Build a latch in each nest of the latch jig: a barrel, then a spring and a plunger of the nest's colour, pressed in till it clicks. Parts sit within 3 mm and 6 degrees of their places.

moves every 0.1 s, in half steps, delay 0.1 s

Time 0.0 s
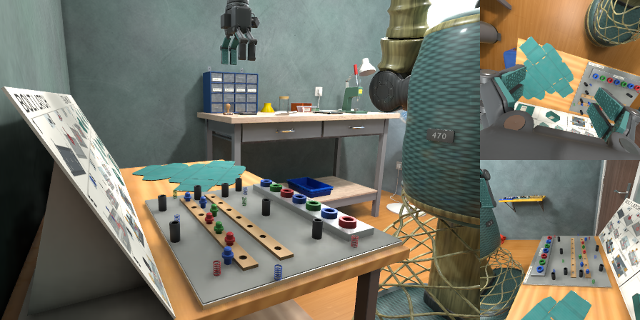C512 R499469482499600500544500410112e605363450

hold
R500500498
R495506495502500498500
R487516486503498495500e480502504
R479526476505498495500e469502510
R473534467509496492500e457506509
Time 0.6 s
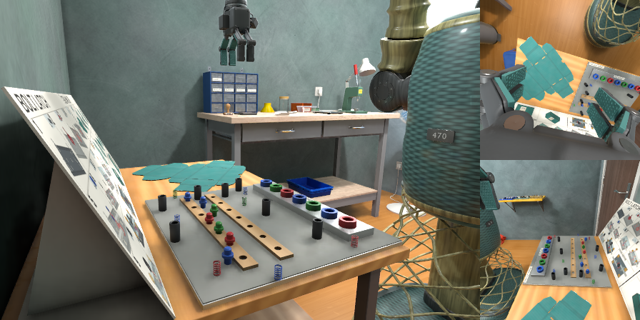C512 R498470480501600501544501410112e602363451

R467542456510494490500e443510509
R458554445510494490500e431514514
R455562436511494492500e423518515
R453568426511494492500e416522517
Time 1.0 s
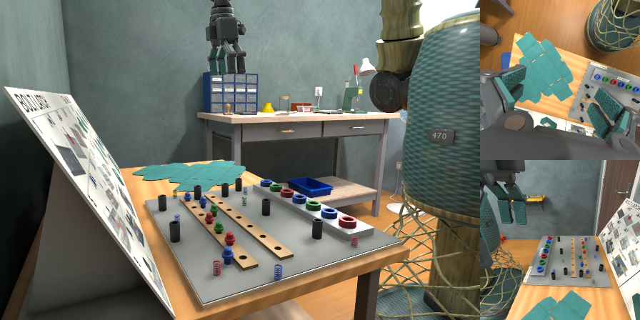C512 R490480471508599509547504412112e590366453

R453570418509494494500e412526519
R451574408507492496500e409532522
R454574401504492499500e405538525
R457572394502494502500e406542529
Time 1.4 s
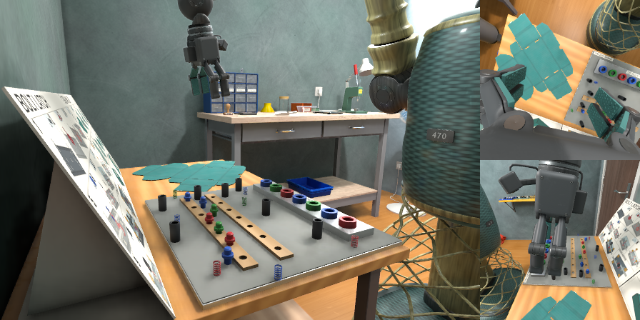C512 R479496453513598517552508415112e570372456

R458568392499496504500e408548530
R460564392495498505500e410552530
R464556393491500508500e414552531
R467546396489502508500e423552534
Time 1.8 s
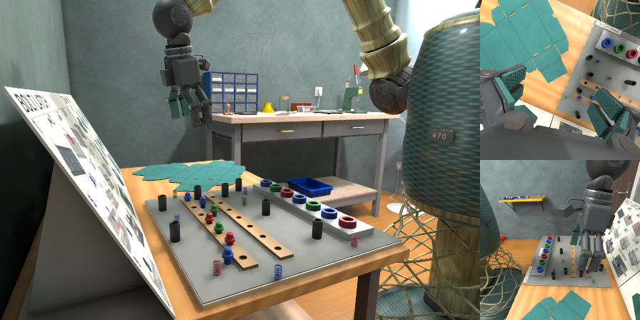C512 R470511429511598518555510417112e550383461

R469536404487504509500e429554532
R469528414487506509500e437552533
R473520424485508509500e445548531
R475514434485508509500e455542529
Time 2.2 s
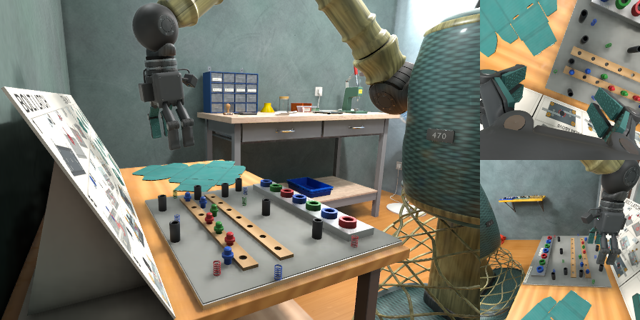C512 R462519408505599511551507415112e534395467

R477508447487508507500e462536524
R482506461491508504500e469530520
R486502470493506504500e479522516
R493500483495502503500e488514513
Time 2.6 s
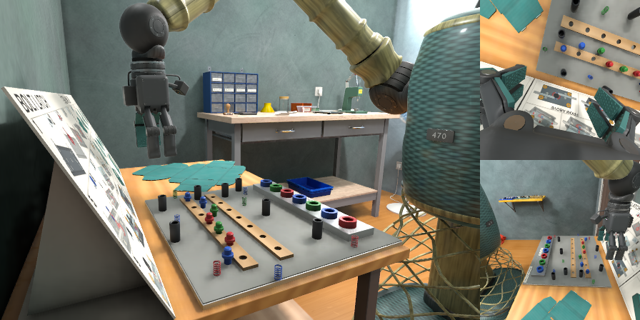C512 R457522396501600503546502411112e525403471

R498498492
hold
hold
R500500500
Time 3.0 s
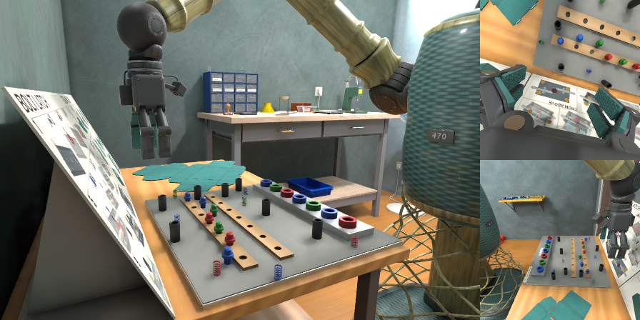C512 R456522394500600500545500411112e524405473

R500500500500502500460
R500500500500502500460
R500502500500500500460
R500508500500500500460
R502518500500500500460
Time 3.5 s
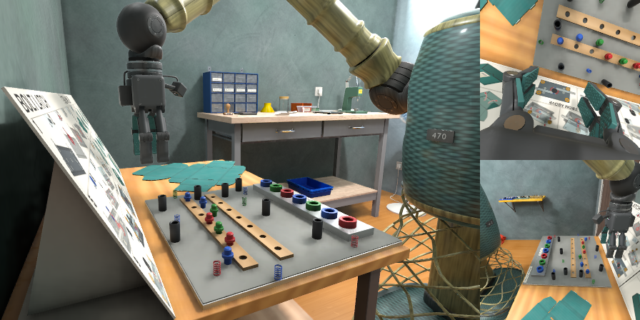C512 R456522394500600500544500410073e523405473

R502528500498500500470
R500538500
R500540500
R502538500
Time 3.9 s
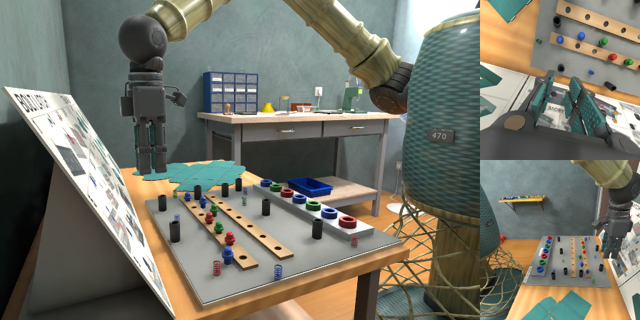C512 R456528394500600499544499410028e522407472

R502528500
R502516500
R500506500
hold
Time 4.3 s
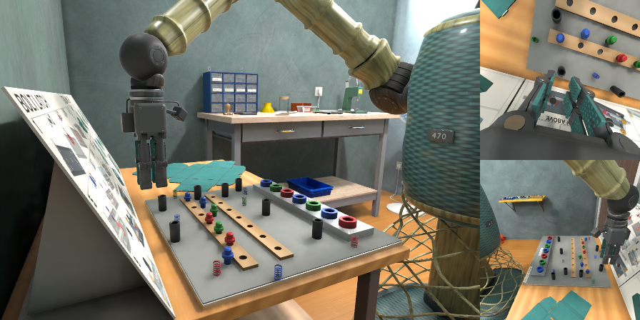C512 R456535394500600499544499410028e520410470

hold
R502500500
R502504500
R500512502e492508502
R501520504e490512500
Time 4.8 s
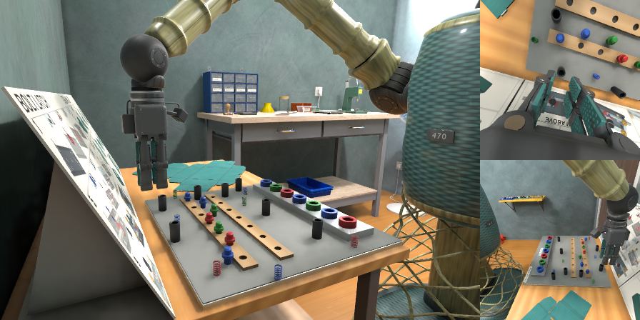C512 R456535394500600499544499410028e520410470

R500526502e491514496
R500528500e490514492
R500528500e490514492
R502522500e493510493
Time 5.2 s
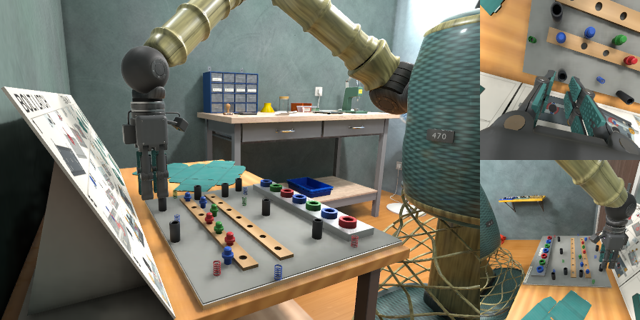C512 R456541394500600499544500410028e518413469

R502514500e495508495
R500506500e498504498
Re500502498
hold
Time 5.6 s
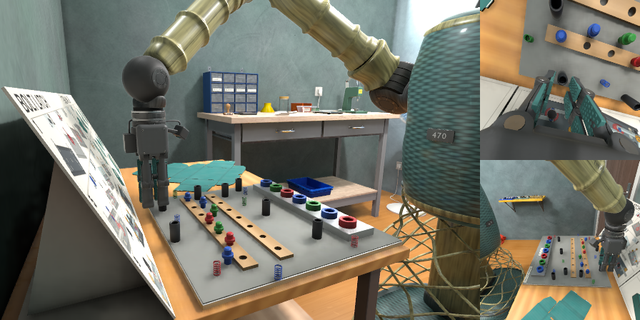C512 R456544394500600499544500410028e517414468

hold
R500500500502500500485
R500500500
hold
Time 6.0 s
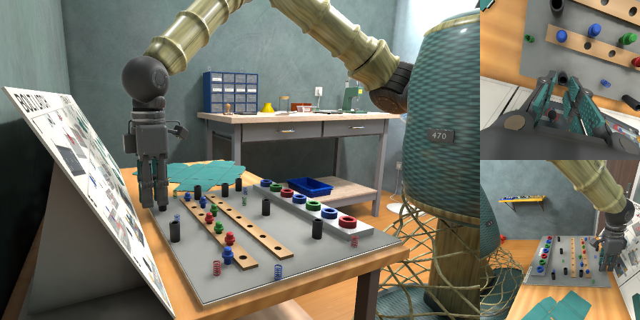C512 R456545394500600500544500410016e517414468

hold
R502496500
R504486499500500500494
R510472498
R527458493
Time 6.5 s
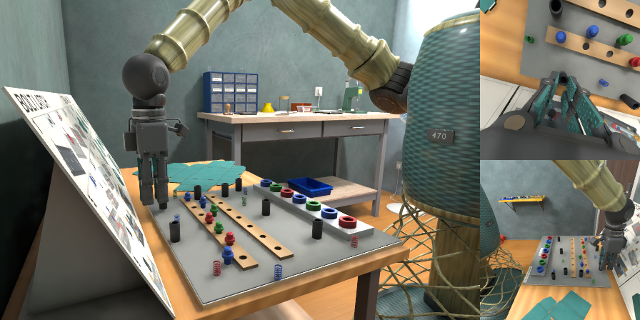C512 R456543394500600500544500410016e517413468

R546452487e528460509
R567462480e533458502
R583480475e535460491
R591492474
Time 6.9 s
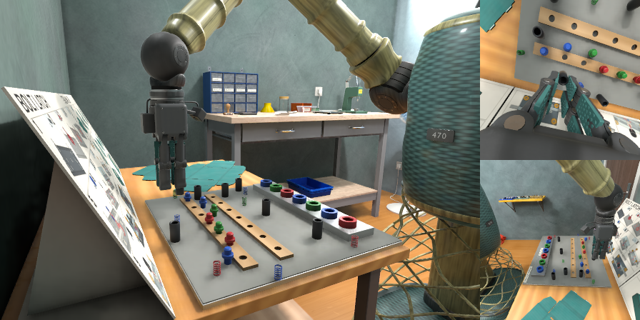C512 R468534391500600500544500410016e523405469

R591496474
R591498474
R591500474
R591500474
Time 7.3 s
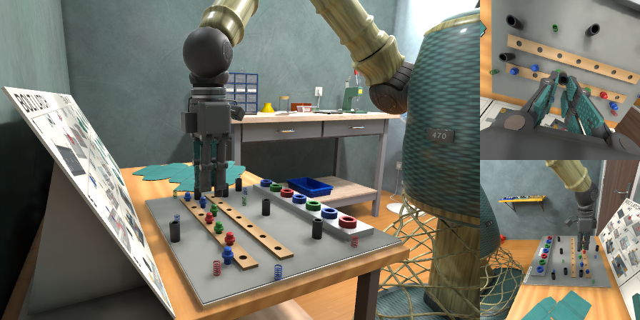C512 R488534385500600500544500410016e532397463

R591498474e534474475
R591498474e534476475
R589500474e537476472
R591500474e540478467
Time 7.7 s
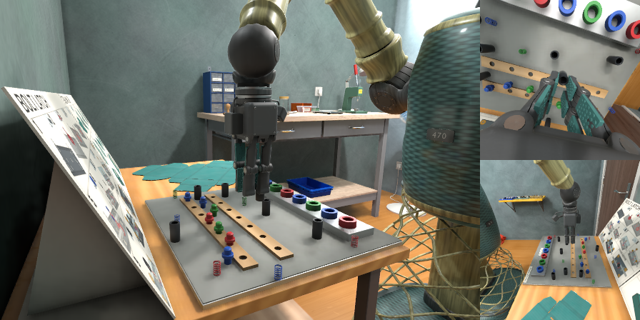C512 R509534379500600500544500410016e541390456

R589498474e542478467
R589498474e542478467
R589500474e542482467
R581500476e539484472
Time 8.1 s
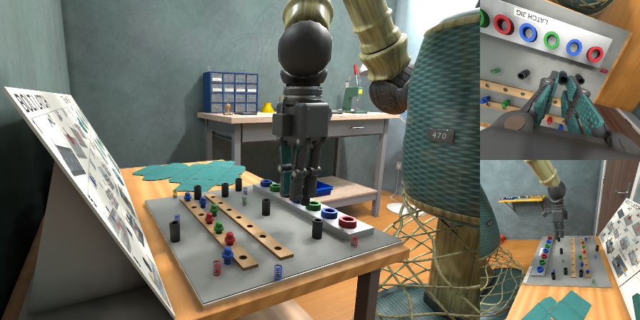C512 R529534373500600500544500410016e551385448

R571500480e534488475
R552502486e524492479
R535504489e513496485
R517508495e504502489
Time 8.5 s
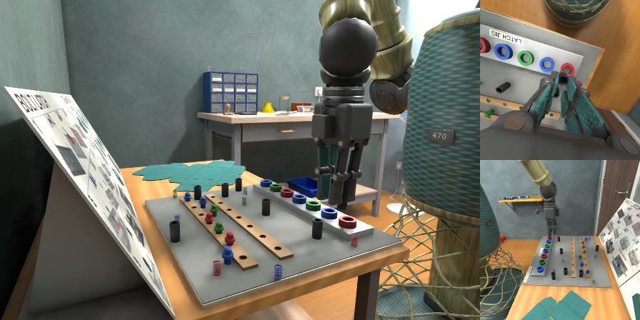C512 R543534369500600500544500410016e559382441

R506510499e498504492
R502508500e497504496
R500506500e497502496
Re500500498
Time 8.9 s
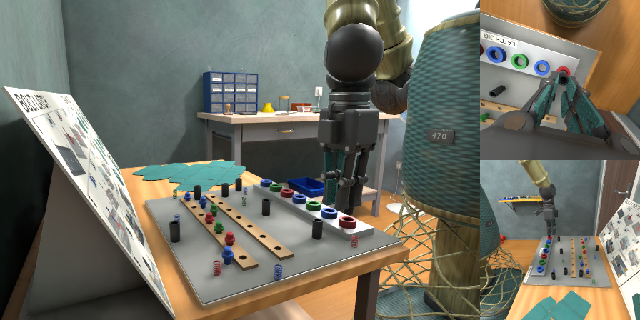C512 R544536368500600500544500410016e560383439

hold
hold
hold
R500504498
R499508496
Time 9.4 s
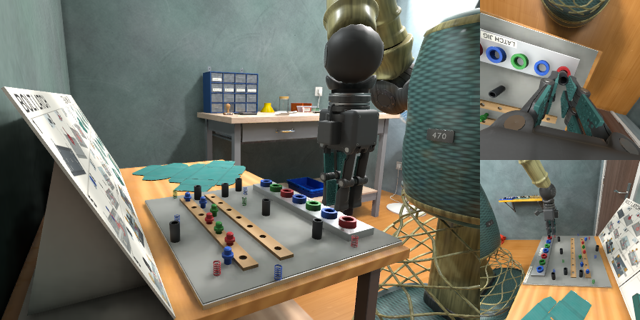C512 R544536368500600500544500410016e560383439

R500512498
R500514500
R500514500
R500514500
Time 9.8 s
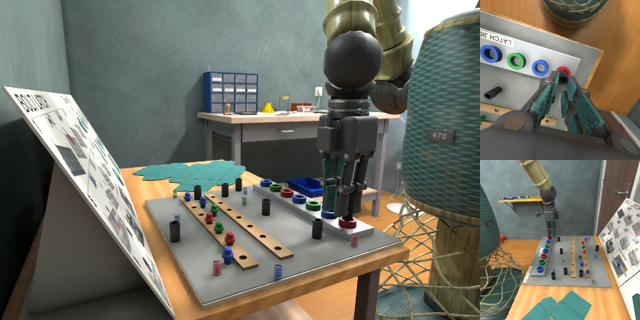C512 R544539368500600500544500410016e559384437

R500512500500500502500
R502506500
hold
hold
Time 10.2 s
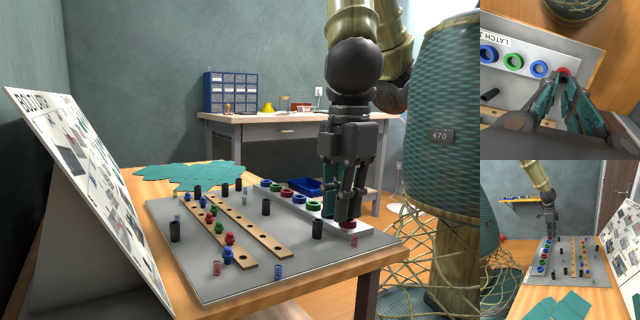C512 R544541368500600500544500410016e559385435

hold
R500500500500500500512
hold
R500498500
hold
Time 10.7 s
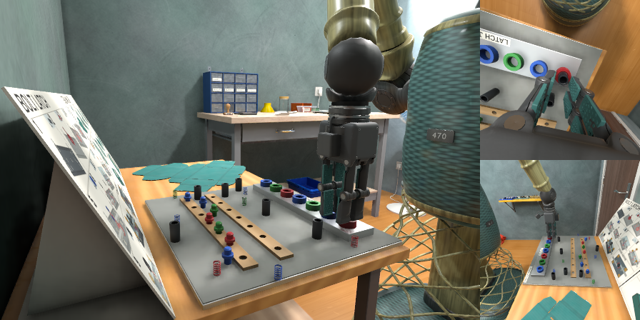C512 R544541368500600500544500410028e559385435

hold
R500498500
R500492500
R500484500
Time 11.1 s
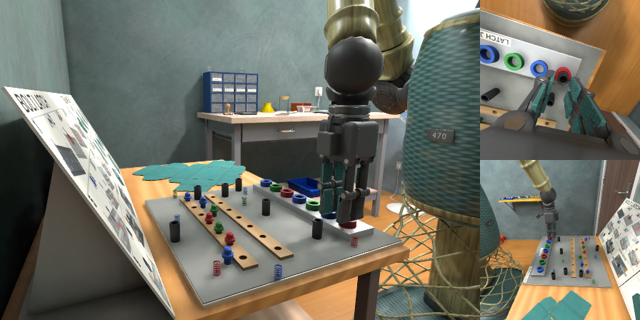C512 R544541368500600500544500410028e560385435

R500480500
R496482499e493496518
R487488496e487500515
R476496493
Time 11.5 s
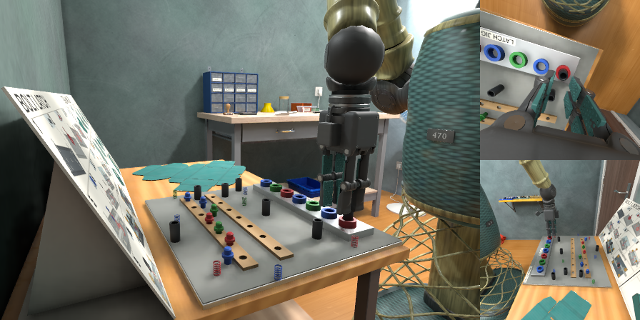C512 R543537368500600500544500410028e560383438

R469498490
R463500487
R461500487
R463500487
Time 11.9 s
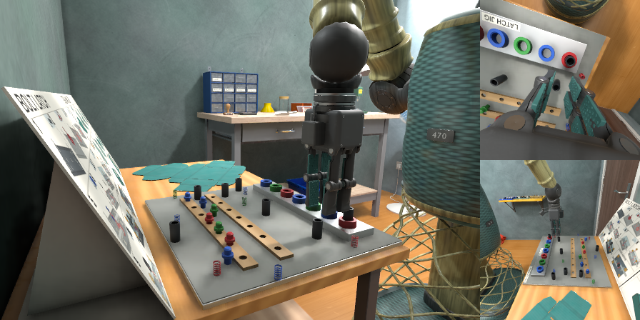C512 R536536365500600500544500410028e556385439

R471502489
R480506494
R487508496
R493510497
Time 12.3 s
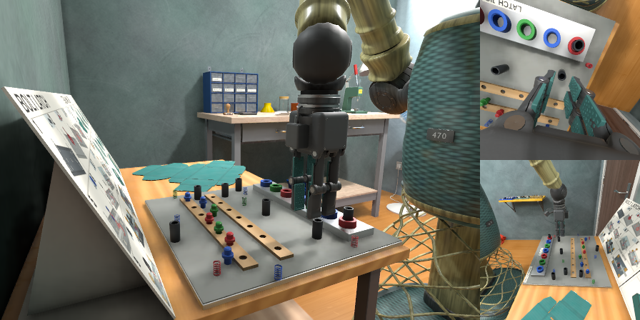C512 R530537364500600500544500410028e552388439

R500510500
R500506500
R500502500
hold
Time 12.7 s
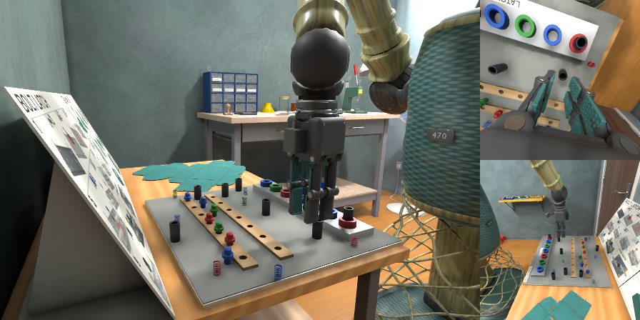C512 R530539363500600500544500410028e551389437

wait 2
R500506498
R500514498
R500520498
R500522500
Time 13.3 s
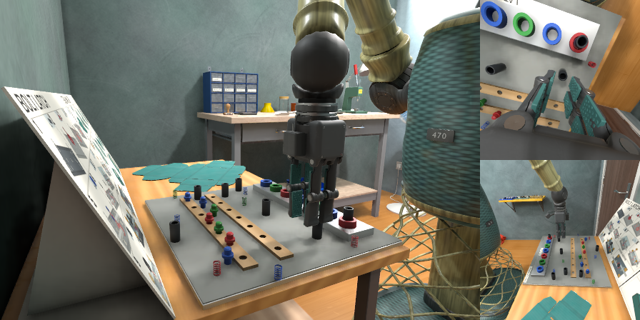C512 R530540363500600500544500410028e551390436

R500518500
R502510500
R502504500
hold
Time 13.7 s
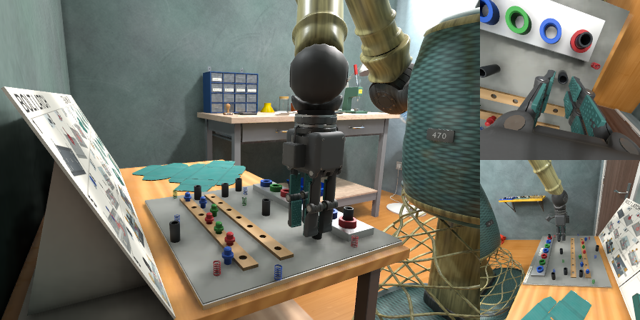C512 R530544363500600500544500410028e550392433

hold
hold
R500500500500500500484
hold
hold
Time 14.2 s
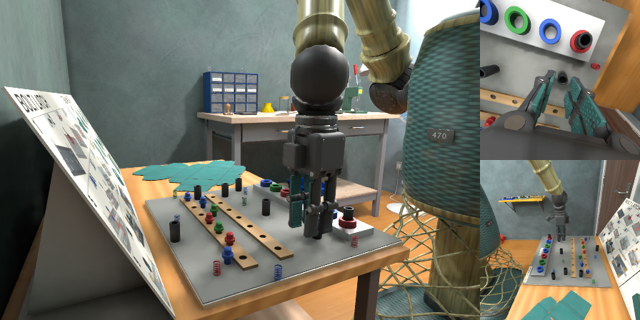C512 R530545363500600500544500410028e550392433

hold
R500492502
R500478502500500500495e498492521
R506464509e504482532
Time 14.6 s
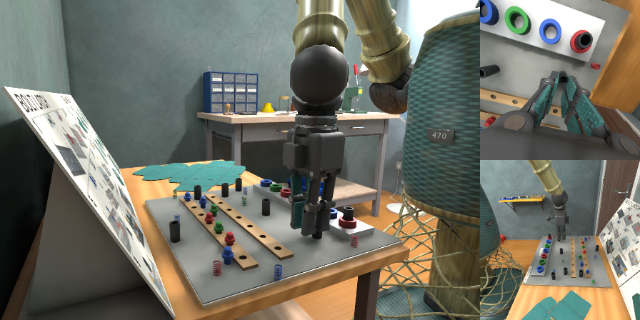C512 R530544363500600500544500410016e550392434

R512454520
R520458531
R528472539
R529486543
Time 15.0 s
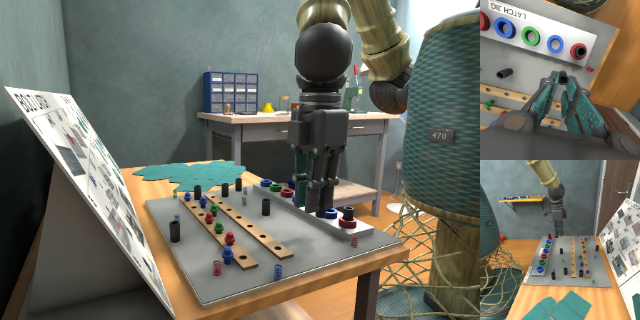C512 R532535367499600500544500410016e553386442

R527496542
R521500535
R515504524
R509508515
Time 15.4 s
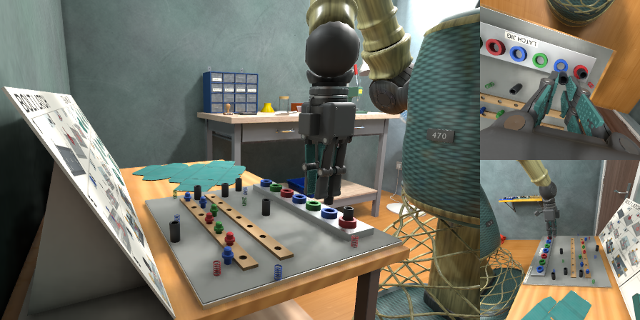C512 R538534376499600500544500410016e558381447

R503510505
R502510502
hold
R500502500
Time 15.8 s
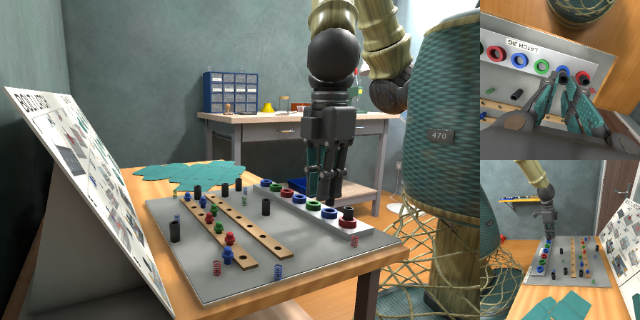C512 R539536378500600500544500410016e558381446

hold
hold
hold
R500504500
R500510500
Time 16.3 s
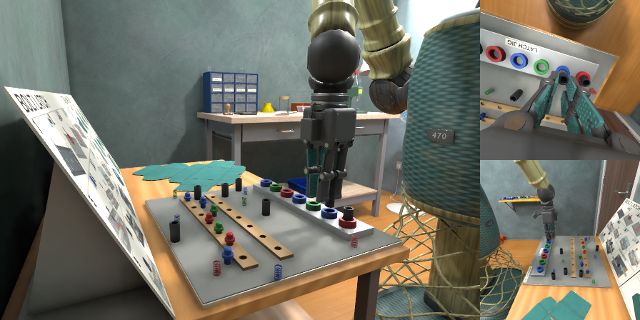C512 R539536378500600500544500410016e558381446

R500514498
R500516500
R500514500
R500512500
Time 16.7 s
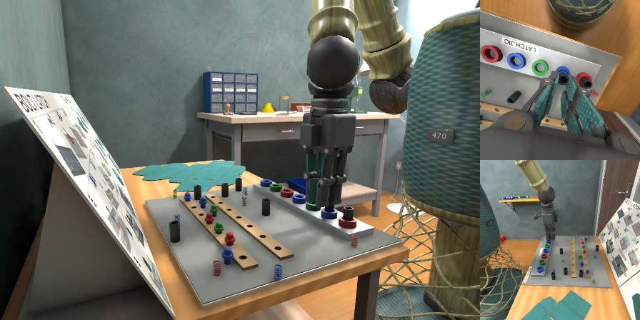C512 R539539378500600500544500410016e557383444

R500508500
R500506500
hold
hold
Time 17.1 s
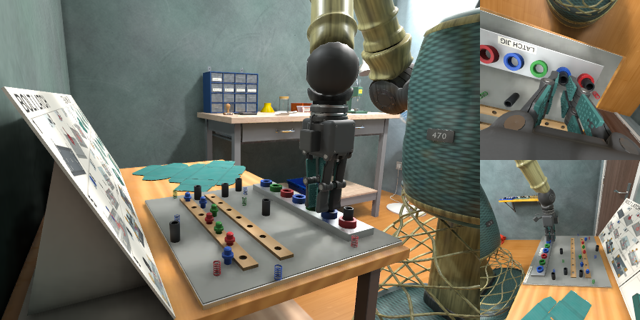C512 R539541378500600500544500410016e557383442

hold
R500500500500500500512
hold
hold
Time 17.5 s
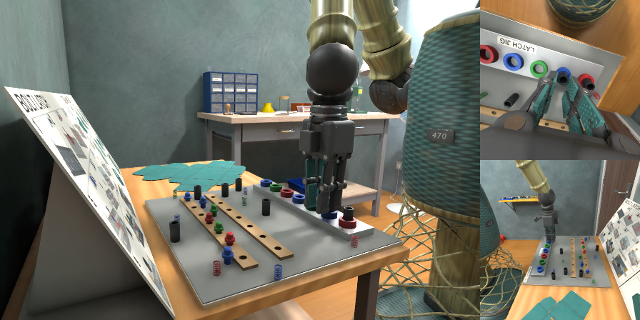C512 R539541378500600500544500410027e556384442

hold
R502498500
R500496500
R500490500
R500484500
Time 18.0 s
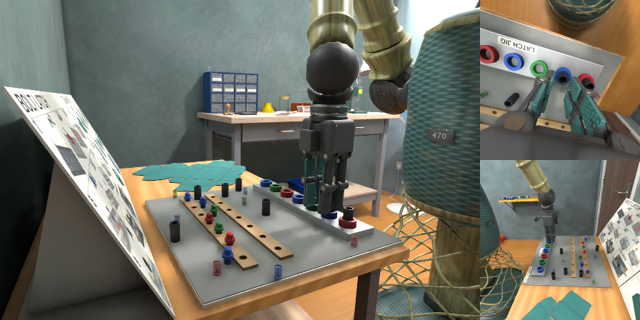C512 R539541378500600500544500410028e557383442

R500480500e498494521
R496480499
R483486495
R463494489
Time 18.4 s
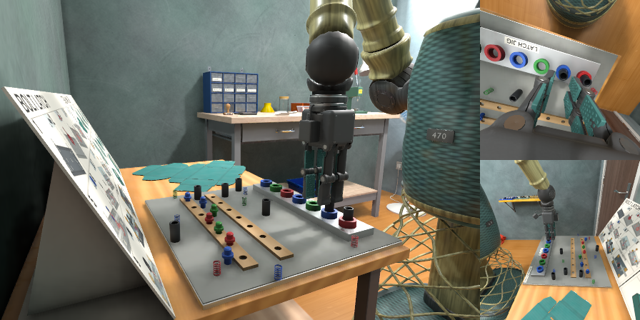C512 R538536378500600500544500410028e557382446

R442500483
R422502479
R412502477
R407500476e448538506
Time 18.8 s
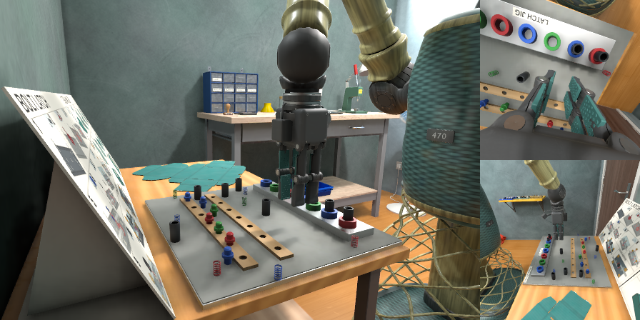C512 R524536374500600500544500410028e550386447

R407500476
R407502476
R409502473
R407500474e457542498
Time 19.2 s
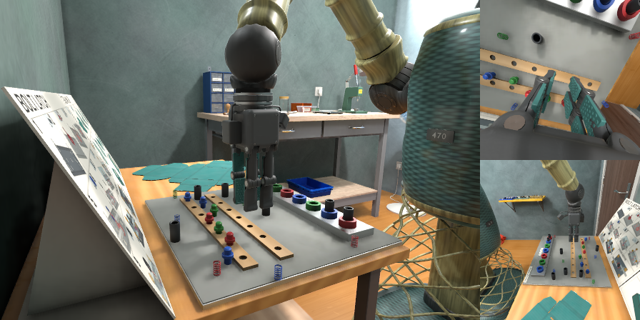C512 R503536369501600500544500410028e539395448

R407500476
R410500477
R416500476
R422500477
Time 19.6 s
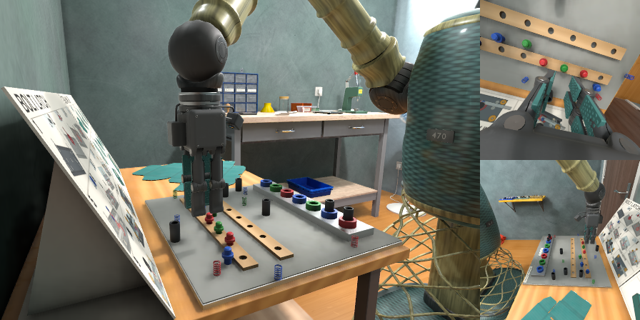C512 R483536364501600500544500410028e530404447

R437502482
R456504486e479528496
R476506493e485520499
R489510496e493512497
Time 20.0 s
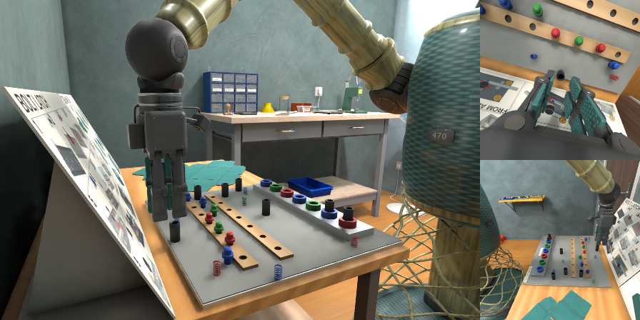C512 R470537360500600500544500410028e524412445

R496510499e497506496
R500506500e498502498
Re500500498
hold
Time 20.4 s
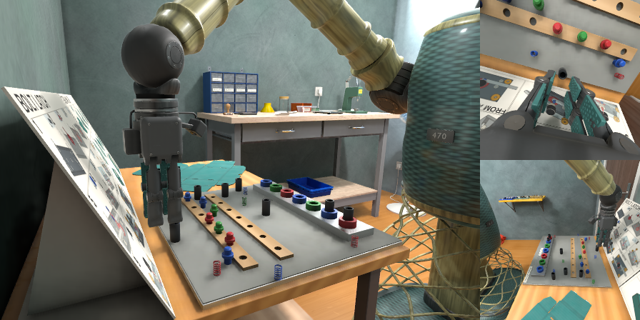C512 R469539360500600500544500410028e523414444

hold
hold
R502508500
R502514500
R502520500
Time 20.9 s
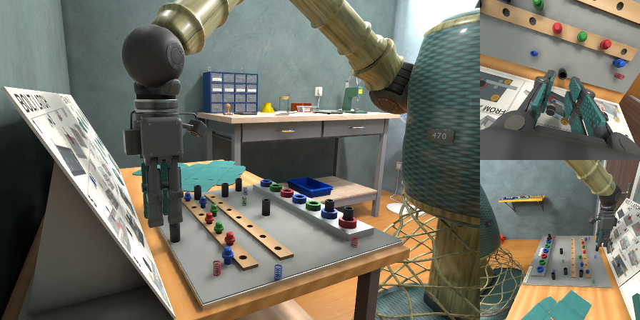C512 R469539360500600500544500410028e523414444

R500520502
R500516502
R500510500
hold
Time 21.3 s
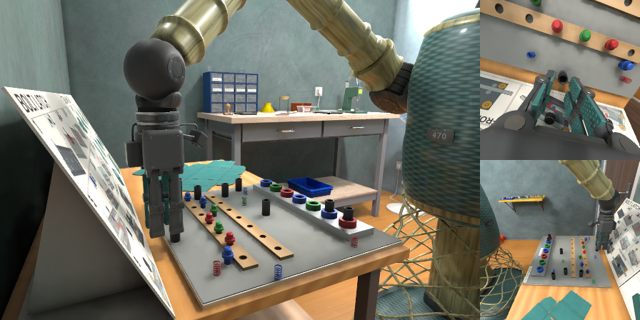C512 R470543360500600500544500410028e522416443

hold
hold
R500500500500500500485
hold
hold
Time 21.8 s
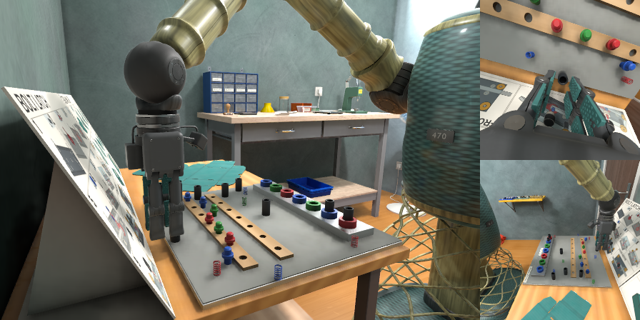C512 R470544360500600500544500410028e522417443

hold
R502492500500500500495
R504478501
R516464507
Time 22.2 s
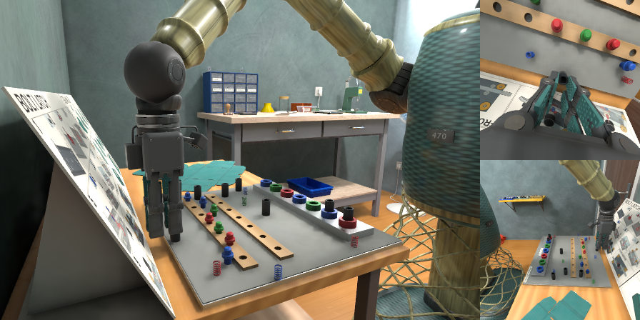C512 R470544360500600500544500410016e522416443

R536454515
R556458524
R571472531e531448533
R583488537
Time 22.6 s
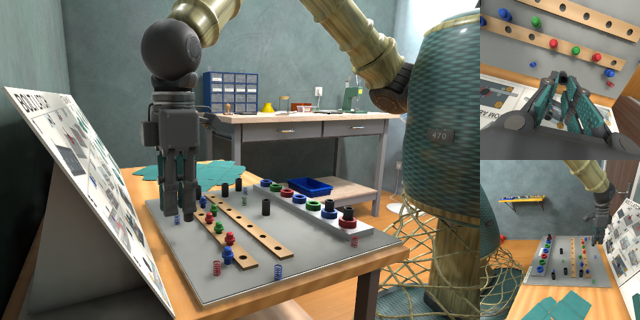C512 R477535363499600500544500410016e527407447

R587496538
R587498538
R585498538
R585498540e535462522
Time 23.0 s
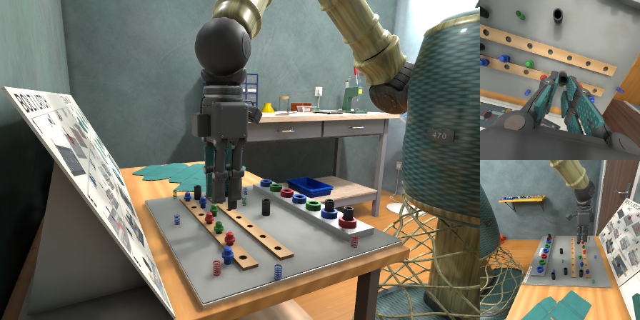C512 R496534371499600500544500410016e536396452

R587498540
R585500538
R585500536
R580498535
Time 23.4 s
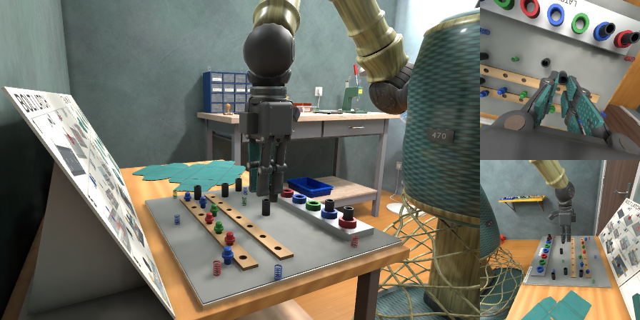C512 R515534380499600500544500410016e545387455

R574498532e533474512
R558500525
R540504518
R524508509
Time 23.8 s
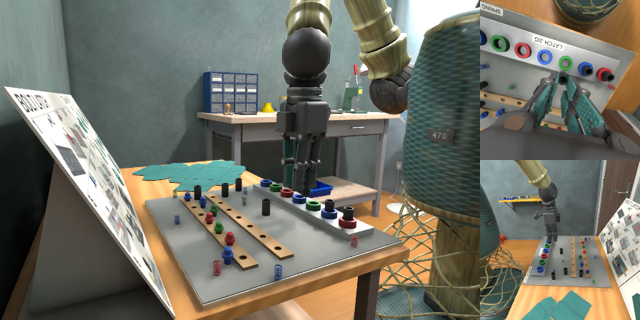C512 R531534387499600500544500410016e554381456

R511510504
R504510501
R502506500
hold
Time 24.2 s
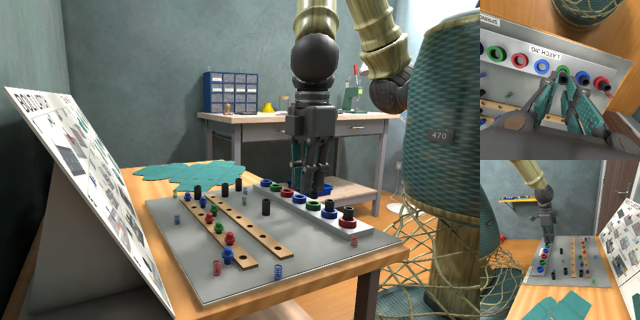C512 R534536388500600500544500410016e555380455

R500500500
hold
hold
R500506500
R500510500
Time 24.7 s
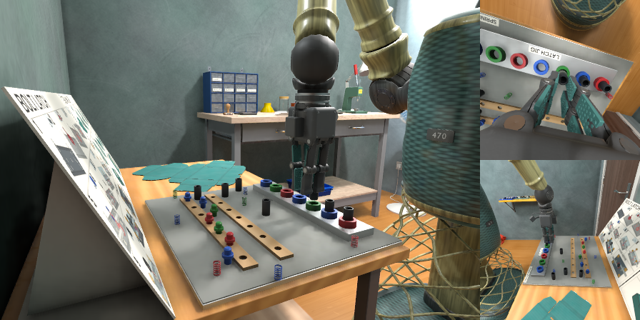C512 R534536388500600500544500410016e555381455

R500512498
R500514500
R500514500
R500512500
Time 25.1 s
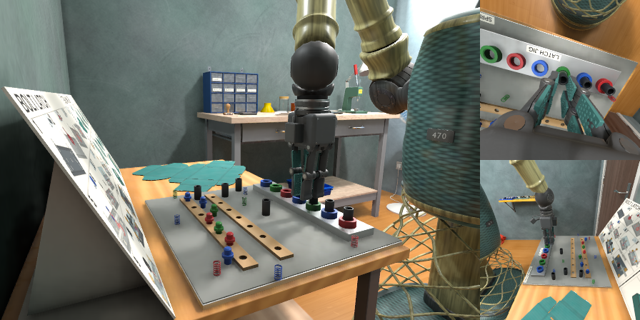C512 R534539388500600500544500410016e554382452

R500510500
R500506500
hold
hold
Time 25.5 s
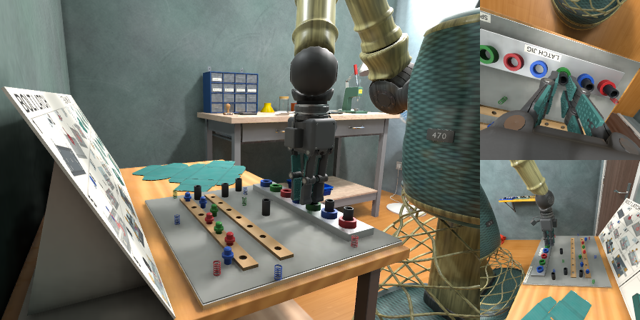C512 R534541388500600500544500410016e553383451

R500500500500500500512
hold
hold
R500498500
hold
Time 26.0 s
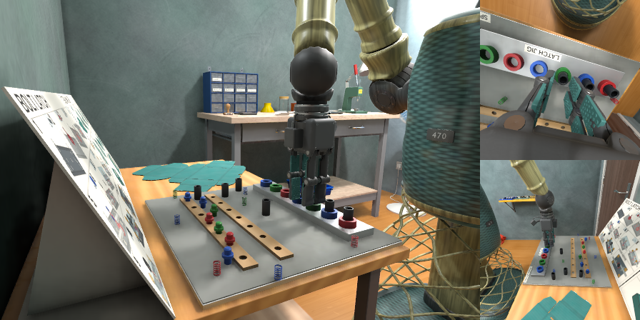C512 R534541388500600500544500410028e553383451

R500498500
R500496500
R500488500
R500482500
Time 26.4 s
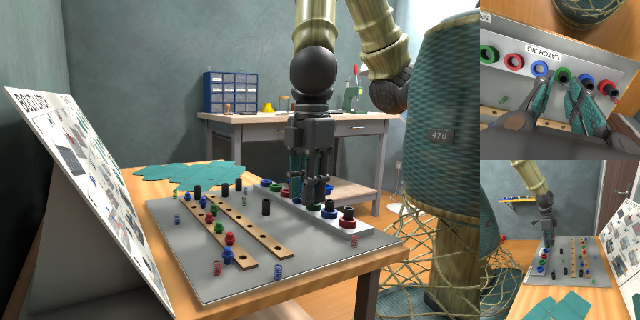C512 R534540388500600500544500410028e553382451

R500480500
R496484499
R484490499
R471496500
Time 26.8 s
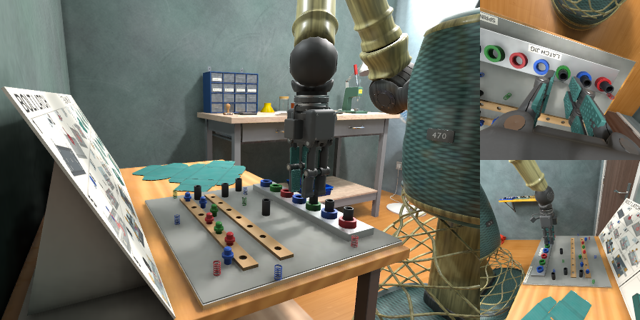C512 R533537388500600500544500410028e554381454

R457500500
R447500500e467518521
R445500501
R445500501
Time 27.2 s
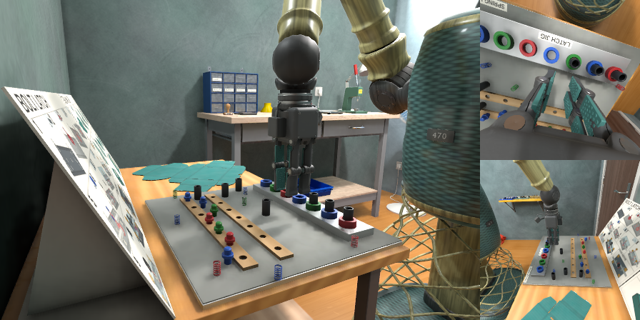C512 R525536388500600500544500410028e549384458

R449500500
R455502501
R467504500
R480506500
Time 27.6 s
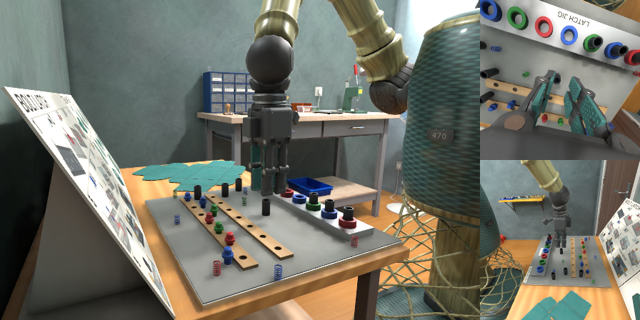C512 R513536389500600500544500410028e544387460

R490508500
R496510499
R500508500
R500504500
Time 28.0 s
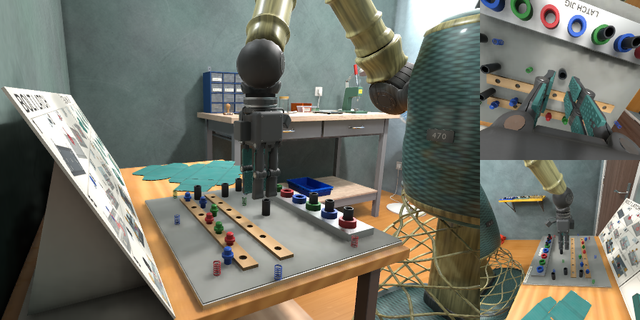C512 R510538389500600500544500410028e542389460

hold
hold
R502508500
R502516500
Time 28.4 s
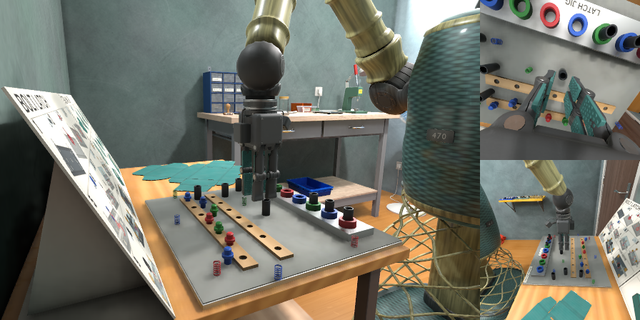C512 R510539389500600500544500410028e541389459

R500522498
R500522500
R500518500
R500512500
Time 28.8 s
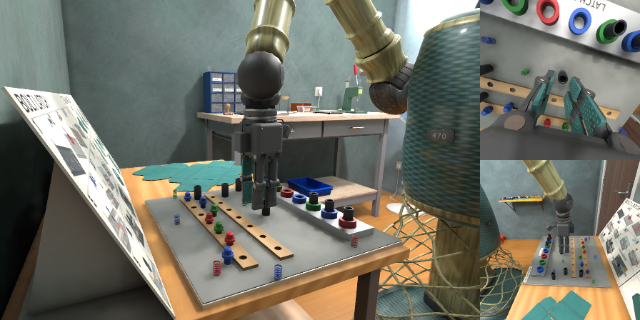C512 R510544389500600500544500410028e540391456

hold
hold
hold
hold
R500500500500500500485
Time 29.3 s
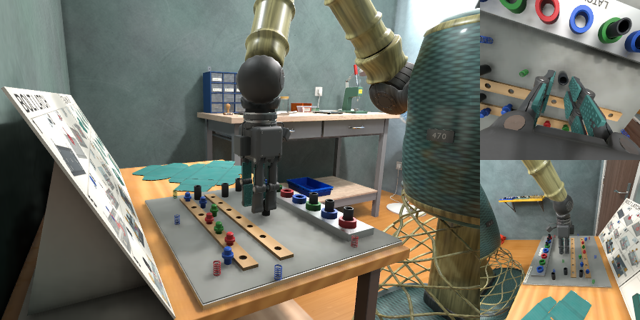C512 R510545389500600500544500410028e540392455

hold
hold
R502500500500500500495
hold
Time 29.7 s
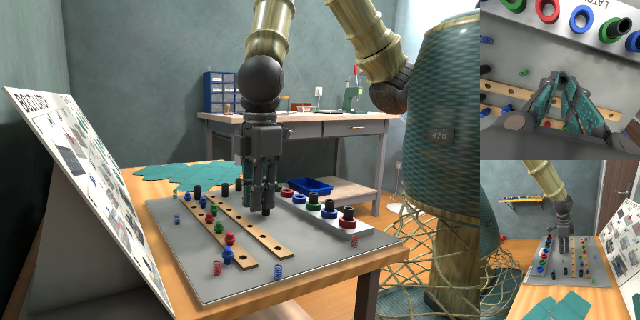C512 R510545389500600500544500410016e540392455

R500500500500500500495
R500498500
R502486500e501496514
R504470501
R514458507
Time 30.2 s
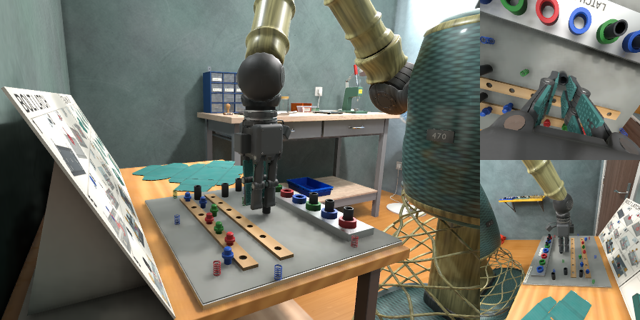C512 R510543389500600500544500410016e540391457

R525454511
R534462518
R541478522
R543492522
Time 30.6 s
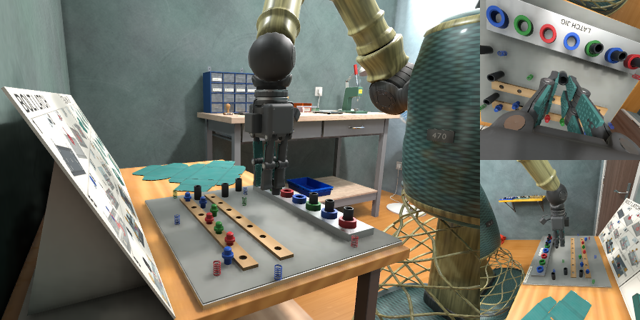C512 R516534392500600500544500410016e546385462

R543498522e519484513
R543500520
R536500517
R527502513
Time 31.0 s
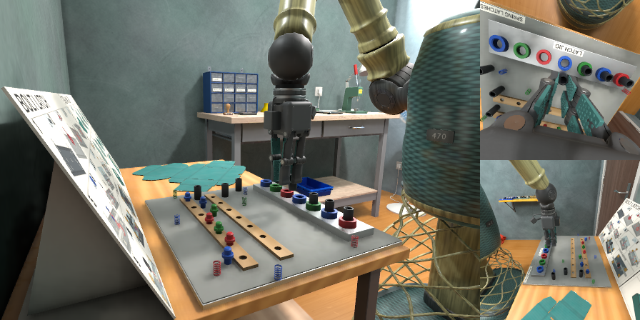C512 R526534397500600500544500410016e551381465

R518506509
R509508504
R505510503
R500508502
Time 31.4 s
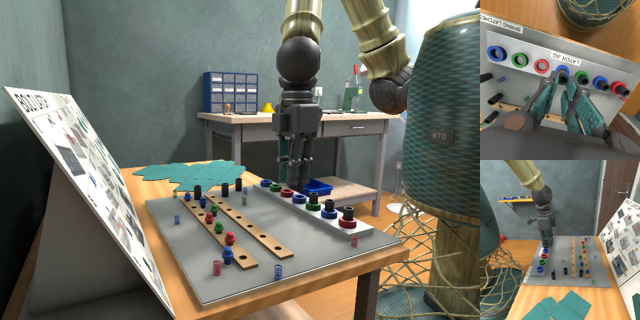C512 R529535398500600500544500410016e553380464

R500504500
hold
hold
R500506500
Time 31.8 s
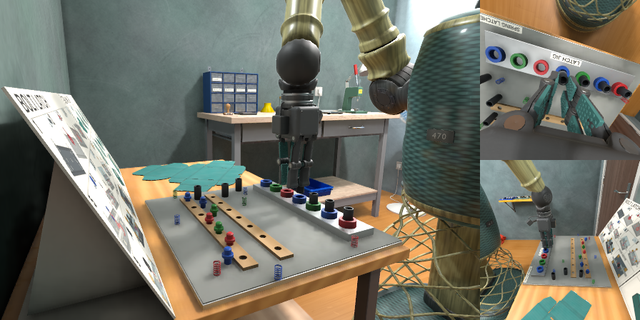C512 R529536398500600500544500410016e553380463

R498510500
R498514498
R500516498
R500516500
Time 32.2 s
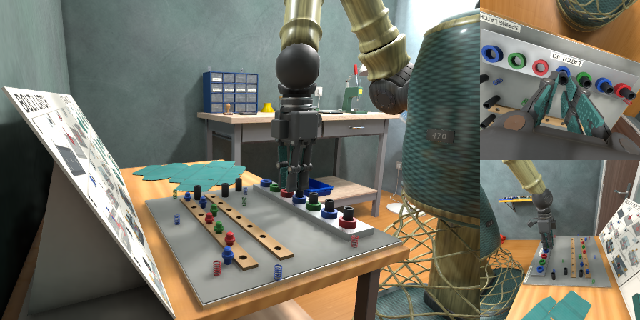C512 R529538398500600500544500410016e552381461

R500512502
R500508500
R500506500
hold
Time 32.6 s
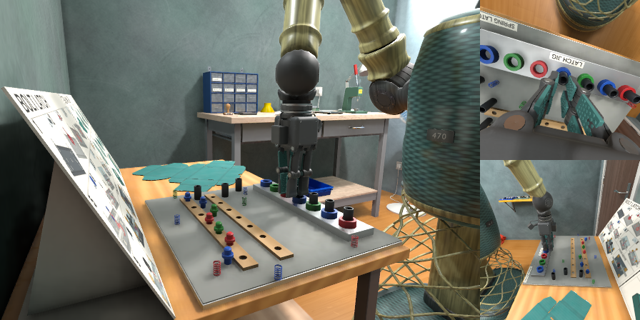C512 R529541398500600500544500410016e551382459

hold
hold
R500500500500500500512
hold
hold
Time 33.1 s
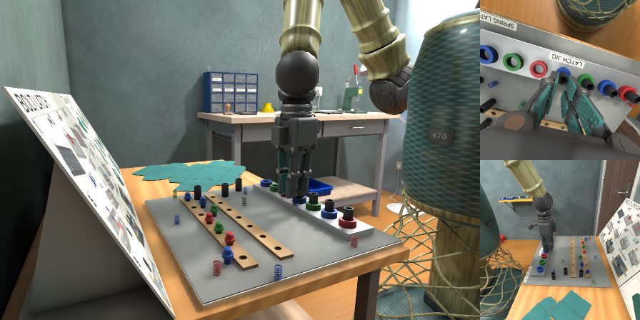C512 R529541398500600500544500410021e551382459

hold
R502498500
R500496500
R500490500
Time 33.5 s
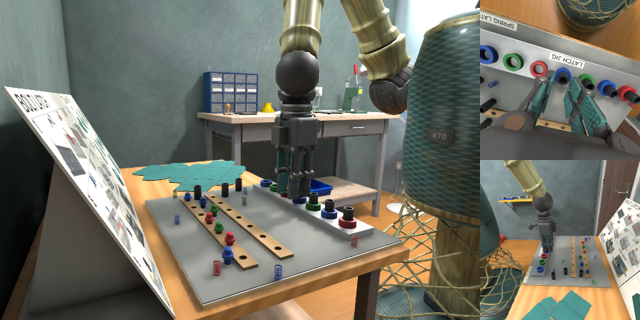C512 R529541398500600500544500410028e551382459

R500484500
R500480500
R500480500
R491486504
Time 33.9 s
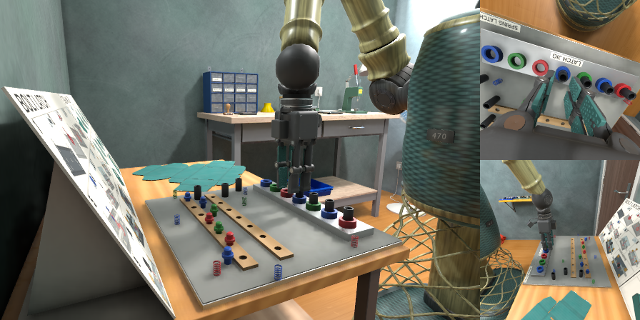C512 R529537398500600500544500410028e552381461

R477494509e486504523
R459500518e473512530
R438500529e467516539
R425500533
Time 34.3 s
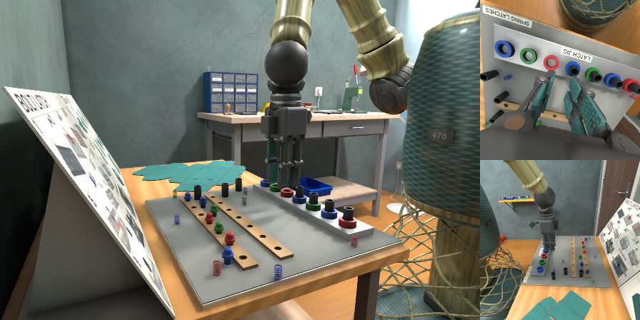C512 R522536402500600500544500410028e550382466

R420500536
R419500534
R419500534
R423500534e469524541
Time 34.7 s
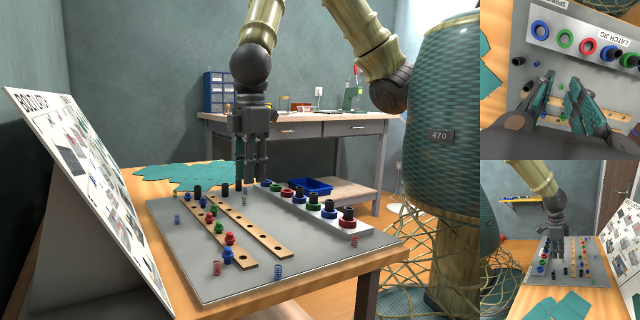C512 R504536410501600500544499410028e542386477

R433500532
R446502525
R462504516
R477506509
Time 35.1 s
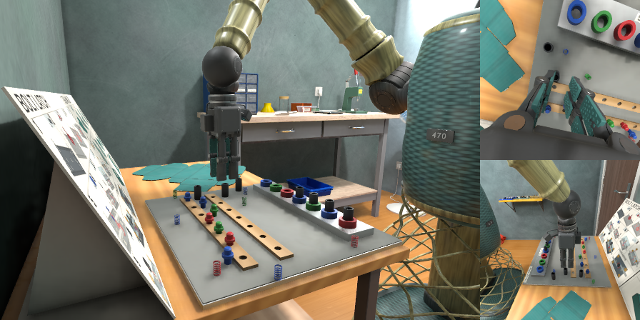C512 R490537416501600500544499410028e536391485

R489510504
R496510501
hold
R502502500
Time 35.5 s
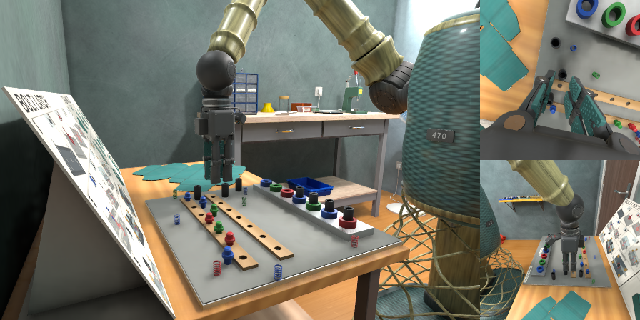C512 R488539417500600500544500410028e534393485

hold
hold
hold
R502506500
R502514500
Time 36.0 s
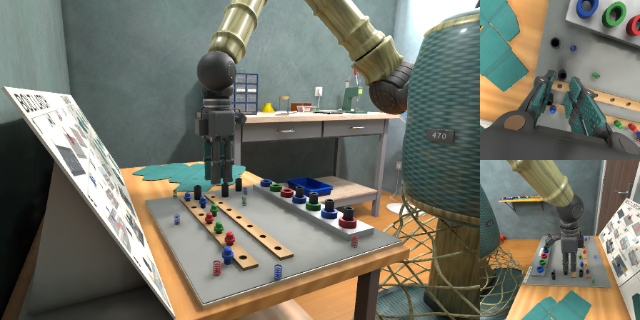C512 R488539417500600500544500410028e534393485

R500520500
R500520500
R500516500
R500510500
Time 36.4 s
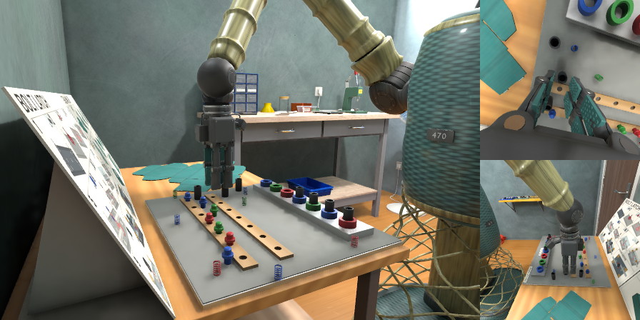C512 R488543417500600500544500410028e532395482

R500506500
hold
hold
hold
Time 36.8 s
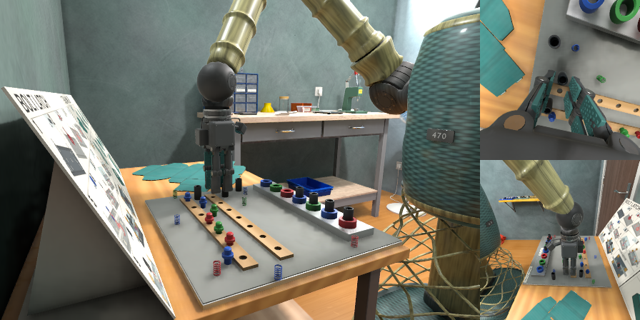C512 R488544417500600500544500410028e531395482

R502498500500498500484
hold
hold
R500500500
R500492500
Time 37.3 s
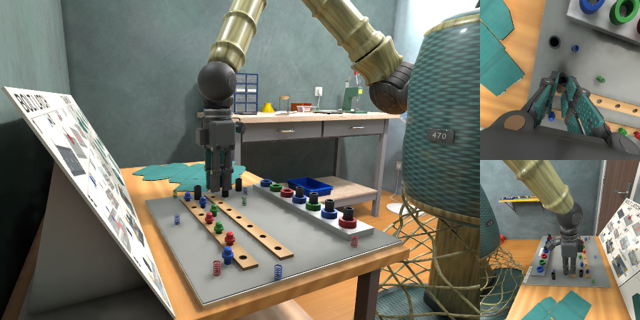C512 R488544417500600500545500411016e532395482

R502480500500500500495e507492515
R512464498e518484519
R526454495e529474515
R547458489e538466505
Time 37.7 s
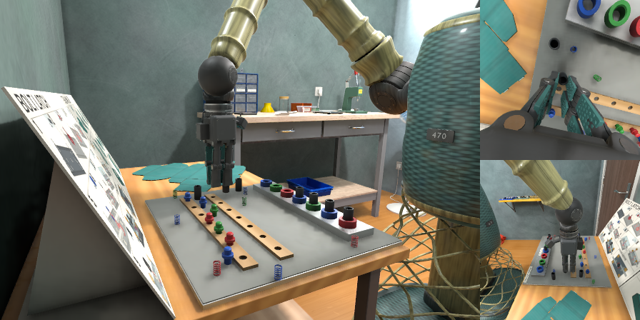C512 R489540417500600500545500411016e534393484

R570472482e539466490
R586488479e538468478
R591494478e539468470
R587498479e537472470
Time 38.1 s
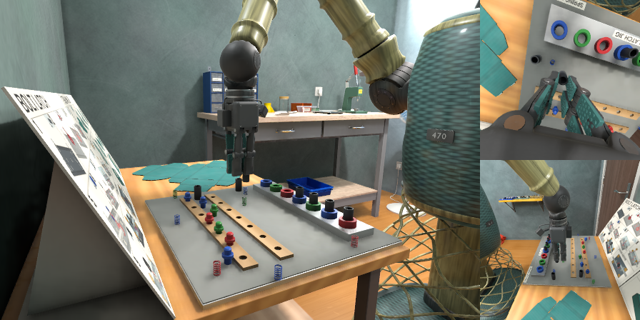C512 R503534414500600500545500411016e542386482

R578500482e533478473
R562502486e524484477
R545502489e515490483
R527508493e506498487
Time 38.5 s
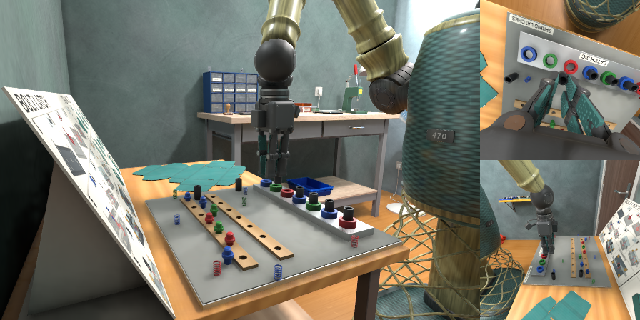C512 R520534409500600500545500411016e550380475

R512512498e498502490
R504510499e496504493
Re497502496
R500502500
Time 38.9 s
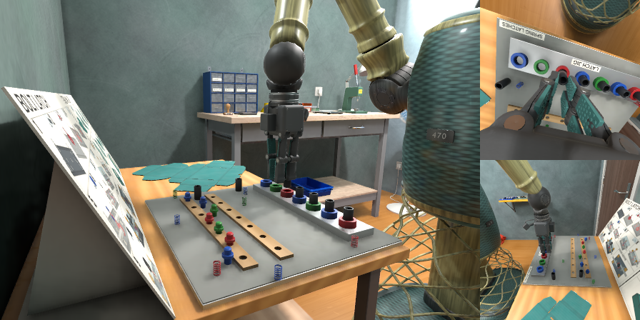C512 R524536409500600500545500411016e551380472

hold
hold
hold
R500504500
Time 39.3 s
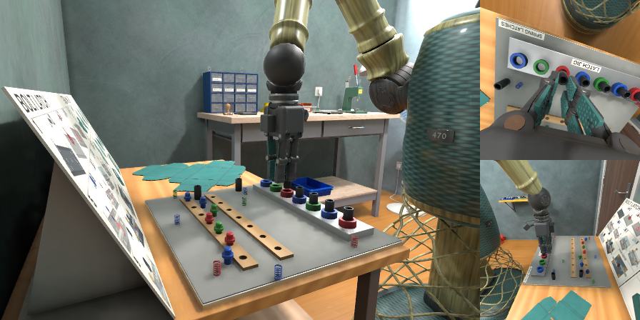C512 R524536409500600500545500411016e551380472

R500510500
R500514500
R500514500
R500514500
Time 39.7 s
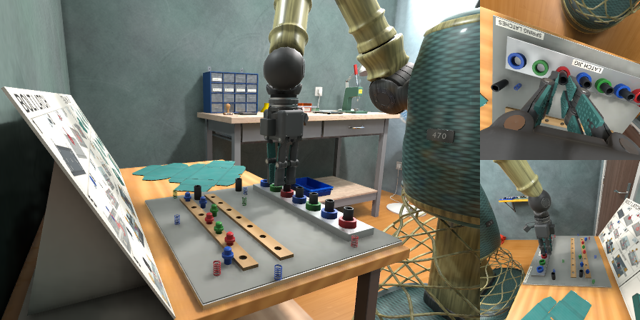C512 R524538409500600500545500411016e550381470

R500514500
R500510500
R500506500500500502500
hold
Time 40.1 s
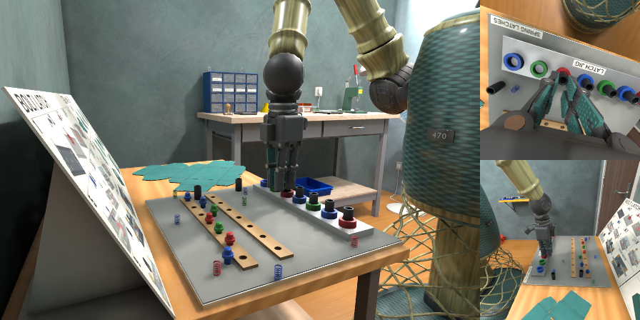C512 R524541409500600500545500411016e549382468

hold
R500502500500500500512
hold
hold
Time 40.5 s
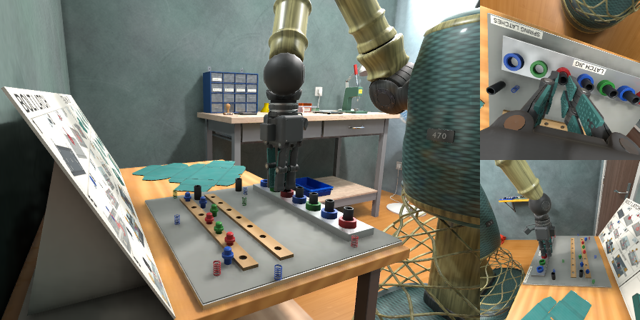C512 R524541409500600500545500410022e549382468

hold
hold
R500496500
R500494500
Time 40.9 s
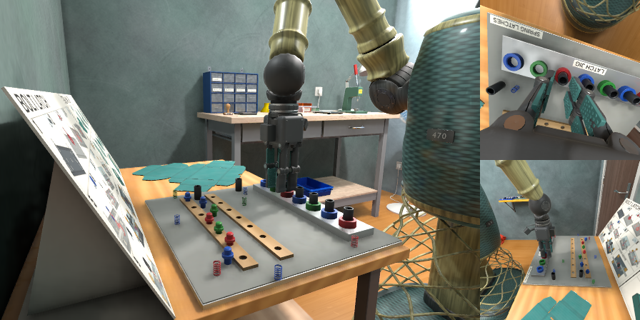C512 R524541409500600500545500411028e549382467

R502488500
R502482500e504496518
R498480500e502496522
R493482504e502496520
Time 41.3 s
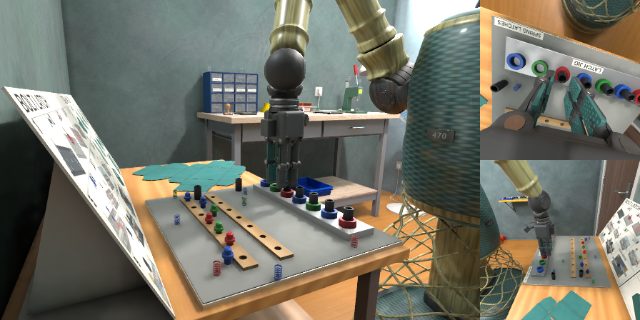C512 R524538409500600500545500411028e550381470

R480490514e496502523
R466496525e488508531
R450500534e480514541
R439500543e475516548
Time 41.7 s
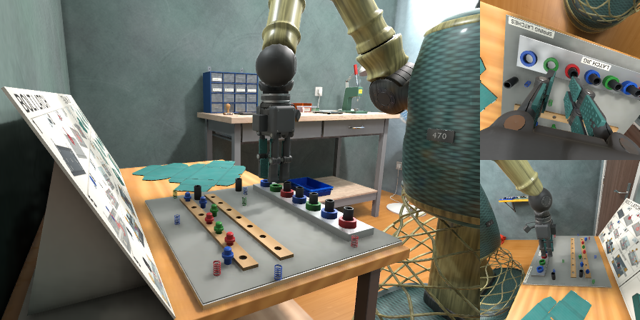C512 R518536413500600500545500411028e549381476

R436500545e475518550
R436500545e477518547
R441502542e480516541
R448502537e484514534
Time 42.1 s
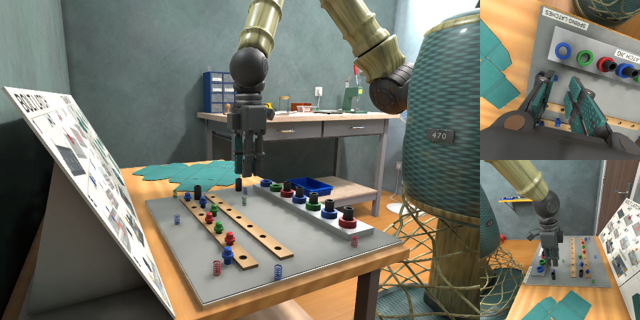C512 R504536423500600499545499411028e543385487

R463502528e488512523
R475504517e492508510
R487508509e494506499
R496510503e495504493
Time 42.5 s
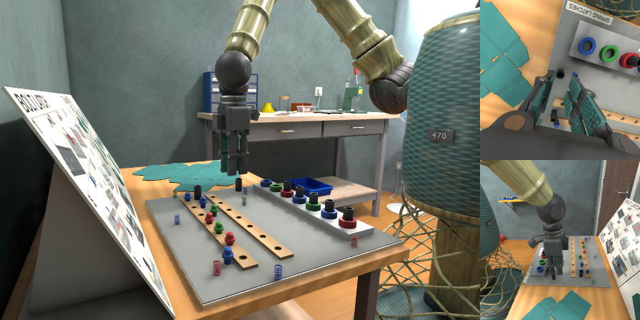C512 R496537429500600500545500410028e540388493

R500508500e496502493
Re499502494
R500502500
hold
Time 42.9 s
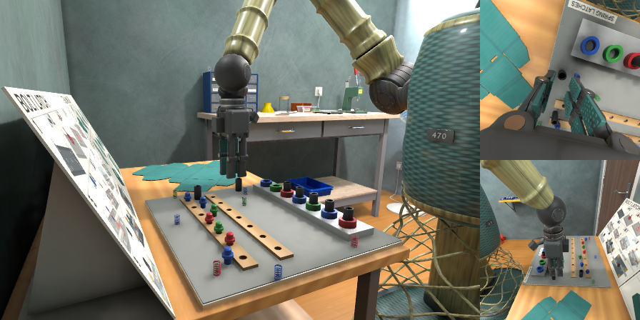C512 R496539429500600500545500410028e539389492

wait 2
R500506498
R500514498
R500520500
R500522502
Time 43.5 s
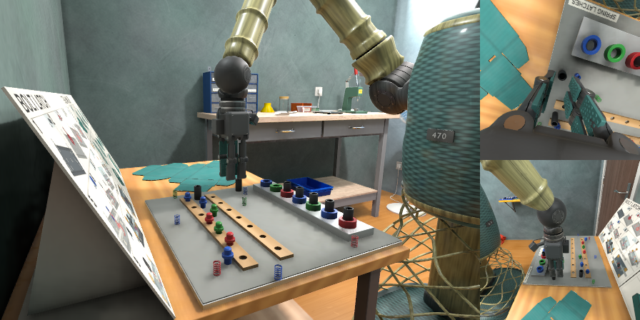C512 R496540429500600500545500410028e538389491

R500518500
R500510498
R500504500
hold
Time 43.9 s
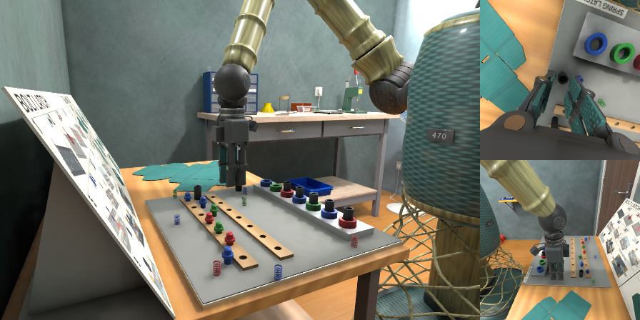C512 R496544429500600500545500410028e536391489

hold
hold
R500498500500500500485
hold
hold
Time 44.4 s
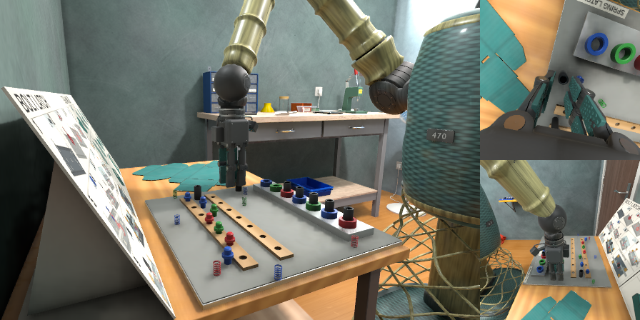C512 R496544429500600500545500410025e536391489

hold
R502494498500500500494
R504480497
R515464493
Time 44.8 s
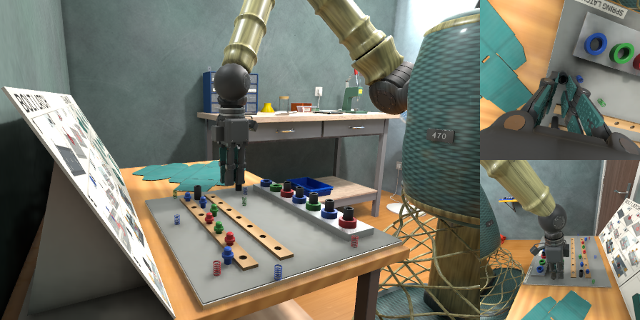C512 R496543429500600500545500410016e537391489

R530452488e533474514
R549458480502500500500e535470503
R564472473
R568488470
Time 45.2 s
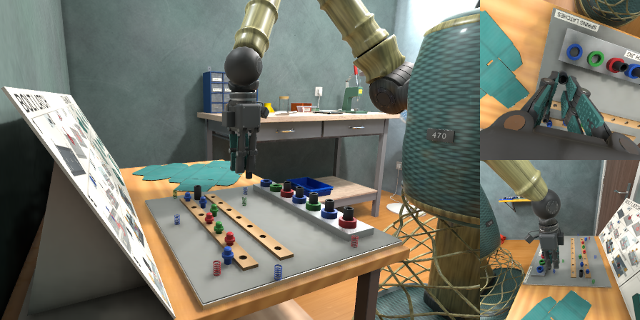C512 R504535425499600500545500410016e543385491

R564496471
R553500477
R536504485
R520506490
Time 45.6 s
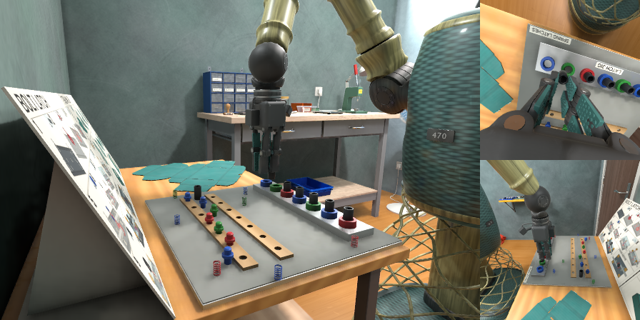C512 R517534420499600501545501410016e550380483

R511510496
R504510499
R500506500
R500502500
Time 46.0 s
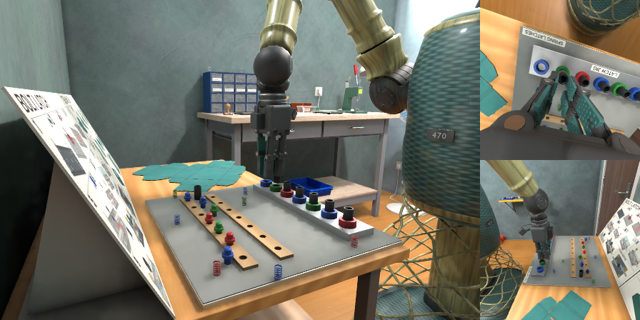C512 R519536419500600500545500410016e550380480

hold
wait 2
R500504498
R498510498
R498514498
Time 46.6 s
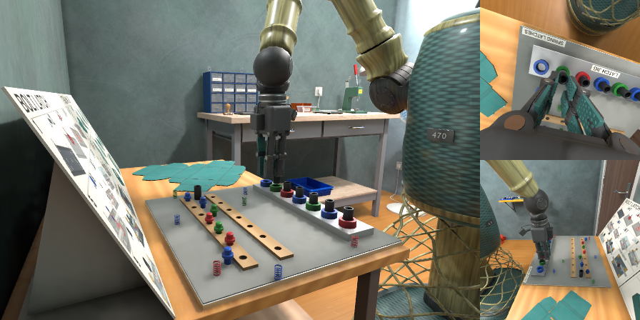C512 R519536419500600500545500410016e550380480

R500514498
R502514500e491508494
R500514500
R500508500
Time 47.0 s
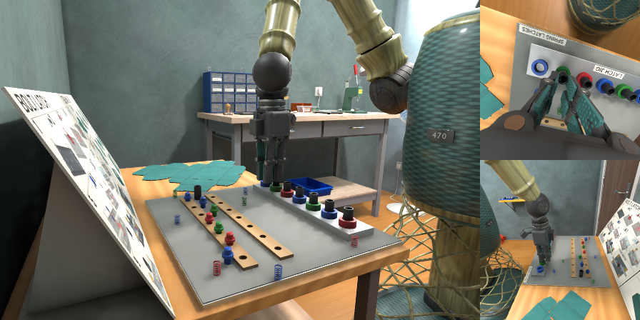C512 R519540418500600500545500410016e548382478

R500504500
hold
hold
R500502500500500500512
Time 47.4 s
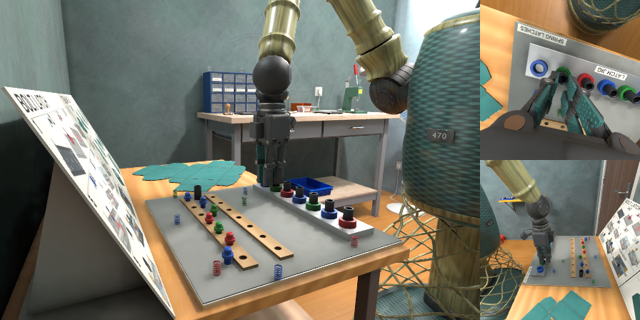C512 R518541419500600500545500410016e547382477

hold
hold
hold
R502496500
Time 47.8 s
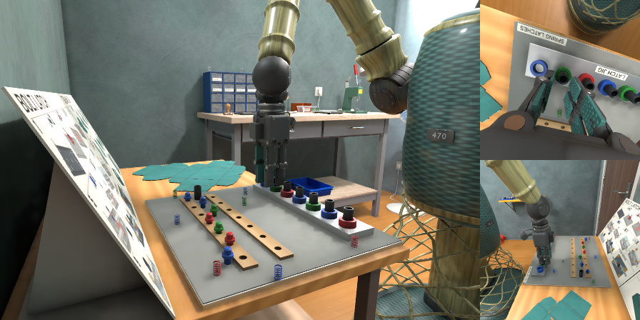C512 R518541419500600500545500410028e547383477

hold
R500492498
R500484498
R500480500500502500500
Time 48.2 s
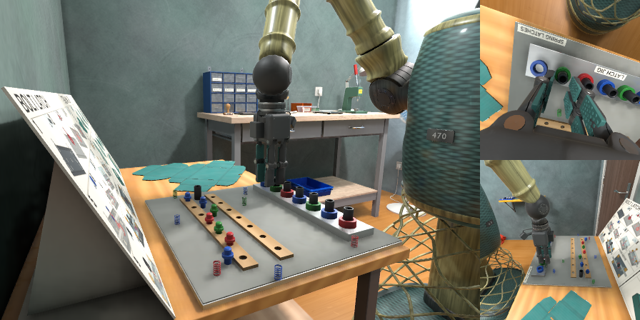C512 R518540418500600500545500410028e547382477

R498480500500504500500
R492486500500510500500
R484494499500518500500
R477498498500526500500
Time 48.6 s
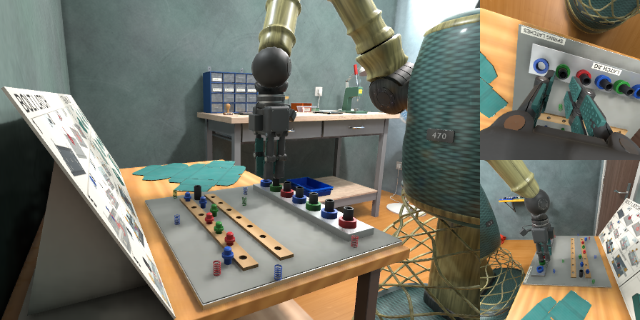C512 R518536418500600500541500409028e549381480

R473500499500532500500
R469500500500534500500
R469500500500534500500e497502484
R469500498500534502500e498502482
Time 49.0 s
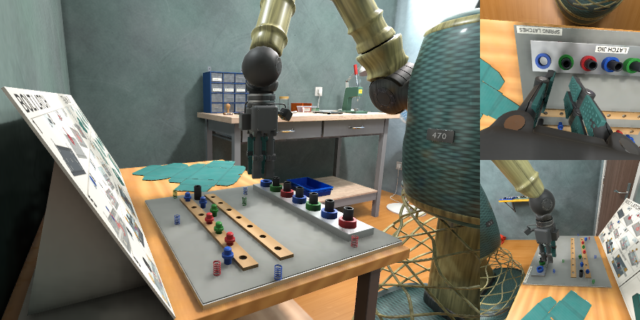C512 R512536418500600500519500402028e550381477

R471500500502534502500
R471498500500534500500
R469498498500536500500
R469500500500534500500
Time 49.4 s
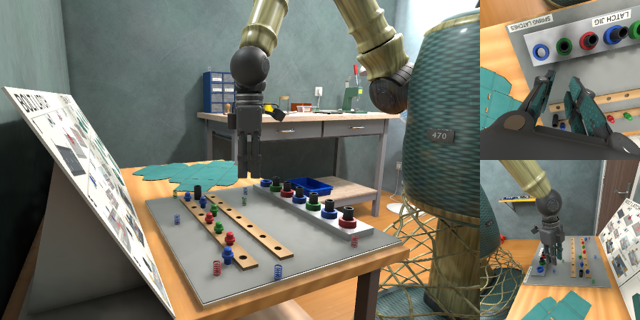C512 R505536418500600500493500400028e549381473

R469500498500534502500
R471500500500534502500
R469500500500534500500
R469500500500534500500
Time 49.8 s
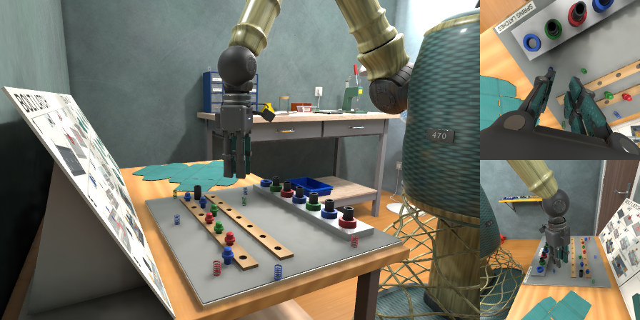C512 R498536418500600500466500406028e549382468

R469500498500534502500e496506480
R471500498500536502500
R469500500500536500500
R471500500502534500500
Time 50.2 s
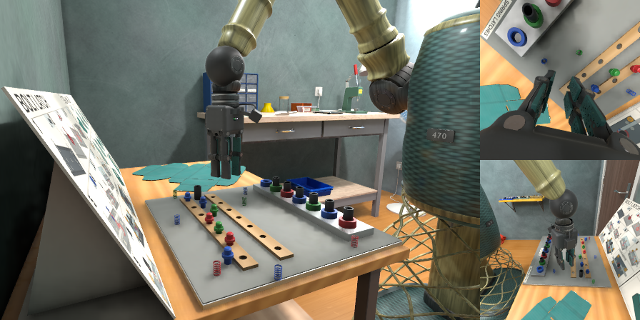C512 R491536418500600500442500418028e548383464

R469500500502534500500
R471500498500534500500
R469500498500534502500
R469500500500534502500
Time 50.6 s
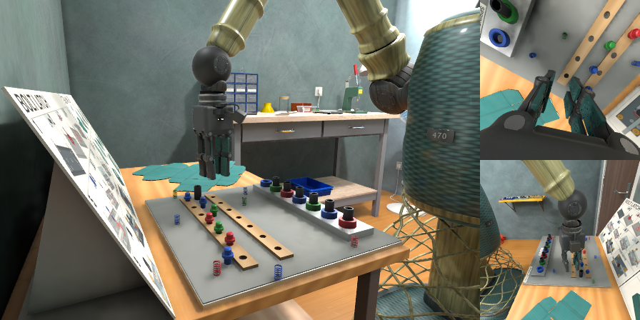C512 R485536418501600500423501436028e547385458

R471498498500534502500
R474500501500532500500
R474500501500530500500e493510487
R480502500500524500500
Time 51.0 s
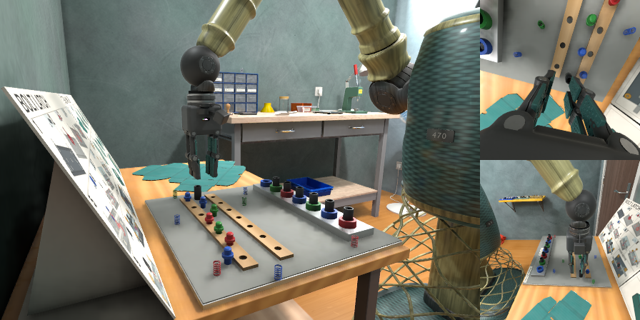C512 R478536418500600500409500458028e547387453

R485504499500516502500
R492506500500510502500
R498510498
R500510500
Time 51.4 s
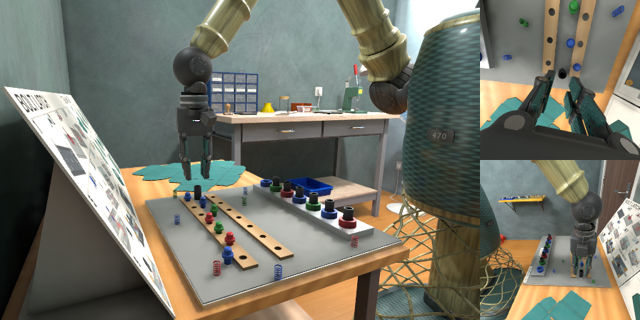C512 R475537418500600500404500472028e546388450

R500506500500500500500
hold
hold
R502508500
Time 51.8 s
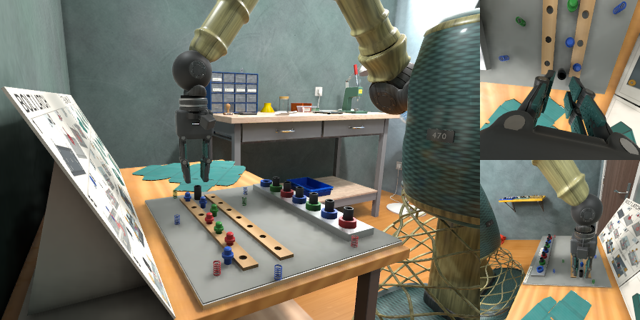C512 R474539418500600500404500472028e545389450

R502516500
R502522500
R500524502
R500520502
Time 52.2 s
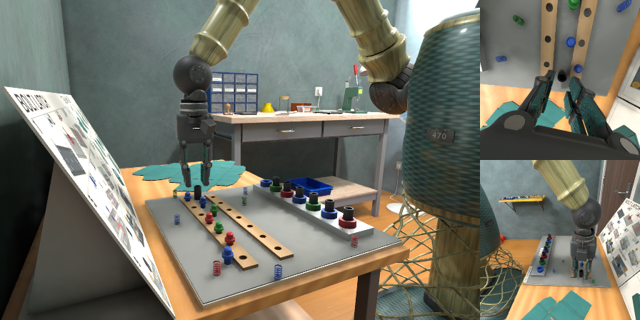C512 R475542418500600500404500472028e543391449

R500512500
hold
R502500500
hold
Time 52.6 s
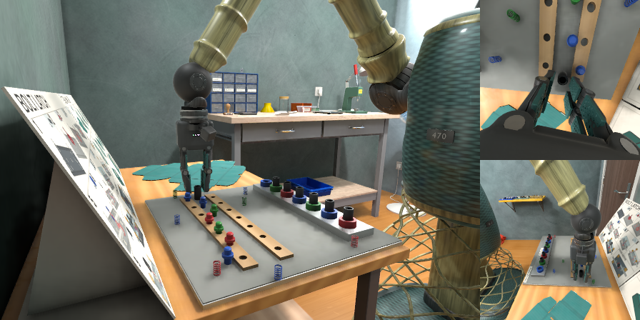C512 R475545418500600500404500472028e542392448

hold
R500500498500500500484
hold
hold
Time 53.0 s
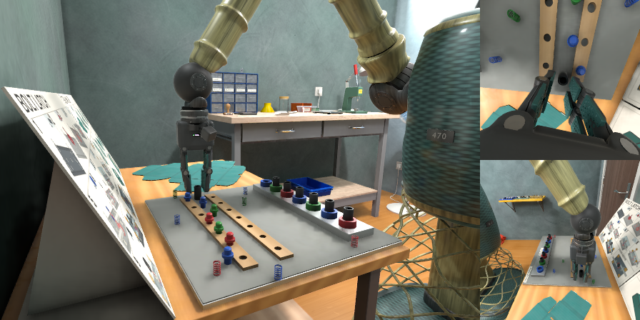C512 R475545418500600500404500472028e542392448

hold
R500496502
R502484502500500500495
R504470501
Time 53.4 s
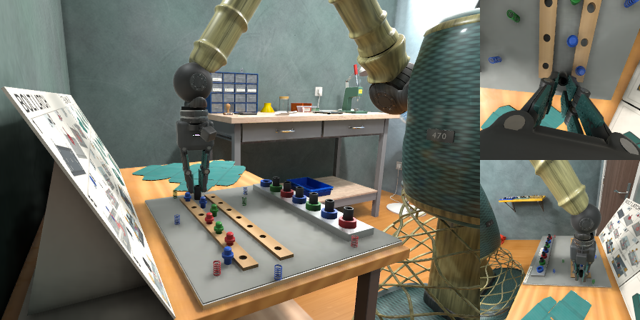C512 R475545418500600500404500472016e542392448

R515458505
R531454512e537464523
R553462520
R571478529
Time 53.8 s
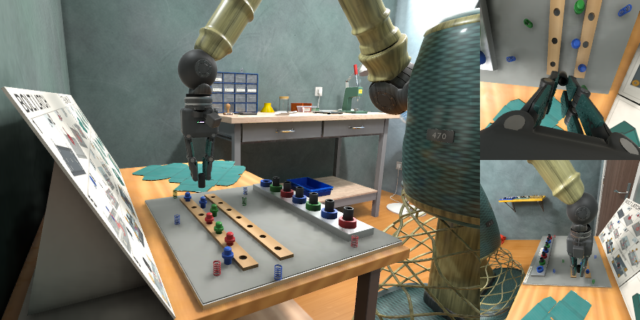C512 R478536420500600500404500472016e548386451

R580490531
R584496532
R584500534e541470520
R582500533e537474521
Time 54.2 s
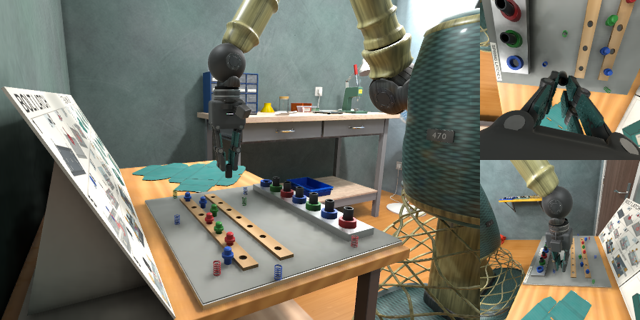C512 R495534426499600500404499472016e559378455

R575500530
R564500526
R549502519
R531504512
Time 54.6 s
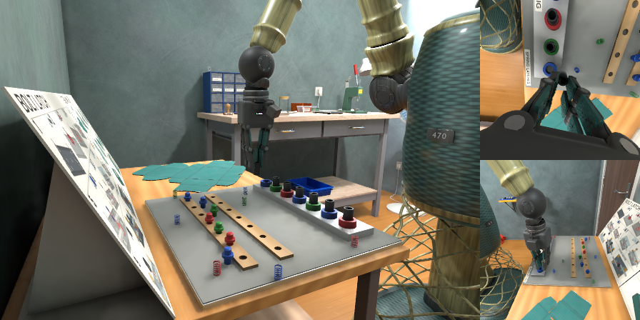C512 R512534433499600500404499472016e567373458

R518508507
R507510503
R502508500
R500506500
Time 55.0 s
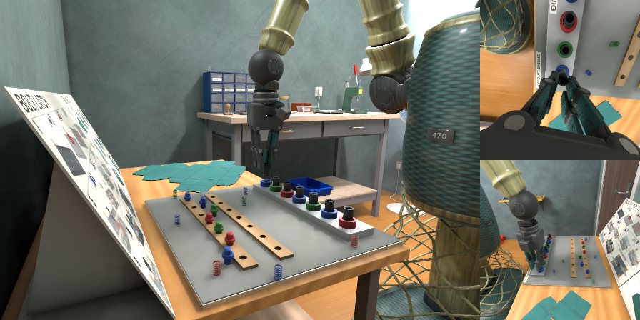C512 R516535435500600500404500472016e568372458

R500502500
hold
hold
R502504498
R502510498
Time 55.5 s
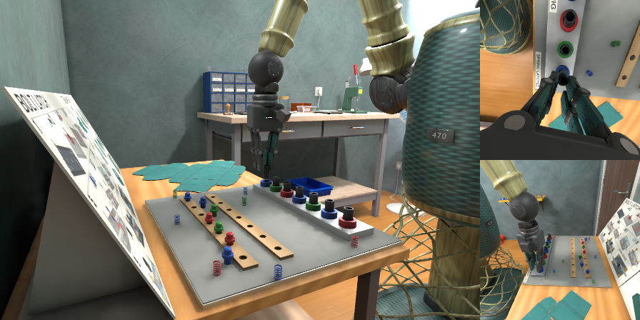C512 R516536435500600500404500472016e568373458

R502514498
R502514500
R502514500
R500514500
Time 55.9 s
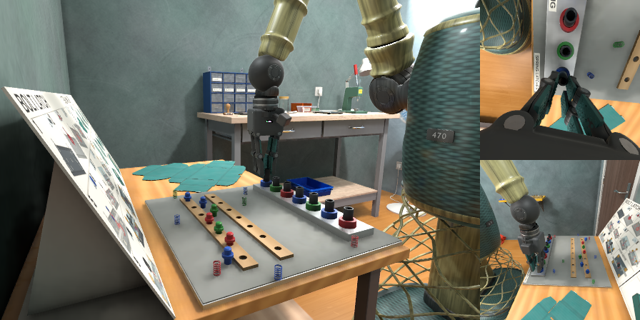C512 R517539434500600500404500472016e566374457

R502516498
R502514498
hold
hold
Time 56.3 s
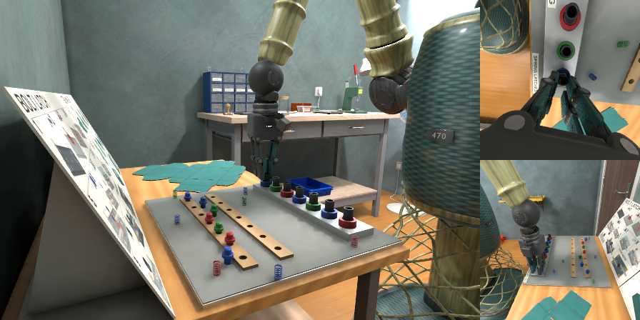C512 R517541434500600500404500472016e564375455

R500500500500500500510
R500500500500500500508
hold
hold
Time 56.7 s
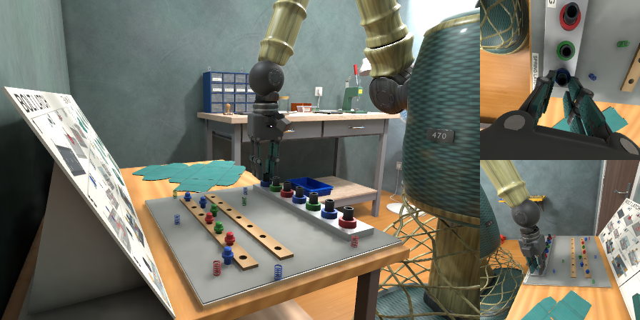C512 R517541434500600500404500472024e564375455

R500498500
R500496500
R502490500
R502484500
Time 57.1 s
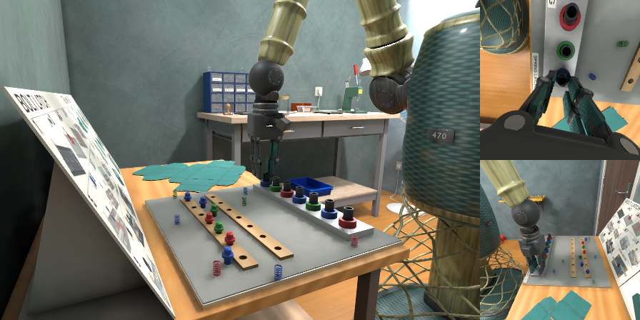C512 R517541434500600500404500472024e564375455

R500480498
R498480498
R492486491500496500500
R482492479500490500500e489504506
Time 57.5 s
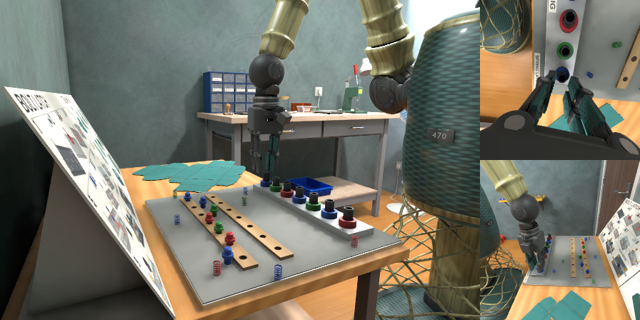C512 R516537434500600500404500472024e567373457

R464498460500482500500e475514499
R448502443500474498500
R439502430500468498500
R433500428500466500500
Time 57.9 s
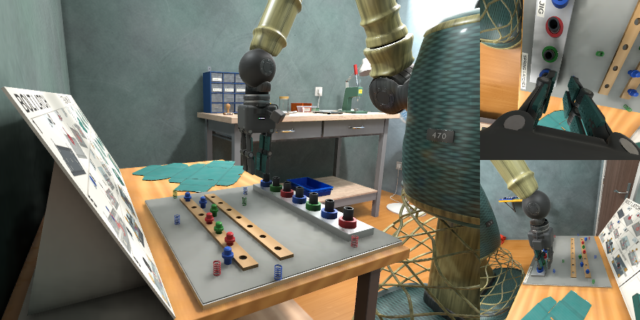C512 R509536426500600500409500459024e563376456

R430500424498466500500
R432502424498466500500
R432502426498466502500e451538487
R432500424498466502500
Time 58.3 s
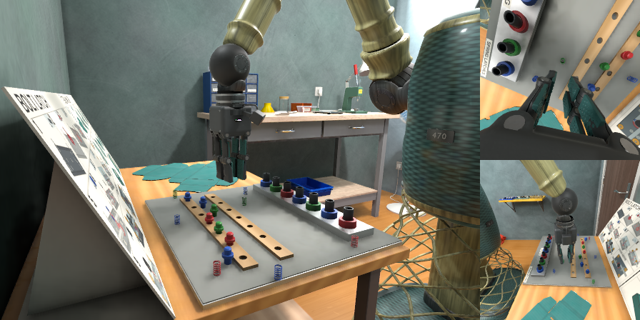C512 R494536410501600500422501437024e552383451

R432500424498466500500
R432500424498464500500
R435502429498466502500
R442502436500470502500
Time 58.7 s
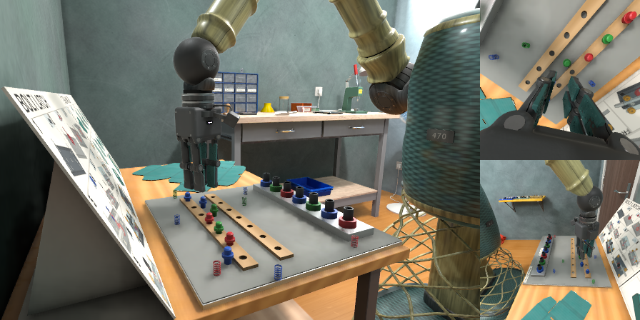C512 R479536393501600500442501419024e541393448

R455508448500476500500e463542487
R468516463498484500500
R480520480498490500500
R492522489
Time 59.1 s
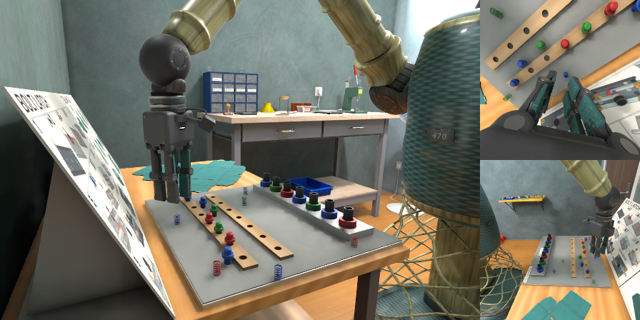C512 R468538381501600501458501409024e533402444

R499520496
R500512500
R500506502
hold
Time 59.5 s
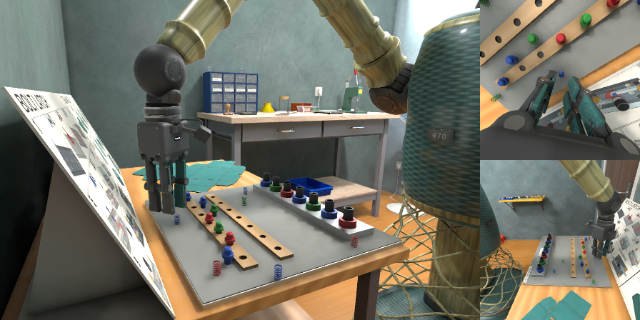C512 R467542380500600500460500409024e531405442

hold
hold
R500504500
R500510502
R502516502
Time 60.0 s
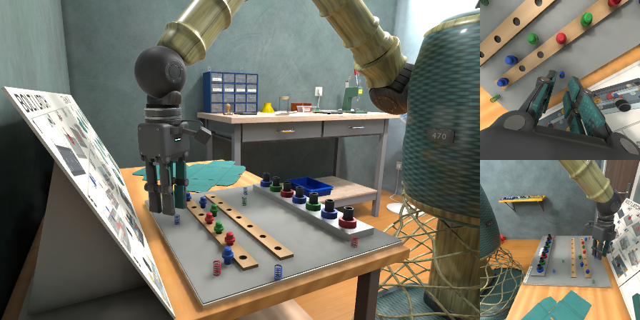C512 R467543380500600500460500409024e531405442

R502516502
R500512500
R500506500
R500502500
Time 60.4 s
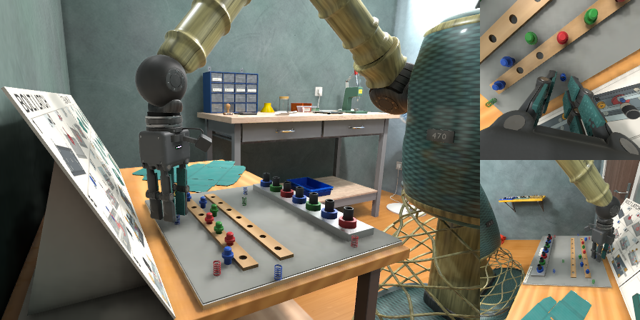C512 R467546380500600500460500409024e530407442

hold
hold
R502500500500500500484
hold
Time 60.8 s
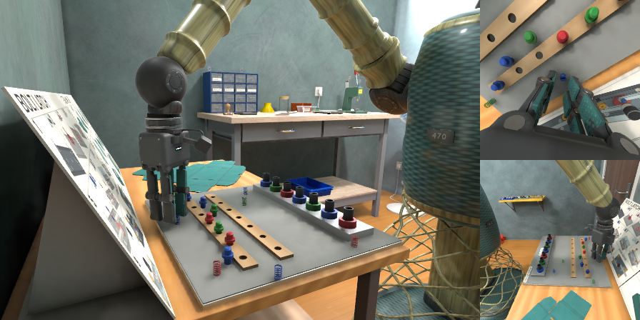C512 R467547380500600500460500409024e530407441

hold
hold
R500490500
R500476500500500502497
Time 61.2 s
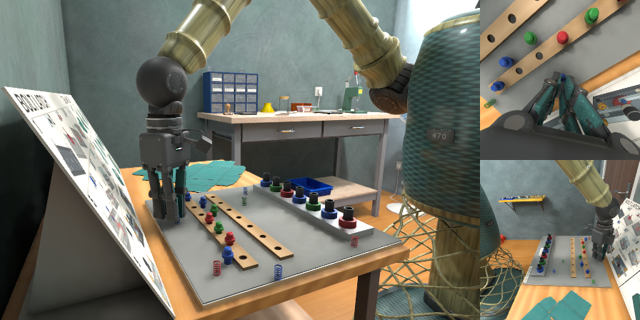C512 R467546380500600500460500409010e530407441

R507458507500500502505
R518444519
R532440537e528448549
R550450555500500498500e534444558
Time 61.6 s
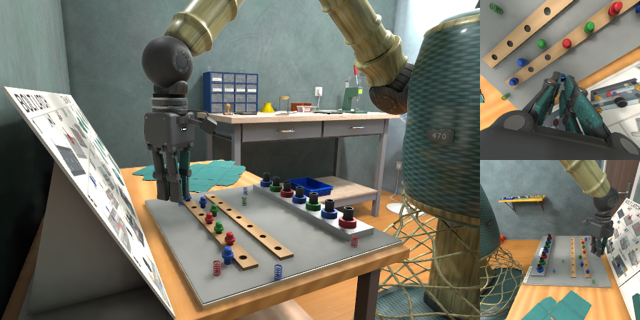C512 R470536383499600500460500409010e534401444

R560468568e539446553
R563486569e538454548
R565496571e535460544
R565500573
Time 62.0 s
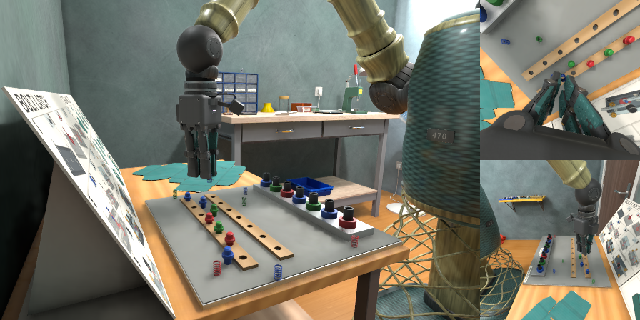C512 R483531398499600500460499409010e543389456

R565498573
R565498573
R563500573
R565500571e535472544
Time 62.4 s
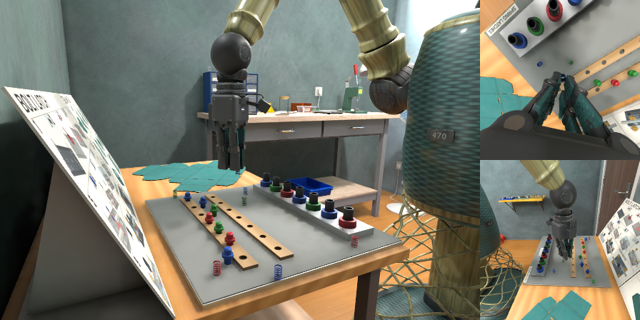C512 R497531414499600500460499408010e551381465

R560498568e533474544
R555498560
R544502548
R531506533
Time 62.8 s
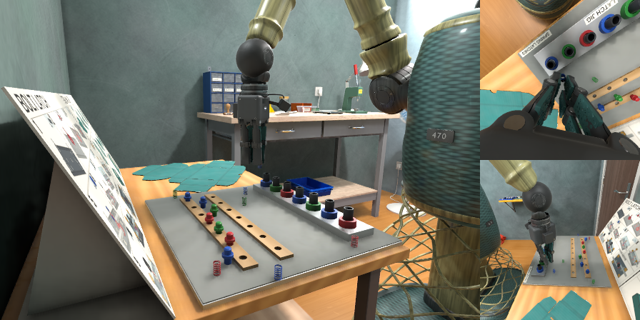C512 R510531428500600500460499408010e559375475

R518508521
R508510511
R502508502
R500506500
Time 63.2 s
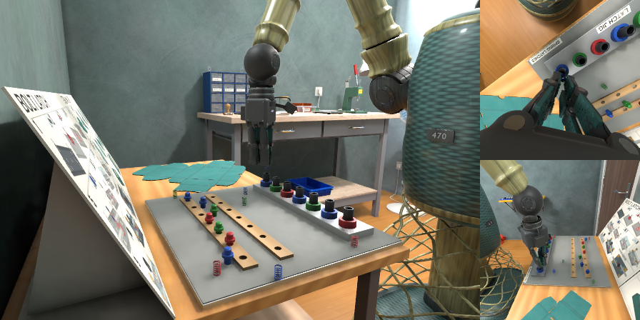C512 R514533432500600500460500408010e561373476

hold
hold
R502500498
hold
hold
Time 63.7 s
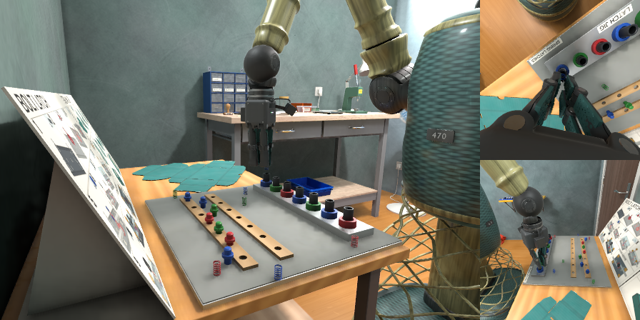C512 R514533432500600500460500408010e561374475

R500504500
R500508500
R500512500
R500514500
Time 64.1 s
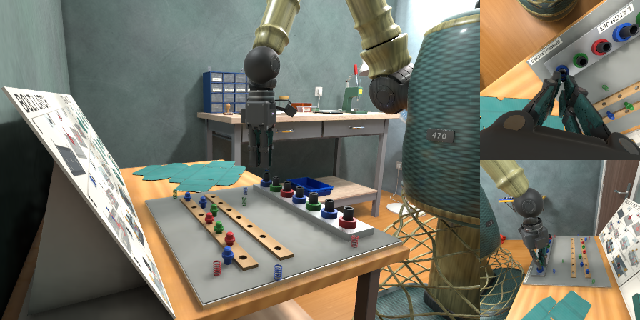C512 R514534432500600500460500408010e560374475

R500512500
R502510500
R502508500
hold
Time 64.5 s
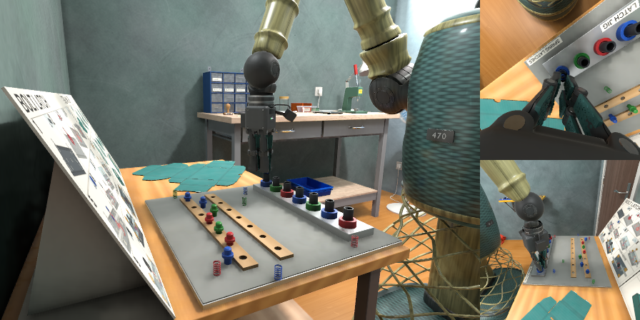C512 R514537432500600500460500408010e558375473

R500502500
hold
hold
hold
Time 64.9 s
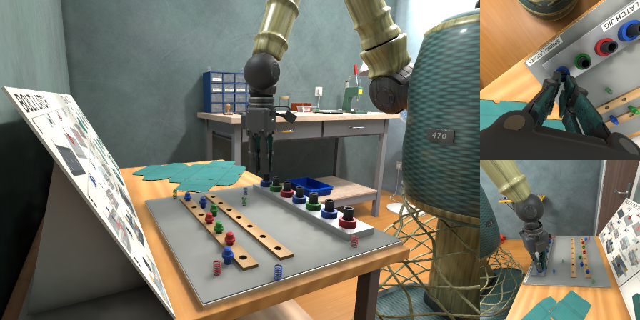C512 R514538432500600500460500408010e558376472

R500498498500500500512
hold
hold
hold
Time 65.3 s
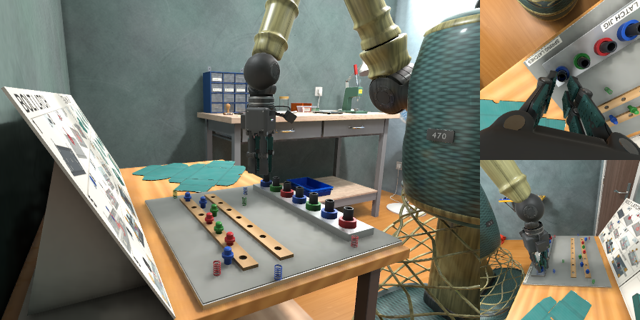C512 R514538432500600500460500408022e558376472

hold
R500496500
R498494498500498500500
R491494498500496500500
R474496493500492500500
R448498484500484500500e465520519
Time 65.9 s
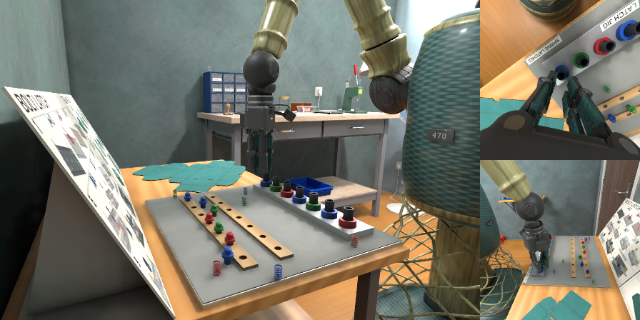C512 R513537432500600500461500408022e558376473

R424500474500476500500
R409502471500472500500
R402500470500470500500
R400500469498468500500e437548523
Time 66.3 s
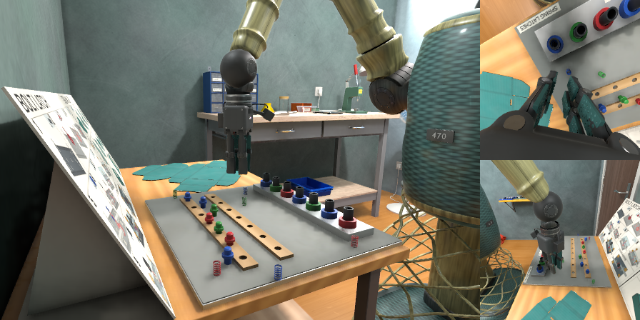C512 R497536427500600500477500403022e548382477

R400500469498468500500e437552521
R400502469498468502500e439552512
R406502470500470502500e444552507
R415502472500474502500
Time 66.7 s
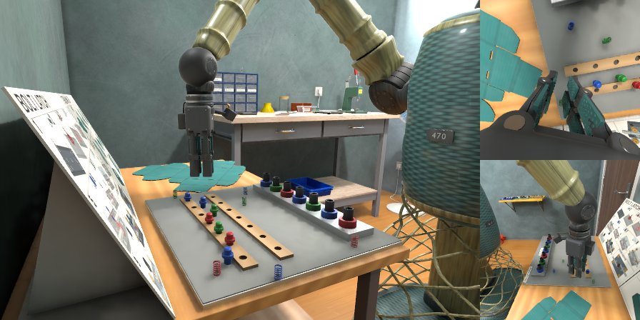C512 R475536421500600500501500400022e534393481

R433508479498478502500
R452514485498484500500
R473520489498490500500
R489522494500496502500
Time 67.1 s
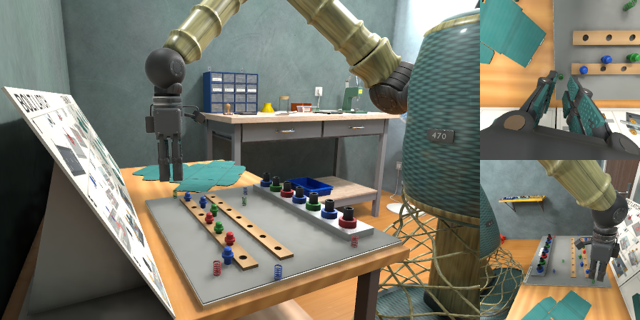C512 R459538416501600500518500402022e524403481

R498518498
R500510500
R500506500
hold
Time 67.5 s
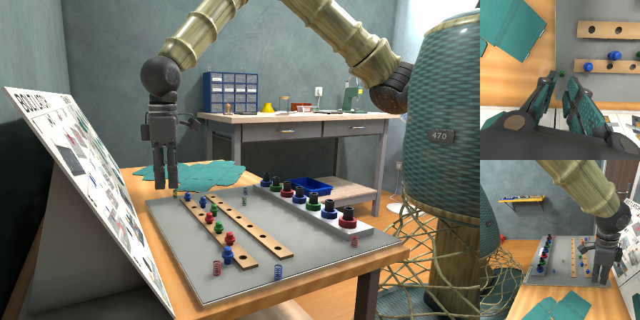C512 R458542415500600500520500402022e522406479

hold
hold
hold
R500506500
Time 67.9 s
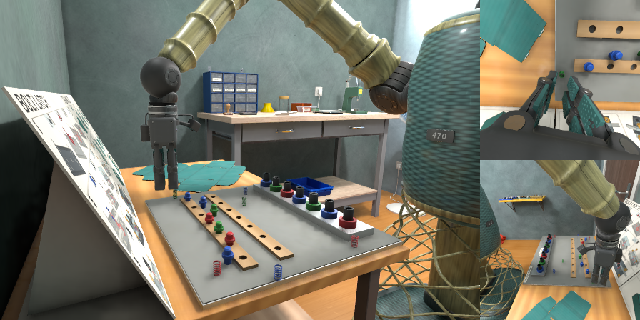C512 R458542415500600500520500402022e522406479

R502510502
R502514502
R500516500
R500512500
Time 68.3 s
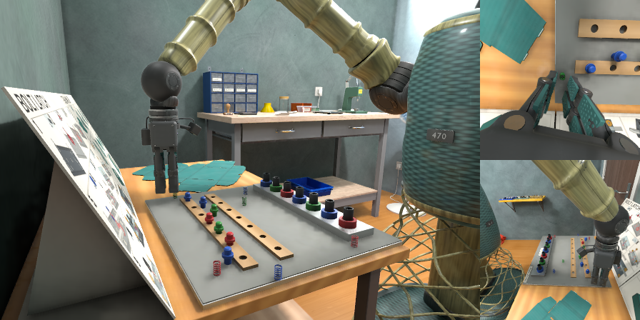C512 R458545416500600500520500402022e521407478

R500506500
R502502500
hold
hold
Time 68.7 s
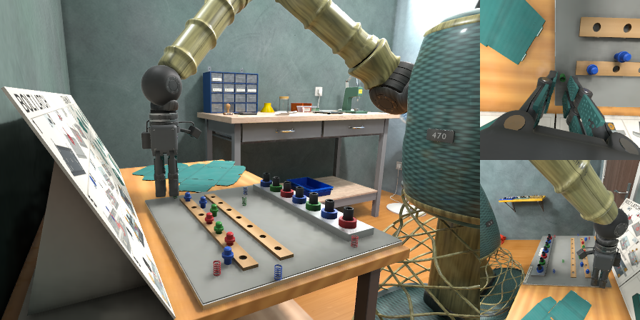C512 R458546416500600500520500402022e521408478

hold
R500498500500500500487
hold
hold
R500500498500500500497
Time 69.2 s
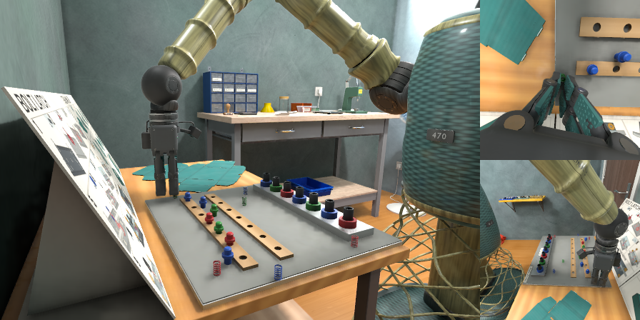C512 R458546416500600500520500402010e521408478

hold
hold
R502496502
R504484501
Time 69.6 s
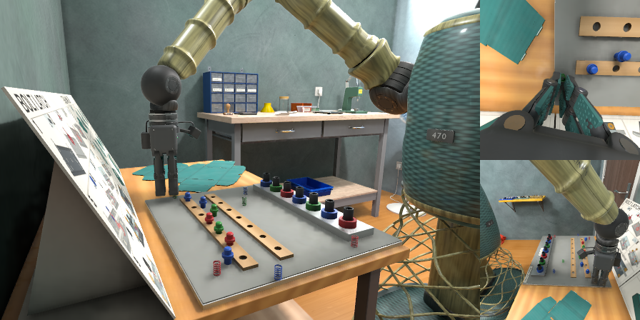C512 R458546415500600500520500402010e521408478

R508468500e511484516
R527450501
R550442504
R572444504
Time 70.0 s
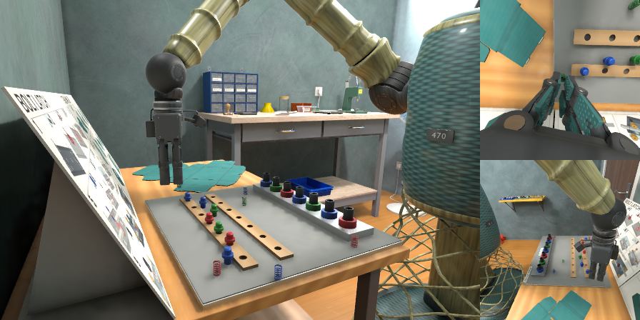C512 R462538416500600500520500402010e524403481

R587456505
R593478508e550454515
R597492507e543462510
R595498506
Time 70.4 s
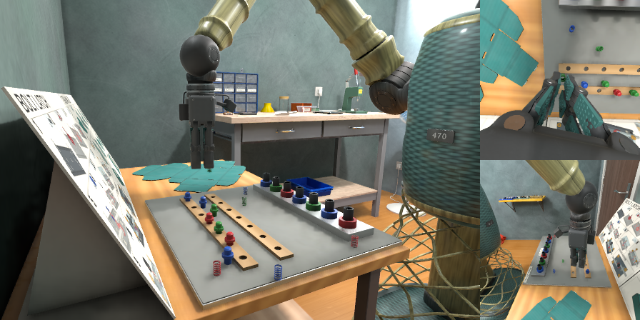C512 R481531417499600500520500402010e536391484

R595500506
R595500508
R593498508
R585498506e538474498
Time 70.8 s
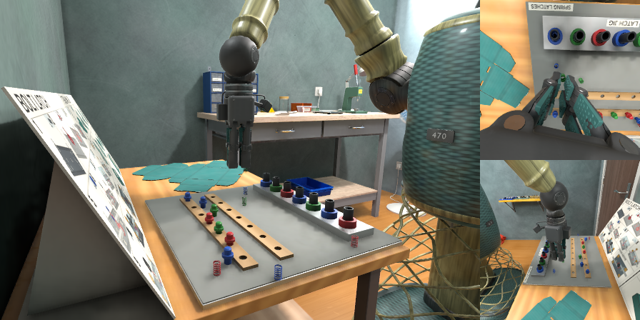C512 R502531419499600500520500402010e546383482

R575500506
R556504503
R537506501
R518508500
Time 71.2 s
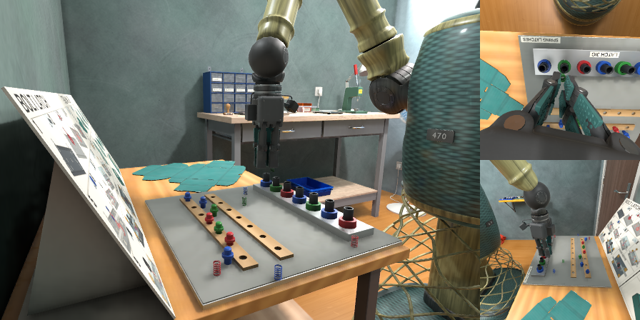C512 R517531420499600500520500402010e555377480

R508510500
R502508502
R500504500
hold
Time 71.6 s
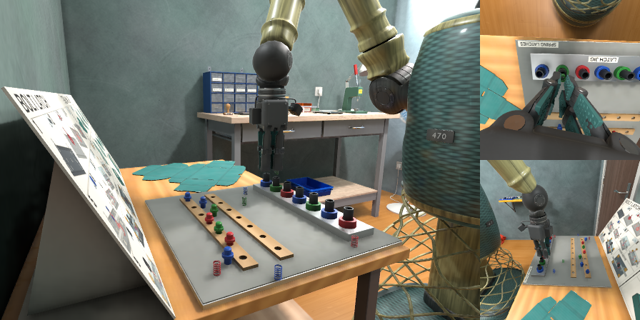C512 R519533420500600500520500402010e555377479

hold
R500506500
R500510500
R500514500
R500514500
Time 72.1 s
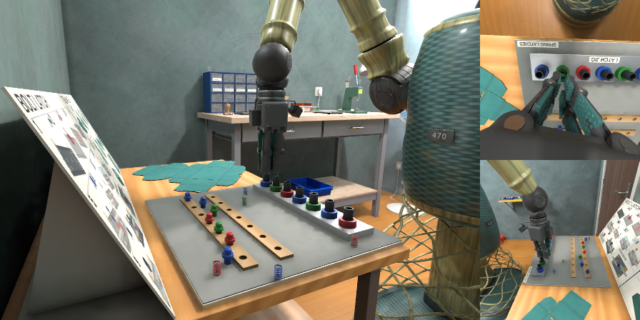C512 R518534420500600500520500402010e554378478

R500514500
R500512500
R500508500
R500504498
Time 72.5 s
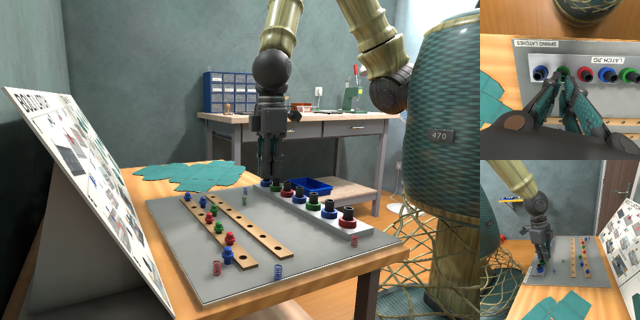C512 R518538420500600500520500402010e552379475

hold
hold
hold
R500500500500500500512
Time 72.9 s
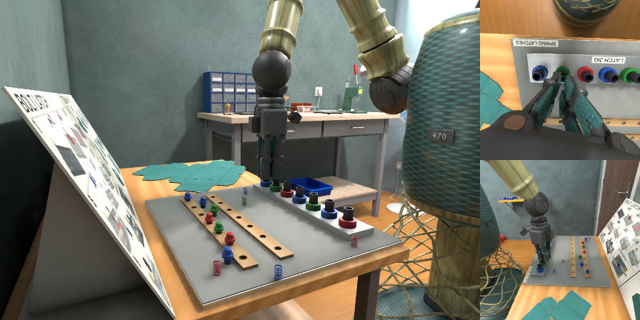C512 R518538420500600500520500402010e552379475

hold
hold
hold
R502498500
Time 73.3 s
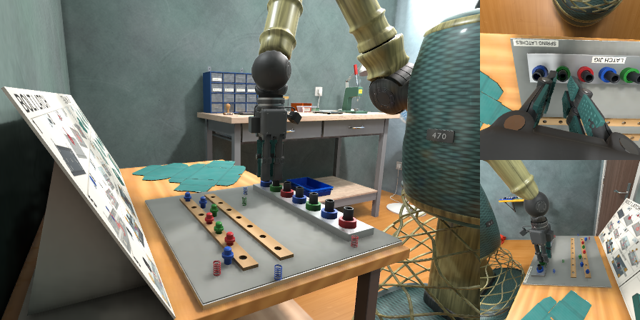C512 R518538420500600500520500402022e552379475

R502496500
R500494500
R500494498
R496494489
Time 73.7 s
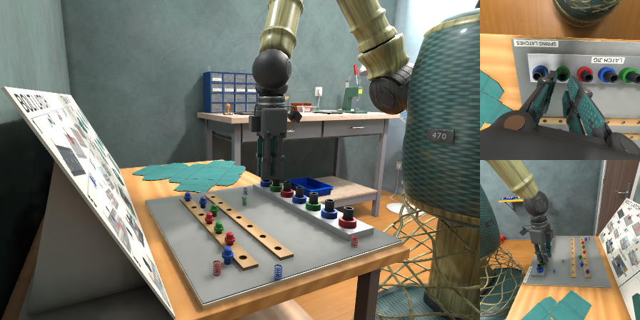C512 R518537420500600500520500402022e552379475

R490494471500498500500
R482496449500494500500e482514479
R473500426500492500500e471522465
R468502409500492500500e468528451
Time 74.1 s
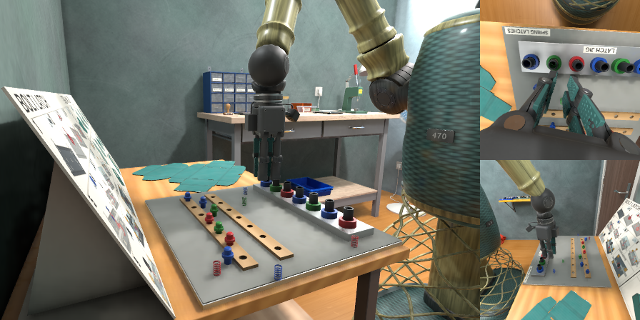C512 R515536411500600500523500403022e551380473

R466502401500492500500e471530445
R466500401498492500500e471532447
R466500401498490500500e471534447
R464500401498490500500e473536444
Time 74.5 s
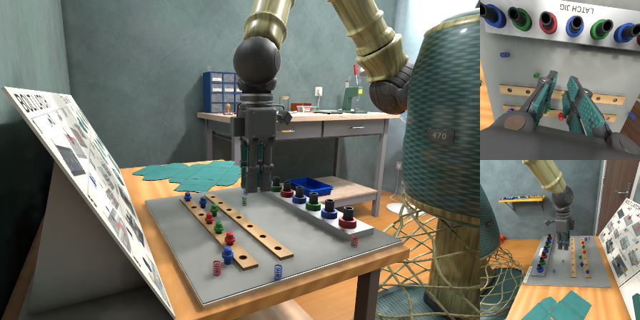C512 R508536390500600500529500404022e544387461

R464502399498492500500e474540442
R466502399498492502500e475542444
R466500399498490502500e476544442
R466500401498490500500e480546441
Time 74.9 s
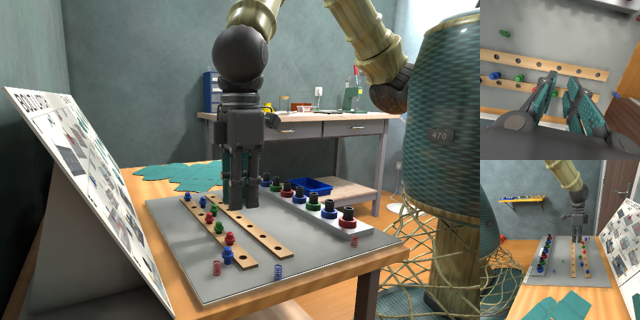C512 R500536367500600500535500406022e538396448

R466500401498492500500e482548440
R465502407498492500500e483550444
R469502414498492502500e486546448
R476508431498494502500
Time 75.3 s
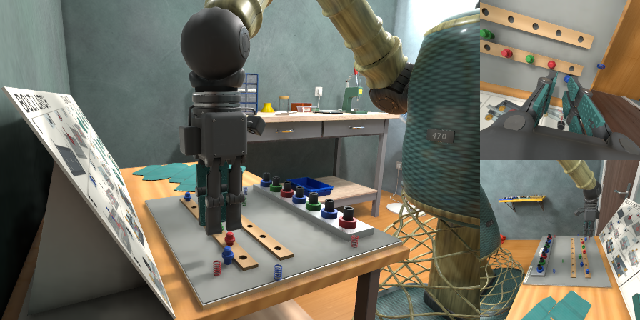C512 R492536346501600500542500409022e533407435

R484514452498496500500
R491520473
R493522487500498502500
R497520496
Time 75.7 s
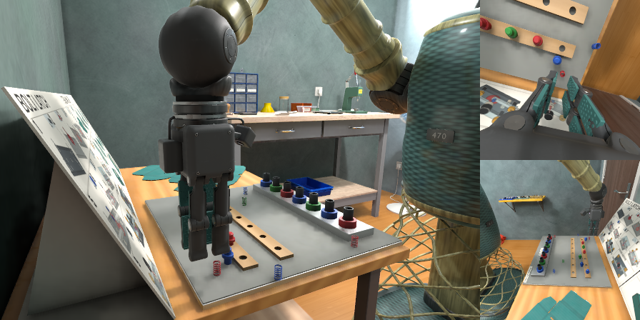C512 R489540336501600500544500410022e531415427

R500512500
R500506502
hold
hold
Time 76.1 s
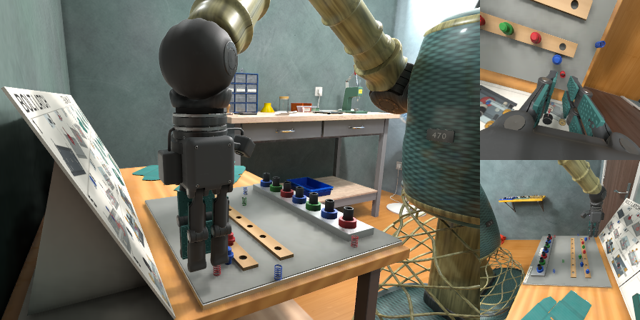C512 R488543336500600500544500410022e530416425

hold
R502504500
R502510500
R500514502
R500514502
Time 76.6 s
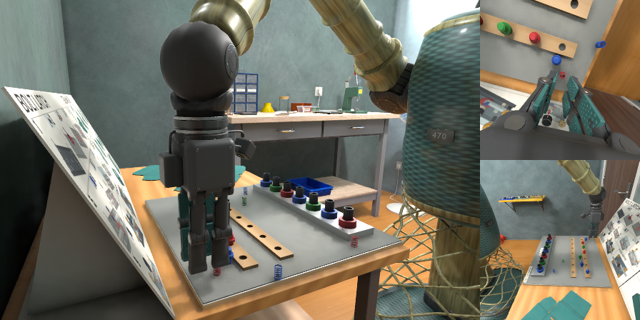C512 R489544336500600500544500410022e530417425

R502512500
R502508500
hold
R500500500
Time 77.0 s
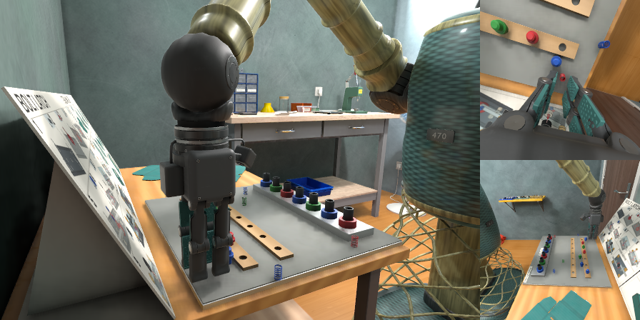C512 R489546336500600500544500410022e530418424

hold
hold
R500500500500500500487
hold
hold
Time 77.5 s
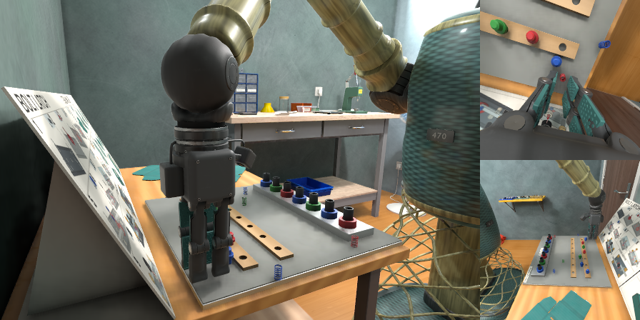C512 R489546336500600500544500410018e530418424

R500498500500500500497
hold
hold
R500498500
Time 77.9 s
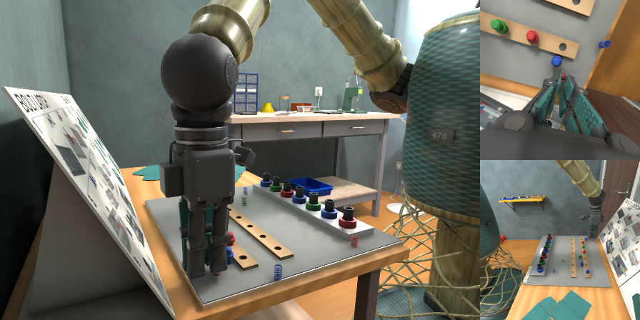C512 R489546336500600500544500410010e530418424

R502486502
R504468507
R511450524
R521440543e514446552
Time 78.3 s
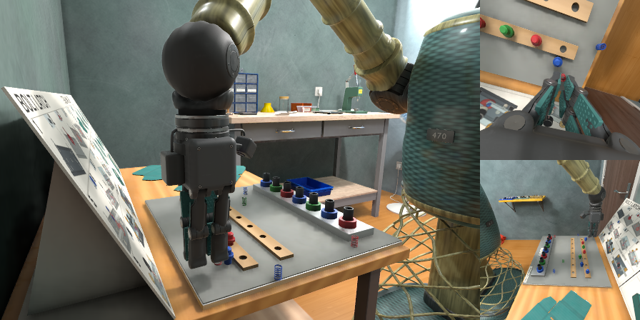C512 R489542338500600500544500410010e531416425

R531444563
R538458578
R541478584
R541492584
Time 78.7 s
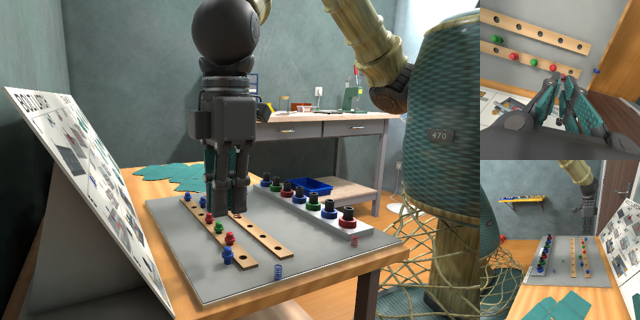C512 R497531352499600500545500410010e535403438

R541500584e514462560
R541500586e514464560
R541498584
R541498584
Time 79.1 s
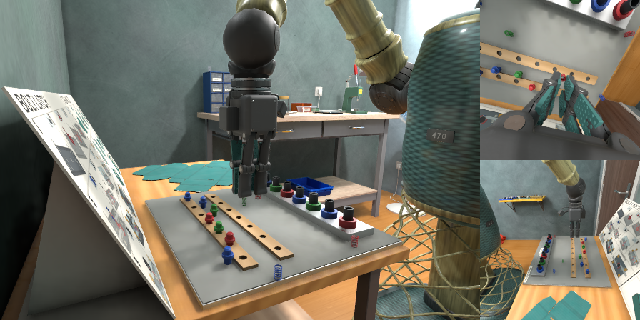C512 R506531371499600499545500410010e540393451

R539500584
R539500584
R541500584e521474557
R541498582e522474559
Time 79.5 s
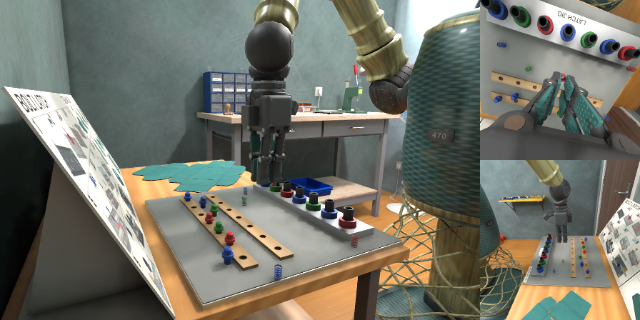C512 R515531390499600500545500410010e546385462

R535498575
R533500565
R526504548
R514504532
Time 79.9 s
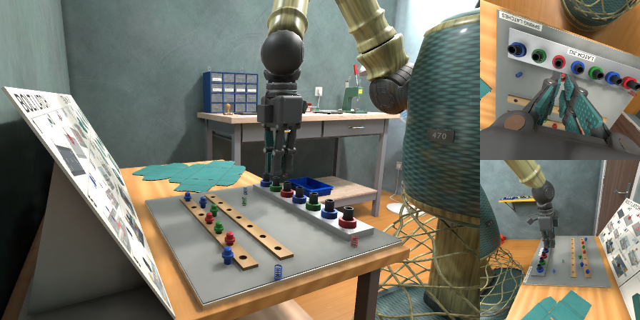C512 R522531405499600500545500410010e551380474

R507508517
R503510505
R502508502
R500504500
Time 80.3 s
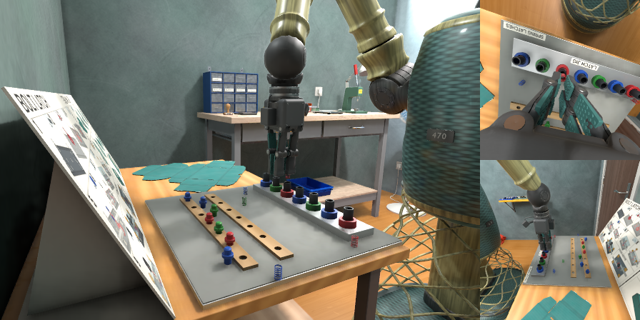C512 R524533409500600500545500410010e552379475

hold
hold
R500506500
R500510500
R500514498
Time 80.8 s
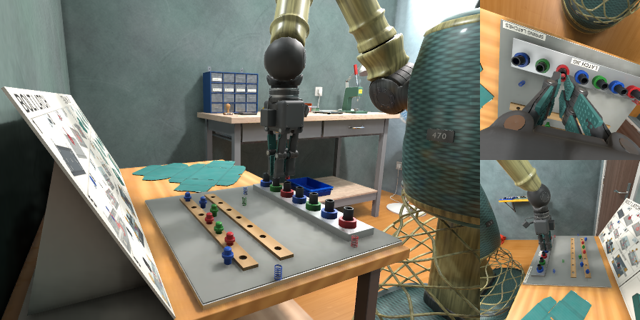C512 R524534409500600500545500410010e552379474

R500514500
R500514500
R502512500
R502508500
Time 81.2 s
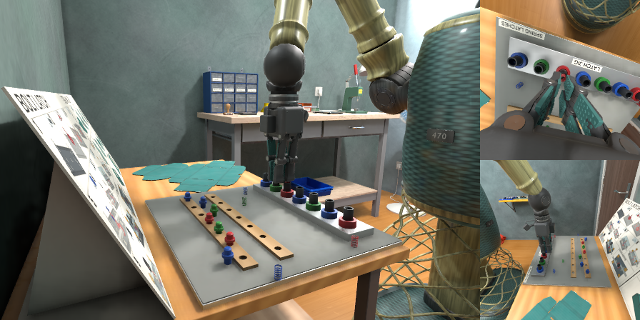C512 R524537409500600500545500410010e550381471

R500504500
hold
hold
hold
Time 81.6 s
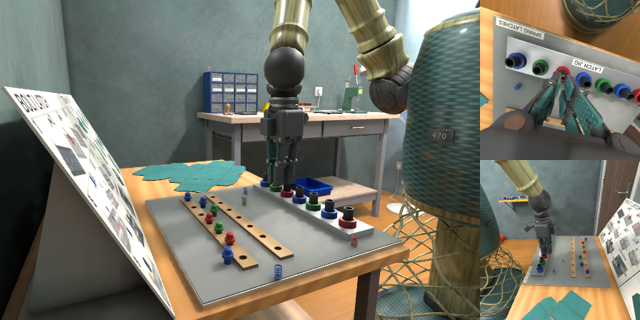C512 R524538409500600500545500410010e550381470

R500500500500500500512
hold
hold
hold
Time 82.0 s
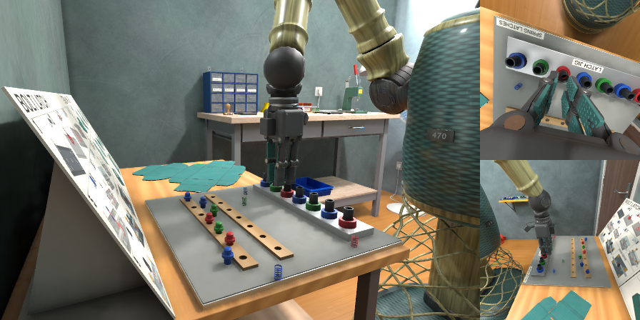C512 R524538409500600500545500410022e550381471

hold
R502496500
R500494500
R498494500
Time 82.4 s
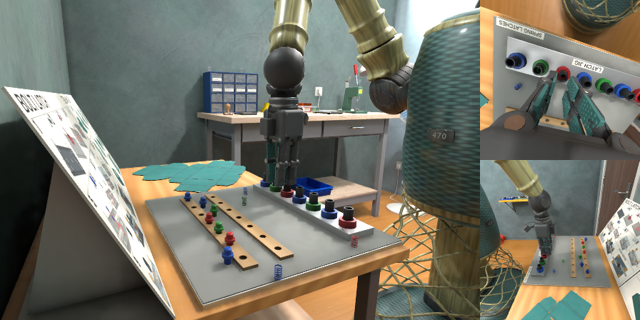C512 R524538409500600500545500410022e550381471

R491494504
R474494513
R456496523e476512544
R441498532e469520551
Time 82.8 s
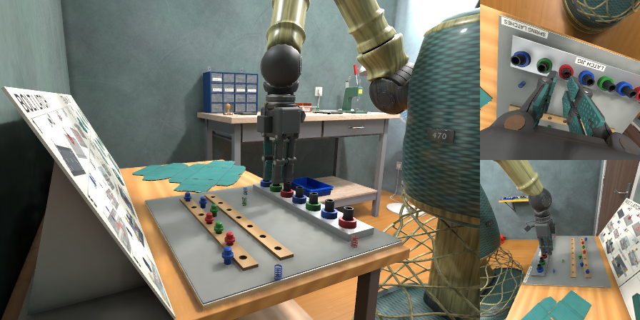C512 R521536410500600500545500411022e549381473

R432502538e471520549
R434502536500500500500e474520542
R445506529
R460514522
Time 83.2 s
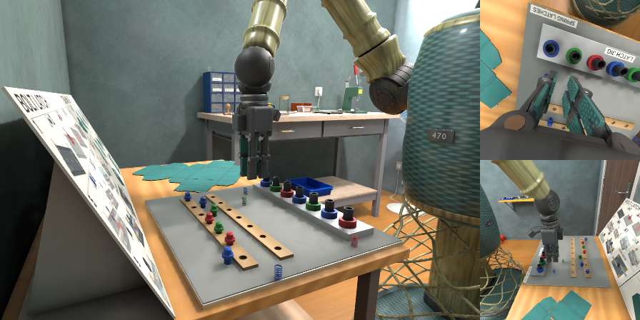C512 R507536418500600500545500410022e543386485

R474518513
R487522507
R496522503
R500514500
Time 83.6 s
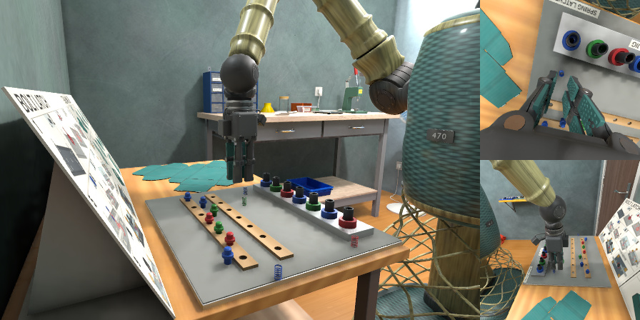C512 R500540421500600500545500410022e538389486

R500506498
hold
R502502500
hold
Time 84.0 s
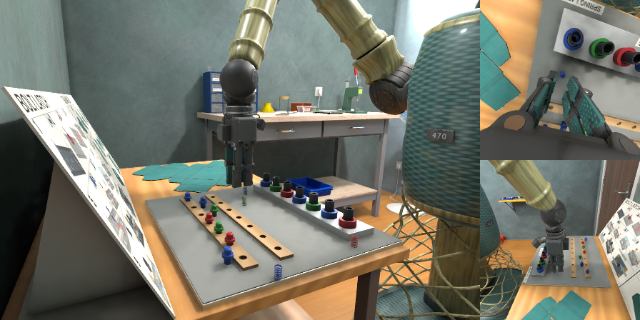C512 R500543422500600500544500410022e538390484

hold
R500504500
R500510500
R500514500
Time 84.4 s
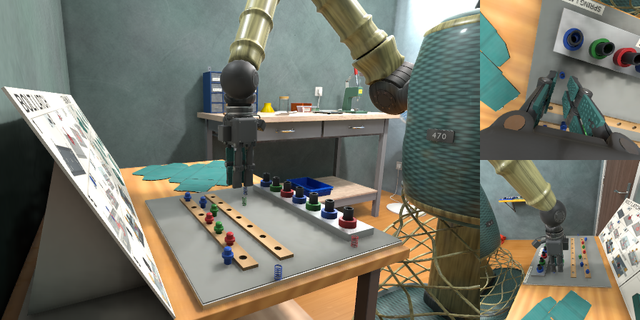C512 R500543422500600500544500410022e537390484

R500514500
R500510500
R500506500
hold
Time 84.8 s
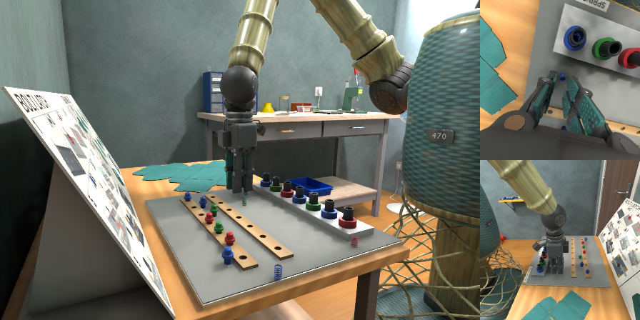C512 R500546422500600500545500410022e536391482

hold
R500500500
hold
R500500500500500500487
hold
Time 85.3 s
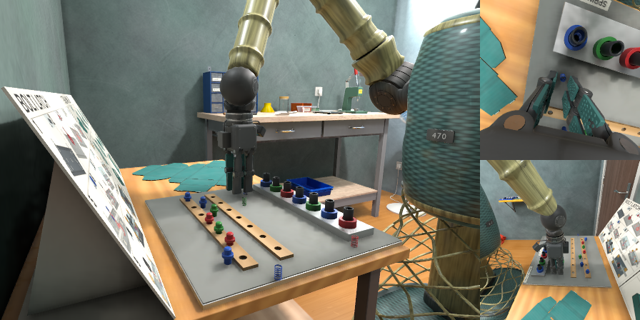C512 R500547422500600500545500410021e536391482

hold
R502500498500500500497
hold
R500500500
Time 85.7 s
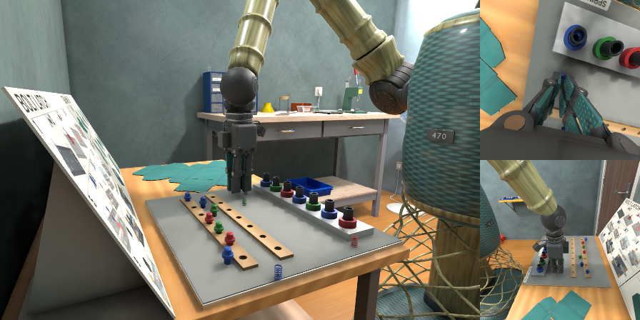C512 R500547421500600500545500410010e536391482

R500498500
R500484500
R504468497
R516450489e525478524
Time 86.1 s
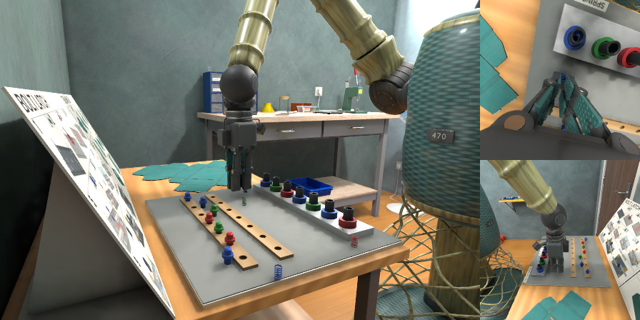C512 R500544421500600500544500410010e536391482

R530440476
R546446462
R561458449
R570476443
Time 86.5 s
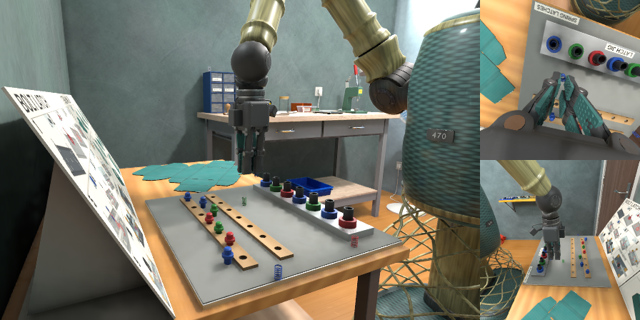C512 R508533415500600500545500410009e544385484

R572492443e527482452
R567500446e521488453
R559502456e518492458
R544504467e512494467
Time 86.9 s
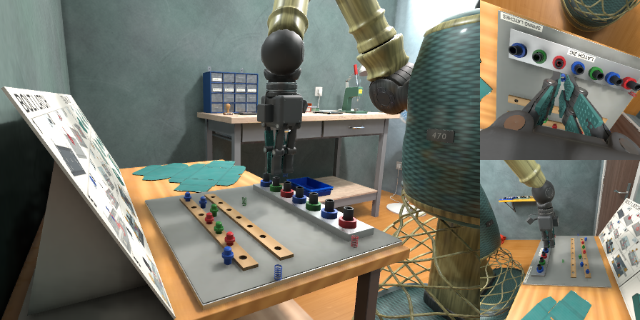C512 R523531403500600500545500410009e551380473

R528506476e506498476
R514510487e499502486
R505510497e496504491
R502508500e495504497
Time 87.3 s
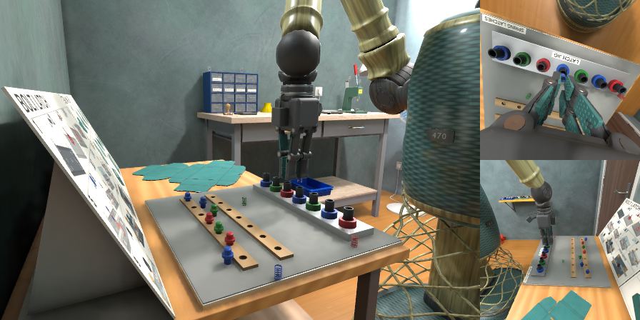C512 R529532398500600500545500410009e554379467

Re496502499
hold
R500500500
hold
hold
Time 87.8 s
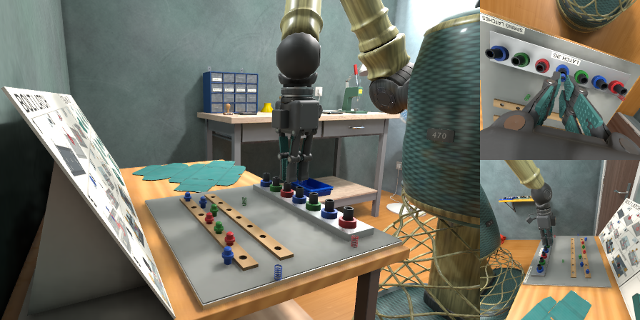C512 R529533398500600500545500410009e553379466

R500504500
R500508498
R500512498
R500512500
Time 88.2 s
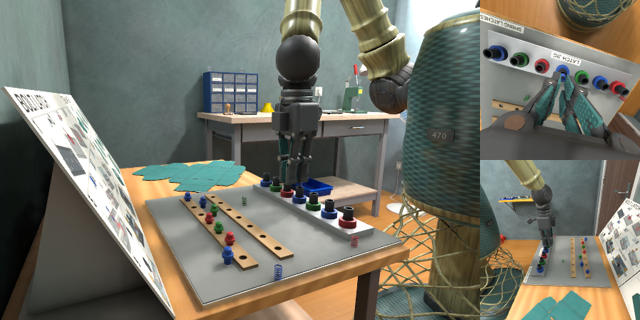C512 R529535398500600500545500410009e552380465

R502512500
R502510500
R500508500
R500504500
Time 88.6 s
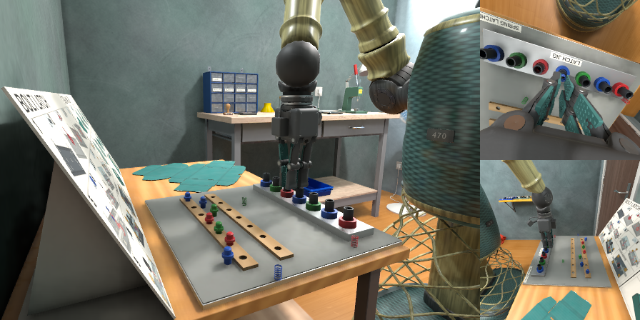C512 R529537398500600500545500410009e552381463

R500502500
hold
hold
R500500500500502500512
hold
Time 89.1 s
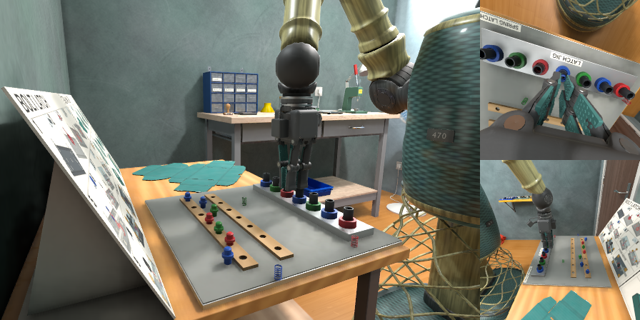C512 R529538398500600500545500410009e551381462

hold
R500498500
hold
R502498500
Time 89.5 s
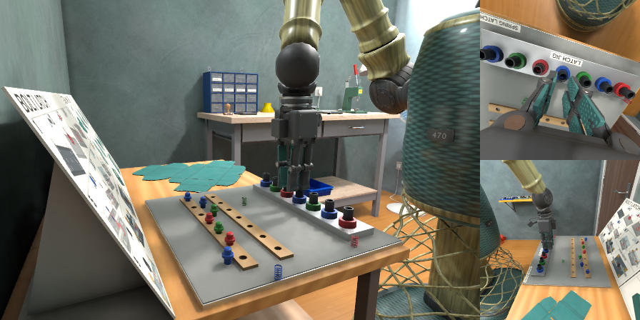C512 R529537398500600500544500410022e552381462

R500496500
R494494501
R486496501
R464498505
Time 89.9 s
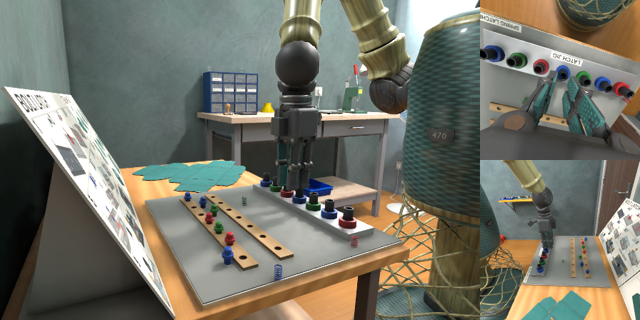C512 R528537398500600500544500410022e552381463

R442498507
R427498510e462524532
R418500510e458528533
R420504510e462528526
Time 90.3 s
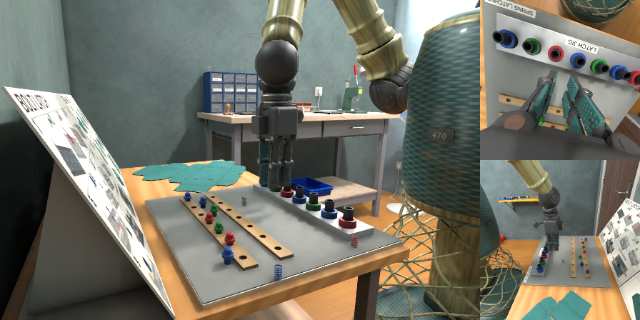C512 R517536400500600500544500410022e546384468

R431504510e469524518
R451510508
R466518505
R482524502
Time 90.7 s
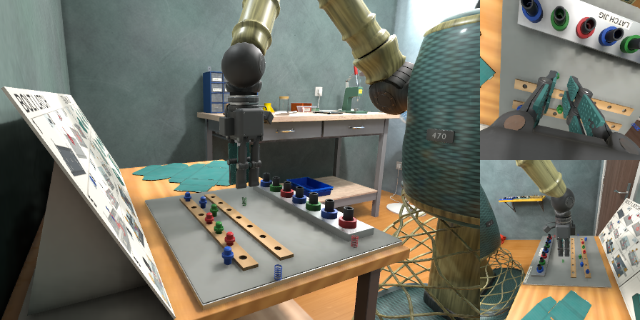C512 R502537402501600500544499410022e538390473

R494524499
R500516500
R500508500
hold
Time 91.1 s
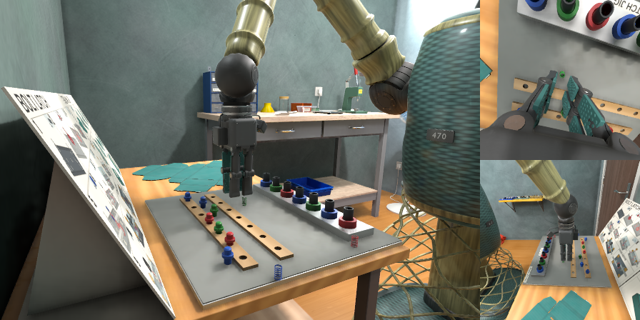C512 R499542403500600500544500410022e535393471

hold
hold
R502500500
hold
R502500500
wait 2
R500504500
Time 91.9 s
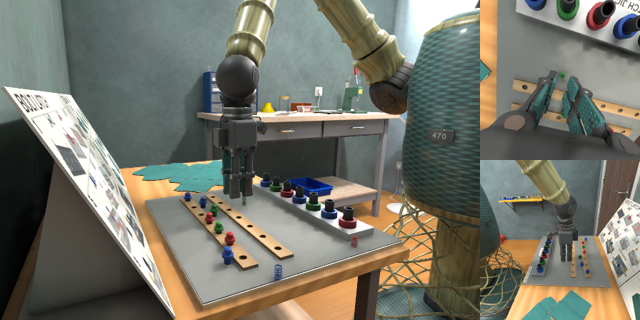C512 R499543403500600500544500410022e535393470

R500510500
R500514500
R502514500
R502510500
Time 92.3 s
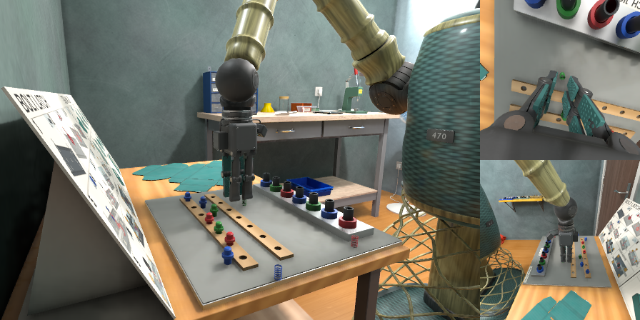C512 R499545403500600500544500410022e534394469

R500506500
hold
hold
hold
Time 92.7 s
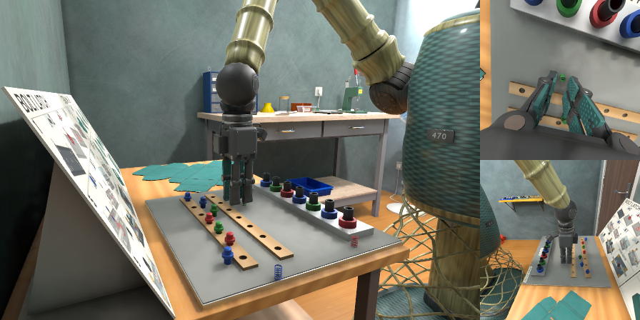C512 R499546403500600500544500410022e534394468

hold
hold
R500500498
hold
hold
hold
R500500500500500500487
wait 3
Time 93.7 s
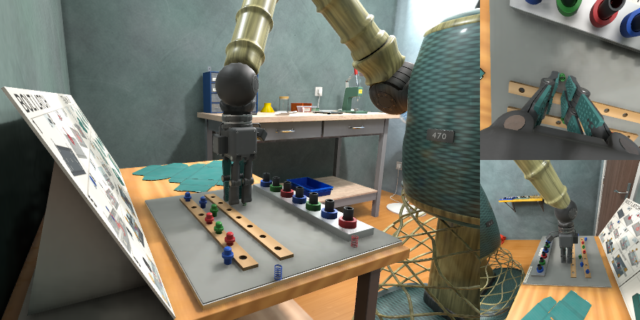C512 R499546403500600500544500410010e534394468

R500490500500500500497
R502476500
R511458496e518480521
R526444489e529470523
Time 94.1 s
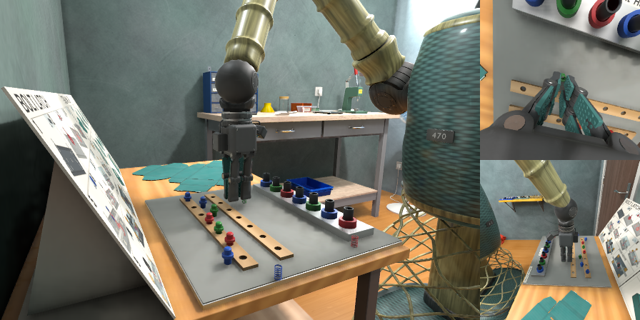C512 R499544403500600500544500410009e535393469

R545442481e541464510
R568450474e548462495
R581466468e547466478
R587486464e542472465
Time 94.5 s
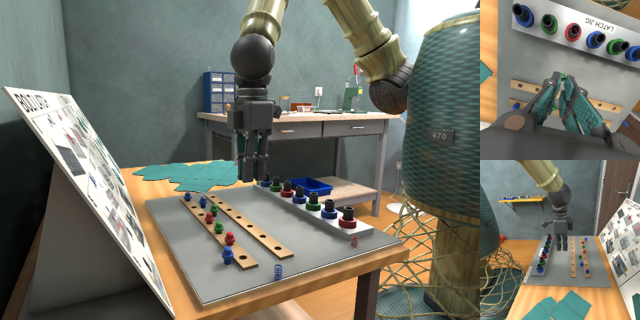C512 R509532399500600500544500410009e544385471

R583498465e537480460
R575500469e533484463
R562502475e527490470
R546506483e516496478
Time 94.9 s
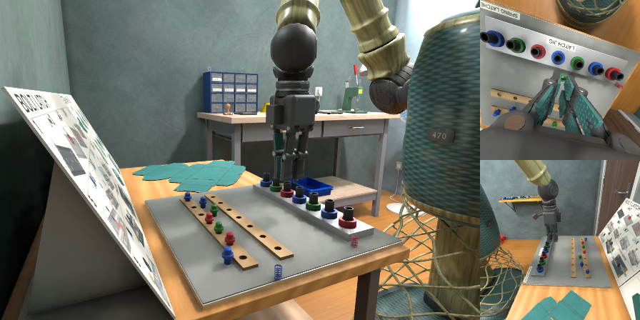C512 R527530391500600500544500410009e553380462

R526508489e505500485
R511508496e498502490
R504508499500498500500e495504493
R500508500
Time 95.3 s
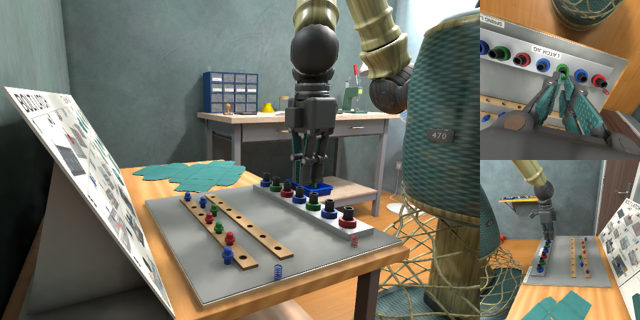C512 R534532388500600500544500410009e556379458

R500504500500500500500
hold
hold
R500506500
R500512498
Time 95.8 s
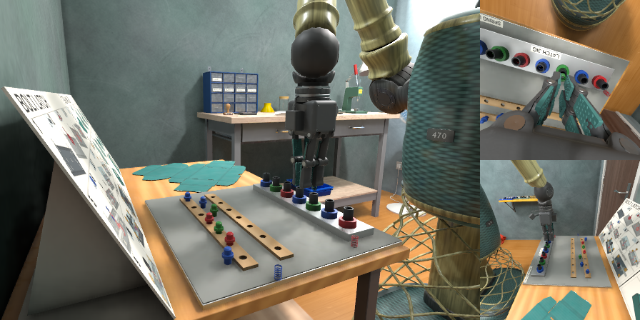C512 R534533388500600500544500410009e555380457

R500514498
R500514498
R500514500
R500512500
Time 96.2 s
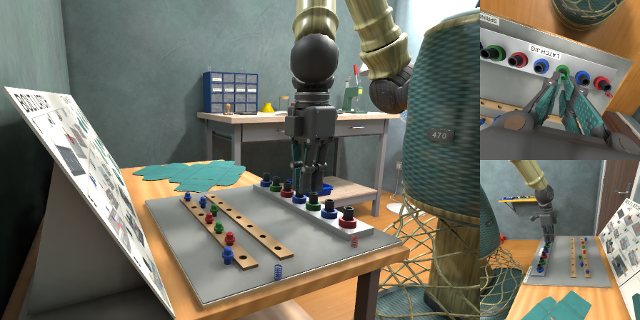C512 R534536388500600500544500410009e554381455

R502508500
R502506500
hold
hold
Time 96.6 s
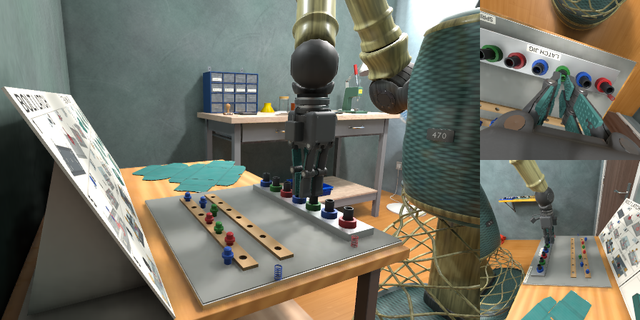C512 R534538388500600500544500410009e554381453

R500500500
R500496500
R500490500
R500484500
R500482500
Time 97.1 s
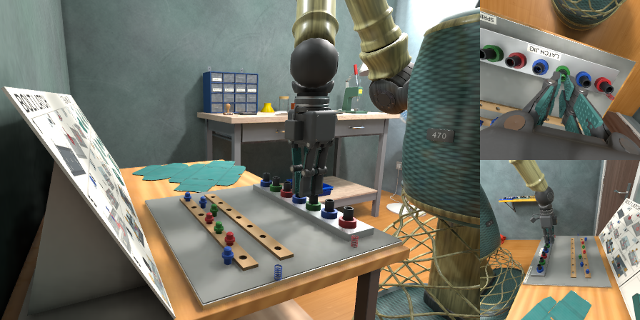C512 R534537388500600500544500410009e554381454

R500484500
R500488500
R500492500
hold
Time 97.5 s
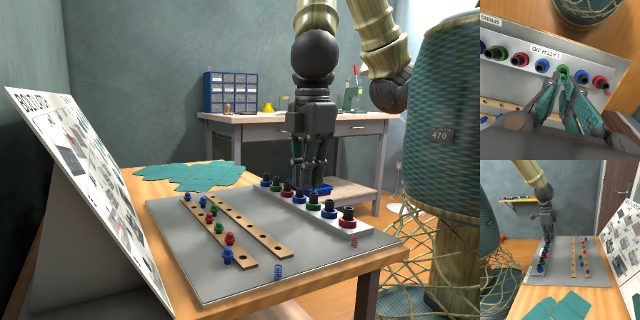C512 R534534388500600500544500410009e555380456

R502498498
hold
R500500500
hold
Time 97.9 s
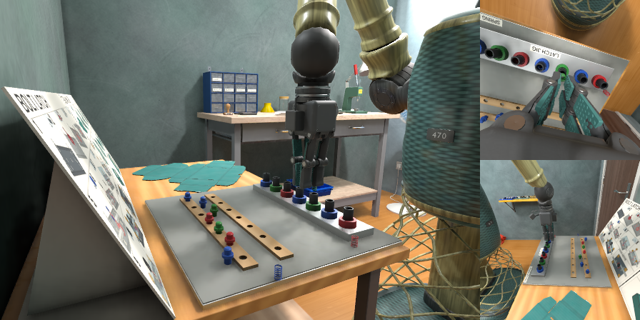C512 R534533388500600500544500410009e556379457

hold
R502504500
R502508500
R500512500
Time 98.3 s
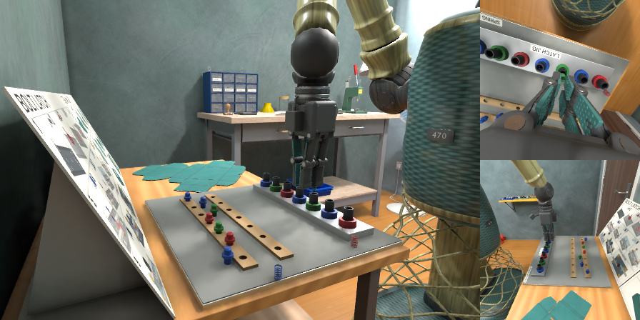C512 R534533388500600500544500410009e555380456

R500512500
R500512500
R500510500
R500508500
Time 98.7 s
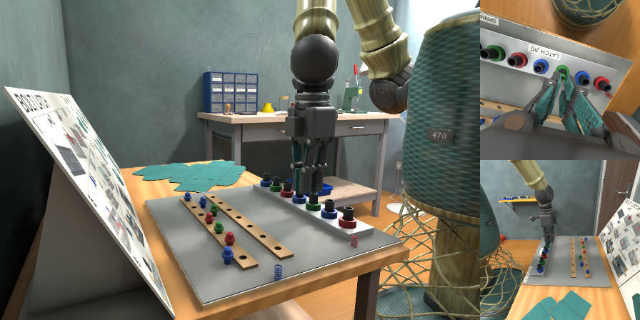C512 R534536388500600500544500410009e555381454

hold
R502502500
hold
R500500500
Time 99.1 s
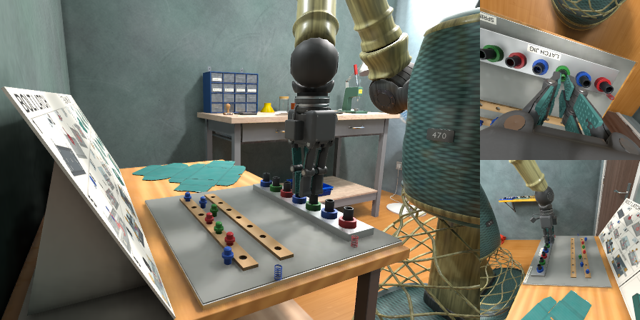C512 R534537388500600500544500410009e554381453

hold
hold
R500498500500500500512
hold
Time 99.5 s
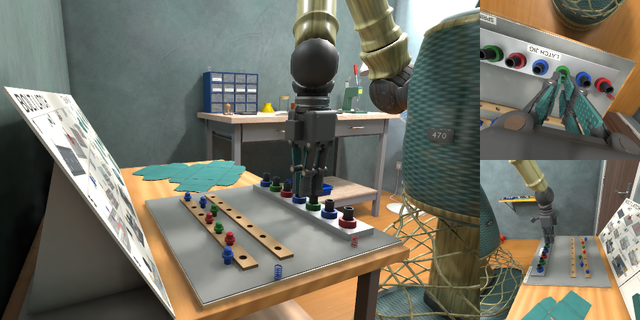C512 R534537388500600500544500410009e554381453

hold
hold
hold
R500498500
R500496498
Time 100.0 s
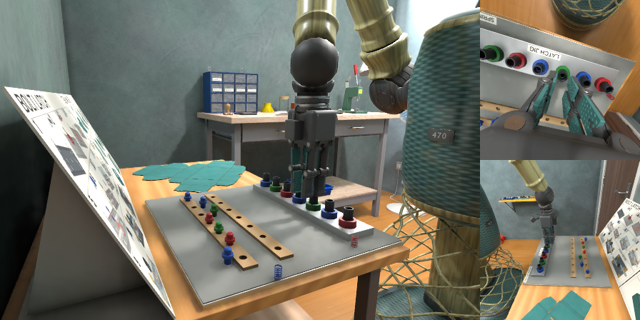C512 R534537388500600500544500410022e554381453

R498496492
R495496483
R482498461e483516487
R471498436
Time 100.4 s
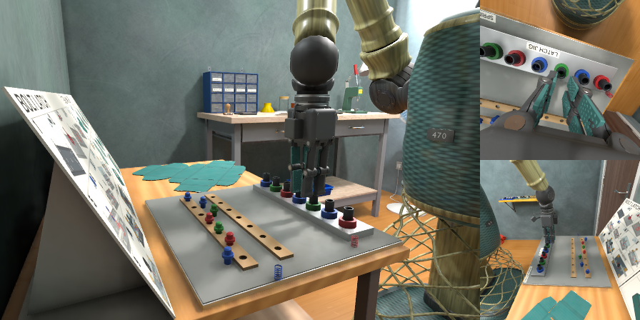C512 R533536386500600500544500410022e554381453

R461500418
R457500407
R456502403
R456502403e471544449
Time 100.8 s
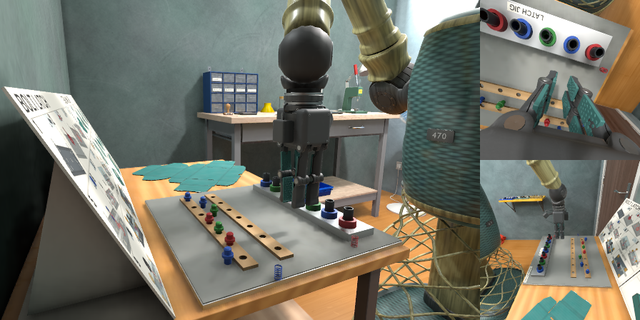C512 R525536369500600500544500410022e549388444

R456500403
R457500405
R460502412
R466506423
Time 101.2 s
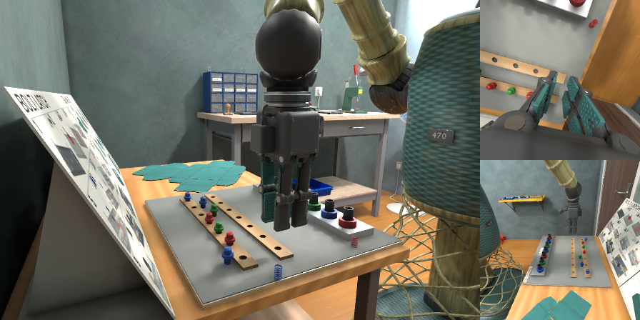C512 R515536348500600501544500410022e543398432

R475512444
R482518463
R490522482
R496522493
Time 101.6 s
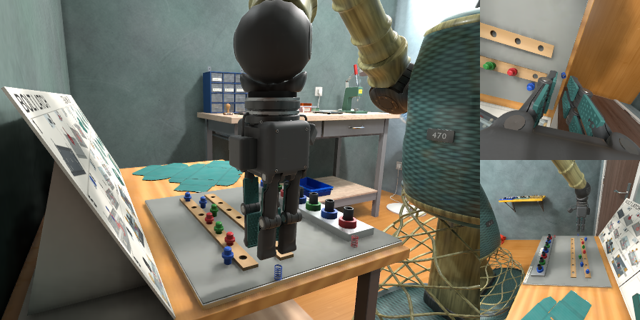C512 R509539335500600500544500410022e541407423

R500516498
R500510500
hold
hold
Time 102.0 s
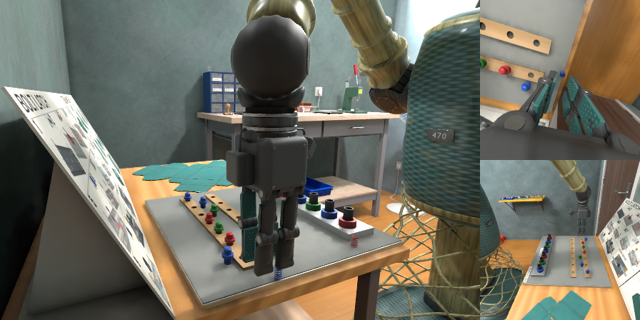C512 R509542334500600500544500410022e540409421

hold
R502506502e493506504
R502512502
R502516500
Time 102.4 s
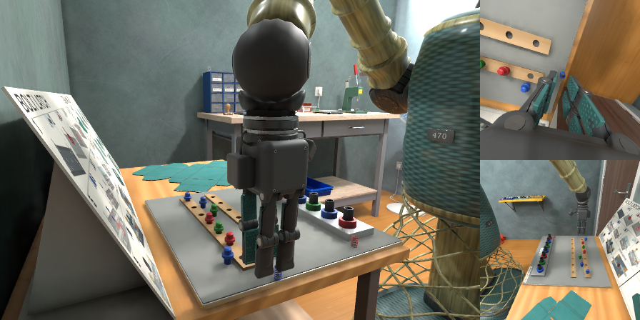C512 R509544334500600500544500410022e539409421

R500516500
R500512500
R500508500
hold
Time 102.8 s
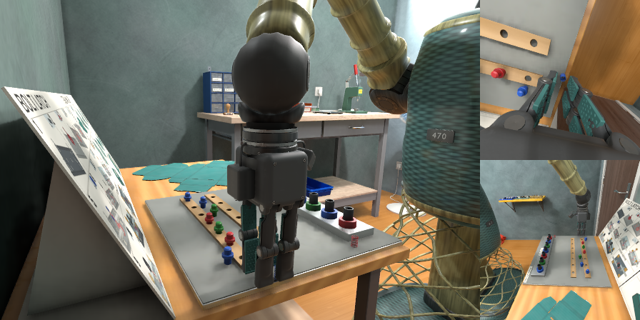C512 R509547334500600500544500410022e538411420

hold
hold
R500500500500500500487
hold
hold
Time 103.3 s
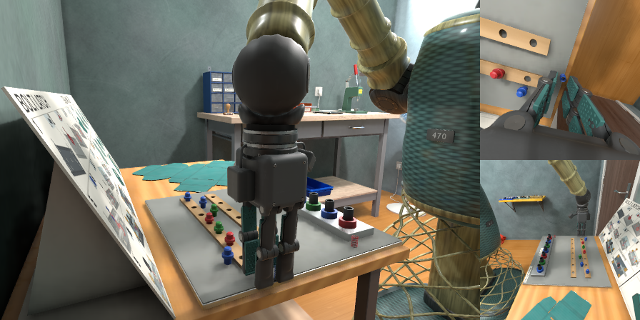C512 R509547334500600500544500410015e538411420

R500500500500500500497
R500492502
R502476502
R508458511
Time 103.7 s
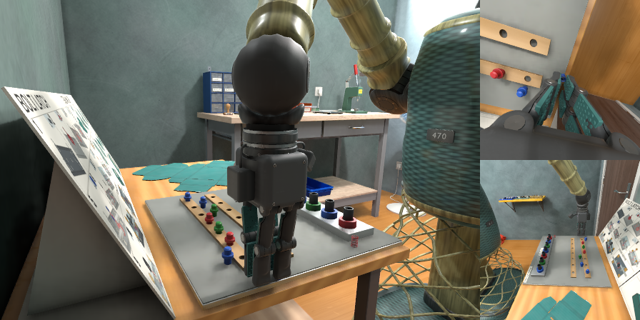C512 R509546334500600500544500410010e539411420

R517442525
R529440545
R544448567e526438560
R555464581e527440564
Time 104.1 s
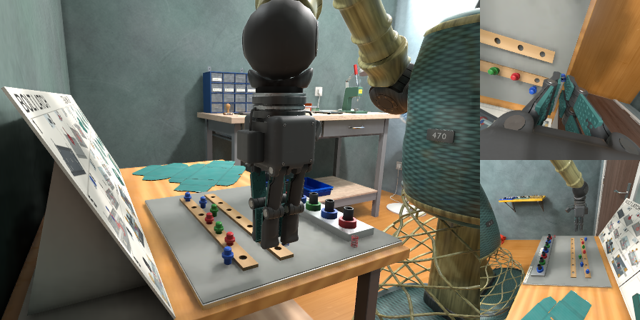C512 R513535339500600500544500410010e543401427

R558484586e528446558
R561496590e529452553
R558500588
R556500585
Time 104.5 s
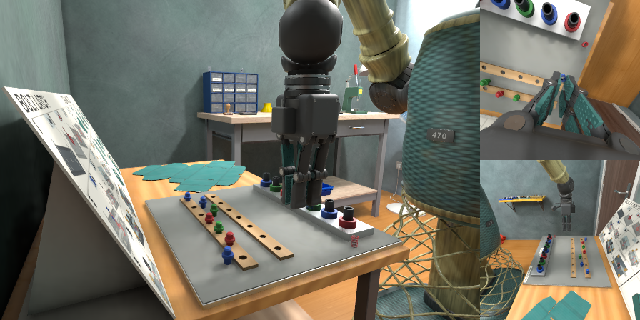C512 R526531358499600499544500410010e550389440

R552500575
R540500559
R529504543
R518508527
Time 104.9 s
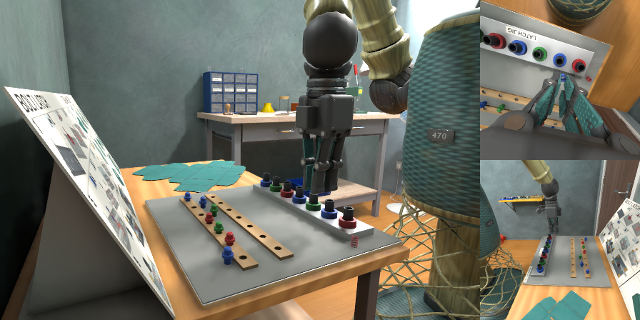C512 R537531374499600499544500410010e557381449

R509510513
R503510504
R500508500
hold
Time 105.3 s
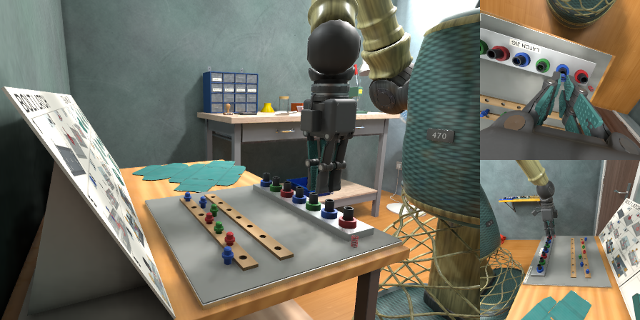C512 R539533378500600500544500410010e558380449

R500500500
hold
hold
R500504500
R502508500e491506498
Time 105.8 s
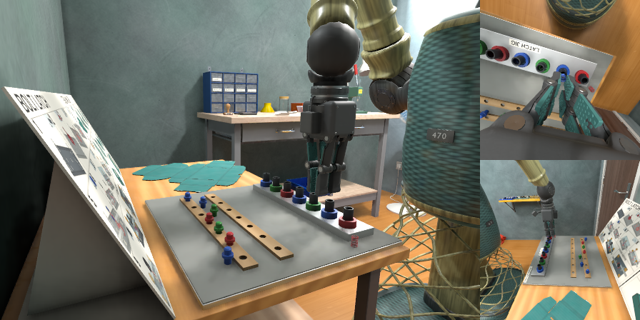C512 R539533378500600500544500410010e558380449

R502512500
R500512500
R500512500
R500510500
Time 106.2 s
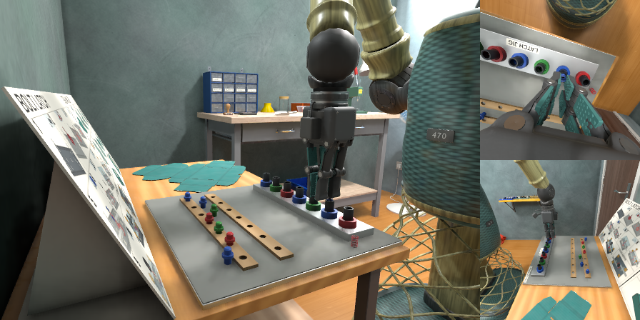C512 R539536378500600500544500410010e556382448

R500508500
hold
R502502500
hold
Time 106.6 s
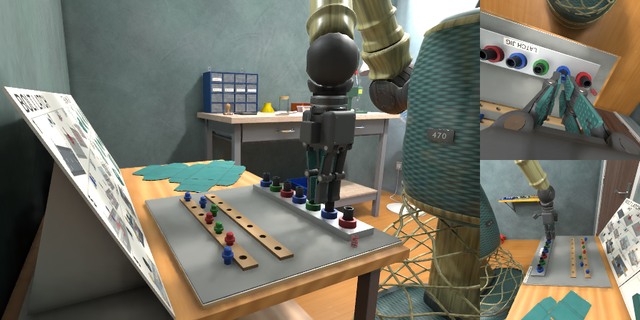C512 R539537378500600500544500410010e556382446

hold
R500500500500500500512
hold
hold
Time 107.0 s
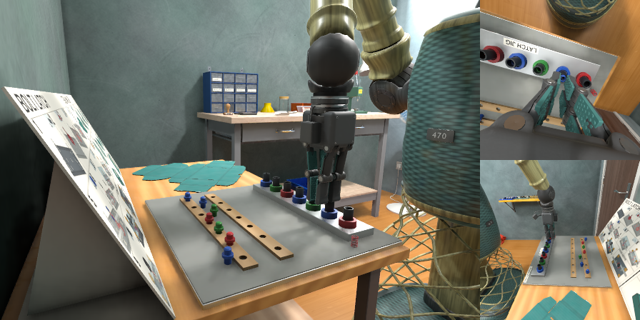C512 R539537378500600500544500410017e556382446

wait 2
R500498500
R500496500
R502494498500498500500
R502496491500494500500
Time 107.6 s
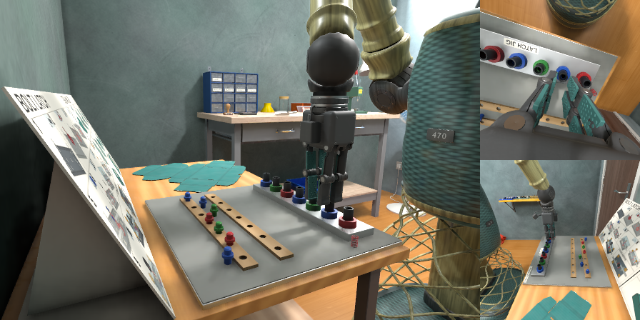C512 R539537378500600500544500410022e556382446

R504498481500486500500
R506498470500476500500
R509498464500470500500
R510500459500466500500
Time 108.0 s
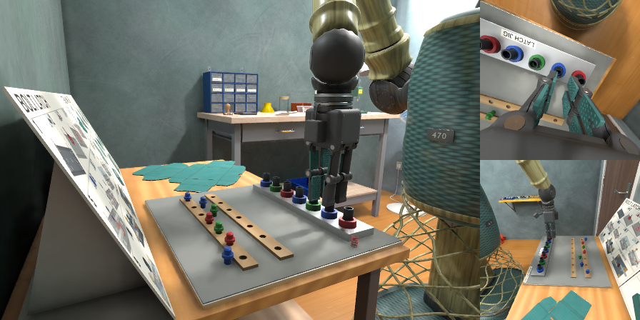C512 R540536374500600500554500416022e555383446

R509500455500464500500
R509500455500464500500
R510500457500464498500e472524491
R512500457500464498500e472526491
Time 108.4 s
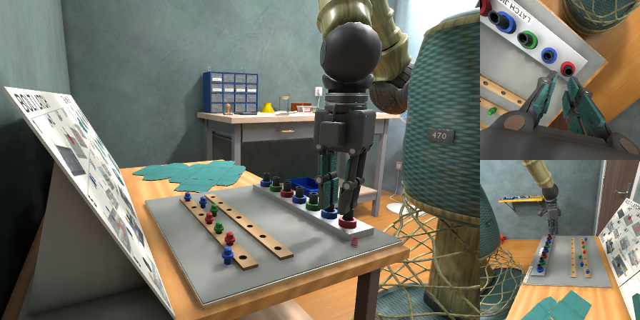C512 R542536365500600501574501433022e551387442

R508502460498468500500e477524488
R507506466498472500500
R507512476498480500500
R505520485500488500500
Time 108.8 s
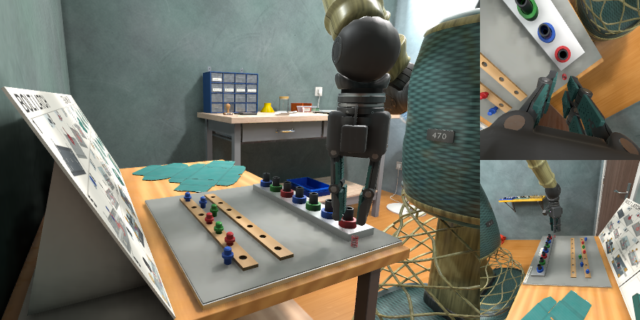C512 R544537356500600500589500454022e545393439

R504522491500492500500
R501524496
R500518500
R500508500
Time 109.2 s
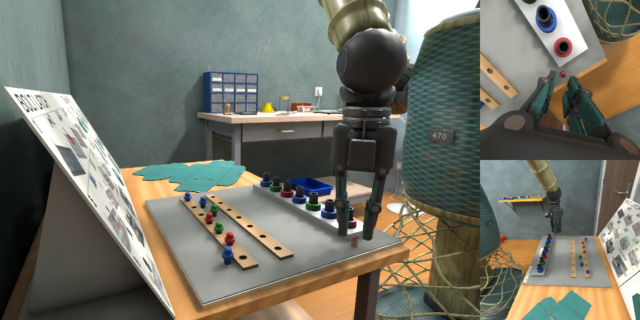C512 R545542354500600500592500460022e544396435

hold
hold
R500506500
R500512498
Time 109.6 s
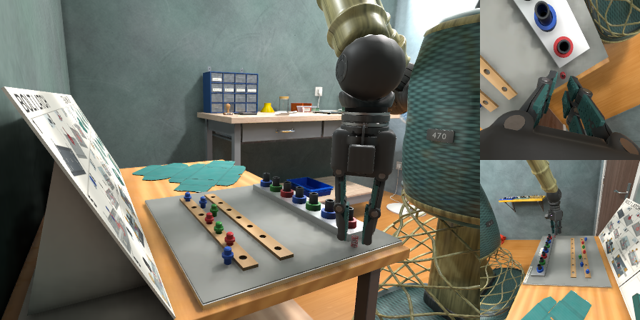C512 R545543354500600500592500460022e544397434

R500516498
R502516500
R502514500
R500510500
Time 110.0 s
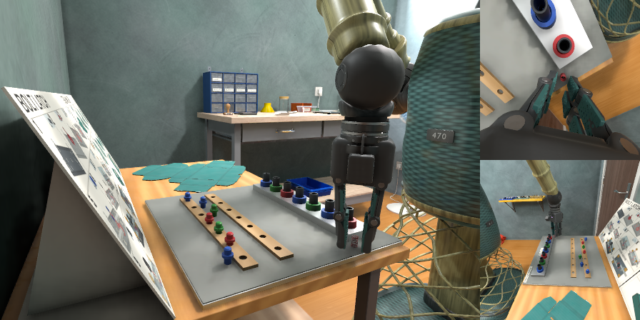C512 R545546353500600500592500460022e544398432

hold
hold
hold
R502498500500500500487
hold
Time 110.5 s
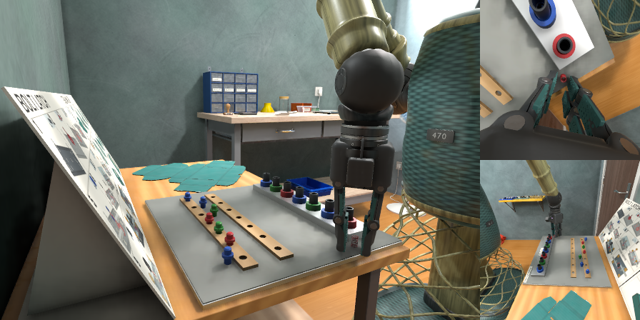C512 R545547353500600500592500460022e543399431

R500500500
R500500500500500500497
hold
R500500500
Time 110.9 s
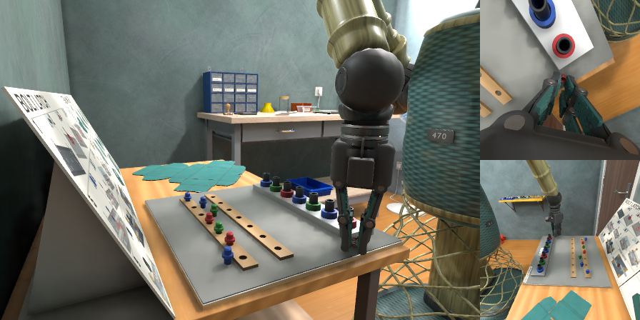C512 R545547353500600500592500460010e544398431

R500492500
R500478502
R502460508e500482533
R501444516
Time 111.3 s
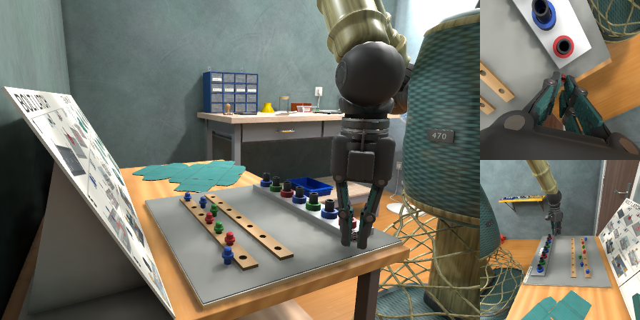C512 R545544354500600500592500460010e544397433

R501440526
R505446534
R505464536
R505486534
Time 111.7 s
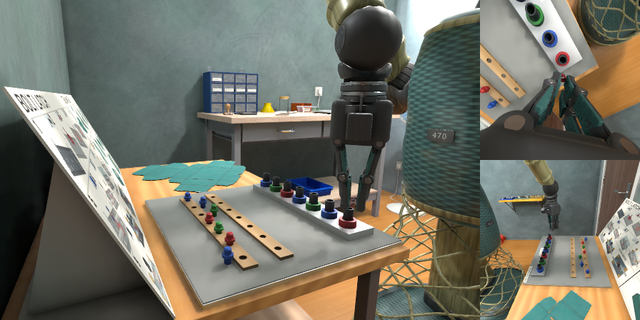C512 R546532360500600500592500460010e546390444

R502498528
R502504520
R502506512
R501510506
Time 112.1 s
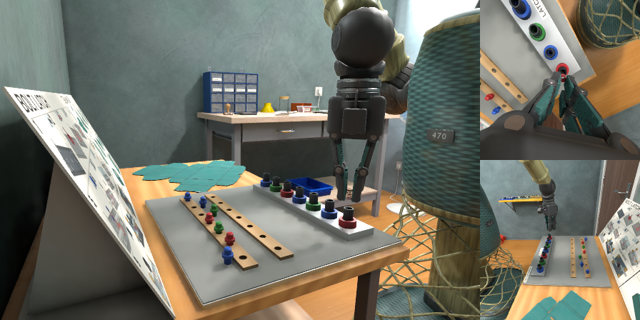C512 R546531366500600500592500460010e547388449

R500510502e491506498
R500508500
hold
hold
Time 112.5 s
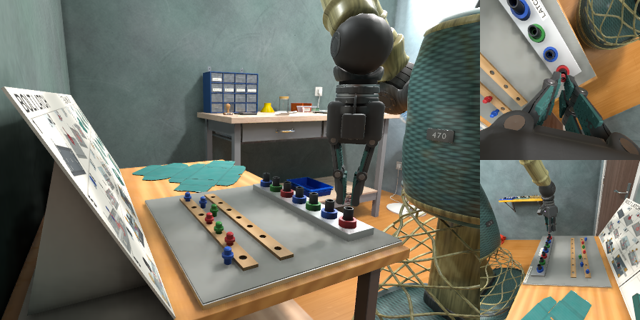C512 R546533366500600500592500460010e546389449

hold
R500506500
R500510498
R502514498
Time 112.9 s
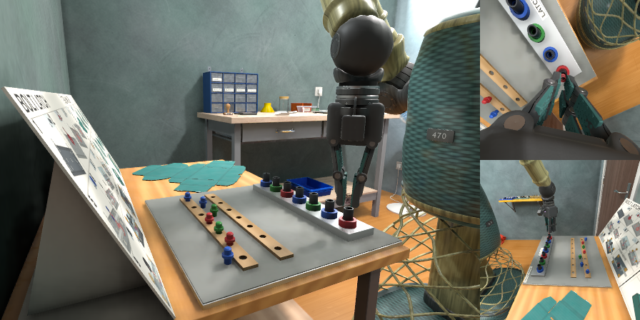C512 R546534366500600500592500460010e546389448

R502514500
R500514500
R500512500
R500508500
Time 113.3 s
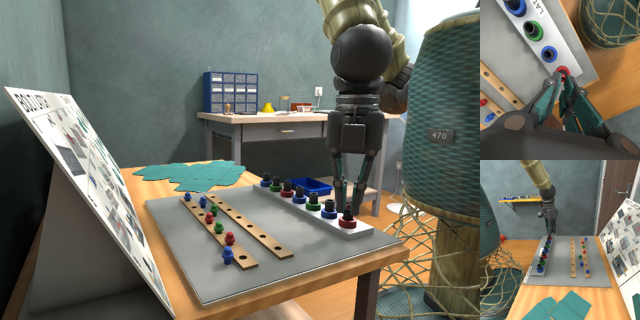C512 R546537366500600500592500460010e545390446

R500504500
hold
hold
R500502500500500500514
hold
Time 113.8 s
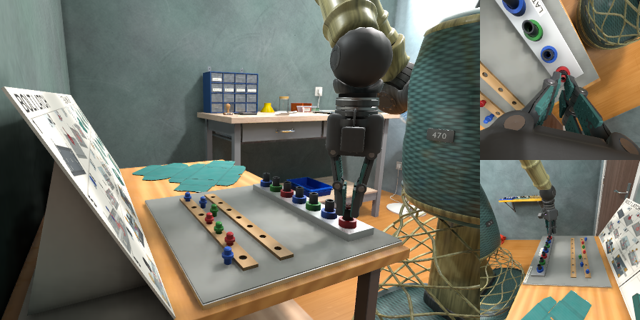C512 R546538366500600500592500460010e545390445

R500502500
hold
R502496500
hold
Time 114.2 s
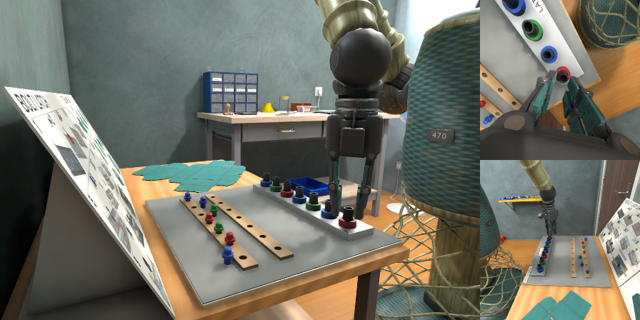C512 R546538366500600500592500460024e545391445

R498494498
R496492499500502500500
R485494497500506500500
R468496494500512500500
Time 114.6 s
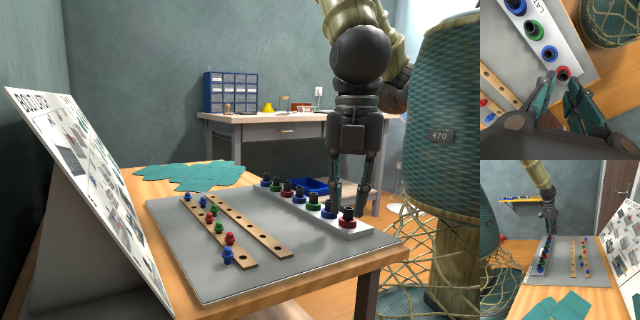C512 R546537366500600500591500459024e545390446

R447498488500520500500
R427498484500526500500e480518502
R419500481500530500500e475522499
R417502482500532500500e478520494
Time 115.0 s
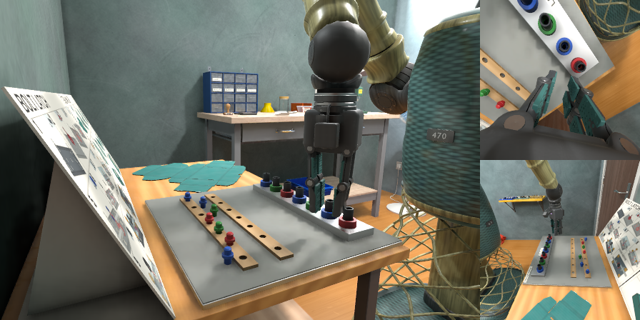C512 R535536363500600500585500447024e542392446

R417500482500532502500e482520491
R419500481500530502500
R415502482500532502500
R417500482500532502500
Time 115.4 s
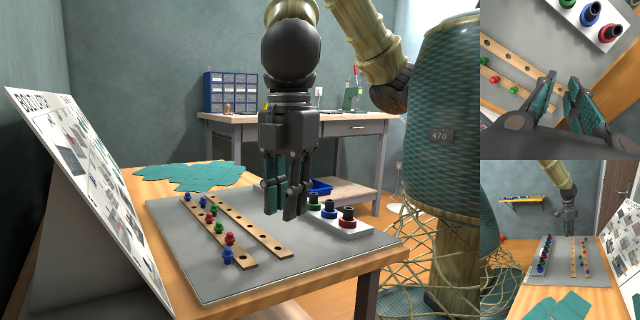C512 R516536360501600500570500428024e537398445

R423500483500530502500
R429500483498526502500e482524489
R443506489500520500500
R460510492500514500500
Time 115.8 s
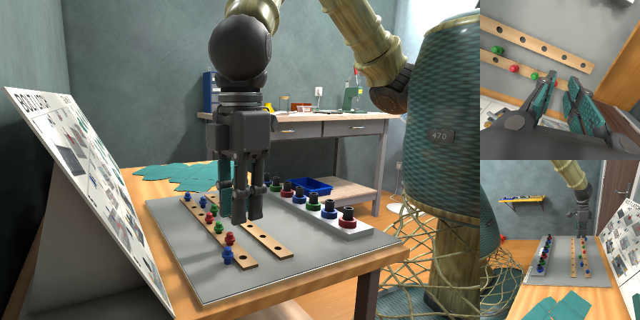C512 R499536356500600500551500414024e533403442

R476514494500510502500
R491516498
R496514501
R500508500
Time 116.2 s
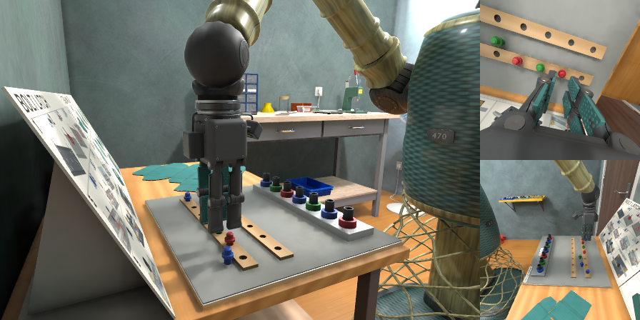C512 R493539355500600501544500410024e531406439

R502504498
hold
R500500500
hold
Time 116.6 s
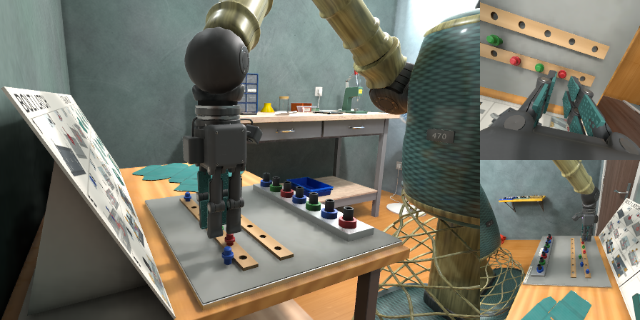C512 R492541355500600500544500410024e531407439

hold
R500506500
R500512500
R500516500
R500516500
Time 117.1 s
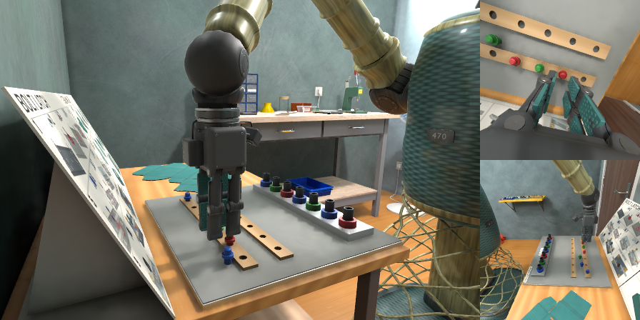C512 R492542355500600500544500410024e531408438

R500512502
R502508500
hold
R500500500
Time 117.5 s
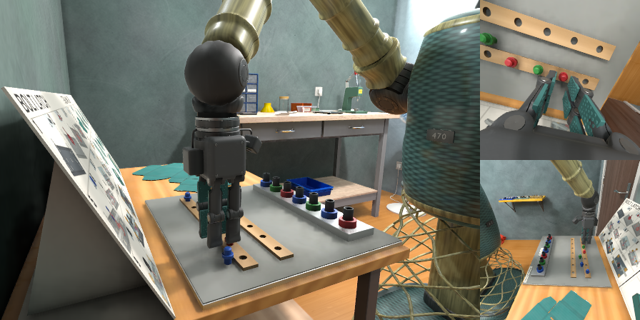C512 R492545355500600500544500410024e530409437

hold
hold
R500500500498500500476
hold
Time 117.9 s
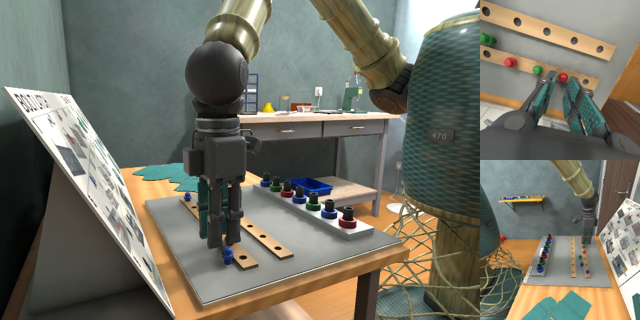C512 R492545355500600500544500410024e530409437

hold
hold
R502496500
R504484501
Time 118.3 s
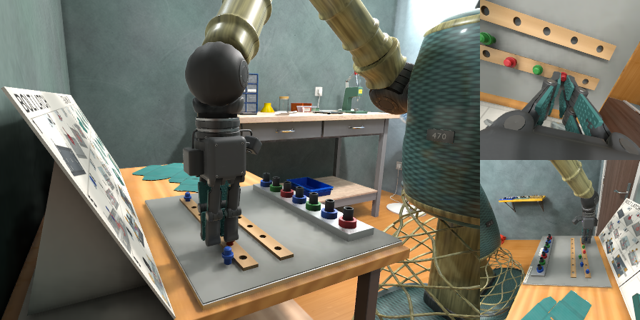C512 R492545355500600500544500410010e530409438

R509468502
R528452507e520466520
R551442512e532452526
R573444520e544444526
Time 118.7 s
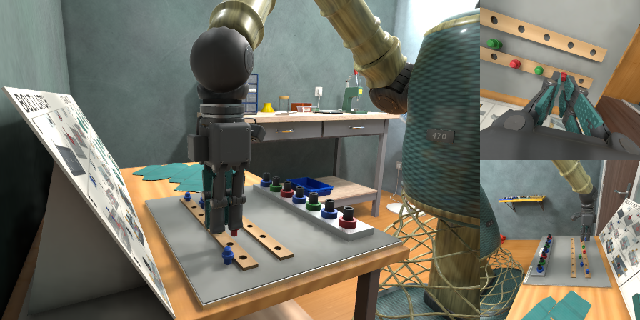C512 R495539356500600499544499410010e533404440

R588458523e549444521
R596476524e549450513
R599492525e546460505
R599500527502500498500e545464503
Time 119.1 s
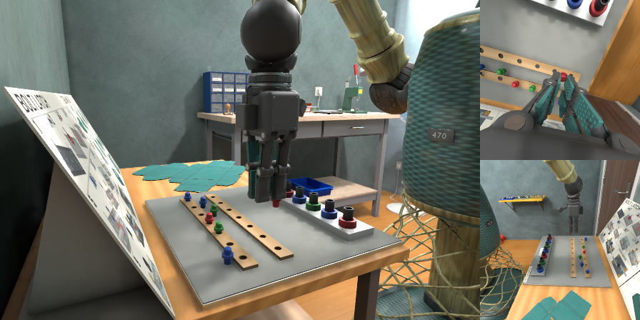C512 R514529360499600499544500410010e544392445

R595500526e547468501
R588498523e545470499
R577500519e538476498
R556504513e526484497
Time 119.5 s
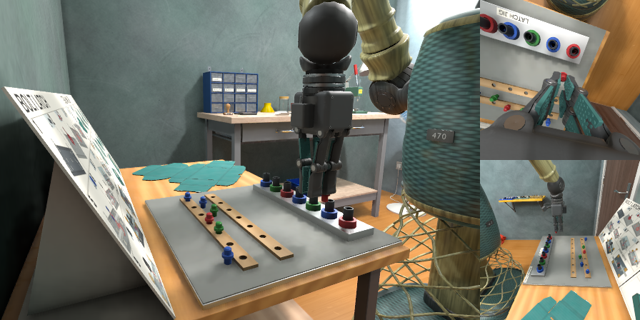C512 R535529366500600500544500410010e555384445

R538506509e516492497
R521508504e503498495
R509510502e499502494
R500508500e497504495
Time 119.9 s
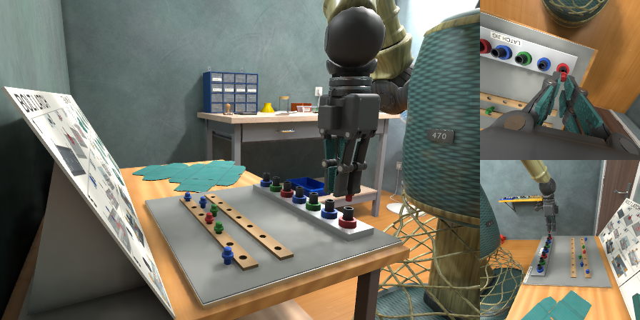C512 R544531368500600500545500410010e560381444

R500504500e498502498
R500502500e500502498
Re500500498
hold
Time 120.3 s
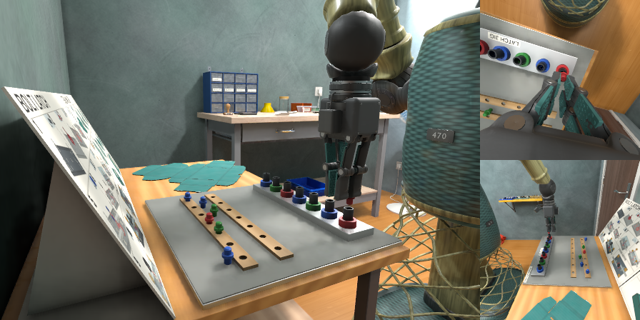C512 R544532368500600500545500410010e559382443

hold
R500504500
R500508500
R500512500
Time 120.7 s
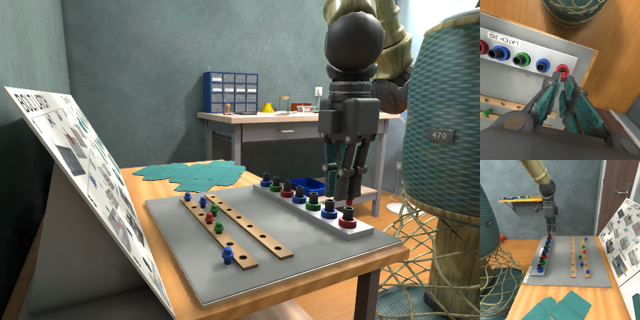C512 R544532368500600500544500410010e559382442

R500514500
R500514498
R500514498
R500514500
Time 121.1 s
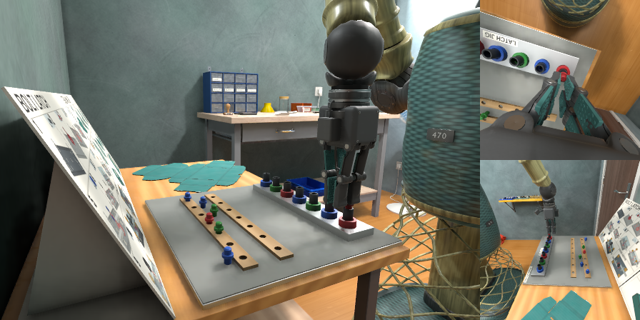C512 R544535368500600500544500410010e558383440

R500512502
R500514502
hold
hold
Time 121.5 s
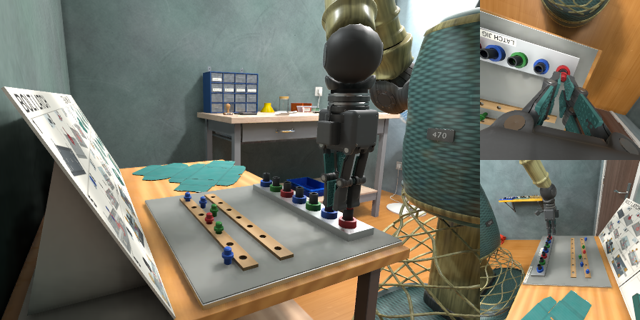C512 R544536368501600500545500410010e558384439

R502518500
R500524500
R500524502
hold
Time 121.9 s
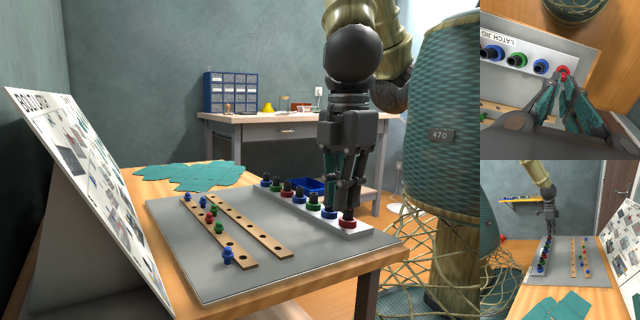C512 R544536368501600500545500411010e557384439

hold
R500530502
R500534502
R500534502
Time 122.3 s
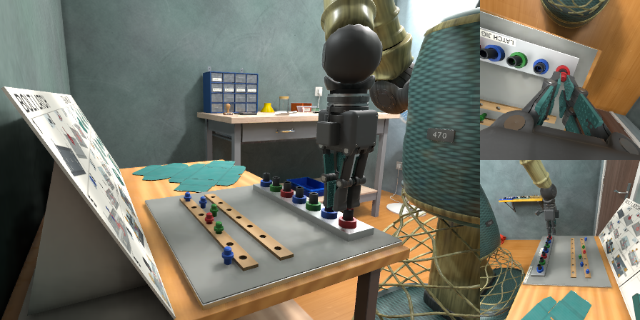C512 R544537368501600500545499410010e557384439

hold
hold
R500524502
R500516502
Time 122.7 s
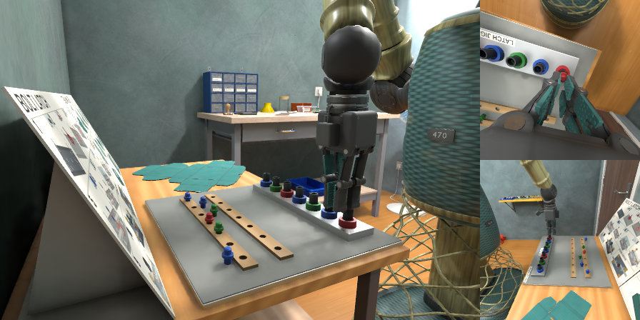C512 R544537368502600500544499410010e556385439

R500506502e511498492
R500500502e510496498
R500498502e507496496
Re504498497
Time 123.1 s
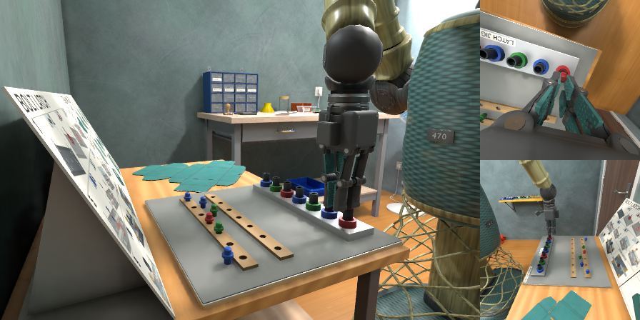C512 R544537368501600500544499410010e558384440

hold
R500500500
R500500500500500500514
hold
hold
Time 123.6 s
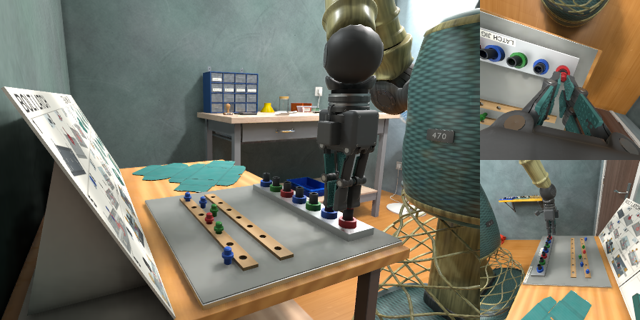C512 R544536368500600499544499410010e558384440

hold
hold
R500498500
R500494500
R500490500
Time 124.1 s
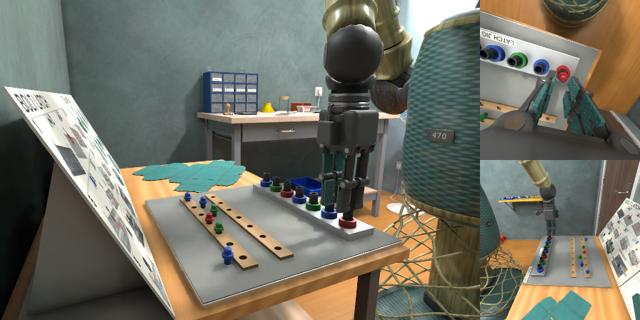C512 R544536368500600500544499410024e558383440

R500486500
R498486498
R493490495
R477496488
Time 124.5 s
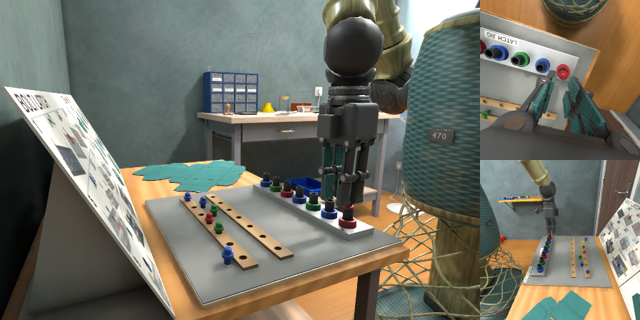C512 R544533368500600500544499410024e559382442

R459500480
R441500469e464526493
R427500463e458532492
R419502461e457536490
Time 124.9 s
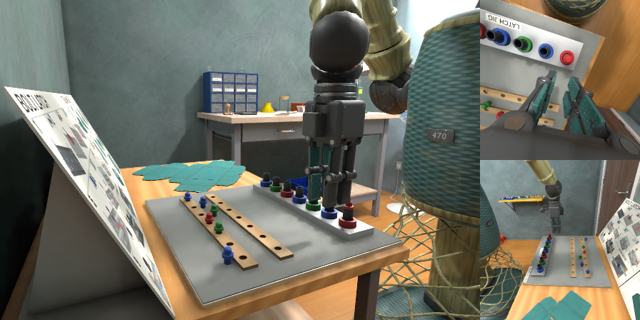C512 R535533363500600500544500410024e554386441

R419502461e457538488
R421502461500500502500e460538485
R420500459e464538483
R420500459e464540483
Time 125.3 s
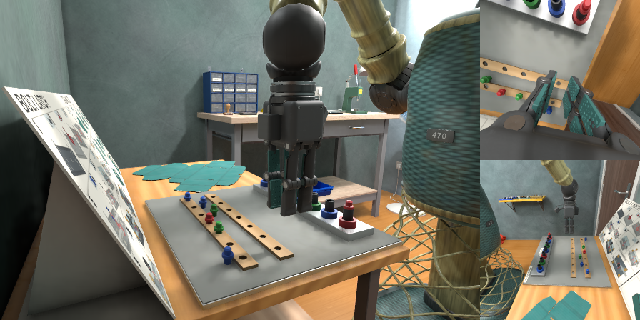C512 R517533355501600500544500410024e544394439

R421502461e466542482
R428504465e470540482
R439508469e474538483
R455516476
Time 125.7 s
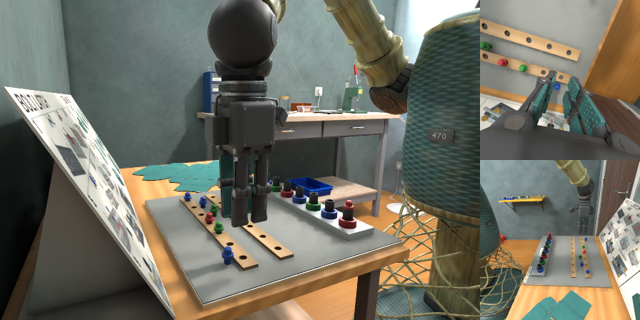C512 R500533347501600500544500410024e536404435

R470524483
R484526491
R495526497
R500518500
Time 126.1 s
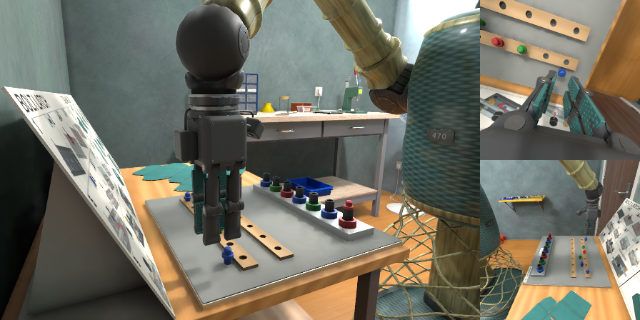C512 R492538343500600500544500410024e532410432

R500510500
R500504500
hold
hold
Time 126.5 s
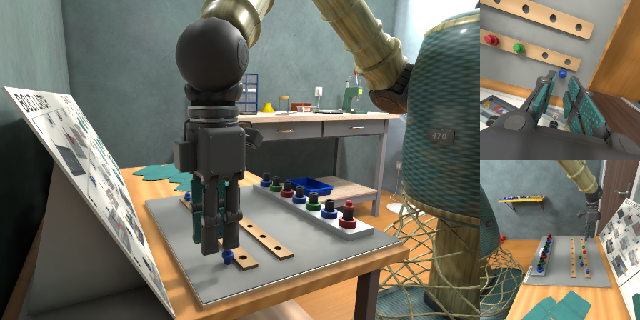C512 R492541343500600500544500410024e531412431

hold
R502504500
R502510502
R502516502
R500518500
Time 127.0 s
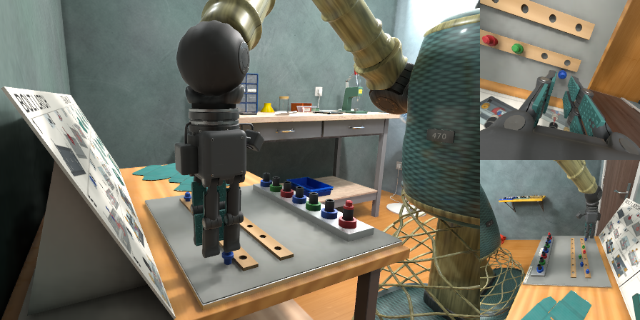C512 R492542343500600500544500410024e531412430

R500514500
R500508500
hold
hold
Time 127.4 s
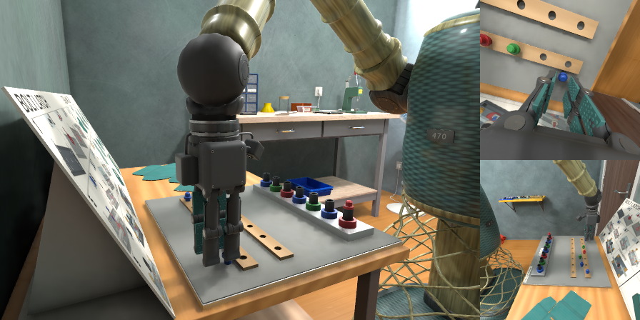C512 R492545343500600500544500410024e531413429

hold
R502500500500500500476
hold
hold
hold
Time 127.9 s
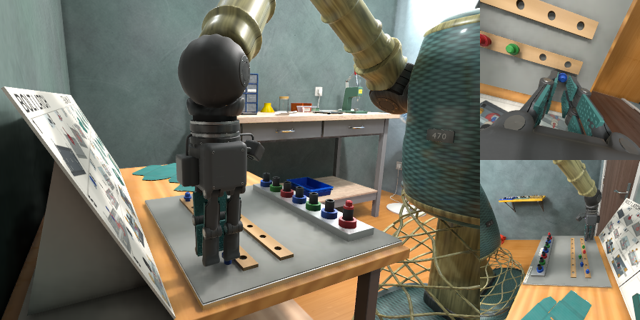C512 R492545343500600500544500410010e531413429

hold
hold
R500490500
R502476502
R514460509
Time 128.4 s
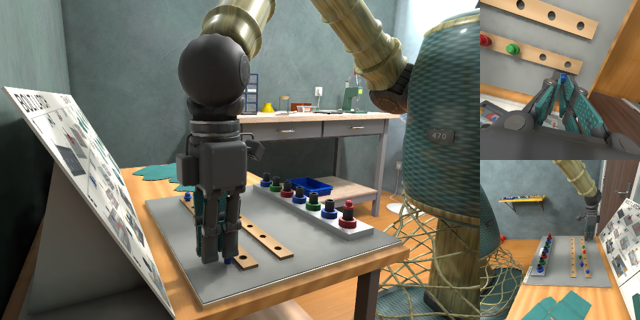C512 R492544343500600500544500410010e531413429

R529444523e519454535
R548440535e525444546
R562448547
R570468553
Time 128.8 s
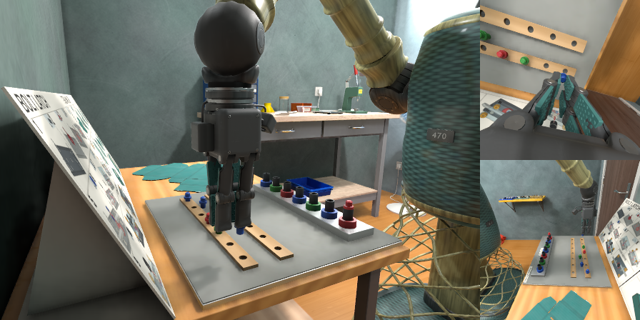C512 R498533348499600500544500410010e536403436

R572486555
R572496557
R574500557e531462533
R574500557
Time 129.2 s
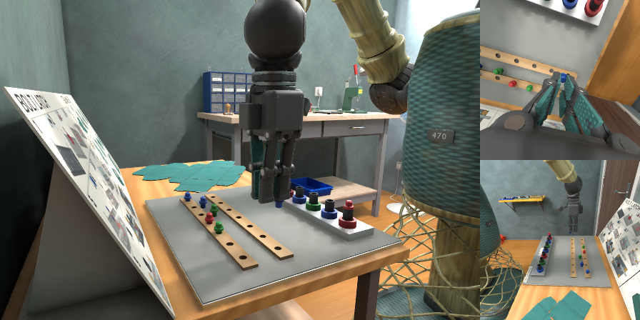C512 R514529359499600499544500410010e545391444

R572500557
R569498551
R562500547
R551502539e520480518
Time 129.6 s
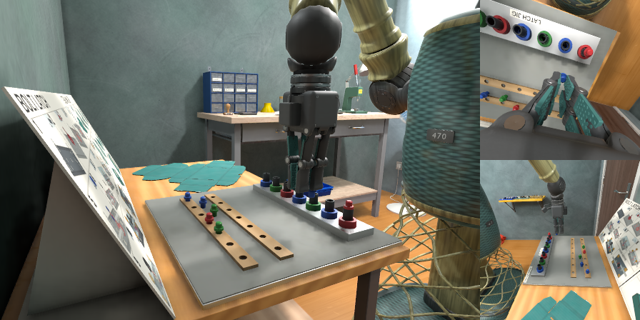C512 R530529371499600499544500410010e553383449

R536504528
R520506517
R509510506
R502510502
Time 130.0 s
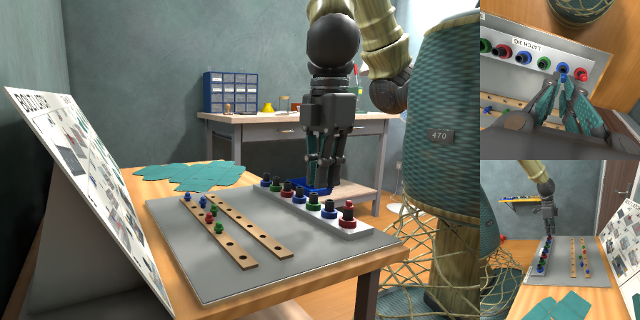C512 R539530378500600500544500410010e557380452

R500508500
hold
hold
hold
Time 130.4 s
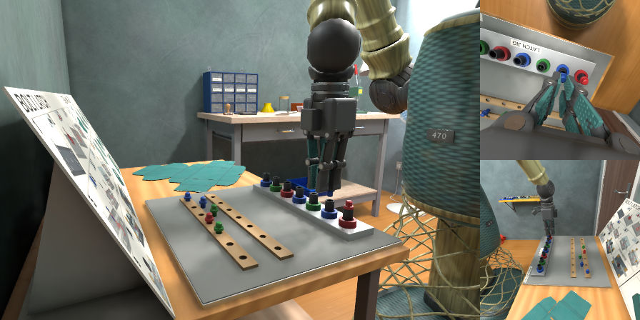C512 R539532378500600500544500410010e557380451

R500504500
R502510500
R502514500
R500514500
R500516500
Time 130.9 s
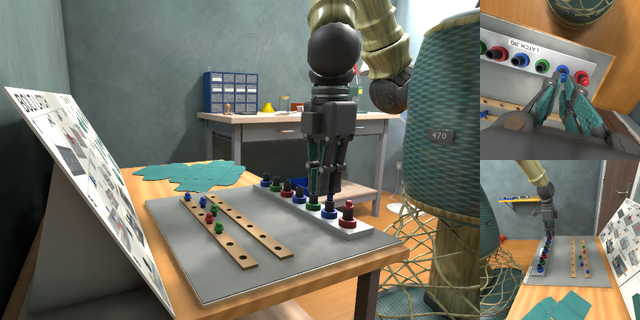C512 R539534378500600500544500410010e557381449

R500516500
R502514500
R500514500
R500520500
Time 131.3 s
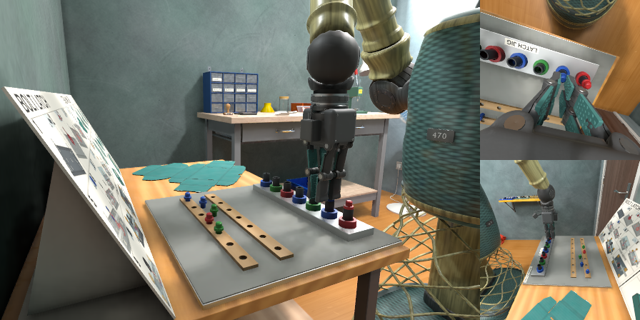C512 R539536378500600500544500410010e556382447

R500526500
R500526502
hold
hold
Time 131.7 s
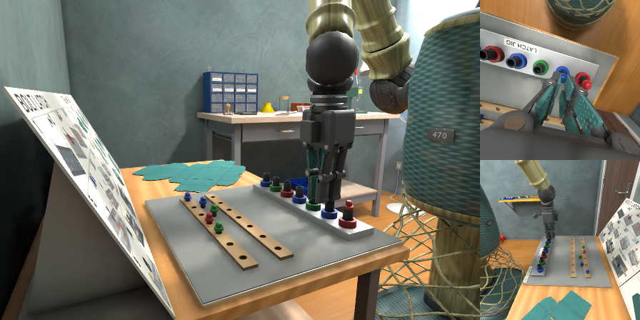C512 R539537378501600500544500410010e555383447

R500512500
R500502500
R500500500
R500500500
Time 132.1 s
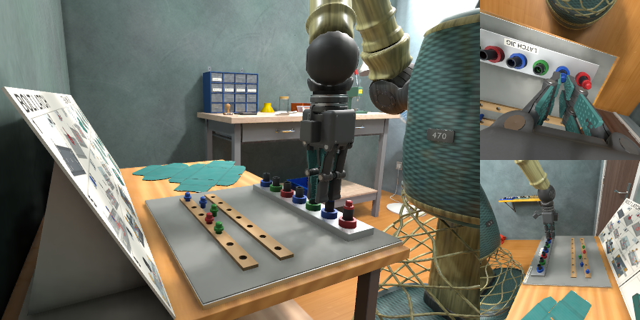C512 R539537378501600500544500410010e556382447

hold
hold
R500500500500500500514
hold
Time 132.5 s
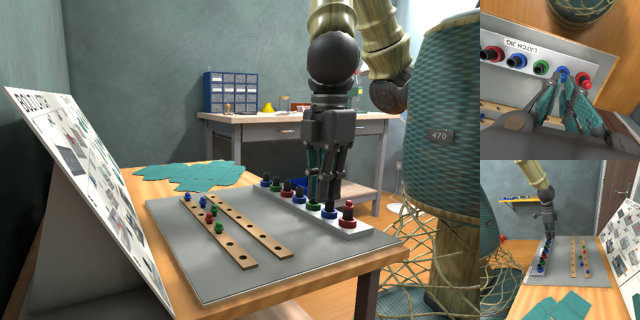C512 R539537378500600500544500410010e556382447

hold
hold
R500498500
R500496500
R500492500
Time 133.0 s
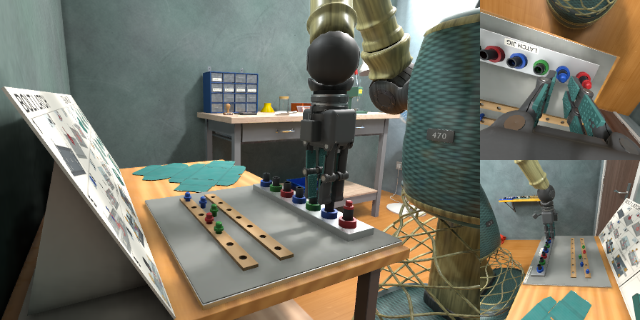C512 R539537378500600500544500410024e556382447

R500488500
R500486500
R498486498
R483490495e488504513
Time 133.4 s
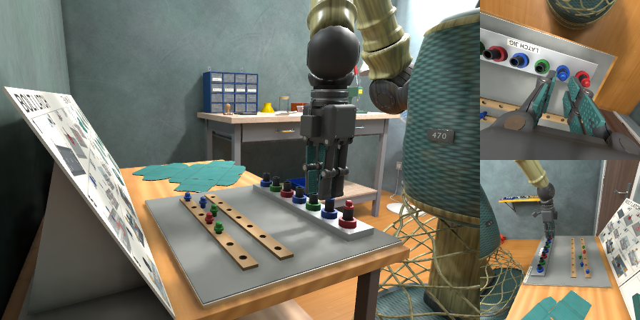C512 R539534378500600500544500410024e557381449

R461496489e473514509
R435500482e464522505
R418502478e456530503
R407500476e450536504
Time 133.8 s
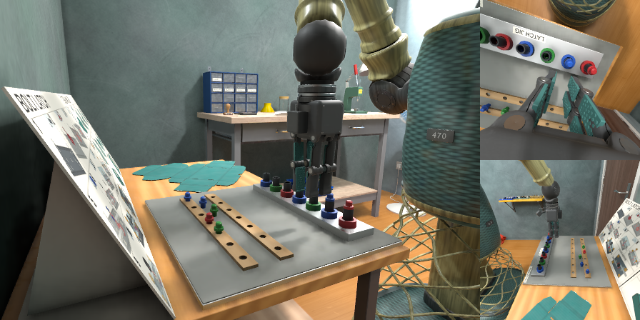C512 R531533376500600500544500410024e552384451

R404502476e451538502
R403502474e453538499
R405500472e455540497
R409502475
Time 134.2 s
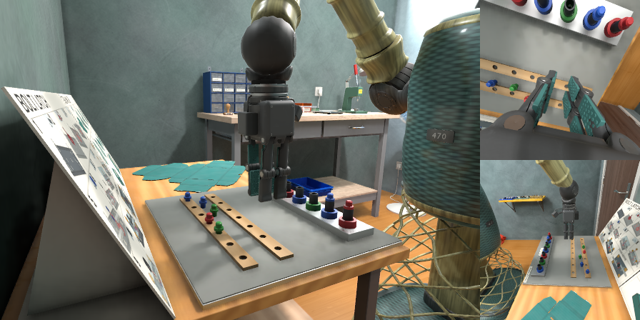C512 R510533371501600500544500410024e540392451

R416506478
R433512481
R453520487
R472526493
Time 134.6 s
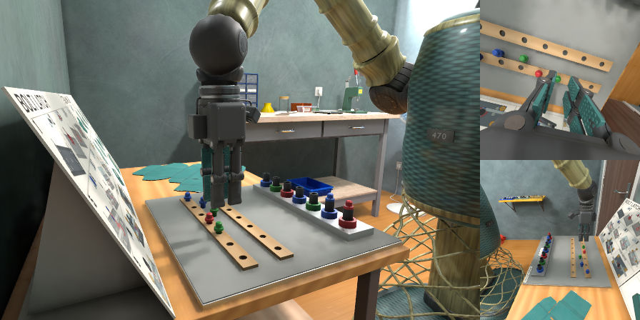C512 R491534366501600500544500410024e532401449

R489528496
R498522498
R500512500
R502506500
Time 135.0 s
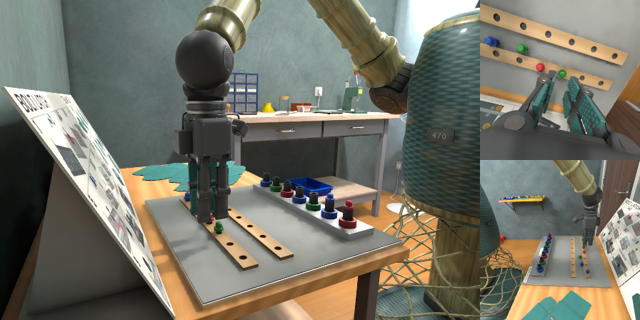C512 R487540365500600500544500410024e529405447

R502502500
hold
hold
R500504500
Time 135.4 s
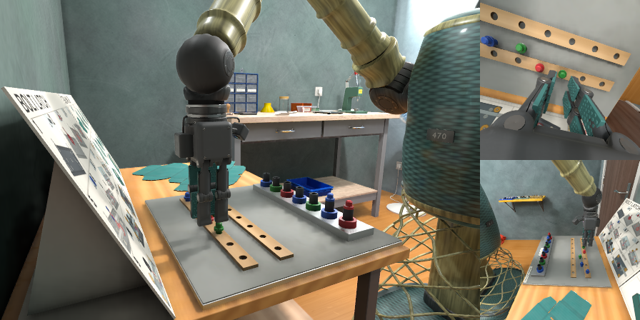C512 R487541365500600500544500410024e529405446

R502512500e492508502
R502518500
R500518500
R502514500
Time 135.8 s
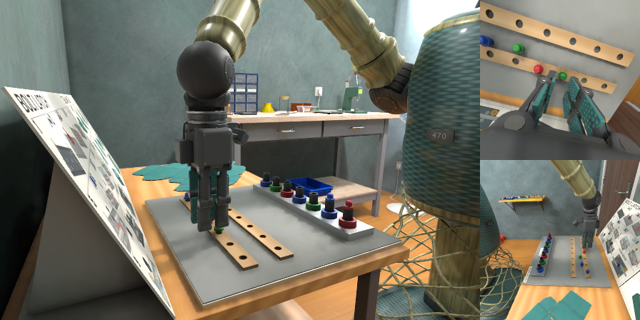C512 R487543365500600500544500410024e528407446

R502508500
R500504500
hold
hold
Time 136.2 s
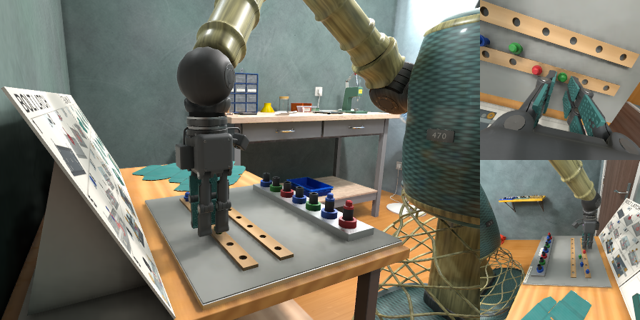C512 R487545365500600500544500410024e527408445

hold
R500500500500500500476
hold
hold
hold
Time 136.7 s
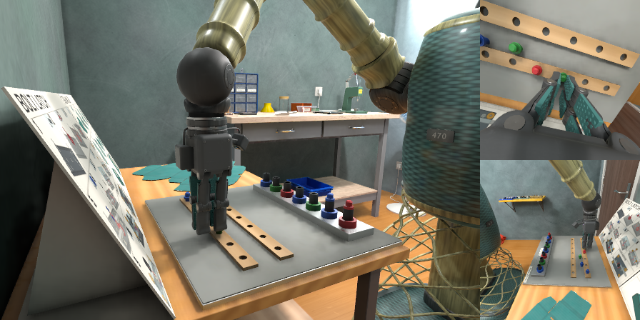C512 R487545365500600500544500410010e527408445

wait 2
R502490500
R502476502
R511458506
R527444513
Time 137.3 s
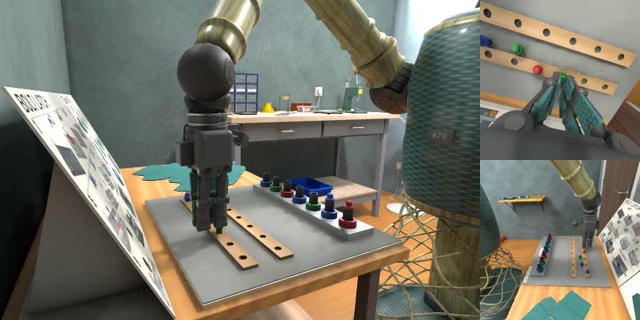C512 R488543365500600500544500410010e528407446

R547440523
R570448535e543444540
R584466542e545446540
R589486548e545452530
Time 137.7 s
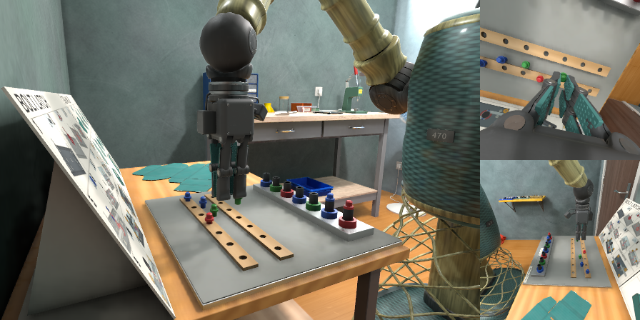C512 R498531370500600500544500410010e536395453

R591496547e543458522
R591500547e543460520
R588500544e542464518
R580500541e540468515
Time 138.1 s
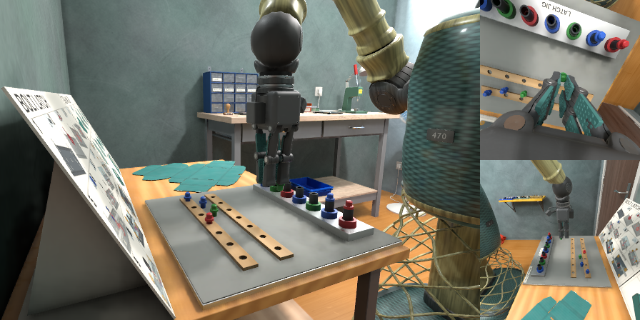C512 R518529380499600500544500410010e547385458

R563502532e533476510
R545504524e522486506
R527508513e508494500
R511510506
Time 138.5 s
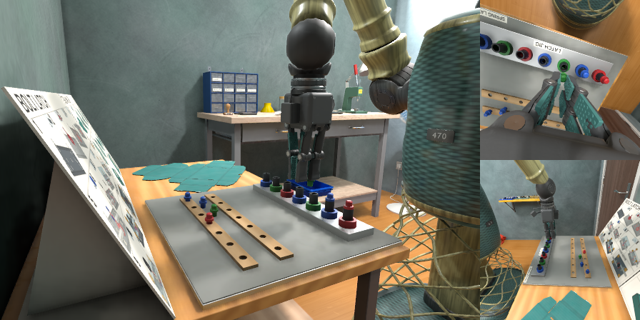C512 R533530388500600500544500410010e555379460

R502510502
R500506500
hold
hold
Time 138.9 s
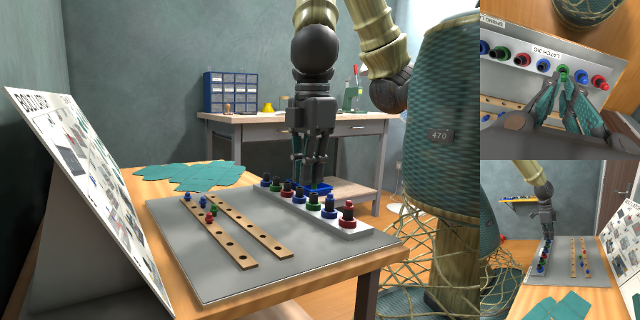C512 R534532388500600500544500410010e555379459

R502506500
R502512500
R500516500
R500516500
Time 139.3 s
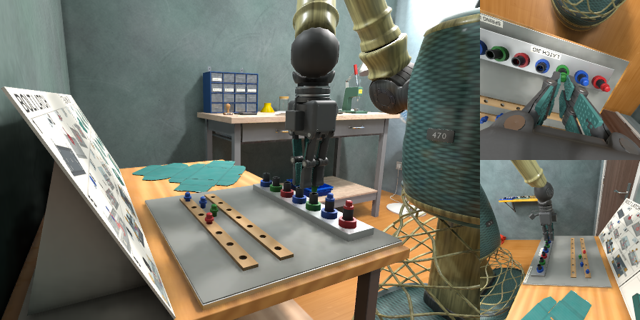C512 R534533388500600500544500410010e554380458

R500518500
R500518500
R502516500
R500518502
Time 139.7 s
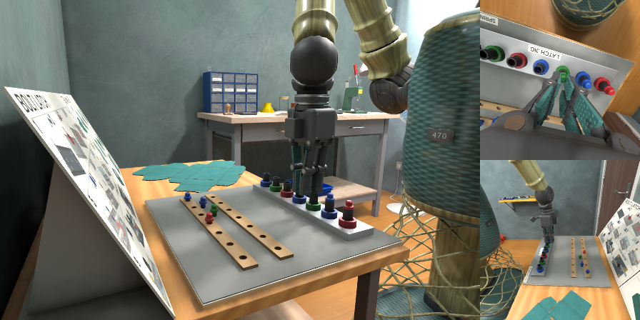C512 R534537388500600500544500410010e553381455

R500524500
R500528502
R500530502
hold
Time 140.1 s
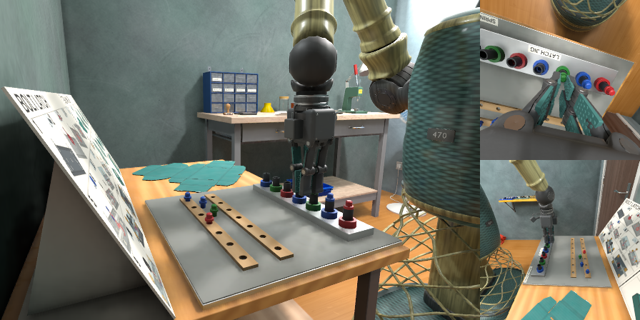C512 R534537388501600500544500410010e552382455

hold
R500534502
R500540502
hold
hold
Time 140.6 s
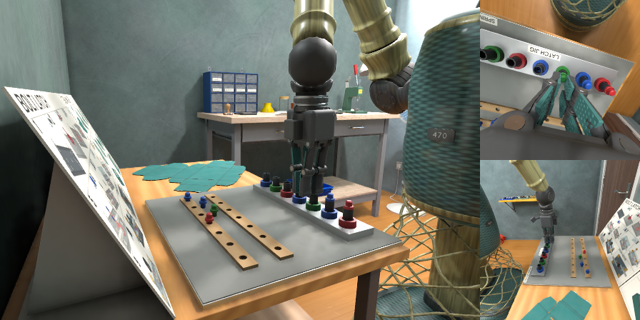C512 R534537388502600501544500410010e552382455

R500530502
R500520502
R500512502
R500504502
R500504500e505498495
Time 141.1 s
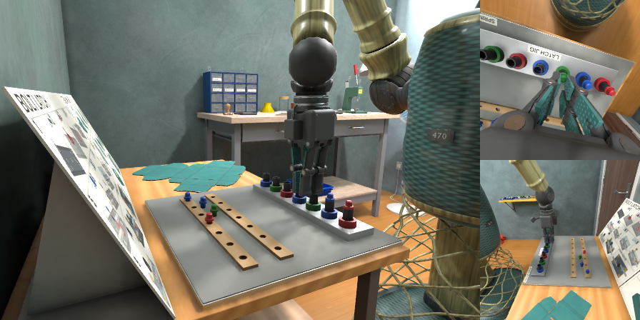C512 R534537388501600500544500410010e553382455

R500504500e501500496
Re501498494
hold
R500500500500500500500
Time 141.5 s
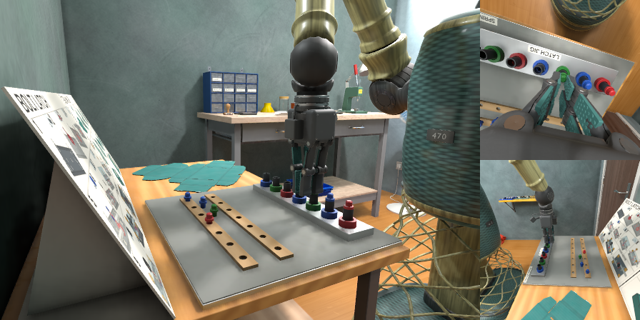C512 R534537388501600500544500410010e553382455

hold
hold
hold
R500500500500500500514
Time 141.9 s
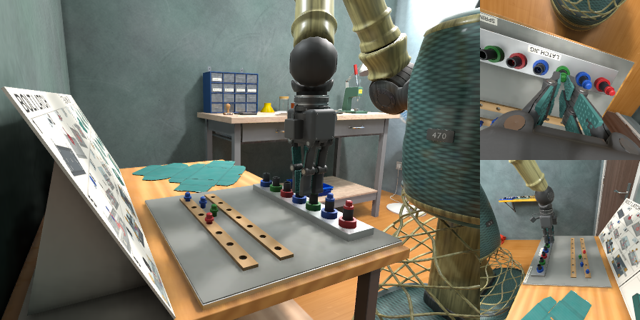C512 R534537388501600500544500410010e553382456

R500502500
R500504500500500502500
hold
R502500500
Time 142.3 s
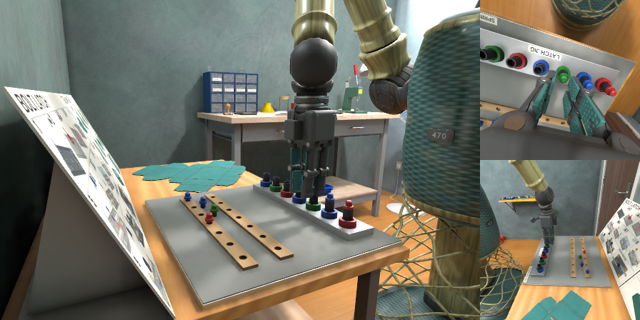C512 R534537388500600500544500410024e553382455

R500498500
R500496500
R502490500
R502484500
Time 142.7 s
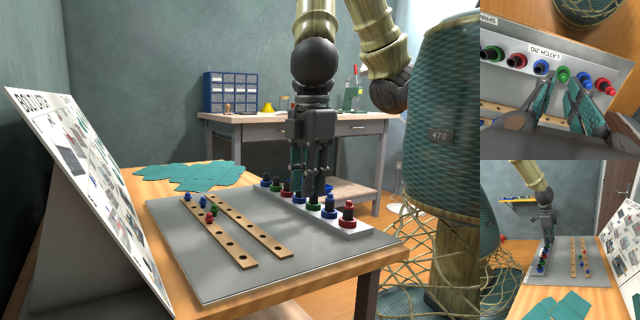C512 R534537388500600500544500410024e554381455

R498482500
R494484501
R478490502
R458498506
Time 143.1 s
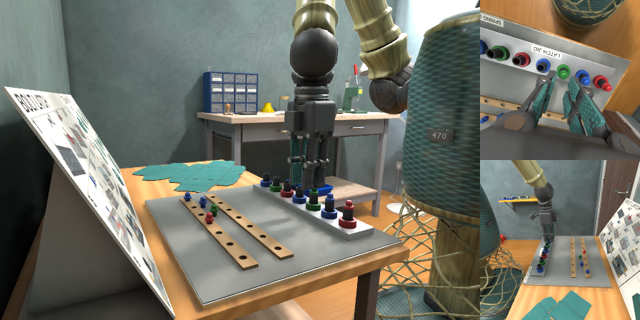C512 R533533389500600500544500410024e555380458

R437502511
R419500512e458526533
R411500514e454528536
R411502514e457528529
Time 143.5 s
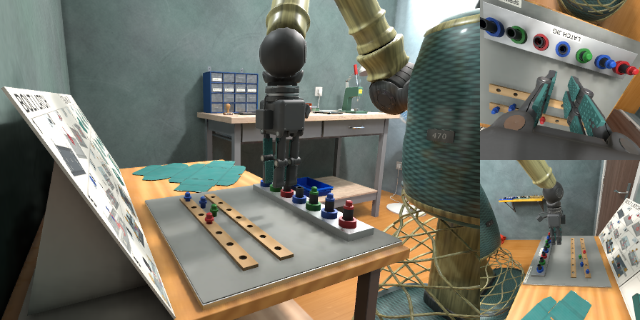C512 R518533391500600500544500410024e548384463

R411500514e460526526
R411500514
R411500514
R413502513
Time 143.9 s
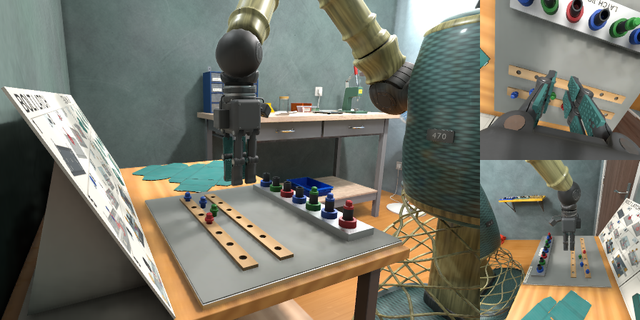C512 R498533394500600500544500410024e538390470

R419502512
R429506512e469530516
R447514509
R462522505
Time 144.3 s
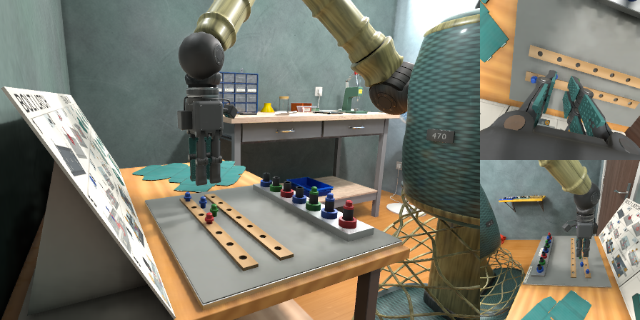C512 R481534397500600500544500410024e530397474

R480526502
R494528501
R498520500
R500510500
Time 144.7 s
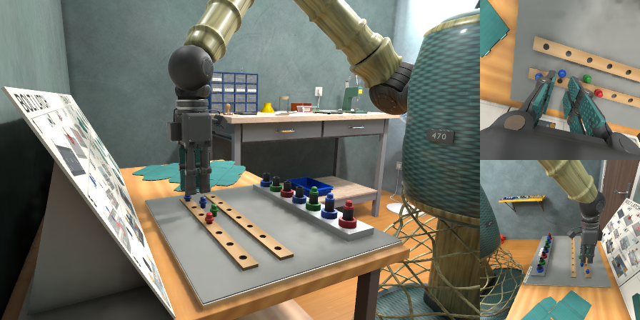C512 R477540398500600500544500410024e526402473

R500504500
hold
hold
hold
R502504500
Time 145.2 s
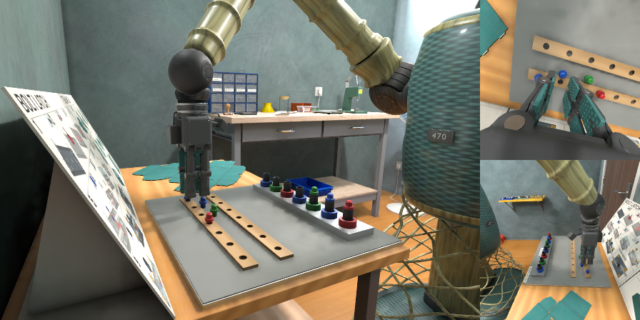C512 R477541398500600500544500410024e526402472

R502512500
R502516500
R500516500
R500512500
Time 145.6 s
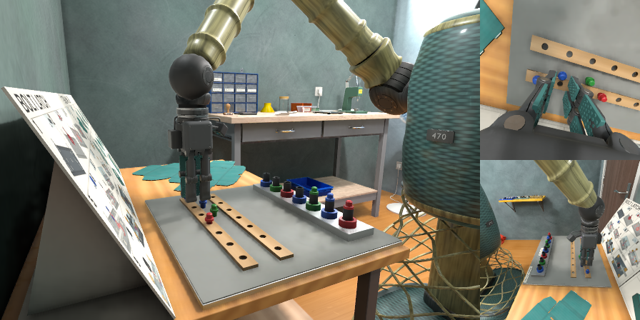C512 R477543398500600500544500410024e525403471

R500508500
hold
hold
hold
R500500500500500500476
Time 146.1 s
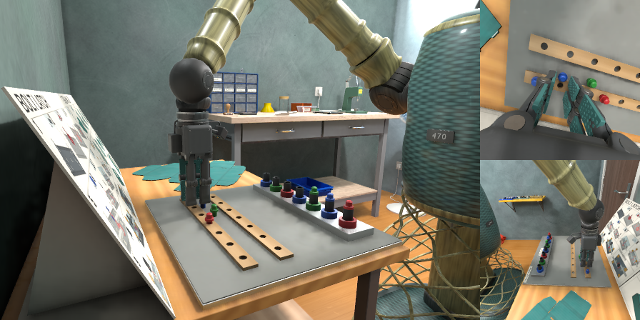C512 R477545398500600500544500410024e525404470

hold
hold
hold
R502492500
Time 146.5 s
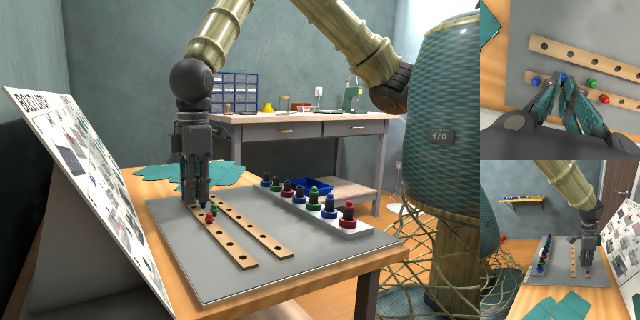C512 R477545398500600500544500410010e524404470

R506478499
R518458498
R539442500e531462524
R563440500
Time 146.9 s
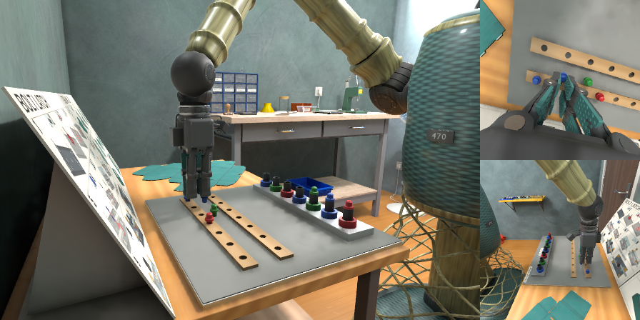C512 R478540398500600500544500410010e527401472

R584450502
R596470501
R600486501e547460499
R598498501e540468496
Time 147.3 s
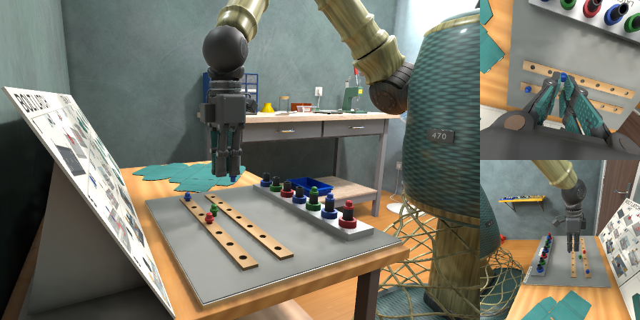C512 R496530398499600500544500410010e539389474

R598500501
R594498502
R584500502
R567502501
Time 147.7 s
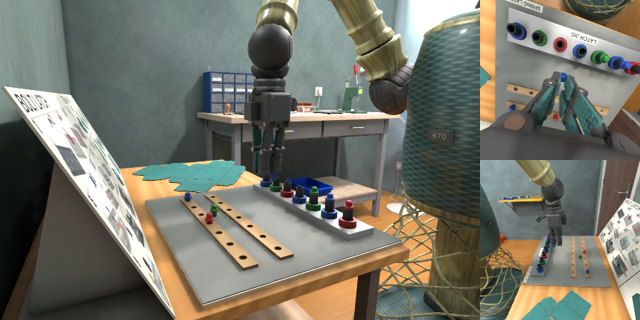C512 R517529398499600500544500410010e549382471

R549504500
R529506500
R512510500
R504510499
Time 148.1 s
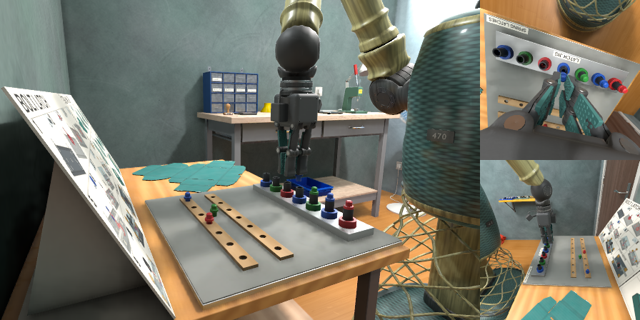C512 R529530399500600500544500410010e555378468

R502508500
hold
hold
hold
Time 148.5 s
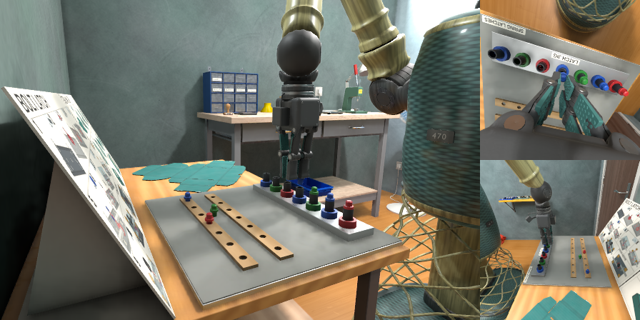C512 R529532398500600500544500410010e554379467

R500506498
R500510498e489506496
R500514500
R500514500
R500516500
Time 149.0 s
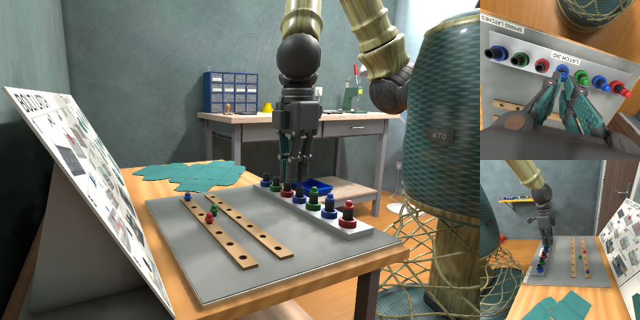C512 R529534398500600500544500410010e552380466

R500516498
R500516500
R500518500
R500524500
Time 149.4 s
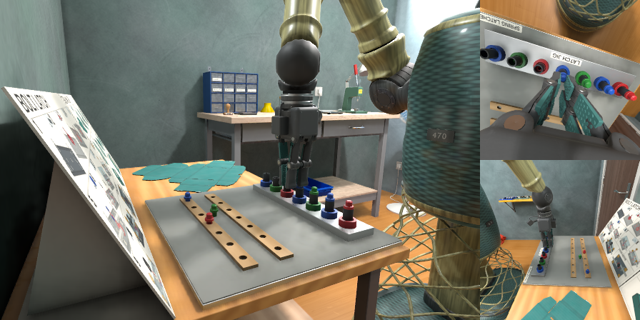C512 R529536398500600500544500410010e551381464

R502528500
R500528500
hold
hold
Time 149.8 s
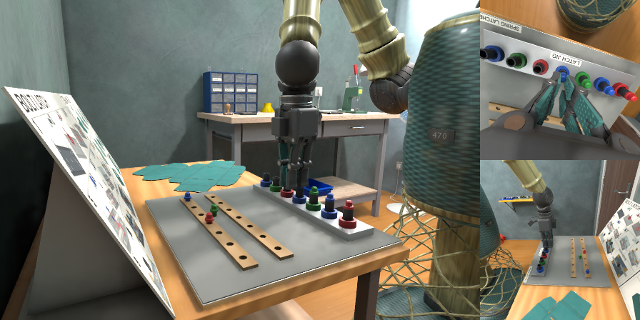C512 R529537398501600501544500410010e550382464

R500514502
R500504502
R500502500
hold
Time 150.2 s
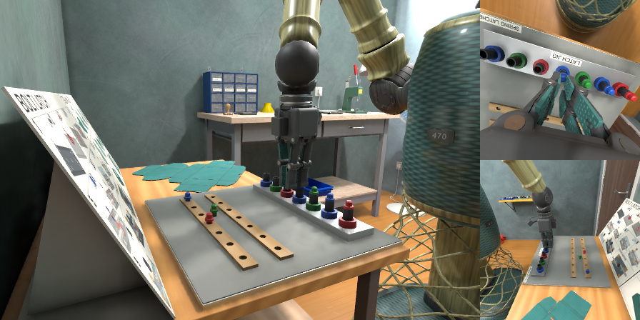C512 R529537398501600500544500410010e551381464

R500502500
hold
R500500500500500500500
hold
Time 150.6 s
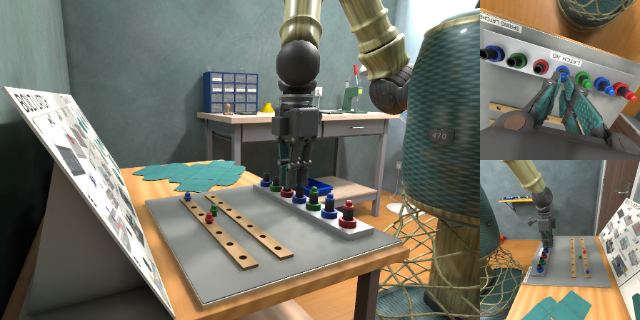C512 R529536398500600500544500410010e551381464

hold
hold
R500500500500500500514
hold
R500502500
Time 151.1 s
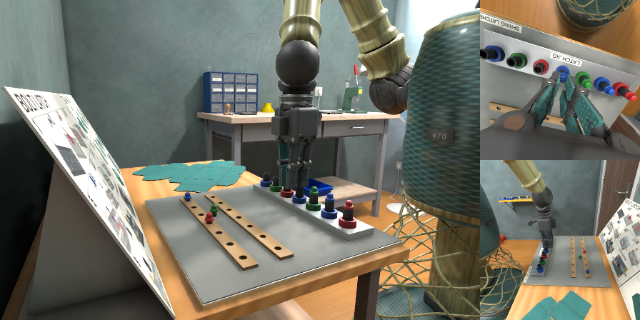C512 R529537398500600500544500410020e551381464

hold
hold
R502498500
R502496500
R500490500
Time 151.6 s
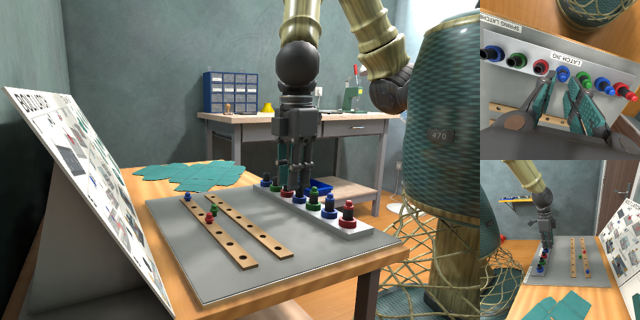C512 R529537398500600500544500410024e551381464

R500486500
R498486498
R495486495
R479492488
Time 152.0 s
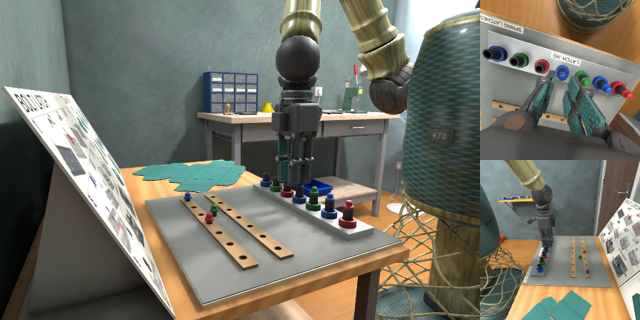C512 R529534398500600500544500410024e552380466

R459498480
R437502470
R421502461e458534492
R414500456e453538489
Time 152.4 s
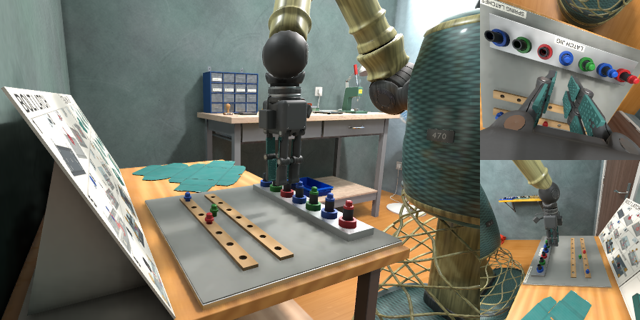C512 R520533394501600500544500410024e548383465

R411500454e454538485
R413500454498500502500e458538482
R414502456e459542480
R421504461e463540479
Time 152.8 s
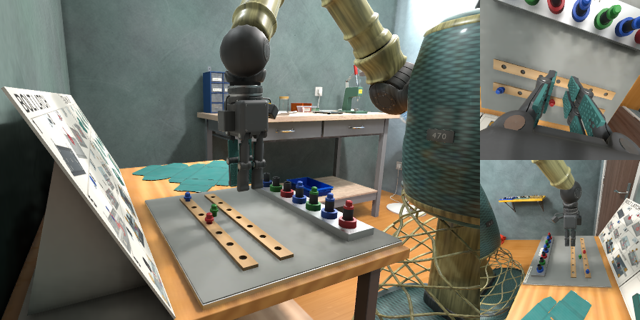C512 R501533384501600500544500410024e537392462

R429506463e467538478
R447512470e473534479
R464522481
R480526490
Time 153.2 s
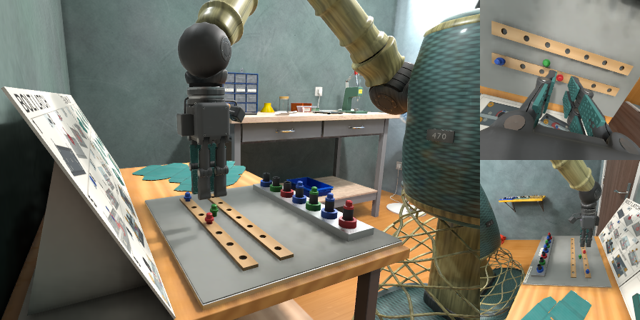C512 R485534376501600500544500410024e530401458

R493526495
R500520498
R500512500
hold
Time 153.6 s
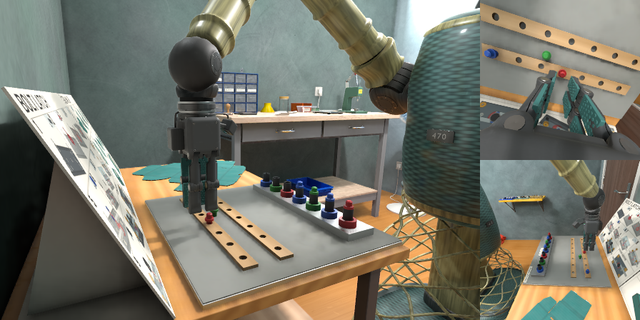C512 R482540375500600500544500410024e527405455

hold
R502500500
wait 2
R500504500
R502508500
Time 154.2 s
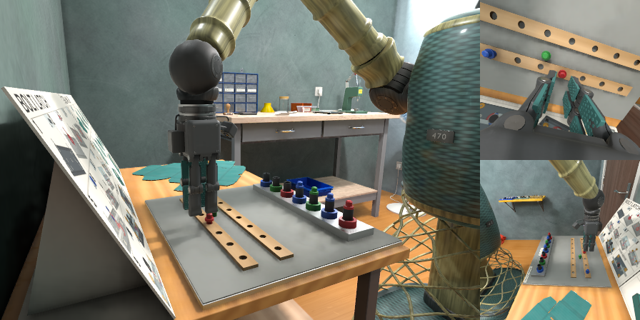C512 R482541375500600500544500410024e527405455

R502514500
R502516502
R500514502
R500508500
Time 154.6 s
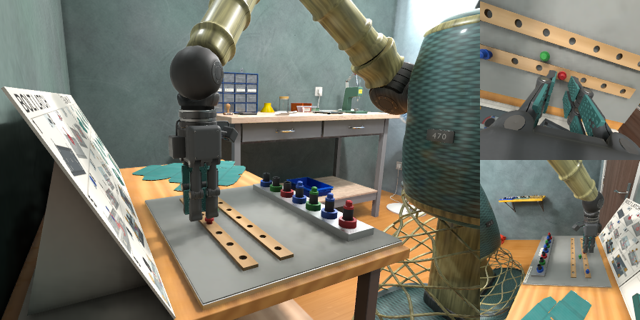C512 R483543375500600500544500410024e526406453

R500504500
hold
hold
R500498500500500500476
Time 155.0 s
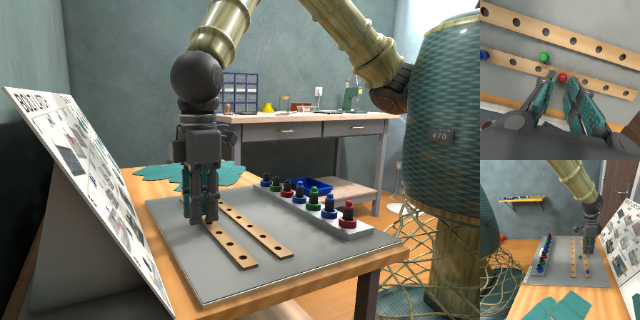C512 R482545375500600500544500410024e526407453

hold
hold
hold
hold
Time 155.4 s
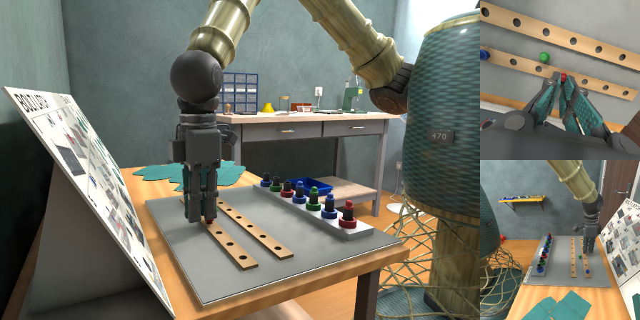C512 R482545375500600500544500410010e526407453

R502488502
R505472503
R519454515
R538442529e531454541
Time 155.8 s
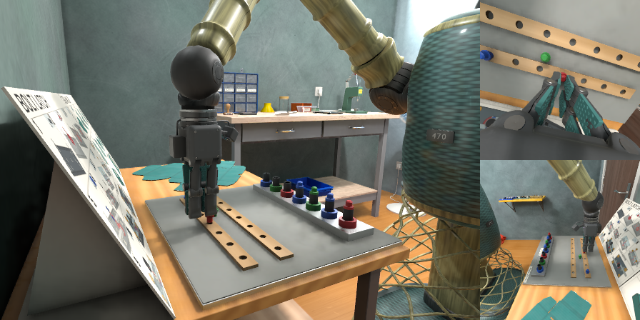C512 R483542376500600499544500410010e527405454

R556442544e539446551
R569456558e545444552
R578474562e544450548
R578490562e541458541
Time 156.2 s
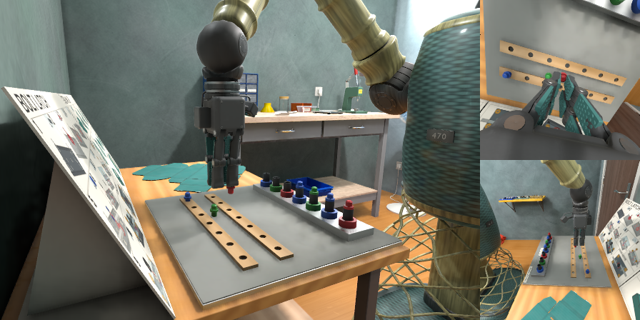C512 R494531385499600499544499410010e536393465

R578500564e540464537
R578500562e540466535
R573498559e539468531
R565500552e536474528
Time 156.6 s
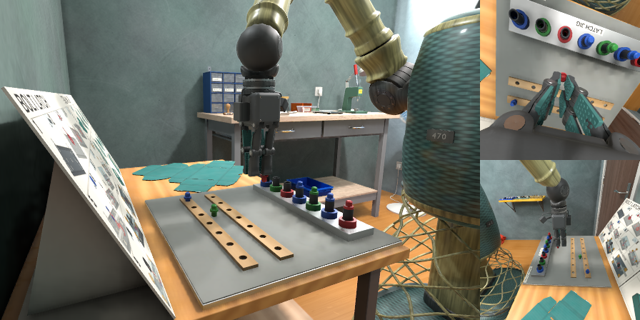C512 R512529399499600499544499410010e546384473

R549502539e524484518
R532504526e514490509
R517508515e504496501
R507512505e499502494
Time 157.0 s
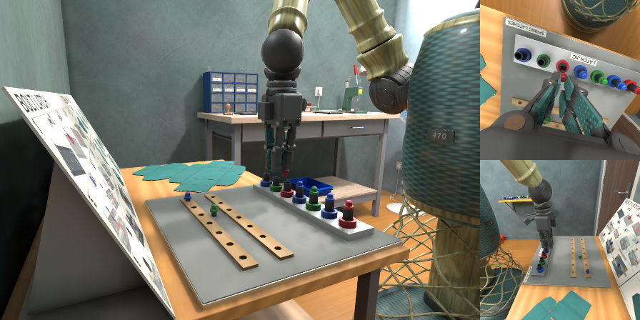C512 R523530408500600499544500410010e552379478

R502508500e496504493
R502504500e497502496
R502502500
hold
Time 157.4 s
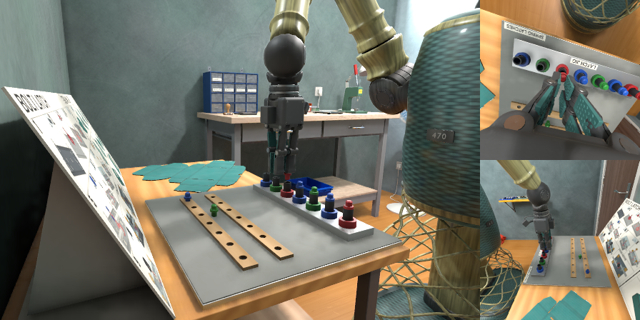C512 R524532409500600500544500410010e552379477

hold
hold
R500504500
R498508500
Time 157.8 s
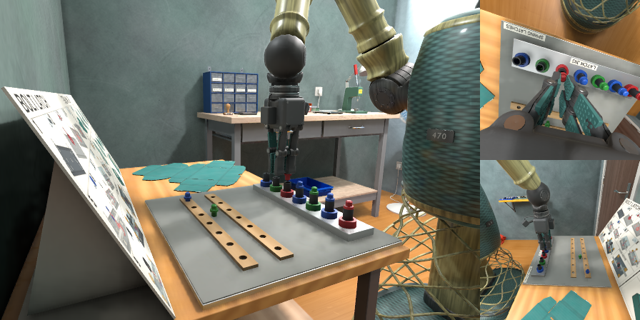C512 R524532409500600500544500410010e552379476

R500512500
R500514500
R500514498
R500514498
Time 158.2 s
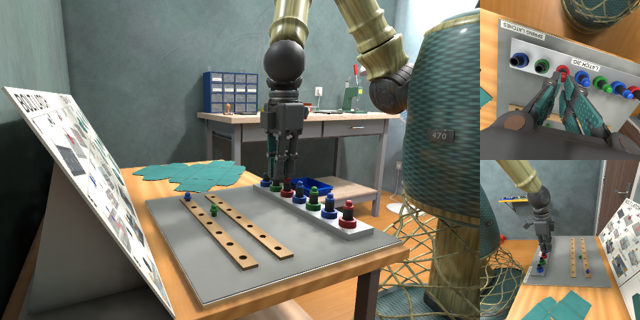C512 R524535409500600500544500410010e551380474

R500514500
R500514500
R500520500
R500526502
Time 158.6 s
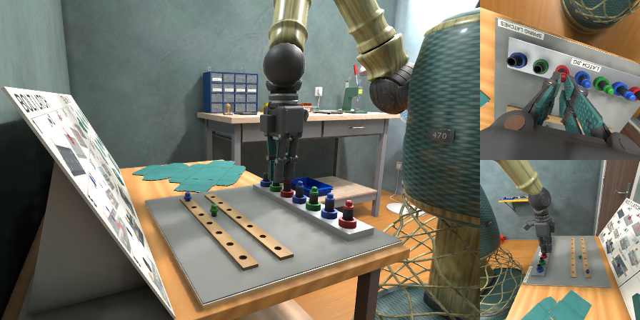C512 R524536408501600500544500410010e549381473

R500526502500500502500
hold
hold
R500512500
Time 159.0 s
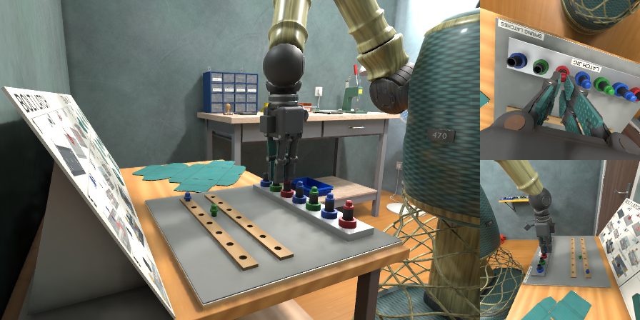C512 R524536408501600501544500410010e549381472

R500502500
R500500500
R500500500
hold
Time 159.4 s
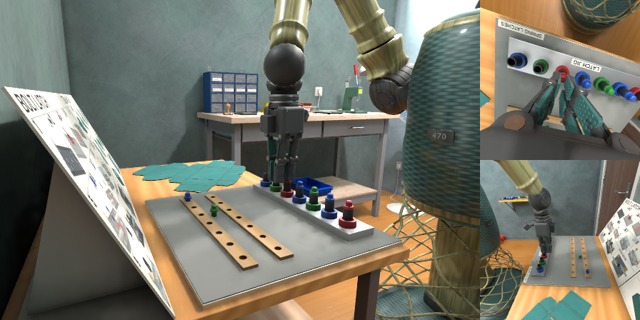C512 R524536408500600500544500410010e550381472

hold
R500500500500500500514
hold
hold
hold
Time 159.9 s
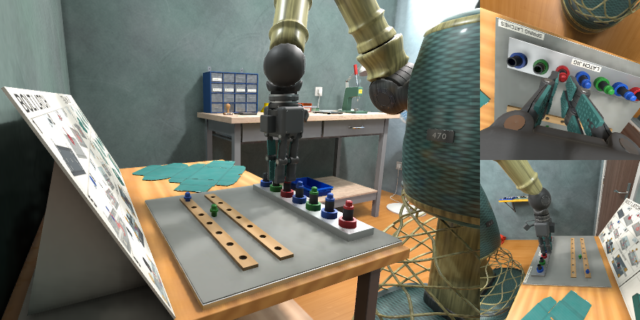C512 R524536408500600500544500410023e550381472

R500498500
R500496500
R500492500
R500488500
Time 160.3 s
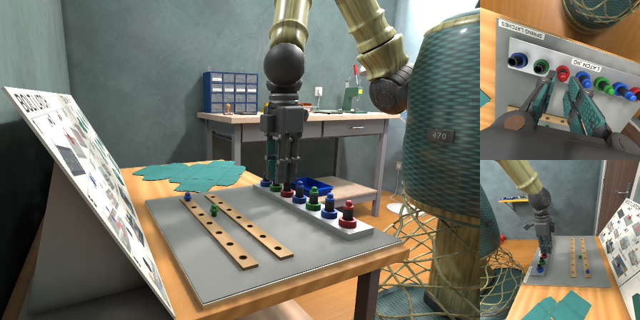C512 R524536408500600500544500410024e550380472

R498488498
R493488495
R481492487e489508508
R463498479e476518501
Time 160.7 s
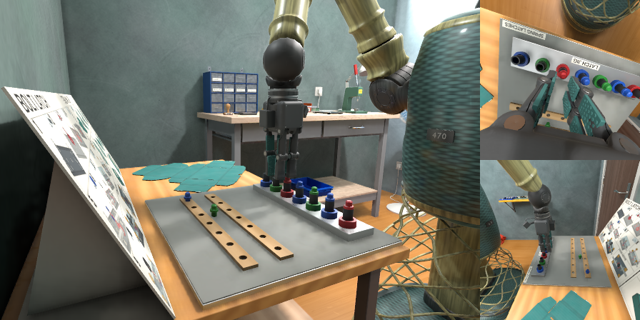C512 R523533408500600500544500410024e551380474

R447502470e468524492
R435500462e465528487
R431500461e462530485
R427502461e462530483
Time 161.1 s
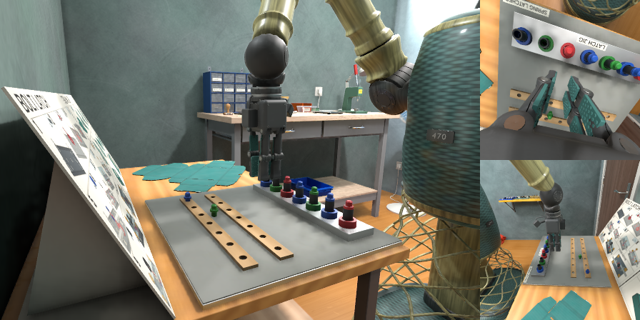C512 R512533402500600500544500410024e545385473

R427502460e464532481
R431500459e466532480
R433502462e467532480
R440504467e471530479
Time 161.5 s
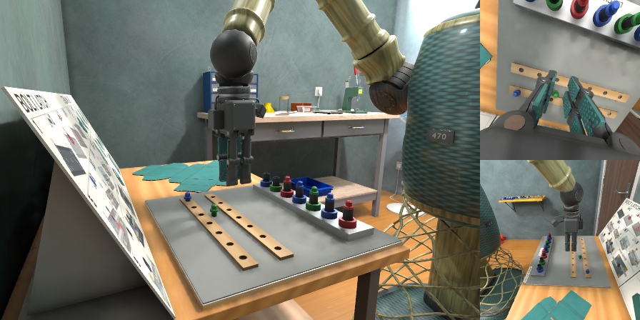C512 R496533393501600500544500410024e536392470

R452512473
R466520480
R479526488
R493528493
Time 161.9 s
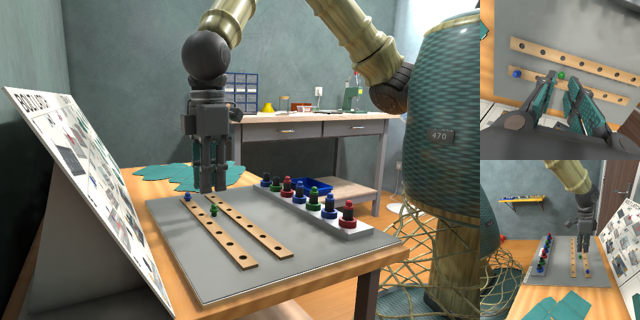C512 R485535387501600500544500410024e530399465

R497522496
R500514500
hold
hold
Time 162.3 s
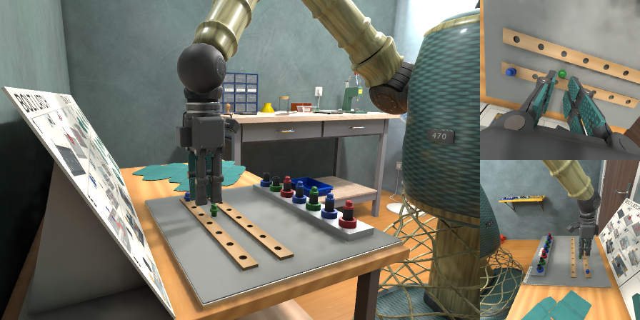C512 R484540386500600500544500410024e528401462

hold
R500506500
R500514502
R500518502
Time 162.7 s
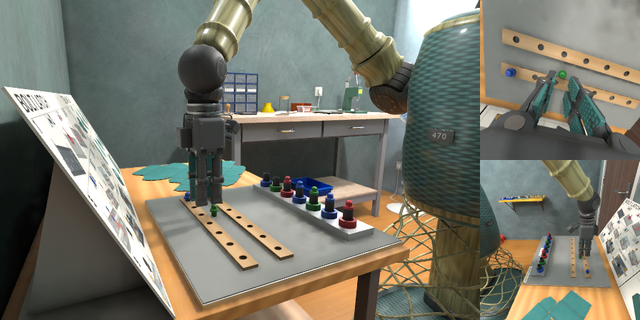C512 R484541386500600500544500410024e528402462

R500520500
R500516500
R500510500
hold
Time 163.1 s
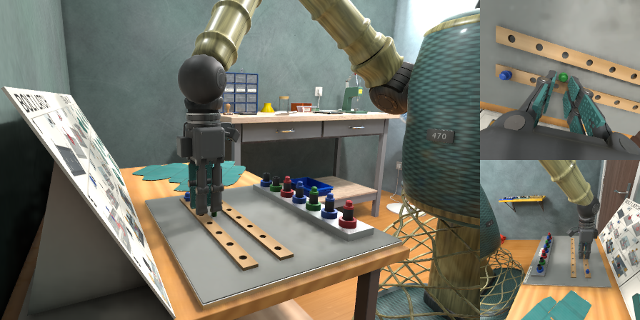C512 R483545387500600500544500410024e527403460

hold
hold
R502500500500500500476
hold
hold
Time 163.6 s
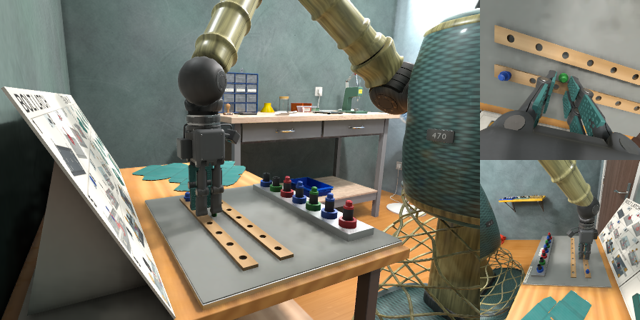C512 R484546387500600500544500410024e526404460

hold
R500492500
R500478500e505492515
R507460507e513480526
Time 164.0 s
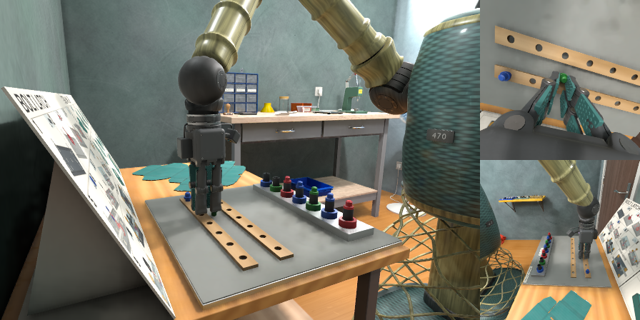C512 R484545387500600500544500410013e527403461

R520444518e527464535
R535438532e538452546
R554446548e543448553
R565464559e545452552
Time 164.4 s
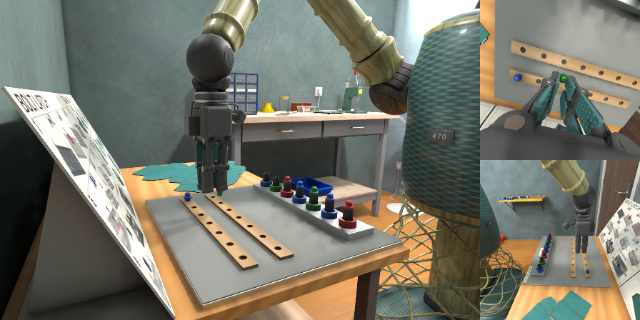C512 R488534391500600500544500410013e532396468

R567484562e542460547
R570496564e539466543
R570500566e539466541
R567500562e538470537
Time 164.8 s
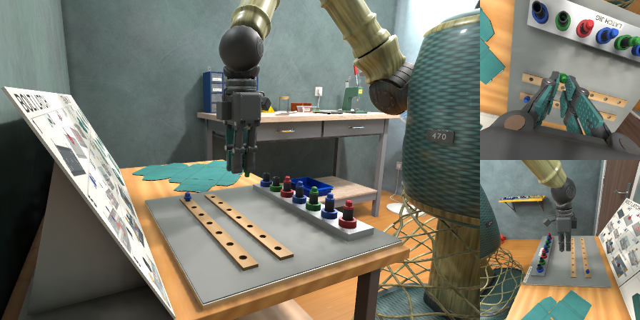C512 R503529404499600500544500410013e542386479

R562500553e535474532
R549502543
R533504530
R520506518
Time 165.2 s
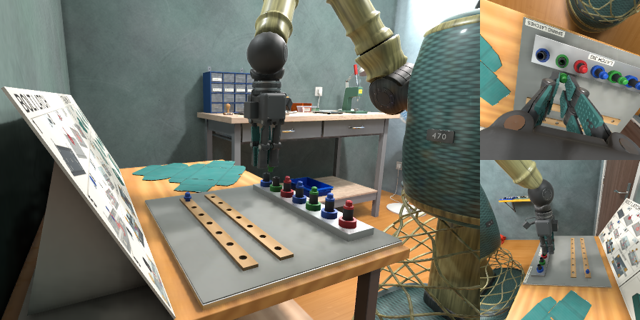C512 R516530416500600500544500410013e550380486

R510510508
R505510503
R500506500
R500502498
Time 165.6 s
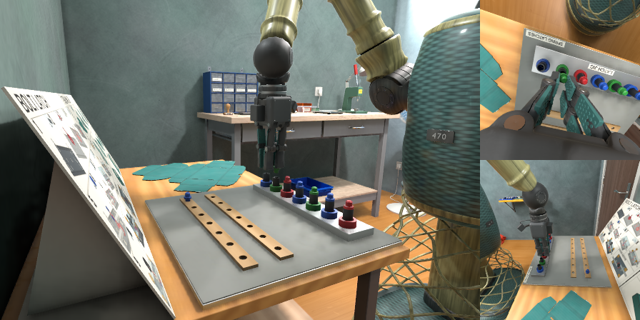C512 R519531419500600500544500410013e551380486

hold
hold
R500500500
hold
R500500500498500498500
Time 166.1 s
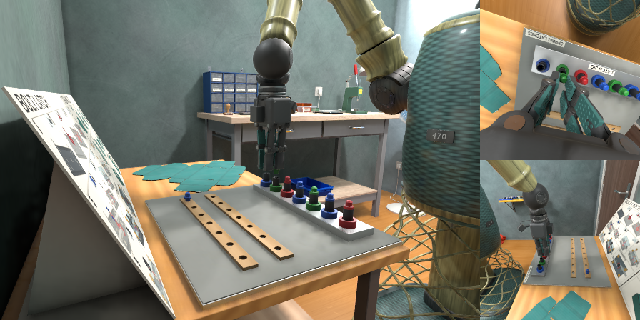C512 R519532419500600500544500410013e551380485

R500502500493500497500
R500502502487500494500
R500502502484500493500
R498502502484500493500
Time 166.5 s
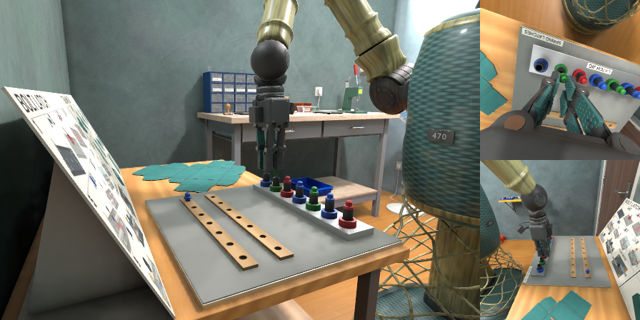C512 R519532419503600493544493411013e549382491

R498502502486500493500
R500500500491500496500
R500500500496500499500
hold
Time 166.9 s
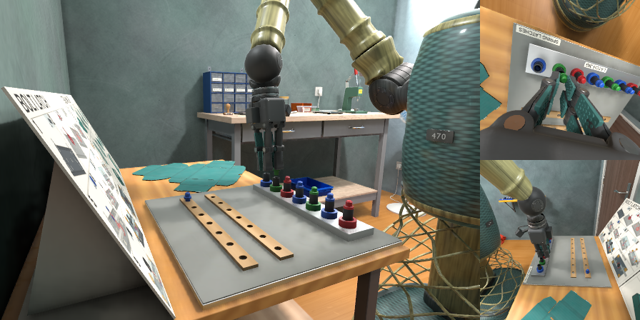C512 R518533420507599485544483412013e544387503

hold
hold
R500502500
R500506500
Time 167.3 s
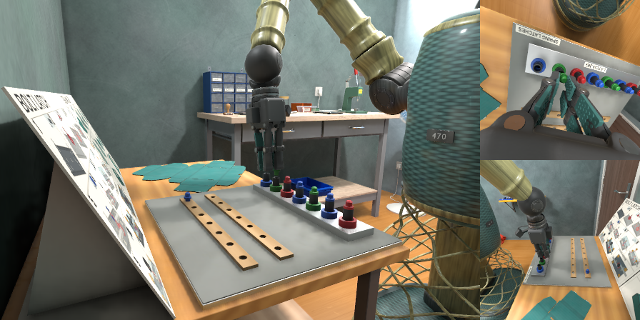C512 R518533420507599485544483412013e544387503

R500510500
R500510500
R502510500
R502508500e492506500
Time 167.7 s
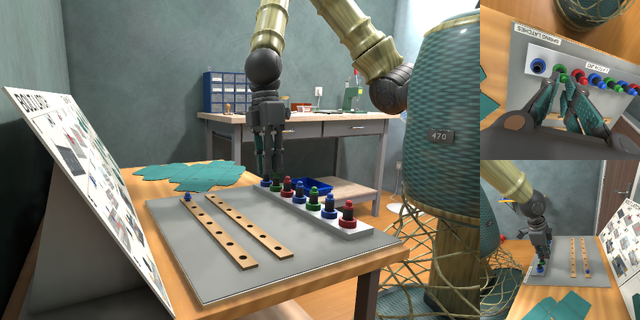C512 R518535420507599485544483412013e543388502

R500506500
R500504500
hold
hold
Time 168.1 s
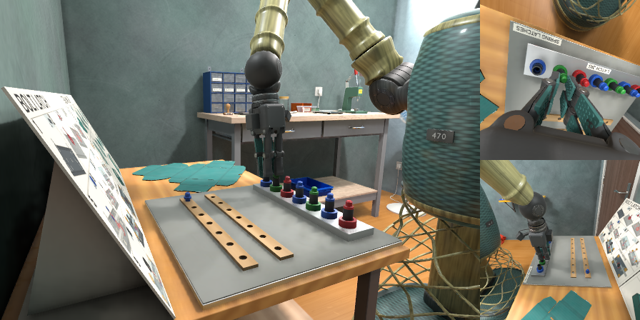C512 R518536420507599485544483412013e542388502

hold
R500500500500500500513
hold
hold
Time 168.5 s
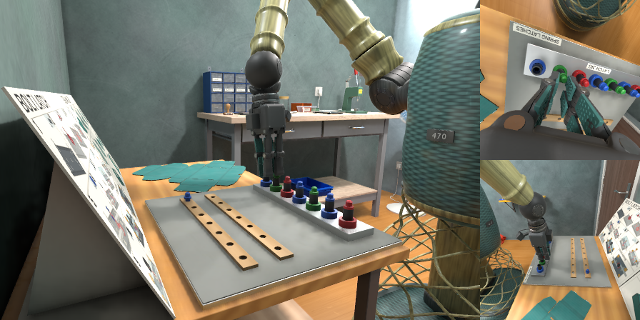C512 R518536420507599485544483412021e542388502

hold
hold
R500498500502500500500
R500498498504500501500
R502498498509500504500
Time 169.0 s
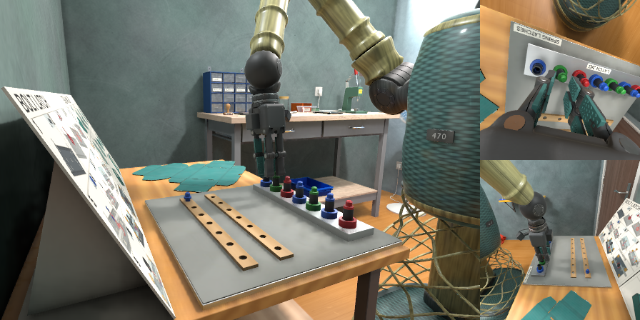C512 R518536420507599486544484412026e542388502

R502496498514500507500
R501494496516500509500
R501496496516500507500
R502498498511500506500
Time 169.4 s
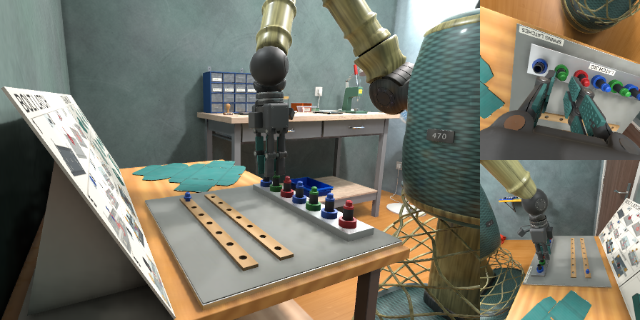C512 R519535419502600496544495410026e546383490

R500498500507500503500
hold
hold
hold
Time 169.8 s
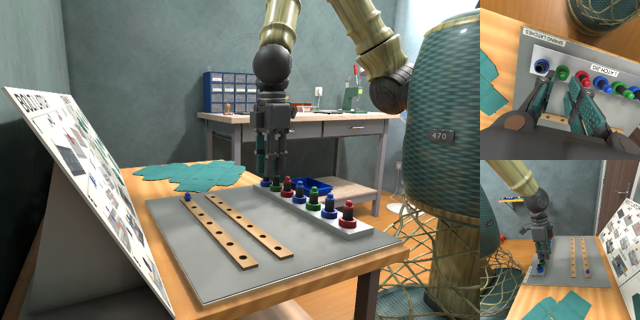C512 R519535419500600500544500410026e549381483

hold
R500502500500500500474
R500504500
hold
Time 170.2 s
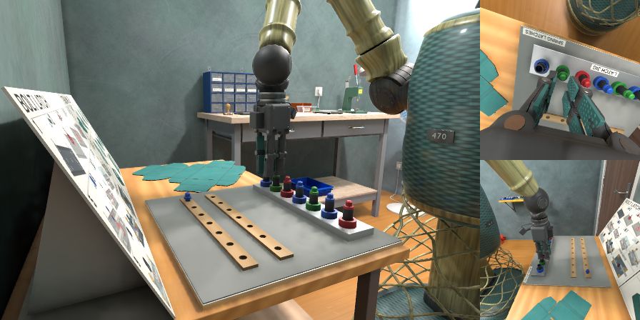C512 R519535419500600500544500410012e549381483

R500502500
hold
hold
R502506500
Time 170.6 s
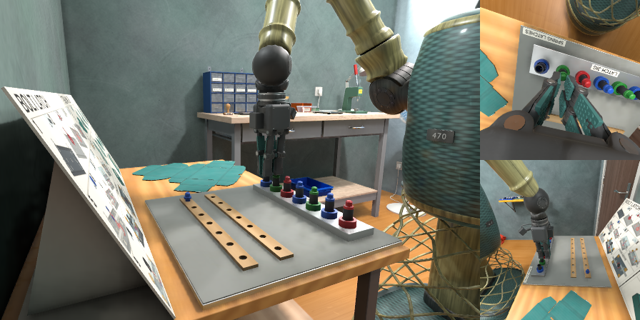C512 R518535419500600500544500410010e549381483

R502508500
R500512500
R500518500
R500524502
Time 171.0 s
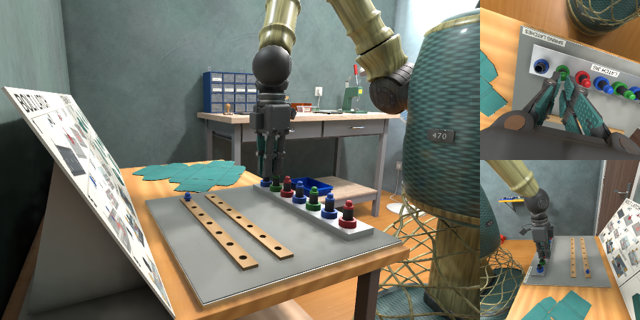C512 R519536419501600500544500410010e549381483

R500528502
hold
hold
R500514502
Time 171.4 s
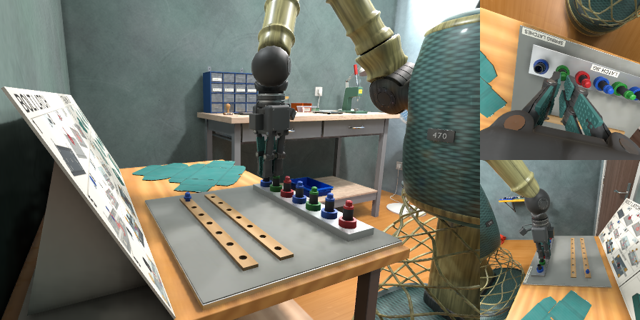C512 R519536419501600500544500410010e548382483

R500502502
hold
R500502500
hold
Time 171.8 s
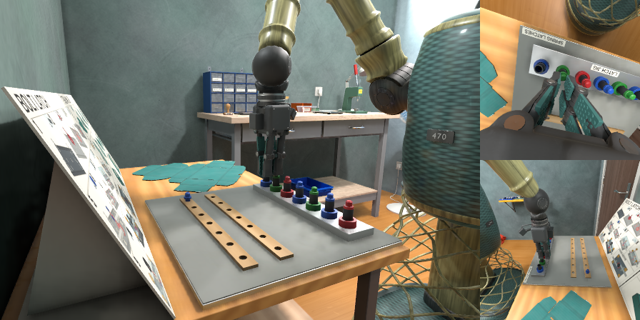C512 R519536419501600500544500410010e549381483

hold
R500502500500500502514
hold
R500500500
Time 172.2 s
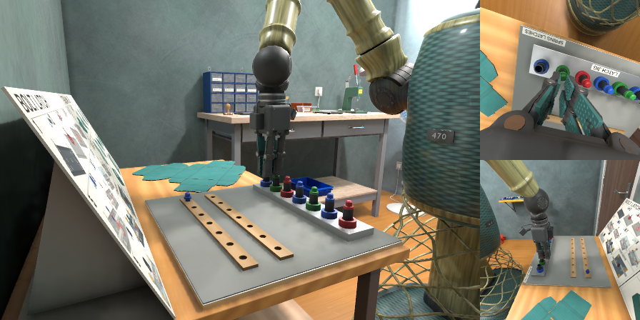C512 R519536419500600500544500410015e549381482

hold
hold
R502498500
R500494500
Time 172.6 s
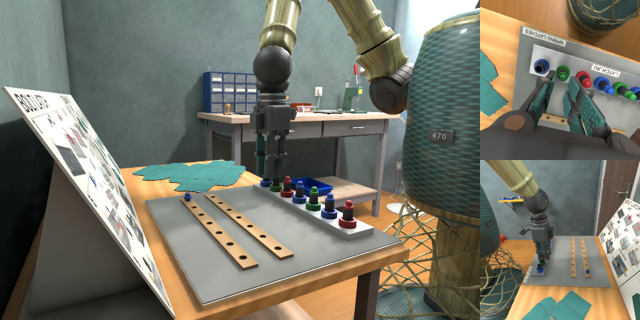C512 R519536419500600500544500410024e549381482

R500488500
R495488497e498502519
R485490495e491506518
R466494493e484512509
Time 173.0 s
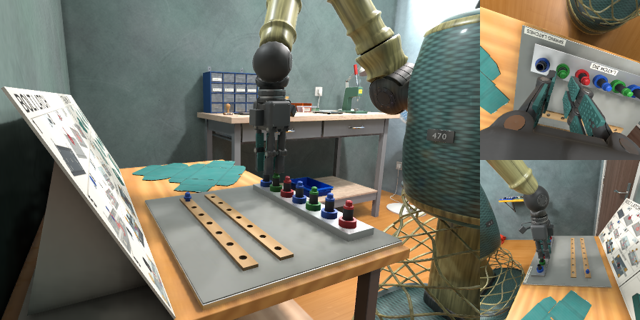C512 R518533418500600500544500410024e550381484

R444498485e472520503
R426500478e461528500
R416502476e457532498
R414500476e458534496
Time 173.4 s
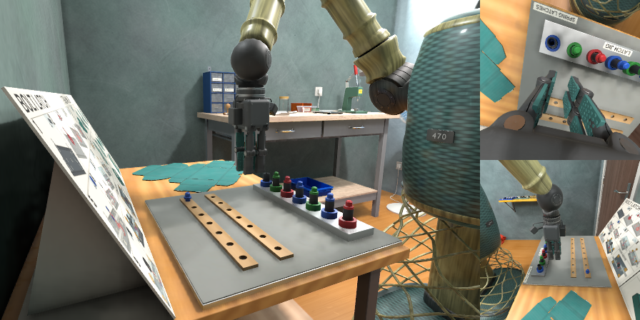C512 R504533415500600500544500410024e544385485

R414500476e460534492
R414502476
R412502477
R418502478
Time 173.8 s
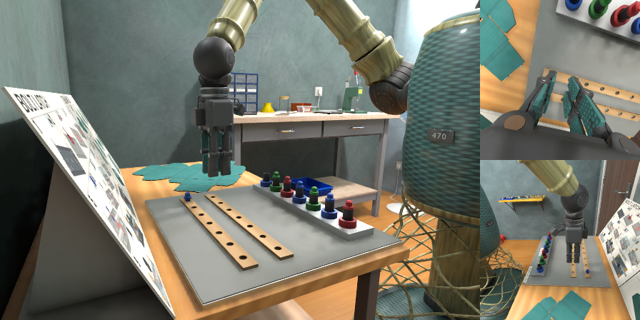C512 R485533410500600501544500410024e534393484

R427504480
R440510483
R459520488e472530493
R476526493e478526494
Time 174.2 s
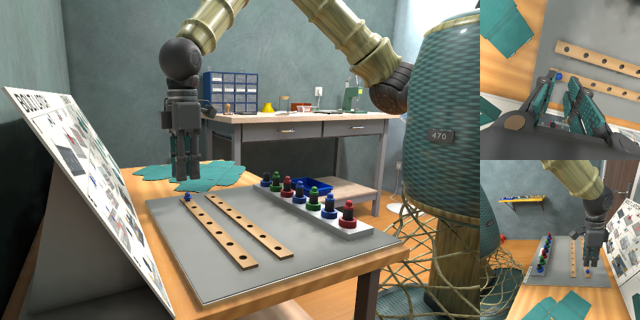C512 R469535406500600501544500410024e527401480

R489528498e486516493
R498522498e493510493
R500512500e497504495
R500506500e500502498
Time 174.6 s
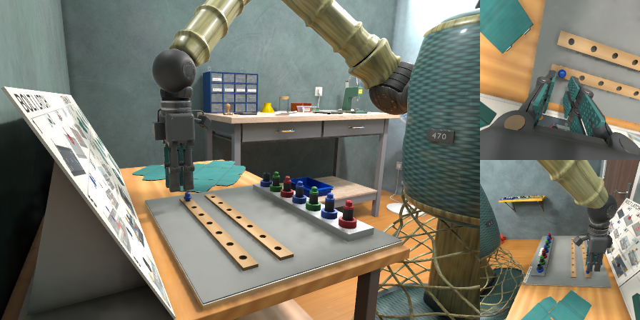C512 R467540405500600500544500410024e523405479

hold
R502500500
hold
hold
R500506500
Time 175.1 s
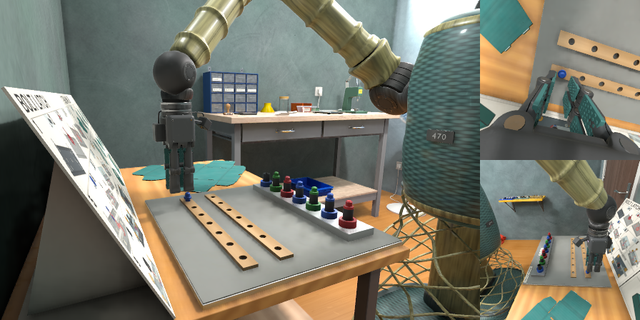C512 R467540405500600500544500410024e523405478

R500510502
R500514502
R502516500
R502514500
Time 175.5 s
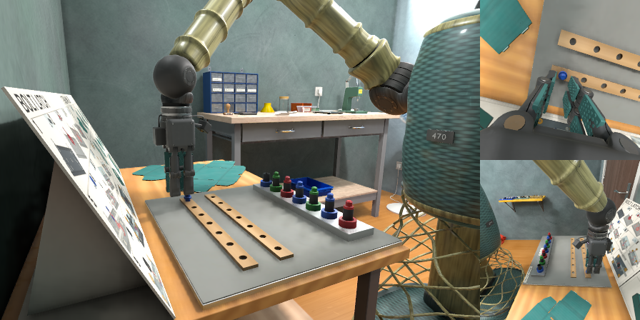C512 R467543406500600500544500410024e522406478

R500508500
R500504500
hold
hold
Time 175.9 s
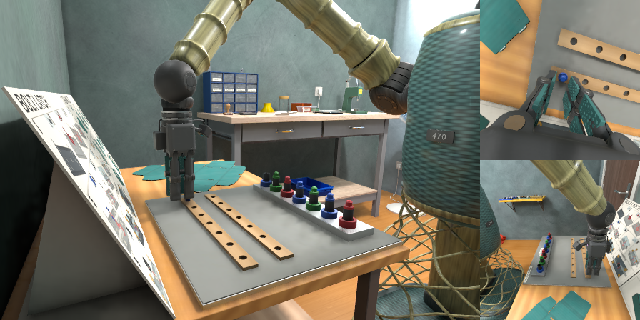C512 R467545406500600500544500410024e521407477

hold
R500498500500500500476
hold
hold
hold
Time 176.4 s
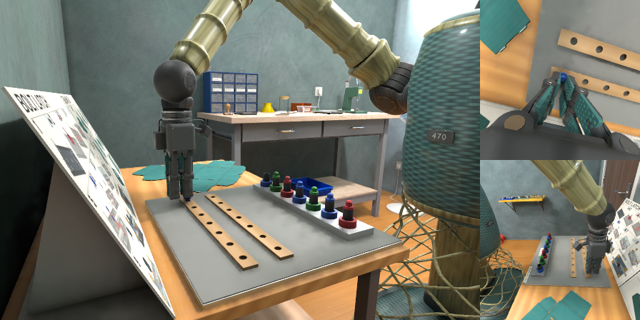C512 R467545406500600500544500410010e521407477

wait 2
R502492500
R504478501
R518458507
R536442517
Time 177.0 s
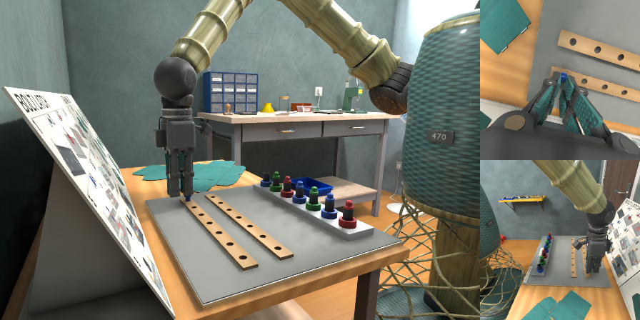C512 R467543406500600500544500410010e522406478

R556440528
R574450536500500498500e549448549
R584468542e549454549
R589486546e547458540
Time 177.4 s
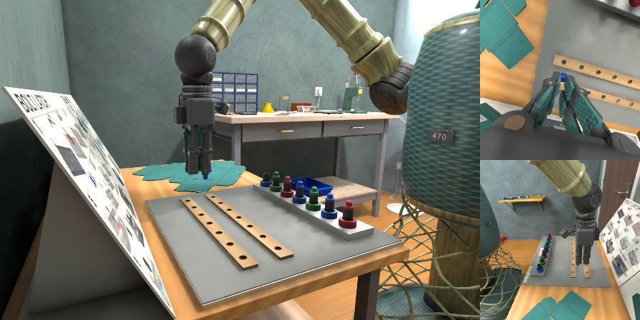C512 R479531412499600500544500410010e532395486

R588496544e545464532
R588498542e544466528
R584500542e544468524
R575500538e539472521
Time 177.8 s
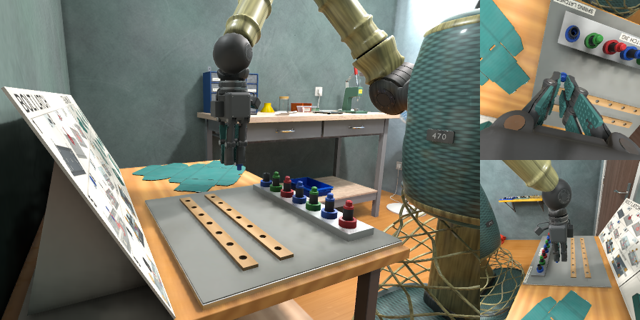C512 R499529421500600500544500410010e543386493

R561502529e532480516
R543504522e520486508
R525506513e509494502
R511510506e499500496
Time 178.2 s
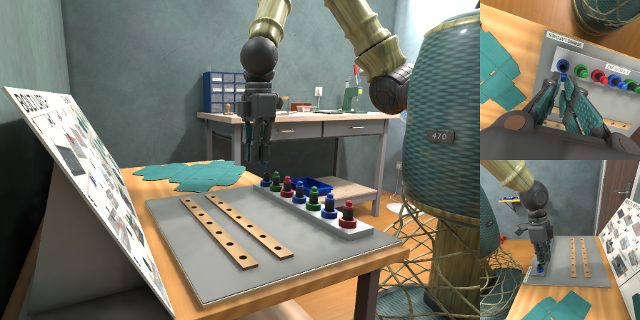C512 R512529428500600500544500410010e551381496

R504510501e497502495
R502506500e497502496
hold
R500502500
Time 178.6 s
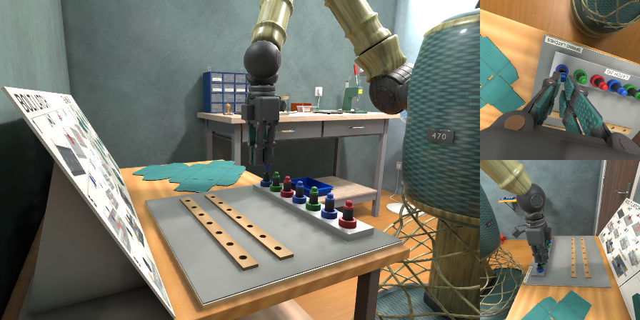C512 R514531429500600500544500410010e550381496

hold
hold
hold
R498504498
R498508498
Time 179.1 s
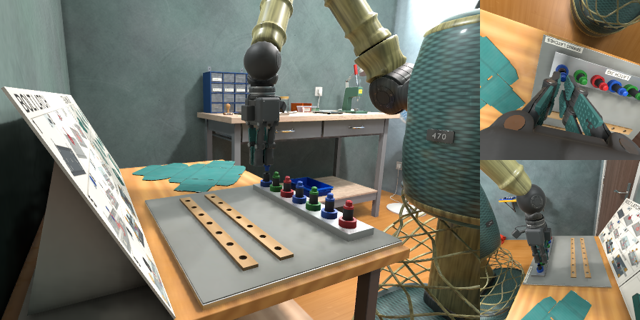C512 R514532429500600500544500410010e550381496

R498512500
R500512502
R500512500
R500514500
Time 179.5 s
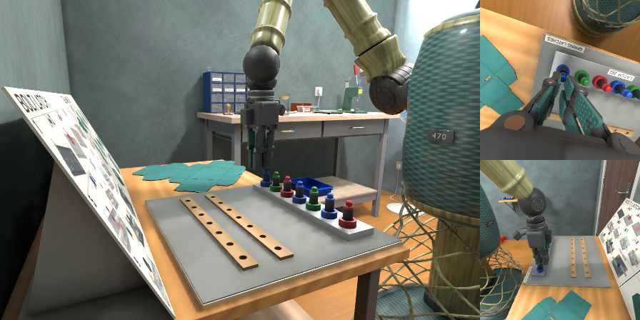C512 R513534429500600500544500410010e549382494

R500514500
R502514500
R500518500
R500522500
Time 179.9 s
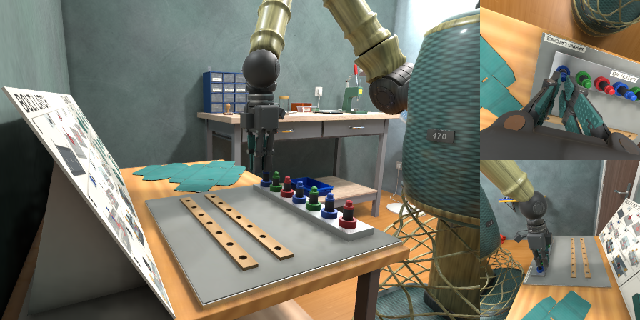C512 R513536429501600500544500410010e547383492

R500524500
R500522502498500502500
hold
hold
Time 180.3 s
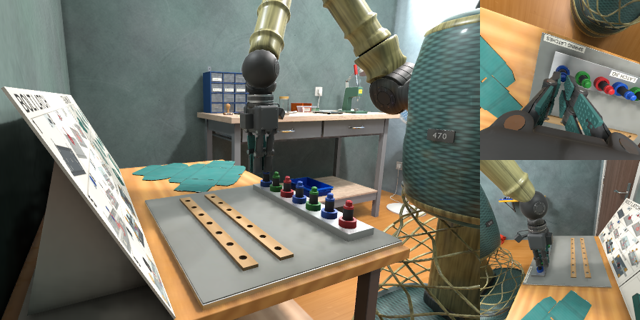C512 R513536429501600500544500410010e547383492

R500528502
R500534502
hold
R500530502
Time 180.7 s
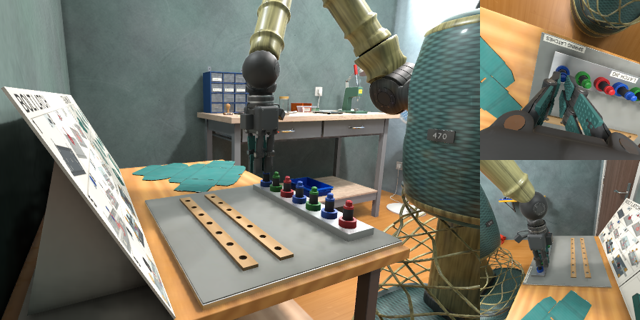C512 R513537429501600500544500410010e546383492

hold
hold
R498520502
R498512502
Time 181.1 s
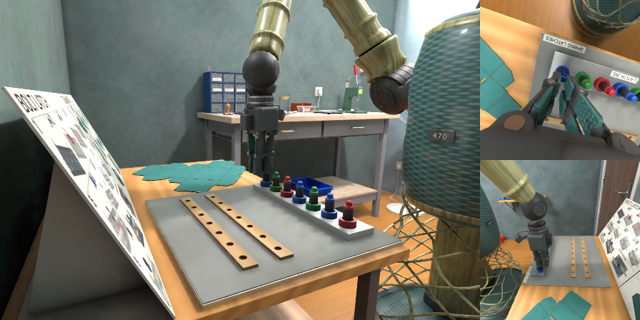C512 R514537429501600500544500410010e546383491

R500502502e504496499
R500496502
R500494500
hold
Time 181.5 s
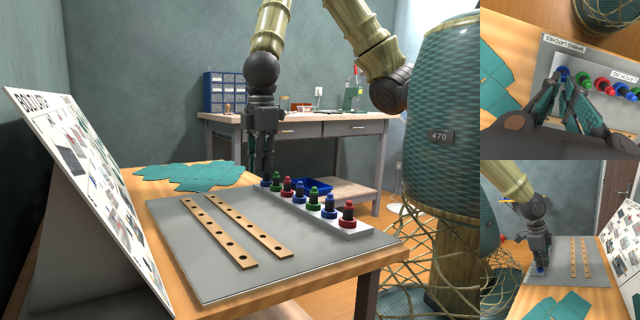C512 R514537429500600500544499410010e547383493

hold
hold
R500500500500500500520
hold
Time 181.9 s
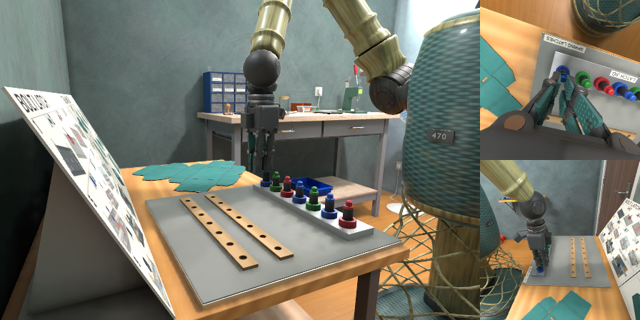C512 R514536429500600500544500410010e548383492

R500500500
hold
hold
R500498500
R500494500
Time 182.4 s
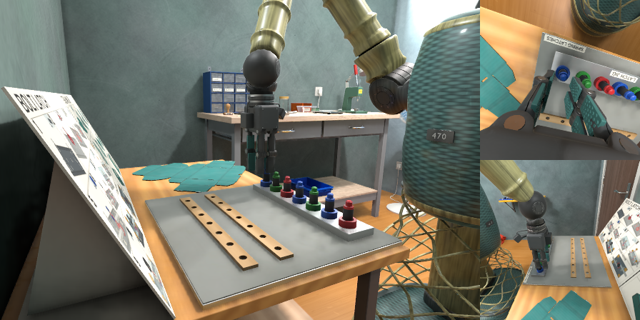C512 R513536429500600500544500410030e548383493

R500486500
R500474500
R500458498
R500446498
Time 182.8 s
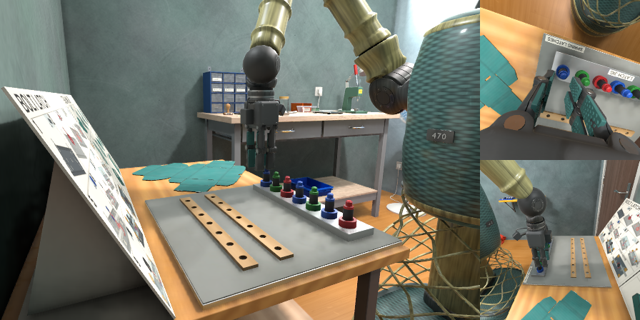C512 R513533429500600500544500410030e549381495

R502442500e531488541
R502444500e528490539
R500456500e522492528
R500470498e514494518
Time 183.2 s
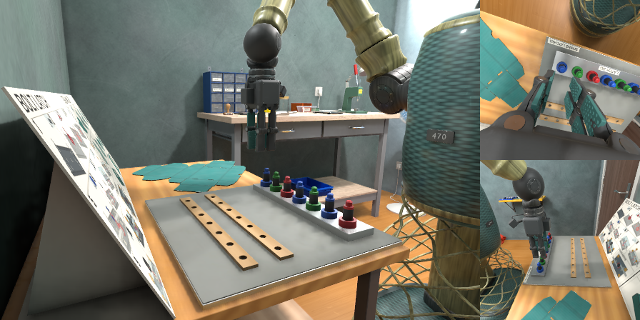C512 R514520429500600500544500410030e556378503

R500484498e506498509
hold
hold
hold
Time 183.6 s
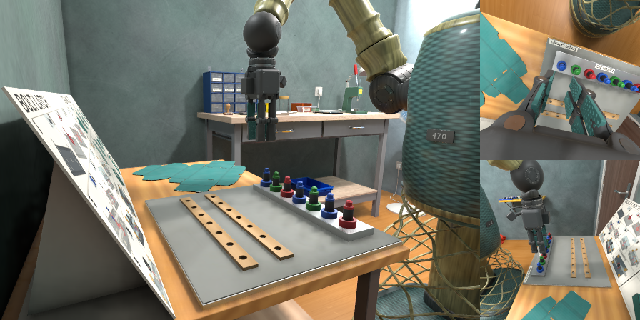C512 R513516429500600500544500410030e558378506

R500500500
hold
hold
hold
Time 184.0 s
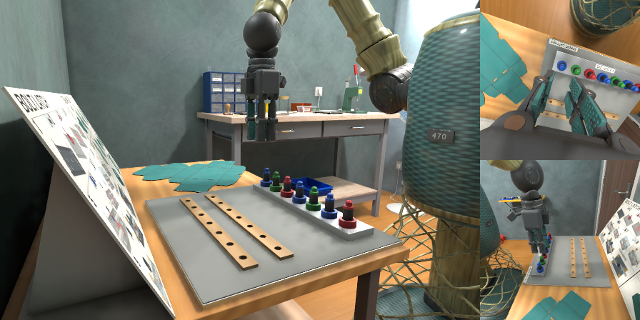C512 R513516429500600500544500410030e558378506

hold
hold
hold
hold
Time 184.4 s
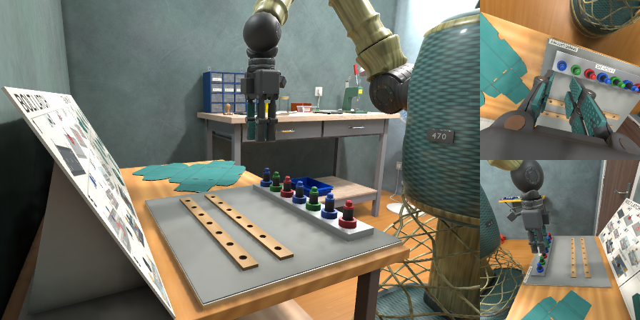C512 R513516429500600500544500410030e558378506

done
